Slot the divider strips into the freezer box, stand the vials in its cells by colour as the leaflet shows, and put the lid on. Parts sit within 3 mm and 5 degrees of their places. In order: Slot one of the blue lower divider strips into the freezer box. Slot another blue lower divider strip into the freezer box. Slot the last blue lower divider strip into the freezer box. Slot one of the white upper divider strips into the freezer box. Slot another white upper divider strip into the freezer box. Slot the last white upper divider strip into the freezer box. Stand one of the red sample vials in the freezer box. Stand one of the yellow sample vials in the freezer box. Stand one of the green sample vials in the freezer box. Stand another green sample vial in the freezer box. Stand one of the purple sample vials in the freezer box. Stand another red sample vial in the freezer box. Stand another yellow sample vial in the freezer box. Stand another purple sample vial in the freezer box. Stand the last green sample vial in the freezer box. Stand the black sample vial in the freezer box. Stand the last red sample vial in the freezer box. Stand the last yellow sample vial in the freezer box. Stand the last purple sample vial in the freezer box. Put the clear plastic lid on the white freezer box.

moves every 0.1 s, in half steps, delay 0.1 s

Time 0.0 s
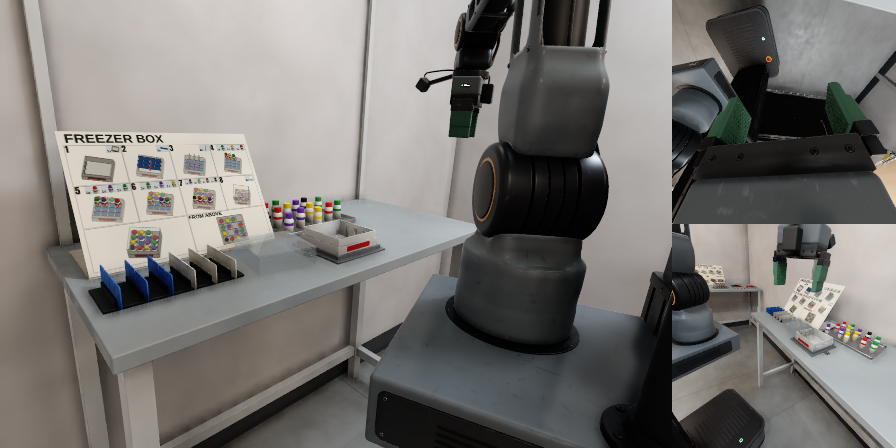C515 R569503449500600500544500590094e562437365

hold
R500504500
R500514500e500514500
R500530500e500532500
R500544500e500544500
R500554500e499546502
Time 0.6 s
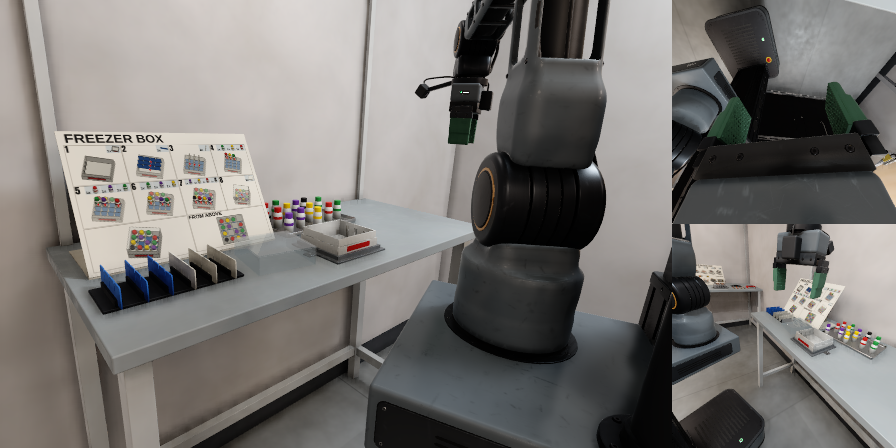C515 R569508449499600500544500590094e562442365

R500552500e499544502
R500546500e500542500
R500542500e500542500
R500544500e500542500
R500542500e500542500
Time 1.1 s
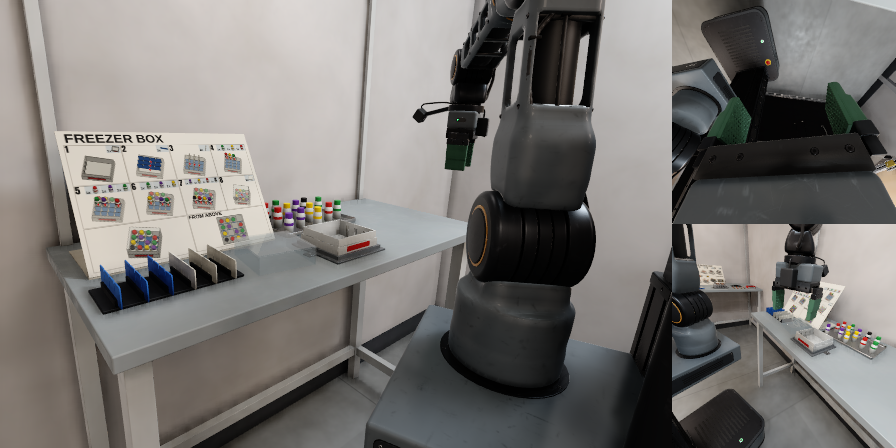C515 R569521449499600500544500590094e562454365

R500538500e500542500
R500540500e500542500
R500540500e500542500
R500540500e500542500
R500530500e500542497
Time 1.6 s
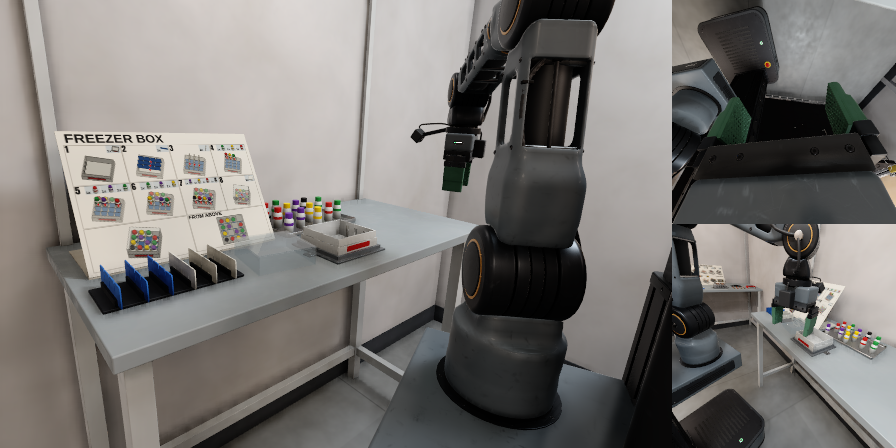C515 R569532449499600500544500590094e562464365

R500516500e500528497
hold
hold
hold
hold
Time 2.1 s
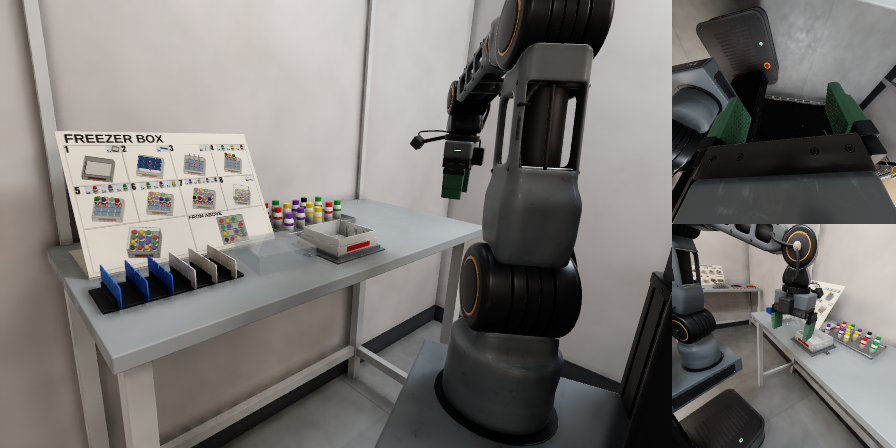C515 R569534449499600500544500590094e562468365

hold
B500500497
B500500491
B500500482
B500500473
B500500465
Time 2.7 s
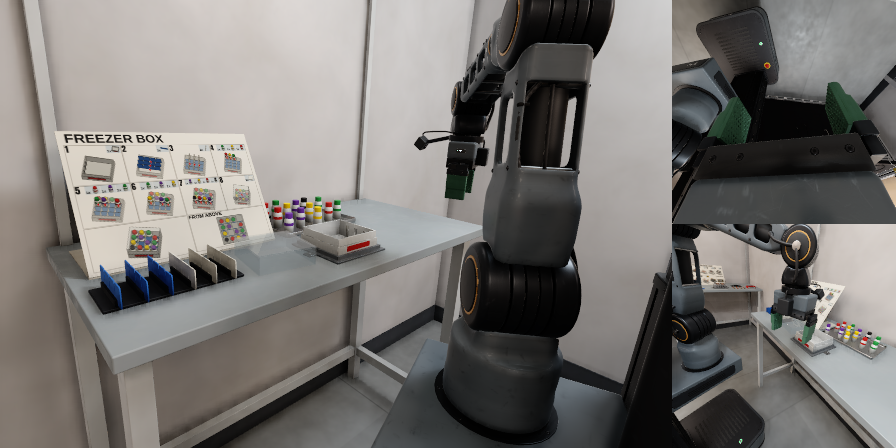C515 R573534449500600500548500588094e562468365

B500500458
B500500450
B500500443
R502500501 B500500437
B500500432
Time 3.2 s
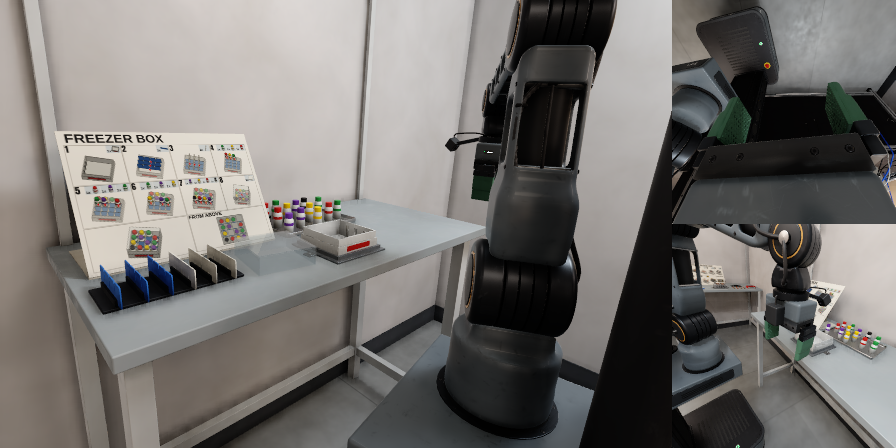C515 R591534448500600500563500577094e566468367

B500500427
B500500422
B500500419
R500500498 B500500415
B500500413
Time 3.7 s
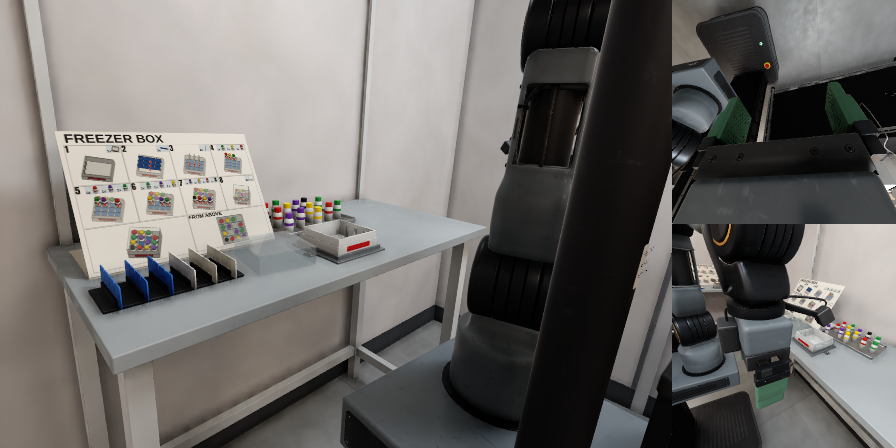C515 R618534439500600500582500557094e571468369

B500500412
B500500413
B500500413
B500500414
B500500416
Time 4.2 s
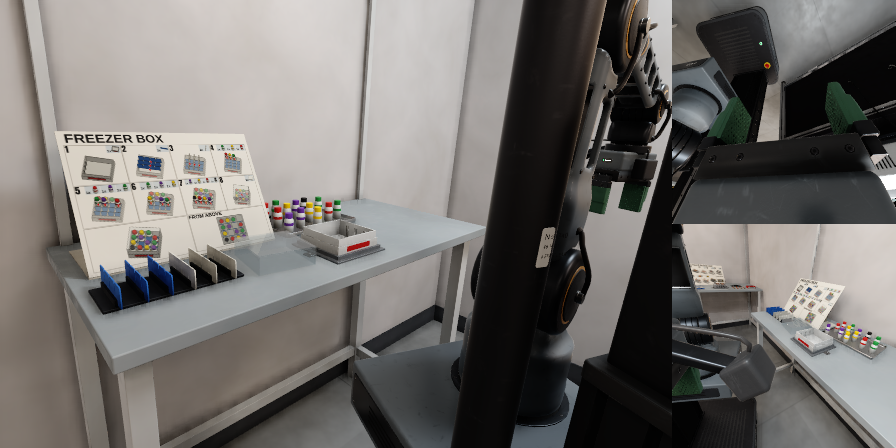C515 R644534421500600501596500528094e578468369

B500500420
B500500423
B500500428
B500500434
B500500440
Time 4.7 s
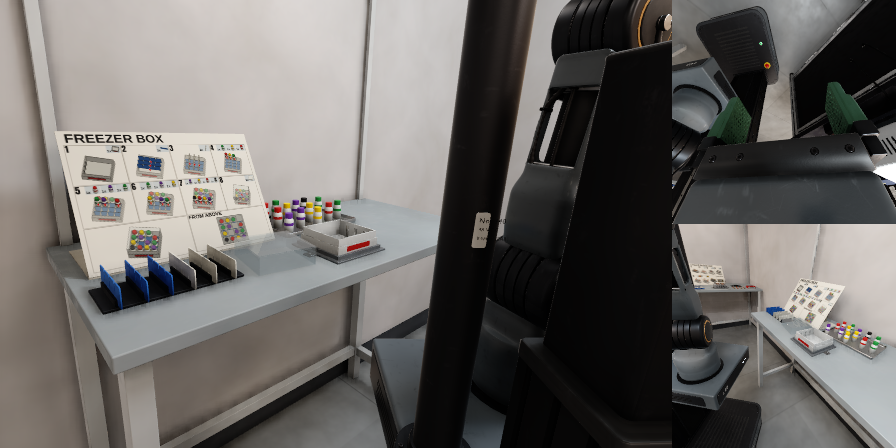C515 R661534399500600501600500502094e583468367

B500500446
R501500502 B500500454
B500500461
R499500503 B500500469
B500500477
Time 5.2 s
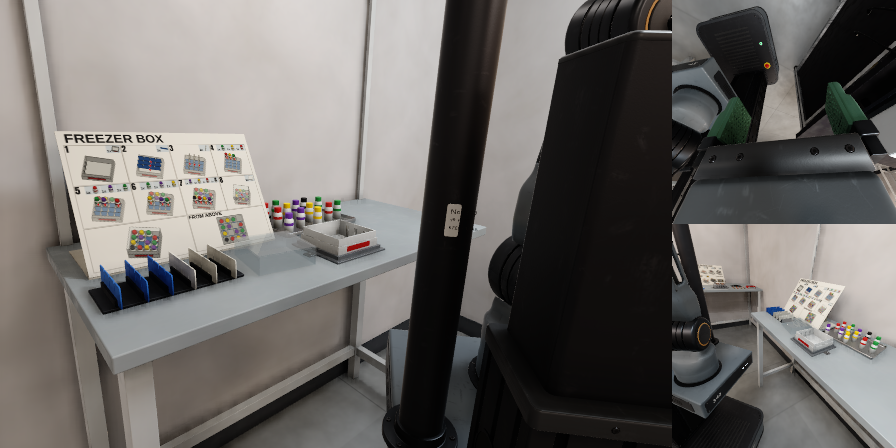C515 R668534385500600501599500486094e586468366

B500500486
hold
B502500504
B506500515
B510500526
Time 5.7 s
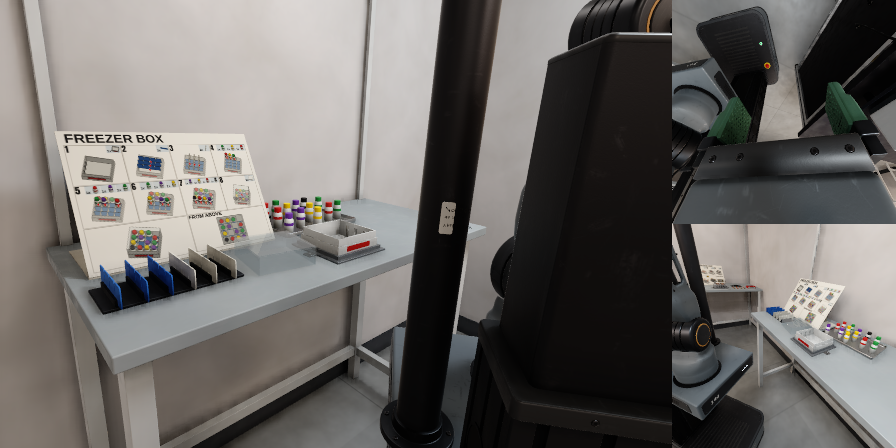C515 R668534385500600501599500484094e586468367

R500500503 B514501536
B518501546
R499500503 B522501554
R499500503 B525501560
B528502567
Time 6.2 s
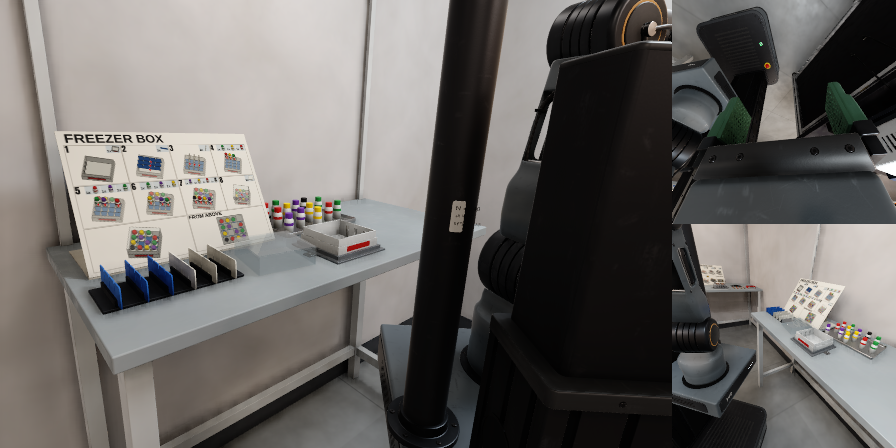C515 R662534410500600501600500501094e584468378

R498500501 B531502574
B532502578
B534503581
B535503584
B535503583
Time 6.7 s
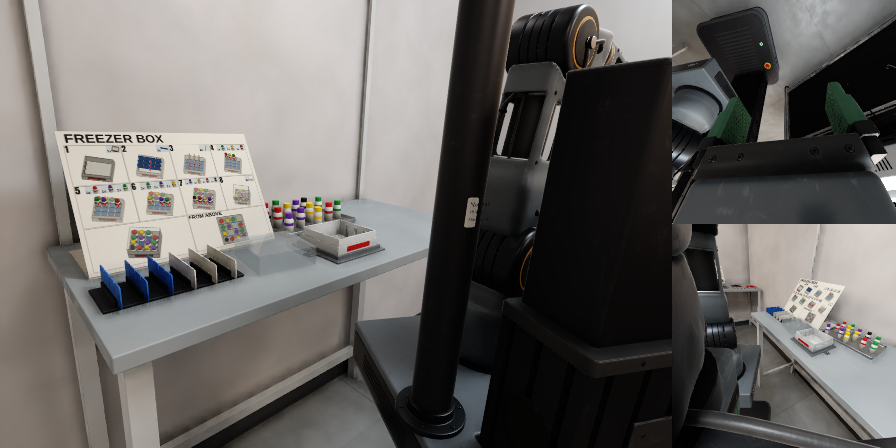C515 R641534450500600501595500530094e575468397

B534503581
B534503581
B533503578
B531502573
B529502568
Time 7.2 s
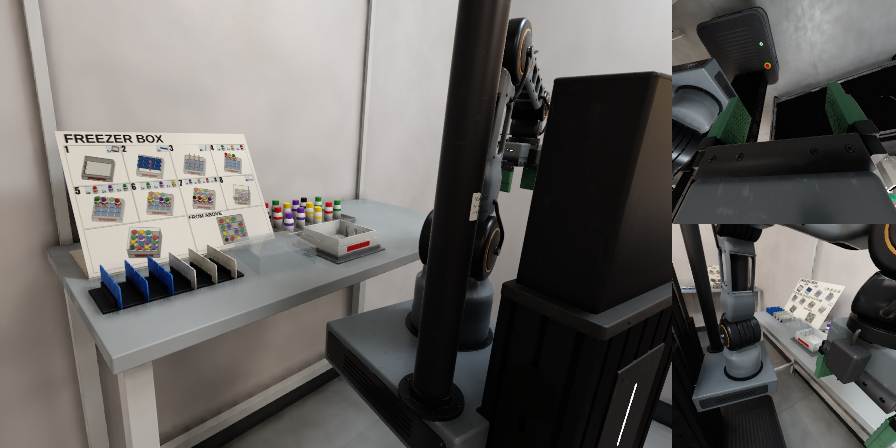C515 R610534482500600500583500556094e562468412

B526502561
B522502555
B518501545
B515501536
B512501527
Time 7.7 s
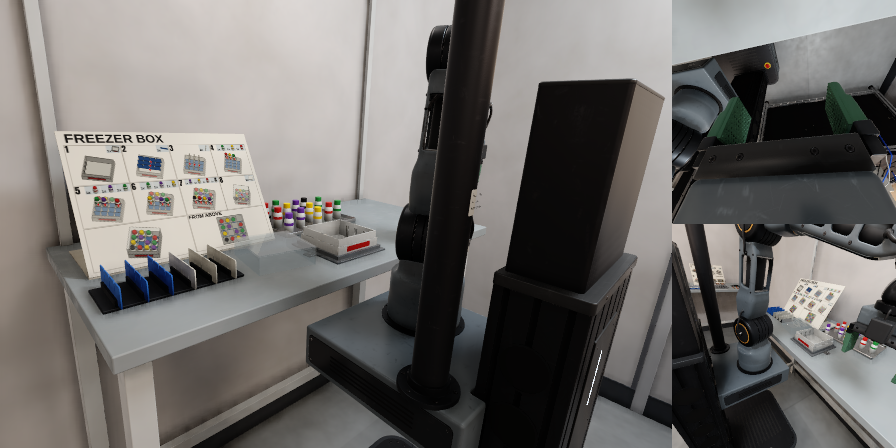C515 R585534497500600500571500570094e551468420

R502500499 B507501517
hold
hold
hold
hold
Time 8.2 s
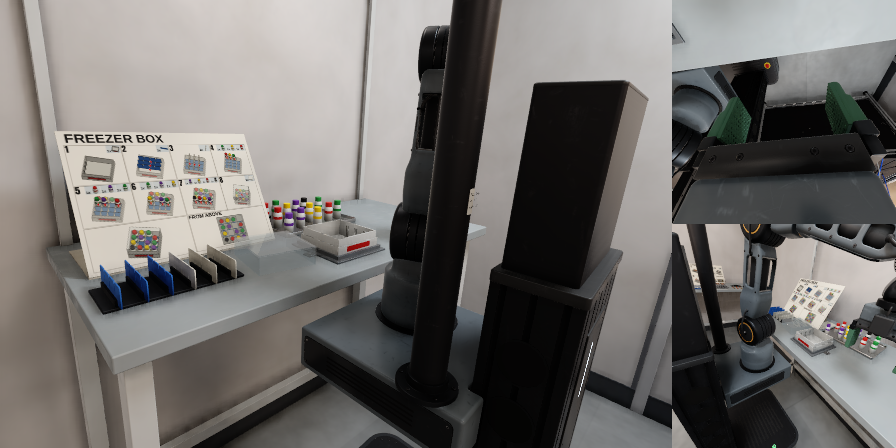C515 R581534499500600500569500572094e550468421

R475502486500500500460 B500500500
R449506469500500500460
R424506454500500500460
R412508446
R405510442
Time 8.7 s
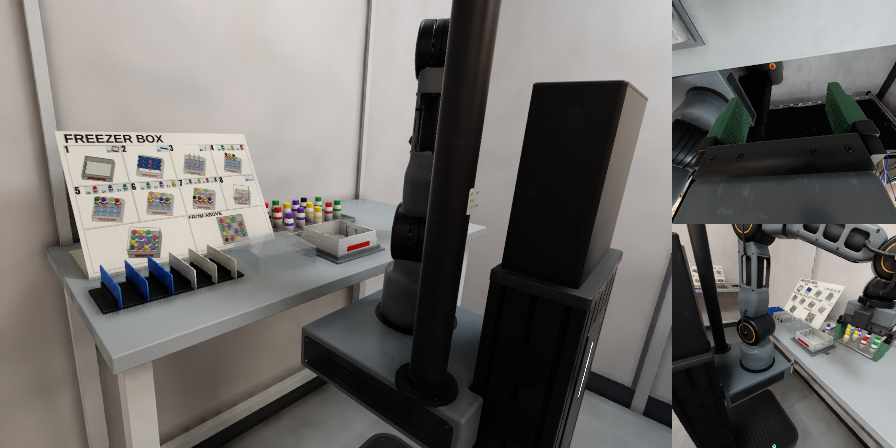C515 R568535490500600501570500572085e545467409

R403510441500502500460
R403510441500502500460
R403510441499500502460
R403510441499500502462
R403510441
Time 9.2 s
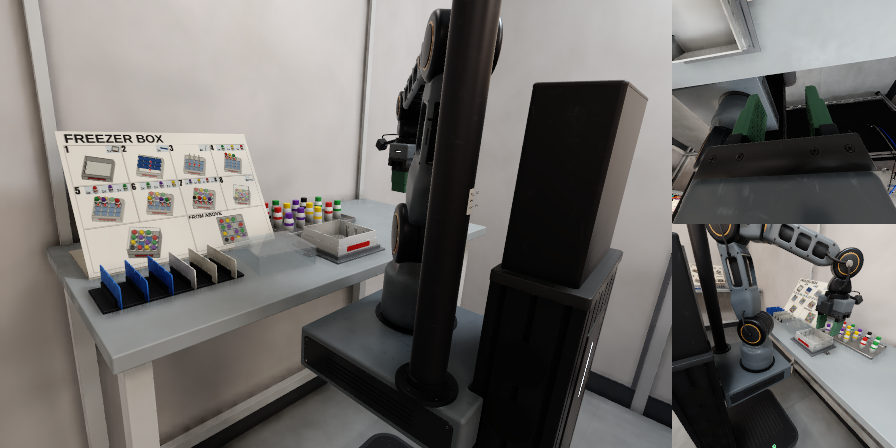C515 R543538475500600501570499571040e547470391

R403510441
R403510441
R403510443
R403508443499502502500
R403508443
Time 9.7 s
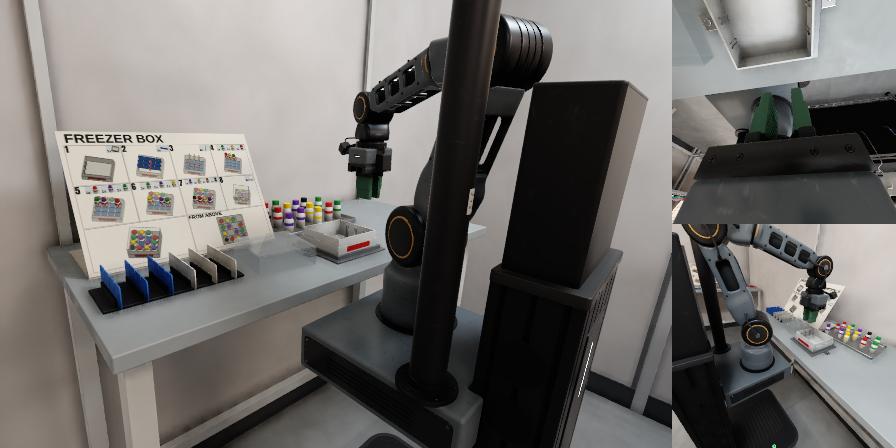C515 R517540459501600501571499571020e561473387

R403508443
R401510443
R401510443
R401508443
R401508443499502502500
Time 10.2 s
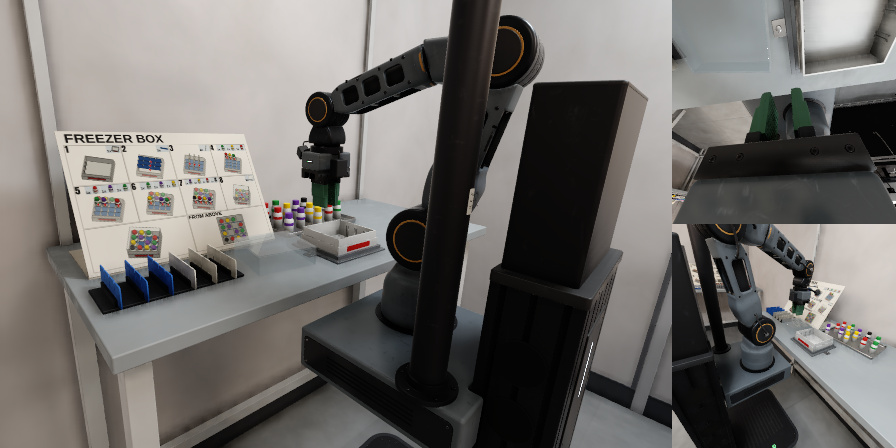C515 R493543444501600501571499570020e563470402

R399508442
R401510443
R401510443
R399508442
R399508442
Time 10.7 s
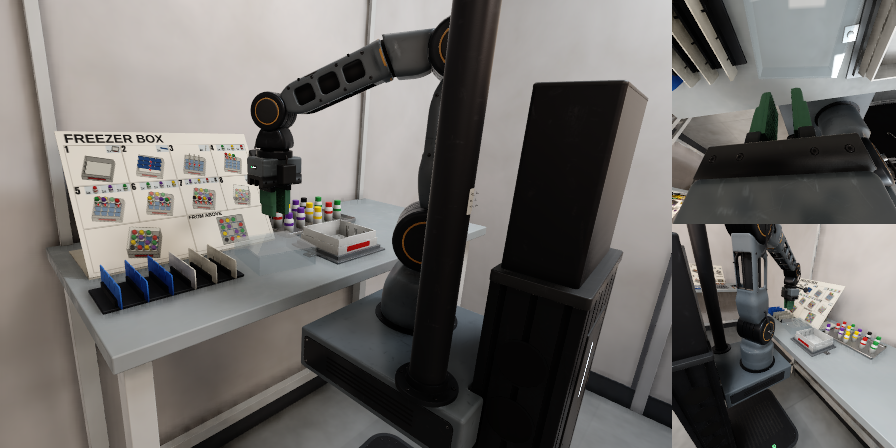C515 R467545428501600501572499570020e546467412

R399510442
R399510442499502502500
R399508442
R401508443
R401510443
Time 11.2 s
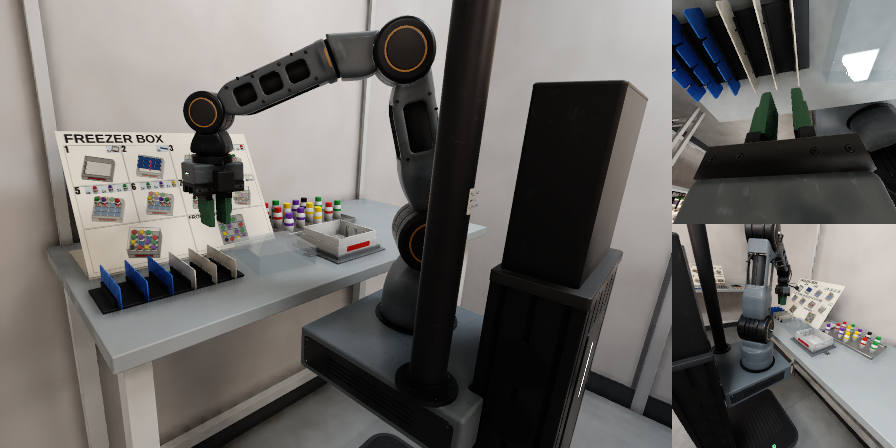C515 R442547413501600501572499569020e523471412

R399510442
R399510442
R399510442499502502500
R403514443
R421530453
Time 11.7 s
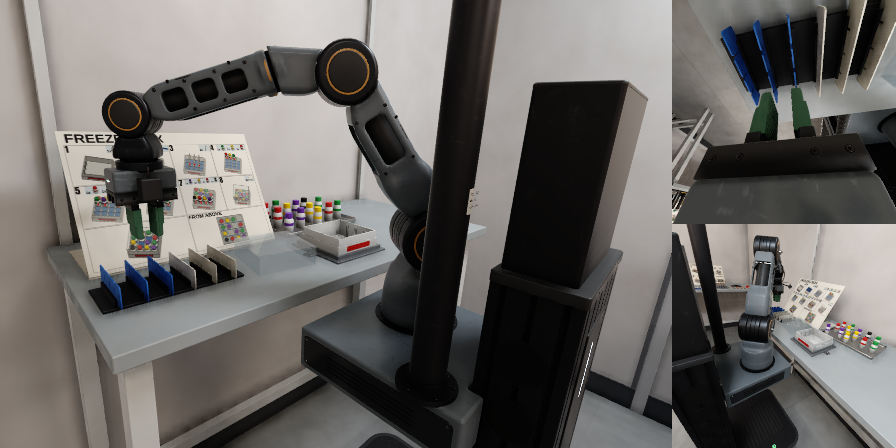C515 R417550397500600501573499568020e500482407

R443546467
R469550484
R487544496
R496526501
R499510502
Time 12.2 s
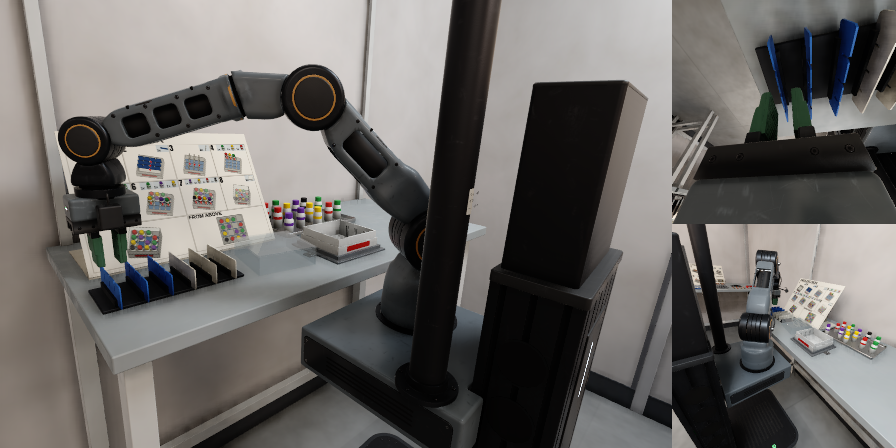C515 R410561393500600500573500568020e492490405

R500502500
hold
R501500498
R502498492
R505496485
R506498481
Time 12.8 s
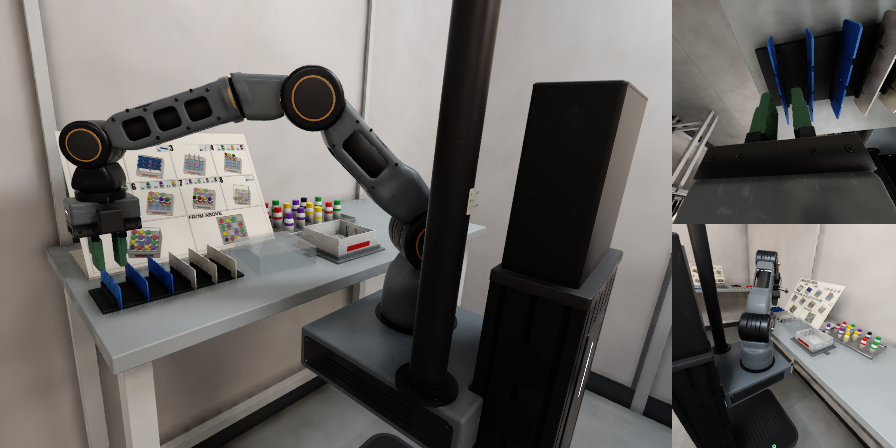C515 R410561392500600500573500568020e492489404

R506502483
R503502490
R501500496498500499500
hold
hold
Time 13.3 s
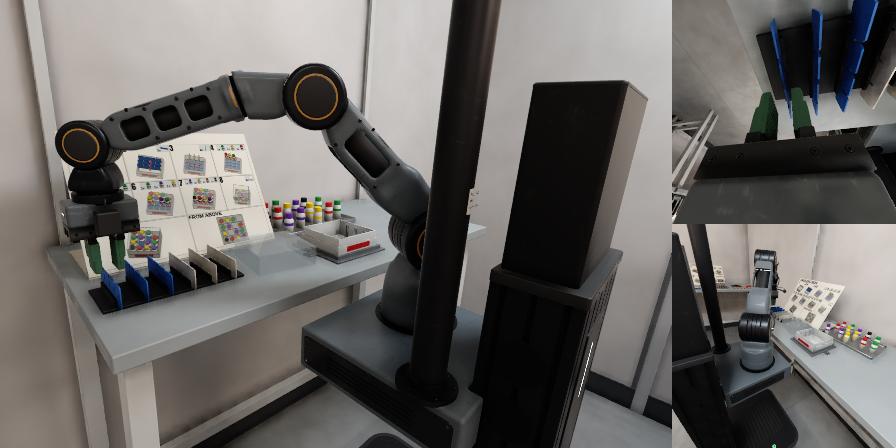C515 R411561389500600500573500568020e492489403

R495514509
R491528514500500500490
R491536514
R496532507
R499520502
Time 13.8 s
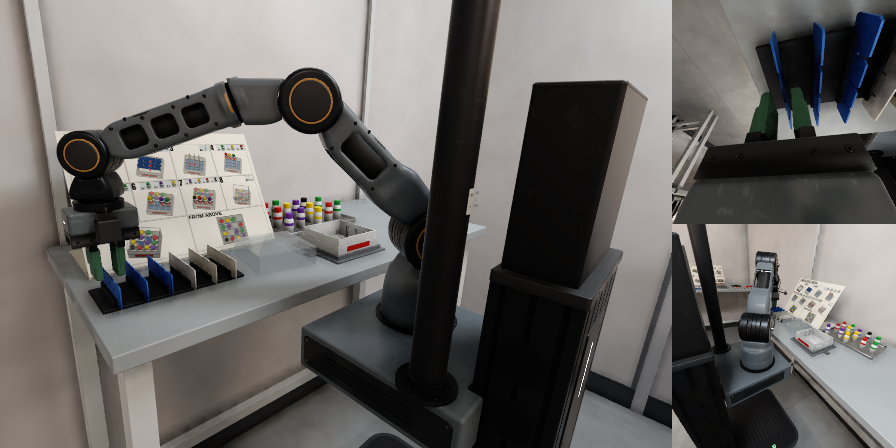C515 R410566391500600500573500568020e490491404

hold
hold
R500500500500502500490
hold
R500500500500500500500
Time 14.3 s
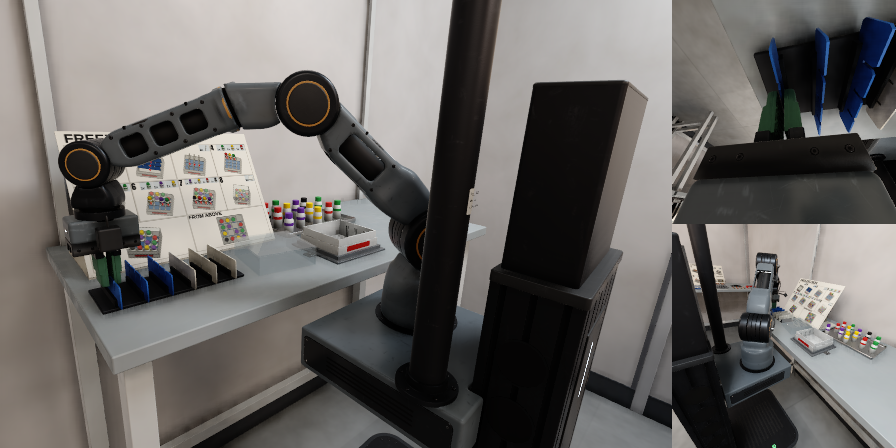C515 R409568391500600500573500568002e490492404

hold
hold
hold
R500482500
R502460501
R513430511500502500500
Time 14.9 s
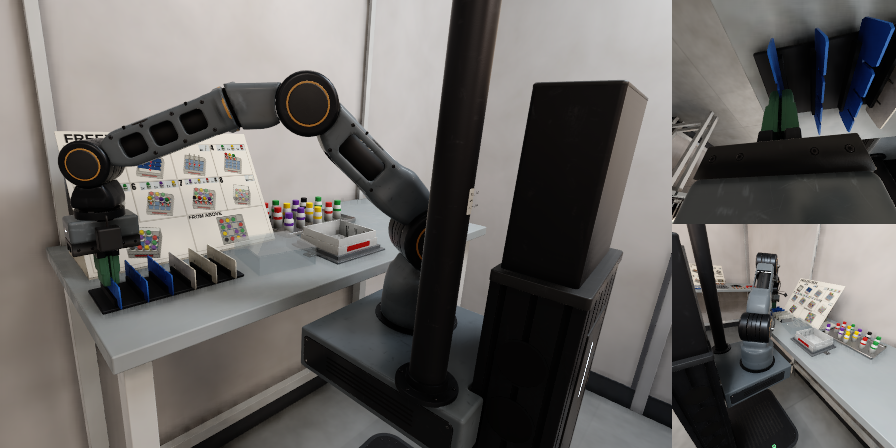C515 R409566391500600500573500568001e491491404

R529418526500508500500
R554432549500524500500
R573462568500538500500
R582486577500544500500
R585498580500544500500
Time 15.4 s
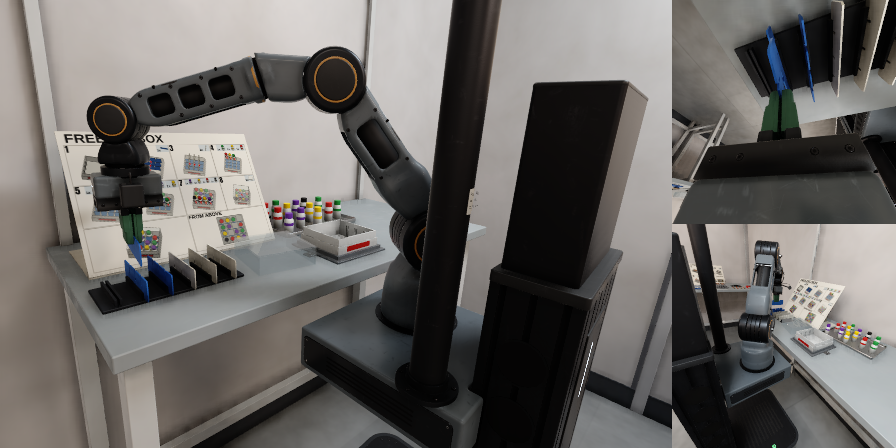C515 R421551402500600500585501553001e506478410

R586502578501542498500
R586502578501540498500
R587502581501540498500
R587502581500542500500
R585504580500542500500
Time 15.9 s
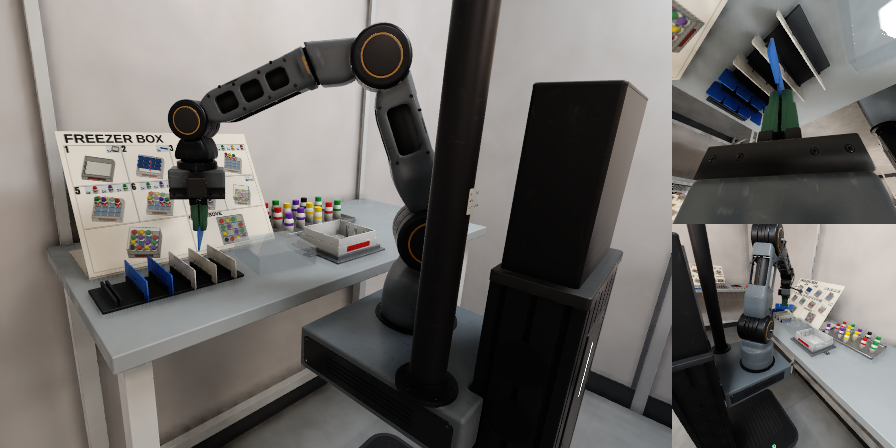C515 R443551423500600499598500518001e525470415

R586504578501542498500
R586502578501540498500
R585502580503540499500
R585502580503542499500
R585502580501542498500
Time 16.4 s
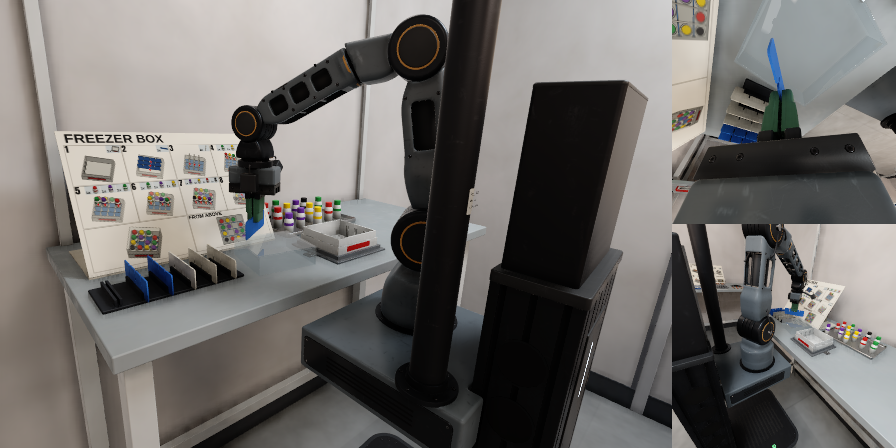C515 R465551444499600500598501482001e540468415

R585502580501542498500
R585502580501540498500
R586502578501540498500
R586502578501542498500
R584502580503542499500
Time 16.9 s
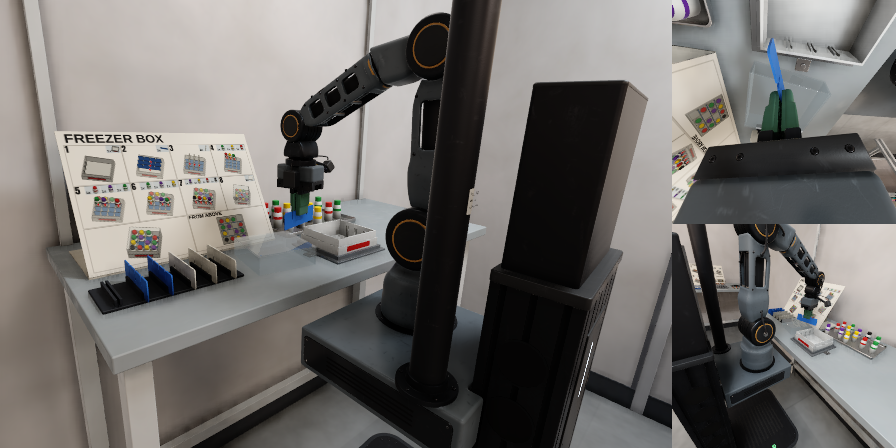C515 R487551465500600499585500447001e546467412

R578504576503538499500
R560510555500528500500
R536518533500516500500
R514514515
R504506506501502498500
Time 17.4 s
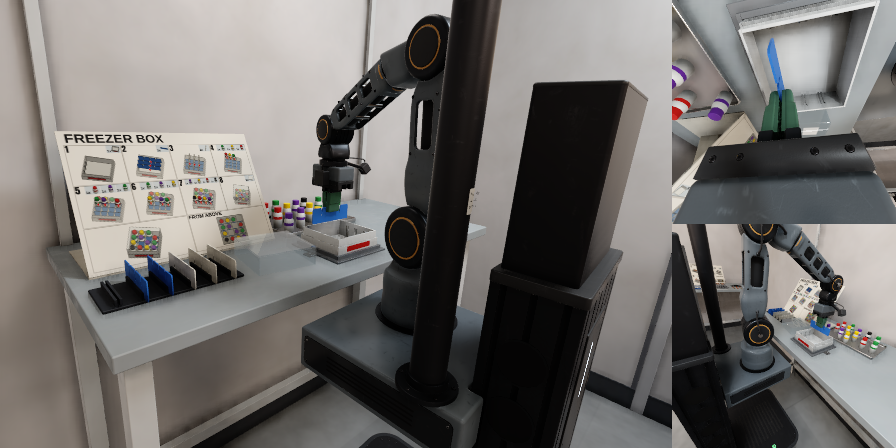C515 R502554479499600499569500428001e544467414

hold
hold
R498502499
R496506499502502501500
R496510499
R498514499
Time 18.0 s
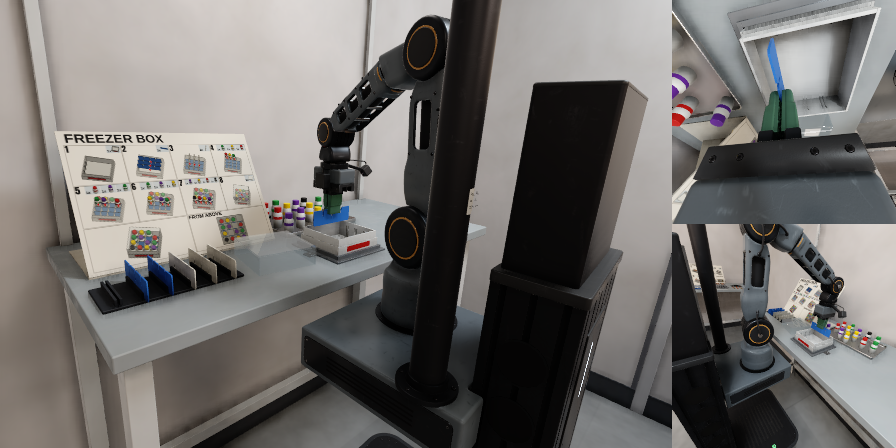C515 R502555479499600500568501427001e544467415

R500518500
R500524500
R500532500
R500538500
R500538500
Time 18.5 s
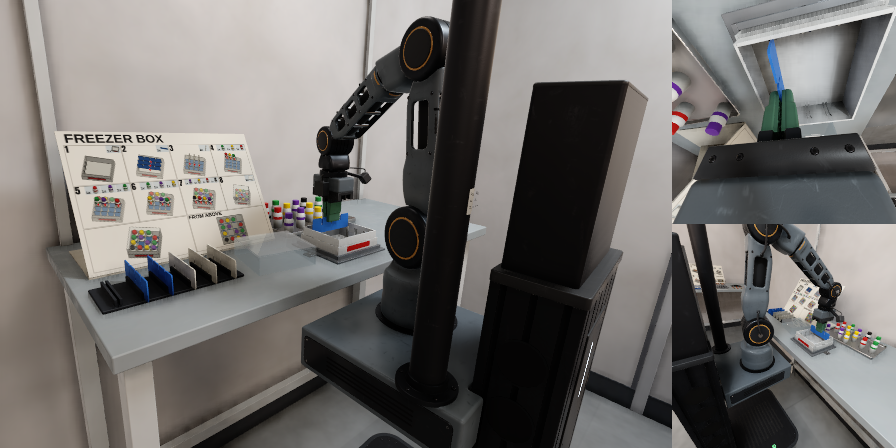C515 R502561479499600500568501427001e542468418

R500530500500500500519
R500518500
hold
hold
hold
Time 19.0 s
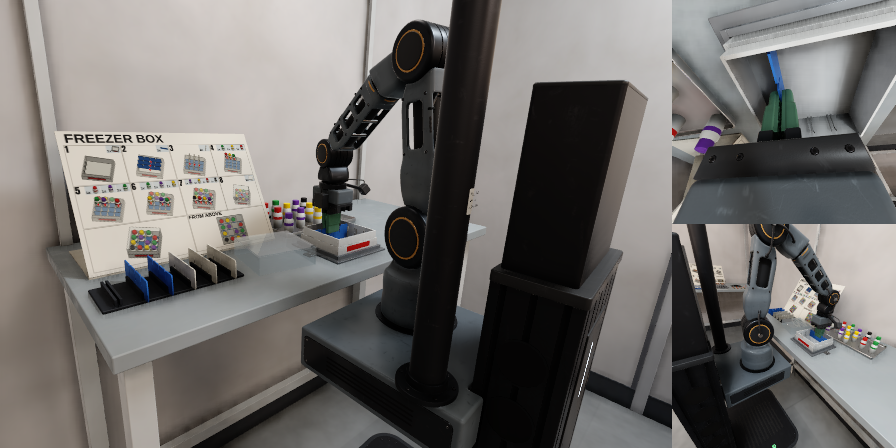C515 R502567479500600500568500427008e541468420

hold
hold
hold
R500480500
R497460497500498500500
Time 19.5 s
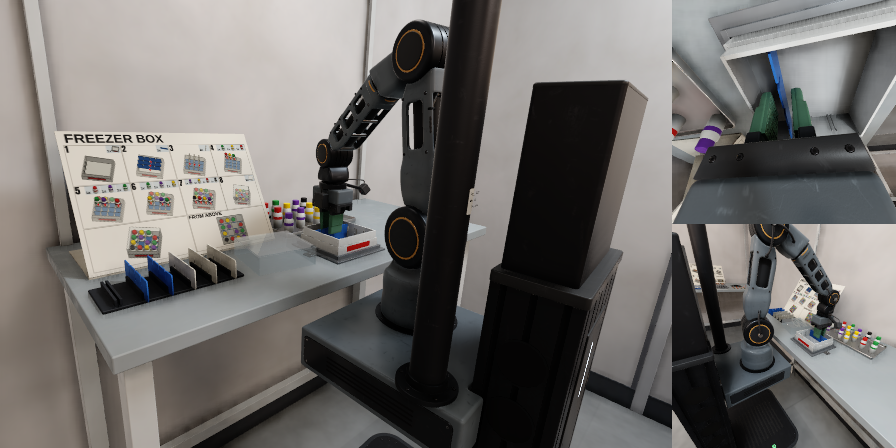C515 R502565479500600500568500427020e541468419

R481442481500488500500
R458440461500478500500
R437460442500468500500
R422486429498460499500
R416502422498454499500
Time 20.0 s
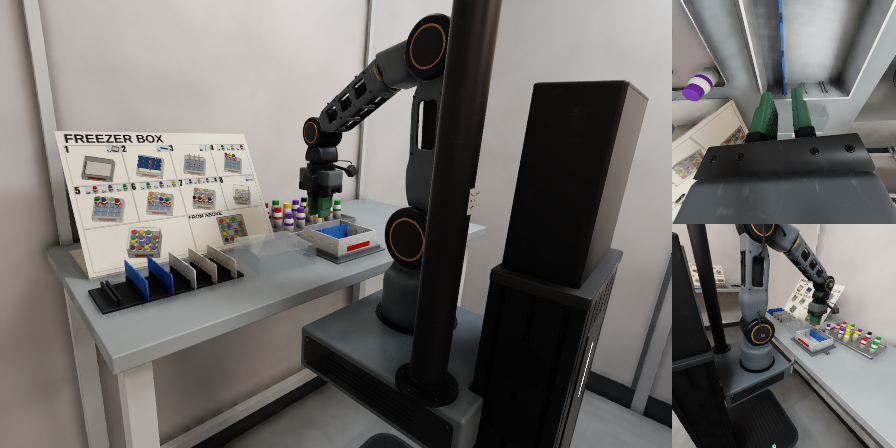C515 R490554467500600500582500443020e545467413

R414504422500454500500
R413502419500454500500
R413504419497454501500
R414504422497454501500
R414504422499456502500
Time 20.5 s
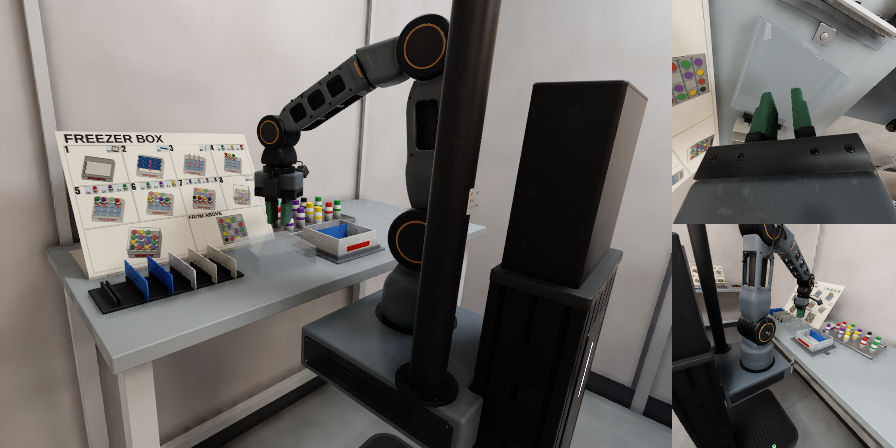C515 R468555446500600500598500481020e538468415

R412502421500456500500
R413502419498454499500
R415504420498454499500
R413504419499454502500
R412504421499454502500
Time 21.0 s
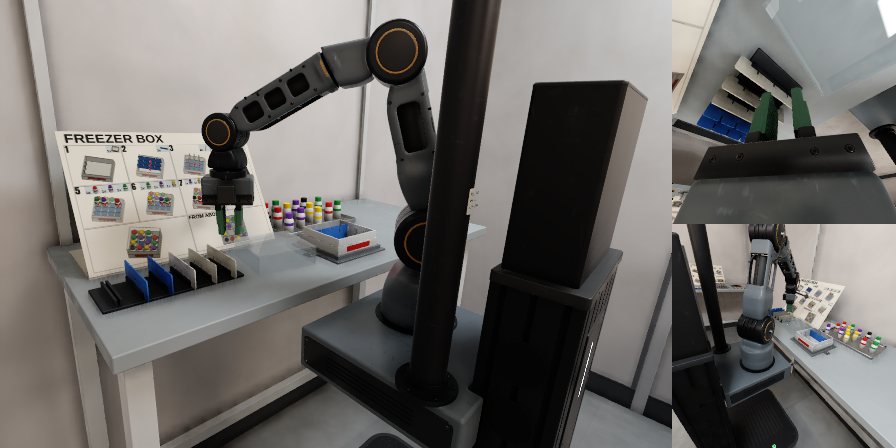C515 R446555425500600501598500521020e523471415

R412504421497454501500
R412504421498454499500
R412504421500456500500
R416506422500456500500
R422510429499458502500
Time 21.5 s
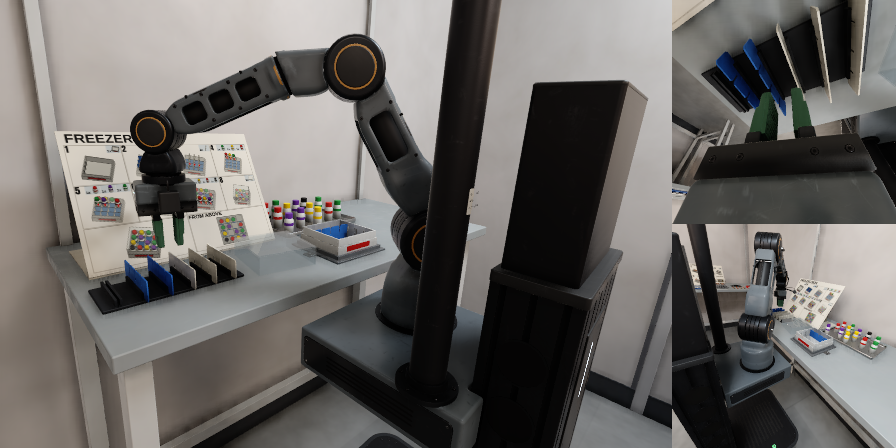C515 R424556404501600501581499558020e504479410

R448524452499472502500
R475534479499488502500
R491526495
R496510499
R500502500
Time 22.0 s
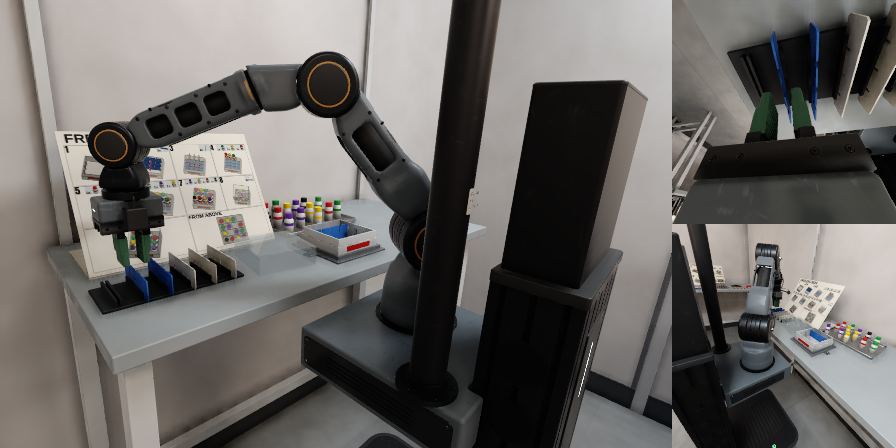C515 R417561398500600500573500568020e497484407

hold
hold
hold
R500514500
R500528500498500499490
R500534500
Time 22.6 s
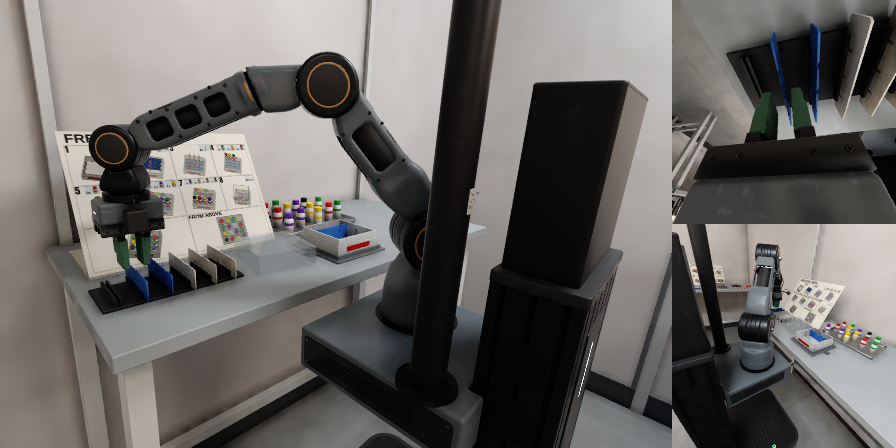C515 R417564398500600500573500568020e497485407

R499530502
R500518500
hold
hold
R500498500500498500490
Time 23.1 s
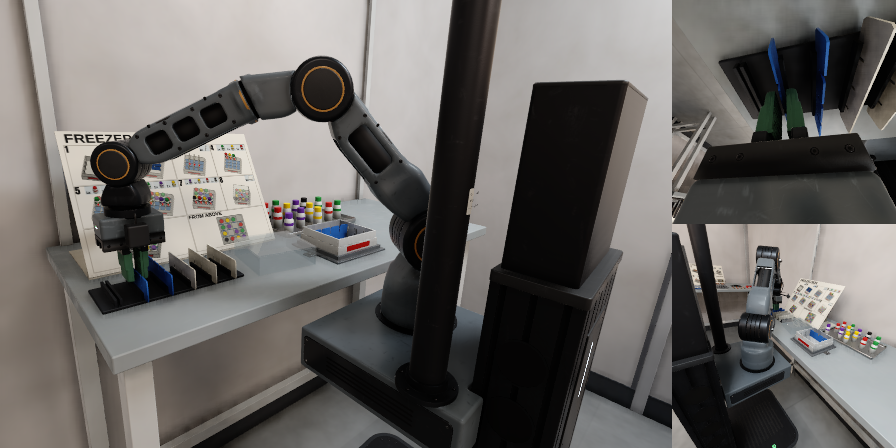C515 R417568398500600500573500568010e495486407

hold
hold
hold
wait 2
R500482500
R503458503500502500500
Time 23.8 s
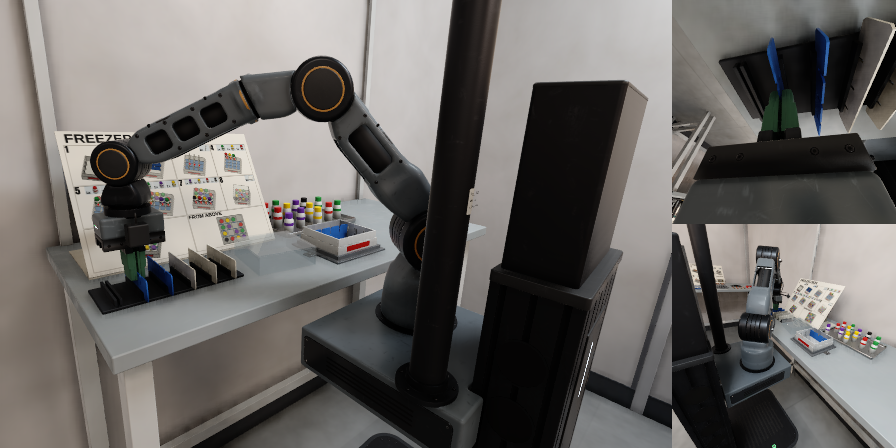C515 R417567398500600500573500568001e496486407

R515430513500504500500
R531418527500510500500
R557434546500526500500
R579464561500542500500
R590488571501548498500
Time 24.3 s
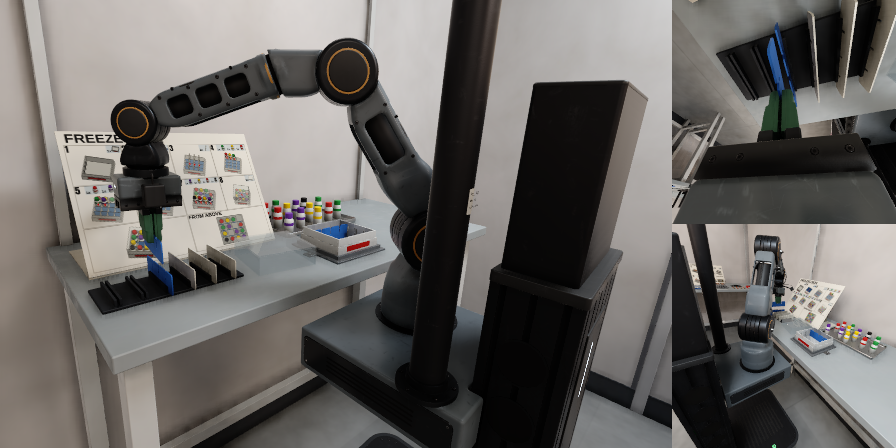C515 R427551407500600499584501555001e509476411

R592498574501548498500
R592502574501546498500
R592502574500546500500
R592502574500546500500
R594502574501546498500
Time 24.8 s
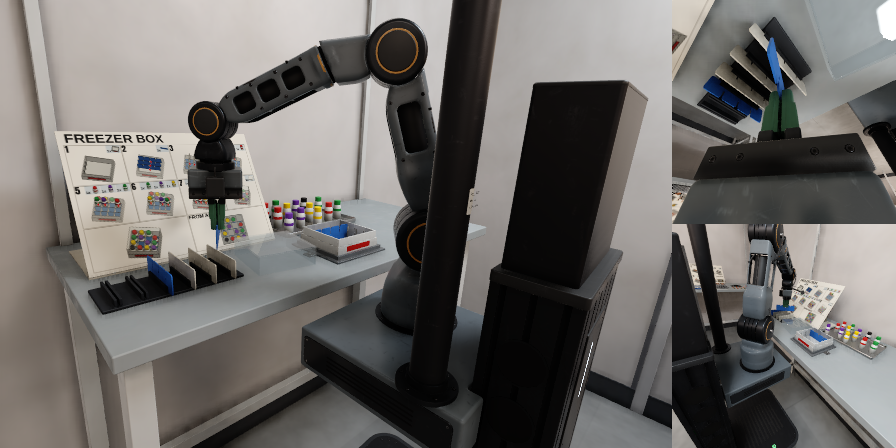C515 R451551426499600499599501516001e529469415

R594504574501546498500
R592504574503546499500
R592502574503546499500
R592502574501544498500
R594502574501546498500
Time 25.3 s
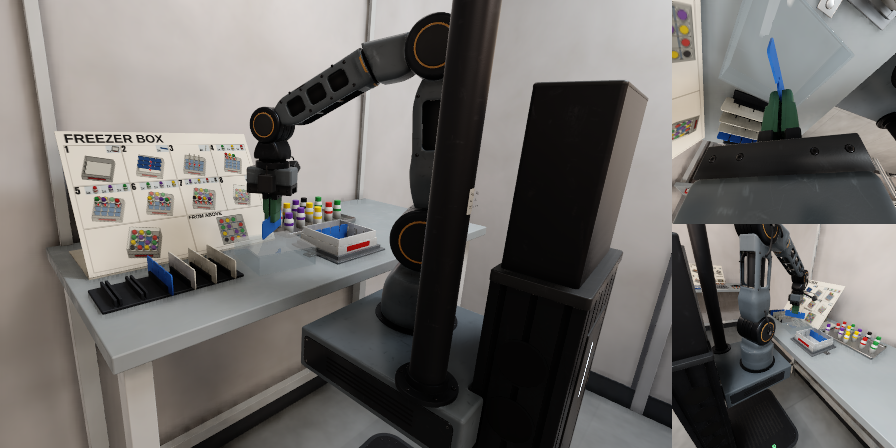C515 R474551446500600499597500475001e545467412

R592502574501546498500
R592502574501546498500
R590502573501544498500
R590502573501544498500
R587502570503542499500
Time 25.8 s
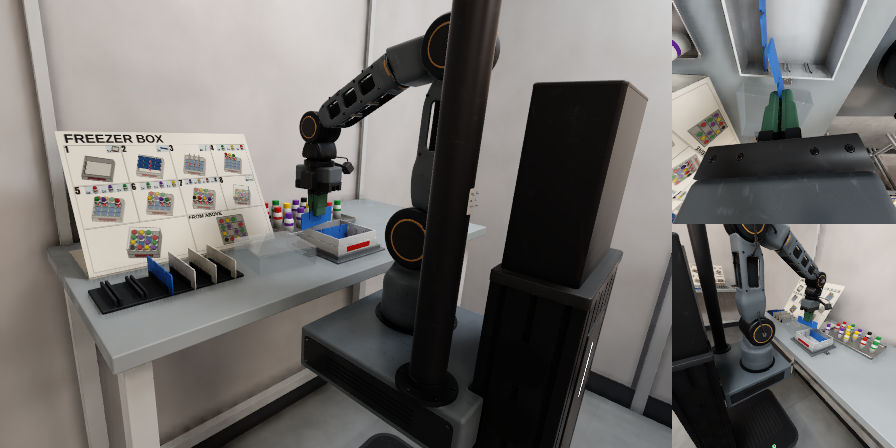C515 R498551465499600499579500439001e550468407

R563510552503532499500
R538518531501520498500
R516516516
hold
hold
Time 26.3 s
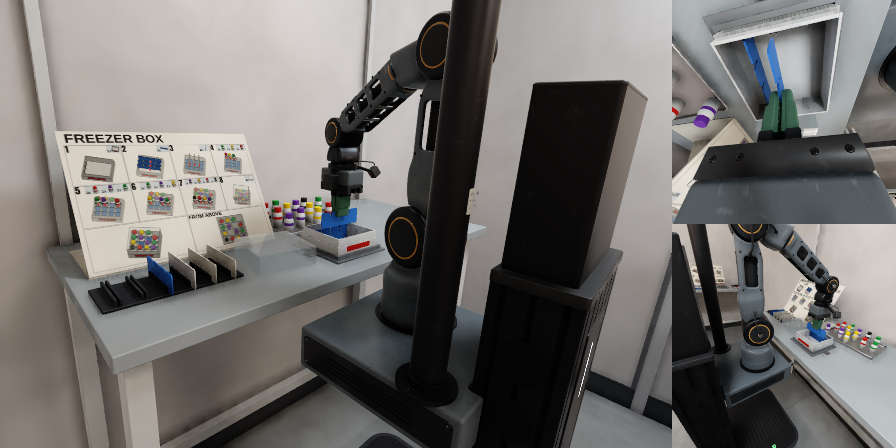C515 R507554473500600499569500427001e548468408

hold
R500506500502500501500
R500512500
R500520500
R499528502
R499536502
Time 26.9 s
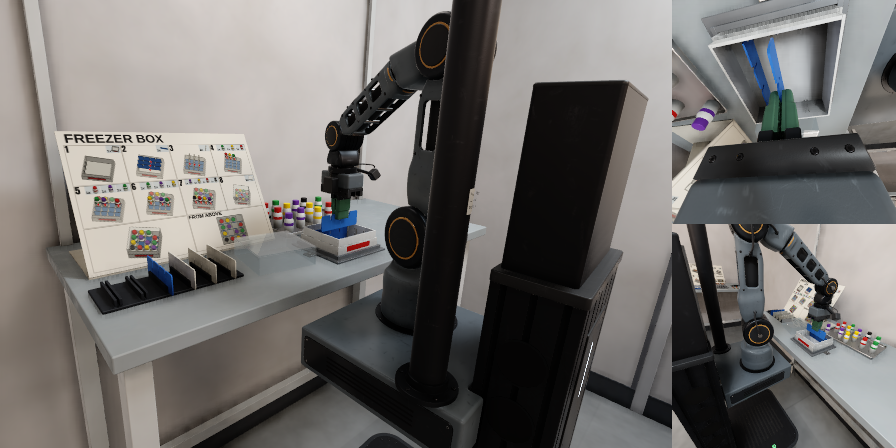C515 R507557473500600500569500427001e547467410

R500540500
R500538500
R500530500500500500519
R500518500
hold
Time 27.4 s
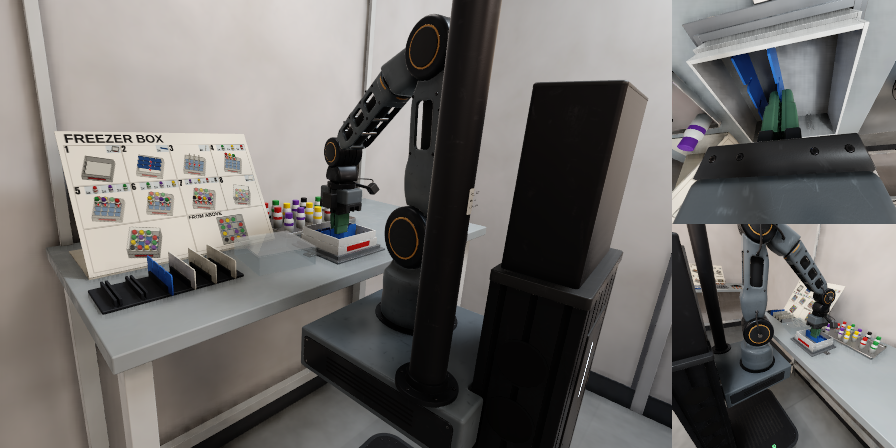C515 R507566473500600500569500427001e544467414

hold
hold
hold
hold
hold
R500484500
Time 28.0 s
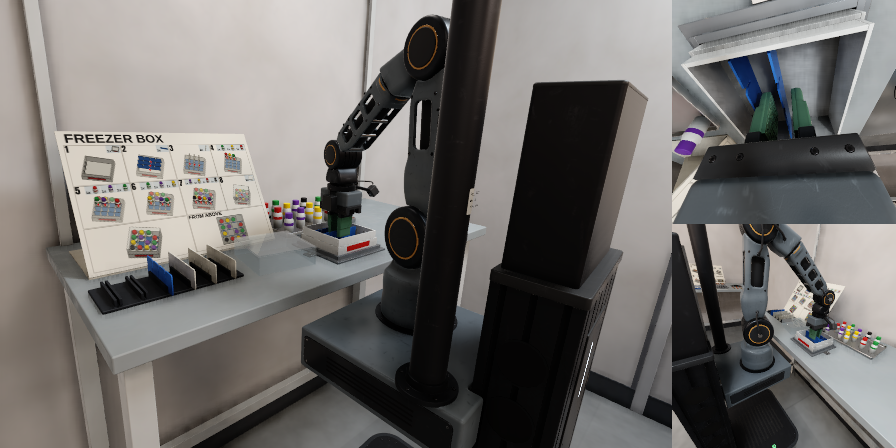C515 R507567473500600500569500427020e544467414

R499464497
R483444486502492501500
R465438472500482500500
R441456454500468500500
R427484441500458500500
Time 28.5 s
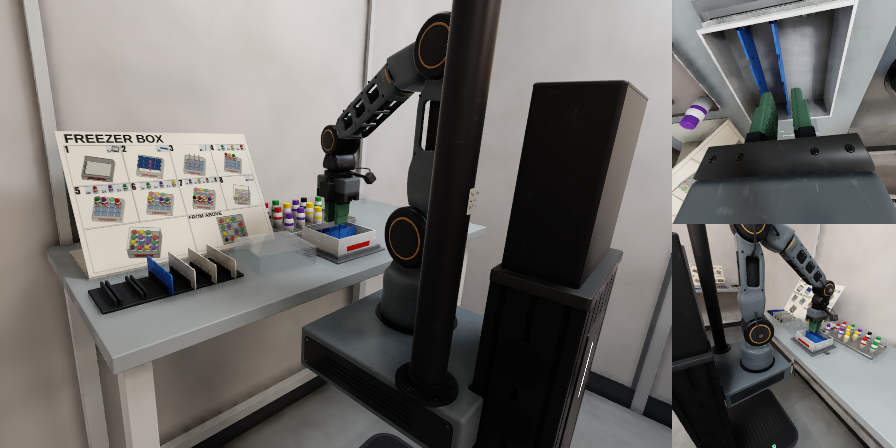C515 R502555469500600501574501433020e549468408

R417500433500454500500
R415504432498454499500
R413504432497454501500
R415504432497454501500
R415502432499454502500
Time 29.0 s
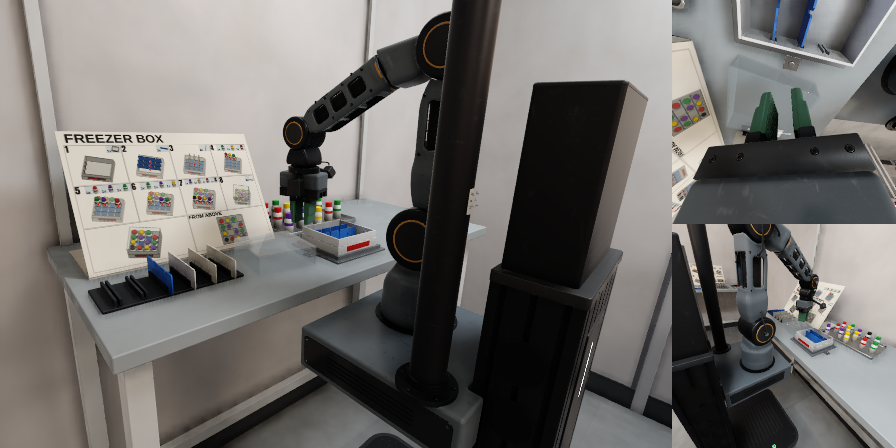C515 R481555451500600501595500468020e546467412

R413502432500454500500
R413504432500454500500
R413504432497452501500
R413504432497452501500
R413504432498454499500
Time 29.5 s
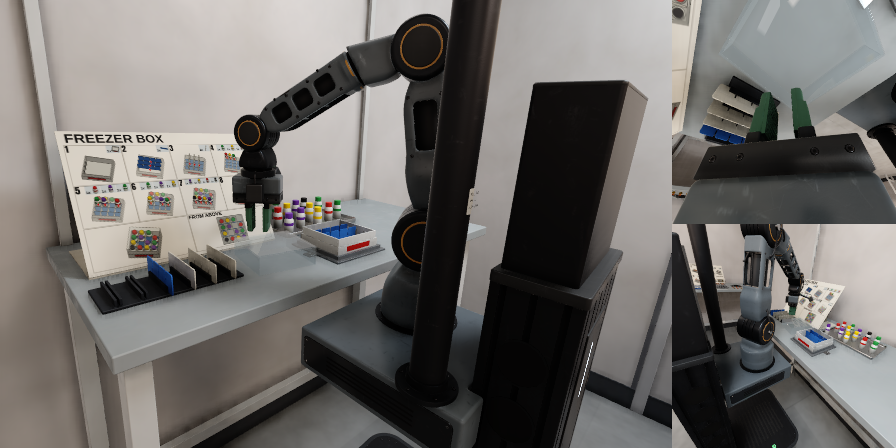C515 R459555433500600500600500509020e532469415

R413504432500454500500
R413504432499454502500
R415502432499454502500
R413504432498454499500
R417508433498454499500
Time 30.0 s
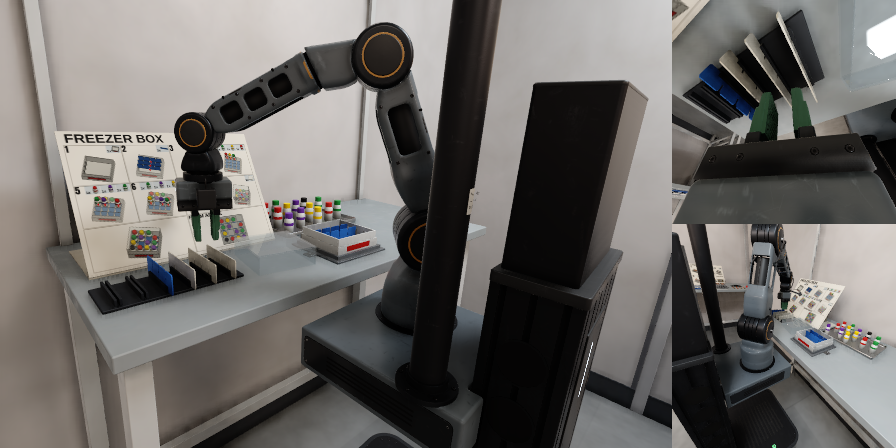C515 R437556415500600501588500548020e514474413

R425514440500458500500
R452524461499472502500
R478532484
R494524498
R498510499
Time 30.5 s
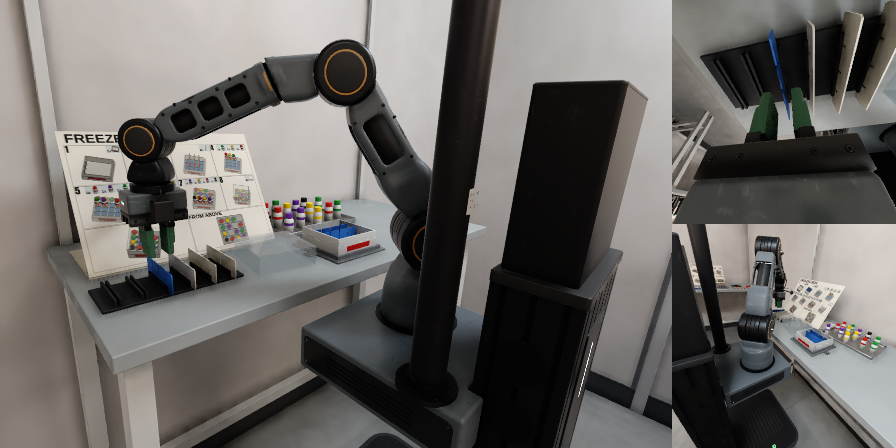C515 R424561405500600500573500568020e503480410

hold
hold
R500514500
R498526499500500500490
R498534499
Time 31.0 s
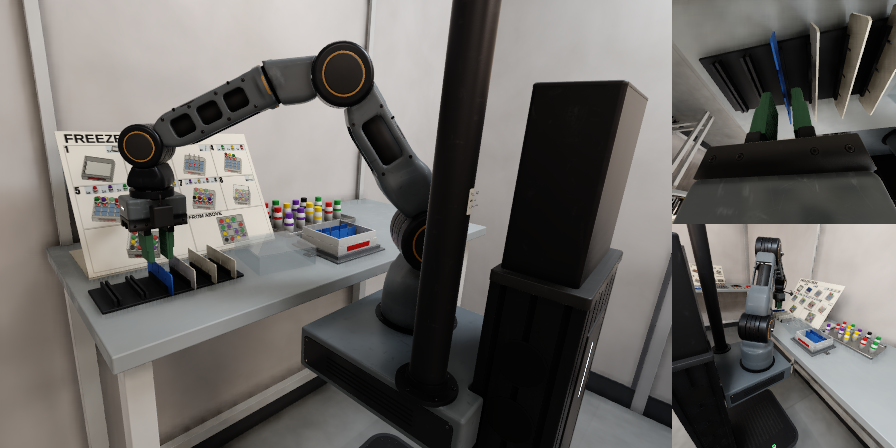C515 R424563405500600500573500568020e502481410

R500530500
R502518501
hold
hold
R500500500500500500490
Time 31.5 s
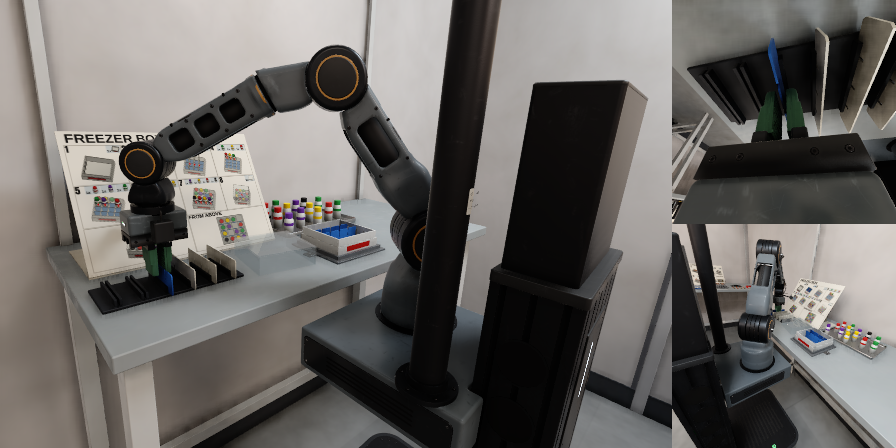C515 R424568405500600500573500568010e501481410

hold
hold
hold
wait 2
R500482500
R502462501
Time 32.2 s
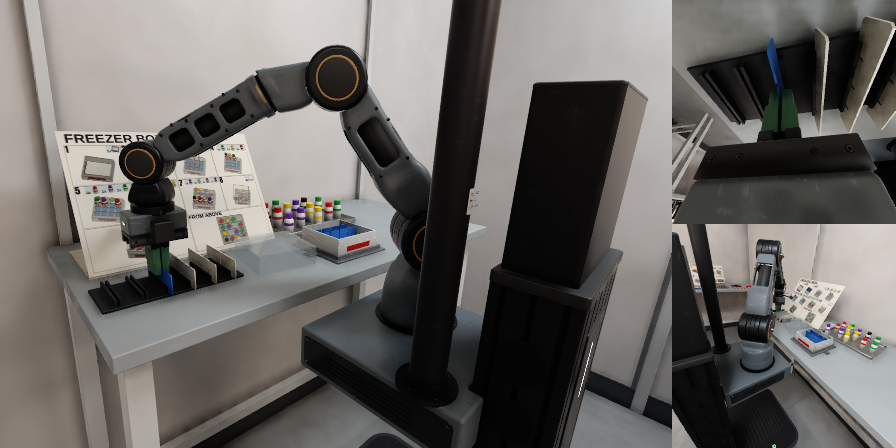C515 R424568405500600500573500568001e501481410

R512434508
R527422519500504500500
R552432536500524500500
R574458549500544500500
R586482559500550500500
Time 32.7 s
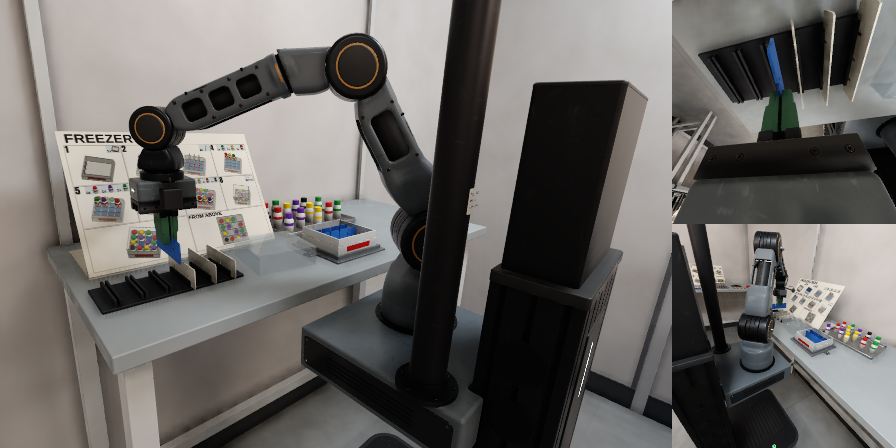C515 R431552410500600500580500560001e515474412

R591496563501548498500
R593502564501546498500
R593504564500546500500
R591504563500546500500
R591504563501548498500
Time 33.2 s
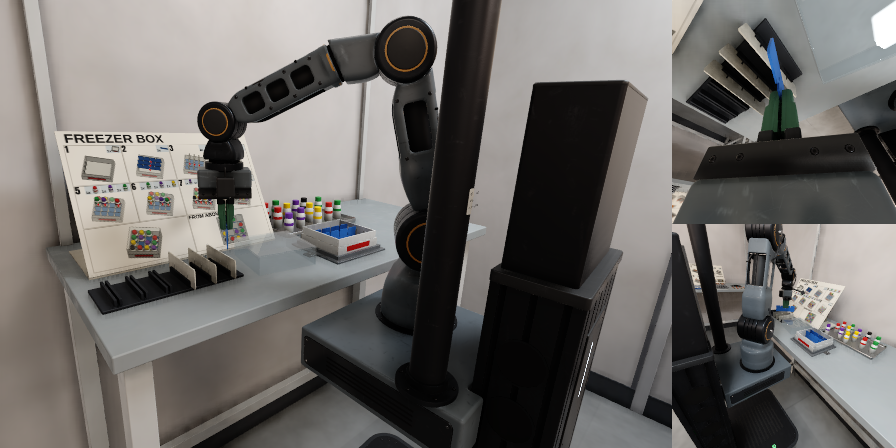C515 R454551426499600500598501521001e535468414

R591502563501548498500
R594502562501546498500
R594502562501546498500
R591502563501546498500
R591502563501546498500
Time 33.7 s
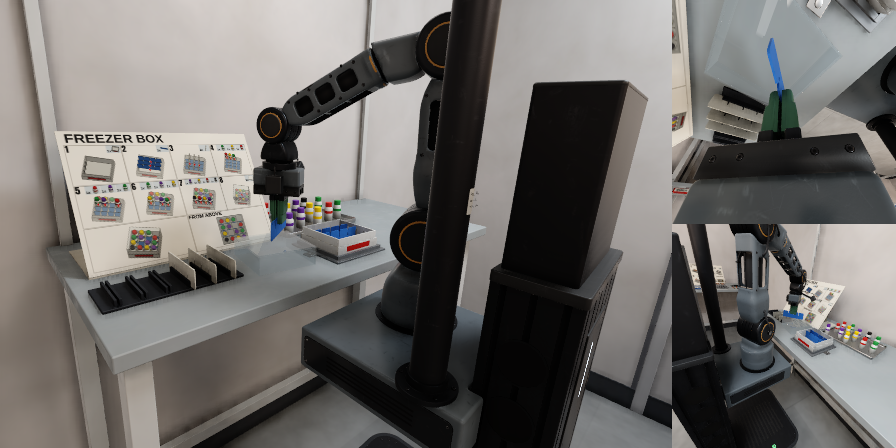C515 R478551443500600500598500480001e551468410

R591504563503546499500
R591504563503546499500
R591502563501546498500
R589502562501546498500
R583504556501542498500
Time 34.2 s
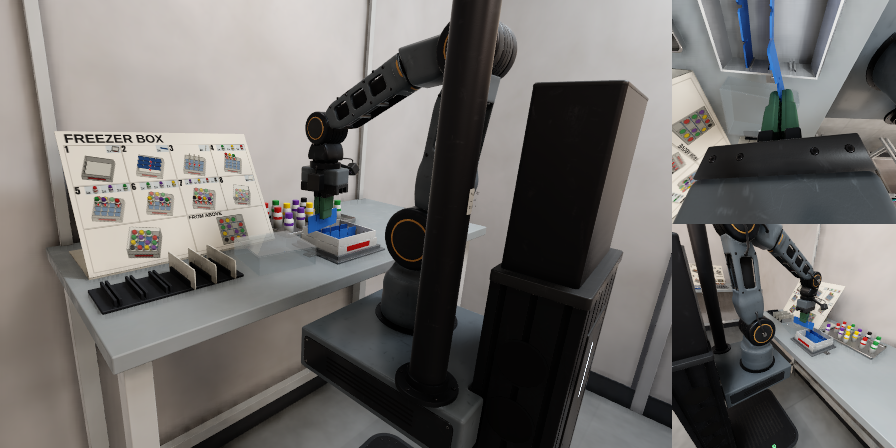C515 R501552460500600500582500442001e555469402

R560510541501530498500
R536518524501518498500
R515514511
hold
R499500502502500501500
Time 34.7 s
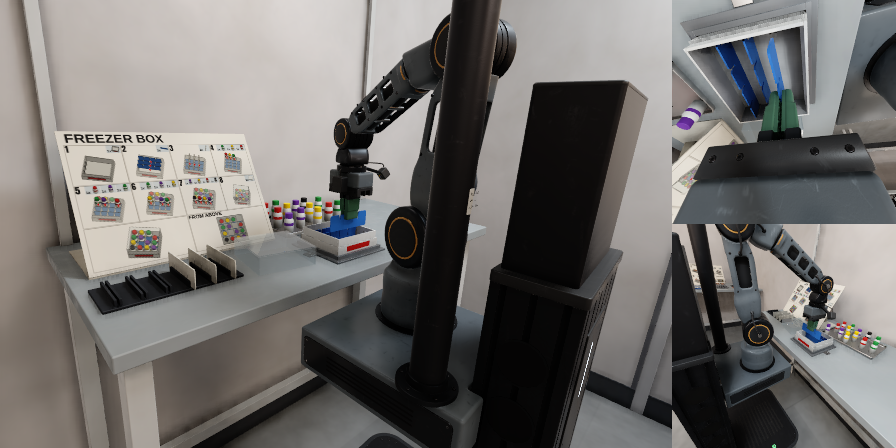C515 R512554467500600500569500427001e552468401

hold
hold
R500506500
R500512500
R500520500
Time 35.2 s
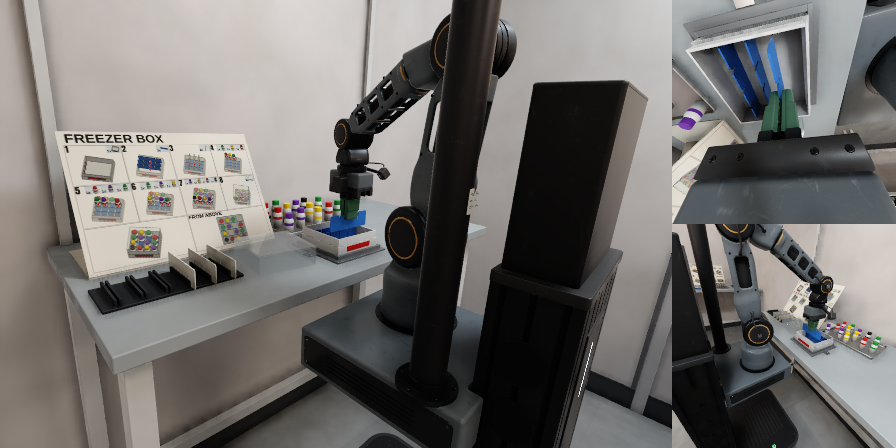C515 R512555467500600500569500427001e552468402

R500528500
R500536500
R500540500
R500538500
R499530502499500502519
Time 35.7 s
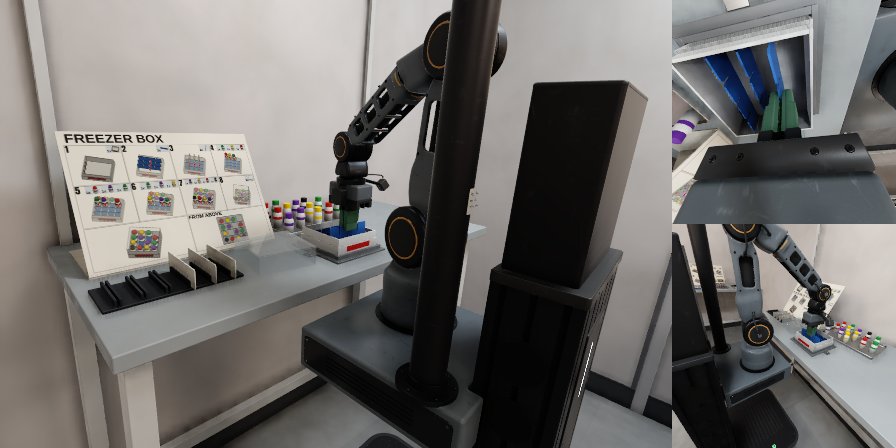C515 R512564467500600500569500427001e549468406

R500518500
hold
hold
hold
hold
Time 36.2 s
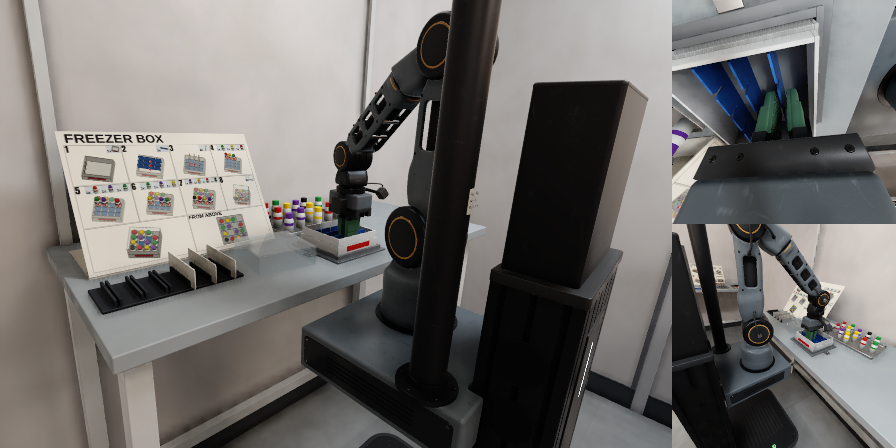C515 R512567468499600500569501427020e548468408

hold
hold
R500482500
R496462499
R480444489498492499500
R460438474494480500500
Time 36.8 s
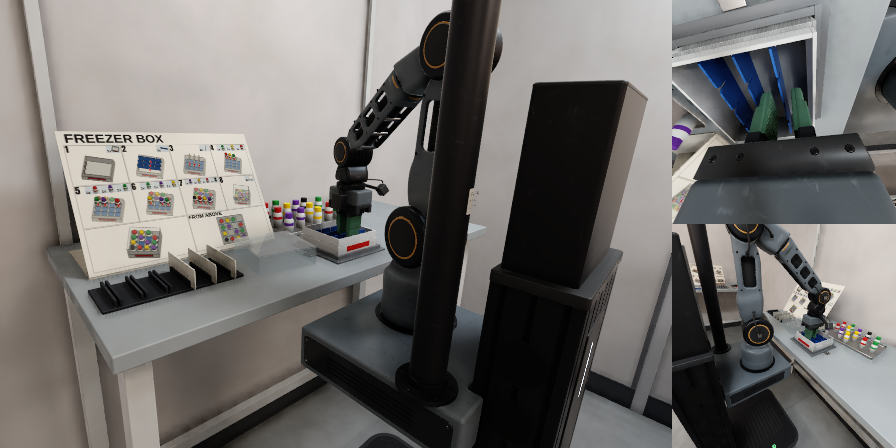C515 R512562467499600500569501428020e551468404

R434456458489466501500
R417482446487454500500
R406500440485448499500
R405502438483448501500
R405502438483450501500
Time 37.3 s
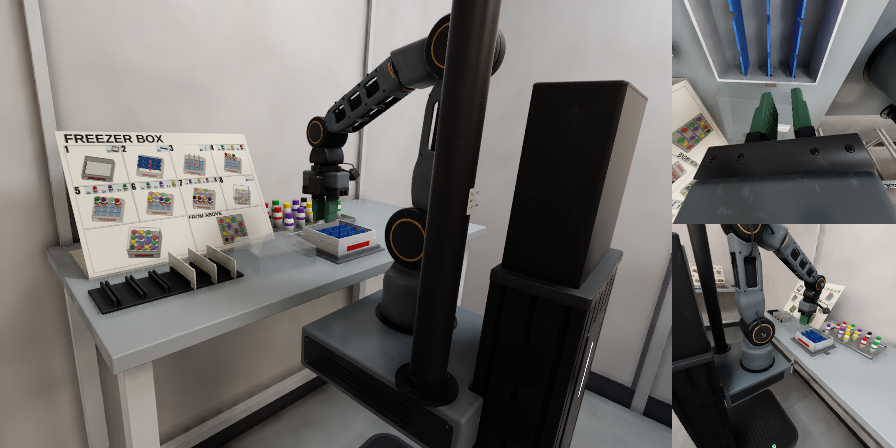C515 R493554454502600491590494457020e549467410

R405500438483450501500
R405500438483450501500
R404500440483448501500
R404502439483448501500
R404502440482450503500
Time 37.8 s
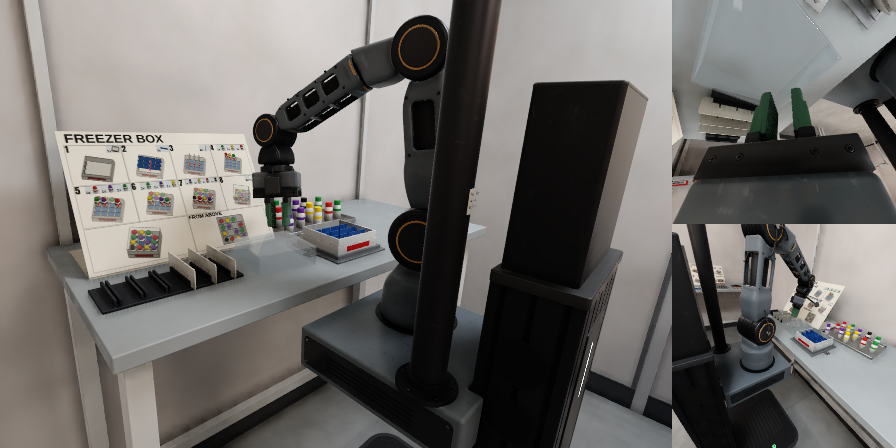C515 R468554438509597479600491501020e532469418

R406502438482450503500
R406502438483450501500
R404502439483450501500
R404502440483450501500
R409504443485450501500
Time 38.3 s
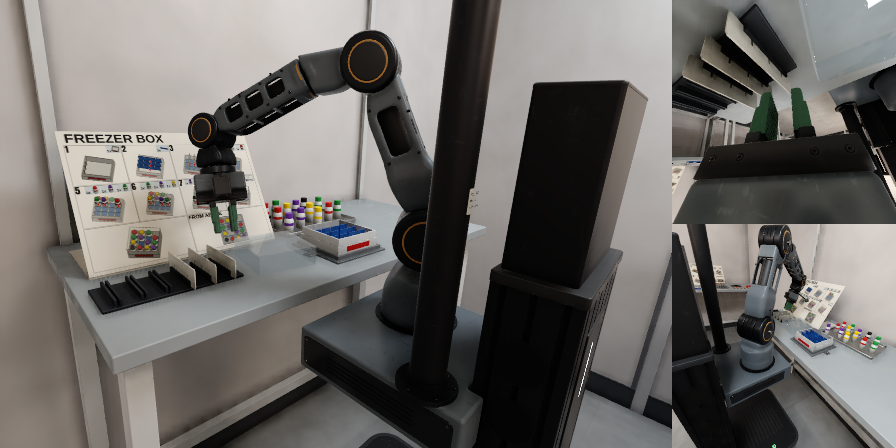C515 R444554422520594471589495545020e509477420

R418510448485452501500
R446524466489470501500
R474532483496488501500
R493524496
hold
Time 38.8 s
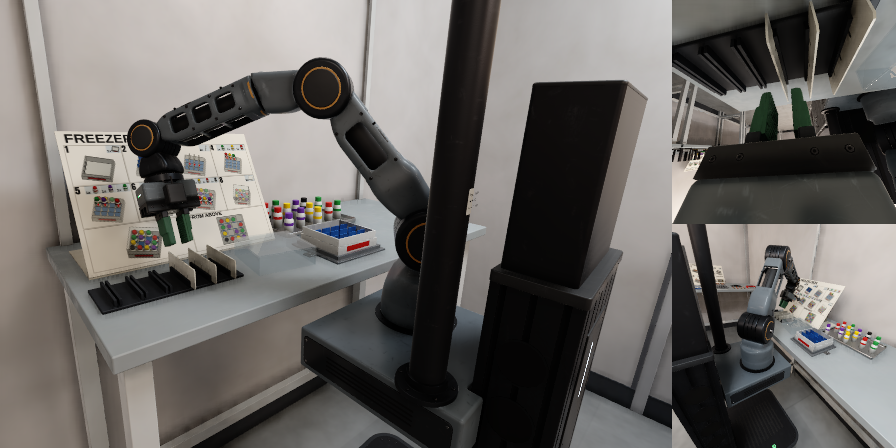C515 R430559413528591471573499568020e496485418

hold
hold
R500512500
R499524502500500500490
R499530502
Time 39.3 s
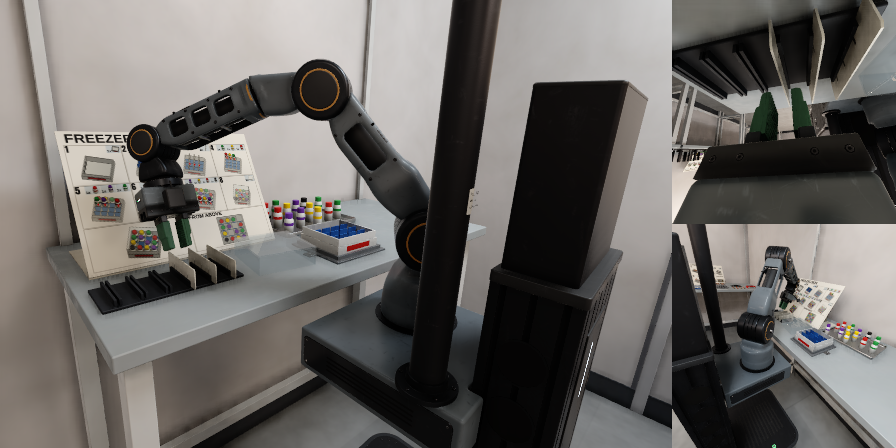C515 R430561413528591470573500568020e495486418

R499526502
R502516501
hold
R500500500
R500498500499500502490
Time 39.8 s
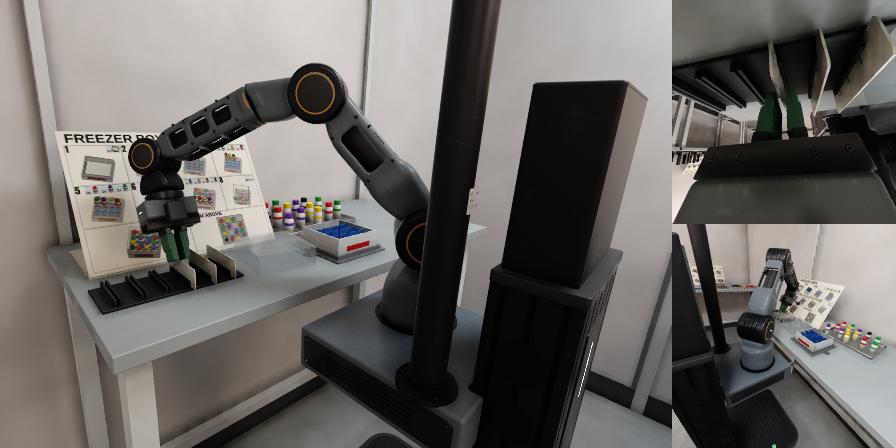C515 R430565413528591470573500568010e494487419

R500500500
R500500500
hold
hold
hold
R500482500
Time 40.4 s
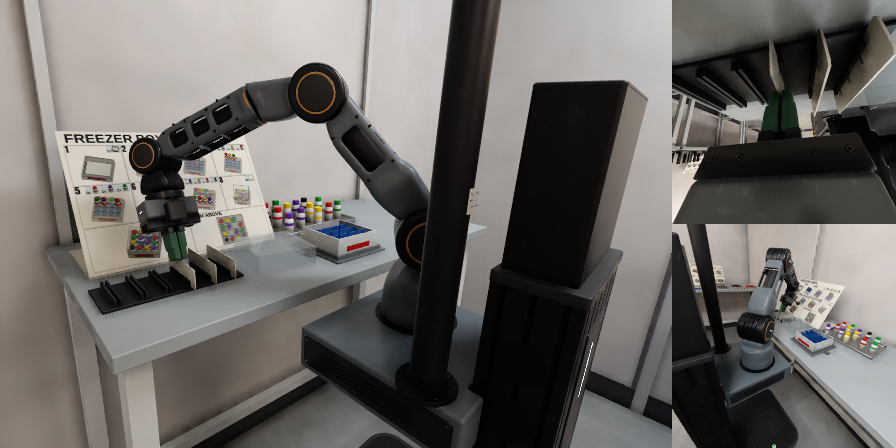C515 R430565413527591470573500568001e495487419

R502460501
R513432511
R531418523
R555434543
R576462558501500498500
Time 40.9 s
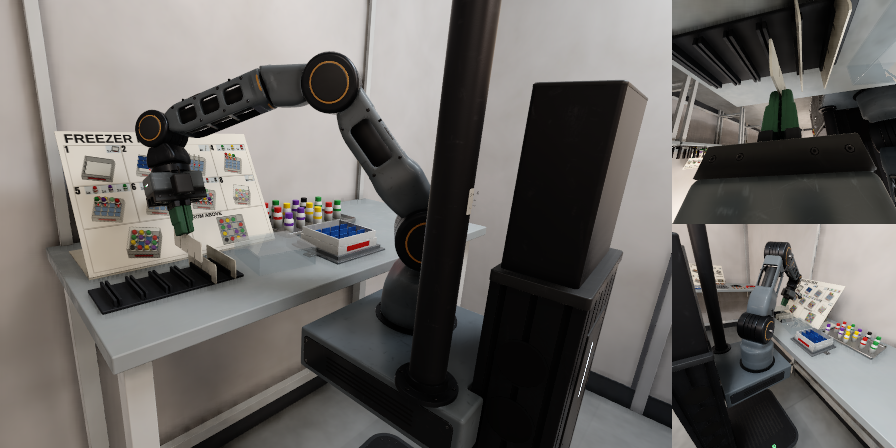C515 R436550418527592470573501568001e503480419

R587486568
R591496569
R591502569
R592504572
R592504572
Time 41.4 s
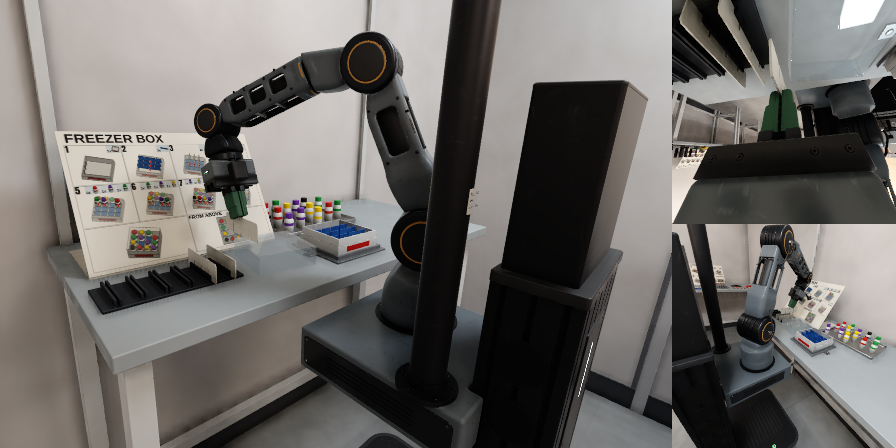C515 R459548436527592470573500568001e520472422

R590502571
R590502571
R590502571501498498500
R592502572
R591502569
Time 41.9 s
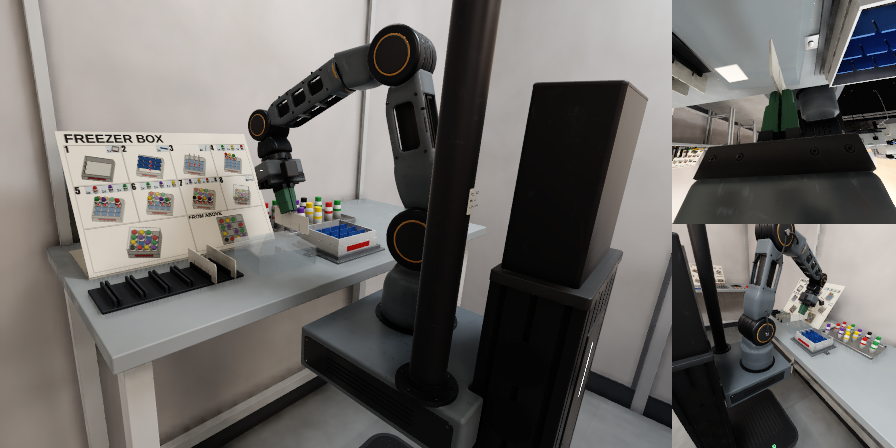C515 R482548455527591470573500568001e532469423

R589504569
R584504565
R562512549
R537518529
R515516513
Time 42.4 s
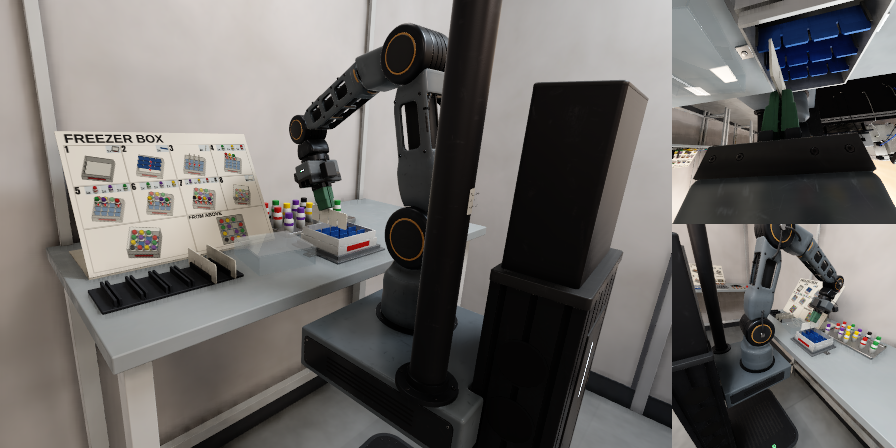C515 R500551469528591470573500568001e536469424

hold
hold
hold
R498502499
R497506497499498502500
R497512497
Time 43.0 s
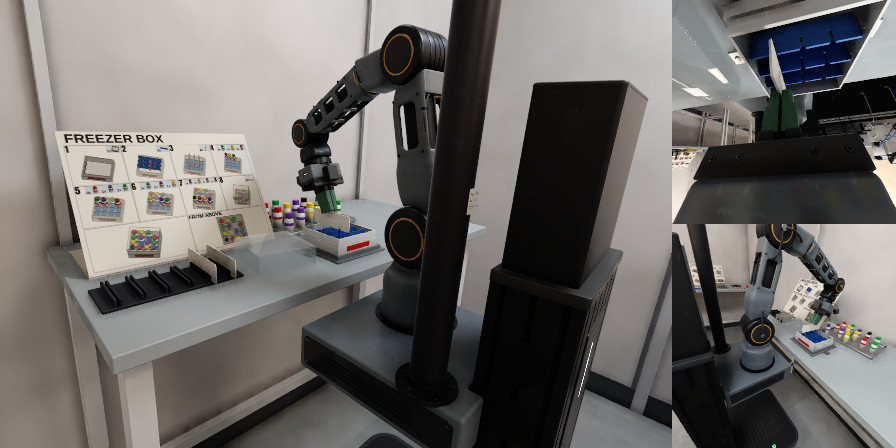C515 R500552469528592471573500569001e536469425

R499514497
R498518499
R500524500
R500534500
R500540500
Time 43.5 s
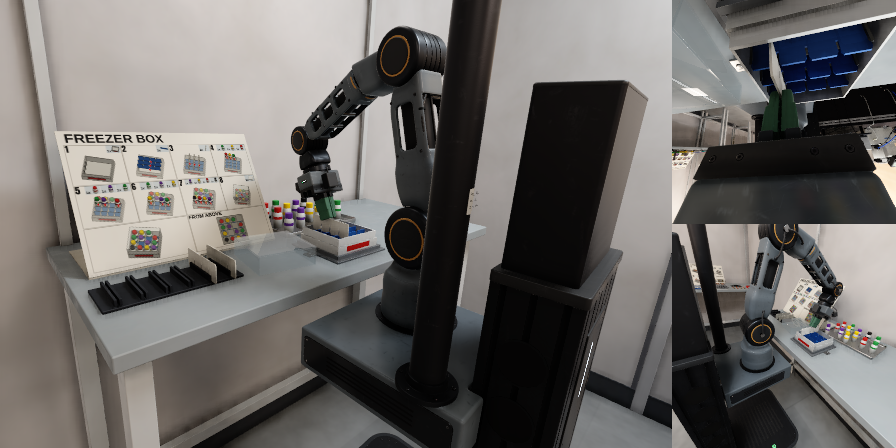C515 R500558469528592471572500569001e534470427

R500536500
R500530500500500500519
R500518500
hold
hold
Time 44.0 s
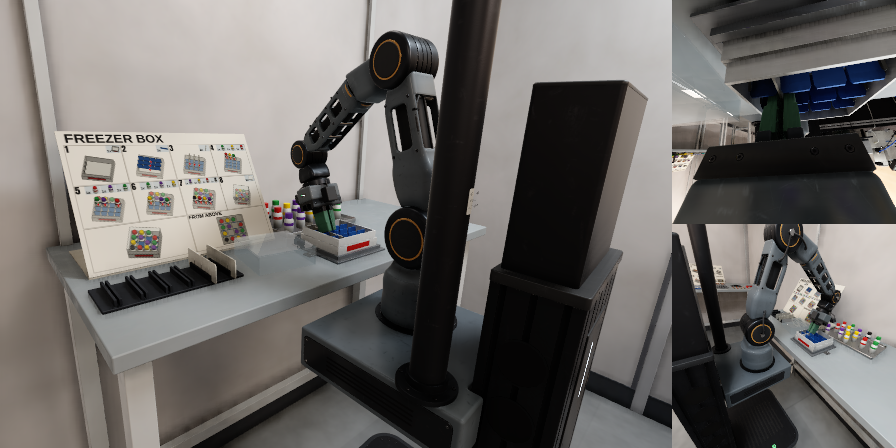C515 R500564469528592471572500569014e532471429

hold
hold
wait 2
R500480500
R496460499
R478442484
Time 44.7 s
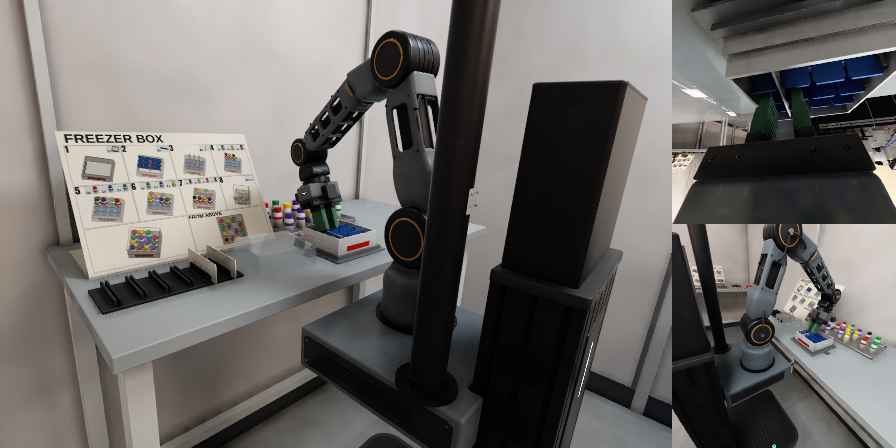C515 R500560468527592471572500569020e533470427

R456440467
R433460449
R417488437
R409504431500502500500
R408506428
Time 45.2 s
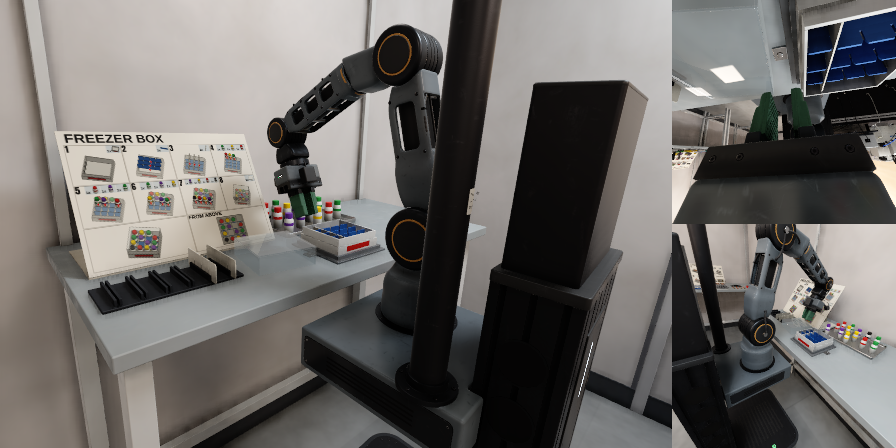C515 R482552455528592471572500569020e530470424

R407504430
R406504432
R407504430
R408506428
R407506430498502499500
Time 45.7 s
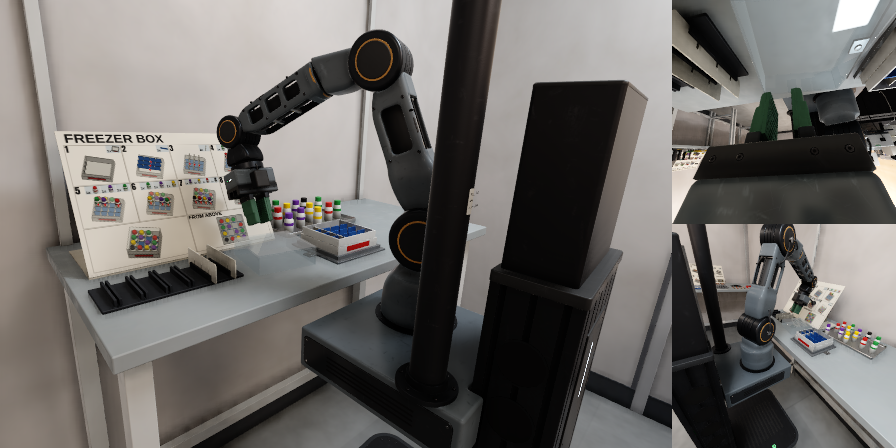C515 R459553436528592471573500569020e518473423

R407506430
R410508433
R417512437
R446524459
R475534481
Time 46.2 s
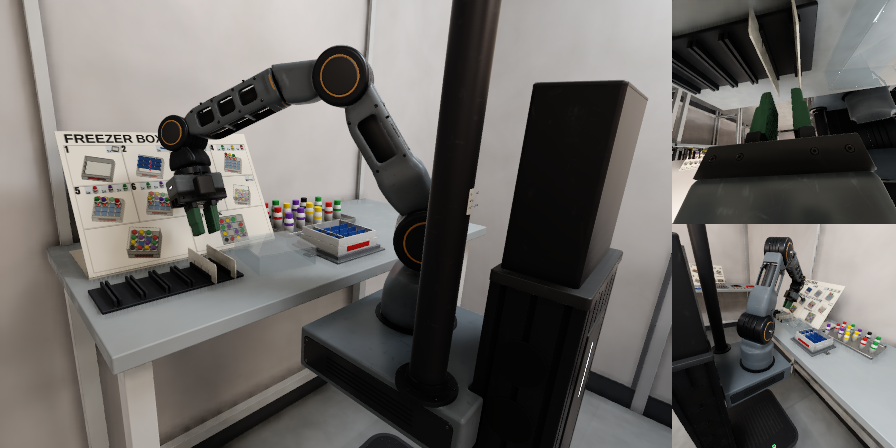C515 R438556420529591470573499568020e503481420

R493526496
hold
hold
hold
R499512502
R499524502500500500490
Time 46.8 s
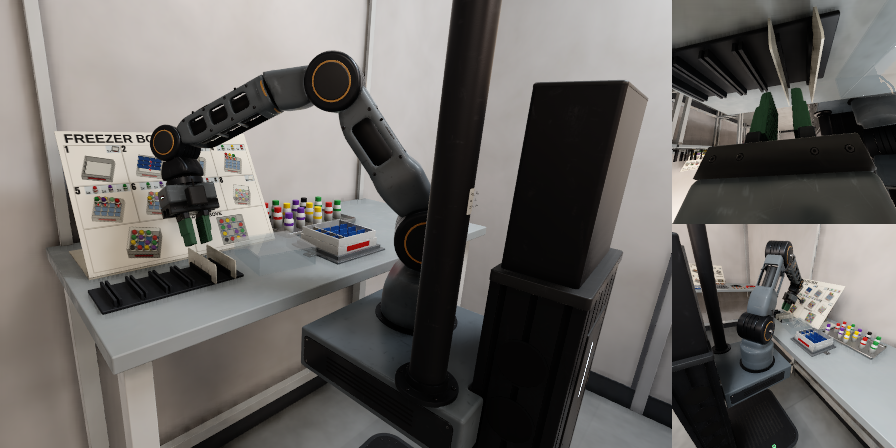C515 R437559420528591470573500568020e501482420

R500530500
R500526500
R500518500
hold
hold
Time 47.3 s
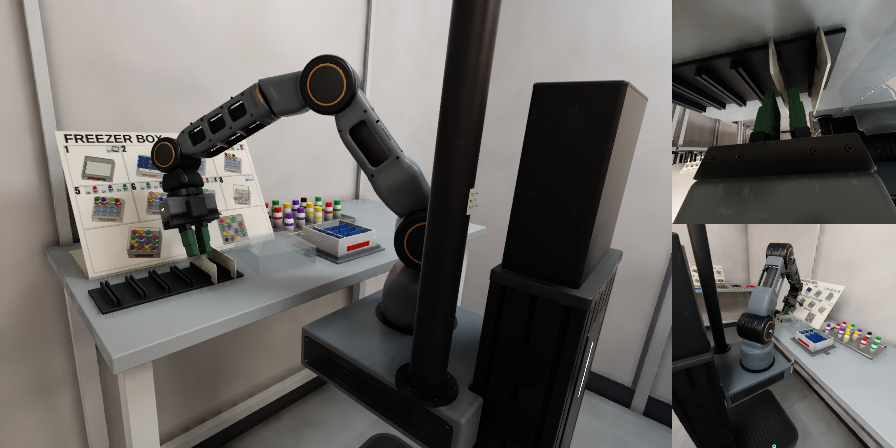C515 R437565420528591470573500568010e499483421

R500498500499500502490
hold
hold
hold
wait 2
R500482500
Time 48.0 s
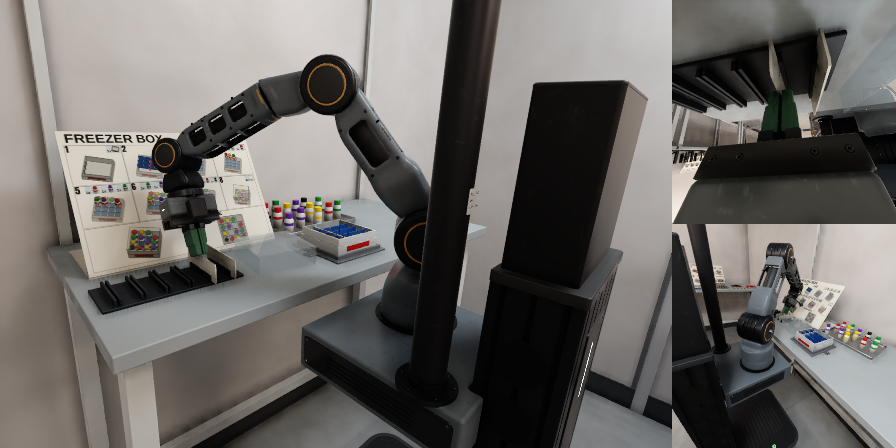C515 R437565420527591470573501568001e500483421

R502462501
R512434508
R527422521
R552434540
R574460556501500498500
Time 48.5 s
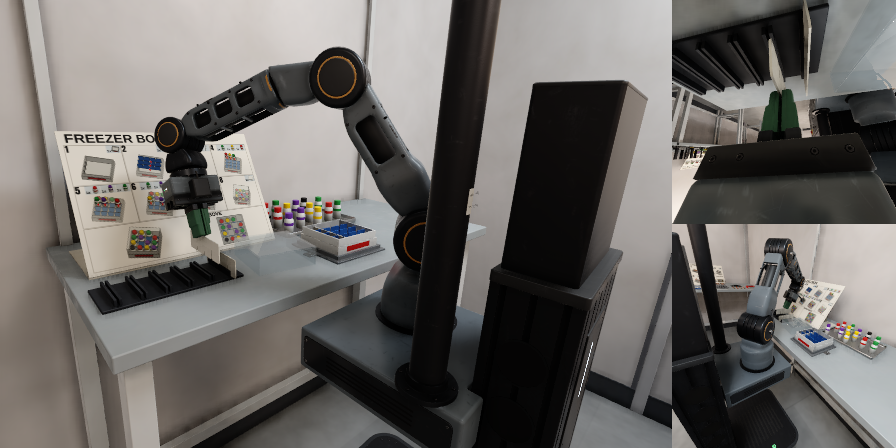C515 R441551423527591470573501568001e508478421

R586484566
R587496568
R589502569
R589502569
R589504569
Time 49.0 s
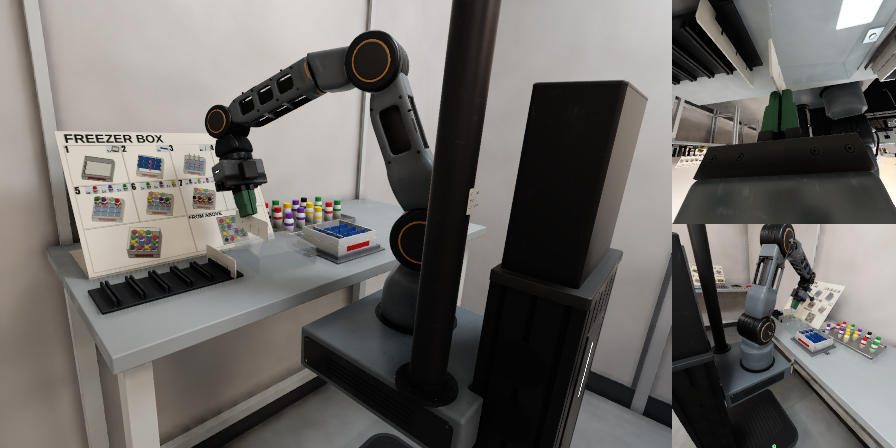C515 R463548440527591470573501568001e523471423

R589504569
R589504569
R589502569501498498500
R589502569
R589502569
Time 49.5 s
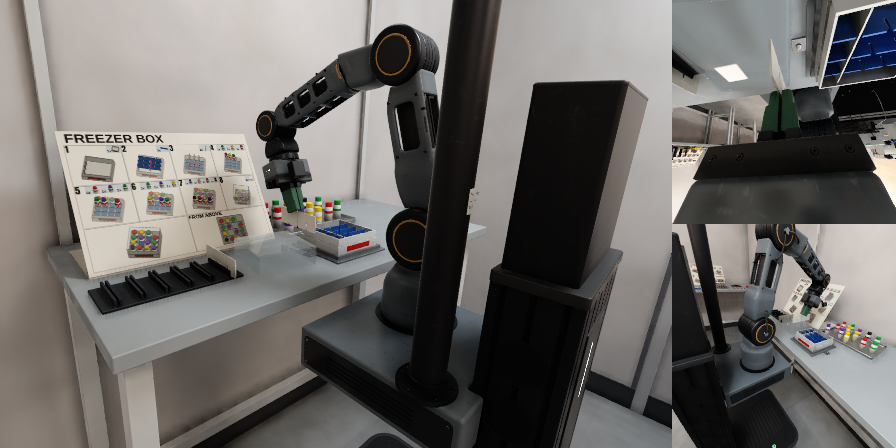C515 R486549458527591470573501568001e533469423

R587504568
R580504564
R559512546
R535518528
R513516513
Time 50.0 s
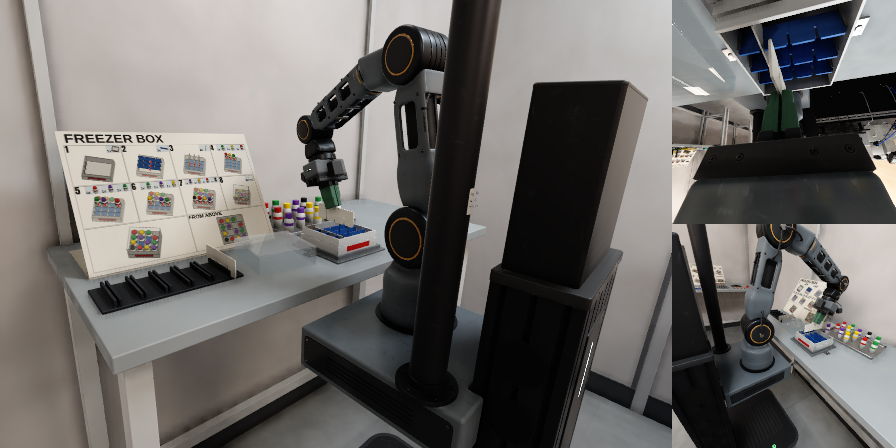C515 R504550473527591470573501568001e536469425

hold
hold
R500500500
hold
R500504500
R500512500502500501500
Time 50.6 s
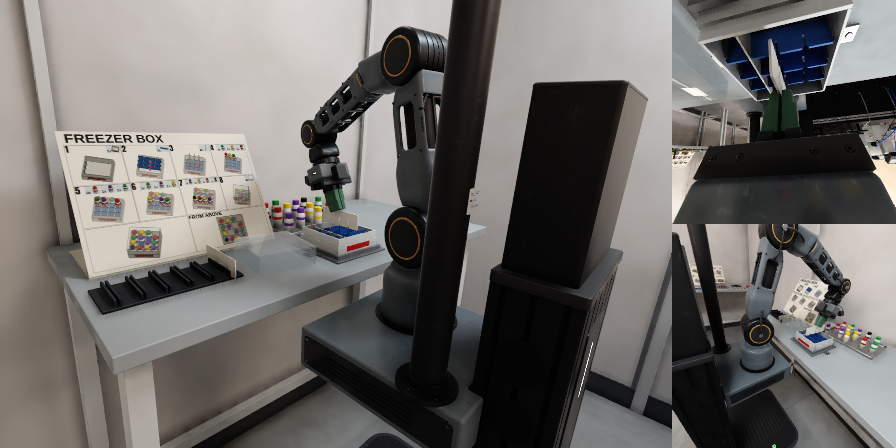C515 R505552474528591470573500569001e536469426

R500522500
R500530500
R500536500
R500540500
R500536500
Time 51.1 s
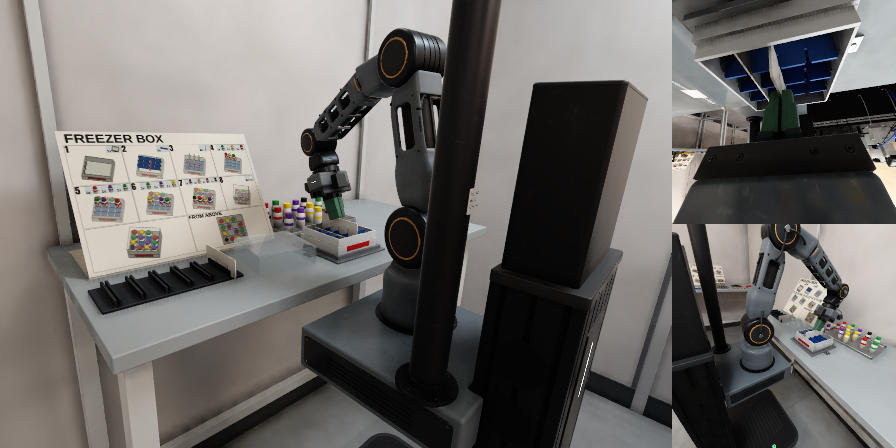C515 R505559474528592471573499569001e534470429

R500530500500500500519
R500516500
R500506500
hold
hold
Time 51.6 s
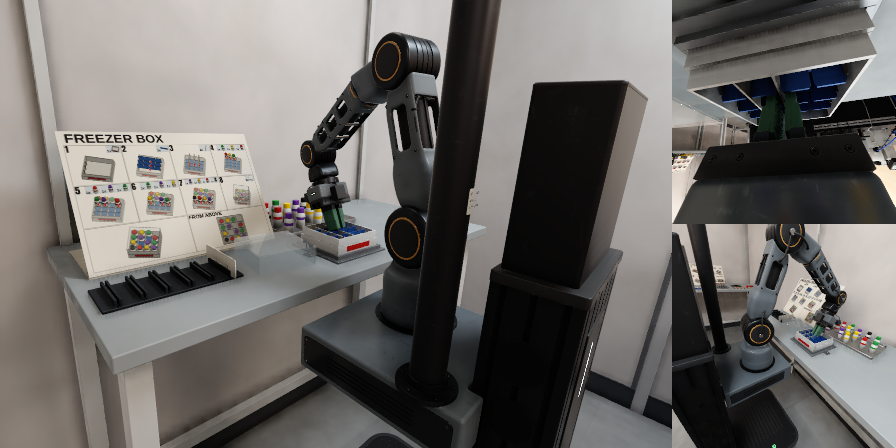C515 R505564474528592471573499569016e533471431

hold
hold
hold
R500482500
R496462499
R480444485
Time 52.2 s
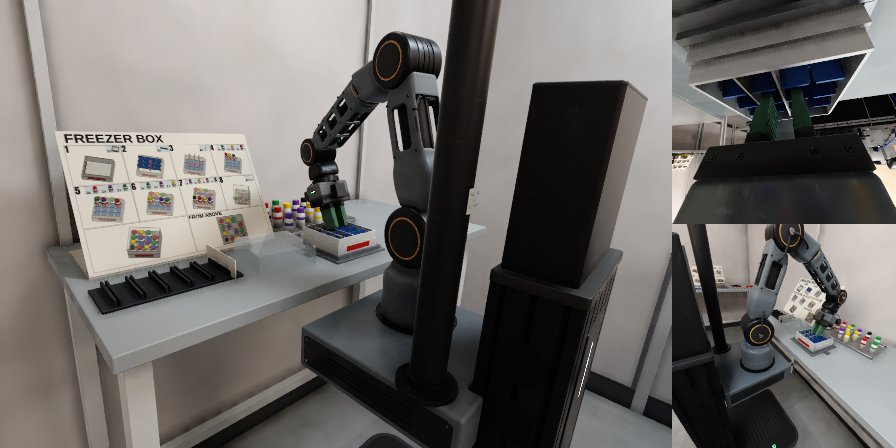C515 R505560474528592471573499569020e534470429

R460440468
R436458450
R419486438
R410502433
R409506431
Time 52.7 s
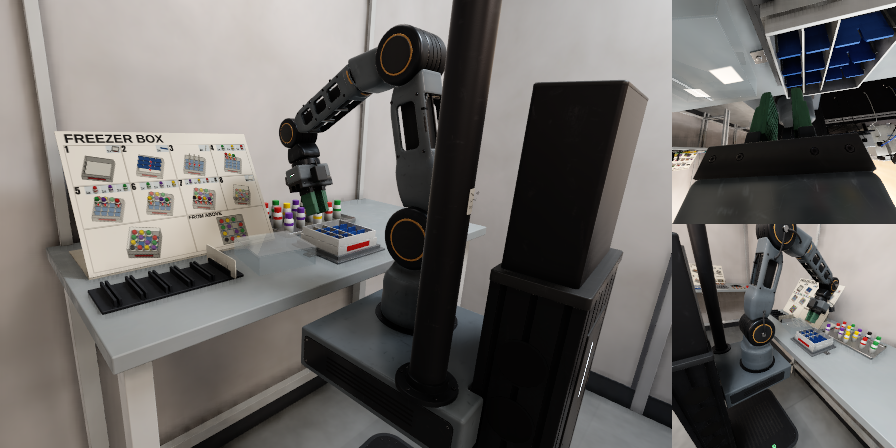C515 R489552461528592471573499569020e532469424

R411506431
R410506433
R409504431
R407504430
R409506431
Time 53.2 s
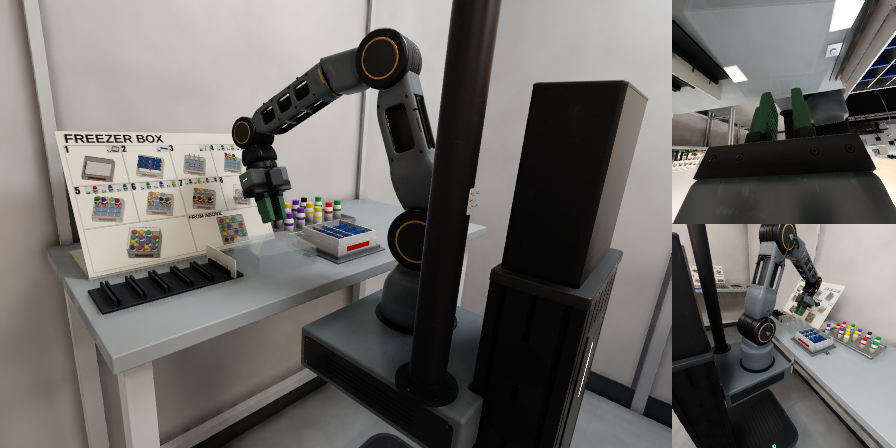C515 R465553443529591471573499569020e522472424

R410506433
R414508434
R420514441
R446526459
R475534481
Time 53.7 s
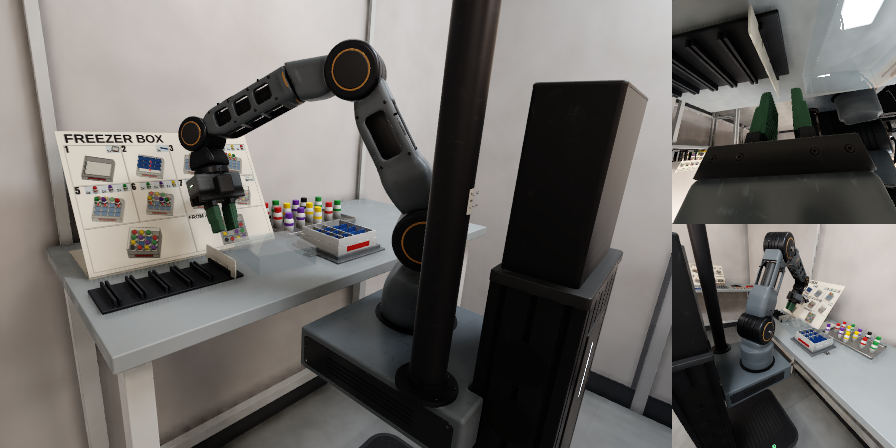C515 R446556427529591471573499569020e508478422

R493524496
R497510501499502502500
R499502502
hold
R500502500
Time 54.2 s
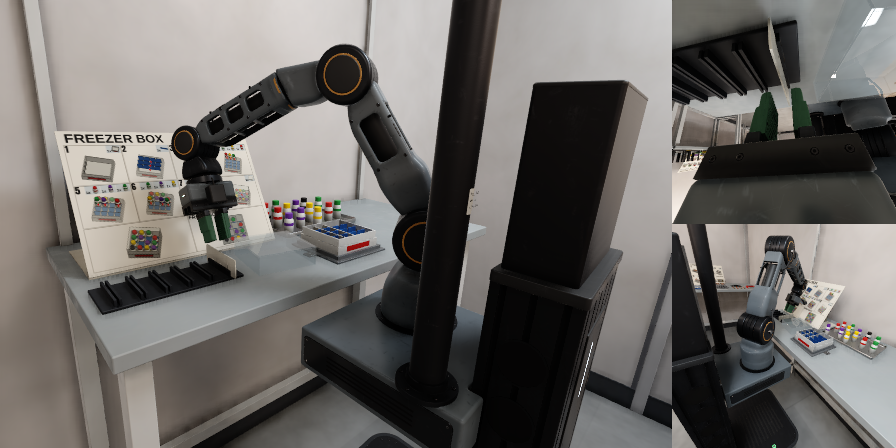C515 R445559426528592471573500568020e507479422

R499512502
R499524502498500499490
R499530502
R499526502
R500516500
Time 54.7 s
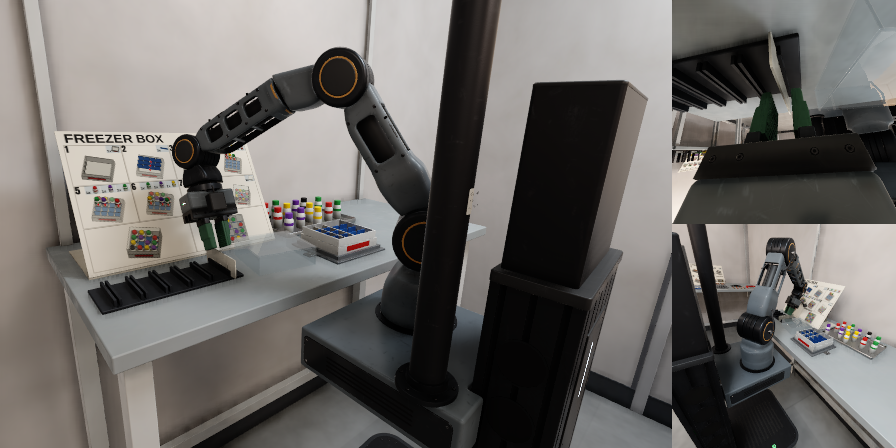C515 R445564427528591470573500568014e504480423

hold
hold
R500500500500500500490
hold
hold
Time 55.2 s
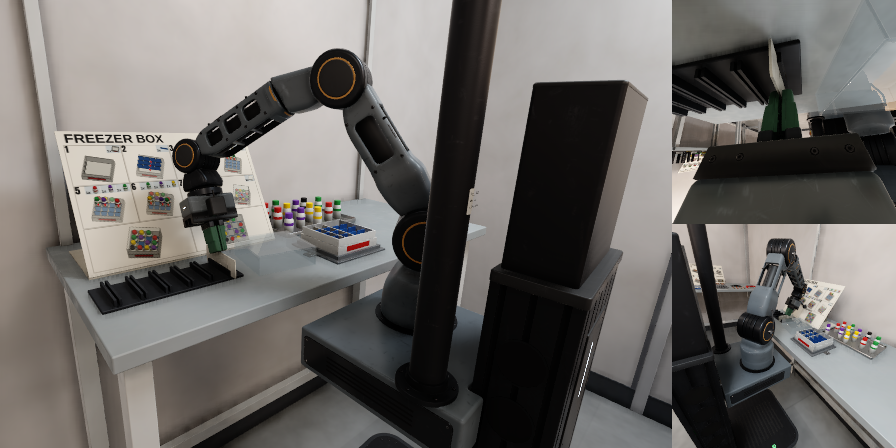C515 R445565427528591470573500568002e504480423

hold
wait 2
R500482500
R501462503
R512436508
R525422519
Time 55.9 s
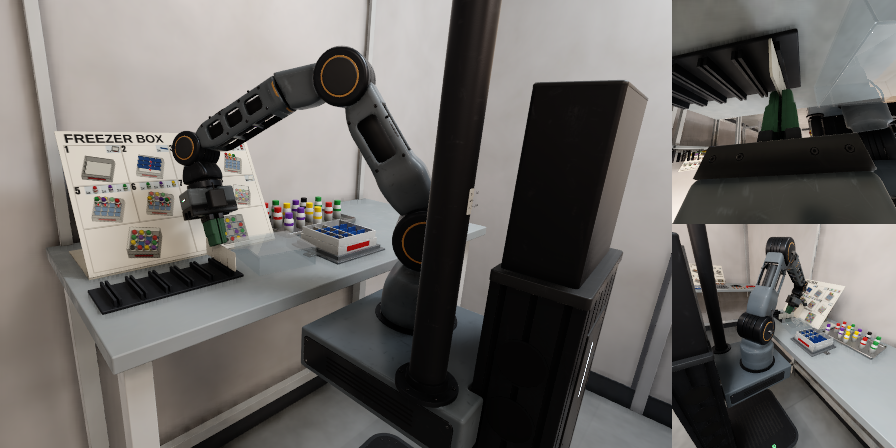C515 R445558427528591470573500568001e507478422

R549432537
R571458554
R585484563
R588496566
R588502566
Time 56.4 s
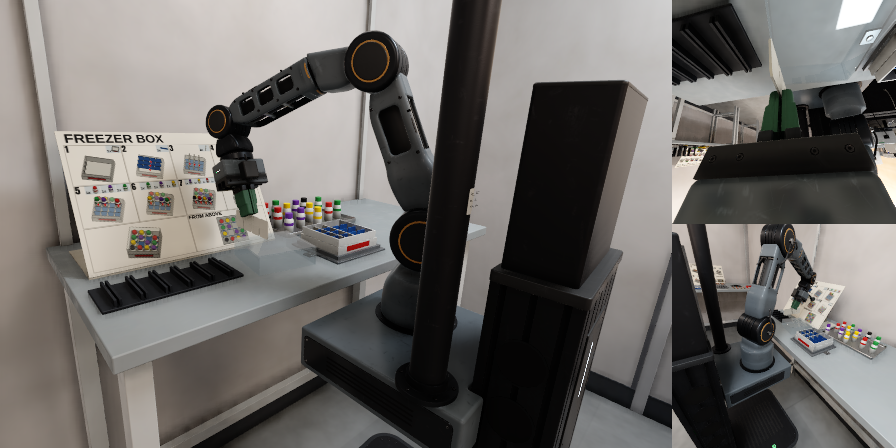C515 R463548441527591470573501568001e522472423

R588504566
R588504566
R587504568
R587502568501498498500
R587502568
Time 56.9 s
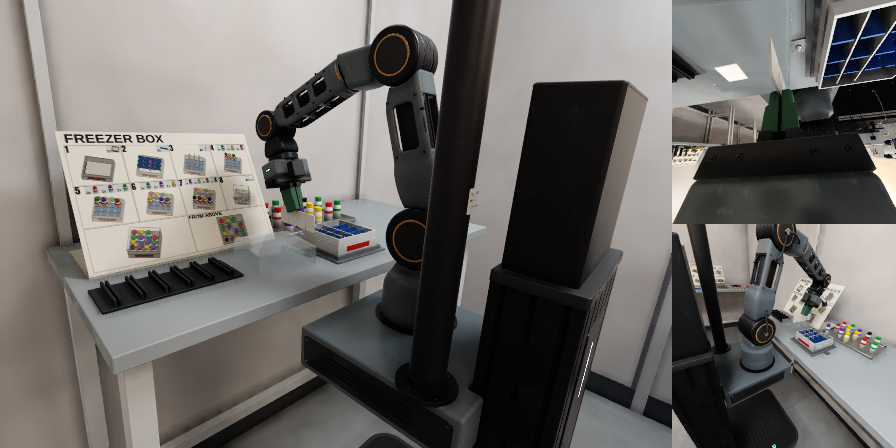C515 R485548459527591470573501568001e532469424

R588504566
R587504568
R586504566
R581504562
R557512546
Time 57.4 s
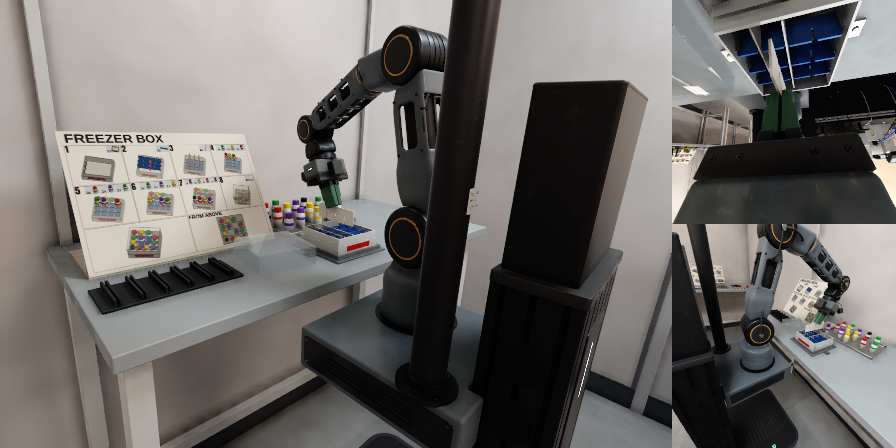C515 R507549476528591470573501568001e537469426

R531518527
R513516511
hold
hold
R498500499500498500500
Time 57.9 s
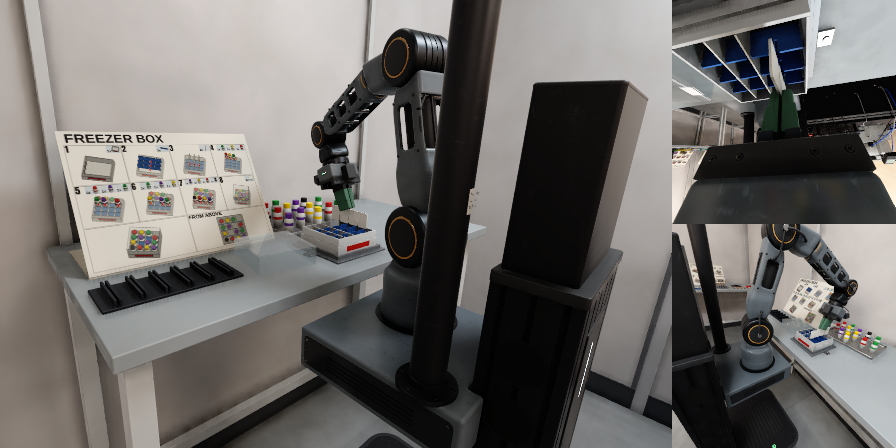C515 R511552479528591470573500569001e537470428

hold
hold
R499504502
R499510504502500501500
R499520504
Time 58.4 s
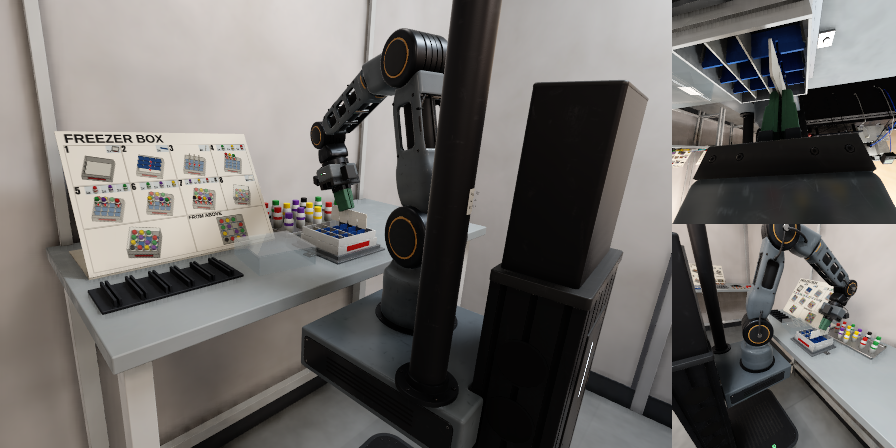C515 R511553480528591471572500569001e536470428

R499528502
R500536500
R500542500
R500538500
R500530500499500502519
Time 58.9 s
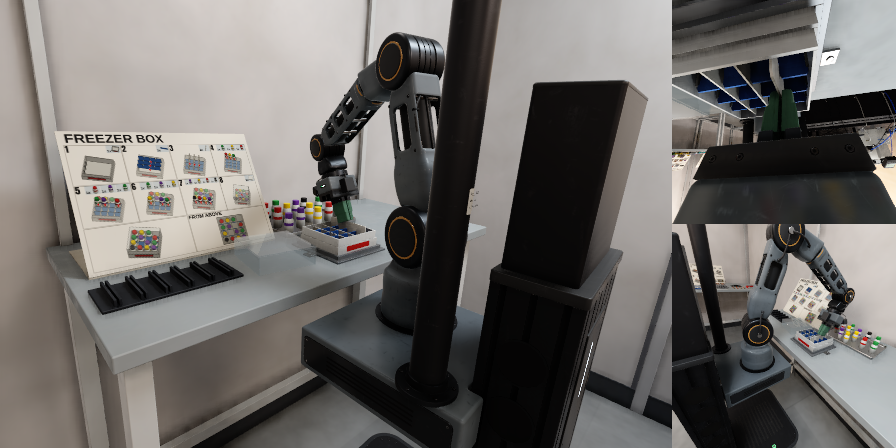C515 R511562480528591471572500569001e534471432

R500518500
hold
hold
hold
hold
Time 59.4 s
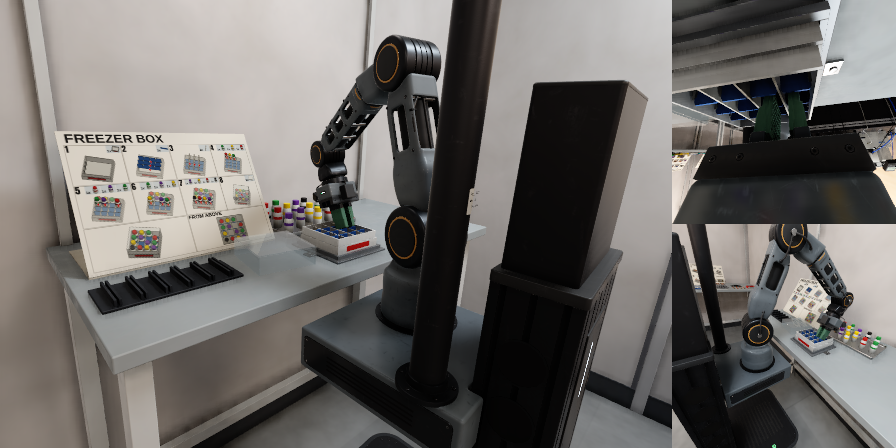C515 R511564480527592471572501569020e534471433

hold
hold
R500484500
R497466501500500500509
R484444512504500501500
R467436525505500504500
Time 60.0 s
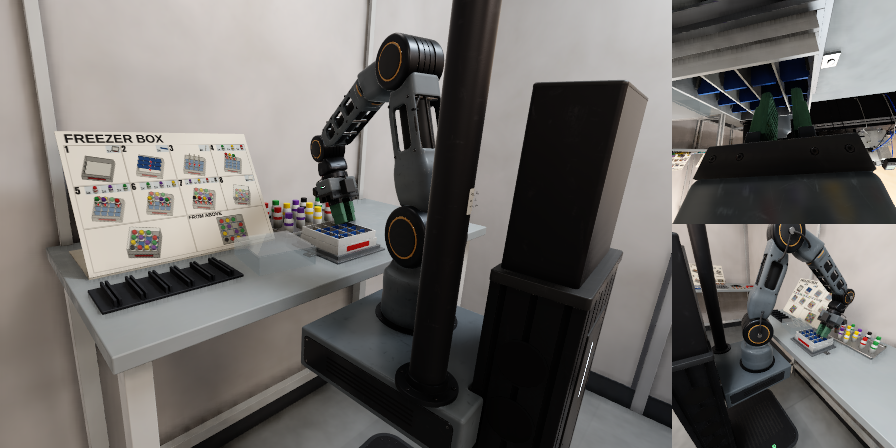C515 R510558480527592472572500569022e535470431

R442454542508500507500
R421480556511500510500
R410496563513500513500
R410500565513500513500
R409502565513500513500
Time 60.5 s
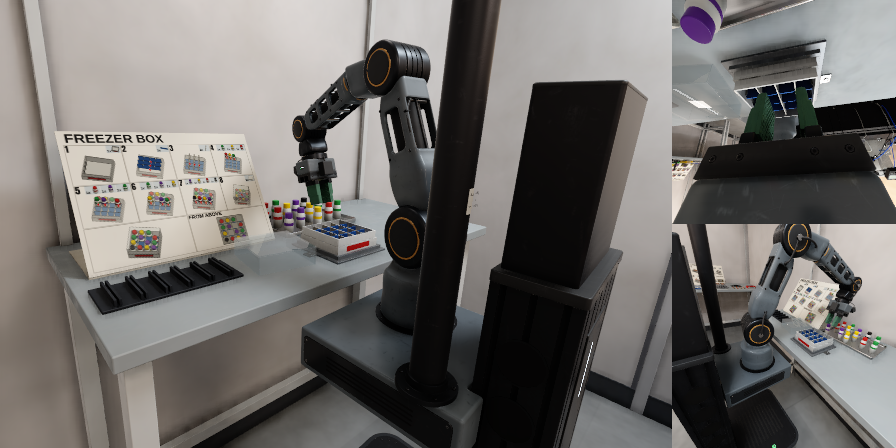C515 R490551494519596480572500569029e527474438

R409502565515500513500
R410500565515500513500
R409500565515500513500
R408502565515500513500
R410502565515500513500
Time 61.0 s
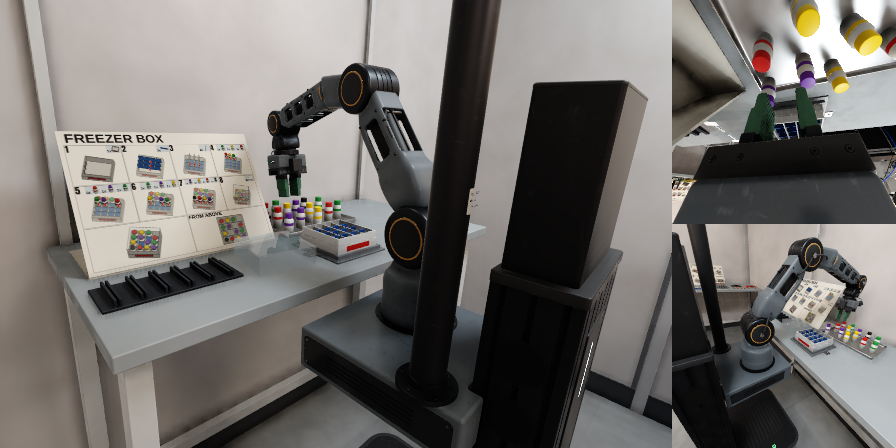C515 R467551510508599492572500569029e516484450

R415504563513500513500
R423510555513500513500
R450522536
R475530517
R494524506501500503500
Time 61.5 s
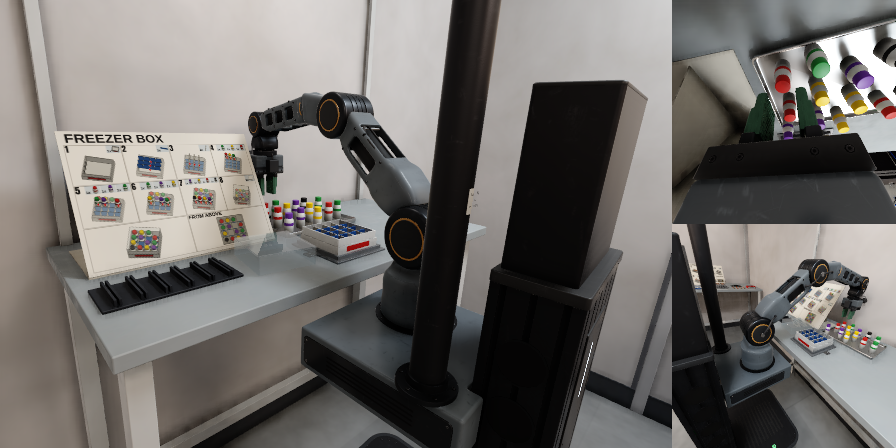C515 R451555521501600500572500569029e506496458

hold
hold
hold
R501512498
R501522498500500500493
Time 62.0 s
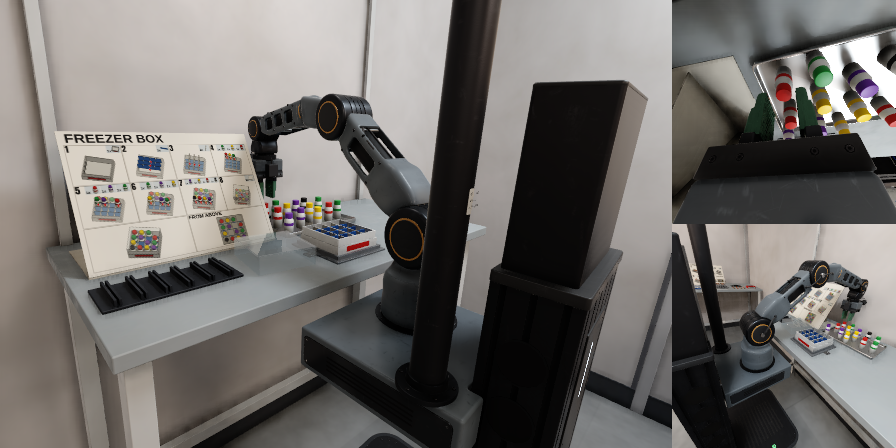C515 R451557521500600500572500569029e507495458

R501528498
R500526500
R501516498
hold
R500500500
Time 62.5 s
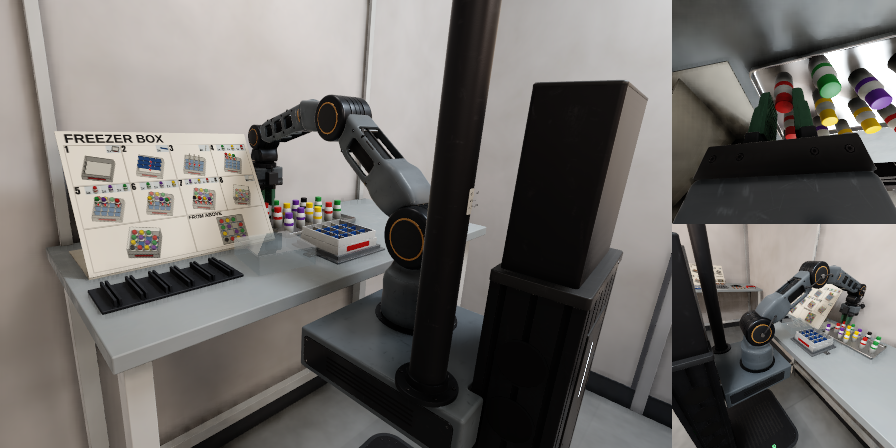C515 R451562521500600500572500569022e506496458

R500500500500500500493
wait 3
R500500500500500500494
hold
hold
R500482500
R500458500
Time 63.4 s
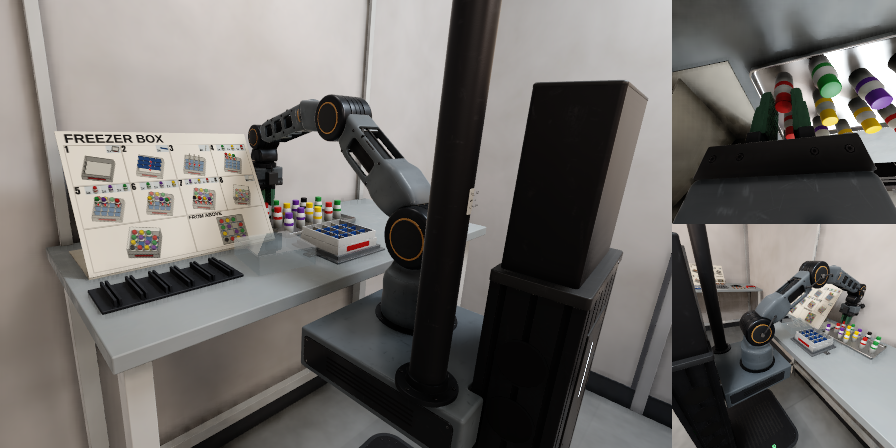C515 R451561521500600500572500569020e506496458

R504428493
R514414483
R534424459
R553448433
R566474414
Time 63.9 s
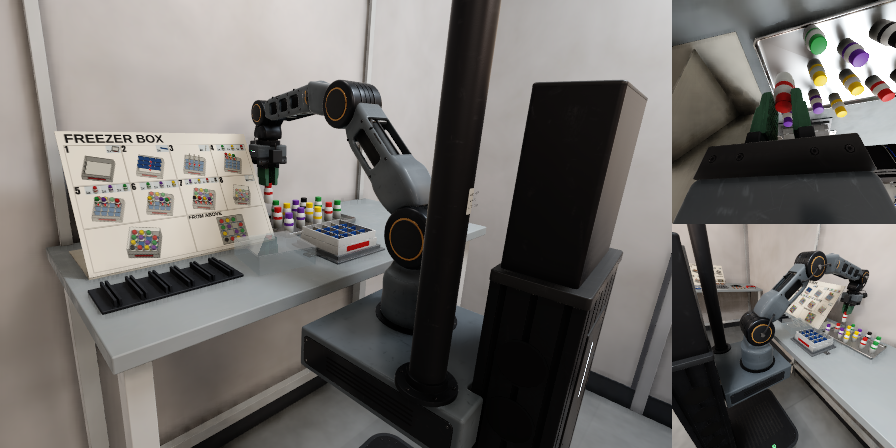C515 R457543513500600500572500569020e514485449

R571492410
R574502408
R574504408
R572504408
R571504410
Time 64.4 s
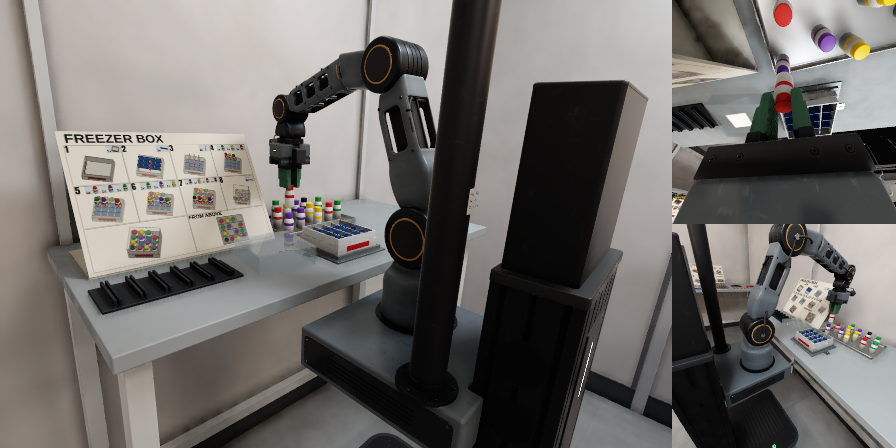C515 R476542490500600501572500569020e532470428

R571504411
R565506416
R544518443
R522530471
R507524492
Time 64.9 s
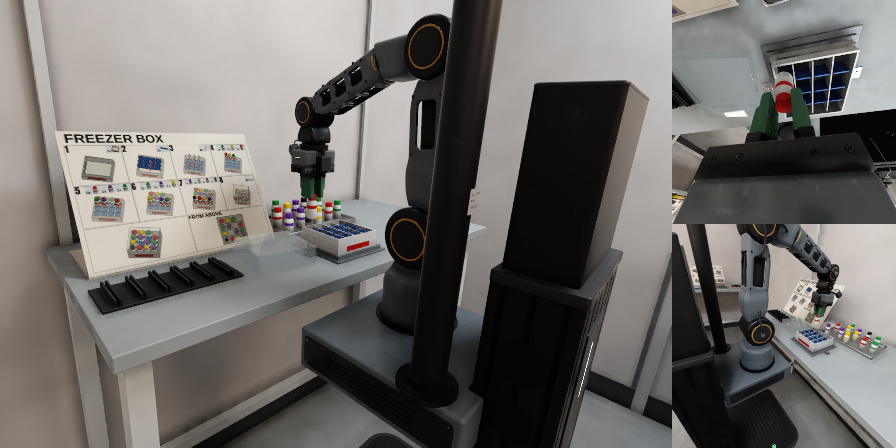C515 R490546473500600500572500569020e544467414

R503510497
hold
hold
R499504502
R497510501
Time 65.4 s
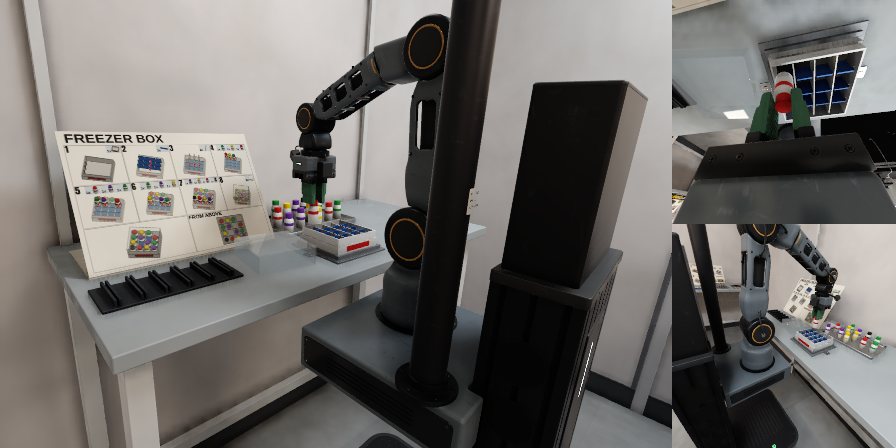C515 R490547473500600500572500569020e544467414

R497522501
R499532502
R500540500
R500544500
R498540499
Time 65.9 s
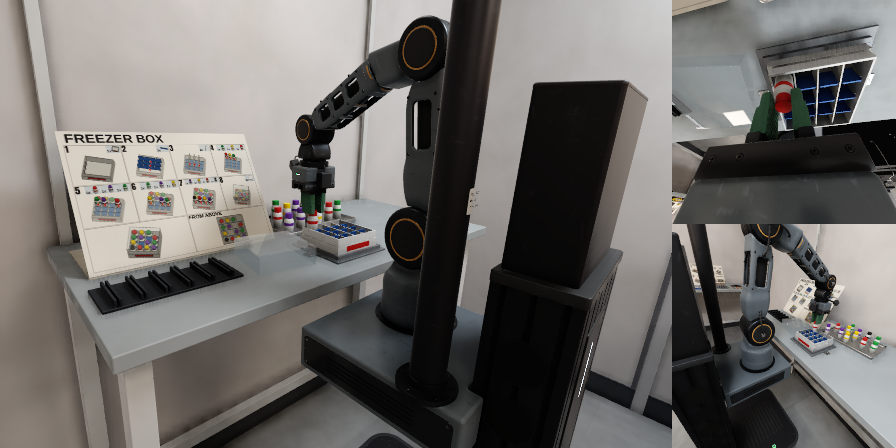C515 R490556473500600500573500569020e541468417

R500530500500500500514
R500516500500500500503
R500506500
hold
hold
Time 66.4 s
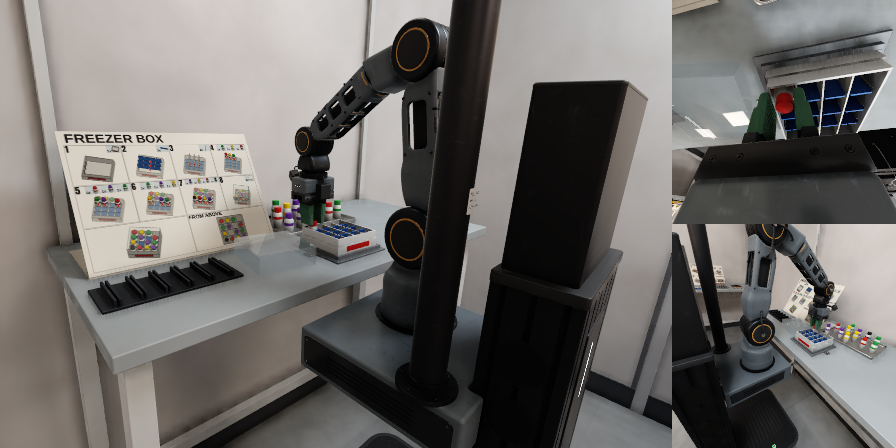C515 R490560473500600500573500569023e540468419

hold
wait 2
R500482500
R498464506500500500506
R488454532
R474458561
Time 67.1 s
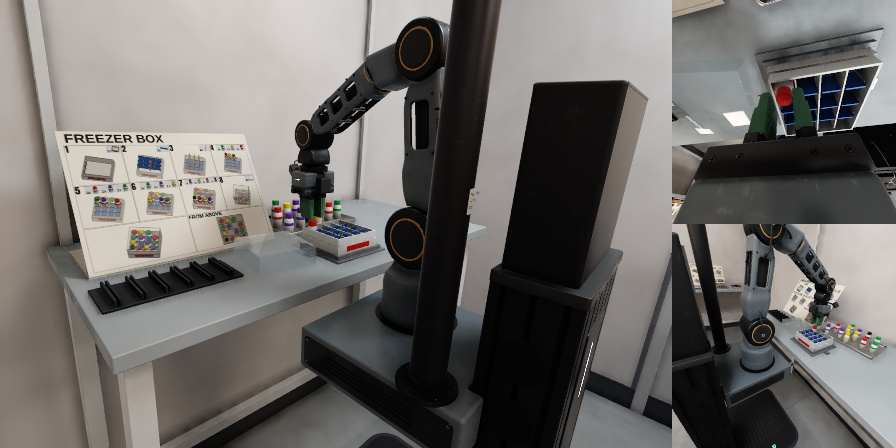C515 R489554475500600500572500569023e540468418

R463474587
R460490596
R458500604
R455502605
R456502603
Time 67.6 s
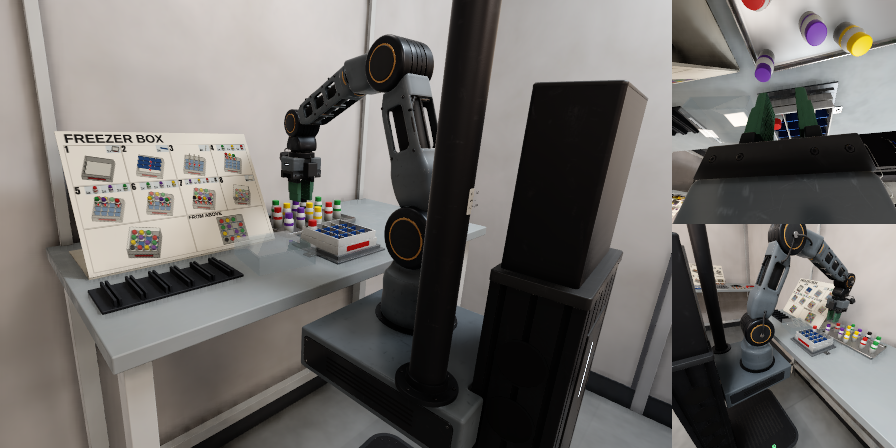C515 R478551500500600499572500569029e527474436

R457504602
R457506600
R462510591
R476522562
R489532528
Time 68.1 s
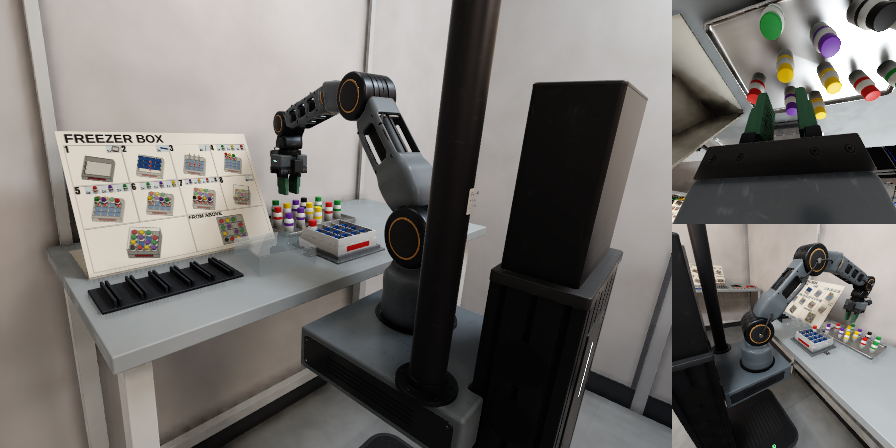C515 R468553523500600499572500569029e516487455

R496524507
hold
hold
hold
R500510500
R498520499502500501493
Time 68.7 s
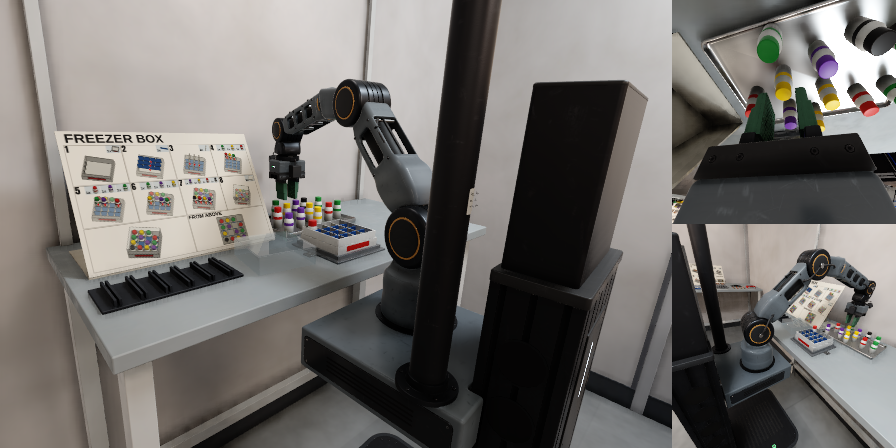C515 R468557524500600500572500569029e516488456

R498526499
R498524499
R500516500
hold
hold
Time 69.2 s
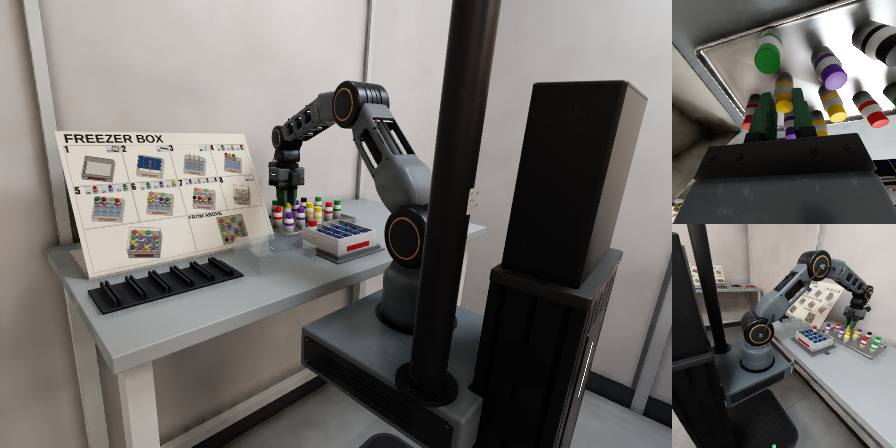C515 R467562524500600501572500569022e515489456

R500500500500500500494
hold
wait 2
R500484500500500500494
R501464498
R503438497
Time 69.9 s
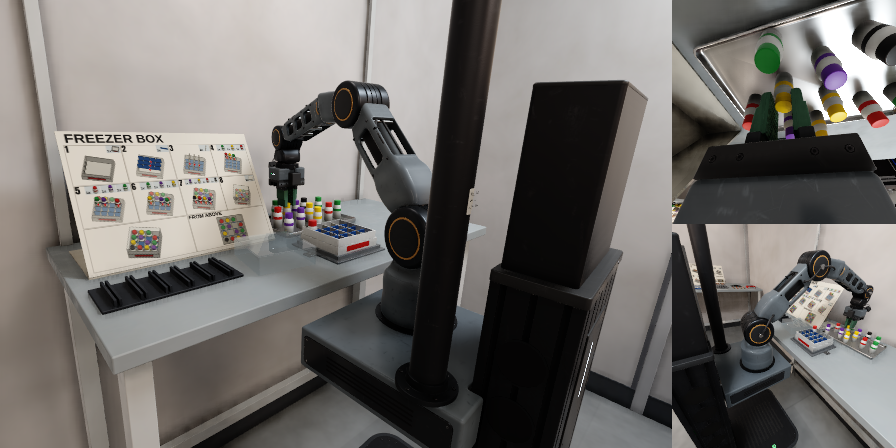C515 R467560524500600501572500569020e515488456

R508422490
R521424467
R536438442
R547464421498500499500
R551486414
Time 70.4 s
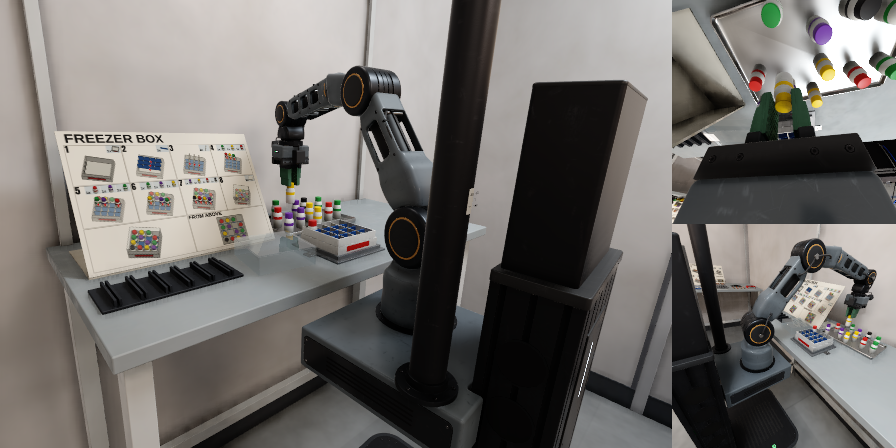C515 R473542515499600501572500569020e523478444

R554500410
R555502408
R555502408
R554502410
R554506412
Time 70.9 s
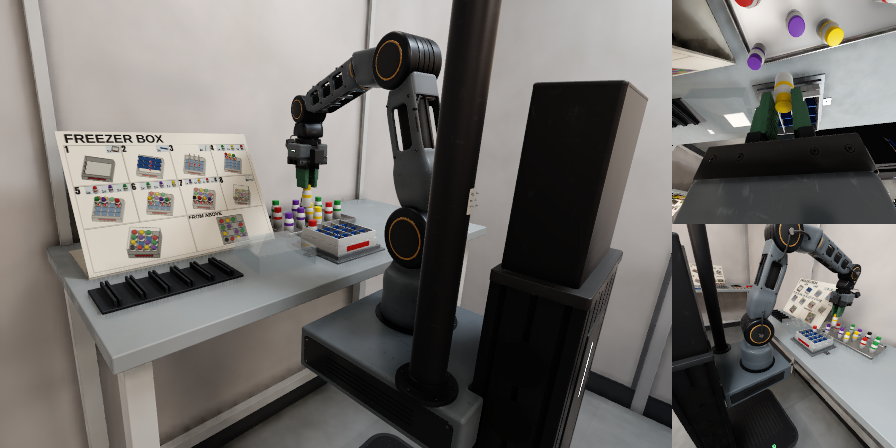C515 R487542492500600501572500569020e537469424

R549510421
R532520447
R514526475
R504522493
hold
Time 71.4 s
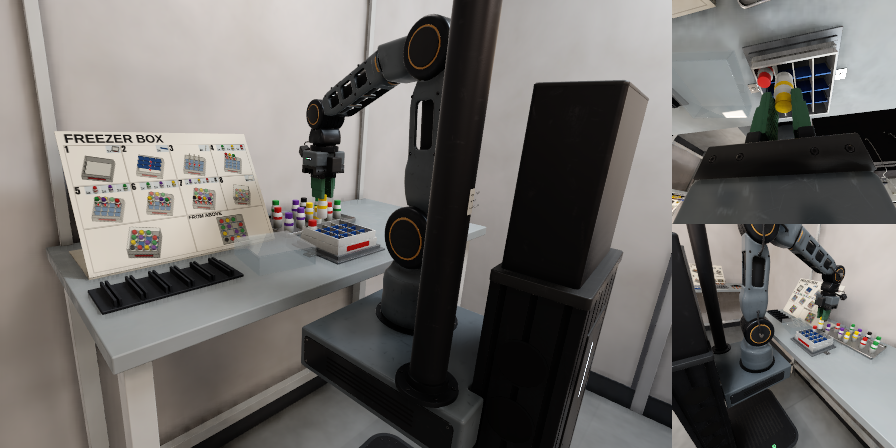C515 R495546479500600500573500569020e544467414

hold
hold
R497506501
R497512503
R499524502
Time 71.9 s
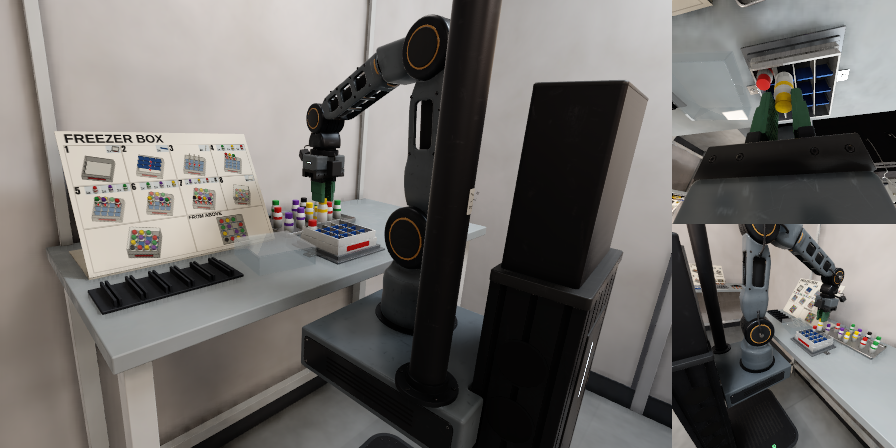C515 R495548479500600500573500569020e544467415

R500534500
R500540500
R499542502
R502538501
R502530501500500500515
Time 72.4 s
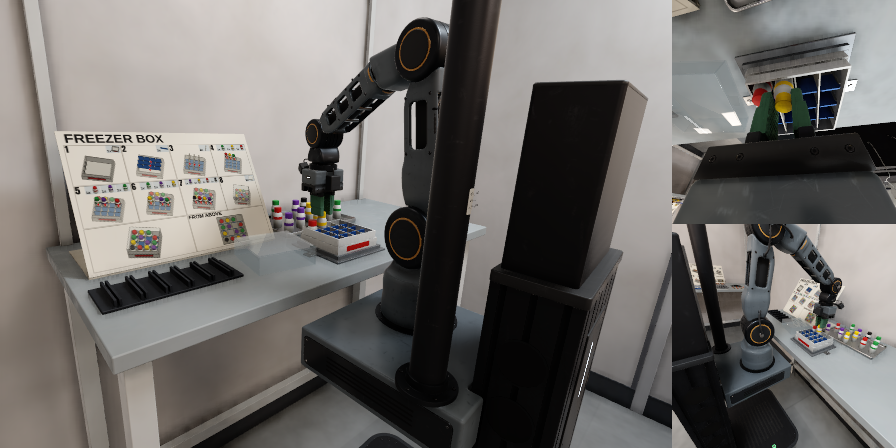C515 R495557479500600500573500569020e541468419

R500518500500500500503
hold
R500500500
hold
hold
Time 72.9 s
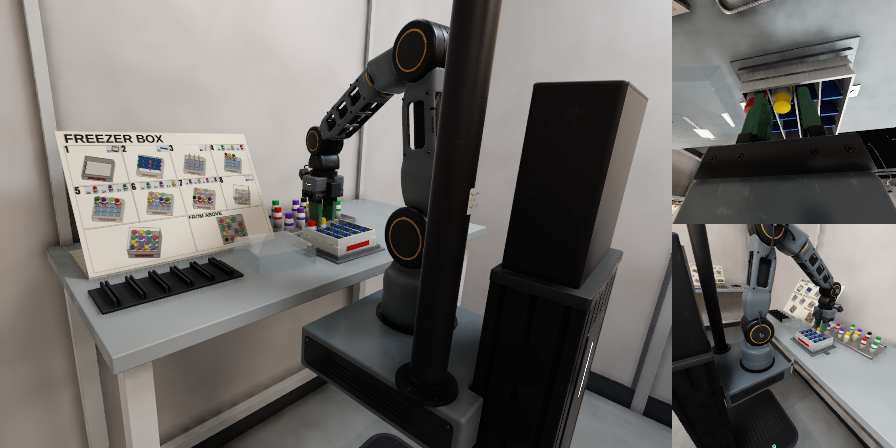C515 R495560479500600500573500569025e540468420

hold
hold
hold
R500482500
R496466505500500500506
R481454525
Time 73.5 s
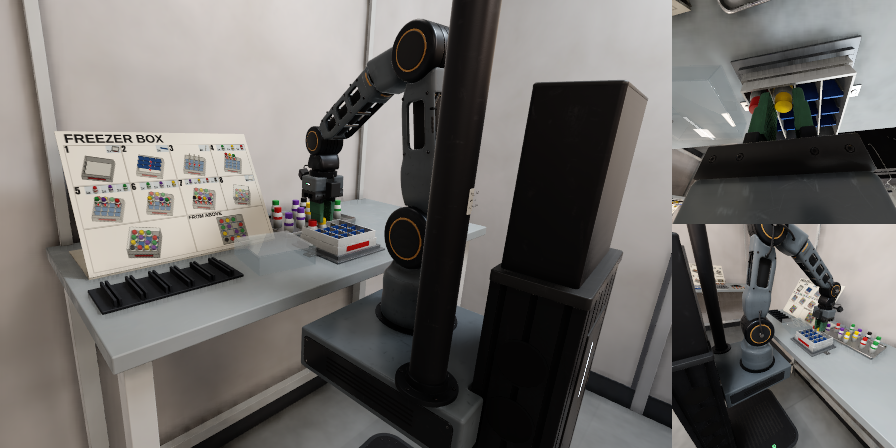C515 R495557479500600500573500569023e541468418

R464458552
R449472574
R443490585
R437500591
R436504593
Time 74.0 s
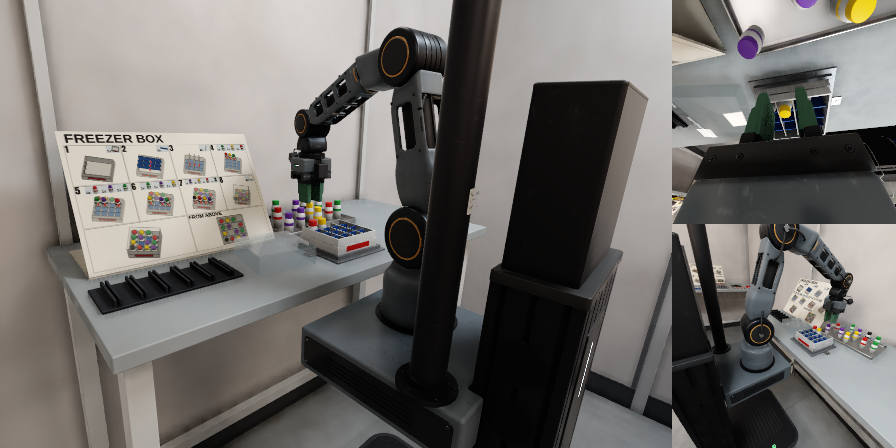C515 R484550495500600500572500569029e530472433

R437502591
R437502591
R436502593
R439504592
R440506588
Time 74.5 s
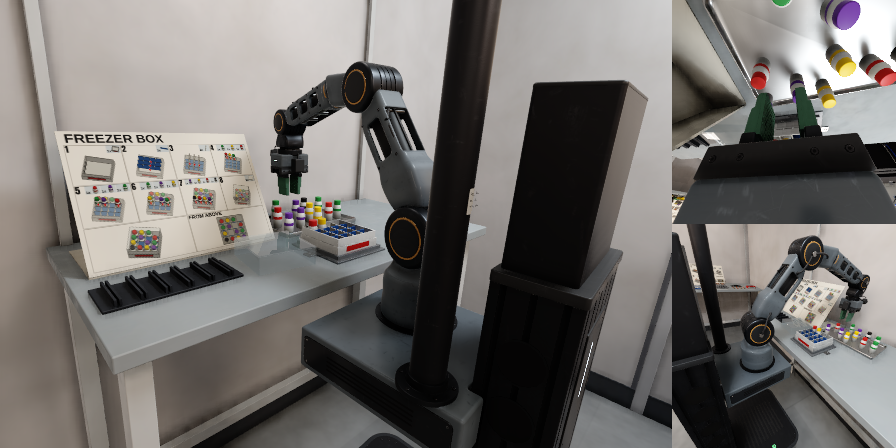C515 R467551518500600499572500569029e516486453

R445510579
R464524553
R484532524
R498522506
hold
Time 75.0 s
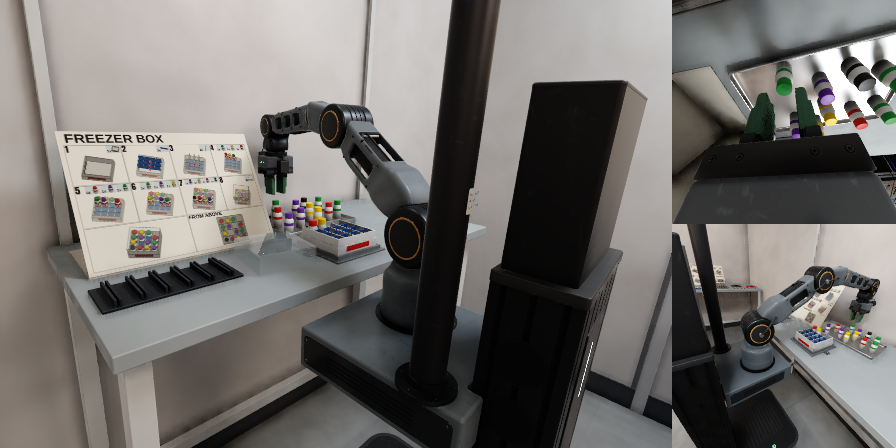C515 R458556532500600500572500569029e508500464

hold
hold
R497512501
R497522501500502500493
R499528502
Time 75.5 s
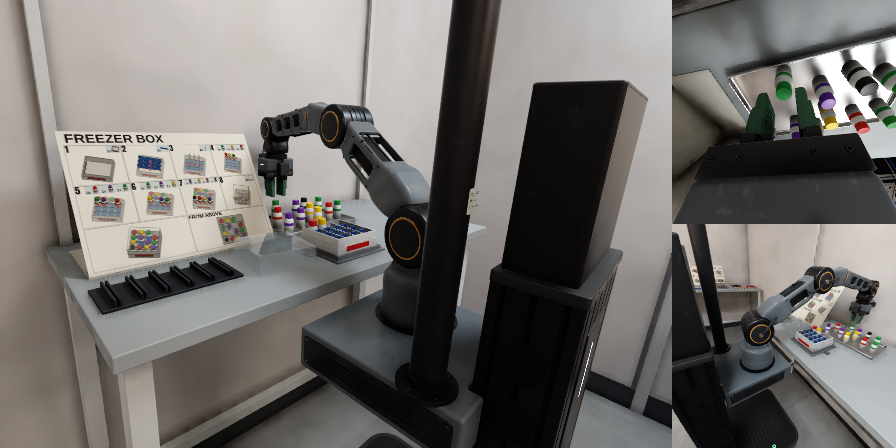C515 R457558532500600500572500569029e508501464

R500524500
R500516500
R500506500
hold
R500500500500500500494
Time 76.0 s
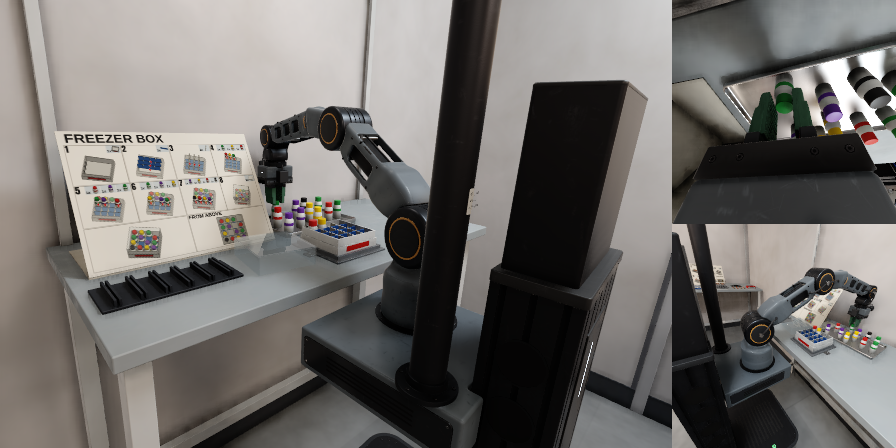C515 R457562532500600500573500568022e508501464

hold
hold
hold
R500484500500500500494
R500464500
R503436497
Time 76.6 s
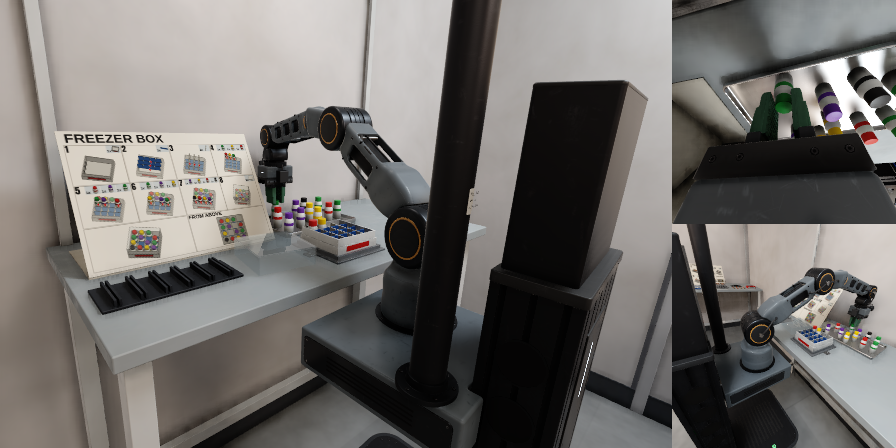C515 R457560532500600500573500568020e508501464

R510420489
R529422469
R546440448
R562464432
R567486423
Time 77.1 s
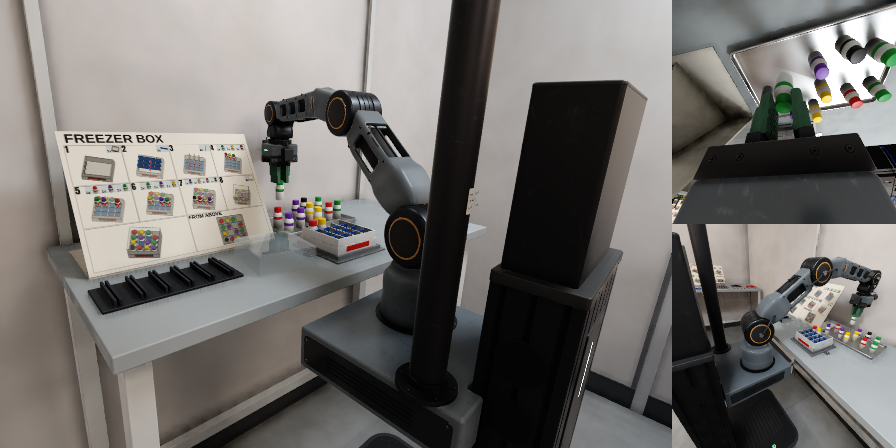C515 R464543525500600500573500568020e516486454

R570500422
R570502420500498500500
R570502420
R570500420
R570500422
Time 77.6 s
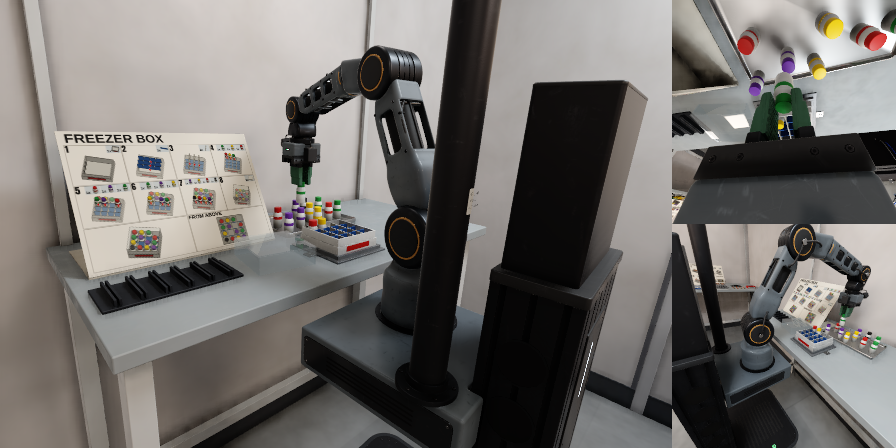C515 R483542504499600501572500569020e532472433

R570502422
R569504423
R560508431
R540518454
R519526479
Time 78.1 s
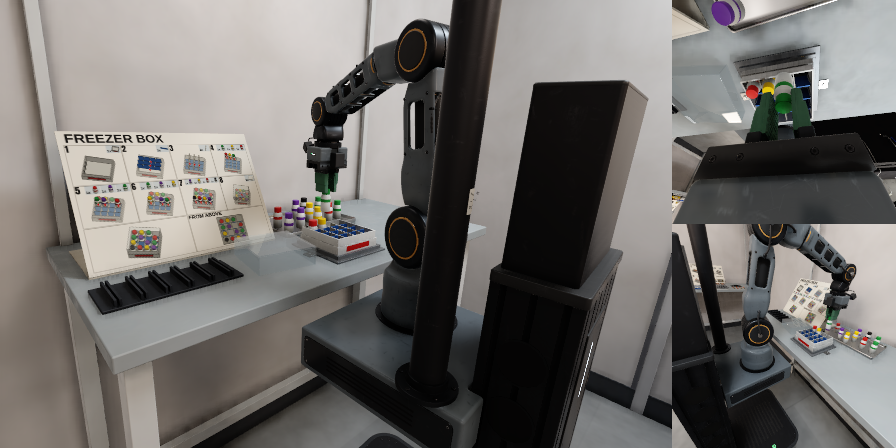C515 R500543486499600501572500569020e544468416

R506520496
hold
hold
hold
R498508499
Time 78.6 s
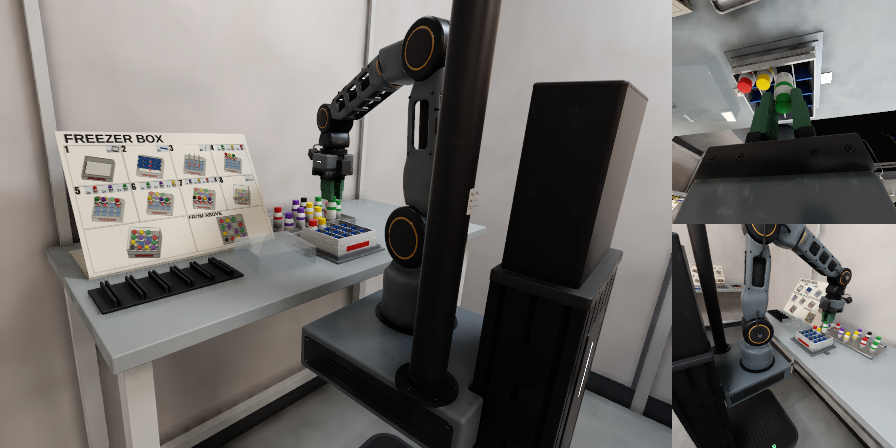C515 R501546484500600500573500569020e544468416

R498516499
R498526499
R500532500
R502540501
R501542503
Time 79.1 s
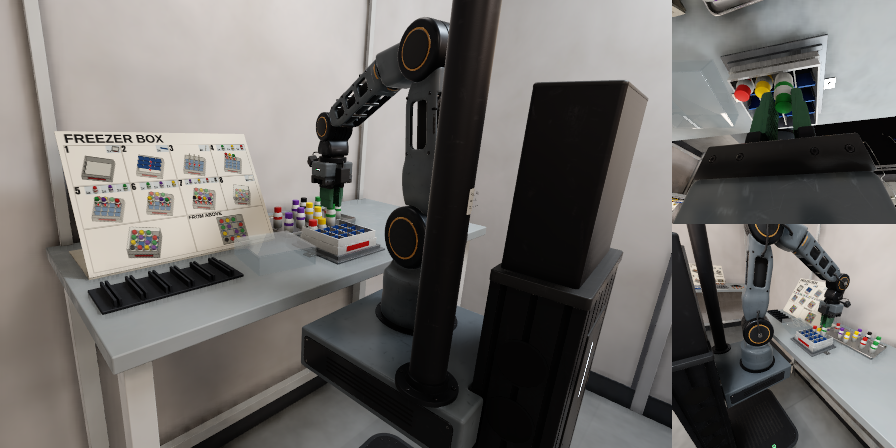C515 R501553484500600500573500569020e542468418

R499538502
R500532500500500500514
R500518500500500500503
hold
hold
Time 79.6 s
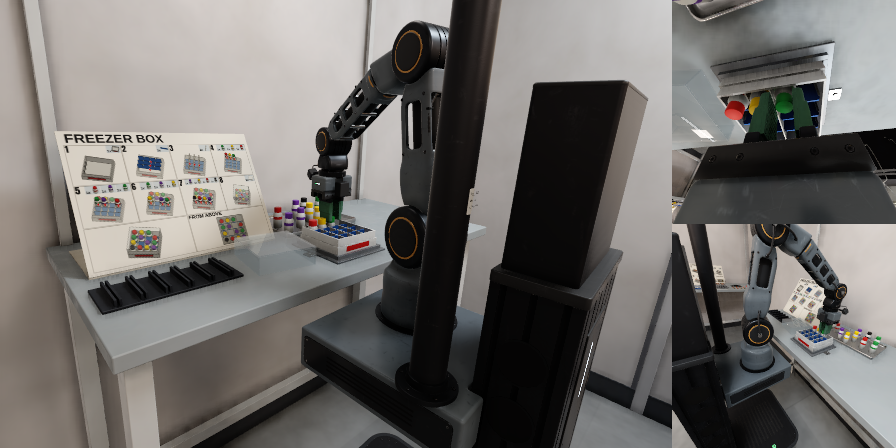C515 R501560484500600500573500569031e540468421

hold
hold
hold
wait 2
R500482500
R500464506500500500506
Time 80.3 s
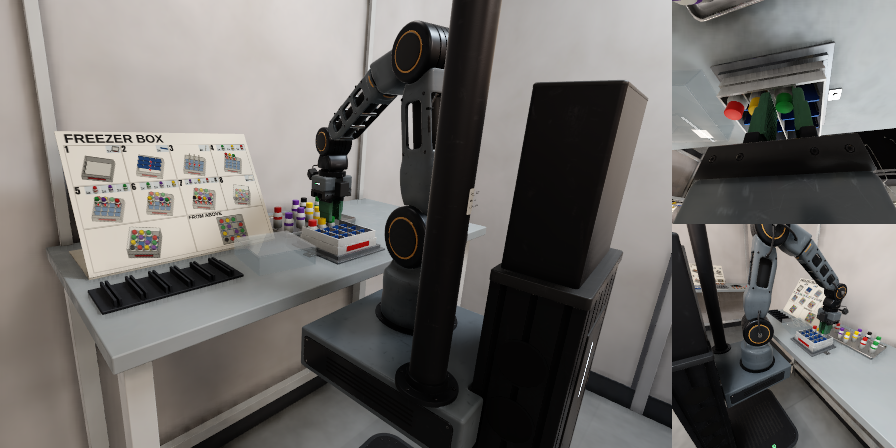C515 R501560484500600500573500569023e541468421

R495454536
R489458572
R485474598
R484492608
R484502615
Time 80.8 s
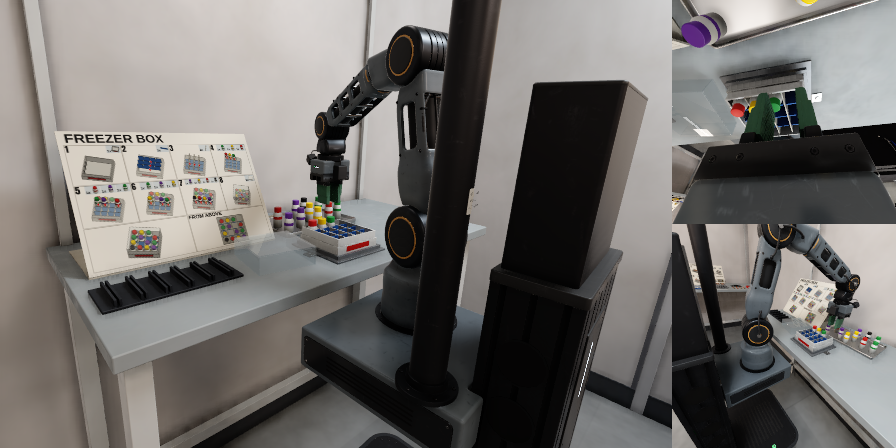C515 R499550500500600500573500569029e535471432

R483502617
R483502618
R481502616
R483502617
R483502617
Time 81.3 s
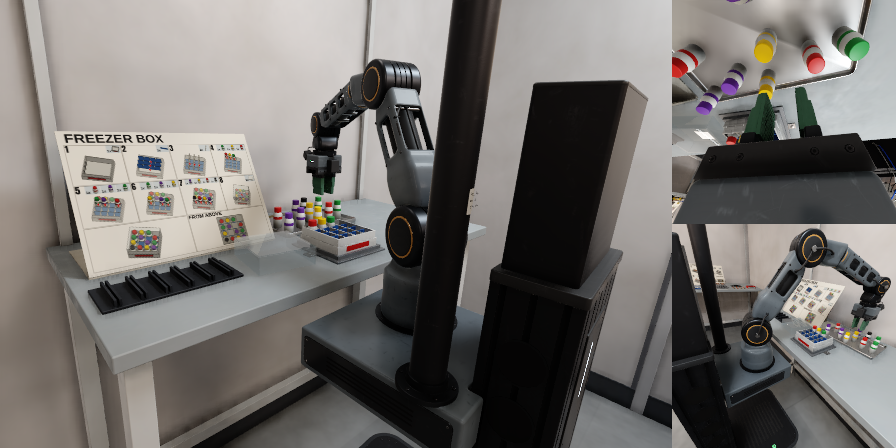C515 R494551530500600500572500569029e527484456

R484504608
R483508598
R488518570
R494532538
R498528514
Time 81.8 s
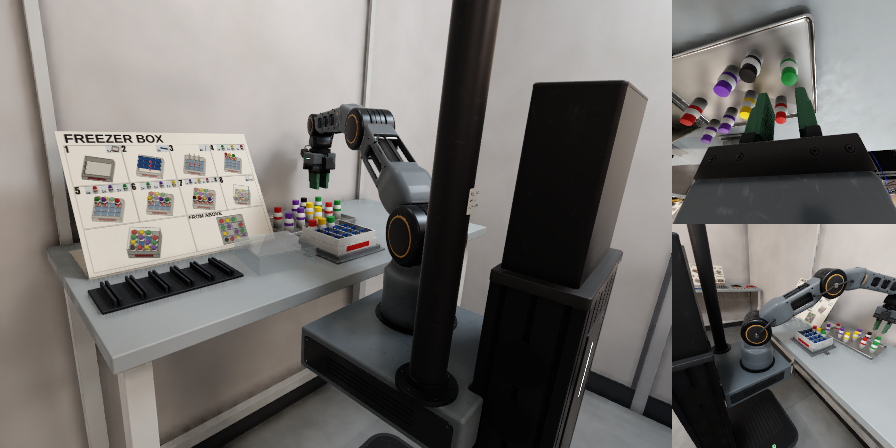C515 R490554553500600500572500569029e522505474

hold
hold
hold
R500510500
R501522503500500500493
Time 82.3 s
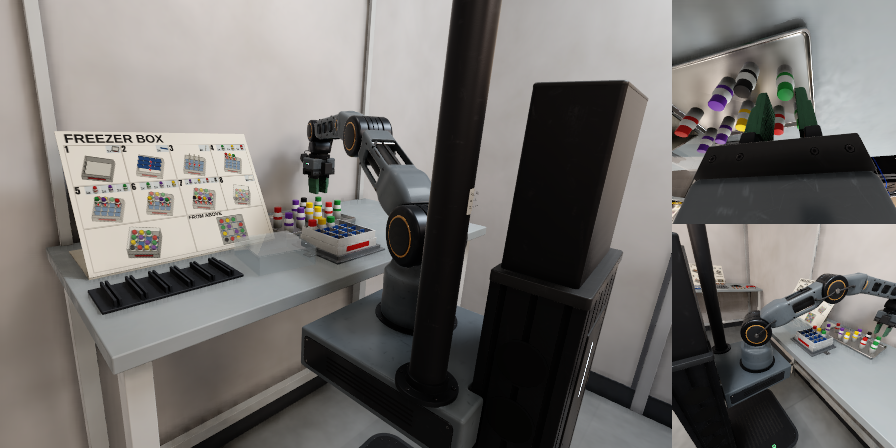C515 R490557554500600500572500569029e521505475

R501526503
R500524500
R500516500
hold
R500500500
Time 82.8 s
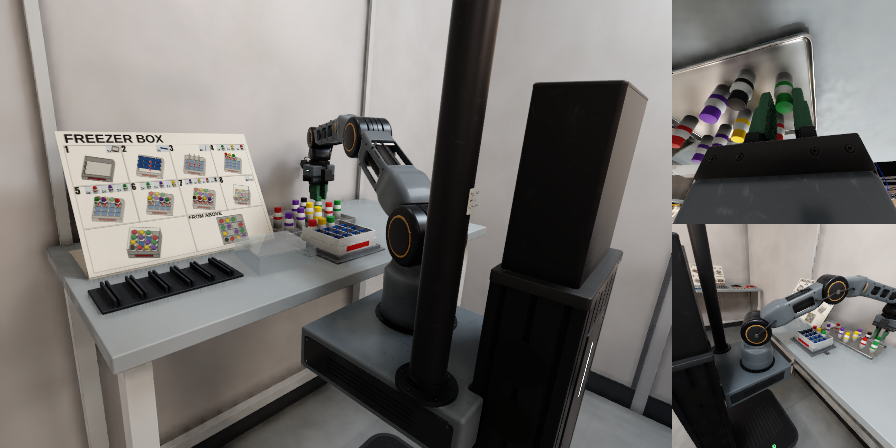C515 R490562554500600500572500569022e521506475

R500500500500500500494
hold
R500500500
hold
R500500500500500500494
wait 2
R500480500
R501458498
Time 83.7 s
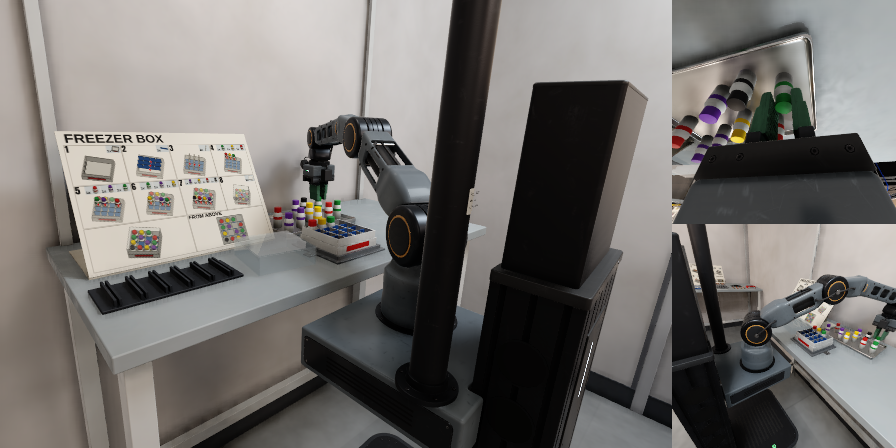C515 R490562554500600500572500569020e521506475

R501428492
R501412477
R500422448
R504448417
R505474394
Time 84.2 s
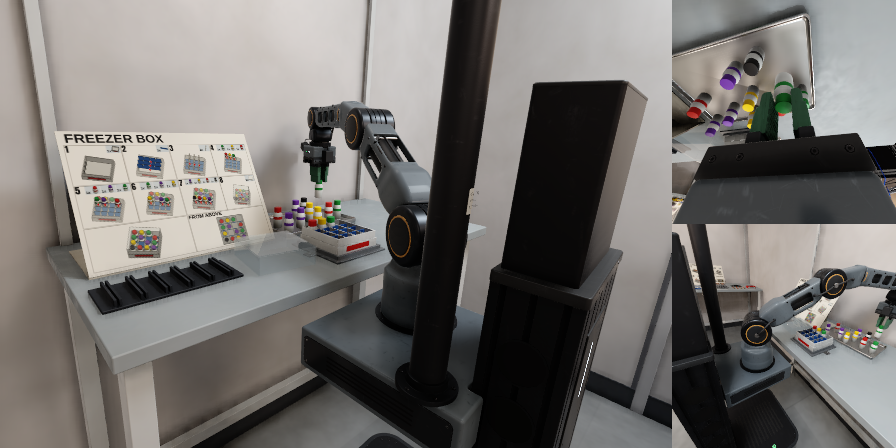C515 R490544547500600500572500569020e524493465

R505490386
R507500382
R507502382
R506500384
R505500382
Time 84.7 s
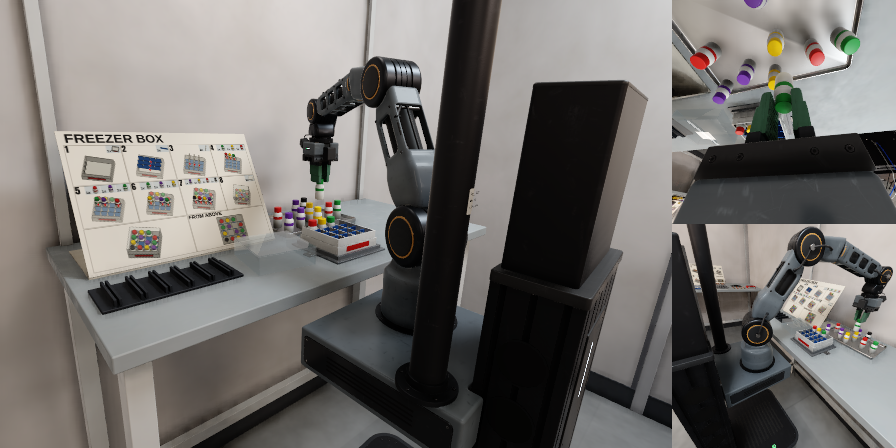C515 R492542517500600501572500569020e531474440

R506500384
R506500384
R504500384
R503500385
R505500386
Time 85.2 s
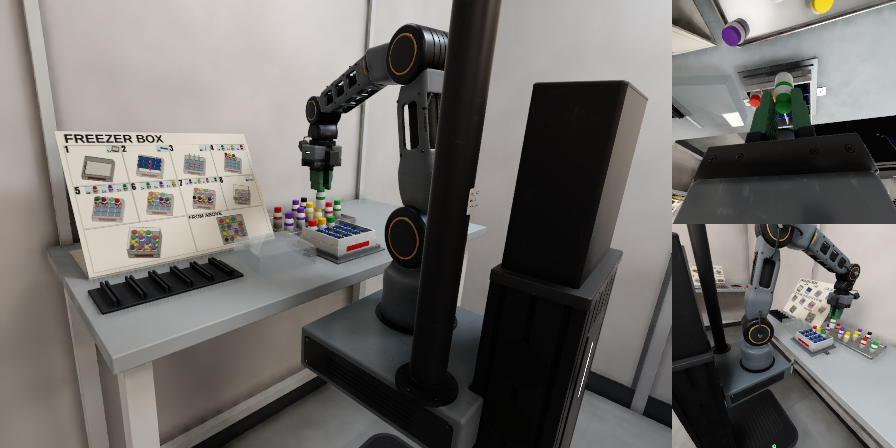C515 R494542487500600501572500569020e542468417

R505504392
R503516425
R500528462
R497522489
R499508497
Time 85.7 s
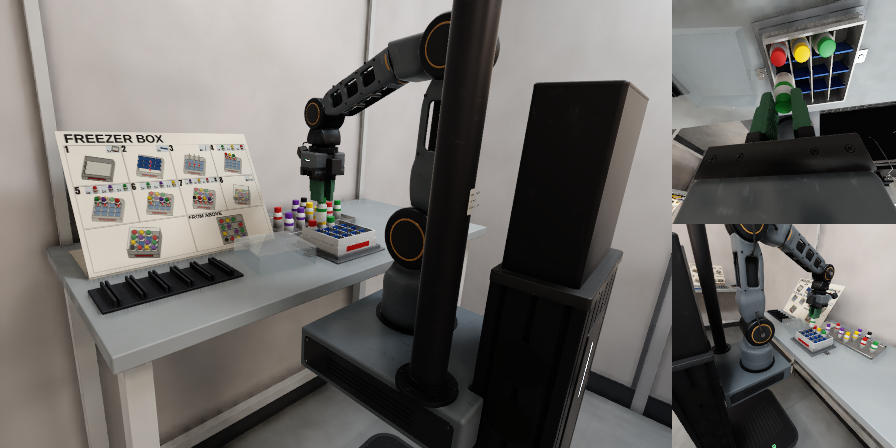C515 R495546468500600500573500569020e549468408

hold
R500500500
hold
R500506500
R500514500
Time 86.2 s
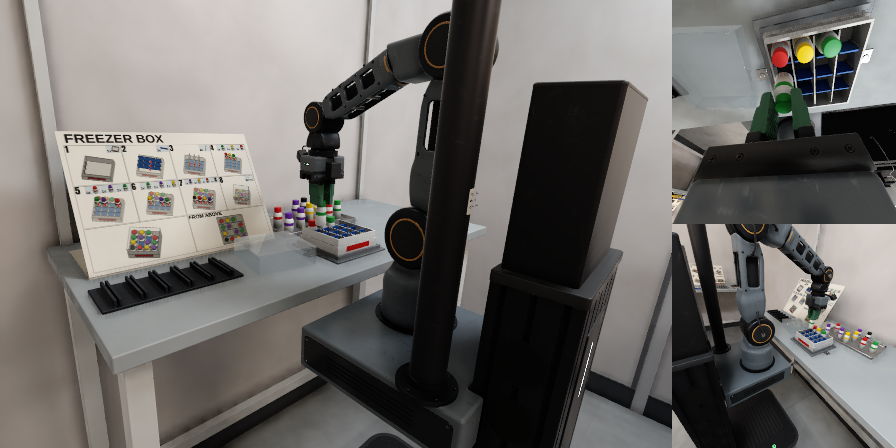C515 R495547467500600500573500569020e549468408

R500526500
R500534500
R500540500
R500542500
R500538500
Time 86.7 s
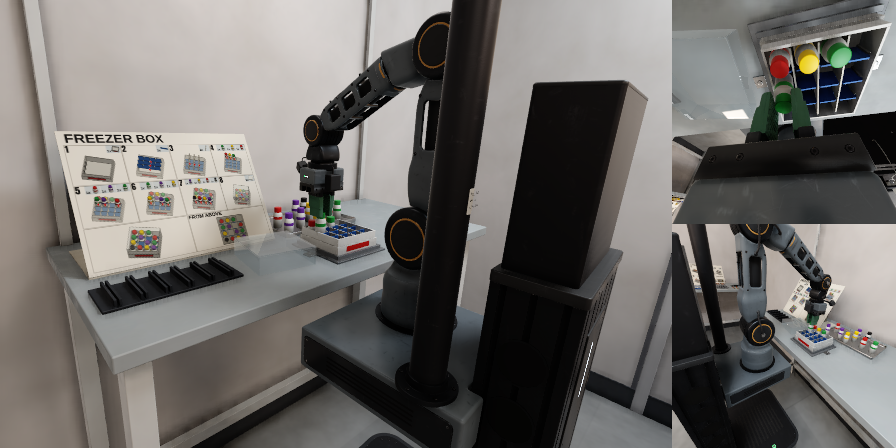C515 R495556467500600500573500569020e547467411

R500532500500500500514
R500518500500500500503
hold
R500500500
hold
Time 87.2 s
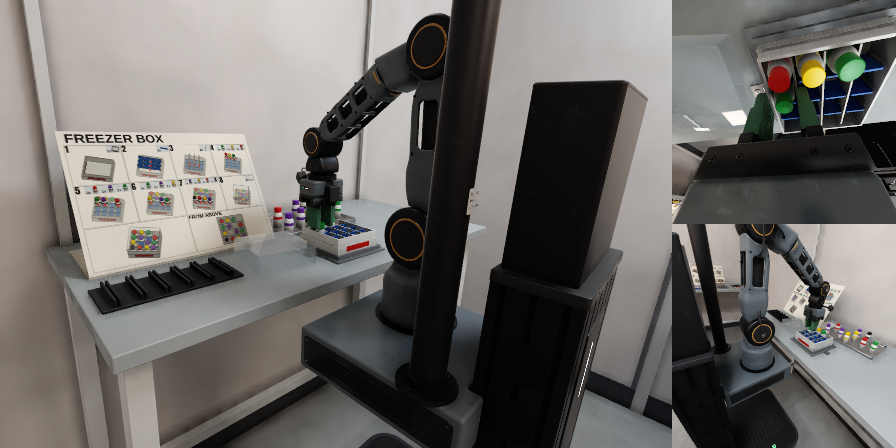C515 R495560467500600500573500569031e545467413

hold
hold
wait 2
R500484500
R499468504500500500506
R491456527
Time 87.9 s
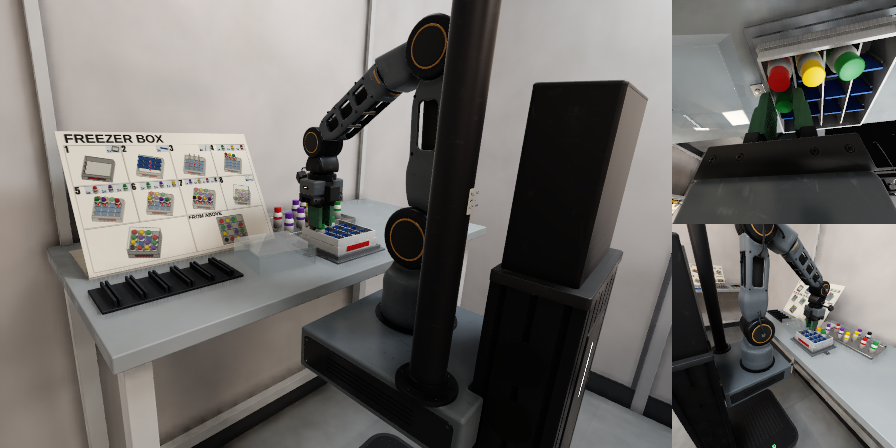C515 R495558467500600500573500569023e546467412

R482456555
R475470582
R471490596
R469500601
R469502601
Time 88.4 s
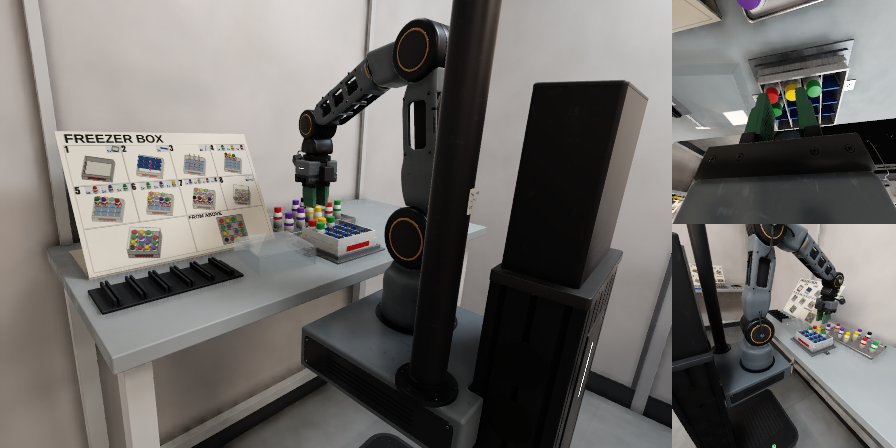C515 R489551485500600499572500569029e536469425

R469502601
R469502603
R469502603
R469502603
R467502603
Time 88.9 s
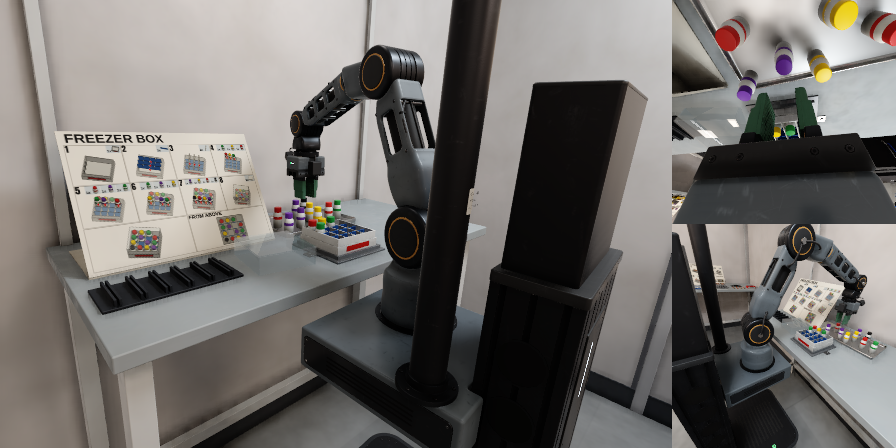C515 R481551511500600499572500569029e525478445

R469502603
R470506598
R472512586
R482524557
R491530527
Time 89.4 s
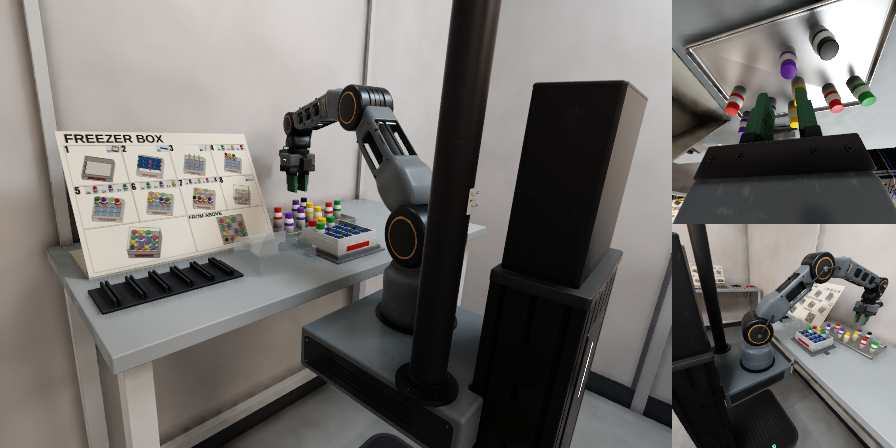C515 R473553535500600499572500569029e516495464

R498522506
hold
hold
hold
R498510499
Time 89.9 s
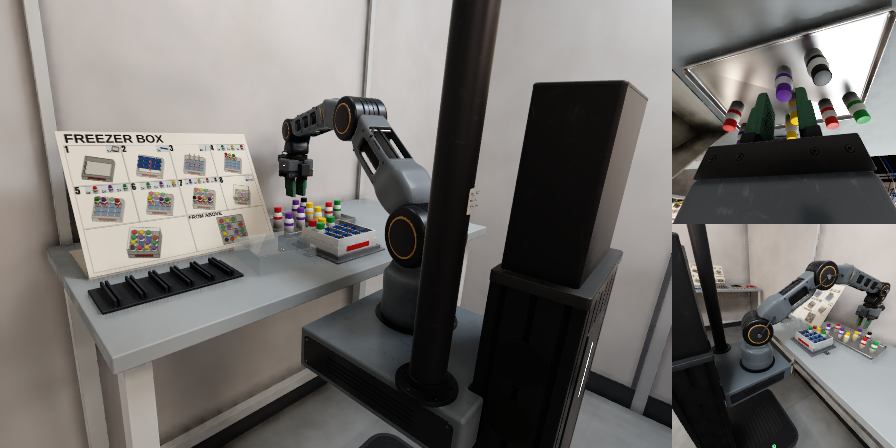C515 R473557537500600500572500569029e516496464

R498520499500500500493
R501528498
R501524498
R500514500
hold
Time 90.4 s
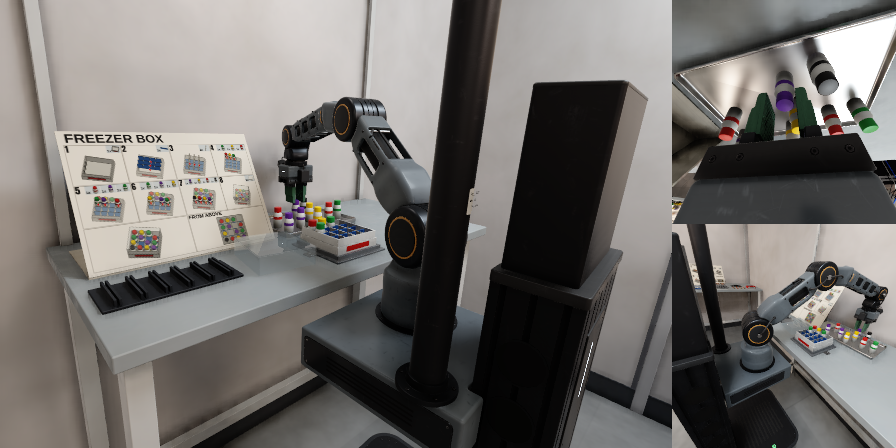C515 R473562537500600500572500569022e515496465

hold
R500500500502500501494
hold
hold
hold
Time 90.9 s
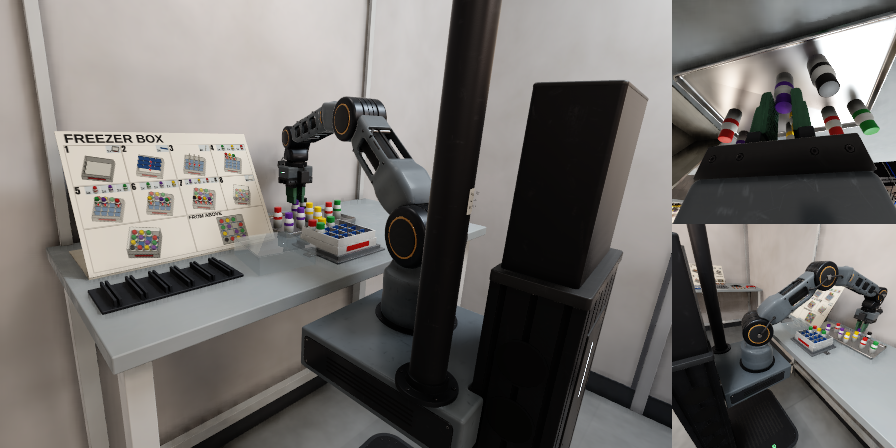C515 R473562537500600501572500569020e515496465

R500482500500500500495
R501462498
R504432495
R507416483
R519420456
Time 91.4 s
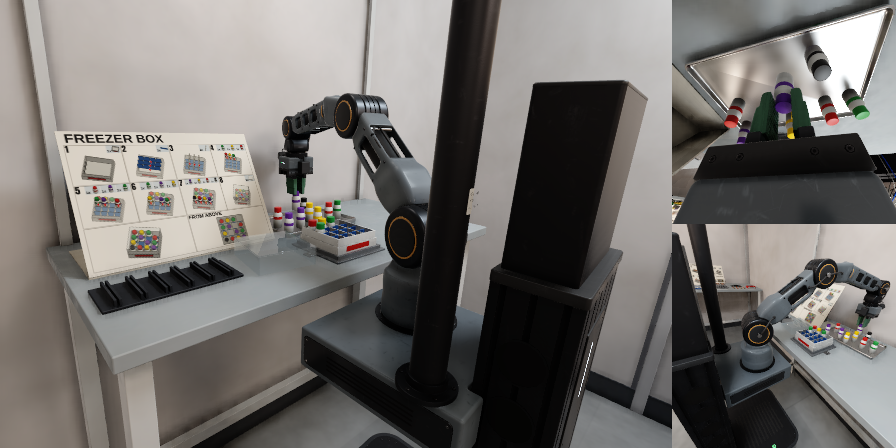C515 R473550536500600501572500569020e517493462

R530442426498500499500
R541470406
R543490400
R543500398
R545502395
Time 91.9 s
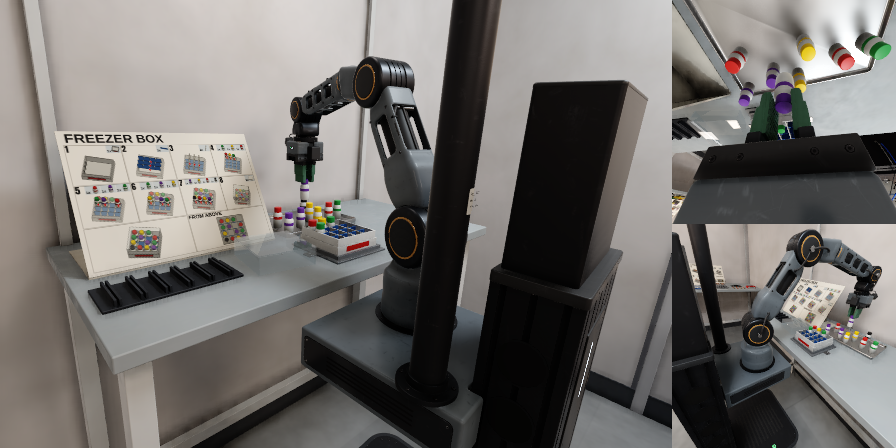C515 R483542513500600501573500569020e528476442

R545502395
R544502397
R544502397
R544502397
R543502398
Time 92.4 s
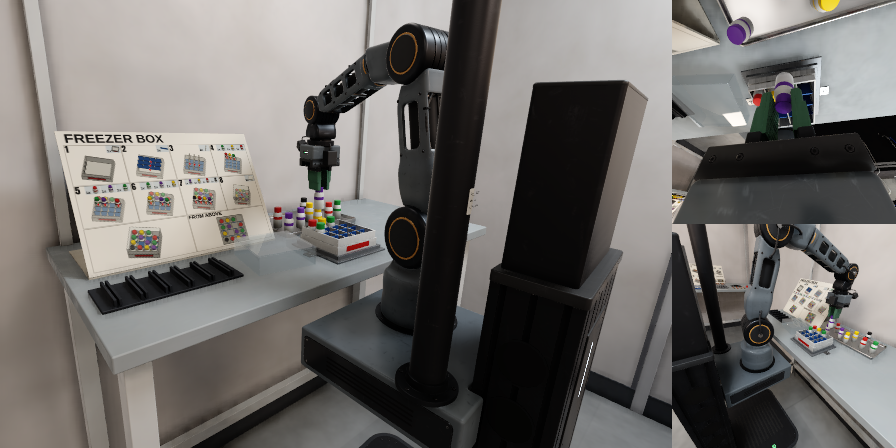C515 R495542486500600501572500569020e541468419

R540506408
R527518437
R512528470
R502522492
R501510498
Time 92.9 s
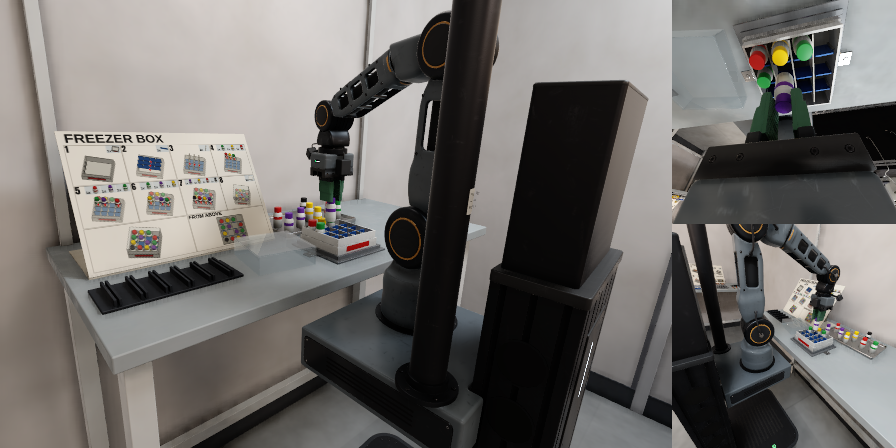C515 R501546473500600500573500569020e549468408

hold
hold
R499506502
R499516502
R499528502
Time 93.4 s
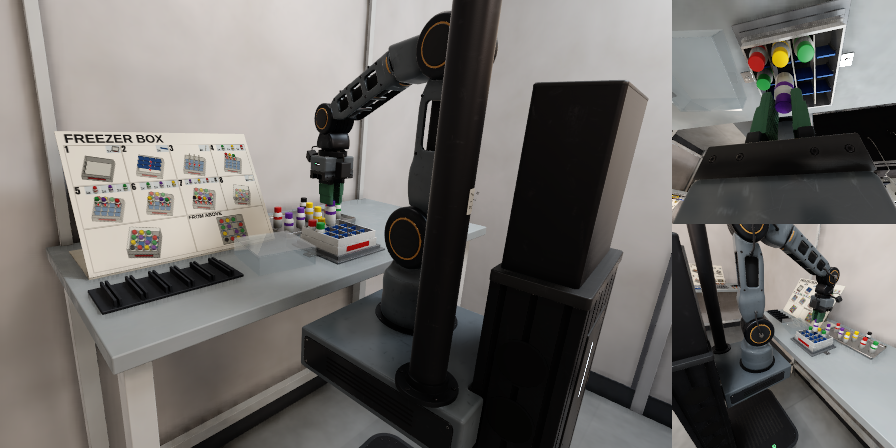C515 R501548473500600500573500569020e548467409

R500534500
R500540500
R500542500
R500540500
R500530500500500500515
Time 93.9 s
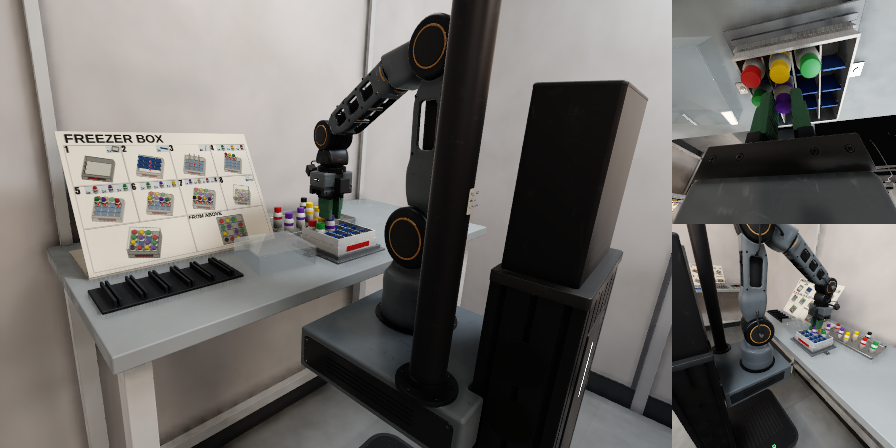C515 R501558473500600500573500569020e545467413

R500518500500500500503
hold
hold
hold
hold
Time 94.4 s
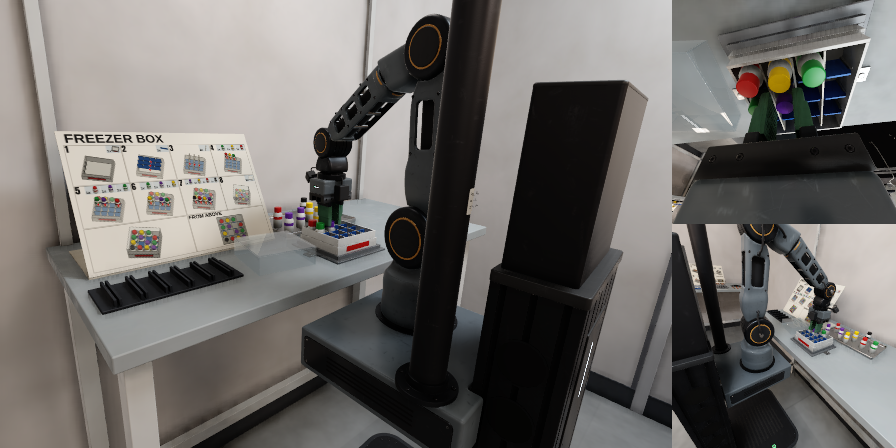C515 R501560473500600500573500569023e545467414

hold
R500484500
R496466505500500500507
R478454522
R457456543
R438472562
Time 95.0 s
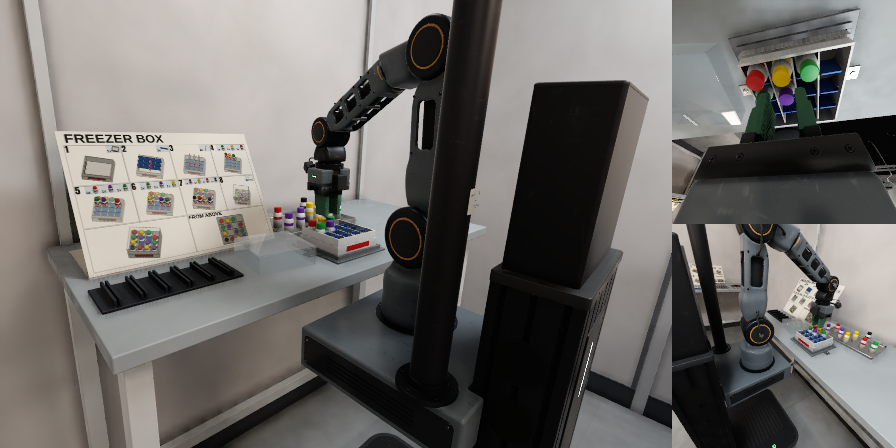C515 R496552477500600500573500569030e543467415

R429490571
R422500578
R420502577
R420502577
R421504575
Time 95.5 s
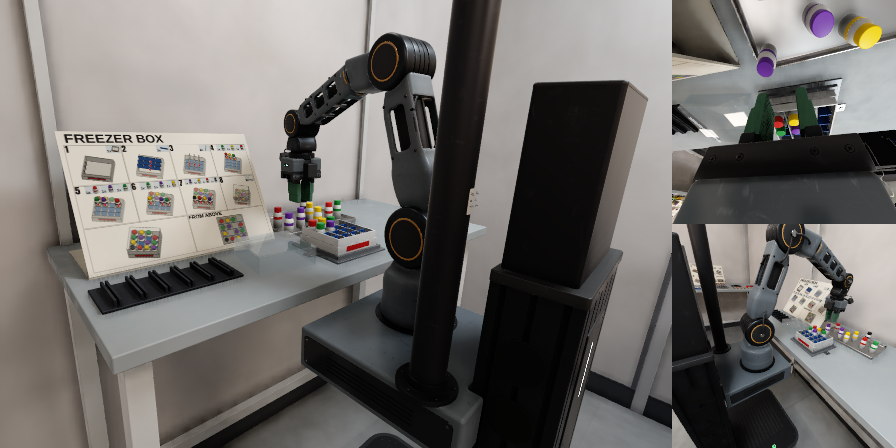C515 R476551496501600499572500569030e527473434

R426506573
R435512565
R457522543
R479530519501500503500
R494522504
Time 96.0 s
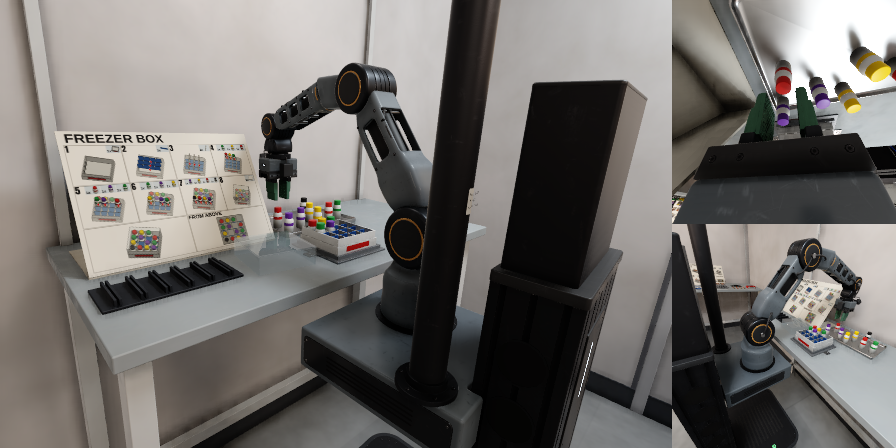C515 R462555509500600499573500569030e516482447

hold
hold
hold
R503510499
R503522499500500500493
R501528498
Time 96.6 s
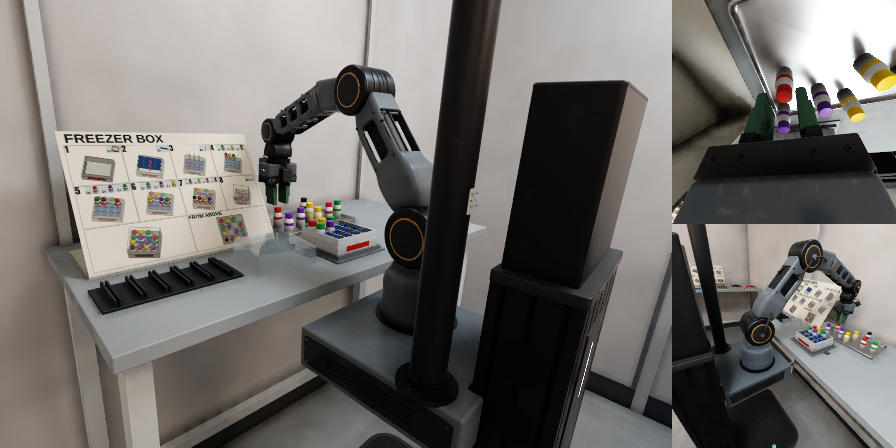C515 R463558509500600500573500569030e516483448

R500524500
R500514500
hold
hold
R500500500500500500493
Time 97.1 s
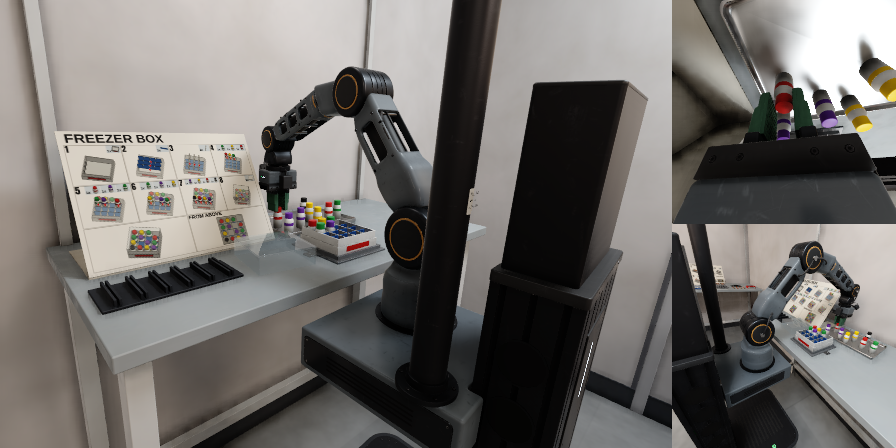C515 R463562509500600500573500569023e515483448

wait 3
R500500500500500500494
hold
hold
R500482500
R500462500
R505434497
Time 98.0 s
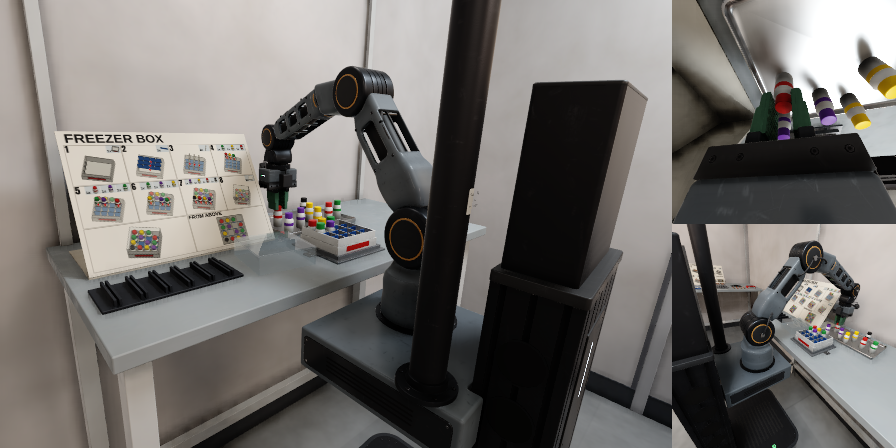C515 R463558509500600500573500569020e516482447

R515420492
R538424479
R564442466
R584468456
R592488450
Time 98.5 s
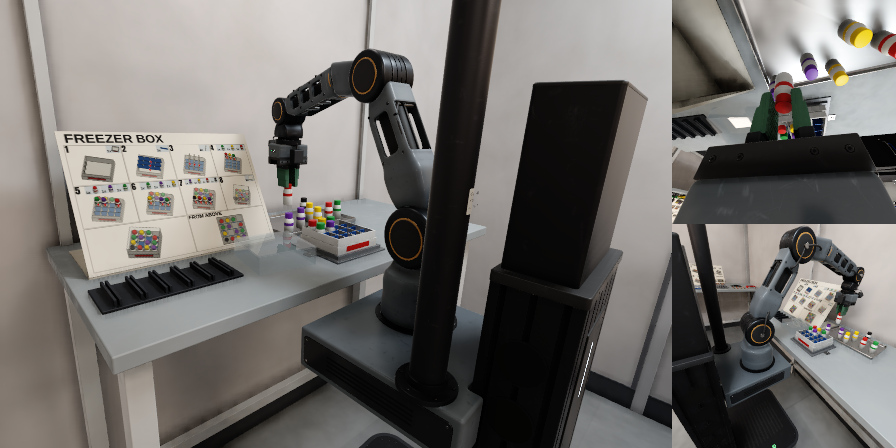C515 R474542503499600500572500569020e526474437

R597500447
R596502449
R596502449
R596502449
R594504449
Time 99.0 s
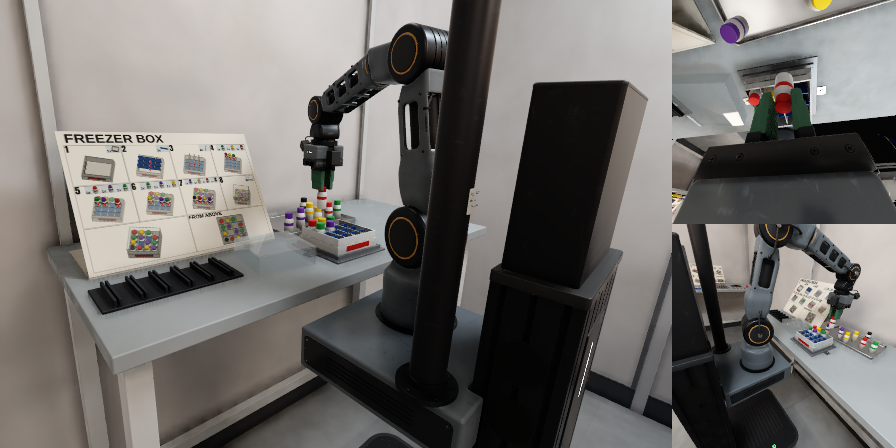C515 R500542490499600500572501569020e542468419

R584508454
R556520470
R528528486499500497500
R508522496
hold
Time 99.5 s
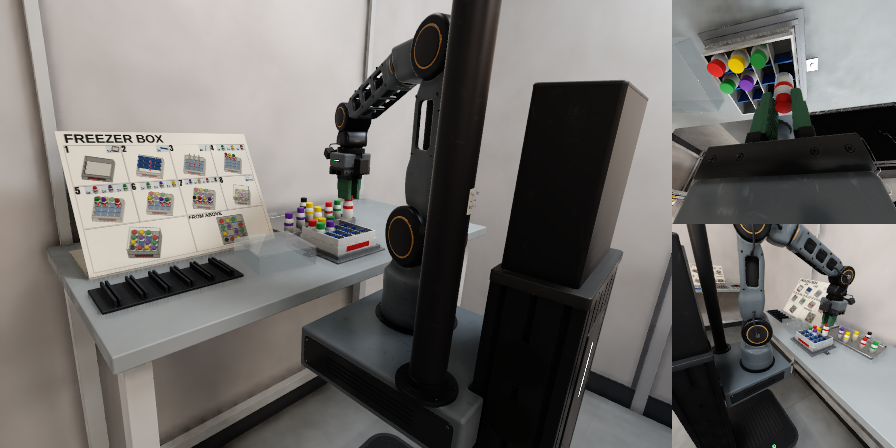C515 R512546484500600500573500569020e546467411

hold
hold
R501506503
R501514504
R501526504
R499534502
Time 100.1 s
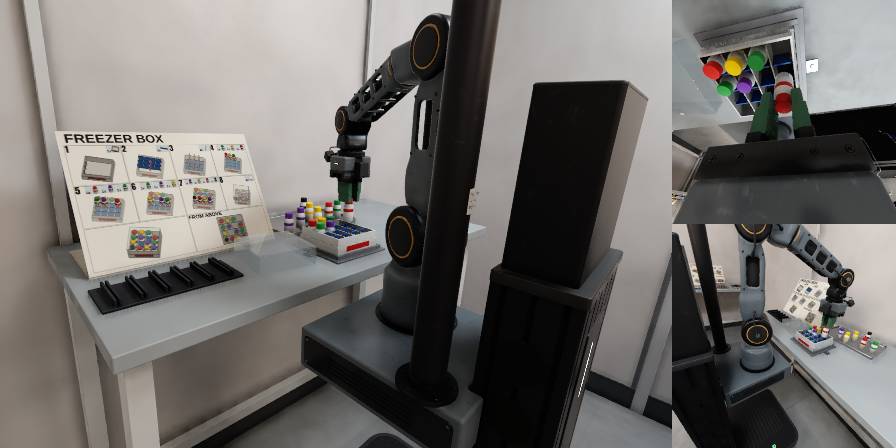C515 R512548484500600500573500569020e546467412

R501542498
R500544500
R500538500
R500530500500500500514
R500516500500500500503
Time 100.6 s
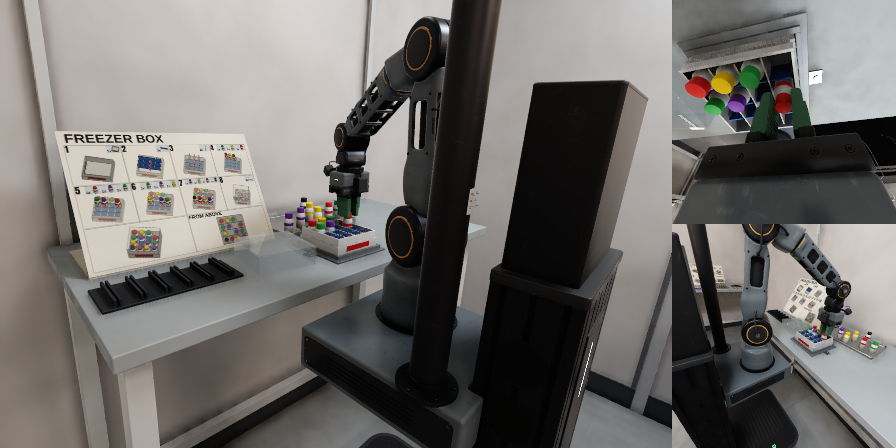C515 R512558484500600500573500569020e544468417

R500506500
hold
hold
hold
hold
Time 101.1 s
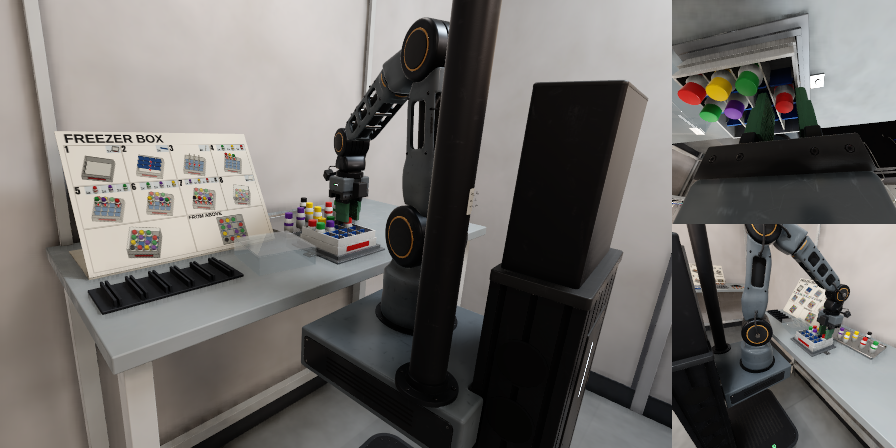C515 R512560484500600500573500569023e544468417

hold
hold
R500484500
R496466505500500500506
R483454526
R468456553
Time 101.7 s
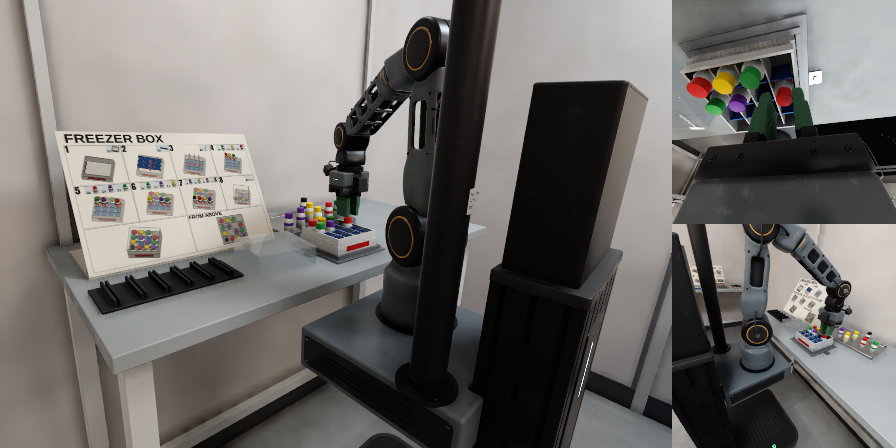C515 R511554486500600500573500569023e544468416

R454472576
R446490588
R445502593502500501500
R444504595
R442502595
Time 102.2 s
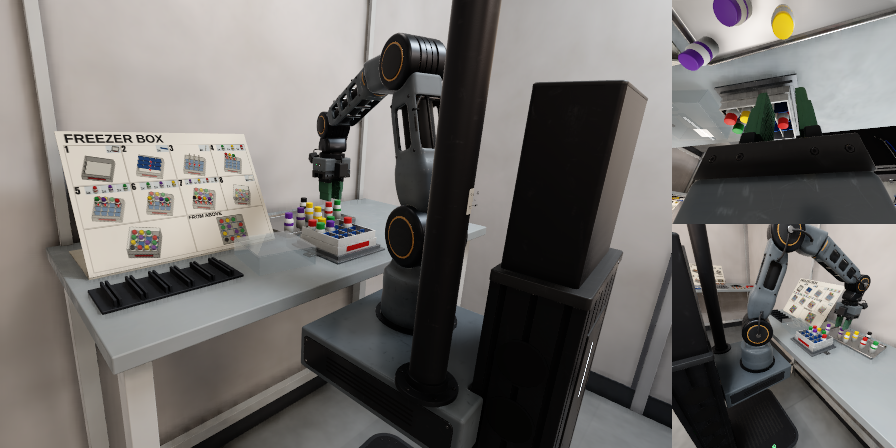C515 R497551508500600500573500569029e534472436

R443502593
R446506590
R453510581
R468522555
R486530525
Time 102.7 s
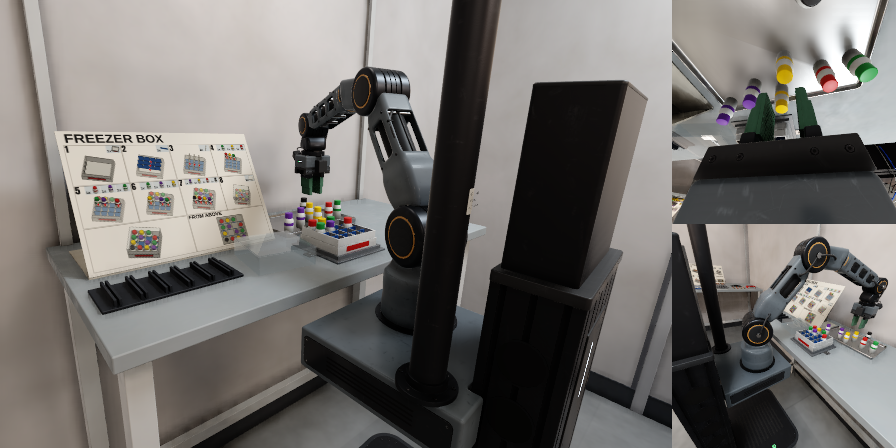C515 R485553528500600500573500569029e524484455

R496522505
hold
hold
R500500500
R500504500
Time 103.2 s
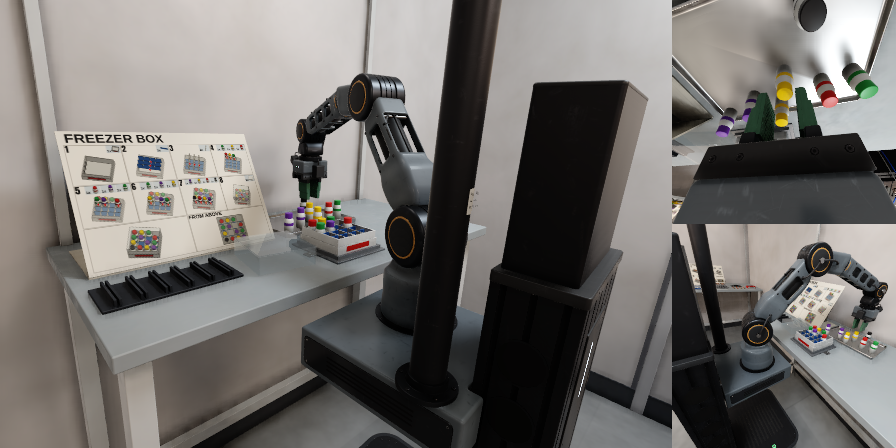C515 R484556529500600500573500569029e523485456

R500512500
R500520500500500500493
R500526500
R500524500
R502514501
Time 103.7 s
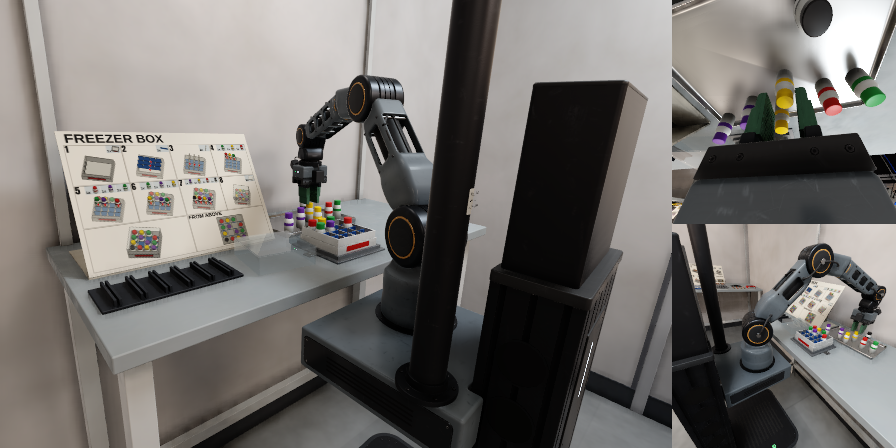C515 R484561529500600500573500569029e522486457

R502506501
hold
R500500500500500500494
hold
hold
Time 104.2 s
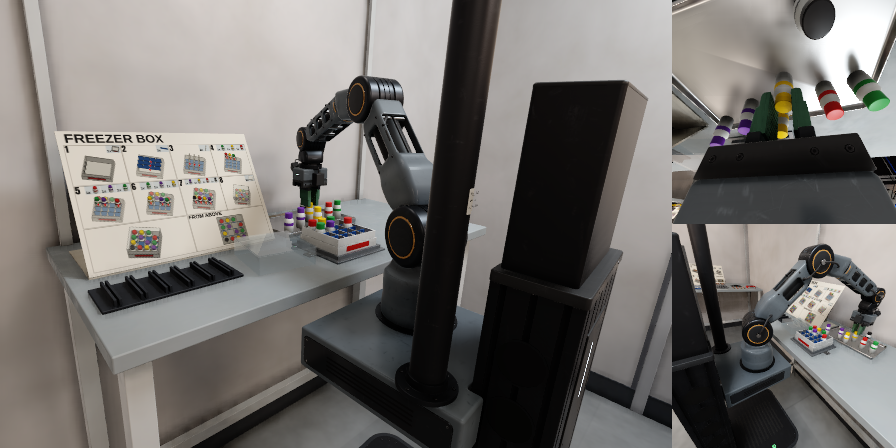C515 R484562529500600500573500569020e522486457

hold
R500482500500500500494
R501462498
R500432494
R503416484
R510422455
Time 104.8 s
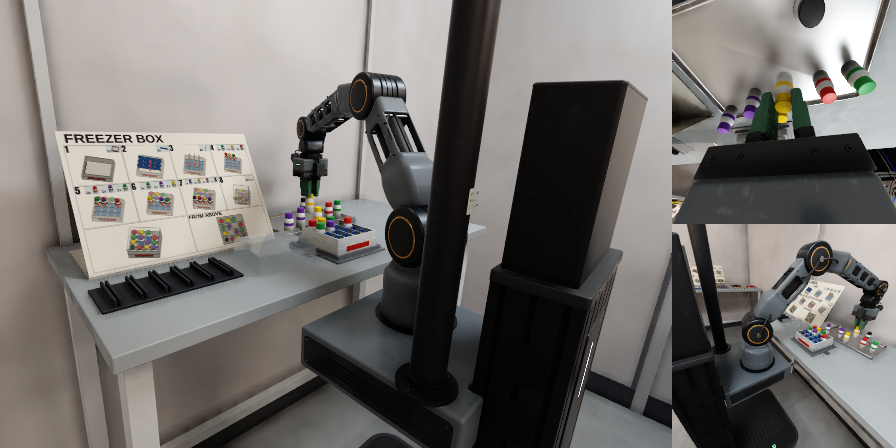C515 R485549528500600501572500569020e524483453

R518444424
R521470402
R524490394
R524500392
R525502390
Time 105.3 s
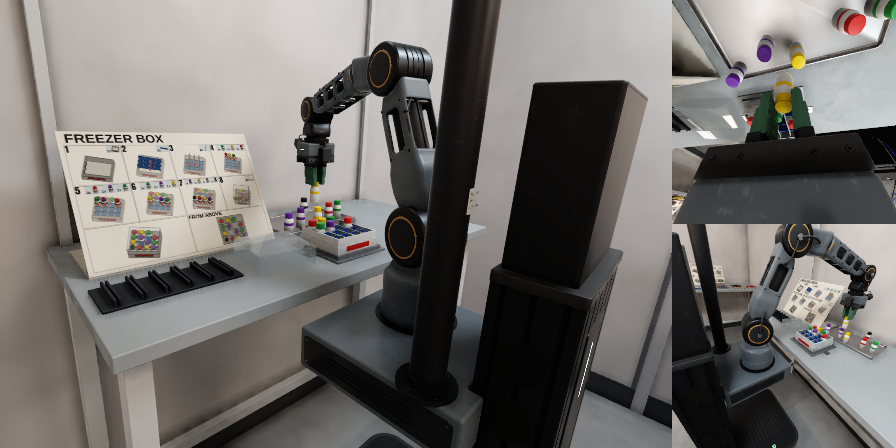C515 R490542504500600501572500569020e533471433

R524502392
R524504392
R527502391
R526502393
R523504396
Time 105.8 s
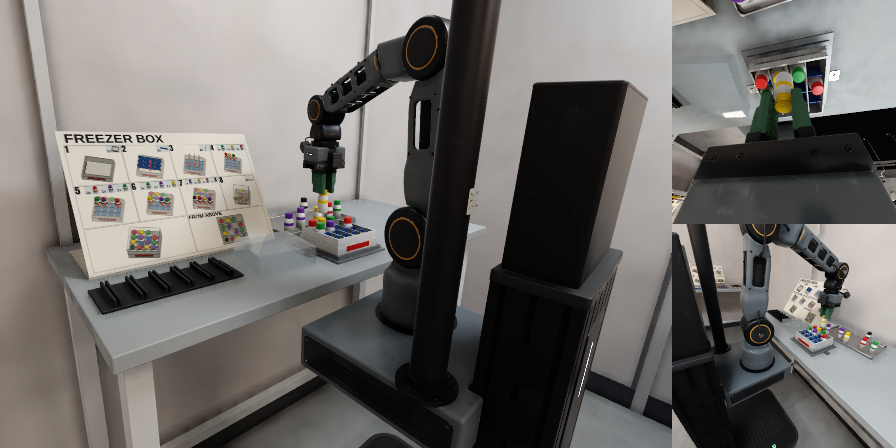C515 R497542476500600501573500569020e547467411

R521508404
R515518433
R509528467
R501522492
R501510498
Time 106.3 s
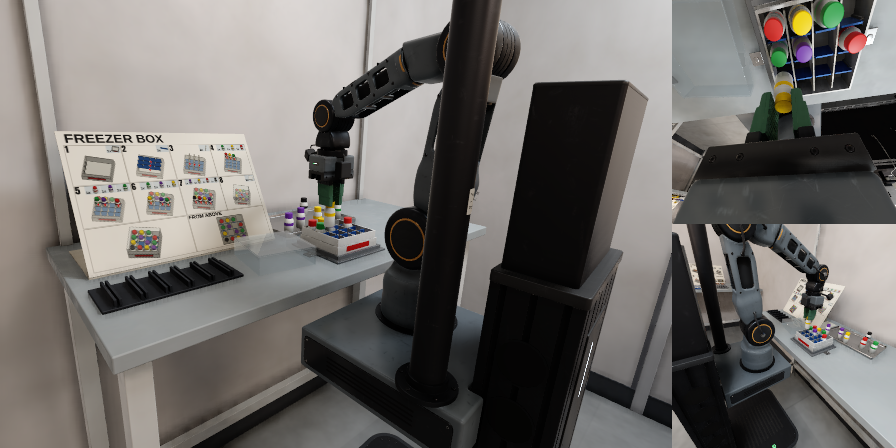C515 R500546462500600500573500569020e555469402

hold
R500500500
R500500500
R501506498
R503514499
R501524498
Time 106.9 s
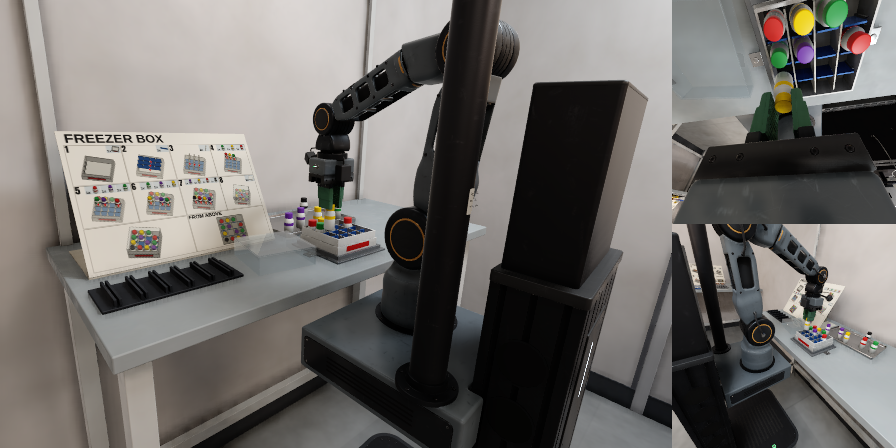C515 R501548462500600500573500569020e555469402

R500534500
R500542500
R500542500
R500538500
R500530500500500500515
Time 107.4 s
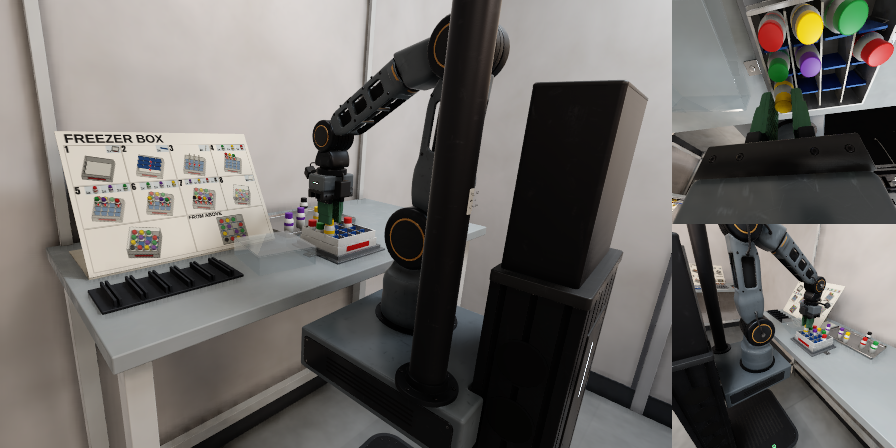C515 R501558461500600500573500569020e552468406

R500518500500500500503
hold
hold
hold
hold
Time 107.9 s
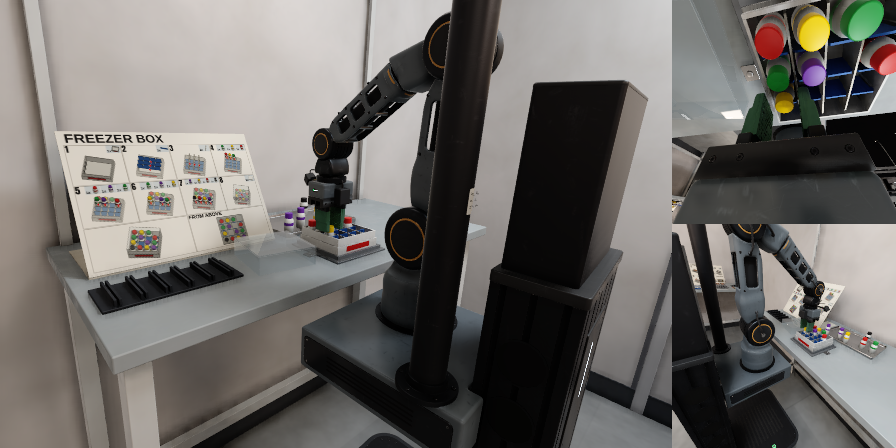C515 R501560461500600500573500569025e551468407

hold
hold
hold
R499482502
R498466506500500500506
R488454530
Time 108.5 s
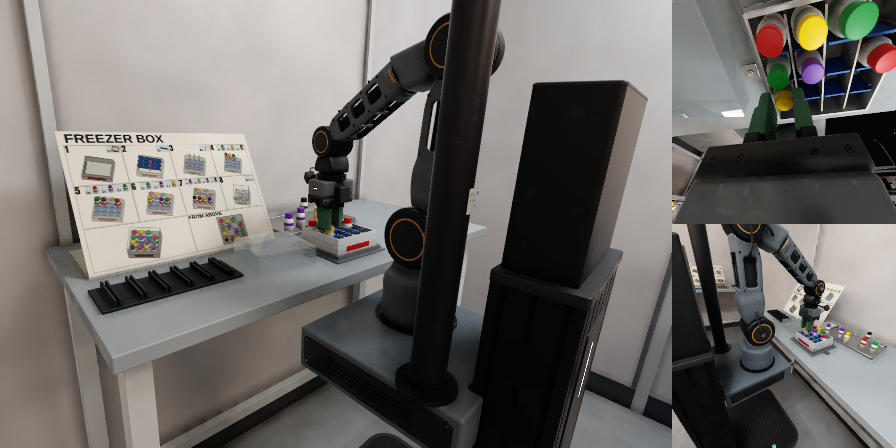C515 R500556462500600500573500569023e552468406

R475456559
R464474585
R460490596
R459500602
R456502603
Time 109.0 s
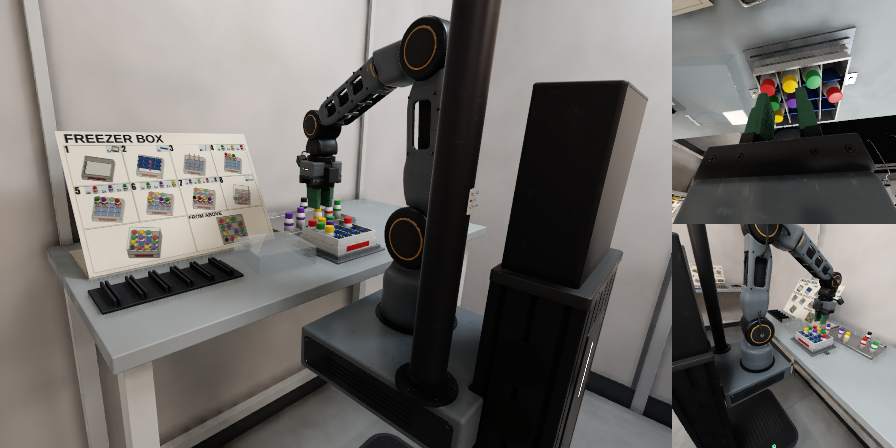C515 R492550483500600500573500569029e540468420

R456502603
R456502603
R457506600
R463512589
R475522557
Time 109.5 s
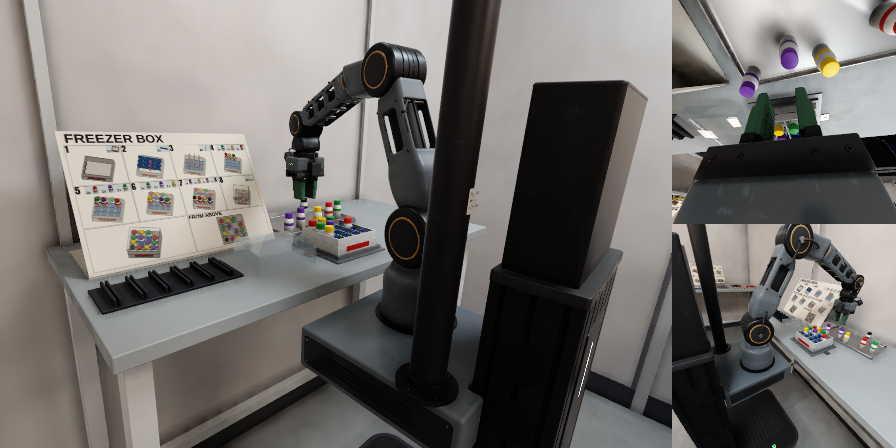C515 R480552508500600500572500569029e526476441

R489530526
R496522507
R499510502
hold
hold
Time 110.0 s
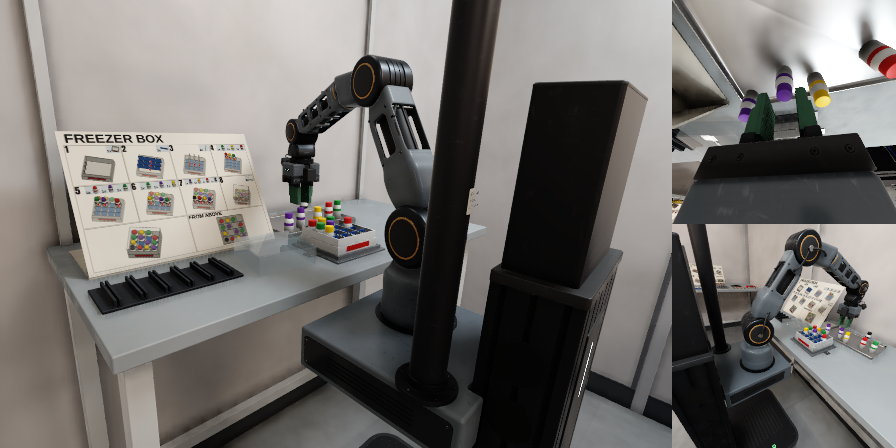C515 R479556511500600500573500569029e524478445

R500510500
R500522500500500500493
R501528498
R500524500
R500514500
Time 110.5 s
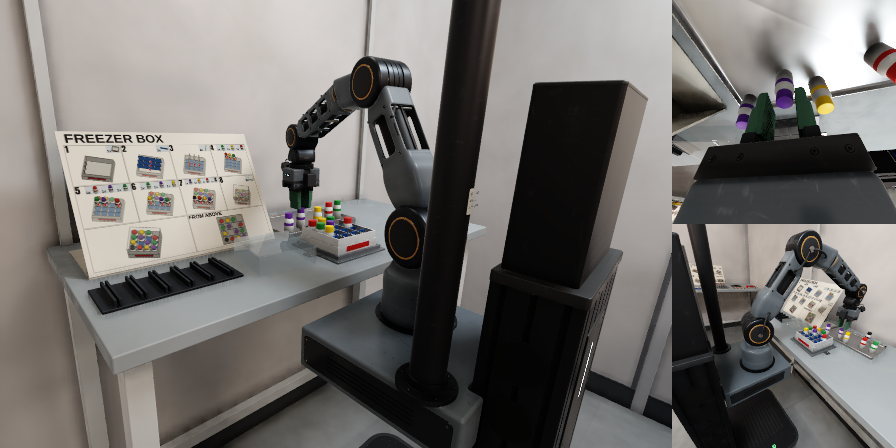C515 R479561511500600500573500569022e523479446

R500506500
hold
R500500500500500500494
hold
hold
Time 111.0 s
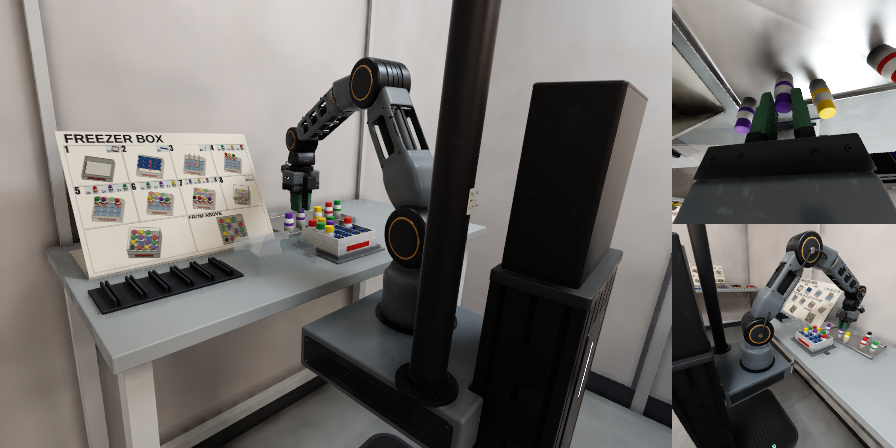C515 R479562511500600500573500569020e523479446

hold
R500480500500500500494
R503458499
R506428494
R514412483
R535422457
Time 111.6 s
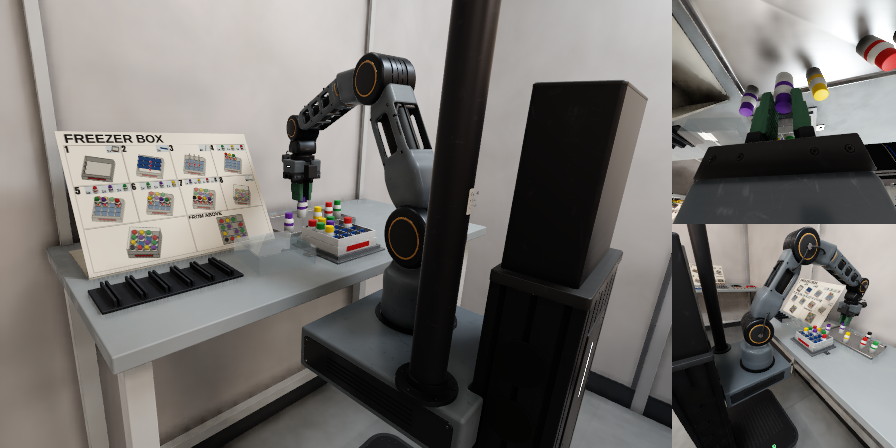C515 R480549510500600500573500569020e526476441

R558450431
R571476416
R573492410498500499500
R574502408
R576504409
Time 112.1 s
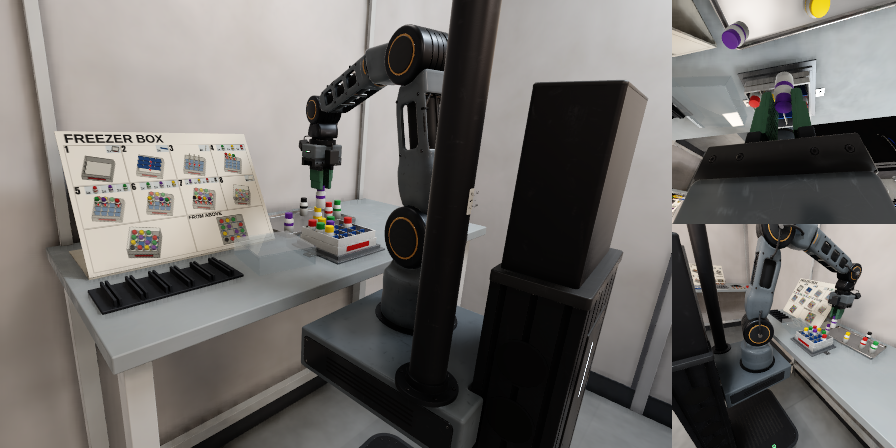C515 R498542490500600500573500569020e541468420

R573504410
R569506417
R548518444
R524530472
R507524492
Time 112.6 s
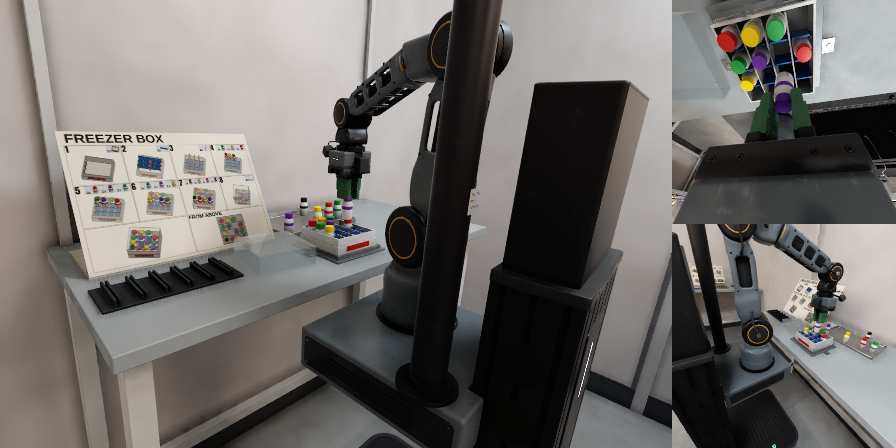C515 R512545473500600500573500569020e551468402

hold
hold
hold
R500508500
R499516502
R499526502
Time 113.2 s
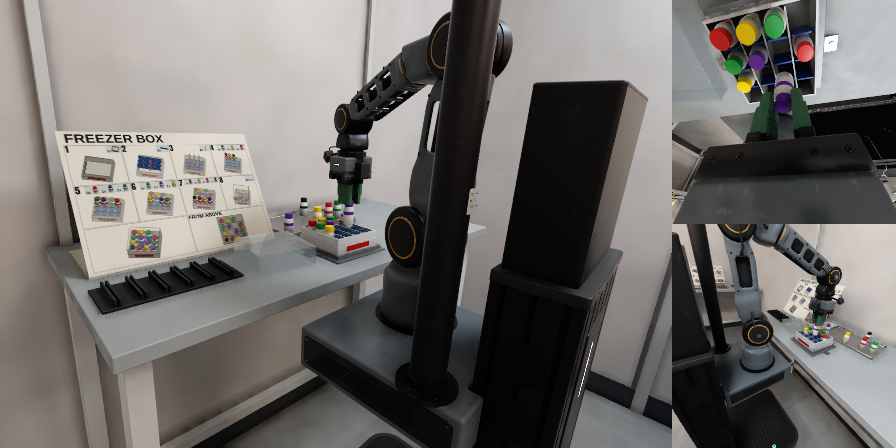C515 R512547472500600500573500569020e551468403

R499532502
R500540500
R498544499
R498538499
R500530500500500500514
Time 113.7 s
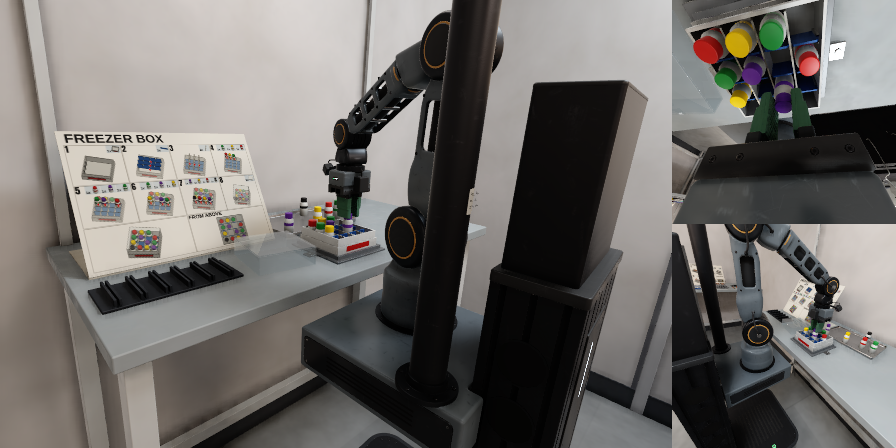C515 R512557473500600500573500569020e549468407

R500518500500500500503
hold
hold
hold
hold
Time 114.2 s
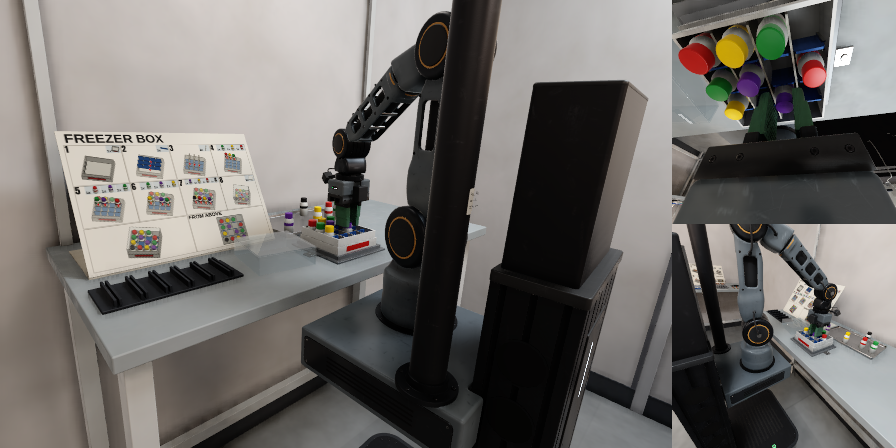C515 R512560473500600500573500569023e548468408

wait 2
R500484500
R501468504500500500506
R500456527
R497454556
R494470582
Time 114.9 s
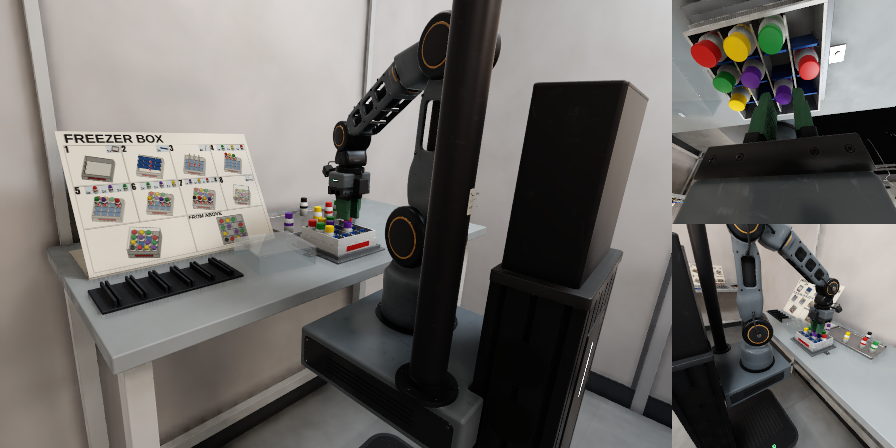C515 R512553476500600500573500569026e547467409

R493490594
R492500603
R493502607
R493502607
R493502605
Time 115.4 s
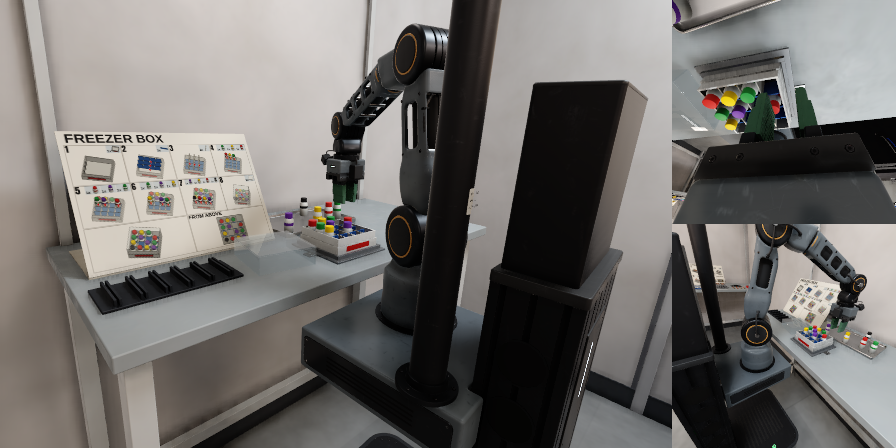C515 R510551502500600499573500569029e539470431

R493502605
R493502605502500501500
R491502606
R491502604
R493506599
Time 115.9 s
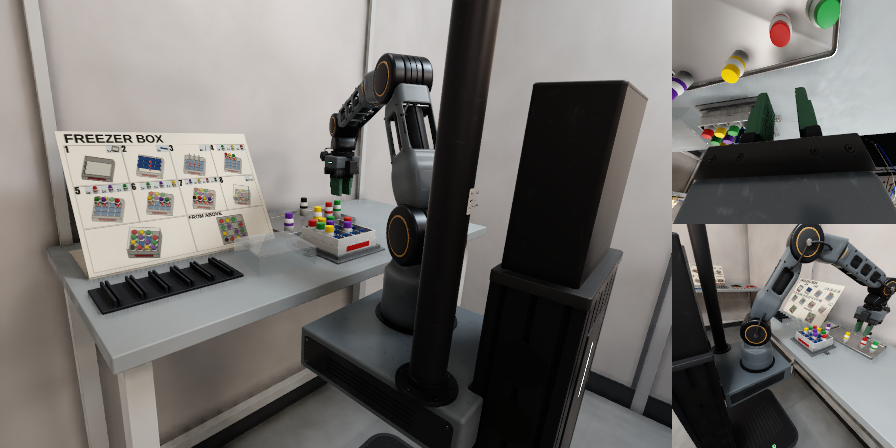C515 R507551529500600499573501569029e533480453

R494512589
R494522557
R496530524
R498522506
hold
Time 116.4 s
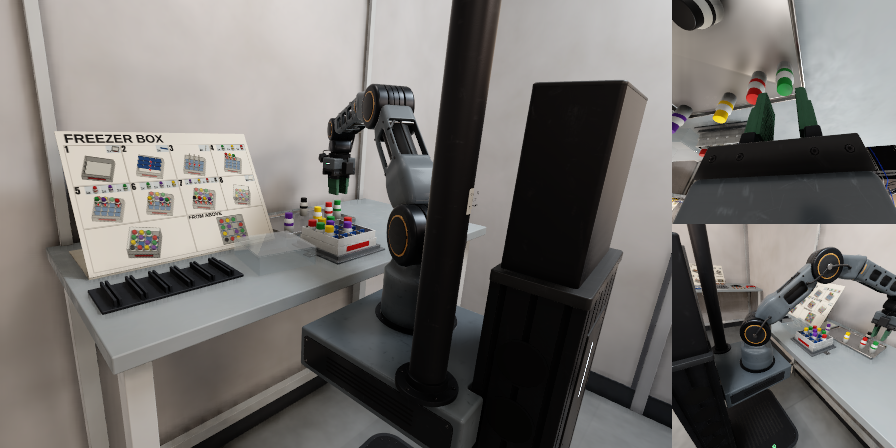C515 R506556544500600500573500569029e530489464

hold
hold
R500510500
R499522502500500500493
R499528502
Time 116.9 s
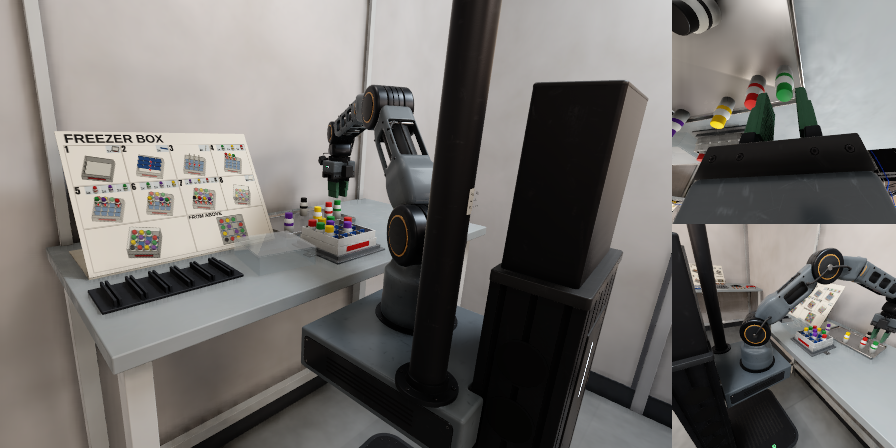C515 R506558544500600500573500569029e530490465

R500526500
R500516500
hold
hold
R500498500500500500494
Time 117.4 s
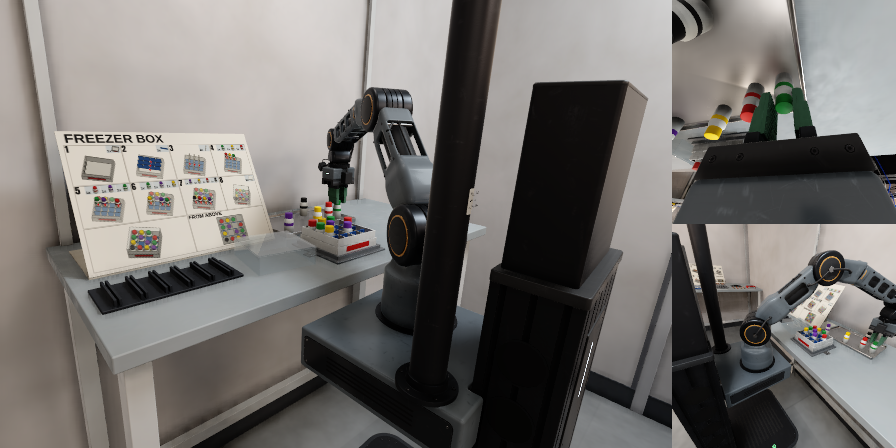C515 R506562544500600500573500569022e530490465

hold
hold
hold
R500484500500500500494
R501464498
R500434494
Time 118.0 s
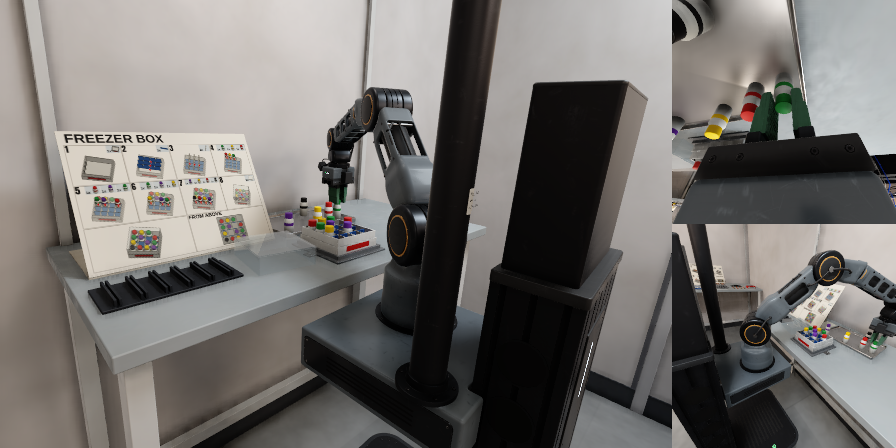C515 R506560544500600500573500569020e530490465

R503416484
R508422456
R513442428
R516468406
R517488396
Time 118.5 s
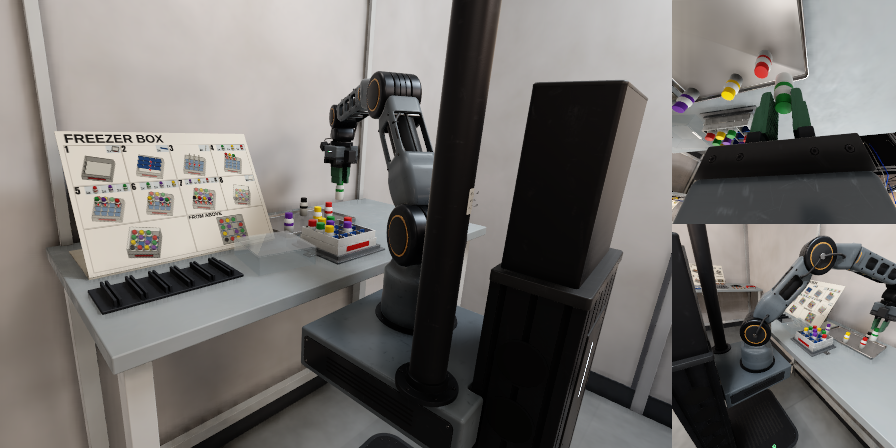C515 R508542534500600501573500569020e534478450

R516500392
R516502392
R518502392
R518502392
R518502392
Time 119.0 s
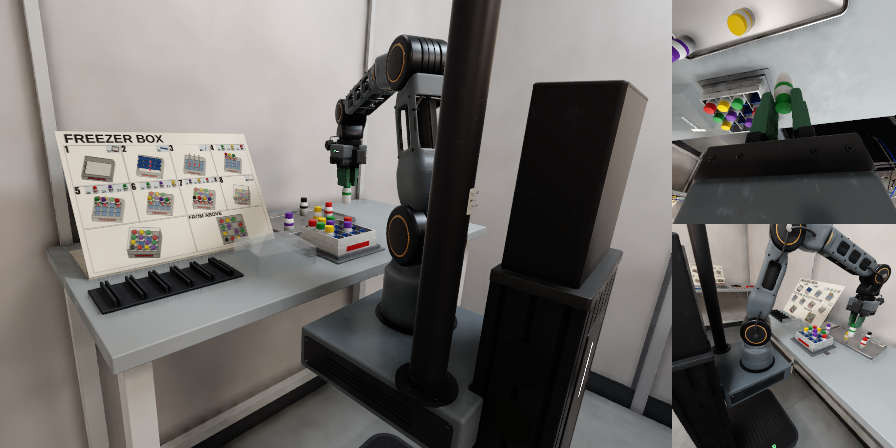C515 R513542506500600501573500569020e541469426

R518502392
R517504396
R516508404
R510518436
R505528470
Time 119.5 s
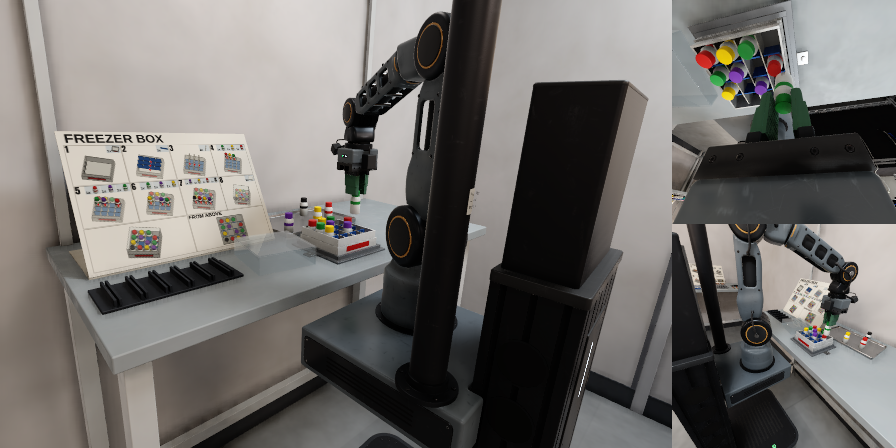C515 R517543480500600501573500569020e549468404

R501522492
hold
hold
R500500500
R500502500
R500508500
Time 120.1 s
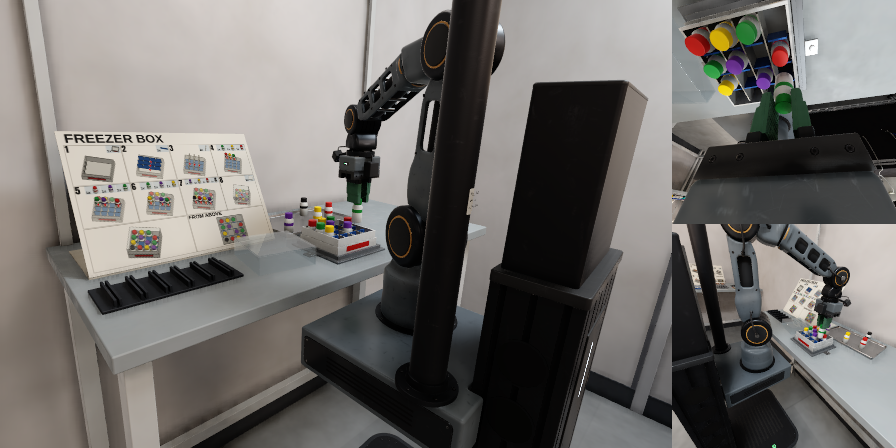C515 R518546478500600500573500569020e549468404

R499516502
R499526502
R500534500
R500540500
R502542501
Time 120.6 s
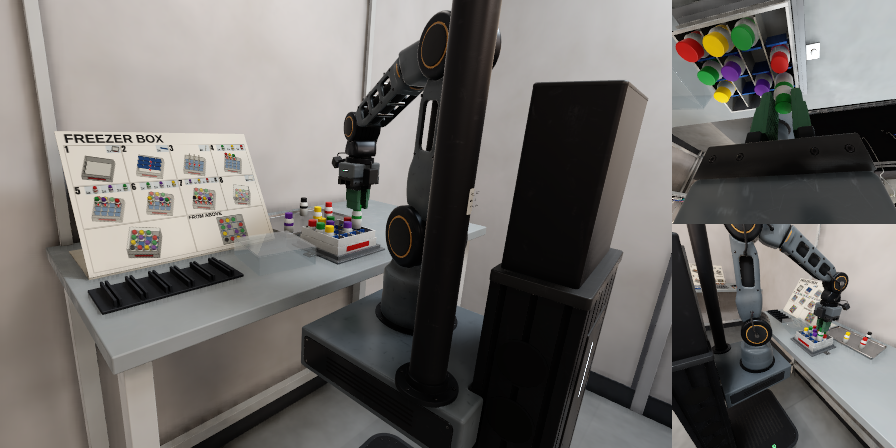C515 R518552478500600500573500569020e548468407

R502538501
R500532500500500500514
R500518500500500500503
hold
R500500500
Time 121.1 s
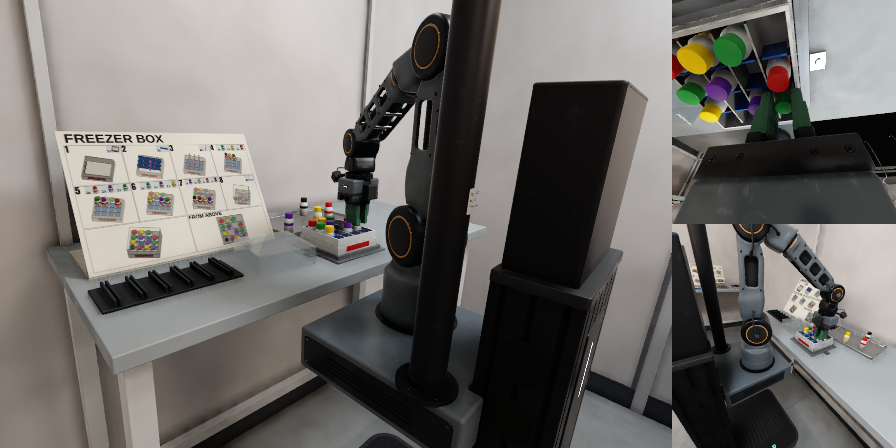C515 R518560478500600500573500569020e547467410

hold
hold
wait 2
R500482500
R498464506500500500507
R484454531
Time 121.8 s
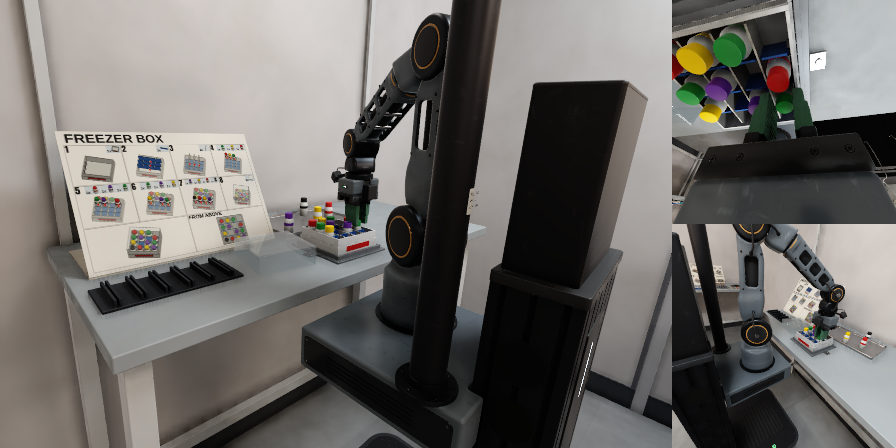C515 R518558479500600500573500569023e547467409

R468456561
R454472584
R448490595
R445500600
R444502602502500501500
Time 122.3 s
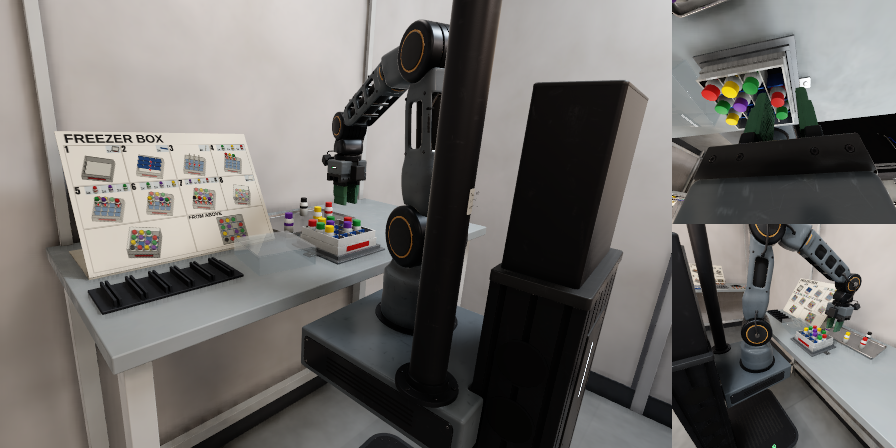C515 R508550497500600499573500569030e539469427

R445502600
R444502602
R444502602
R444502602
R445502600
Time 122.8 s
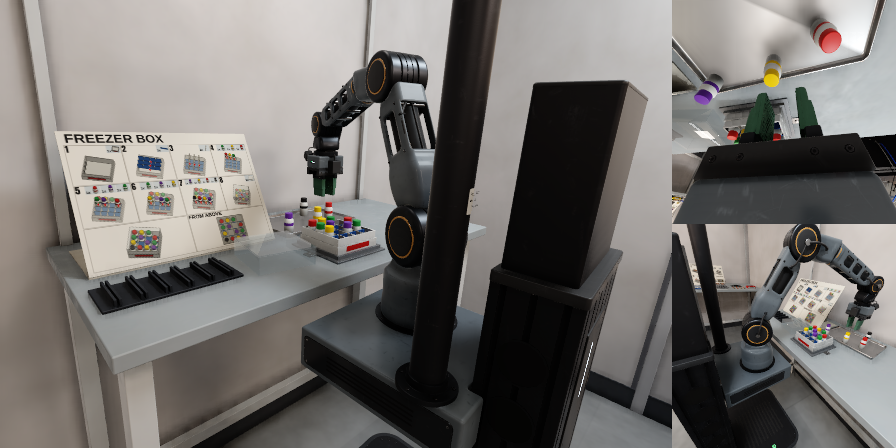C515 R493551522500600500573500569030e527480451

R446502600
R448504595
R453508586
R466520558
R484532531
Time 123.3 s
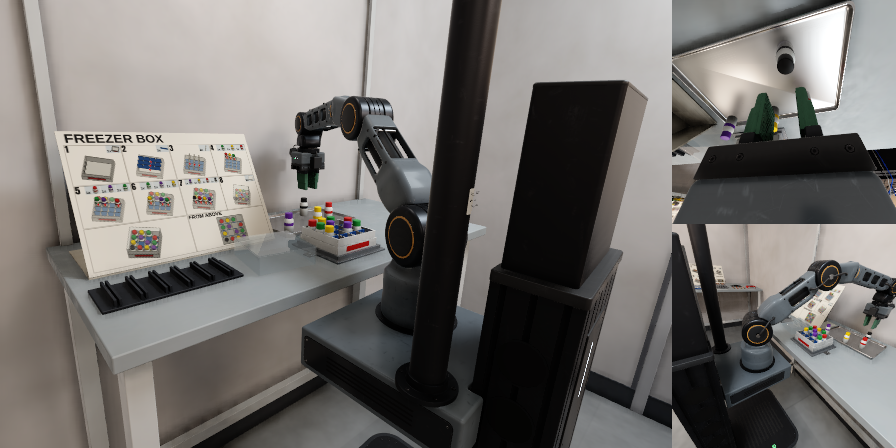C515 R480552546500600500573500569030e517502471

R494524511
R499510504
hold
hold
R500512500
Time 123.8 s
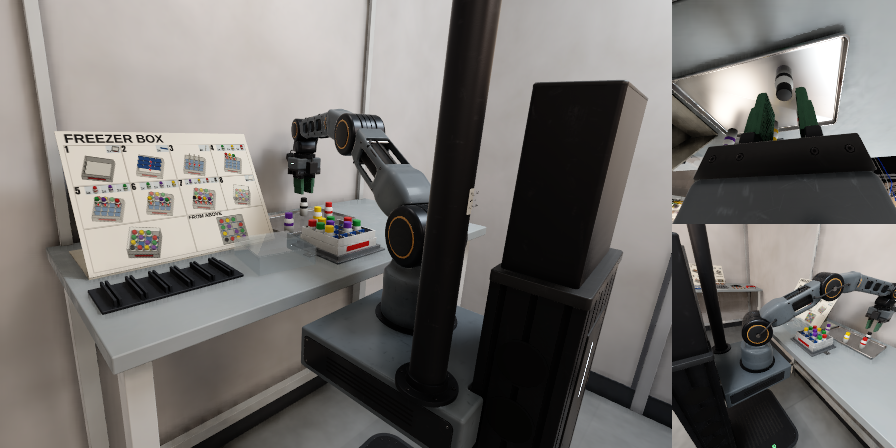C515 R478556548500600500573500569030e516504472

R501524498500500500493
R501528498
R498524499
R498516499
hold
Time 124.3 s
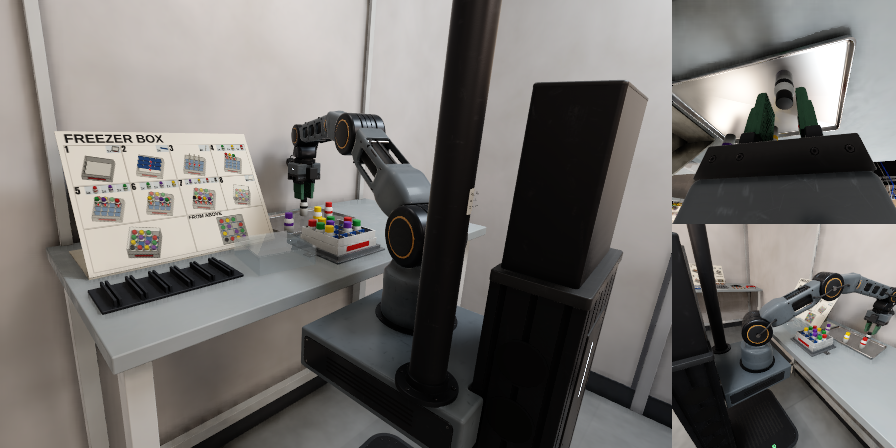C515 R478562548500600500573500569027e516505472

hold
R502500501500500500493
hold
hold
R500500500
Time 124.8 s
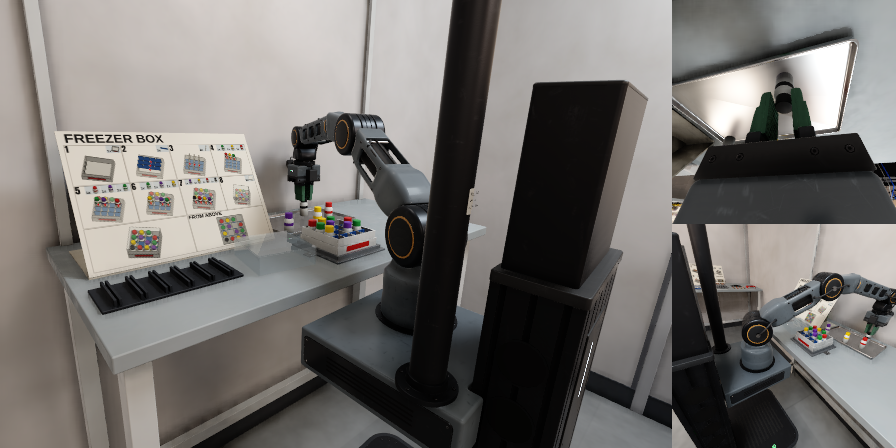C515 R478562548500600500573500569020e516504472

R500500500500500500494
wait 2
R500482500
R501460498
R502430492
R504414480
R513422452
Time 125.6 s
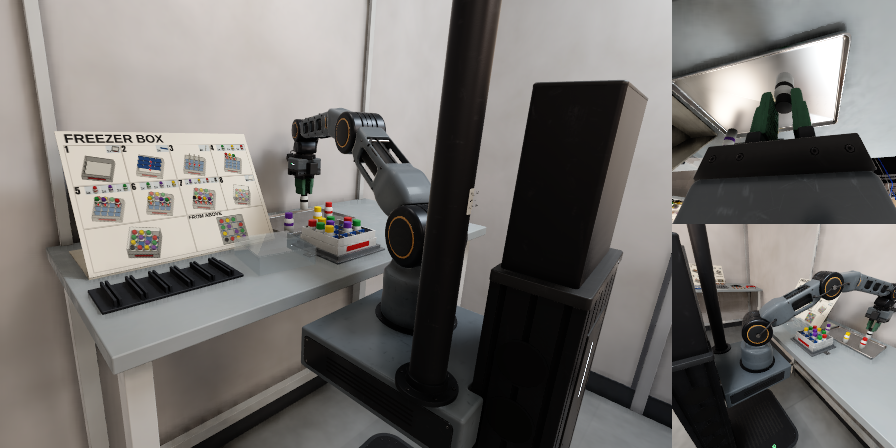C515 R479552547500600500573500569020e517501470

R523444421
R530470400
R531490392
R531500390
R531500390
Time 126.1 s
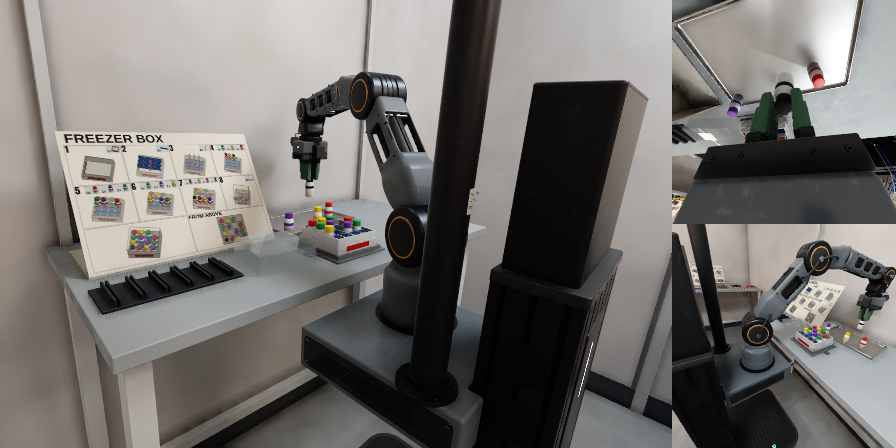C515 R485542525500600501573500569020e527479448

R531500390
R533502391
R533502391
R531500390
R531500390
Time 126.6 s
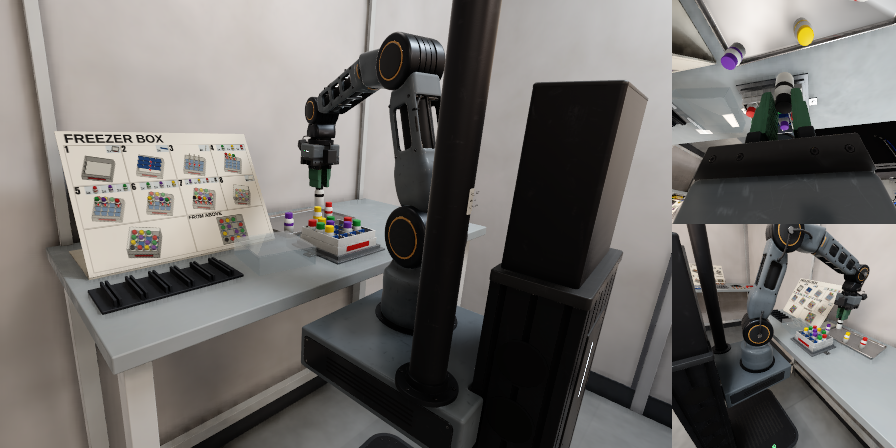C515 R494542496500600501573500569020e539469424

R531500392
R533500393
R531500392
R530502394
R527506404
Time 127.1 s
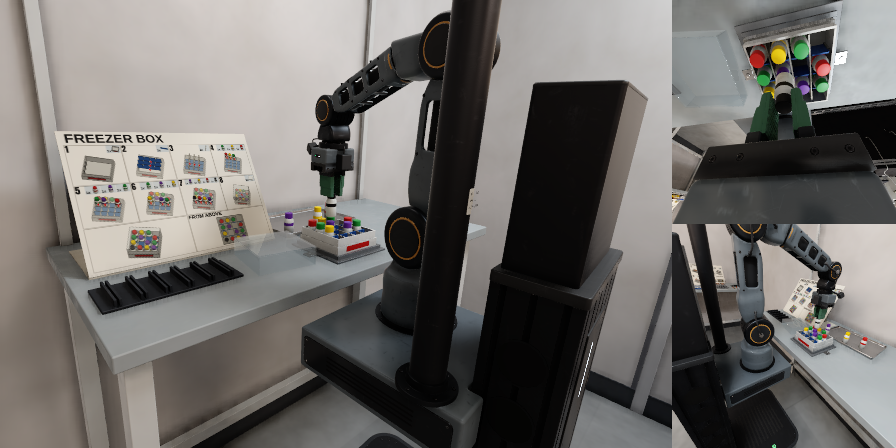C515 R502542468500600501573500569020e555469401

R519516435
R510526468
R503520490
R501508498
hold
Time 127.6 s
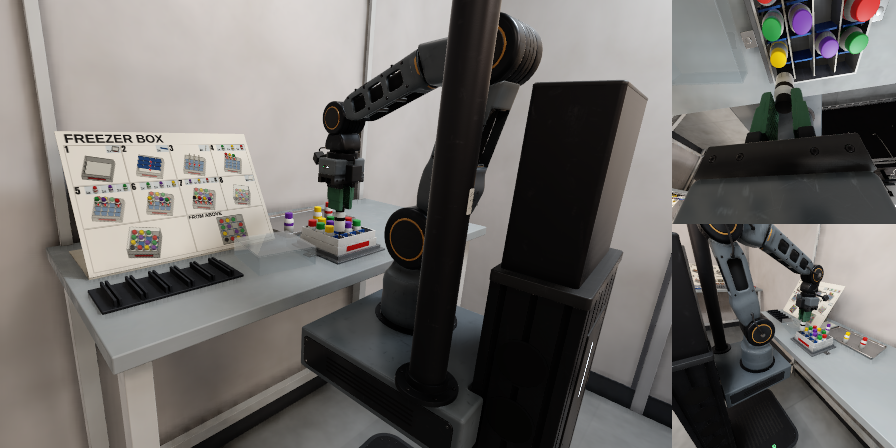C515 R506546456500600500573500569020e560471396

hold
R498506499
R497514497
R499526497
R500534500
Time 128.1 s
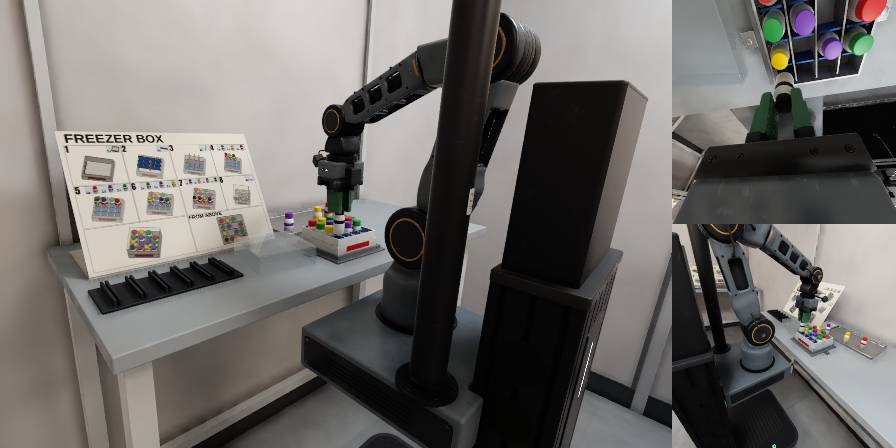C515 R506549456500600500573500569020e560470397

R500540500
R498542499
R498538499
R500530500500500500514
R500518500500500500503
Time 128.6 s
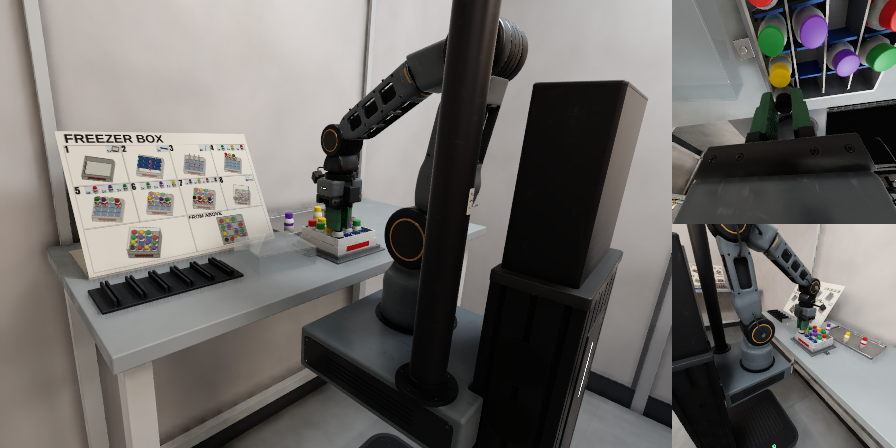C515 R506559456500600500573500569020e556469400

hold
hold
hold
hold
hold
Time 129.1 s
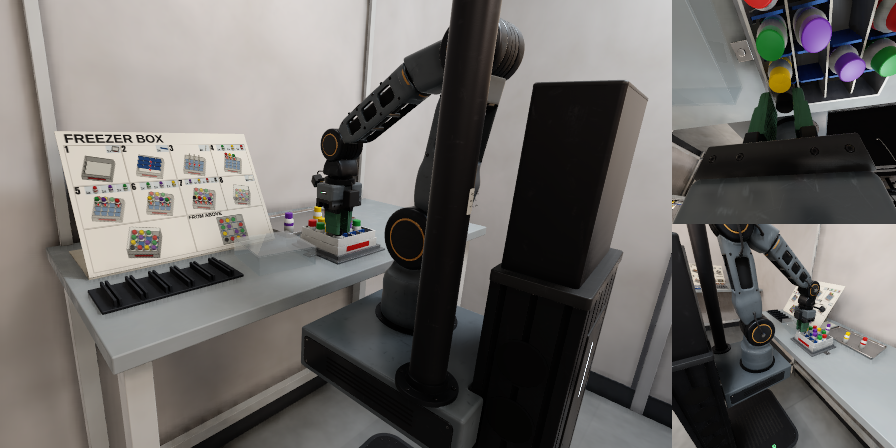C515 R506560456500600500573500569023e556469401

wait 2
R500482500
R500464506500500500506
R498454533
R496458566
R493474594
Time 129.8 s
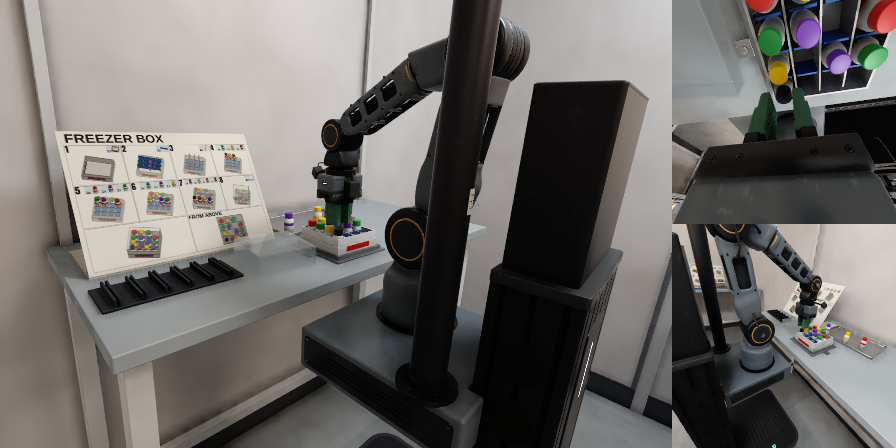C515 R505553460500600500573500569024e554469401

R491492604
R491500613
R491502613
R492502615
R490502615
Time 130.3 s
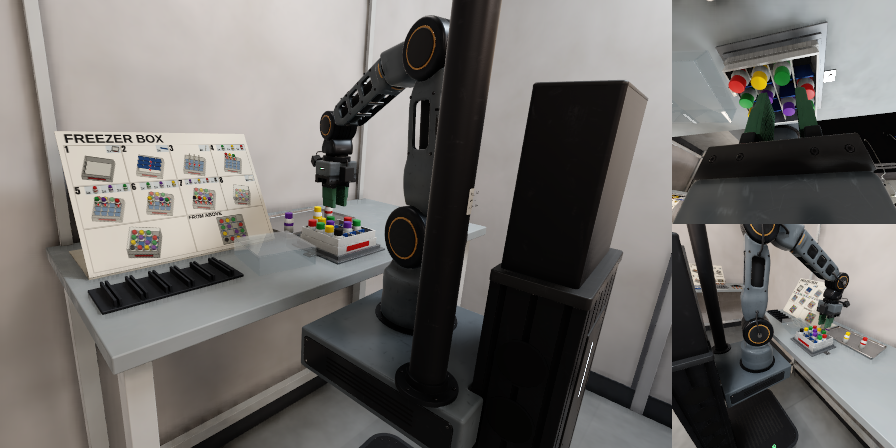C515 R503551488500600499573500569029e541468422

R490502615
R491502613
R490502615
R491502613
R492506609
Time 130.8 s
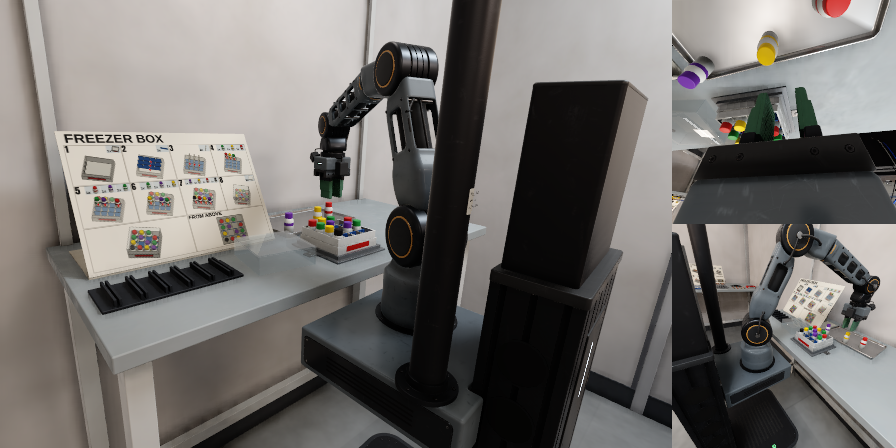C515 R500551517500600499573500569029e532476445

R491512598
R494524565
R496532532
R499522508
R499508502
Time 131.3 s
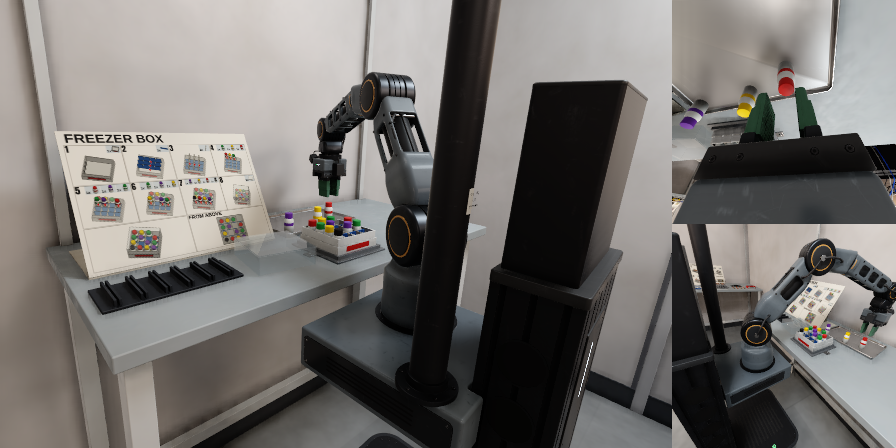C515 R499556535500600500573500569029e529484458

hold
hold
R499512502
R499522502500500500493
R499526502
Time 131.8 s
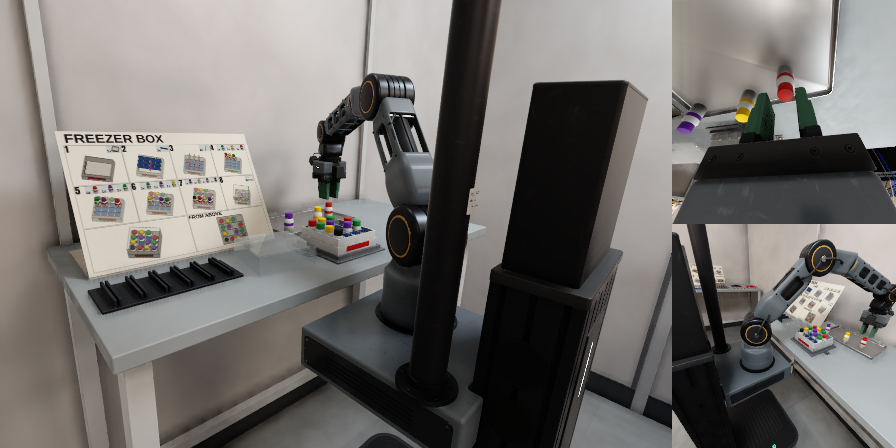C515 R499558535500600500573500569029e528485458

R500522500
R500514500
hold
hold
R500500500500500500494
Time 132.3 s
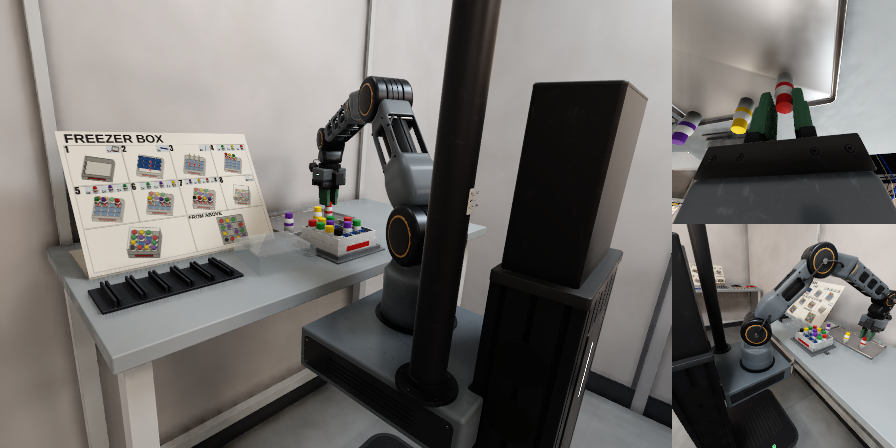C515 R499562535500600500573500569022e528486459

hold
hold
hold
R500482500500500500494
R501458498
R503428490
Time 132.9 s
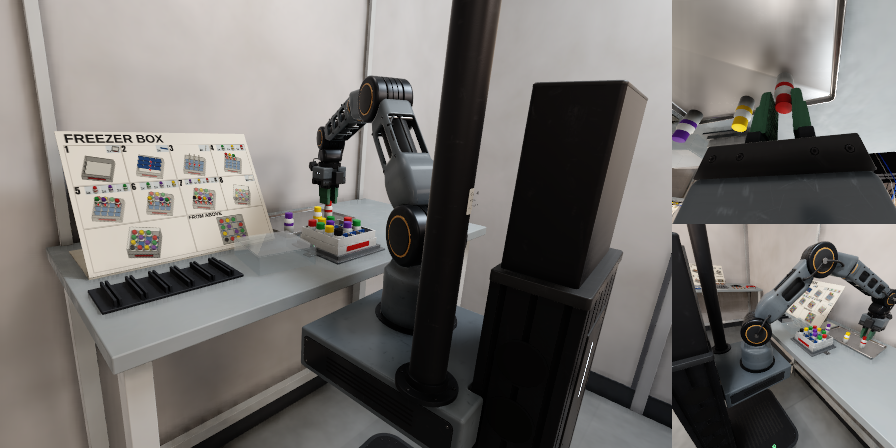C515 R499558535500600500573500569020e528485458

R505412478
R509422446
R513448414
R518476392
R519492389
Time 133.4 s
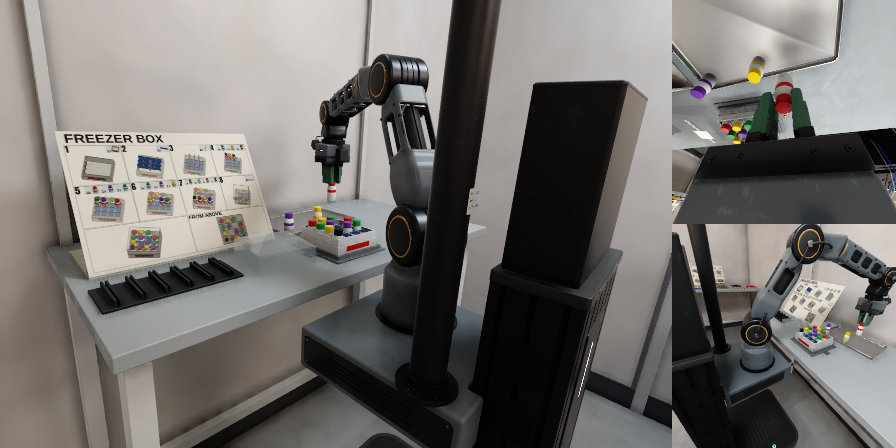C515 R502542519500600501573500569020e534474441

R518502386
R519502384
R519502382
R521502383
R520502387
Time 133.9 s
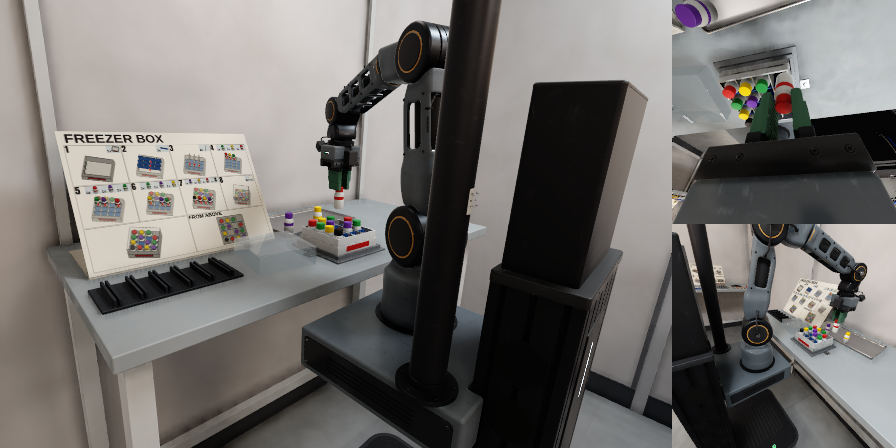C515 R507542489500600501573500569020e544467416

R518504386
R518504386
R517506396
R513518428
R507530465
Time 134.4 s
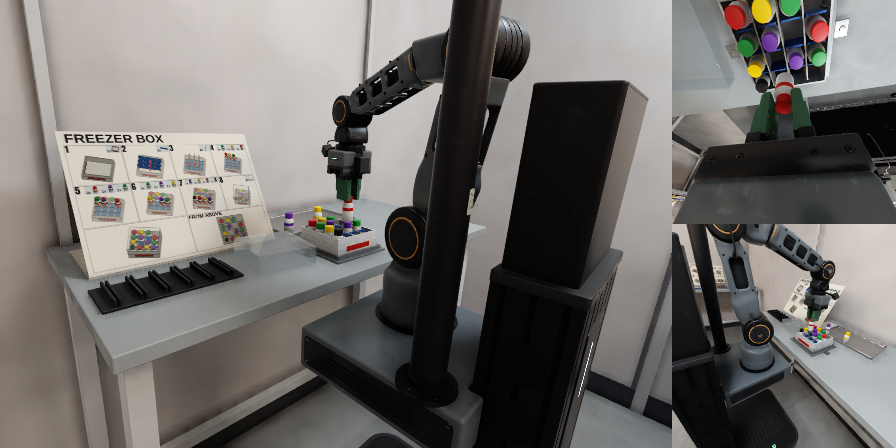C515 R511543463500600501573500569020e557470395

R502524488
hold
hold
hold
R501506503
R501514503
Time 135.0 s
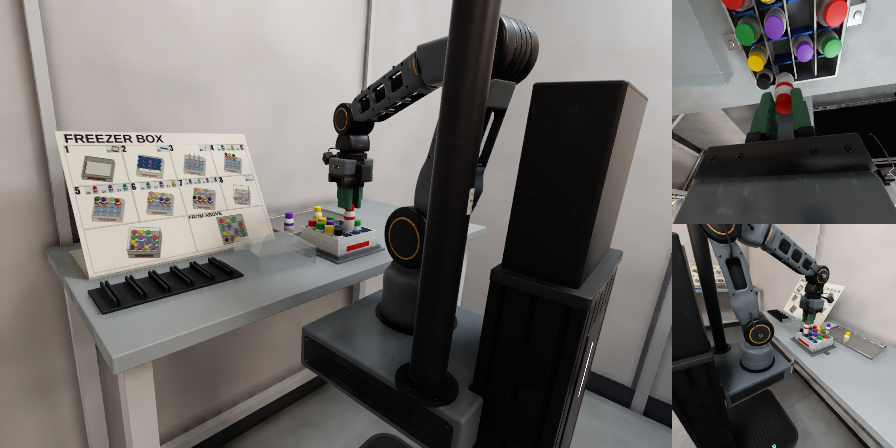C515 R512546461500600500573500569020e558470395

R499526502
R500534500
R500540500
R500542500
R500538500
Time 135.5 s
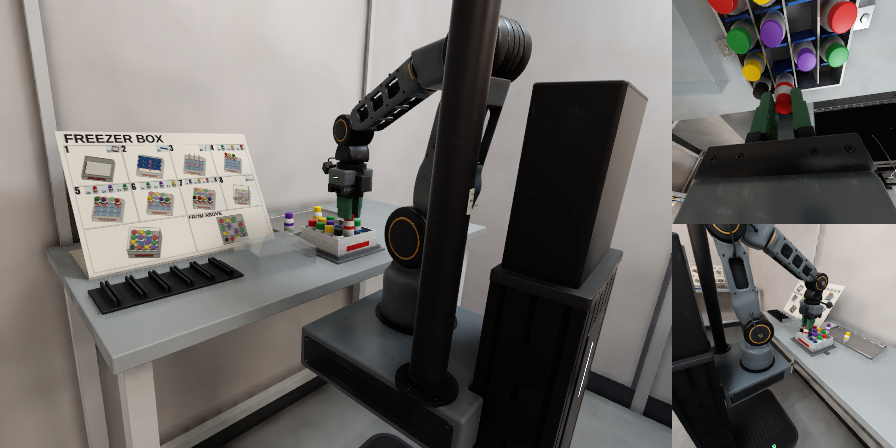C515 R512554462500600500573500569020e555469398

R500530500502498501514
R500518500502498501503
R500506500500500500500
hold
hold
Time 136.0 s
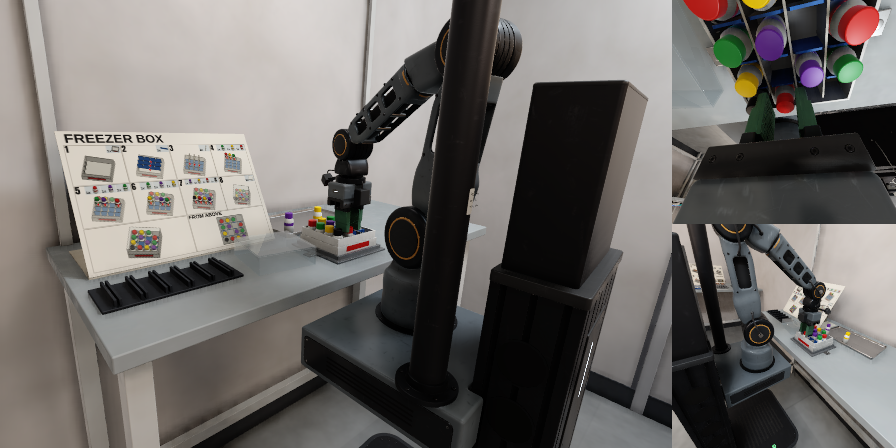C515 R512560462500600500572500569023e554469400

hold
hold
hold
R500482500
R498462506500500500506
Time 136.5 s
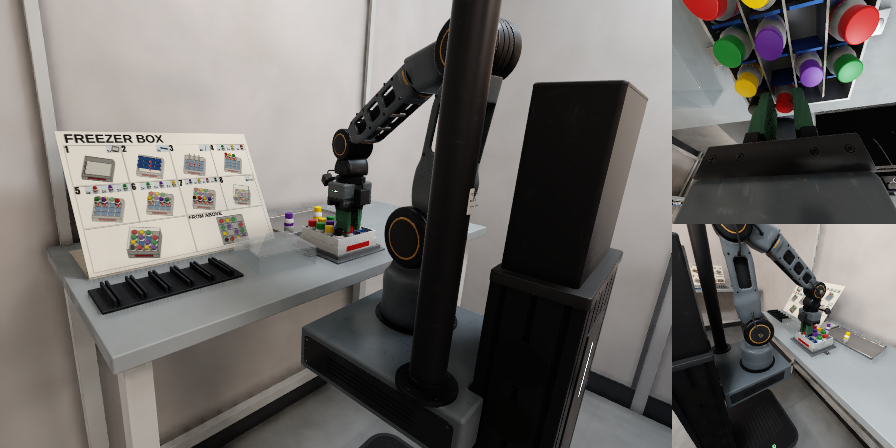C515 R512559462500600500572500569023e554469399

R486452536
R474458567
R465476596
R462492605
R460502609
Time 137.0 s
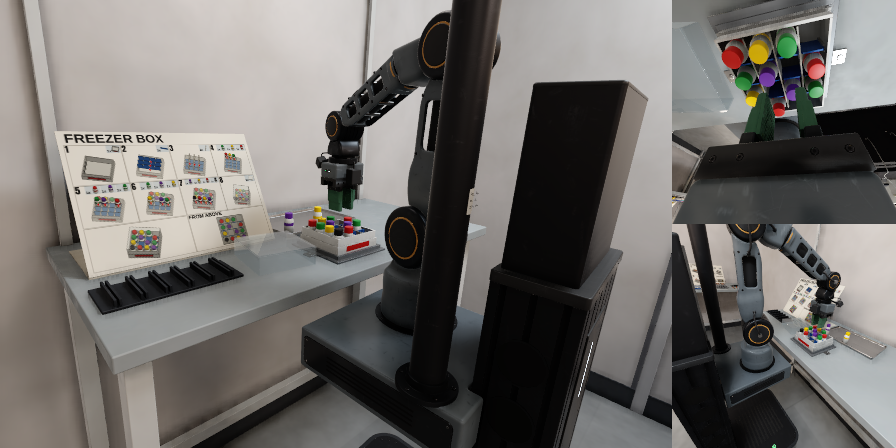C515 R505550479500600500572500569029e546467412

R460502611
R460502611
R460502611
R461504607
R464508598
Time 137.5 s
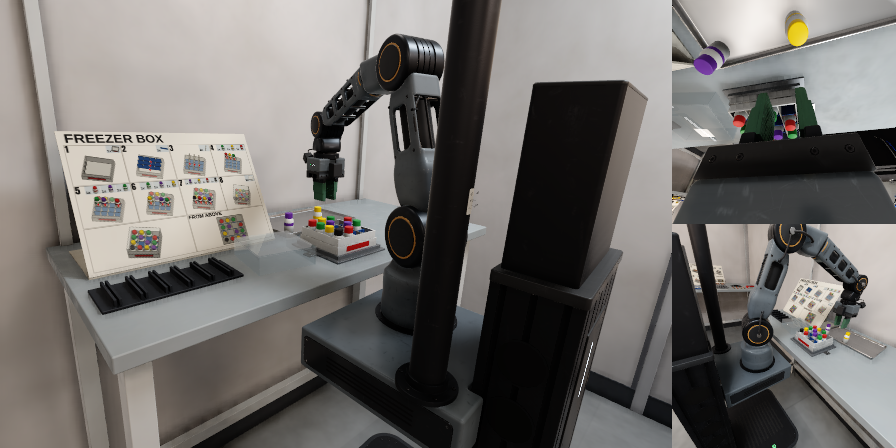C515 R495551508500600499572500569029e533473437

R475522565
R488532532
R497524510
R499510502
hold
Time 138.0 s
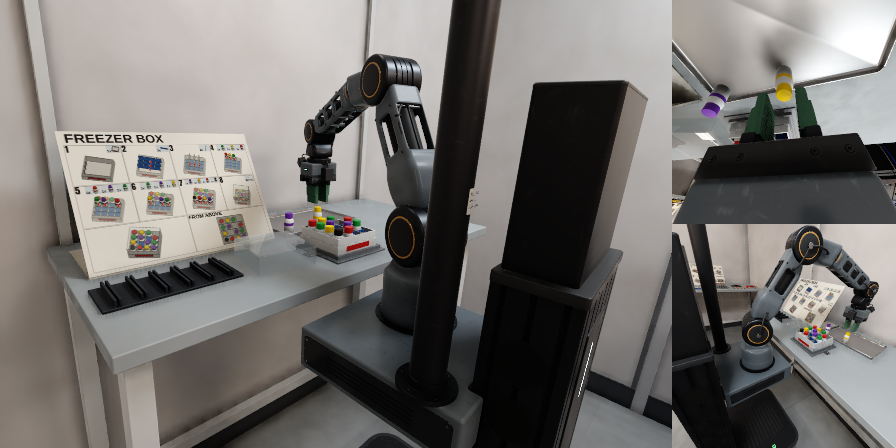C515 R491556517500600500572500569029e528477446

hold
R501512498
R501522498500500500493
R501528498
R498524499
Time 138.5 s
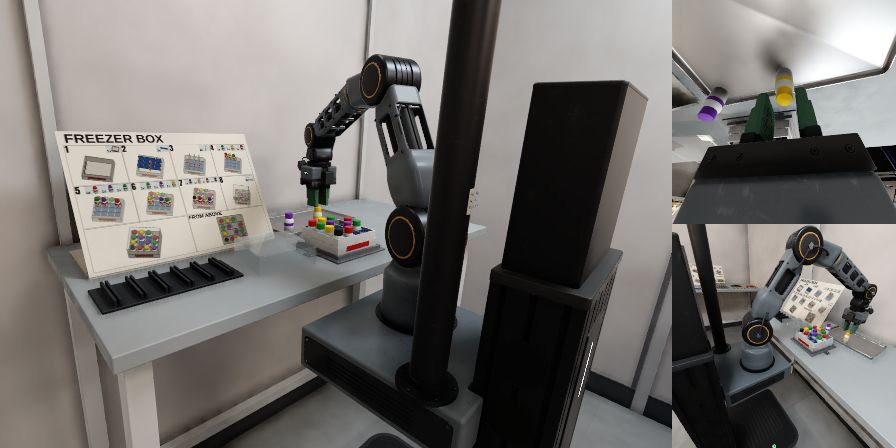C515 R491560516500600500572500569029e528477446

R500516500
hold
hold
R500498500500500500494
hold
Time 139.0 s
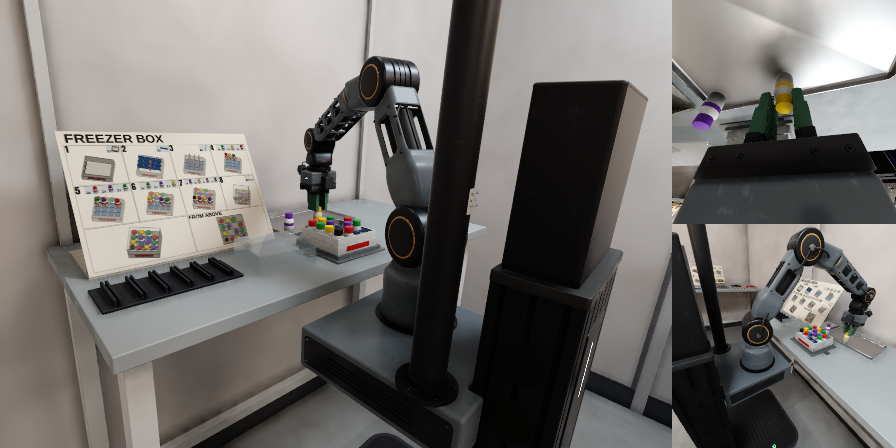C515 R491562516500600500572500569020e528478447

hold
hold
R500484500500500500494
R501462498
R502434494
R507420485
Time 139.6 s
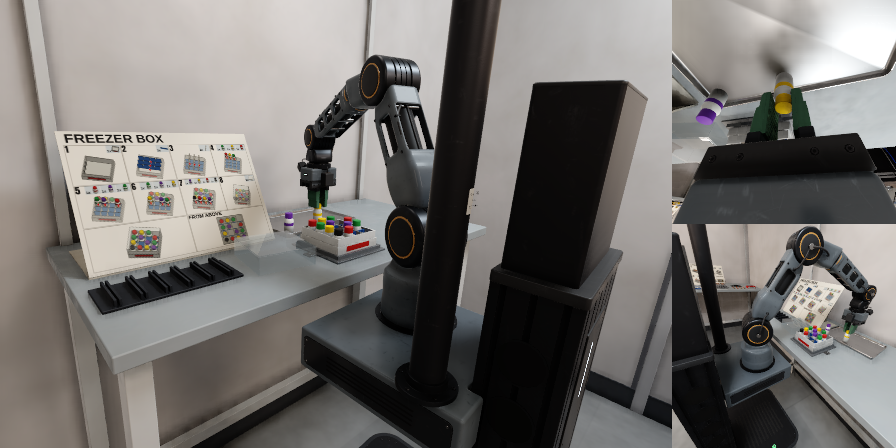C515 R491556516500600500572500569020e529476444

R521424463
R534442435
R544468415
R547488406
R550500403
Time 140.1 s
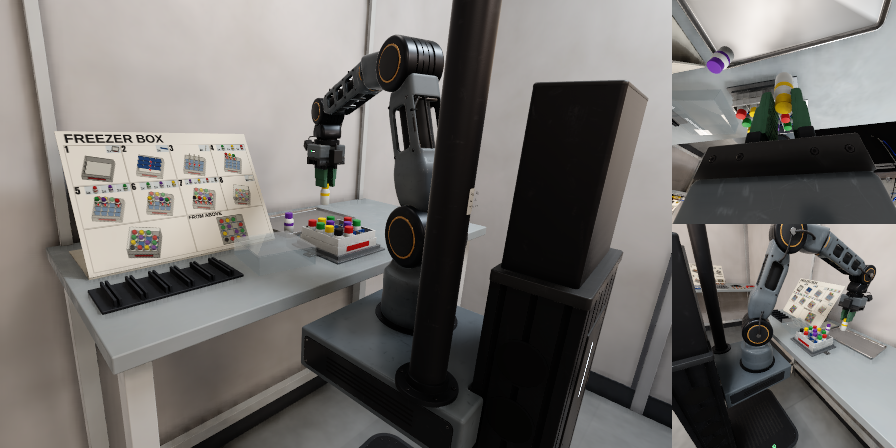C515 R499542502500600501572500569020e539469426

R550502403
R550504403
R550504405
R549504407
R544508415
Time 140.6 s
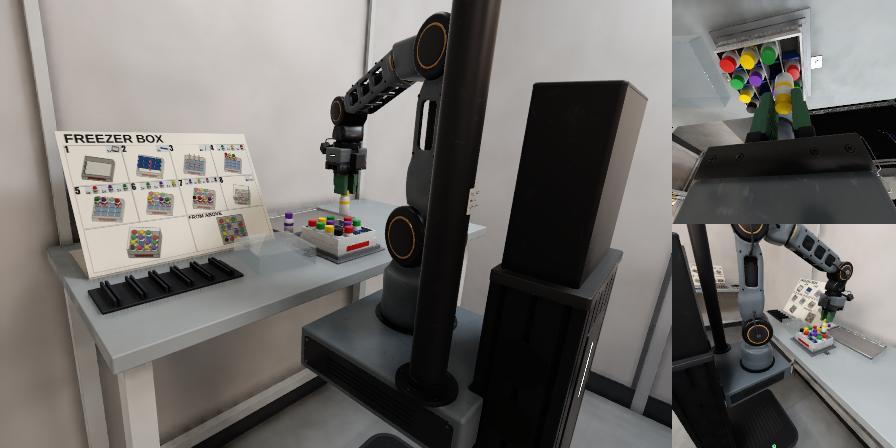C515 R512542477500600501572500569020e551468402

R529518444
R513528473
R504522493
hold
hold
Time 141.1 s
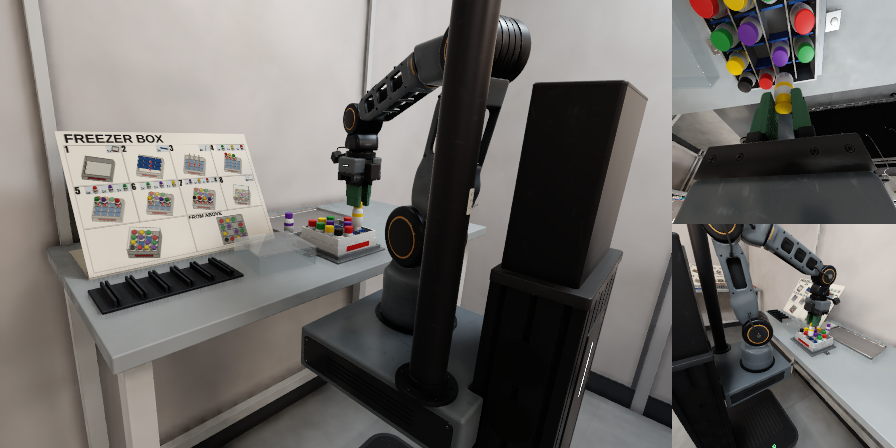C515 R517546467500600500572500569020e555470395

R500500500
R500502500
R500508500
R501516503
R501526503
R502534501
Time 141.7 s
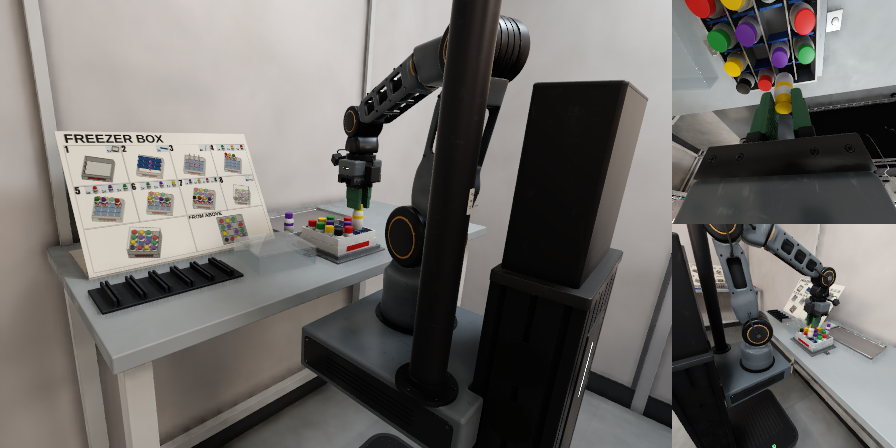C515 R518548467500600500572500569020e554469396

R502536501
R502536501
R501532503
R500530500
R498522499
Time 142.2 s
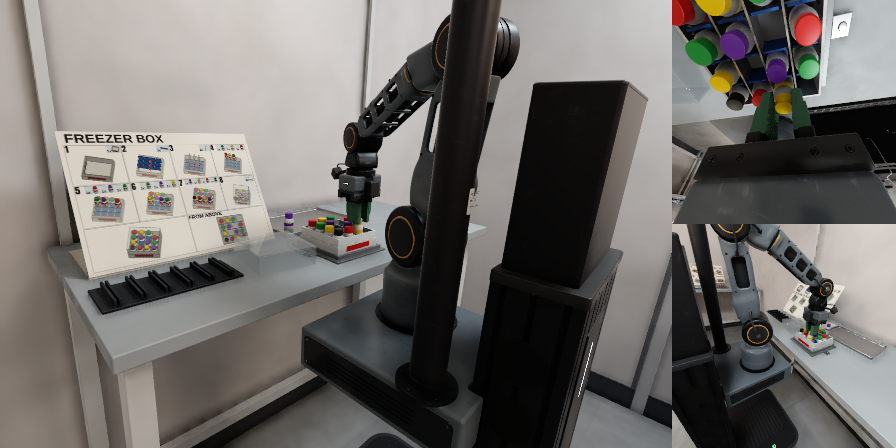C515 R518558468500600500572500569020e552469400

R497512497500500500514
R499504497500500500503
hold
hold
hold
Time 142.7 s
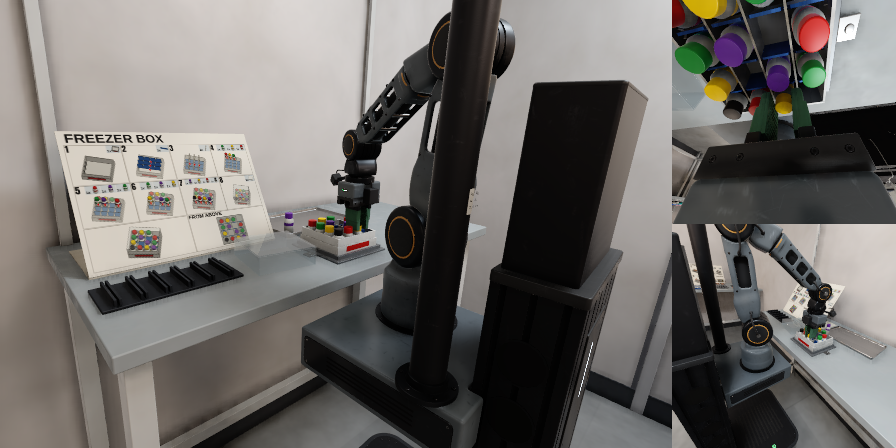C515 R518560467500600500572500569023e552468401

hold
hold
R499484502
R495468503500500500506
R474456515
R450454532
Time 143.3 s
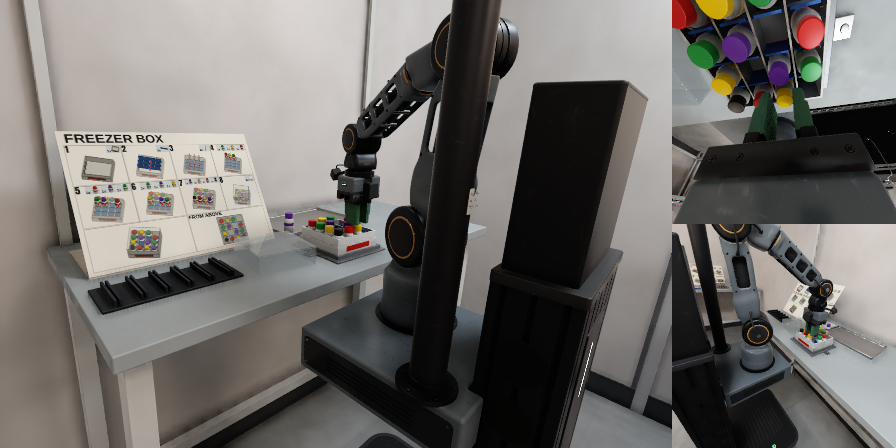C515 R516554468500600500572500569023e552469400

R426470547
R414490552
R408502556
R406502558
R406502558501500503500
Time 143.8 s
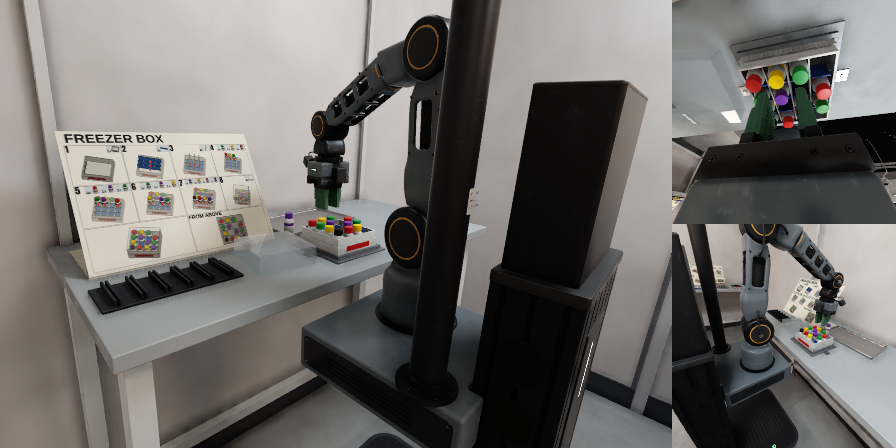C515 R494551481501600500572500569029e541468419

R408502556
R413504554
R421510548
R448522531
R474532515
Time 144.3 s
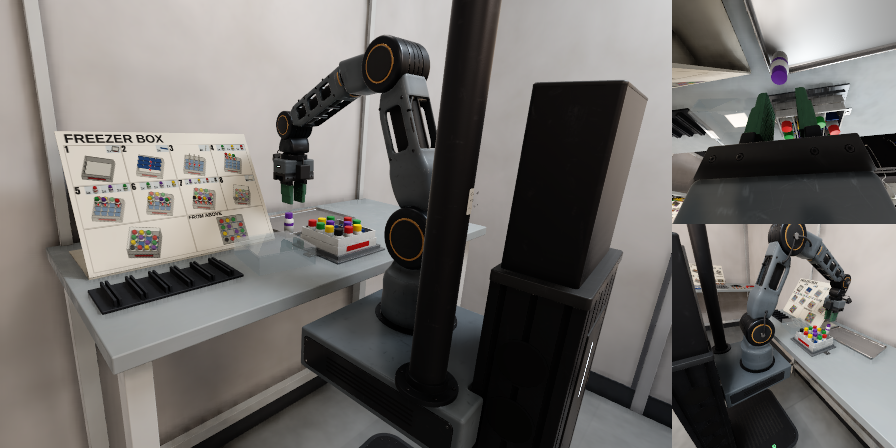C515 R473553493500600500572500569029e527473434

R494522504
R499510502
hold
hold
R500510500
R500520500500500500493
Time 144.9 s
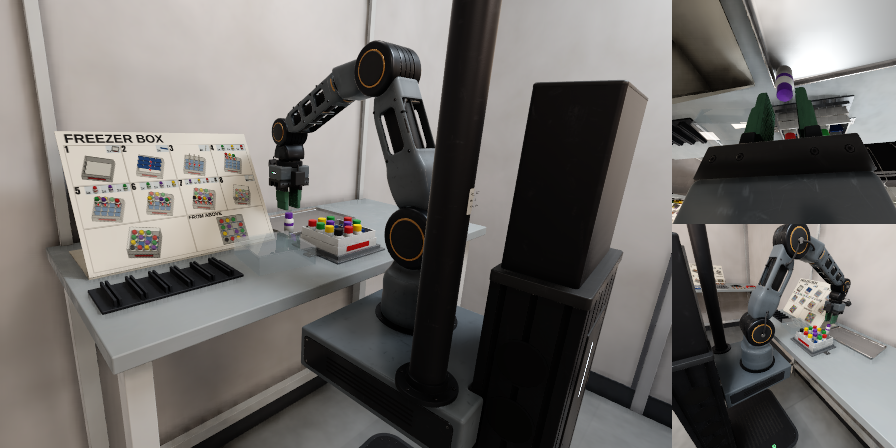C515 R472556494500600500572500569029e525474435

R500526500
R500524500
R500516500
hold
hold
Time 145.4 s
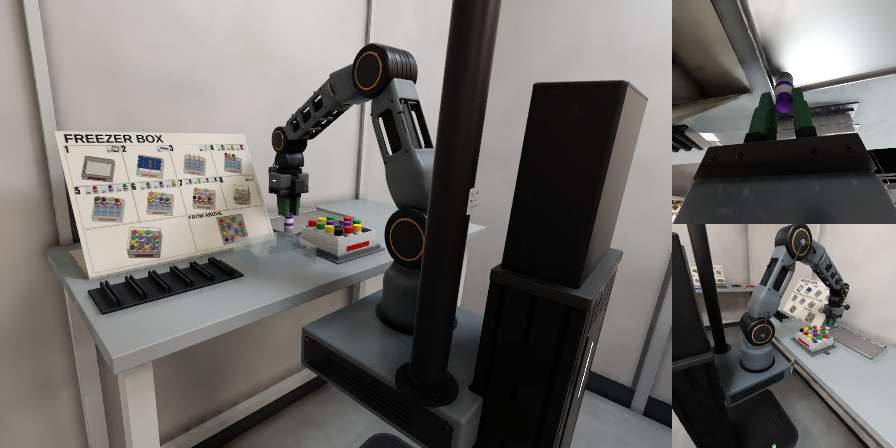C515 R472562494500600500572500569022e524475437

R500500500500500500494
hold
hold
hold
R502484501500500500494
R502462501
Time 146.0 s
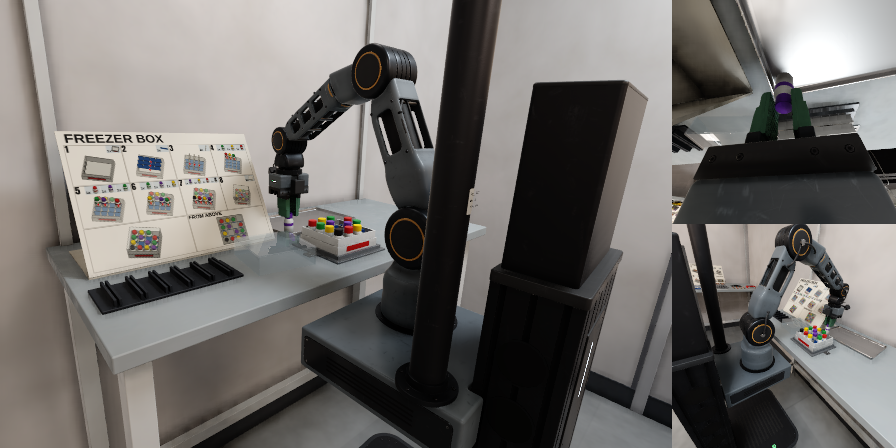C515 R472561494500600500572500569020e524474436

R505434497
R513420494
R539424483
R566440471
R586468463
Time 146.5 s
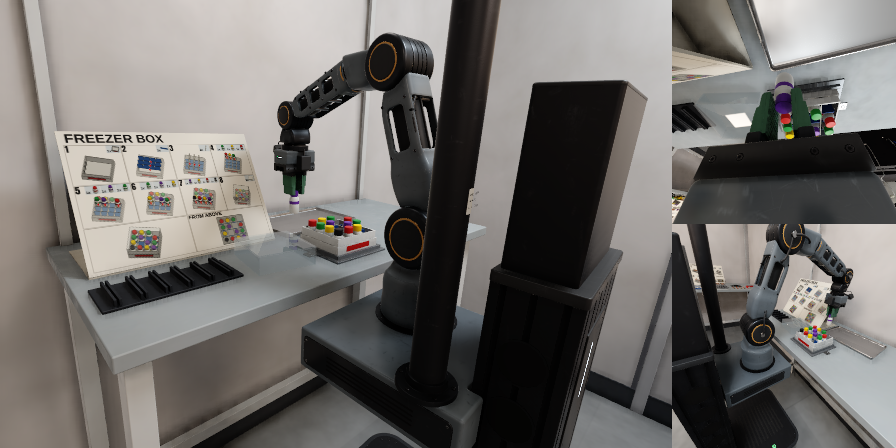C515 R480543491499600500572500569020e533470427

R595490459
R598500456
R599502454
R601502455
R598504456
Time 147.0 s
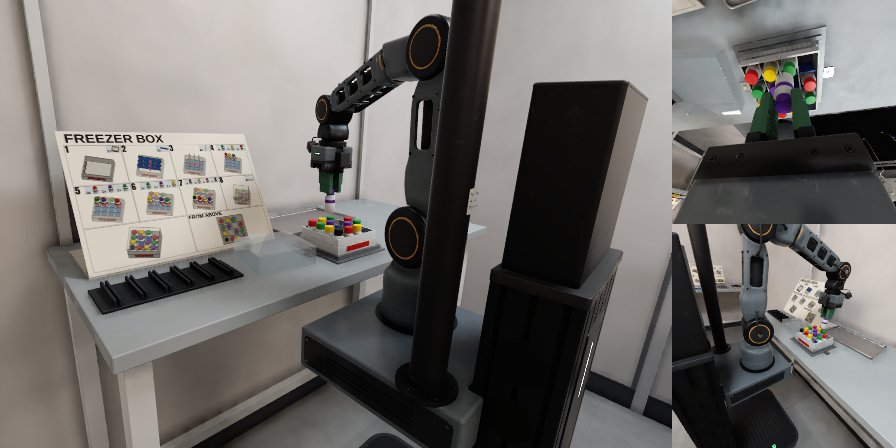C515 R505542480499600500572500569020e547467409

R596504457
R586508463
R559520475
R527528488
R508522496
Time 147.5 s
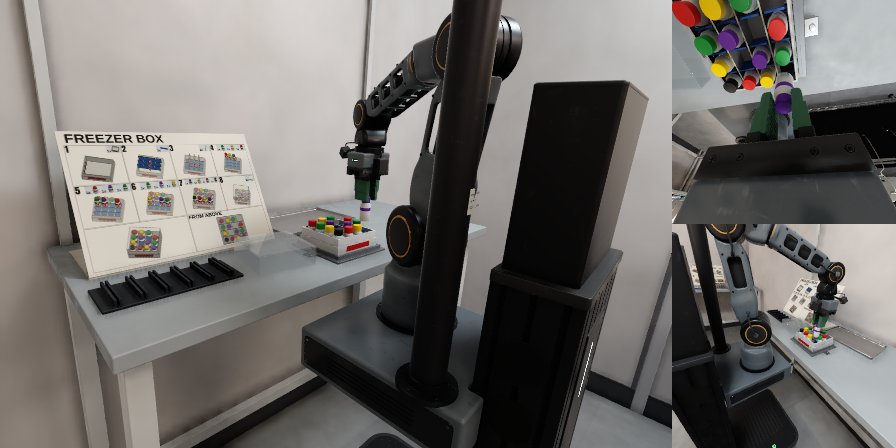C515 R523545473499600500572500569020e552469396

hold
R502502501
hold
hold
R499506502
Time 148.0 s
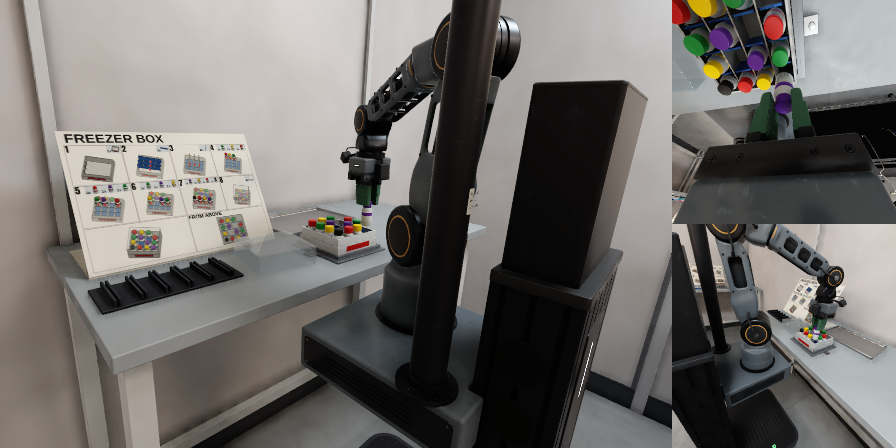C515 R523546473500600500572500569020e552469396

R499514502
R499526502
R500534500
R500540500
R500544500
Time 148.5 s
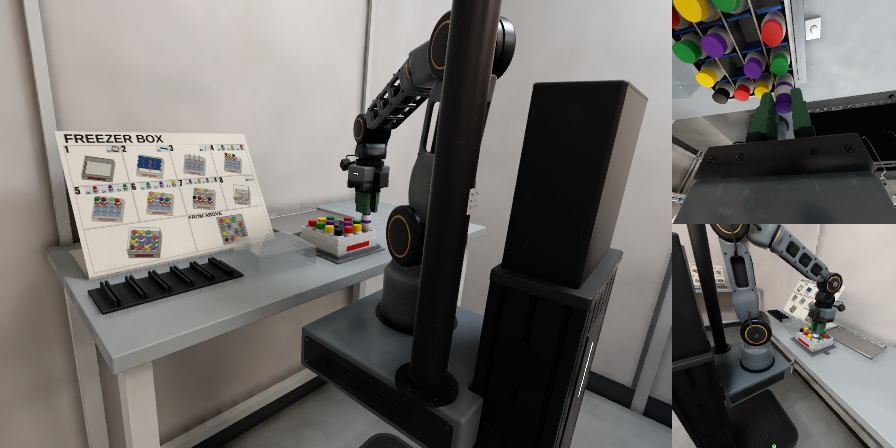C515 R523553473500600500572500569020e550469400

R500538500
R500530500500500500515
R500518500500500500503
hold
hold
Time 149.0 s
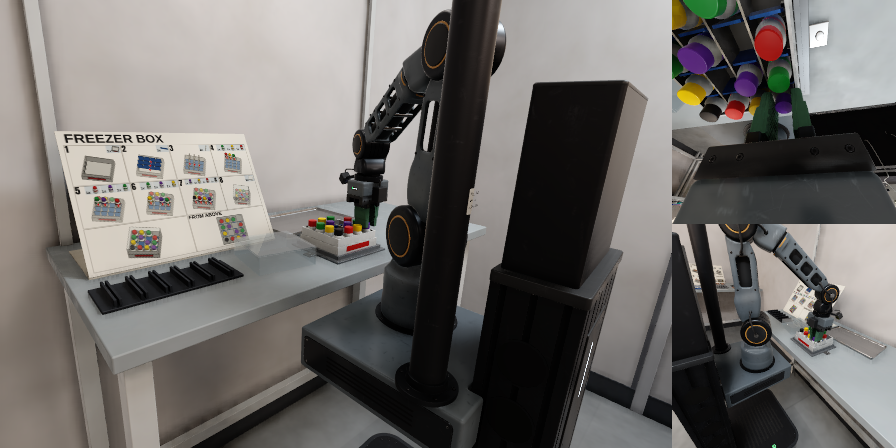C515 R523560473500600500572500569020e549468403

hold
hold
hold
hold
R500484500
R496470499500498500540
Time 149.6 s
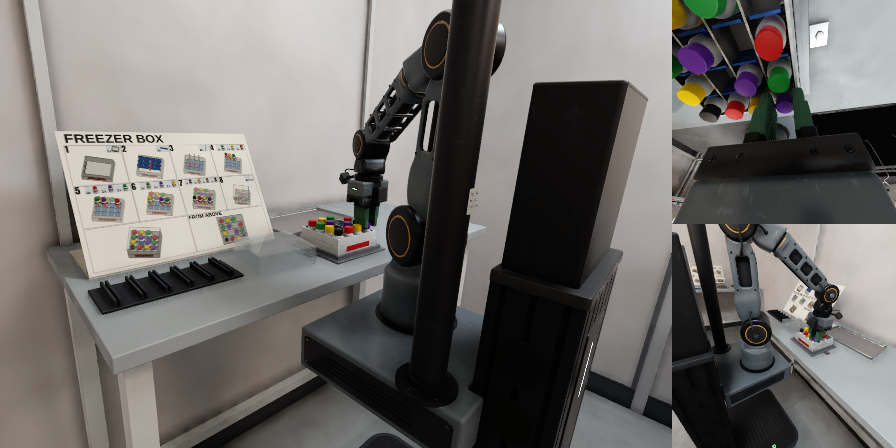C515 R523560473500600500572500569023e549468402

R476458488500490500540
R450458478500482500540
R427476466500472500540
R414498460500466500540
R407510457498464499540
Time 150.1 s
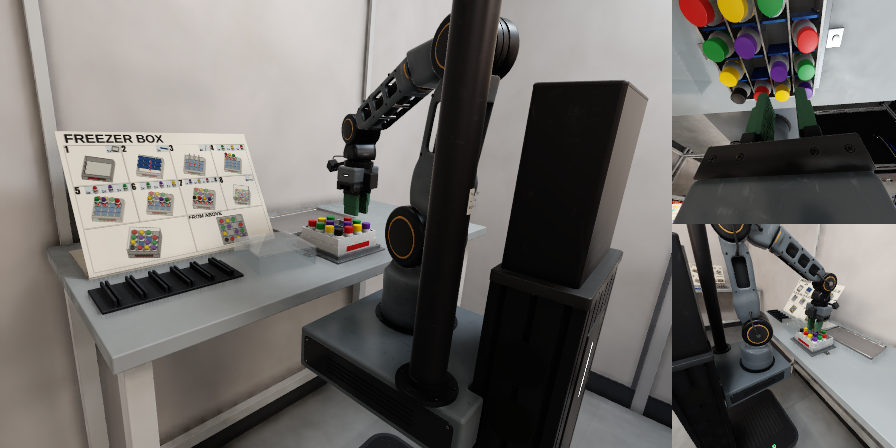C515 R512551467500600501561500579037e553469401

R407512457497464501540
R407512455499464502534
R405510455499464502500
R405510455499464502500
R407512457499464502500
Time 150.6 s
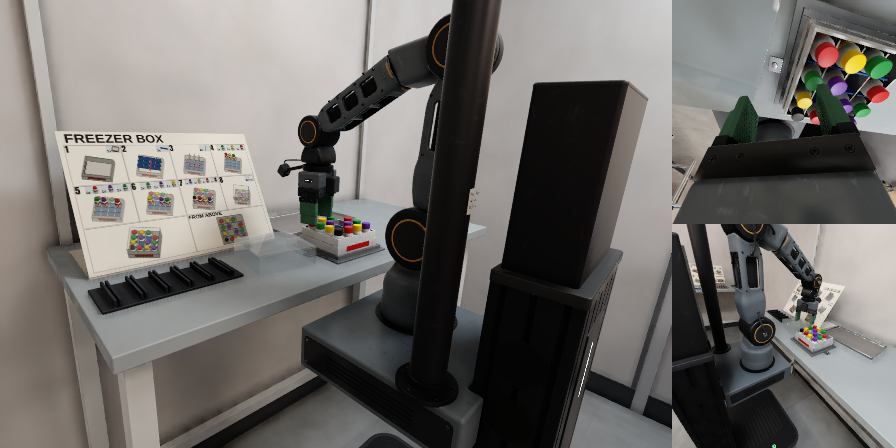C515 R488554455500600500533500594082e549467410

R412516459499466502500
R421520464499468502500
R450528478497480501500
R478530489
R494522498
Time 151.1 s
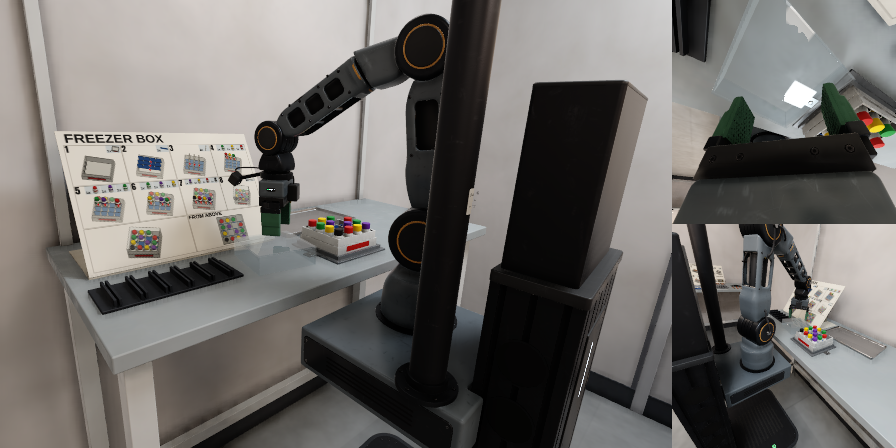C515 R470559447500600500509500600084e538468416

hold
R502502501500500500500
hold
R500502500
R501510498
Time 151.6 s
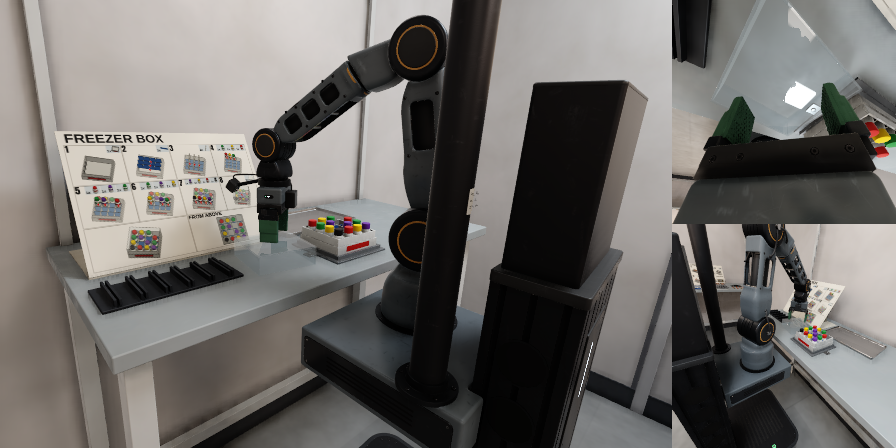C515 R470561446500600500509500600084e537468416

R501520496
R501522496
R501516496502502501500
R504508487502506501500
R512508470500510500500
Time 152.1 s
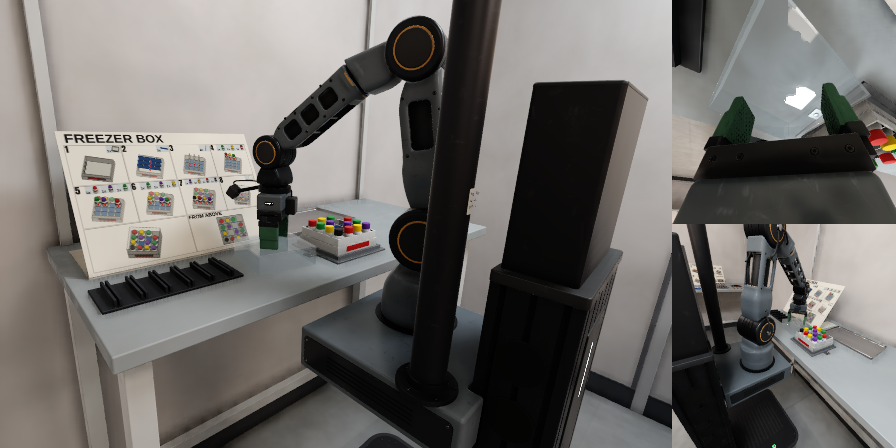C515 R470565445499600500511500599084e536468416

R522508446500516500500
R530508428501522498500
R535508419501526498500
R535508417501526498500
R535508417500526500500
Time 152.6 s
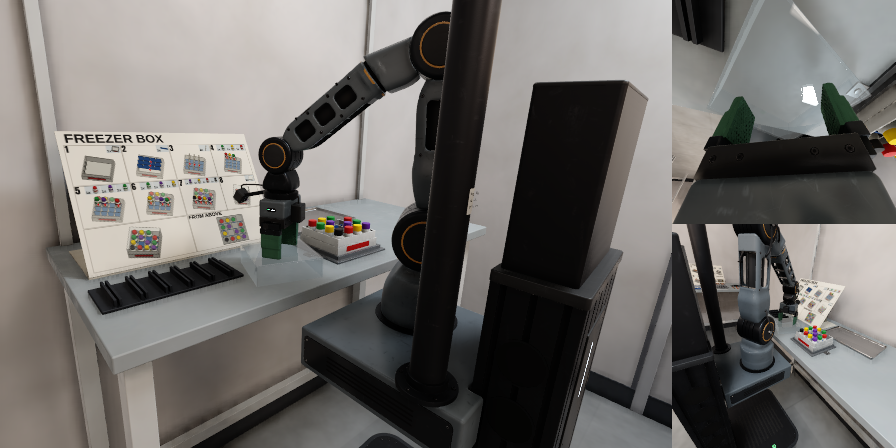C515 R477565428500600500530500595084e547467412

R533510423500526500500
R529510438501522498500
R520510456501514498500
R512510475
hold
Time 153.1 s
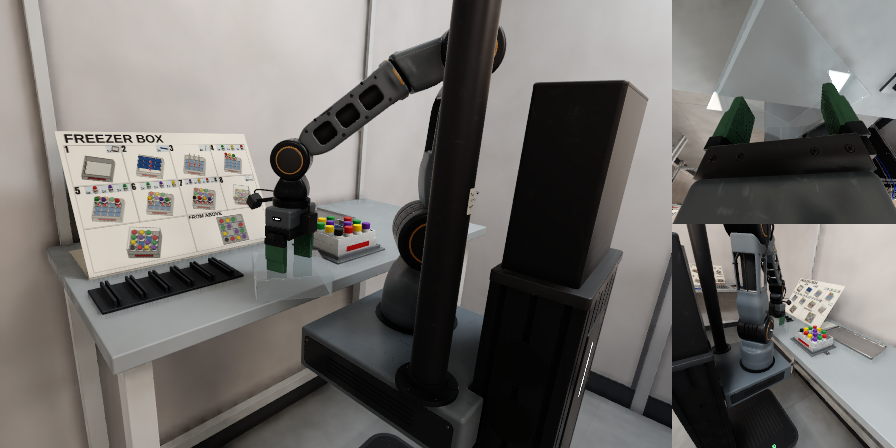C515 R483565414499600500544500590084e555468412

hold
hold
R503500499
R503490499503500499476
R504484495509492499500
R506482489515480499500
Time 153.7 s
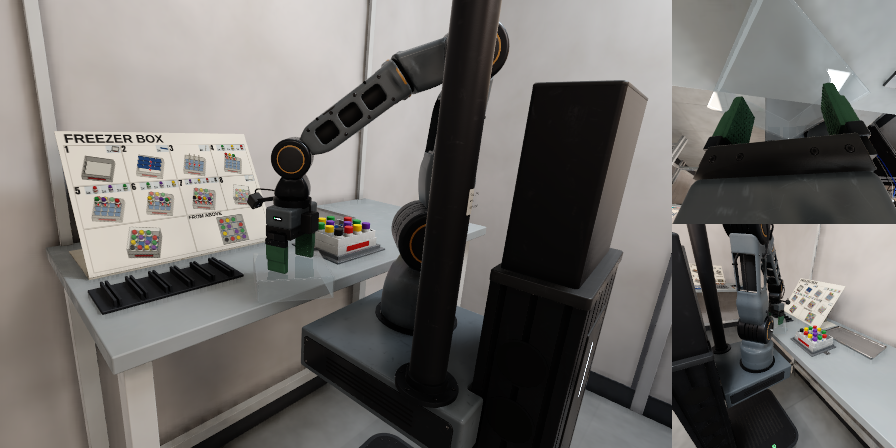C515 R484563413500600502542498591084e556468412

R508484482524464497500
R512486476533452496500
R513488473537448495500
R513488473537448495500
R511488472537448495500
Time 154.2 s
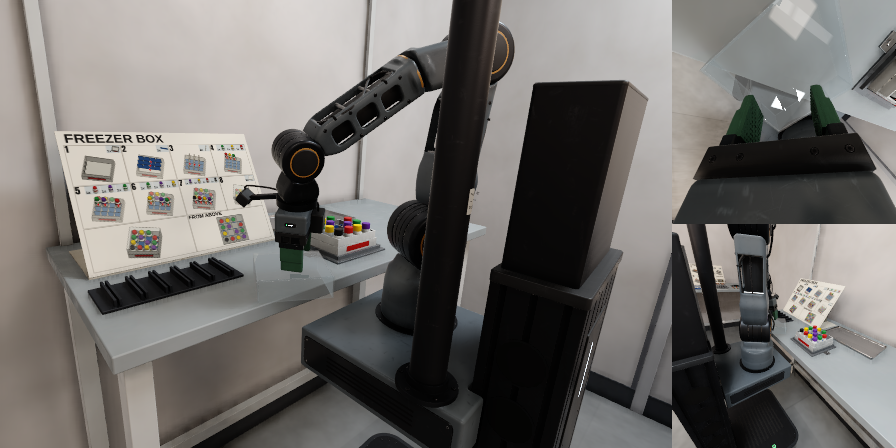C515 R487559407497595530503470595060e558468416

R511492474539450496500
R508506475546466500500
R505518477554484507500
R503526478561494511500
R502530480563498514500
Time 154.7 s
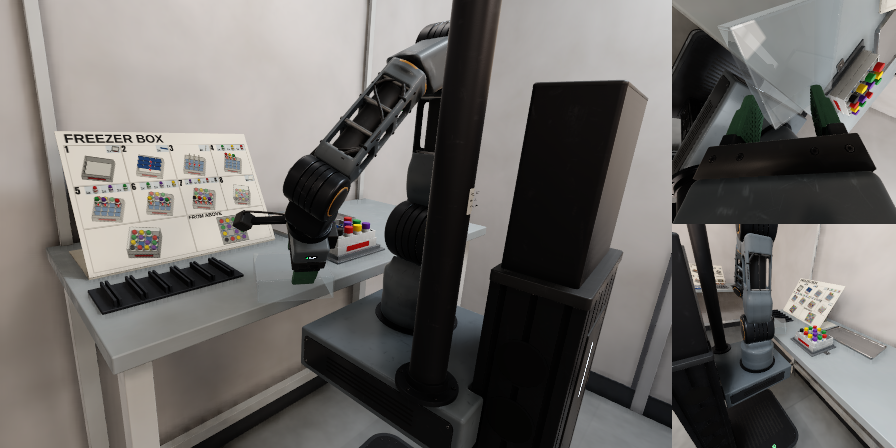C515 R489561400483573567482431570060e543467410

R502532486562500516500
R501532490562500516500
R499528496555500513500
R501524498544500512500
R500514500525500506500
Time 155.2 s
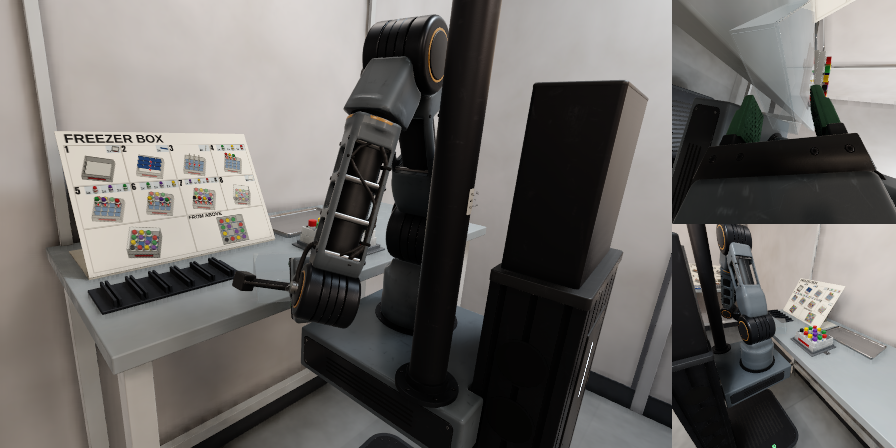C515 R489569398476528593493404527060e523478381

hold
hold
R501500503
R501502503498500499494
R504504508
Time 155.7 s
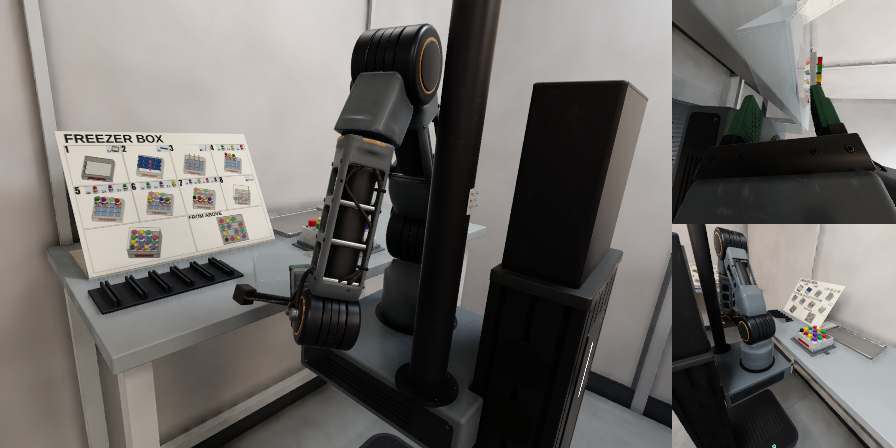C515 R490570398476524594494403523060e521479379

R505504510498500499500
R504504508
hold
R499500502
R499500502500500500476
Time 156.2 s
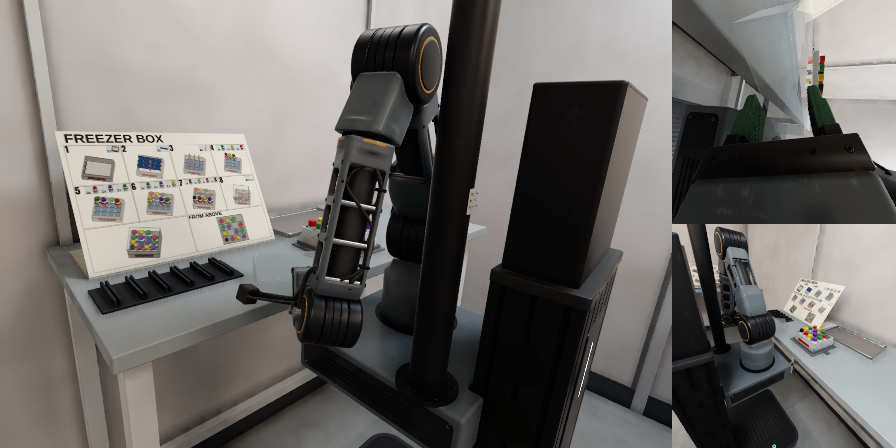C515 R490571400476525594494403524054e521479379

hold
hold
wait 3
R500500500498500499514
R500500500498500499508
hold
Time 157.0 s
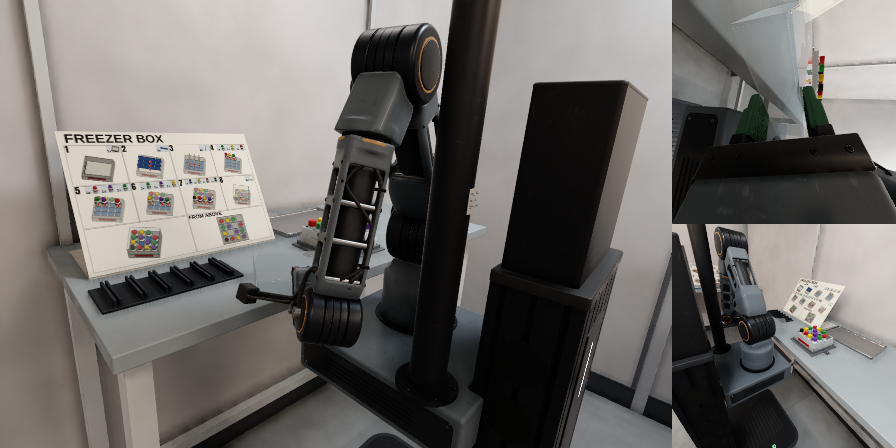C515 R490571400476525594494403524044e521479379

hold
hold
hold
R501500498
hold
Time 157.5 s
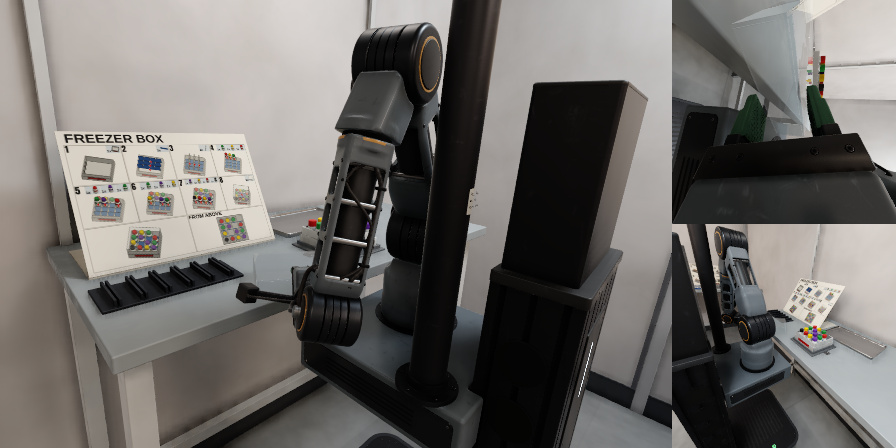C515 R490571400476526594494403525052e521479379

R501500498
hold
hold
R500500500500500500478
hold
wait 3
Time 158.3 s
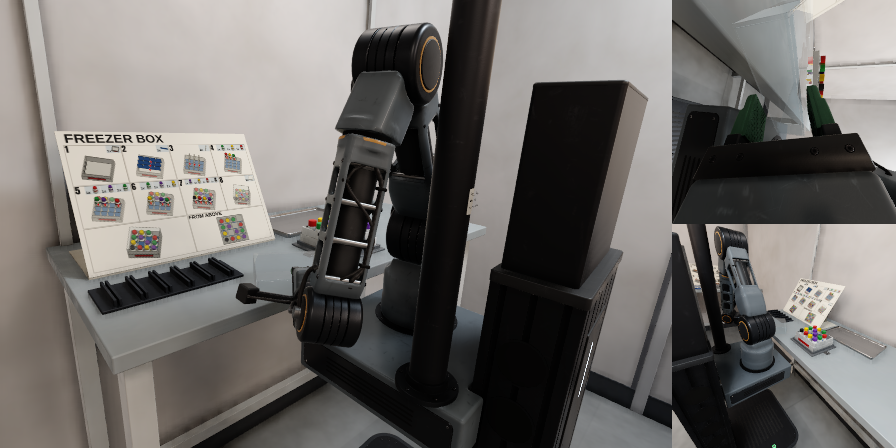C515 R490571400476525594494403525045e521479379

hold
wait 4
R500488500
R501472504500502500500
R505454525502510501500
R506442546502522501500
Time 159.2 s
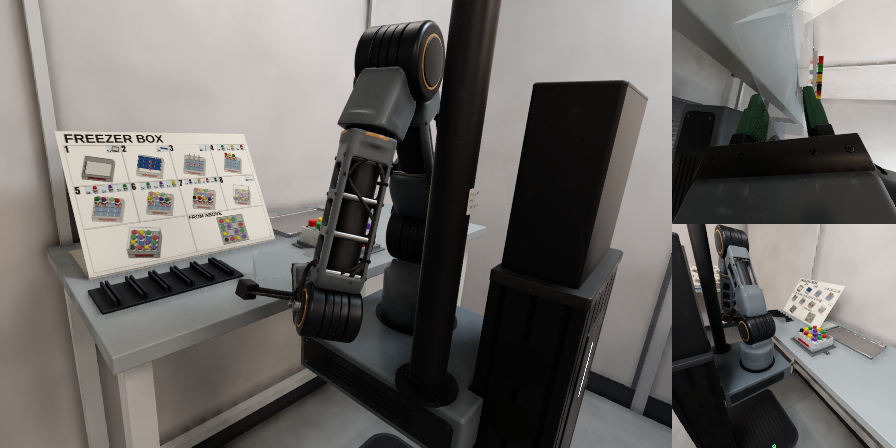C515 R490567400477526594494403525044e524476384

R509436564502530501500
R512438573502536501500
R511450575502536501500
R510460575502536501500
R510474573502536501500
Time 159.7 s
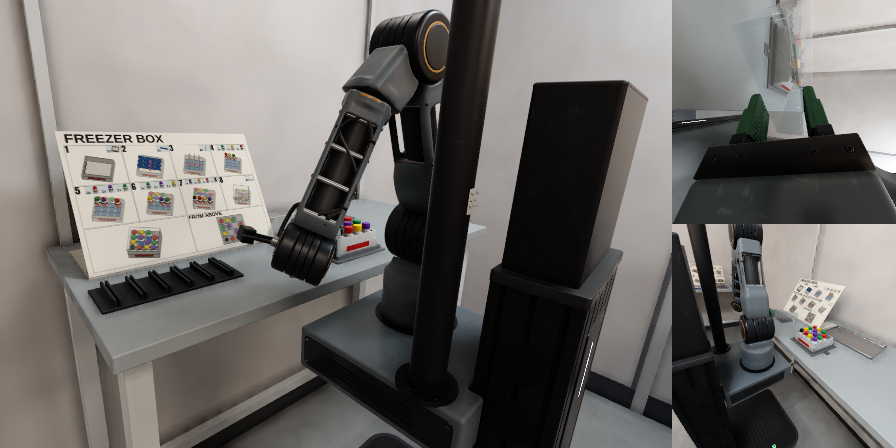C515 R492552418505526596501403526044e530470401

R511482571502538501500
R509492570500536500500
R508496572500536500500
R508500574503536499500
R508500572503538499500
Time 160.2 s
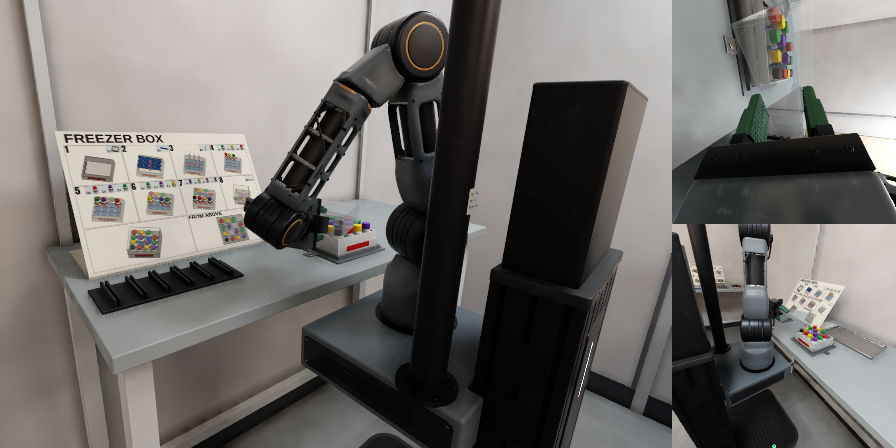C515 R495549437536526589510403524044e527470408

R508500572502538501500
R508500572500536500500
R507500570500536500500
R506502565503534499500
R504508547503524499500
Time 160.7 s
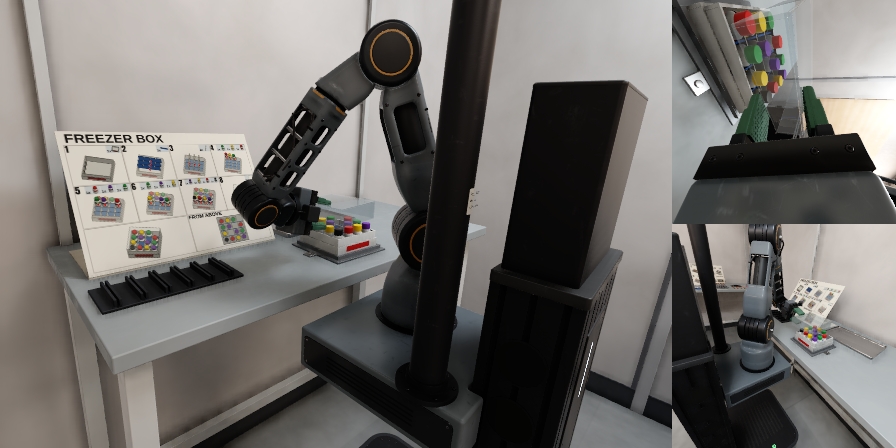C515 R497549455564526572517403520044e520472415

R501516530500512500500
R498512512500504500500
R499506504
hold
hold
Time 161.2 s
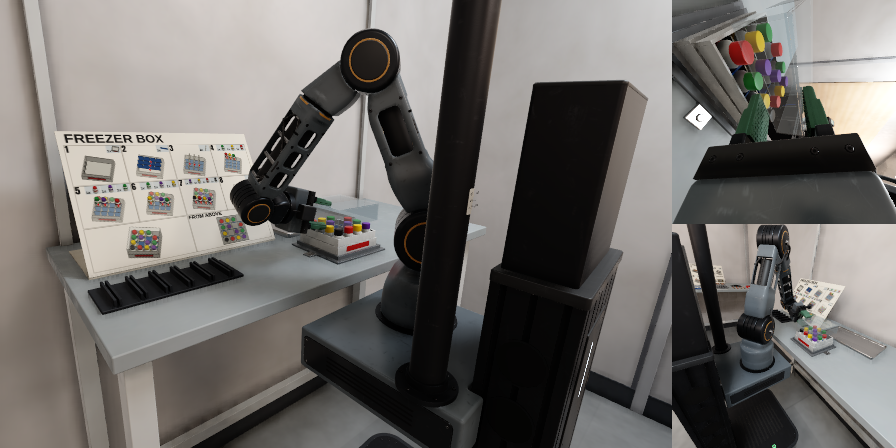C515 R497552461570525566518403518044e516473418

R502514494504500499500
R502528488506500500500
R501532490
R501524496502500501500
R500514500
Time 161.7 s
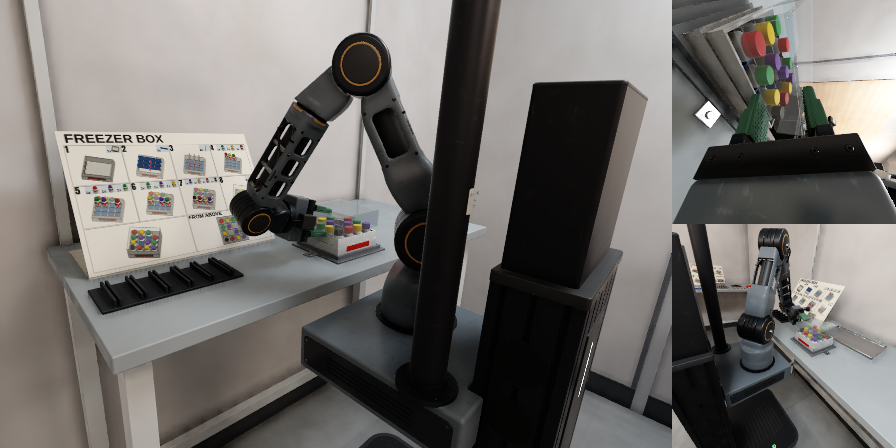C515 R498557459570524567518403515044e511476418

R499506502
R499502502
R501500504
R501500504
hold
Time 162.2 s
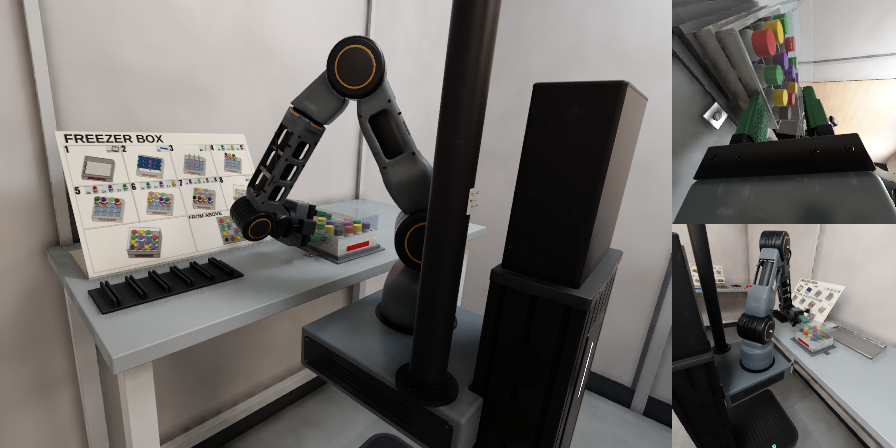C515 R498558460570524567519403515044e510476418

R499502502
R499502502498500499500
R500502500496500501500
R500502500
R500506500498500499500
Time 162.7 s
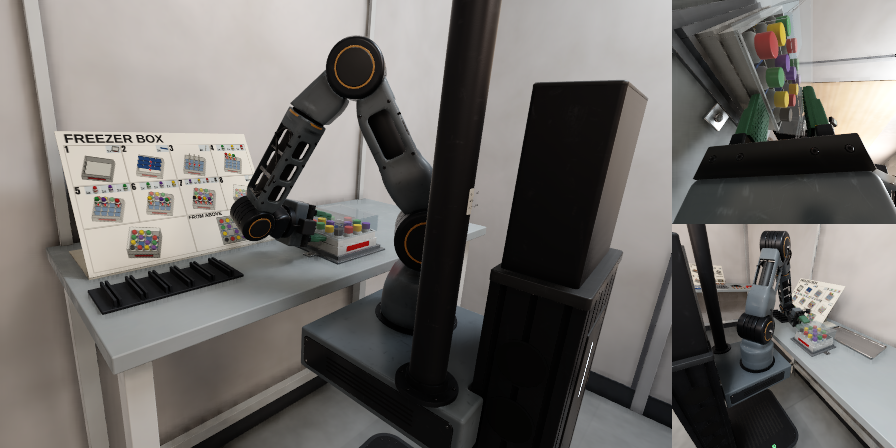C515 R498559460570526567519403517044e511476418

R500510500
R501508498
hold
hold
hold
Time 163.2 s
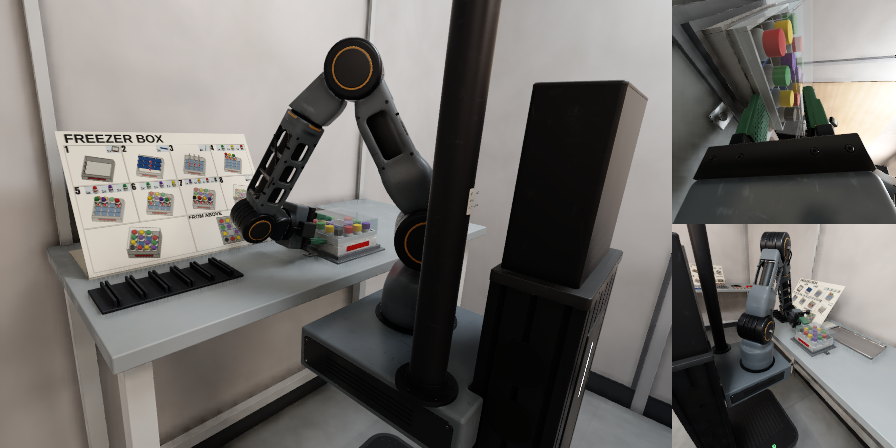C515 R498560460570526566519403517044e509477419

R500500500500500500520
hold
hold
hold
hold
hold
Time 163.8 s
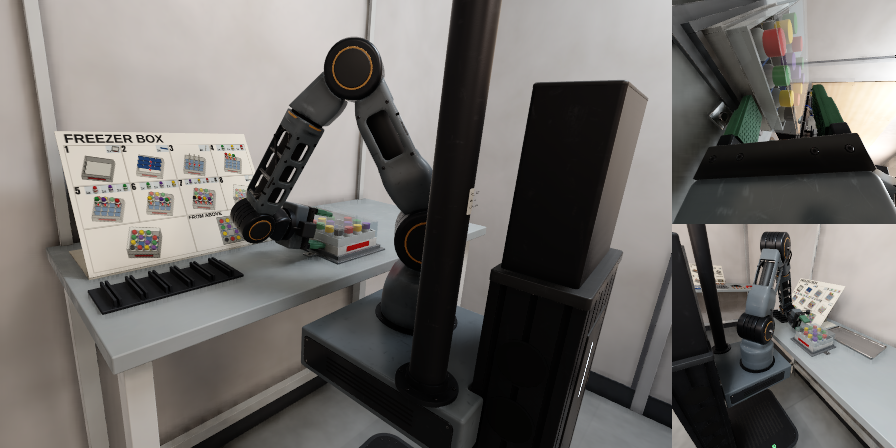C515 R498560460570526566519403517064e509477418

R495500496
R487500489
R477496480500500500530
R469490471
R466476468
R467460466
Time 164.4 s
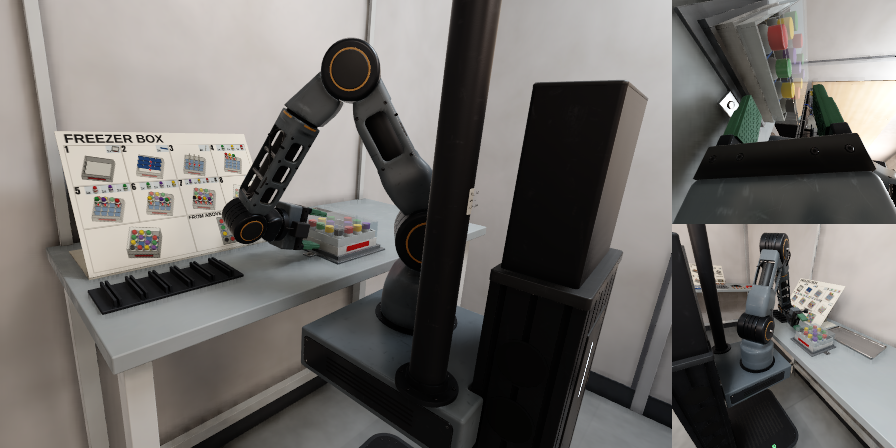C515 R492559455570526567519403517074e508477416

R473454472
R479462481
R489478490
R495492496
hold
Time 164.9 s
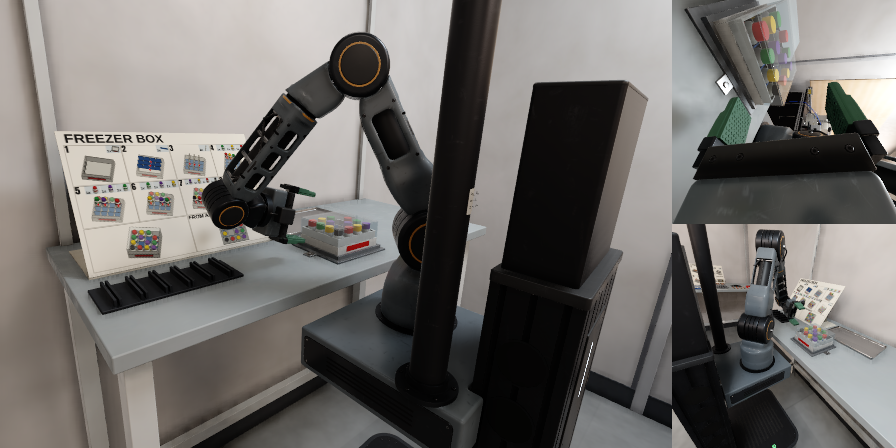C515 R487550449570526566519403518094e511476414

hold
hold
hold
hold
hold
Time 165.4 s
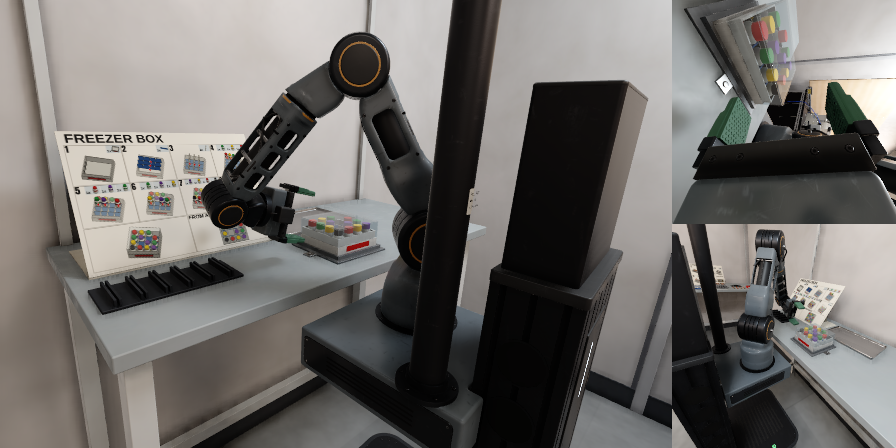C515 R487550449570526566519403517094e511476414

hold
hold
hold
hold
hold
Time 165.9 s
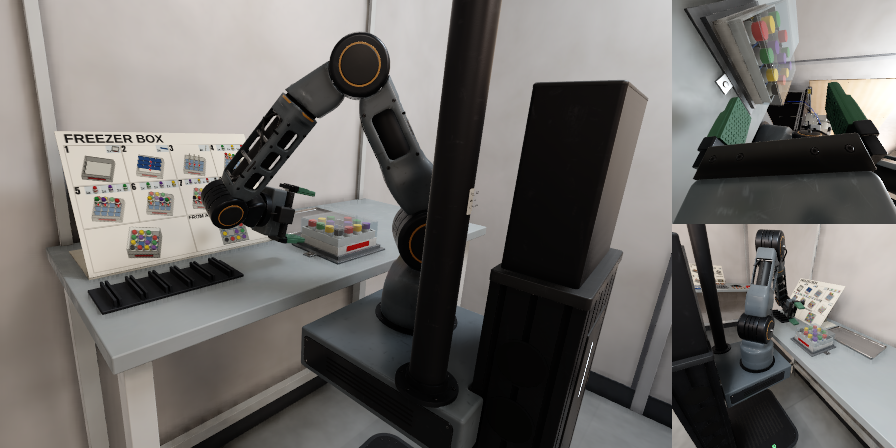C515 R487550449570526566519403517094e511476414

done
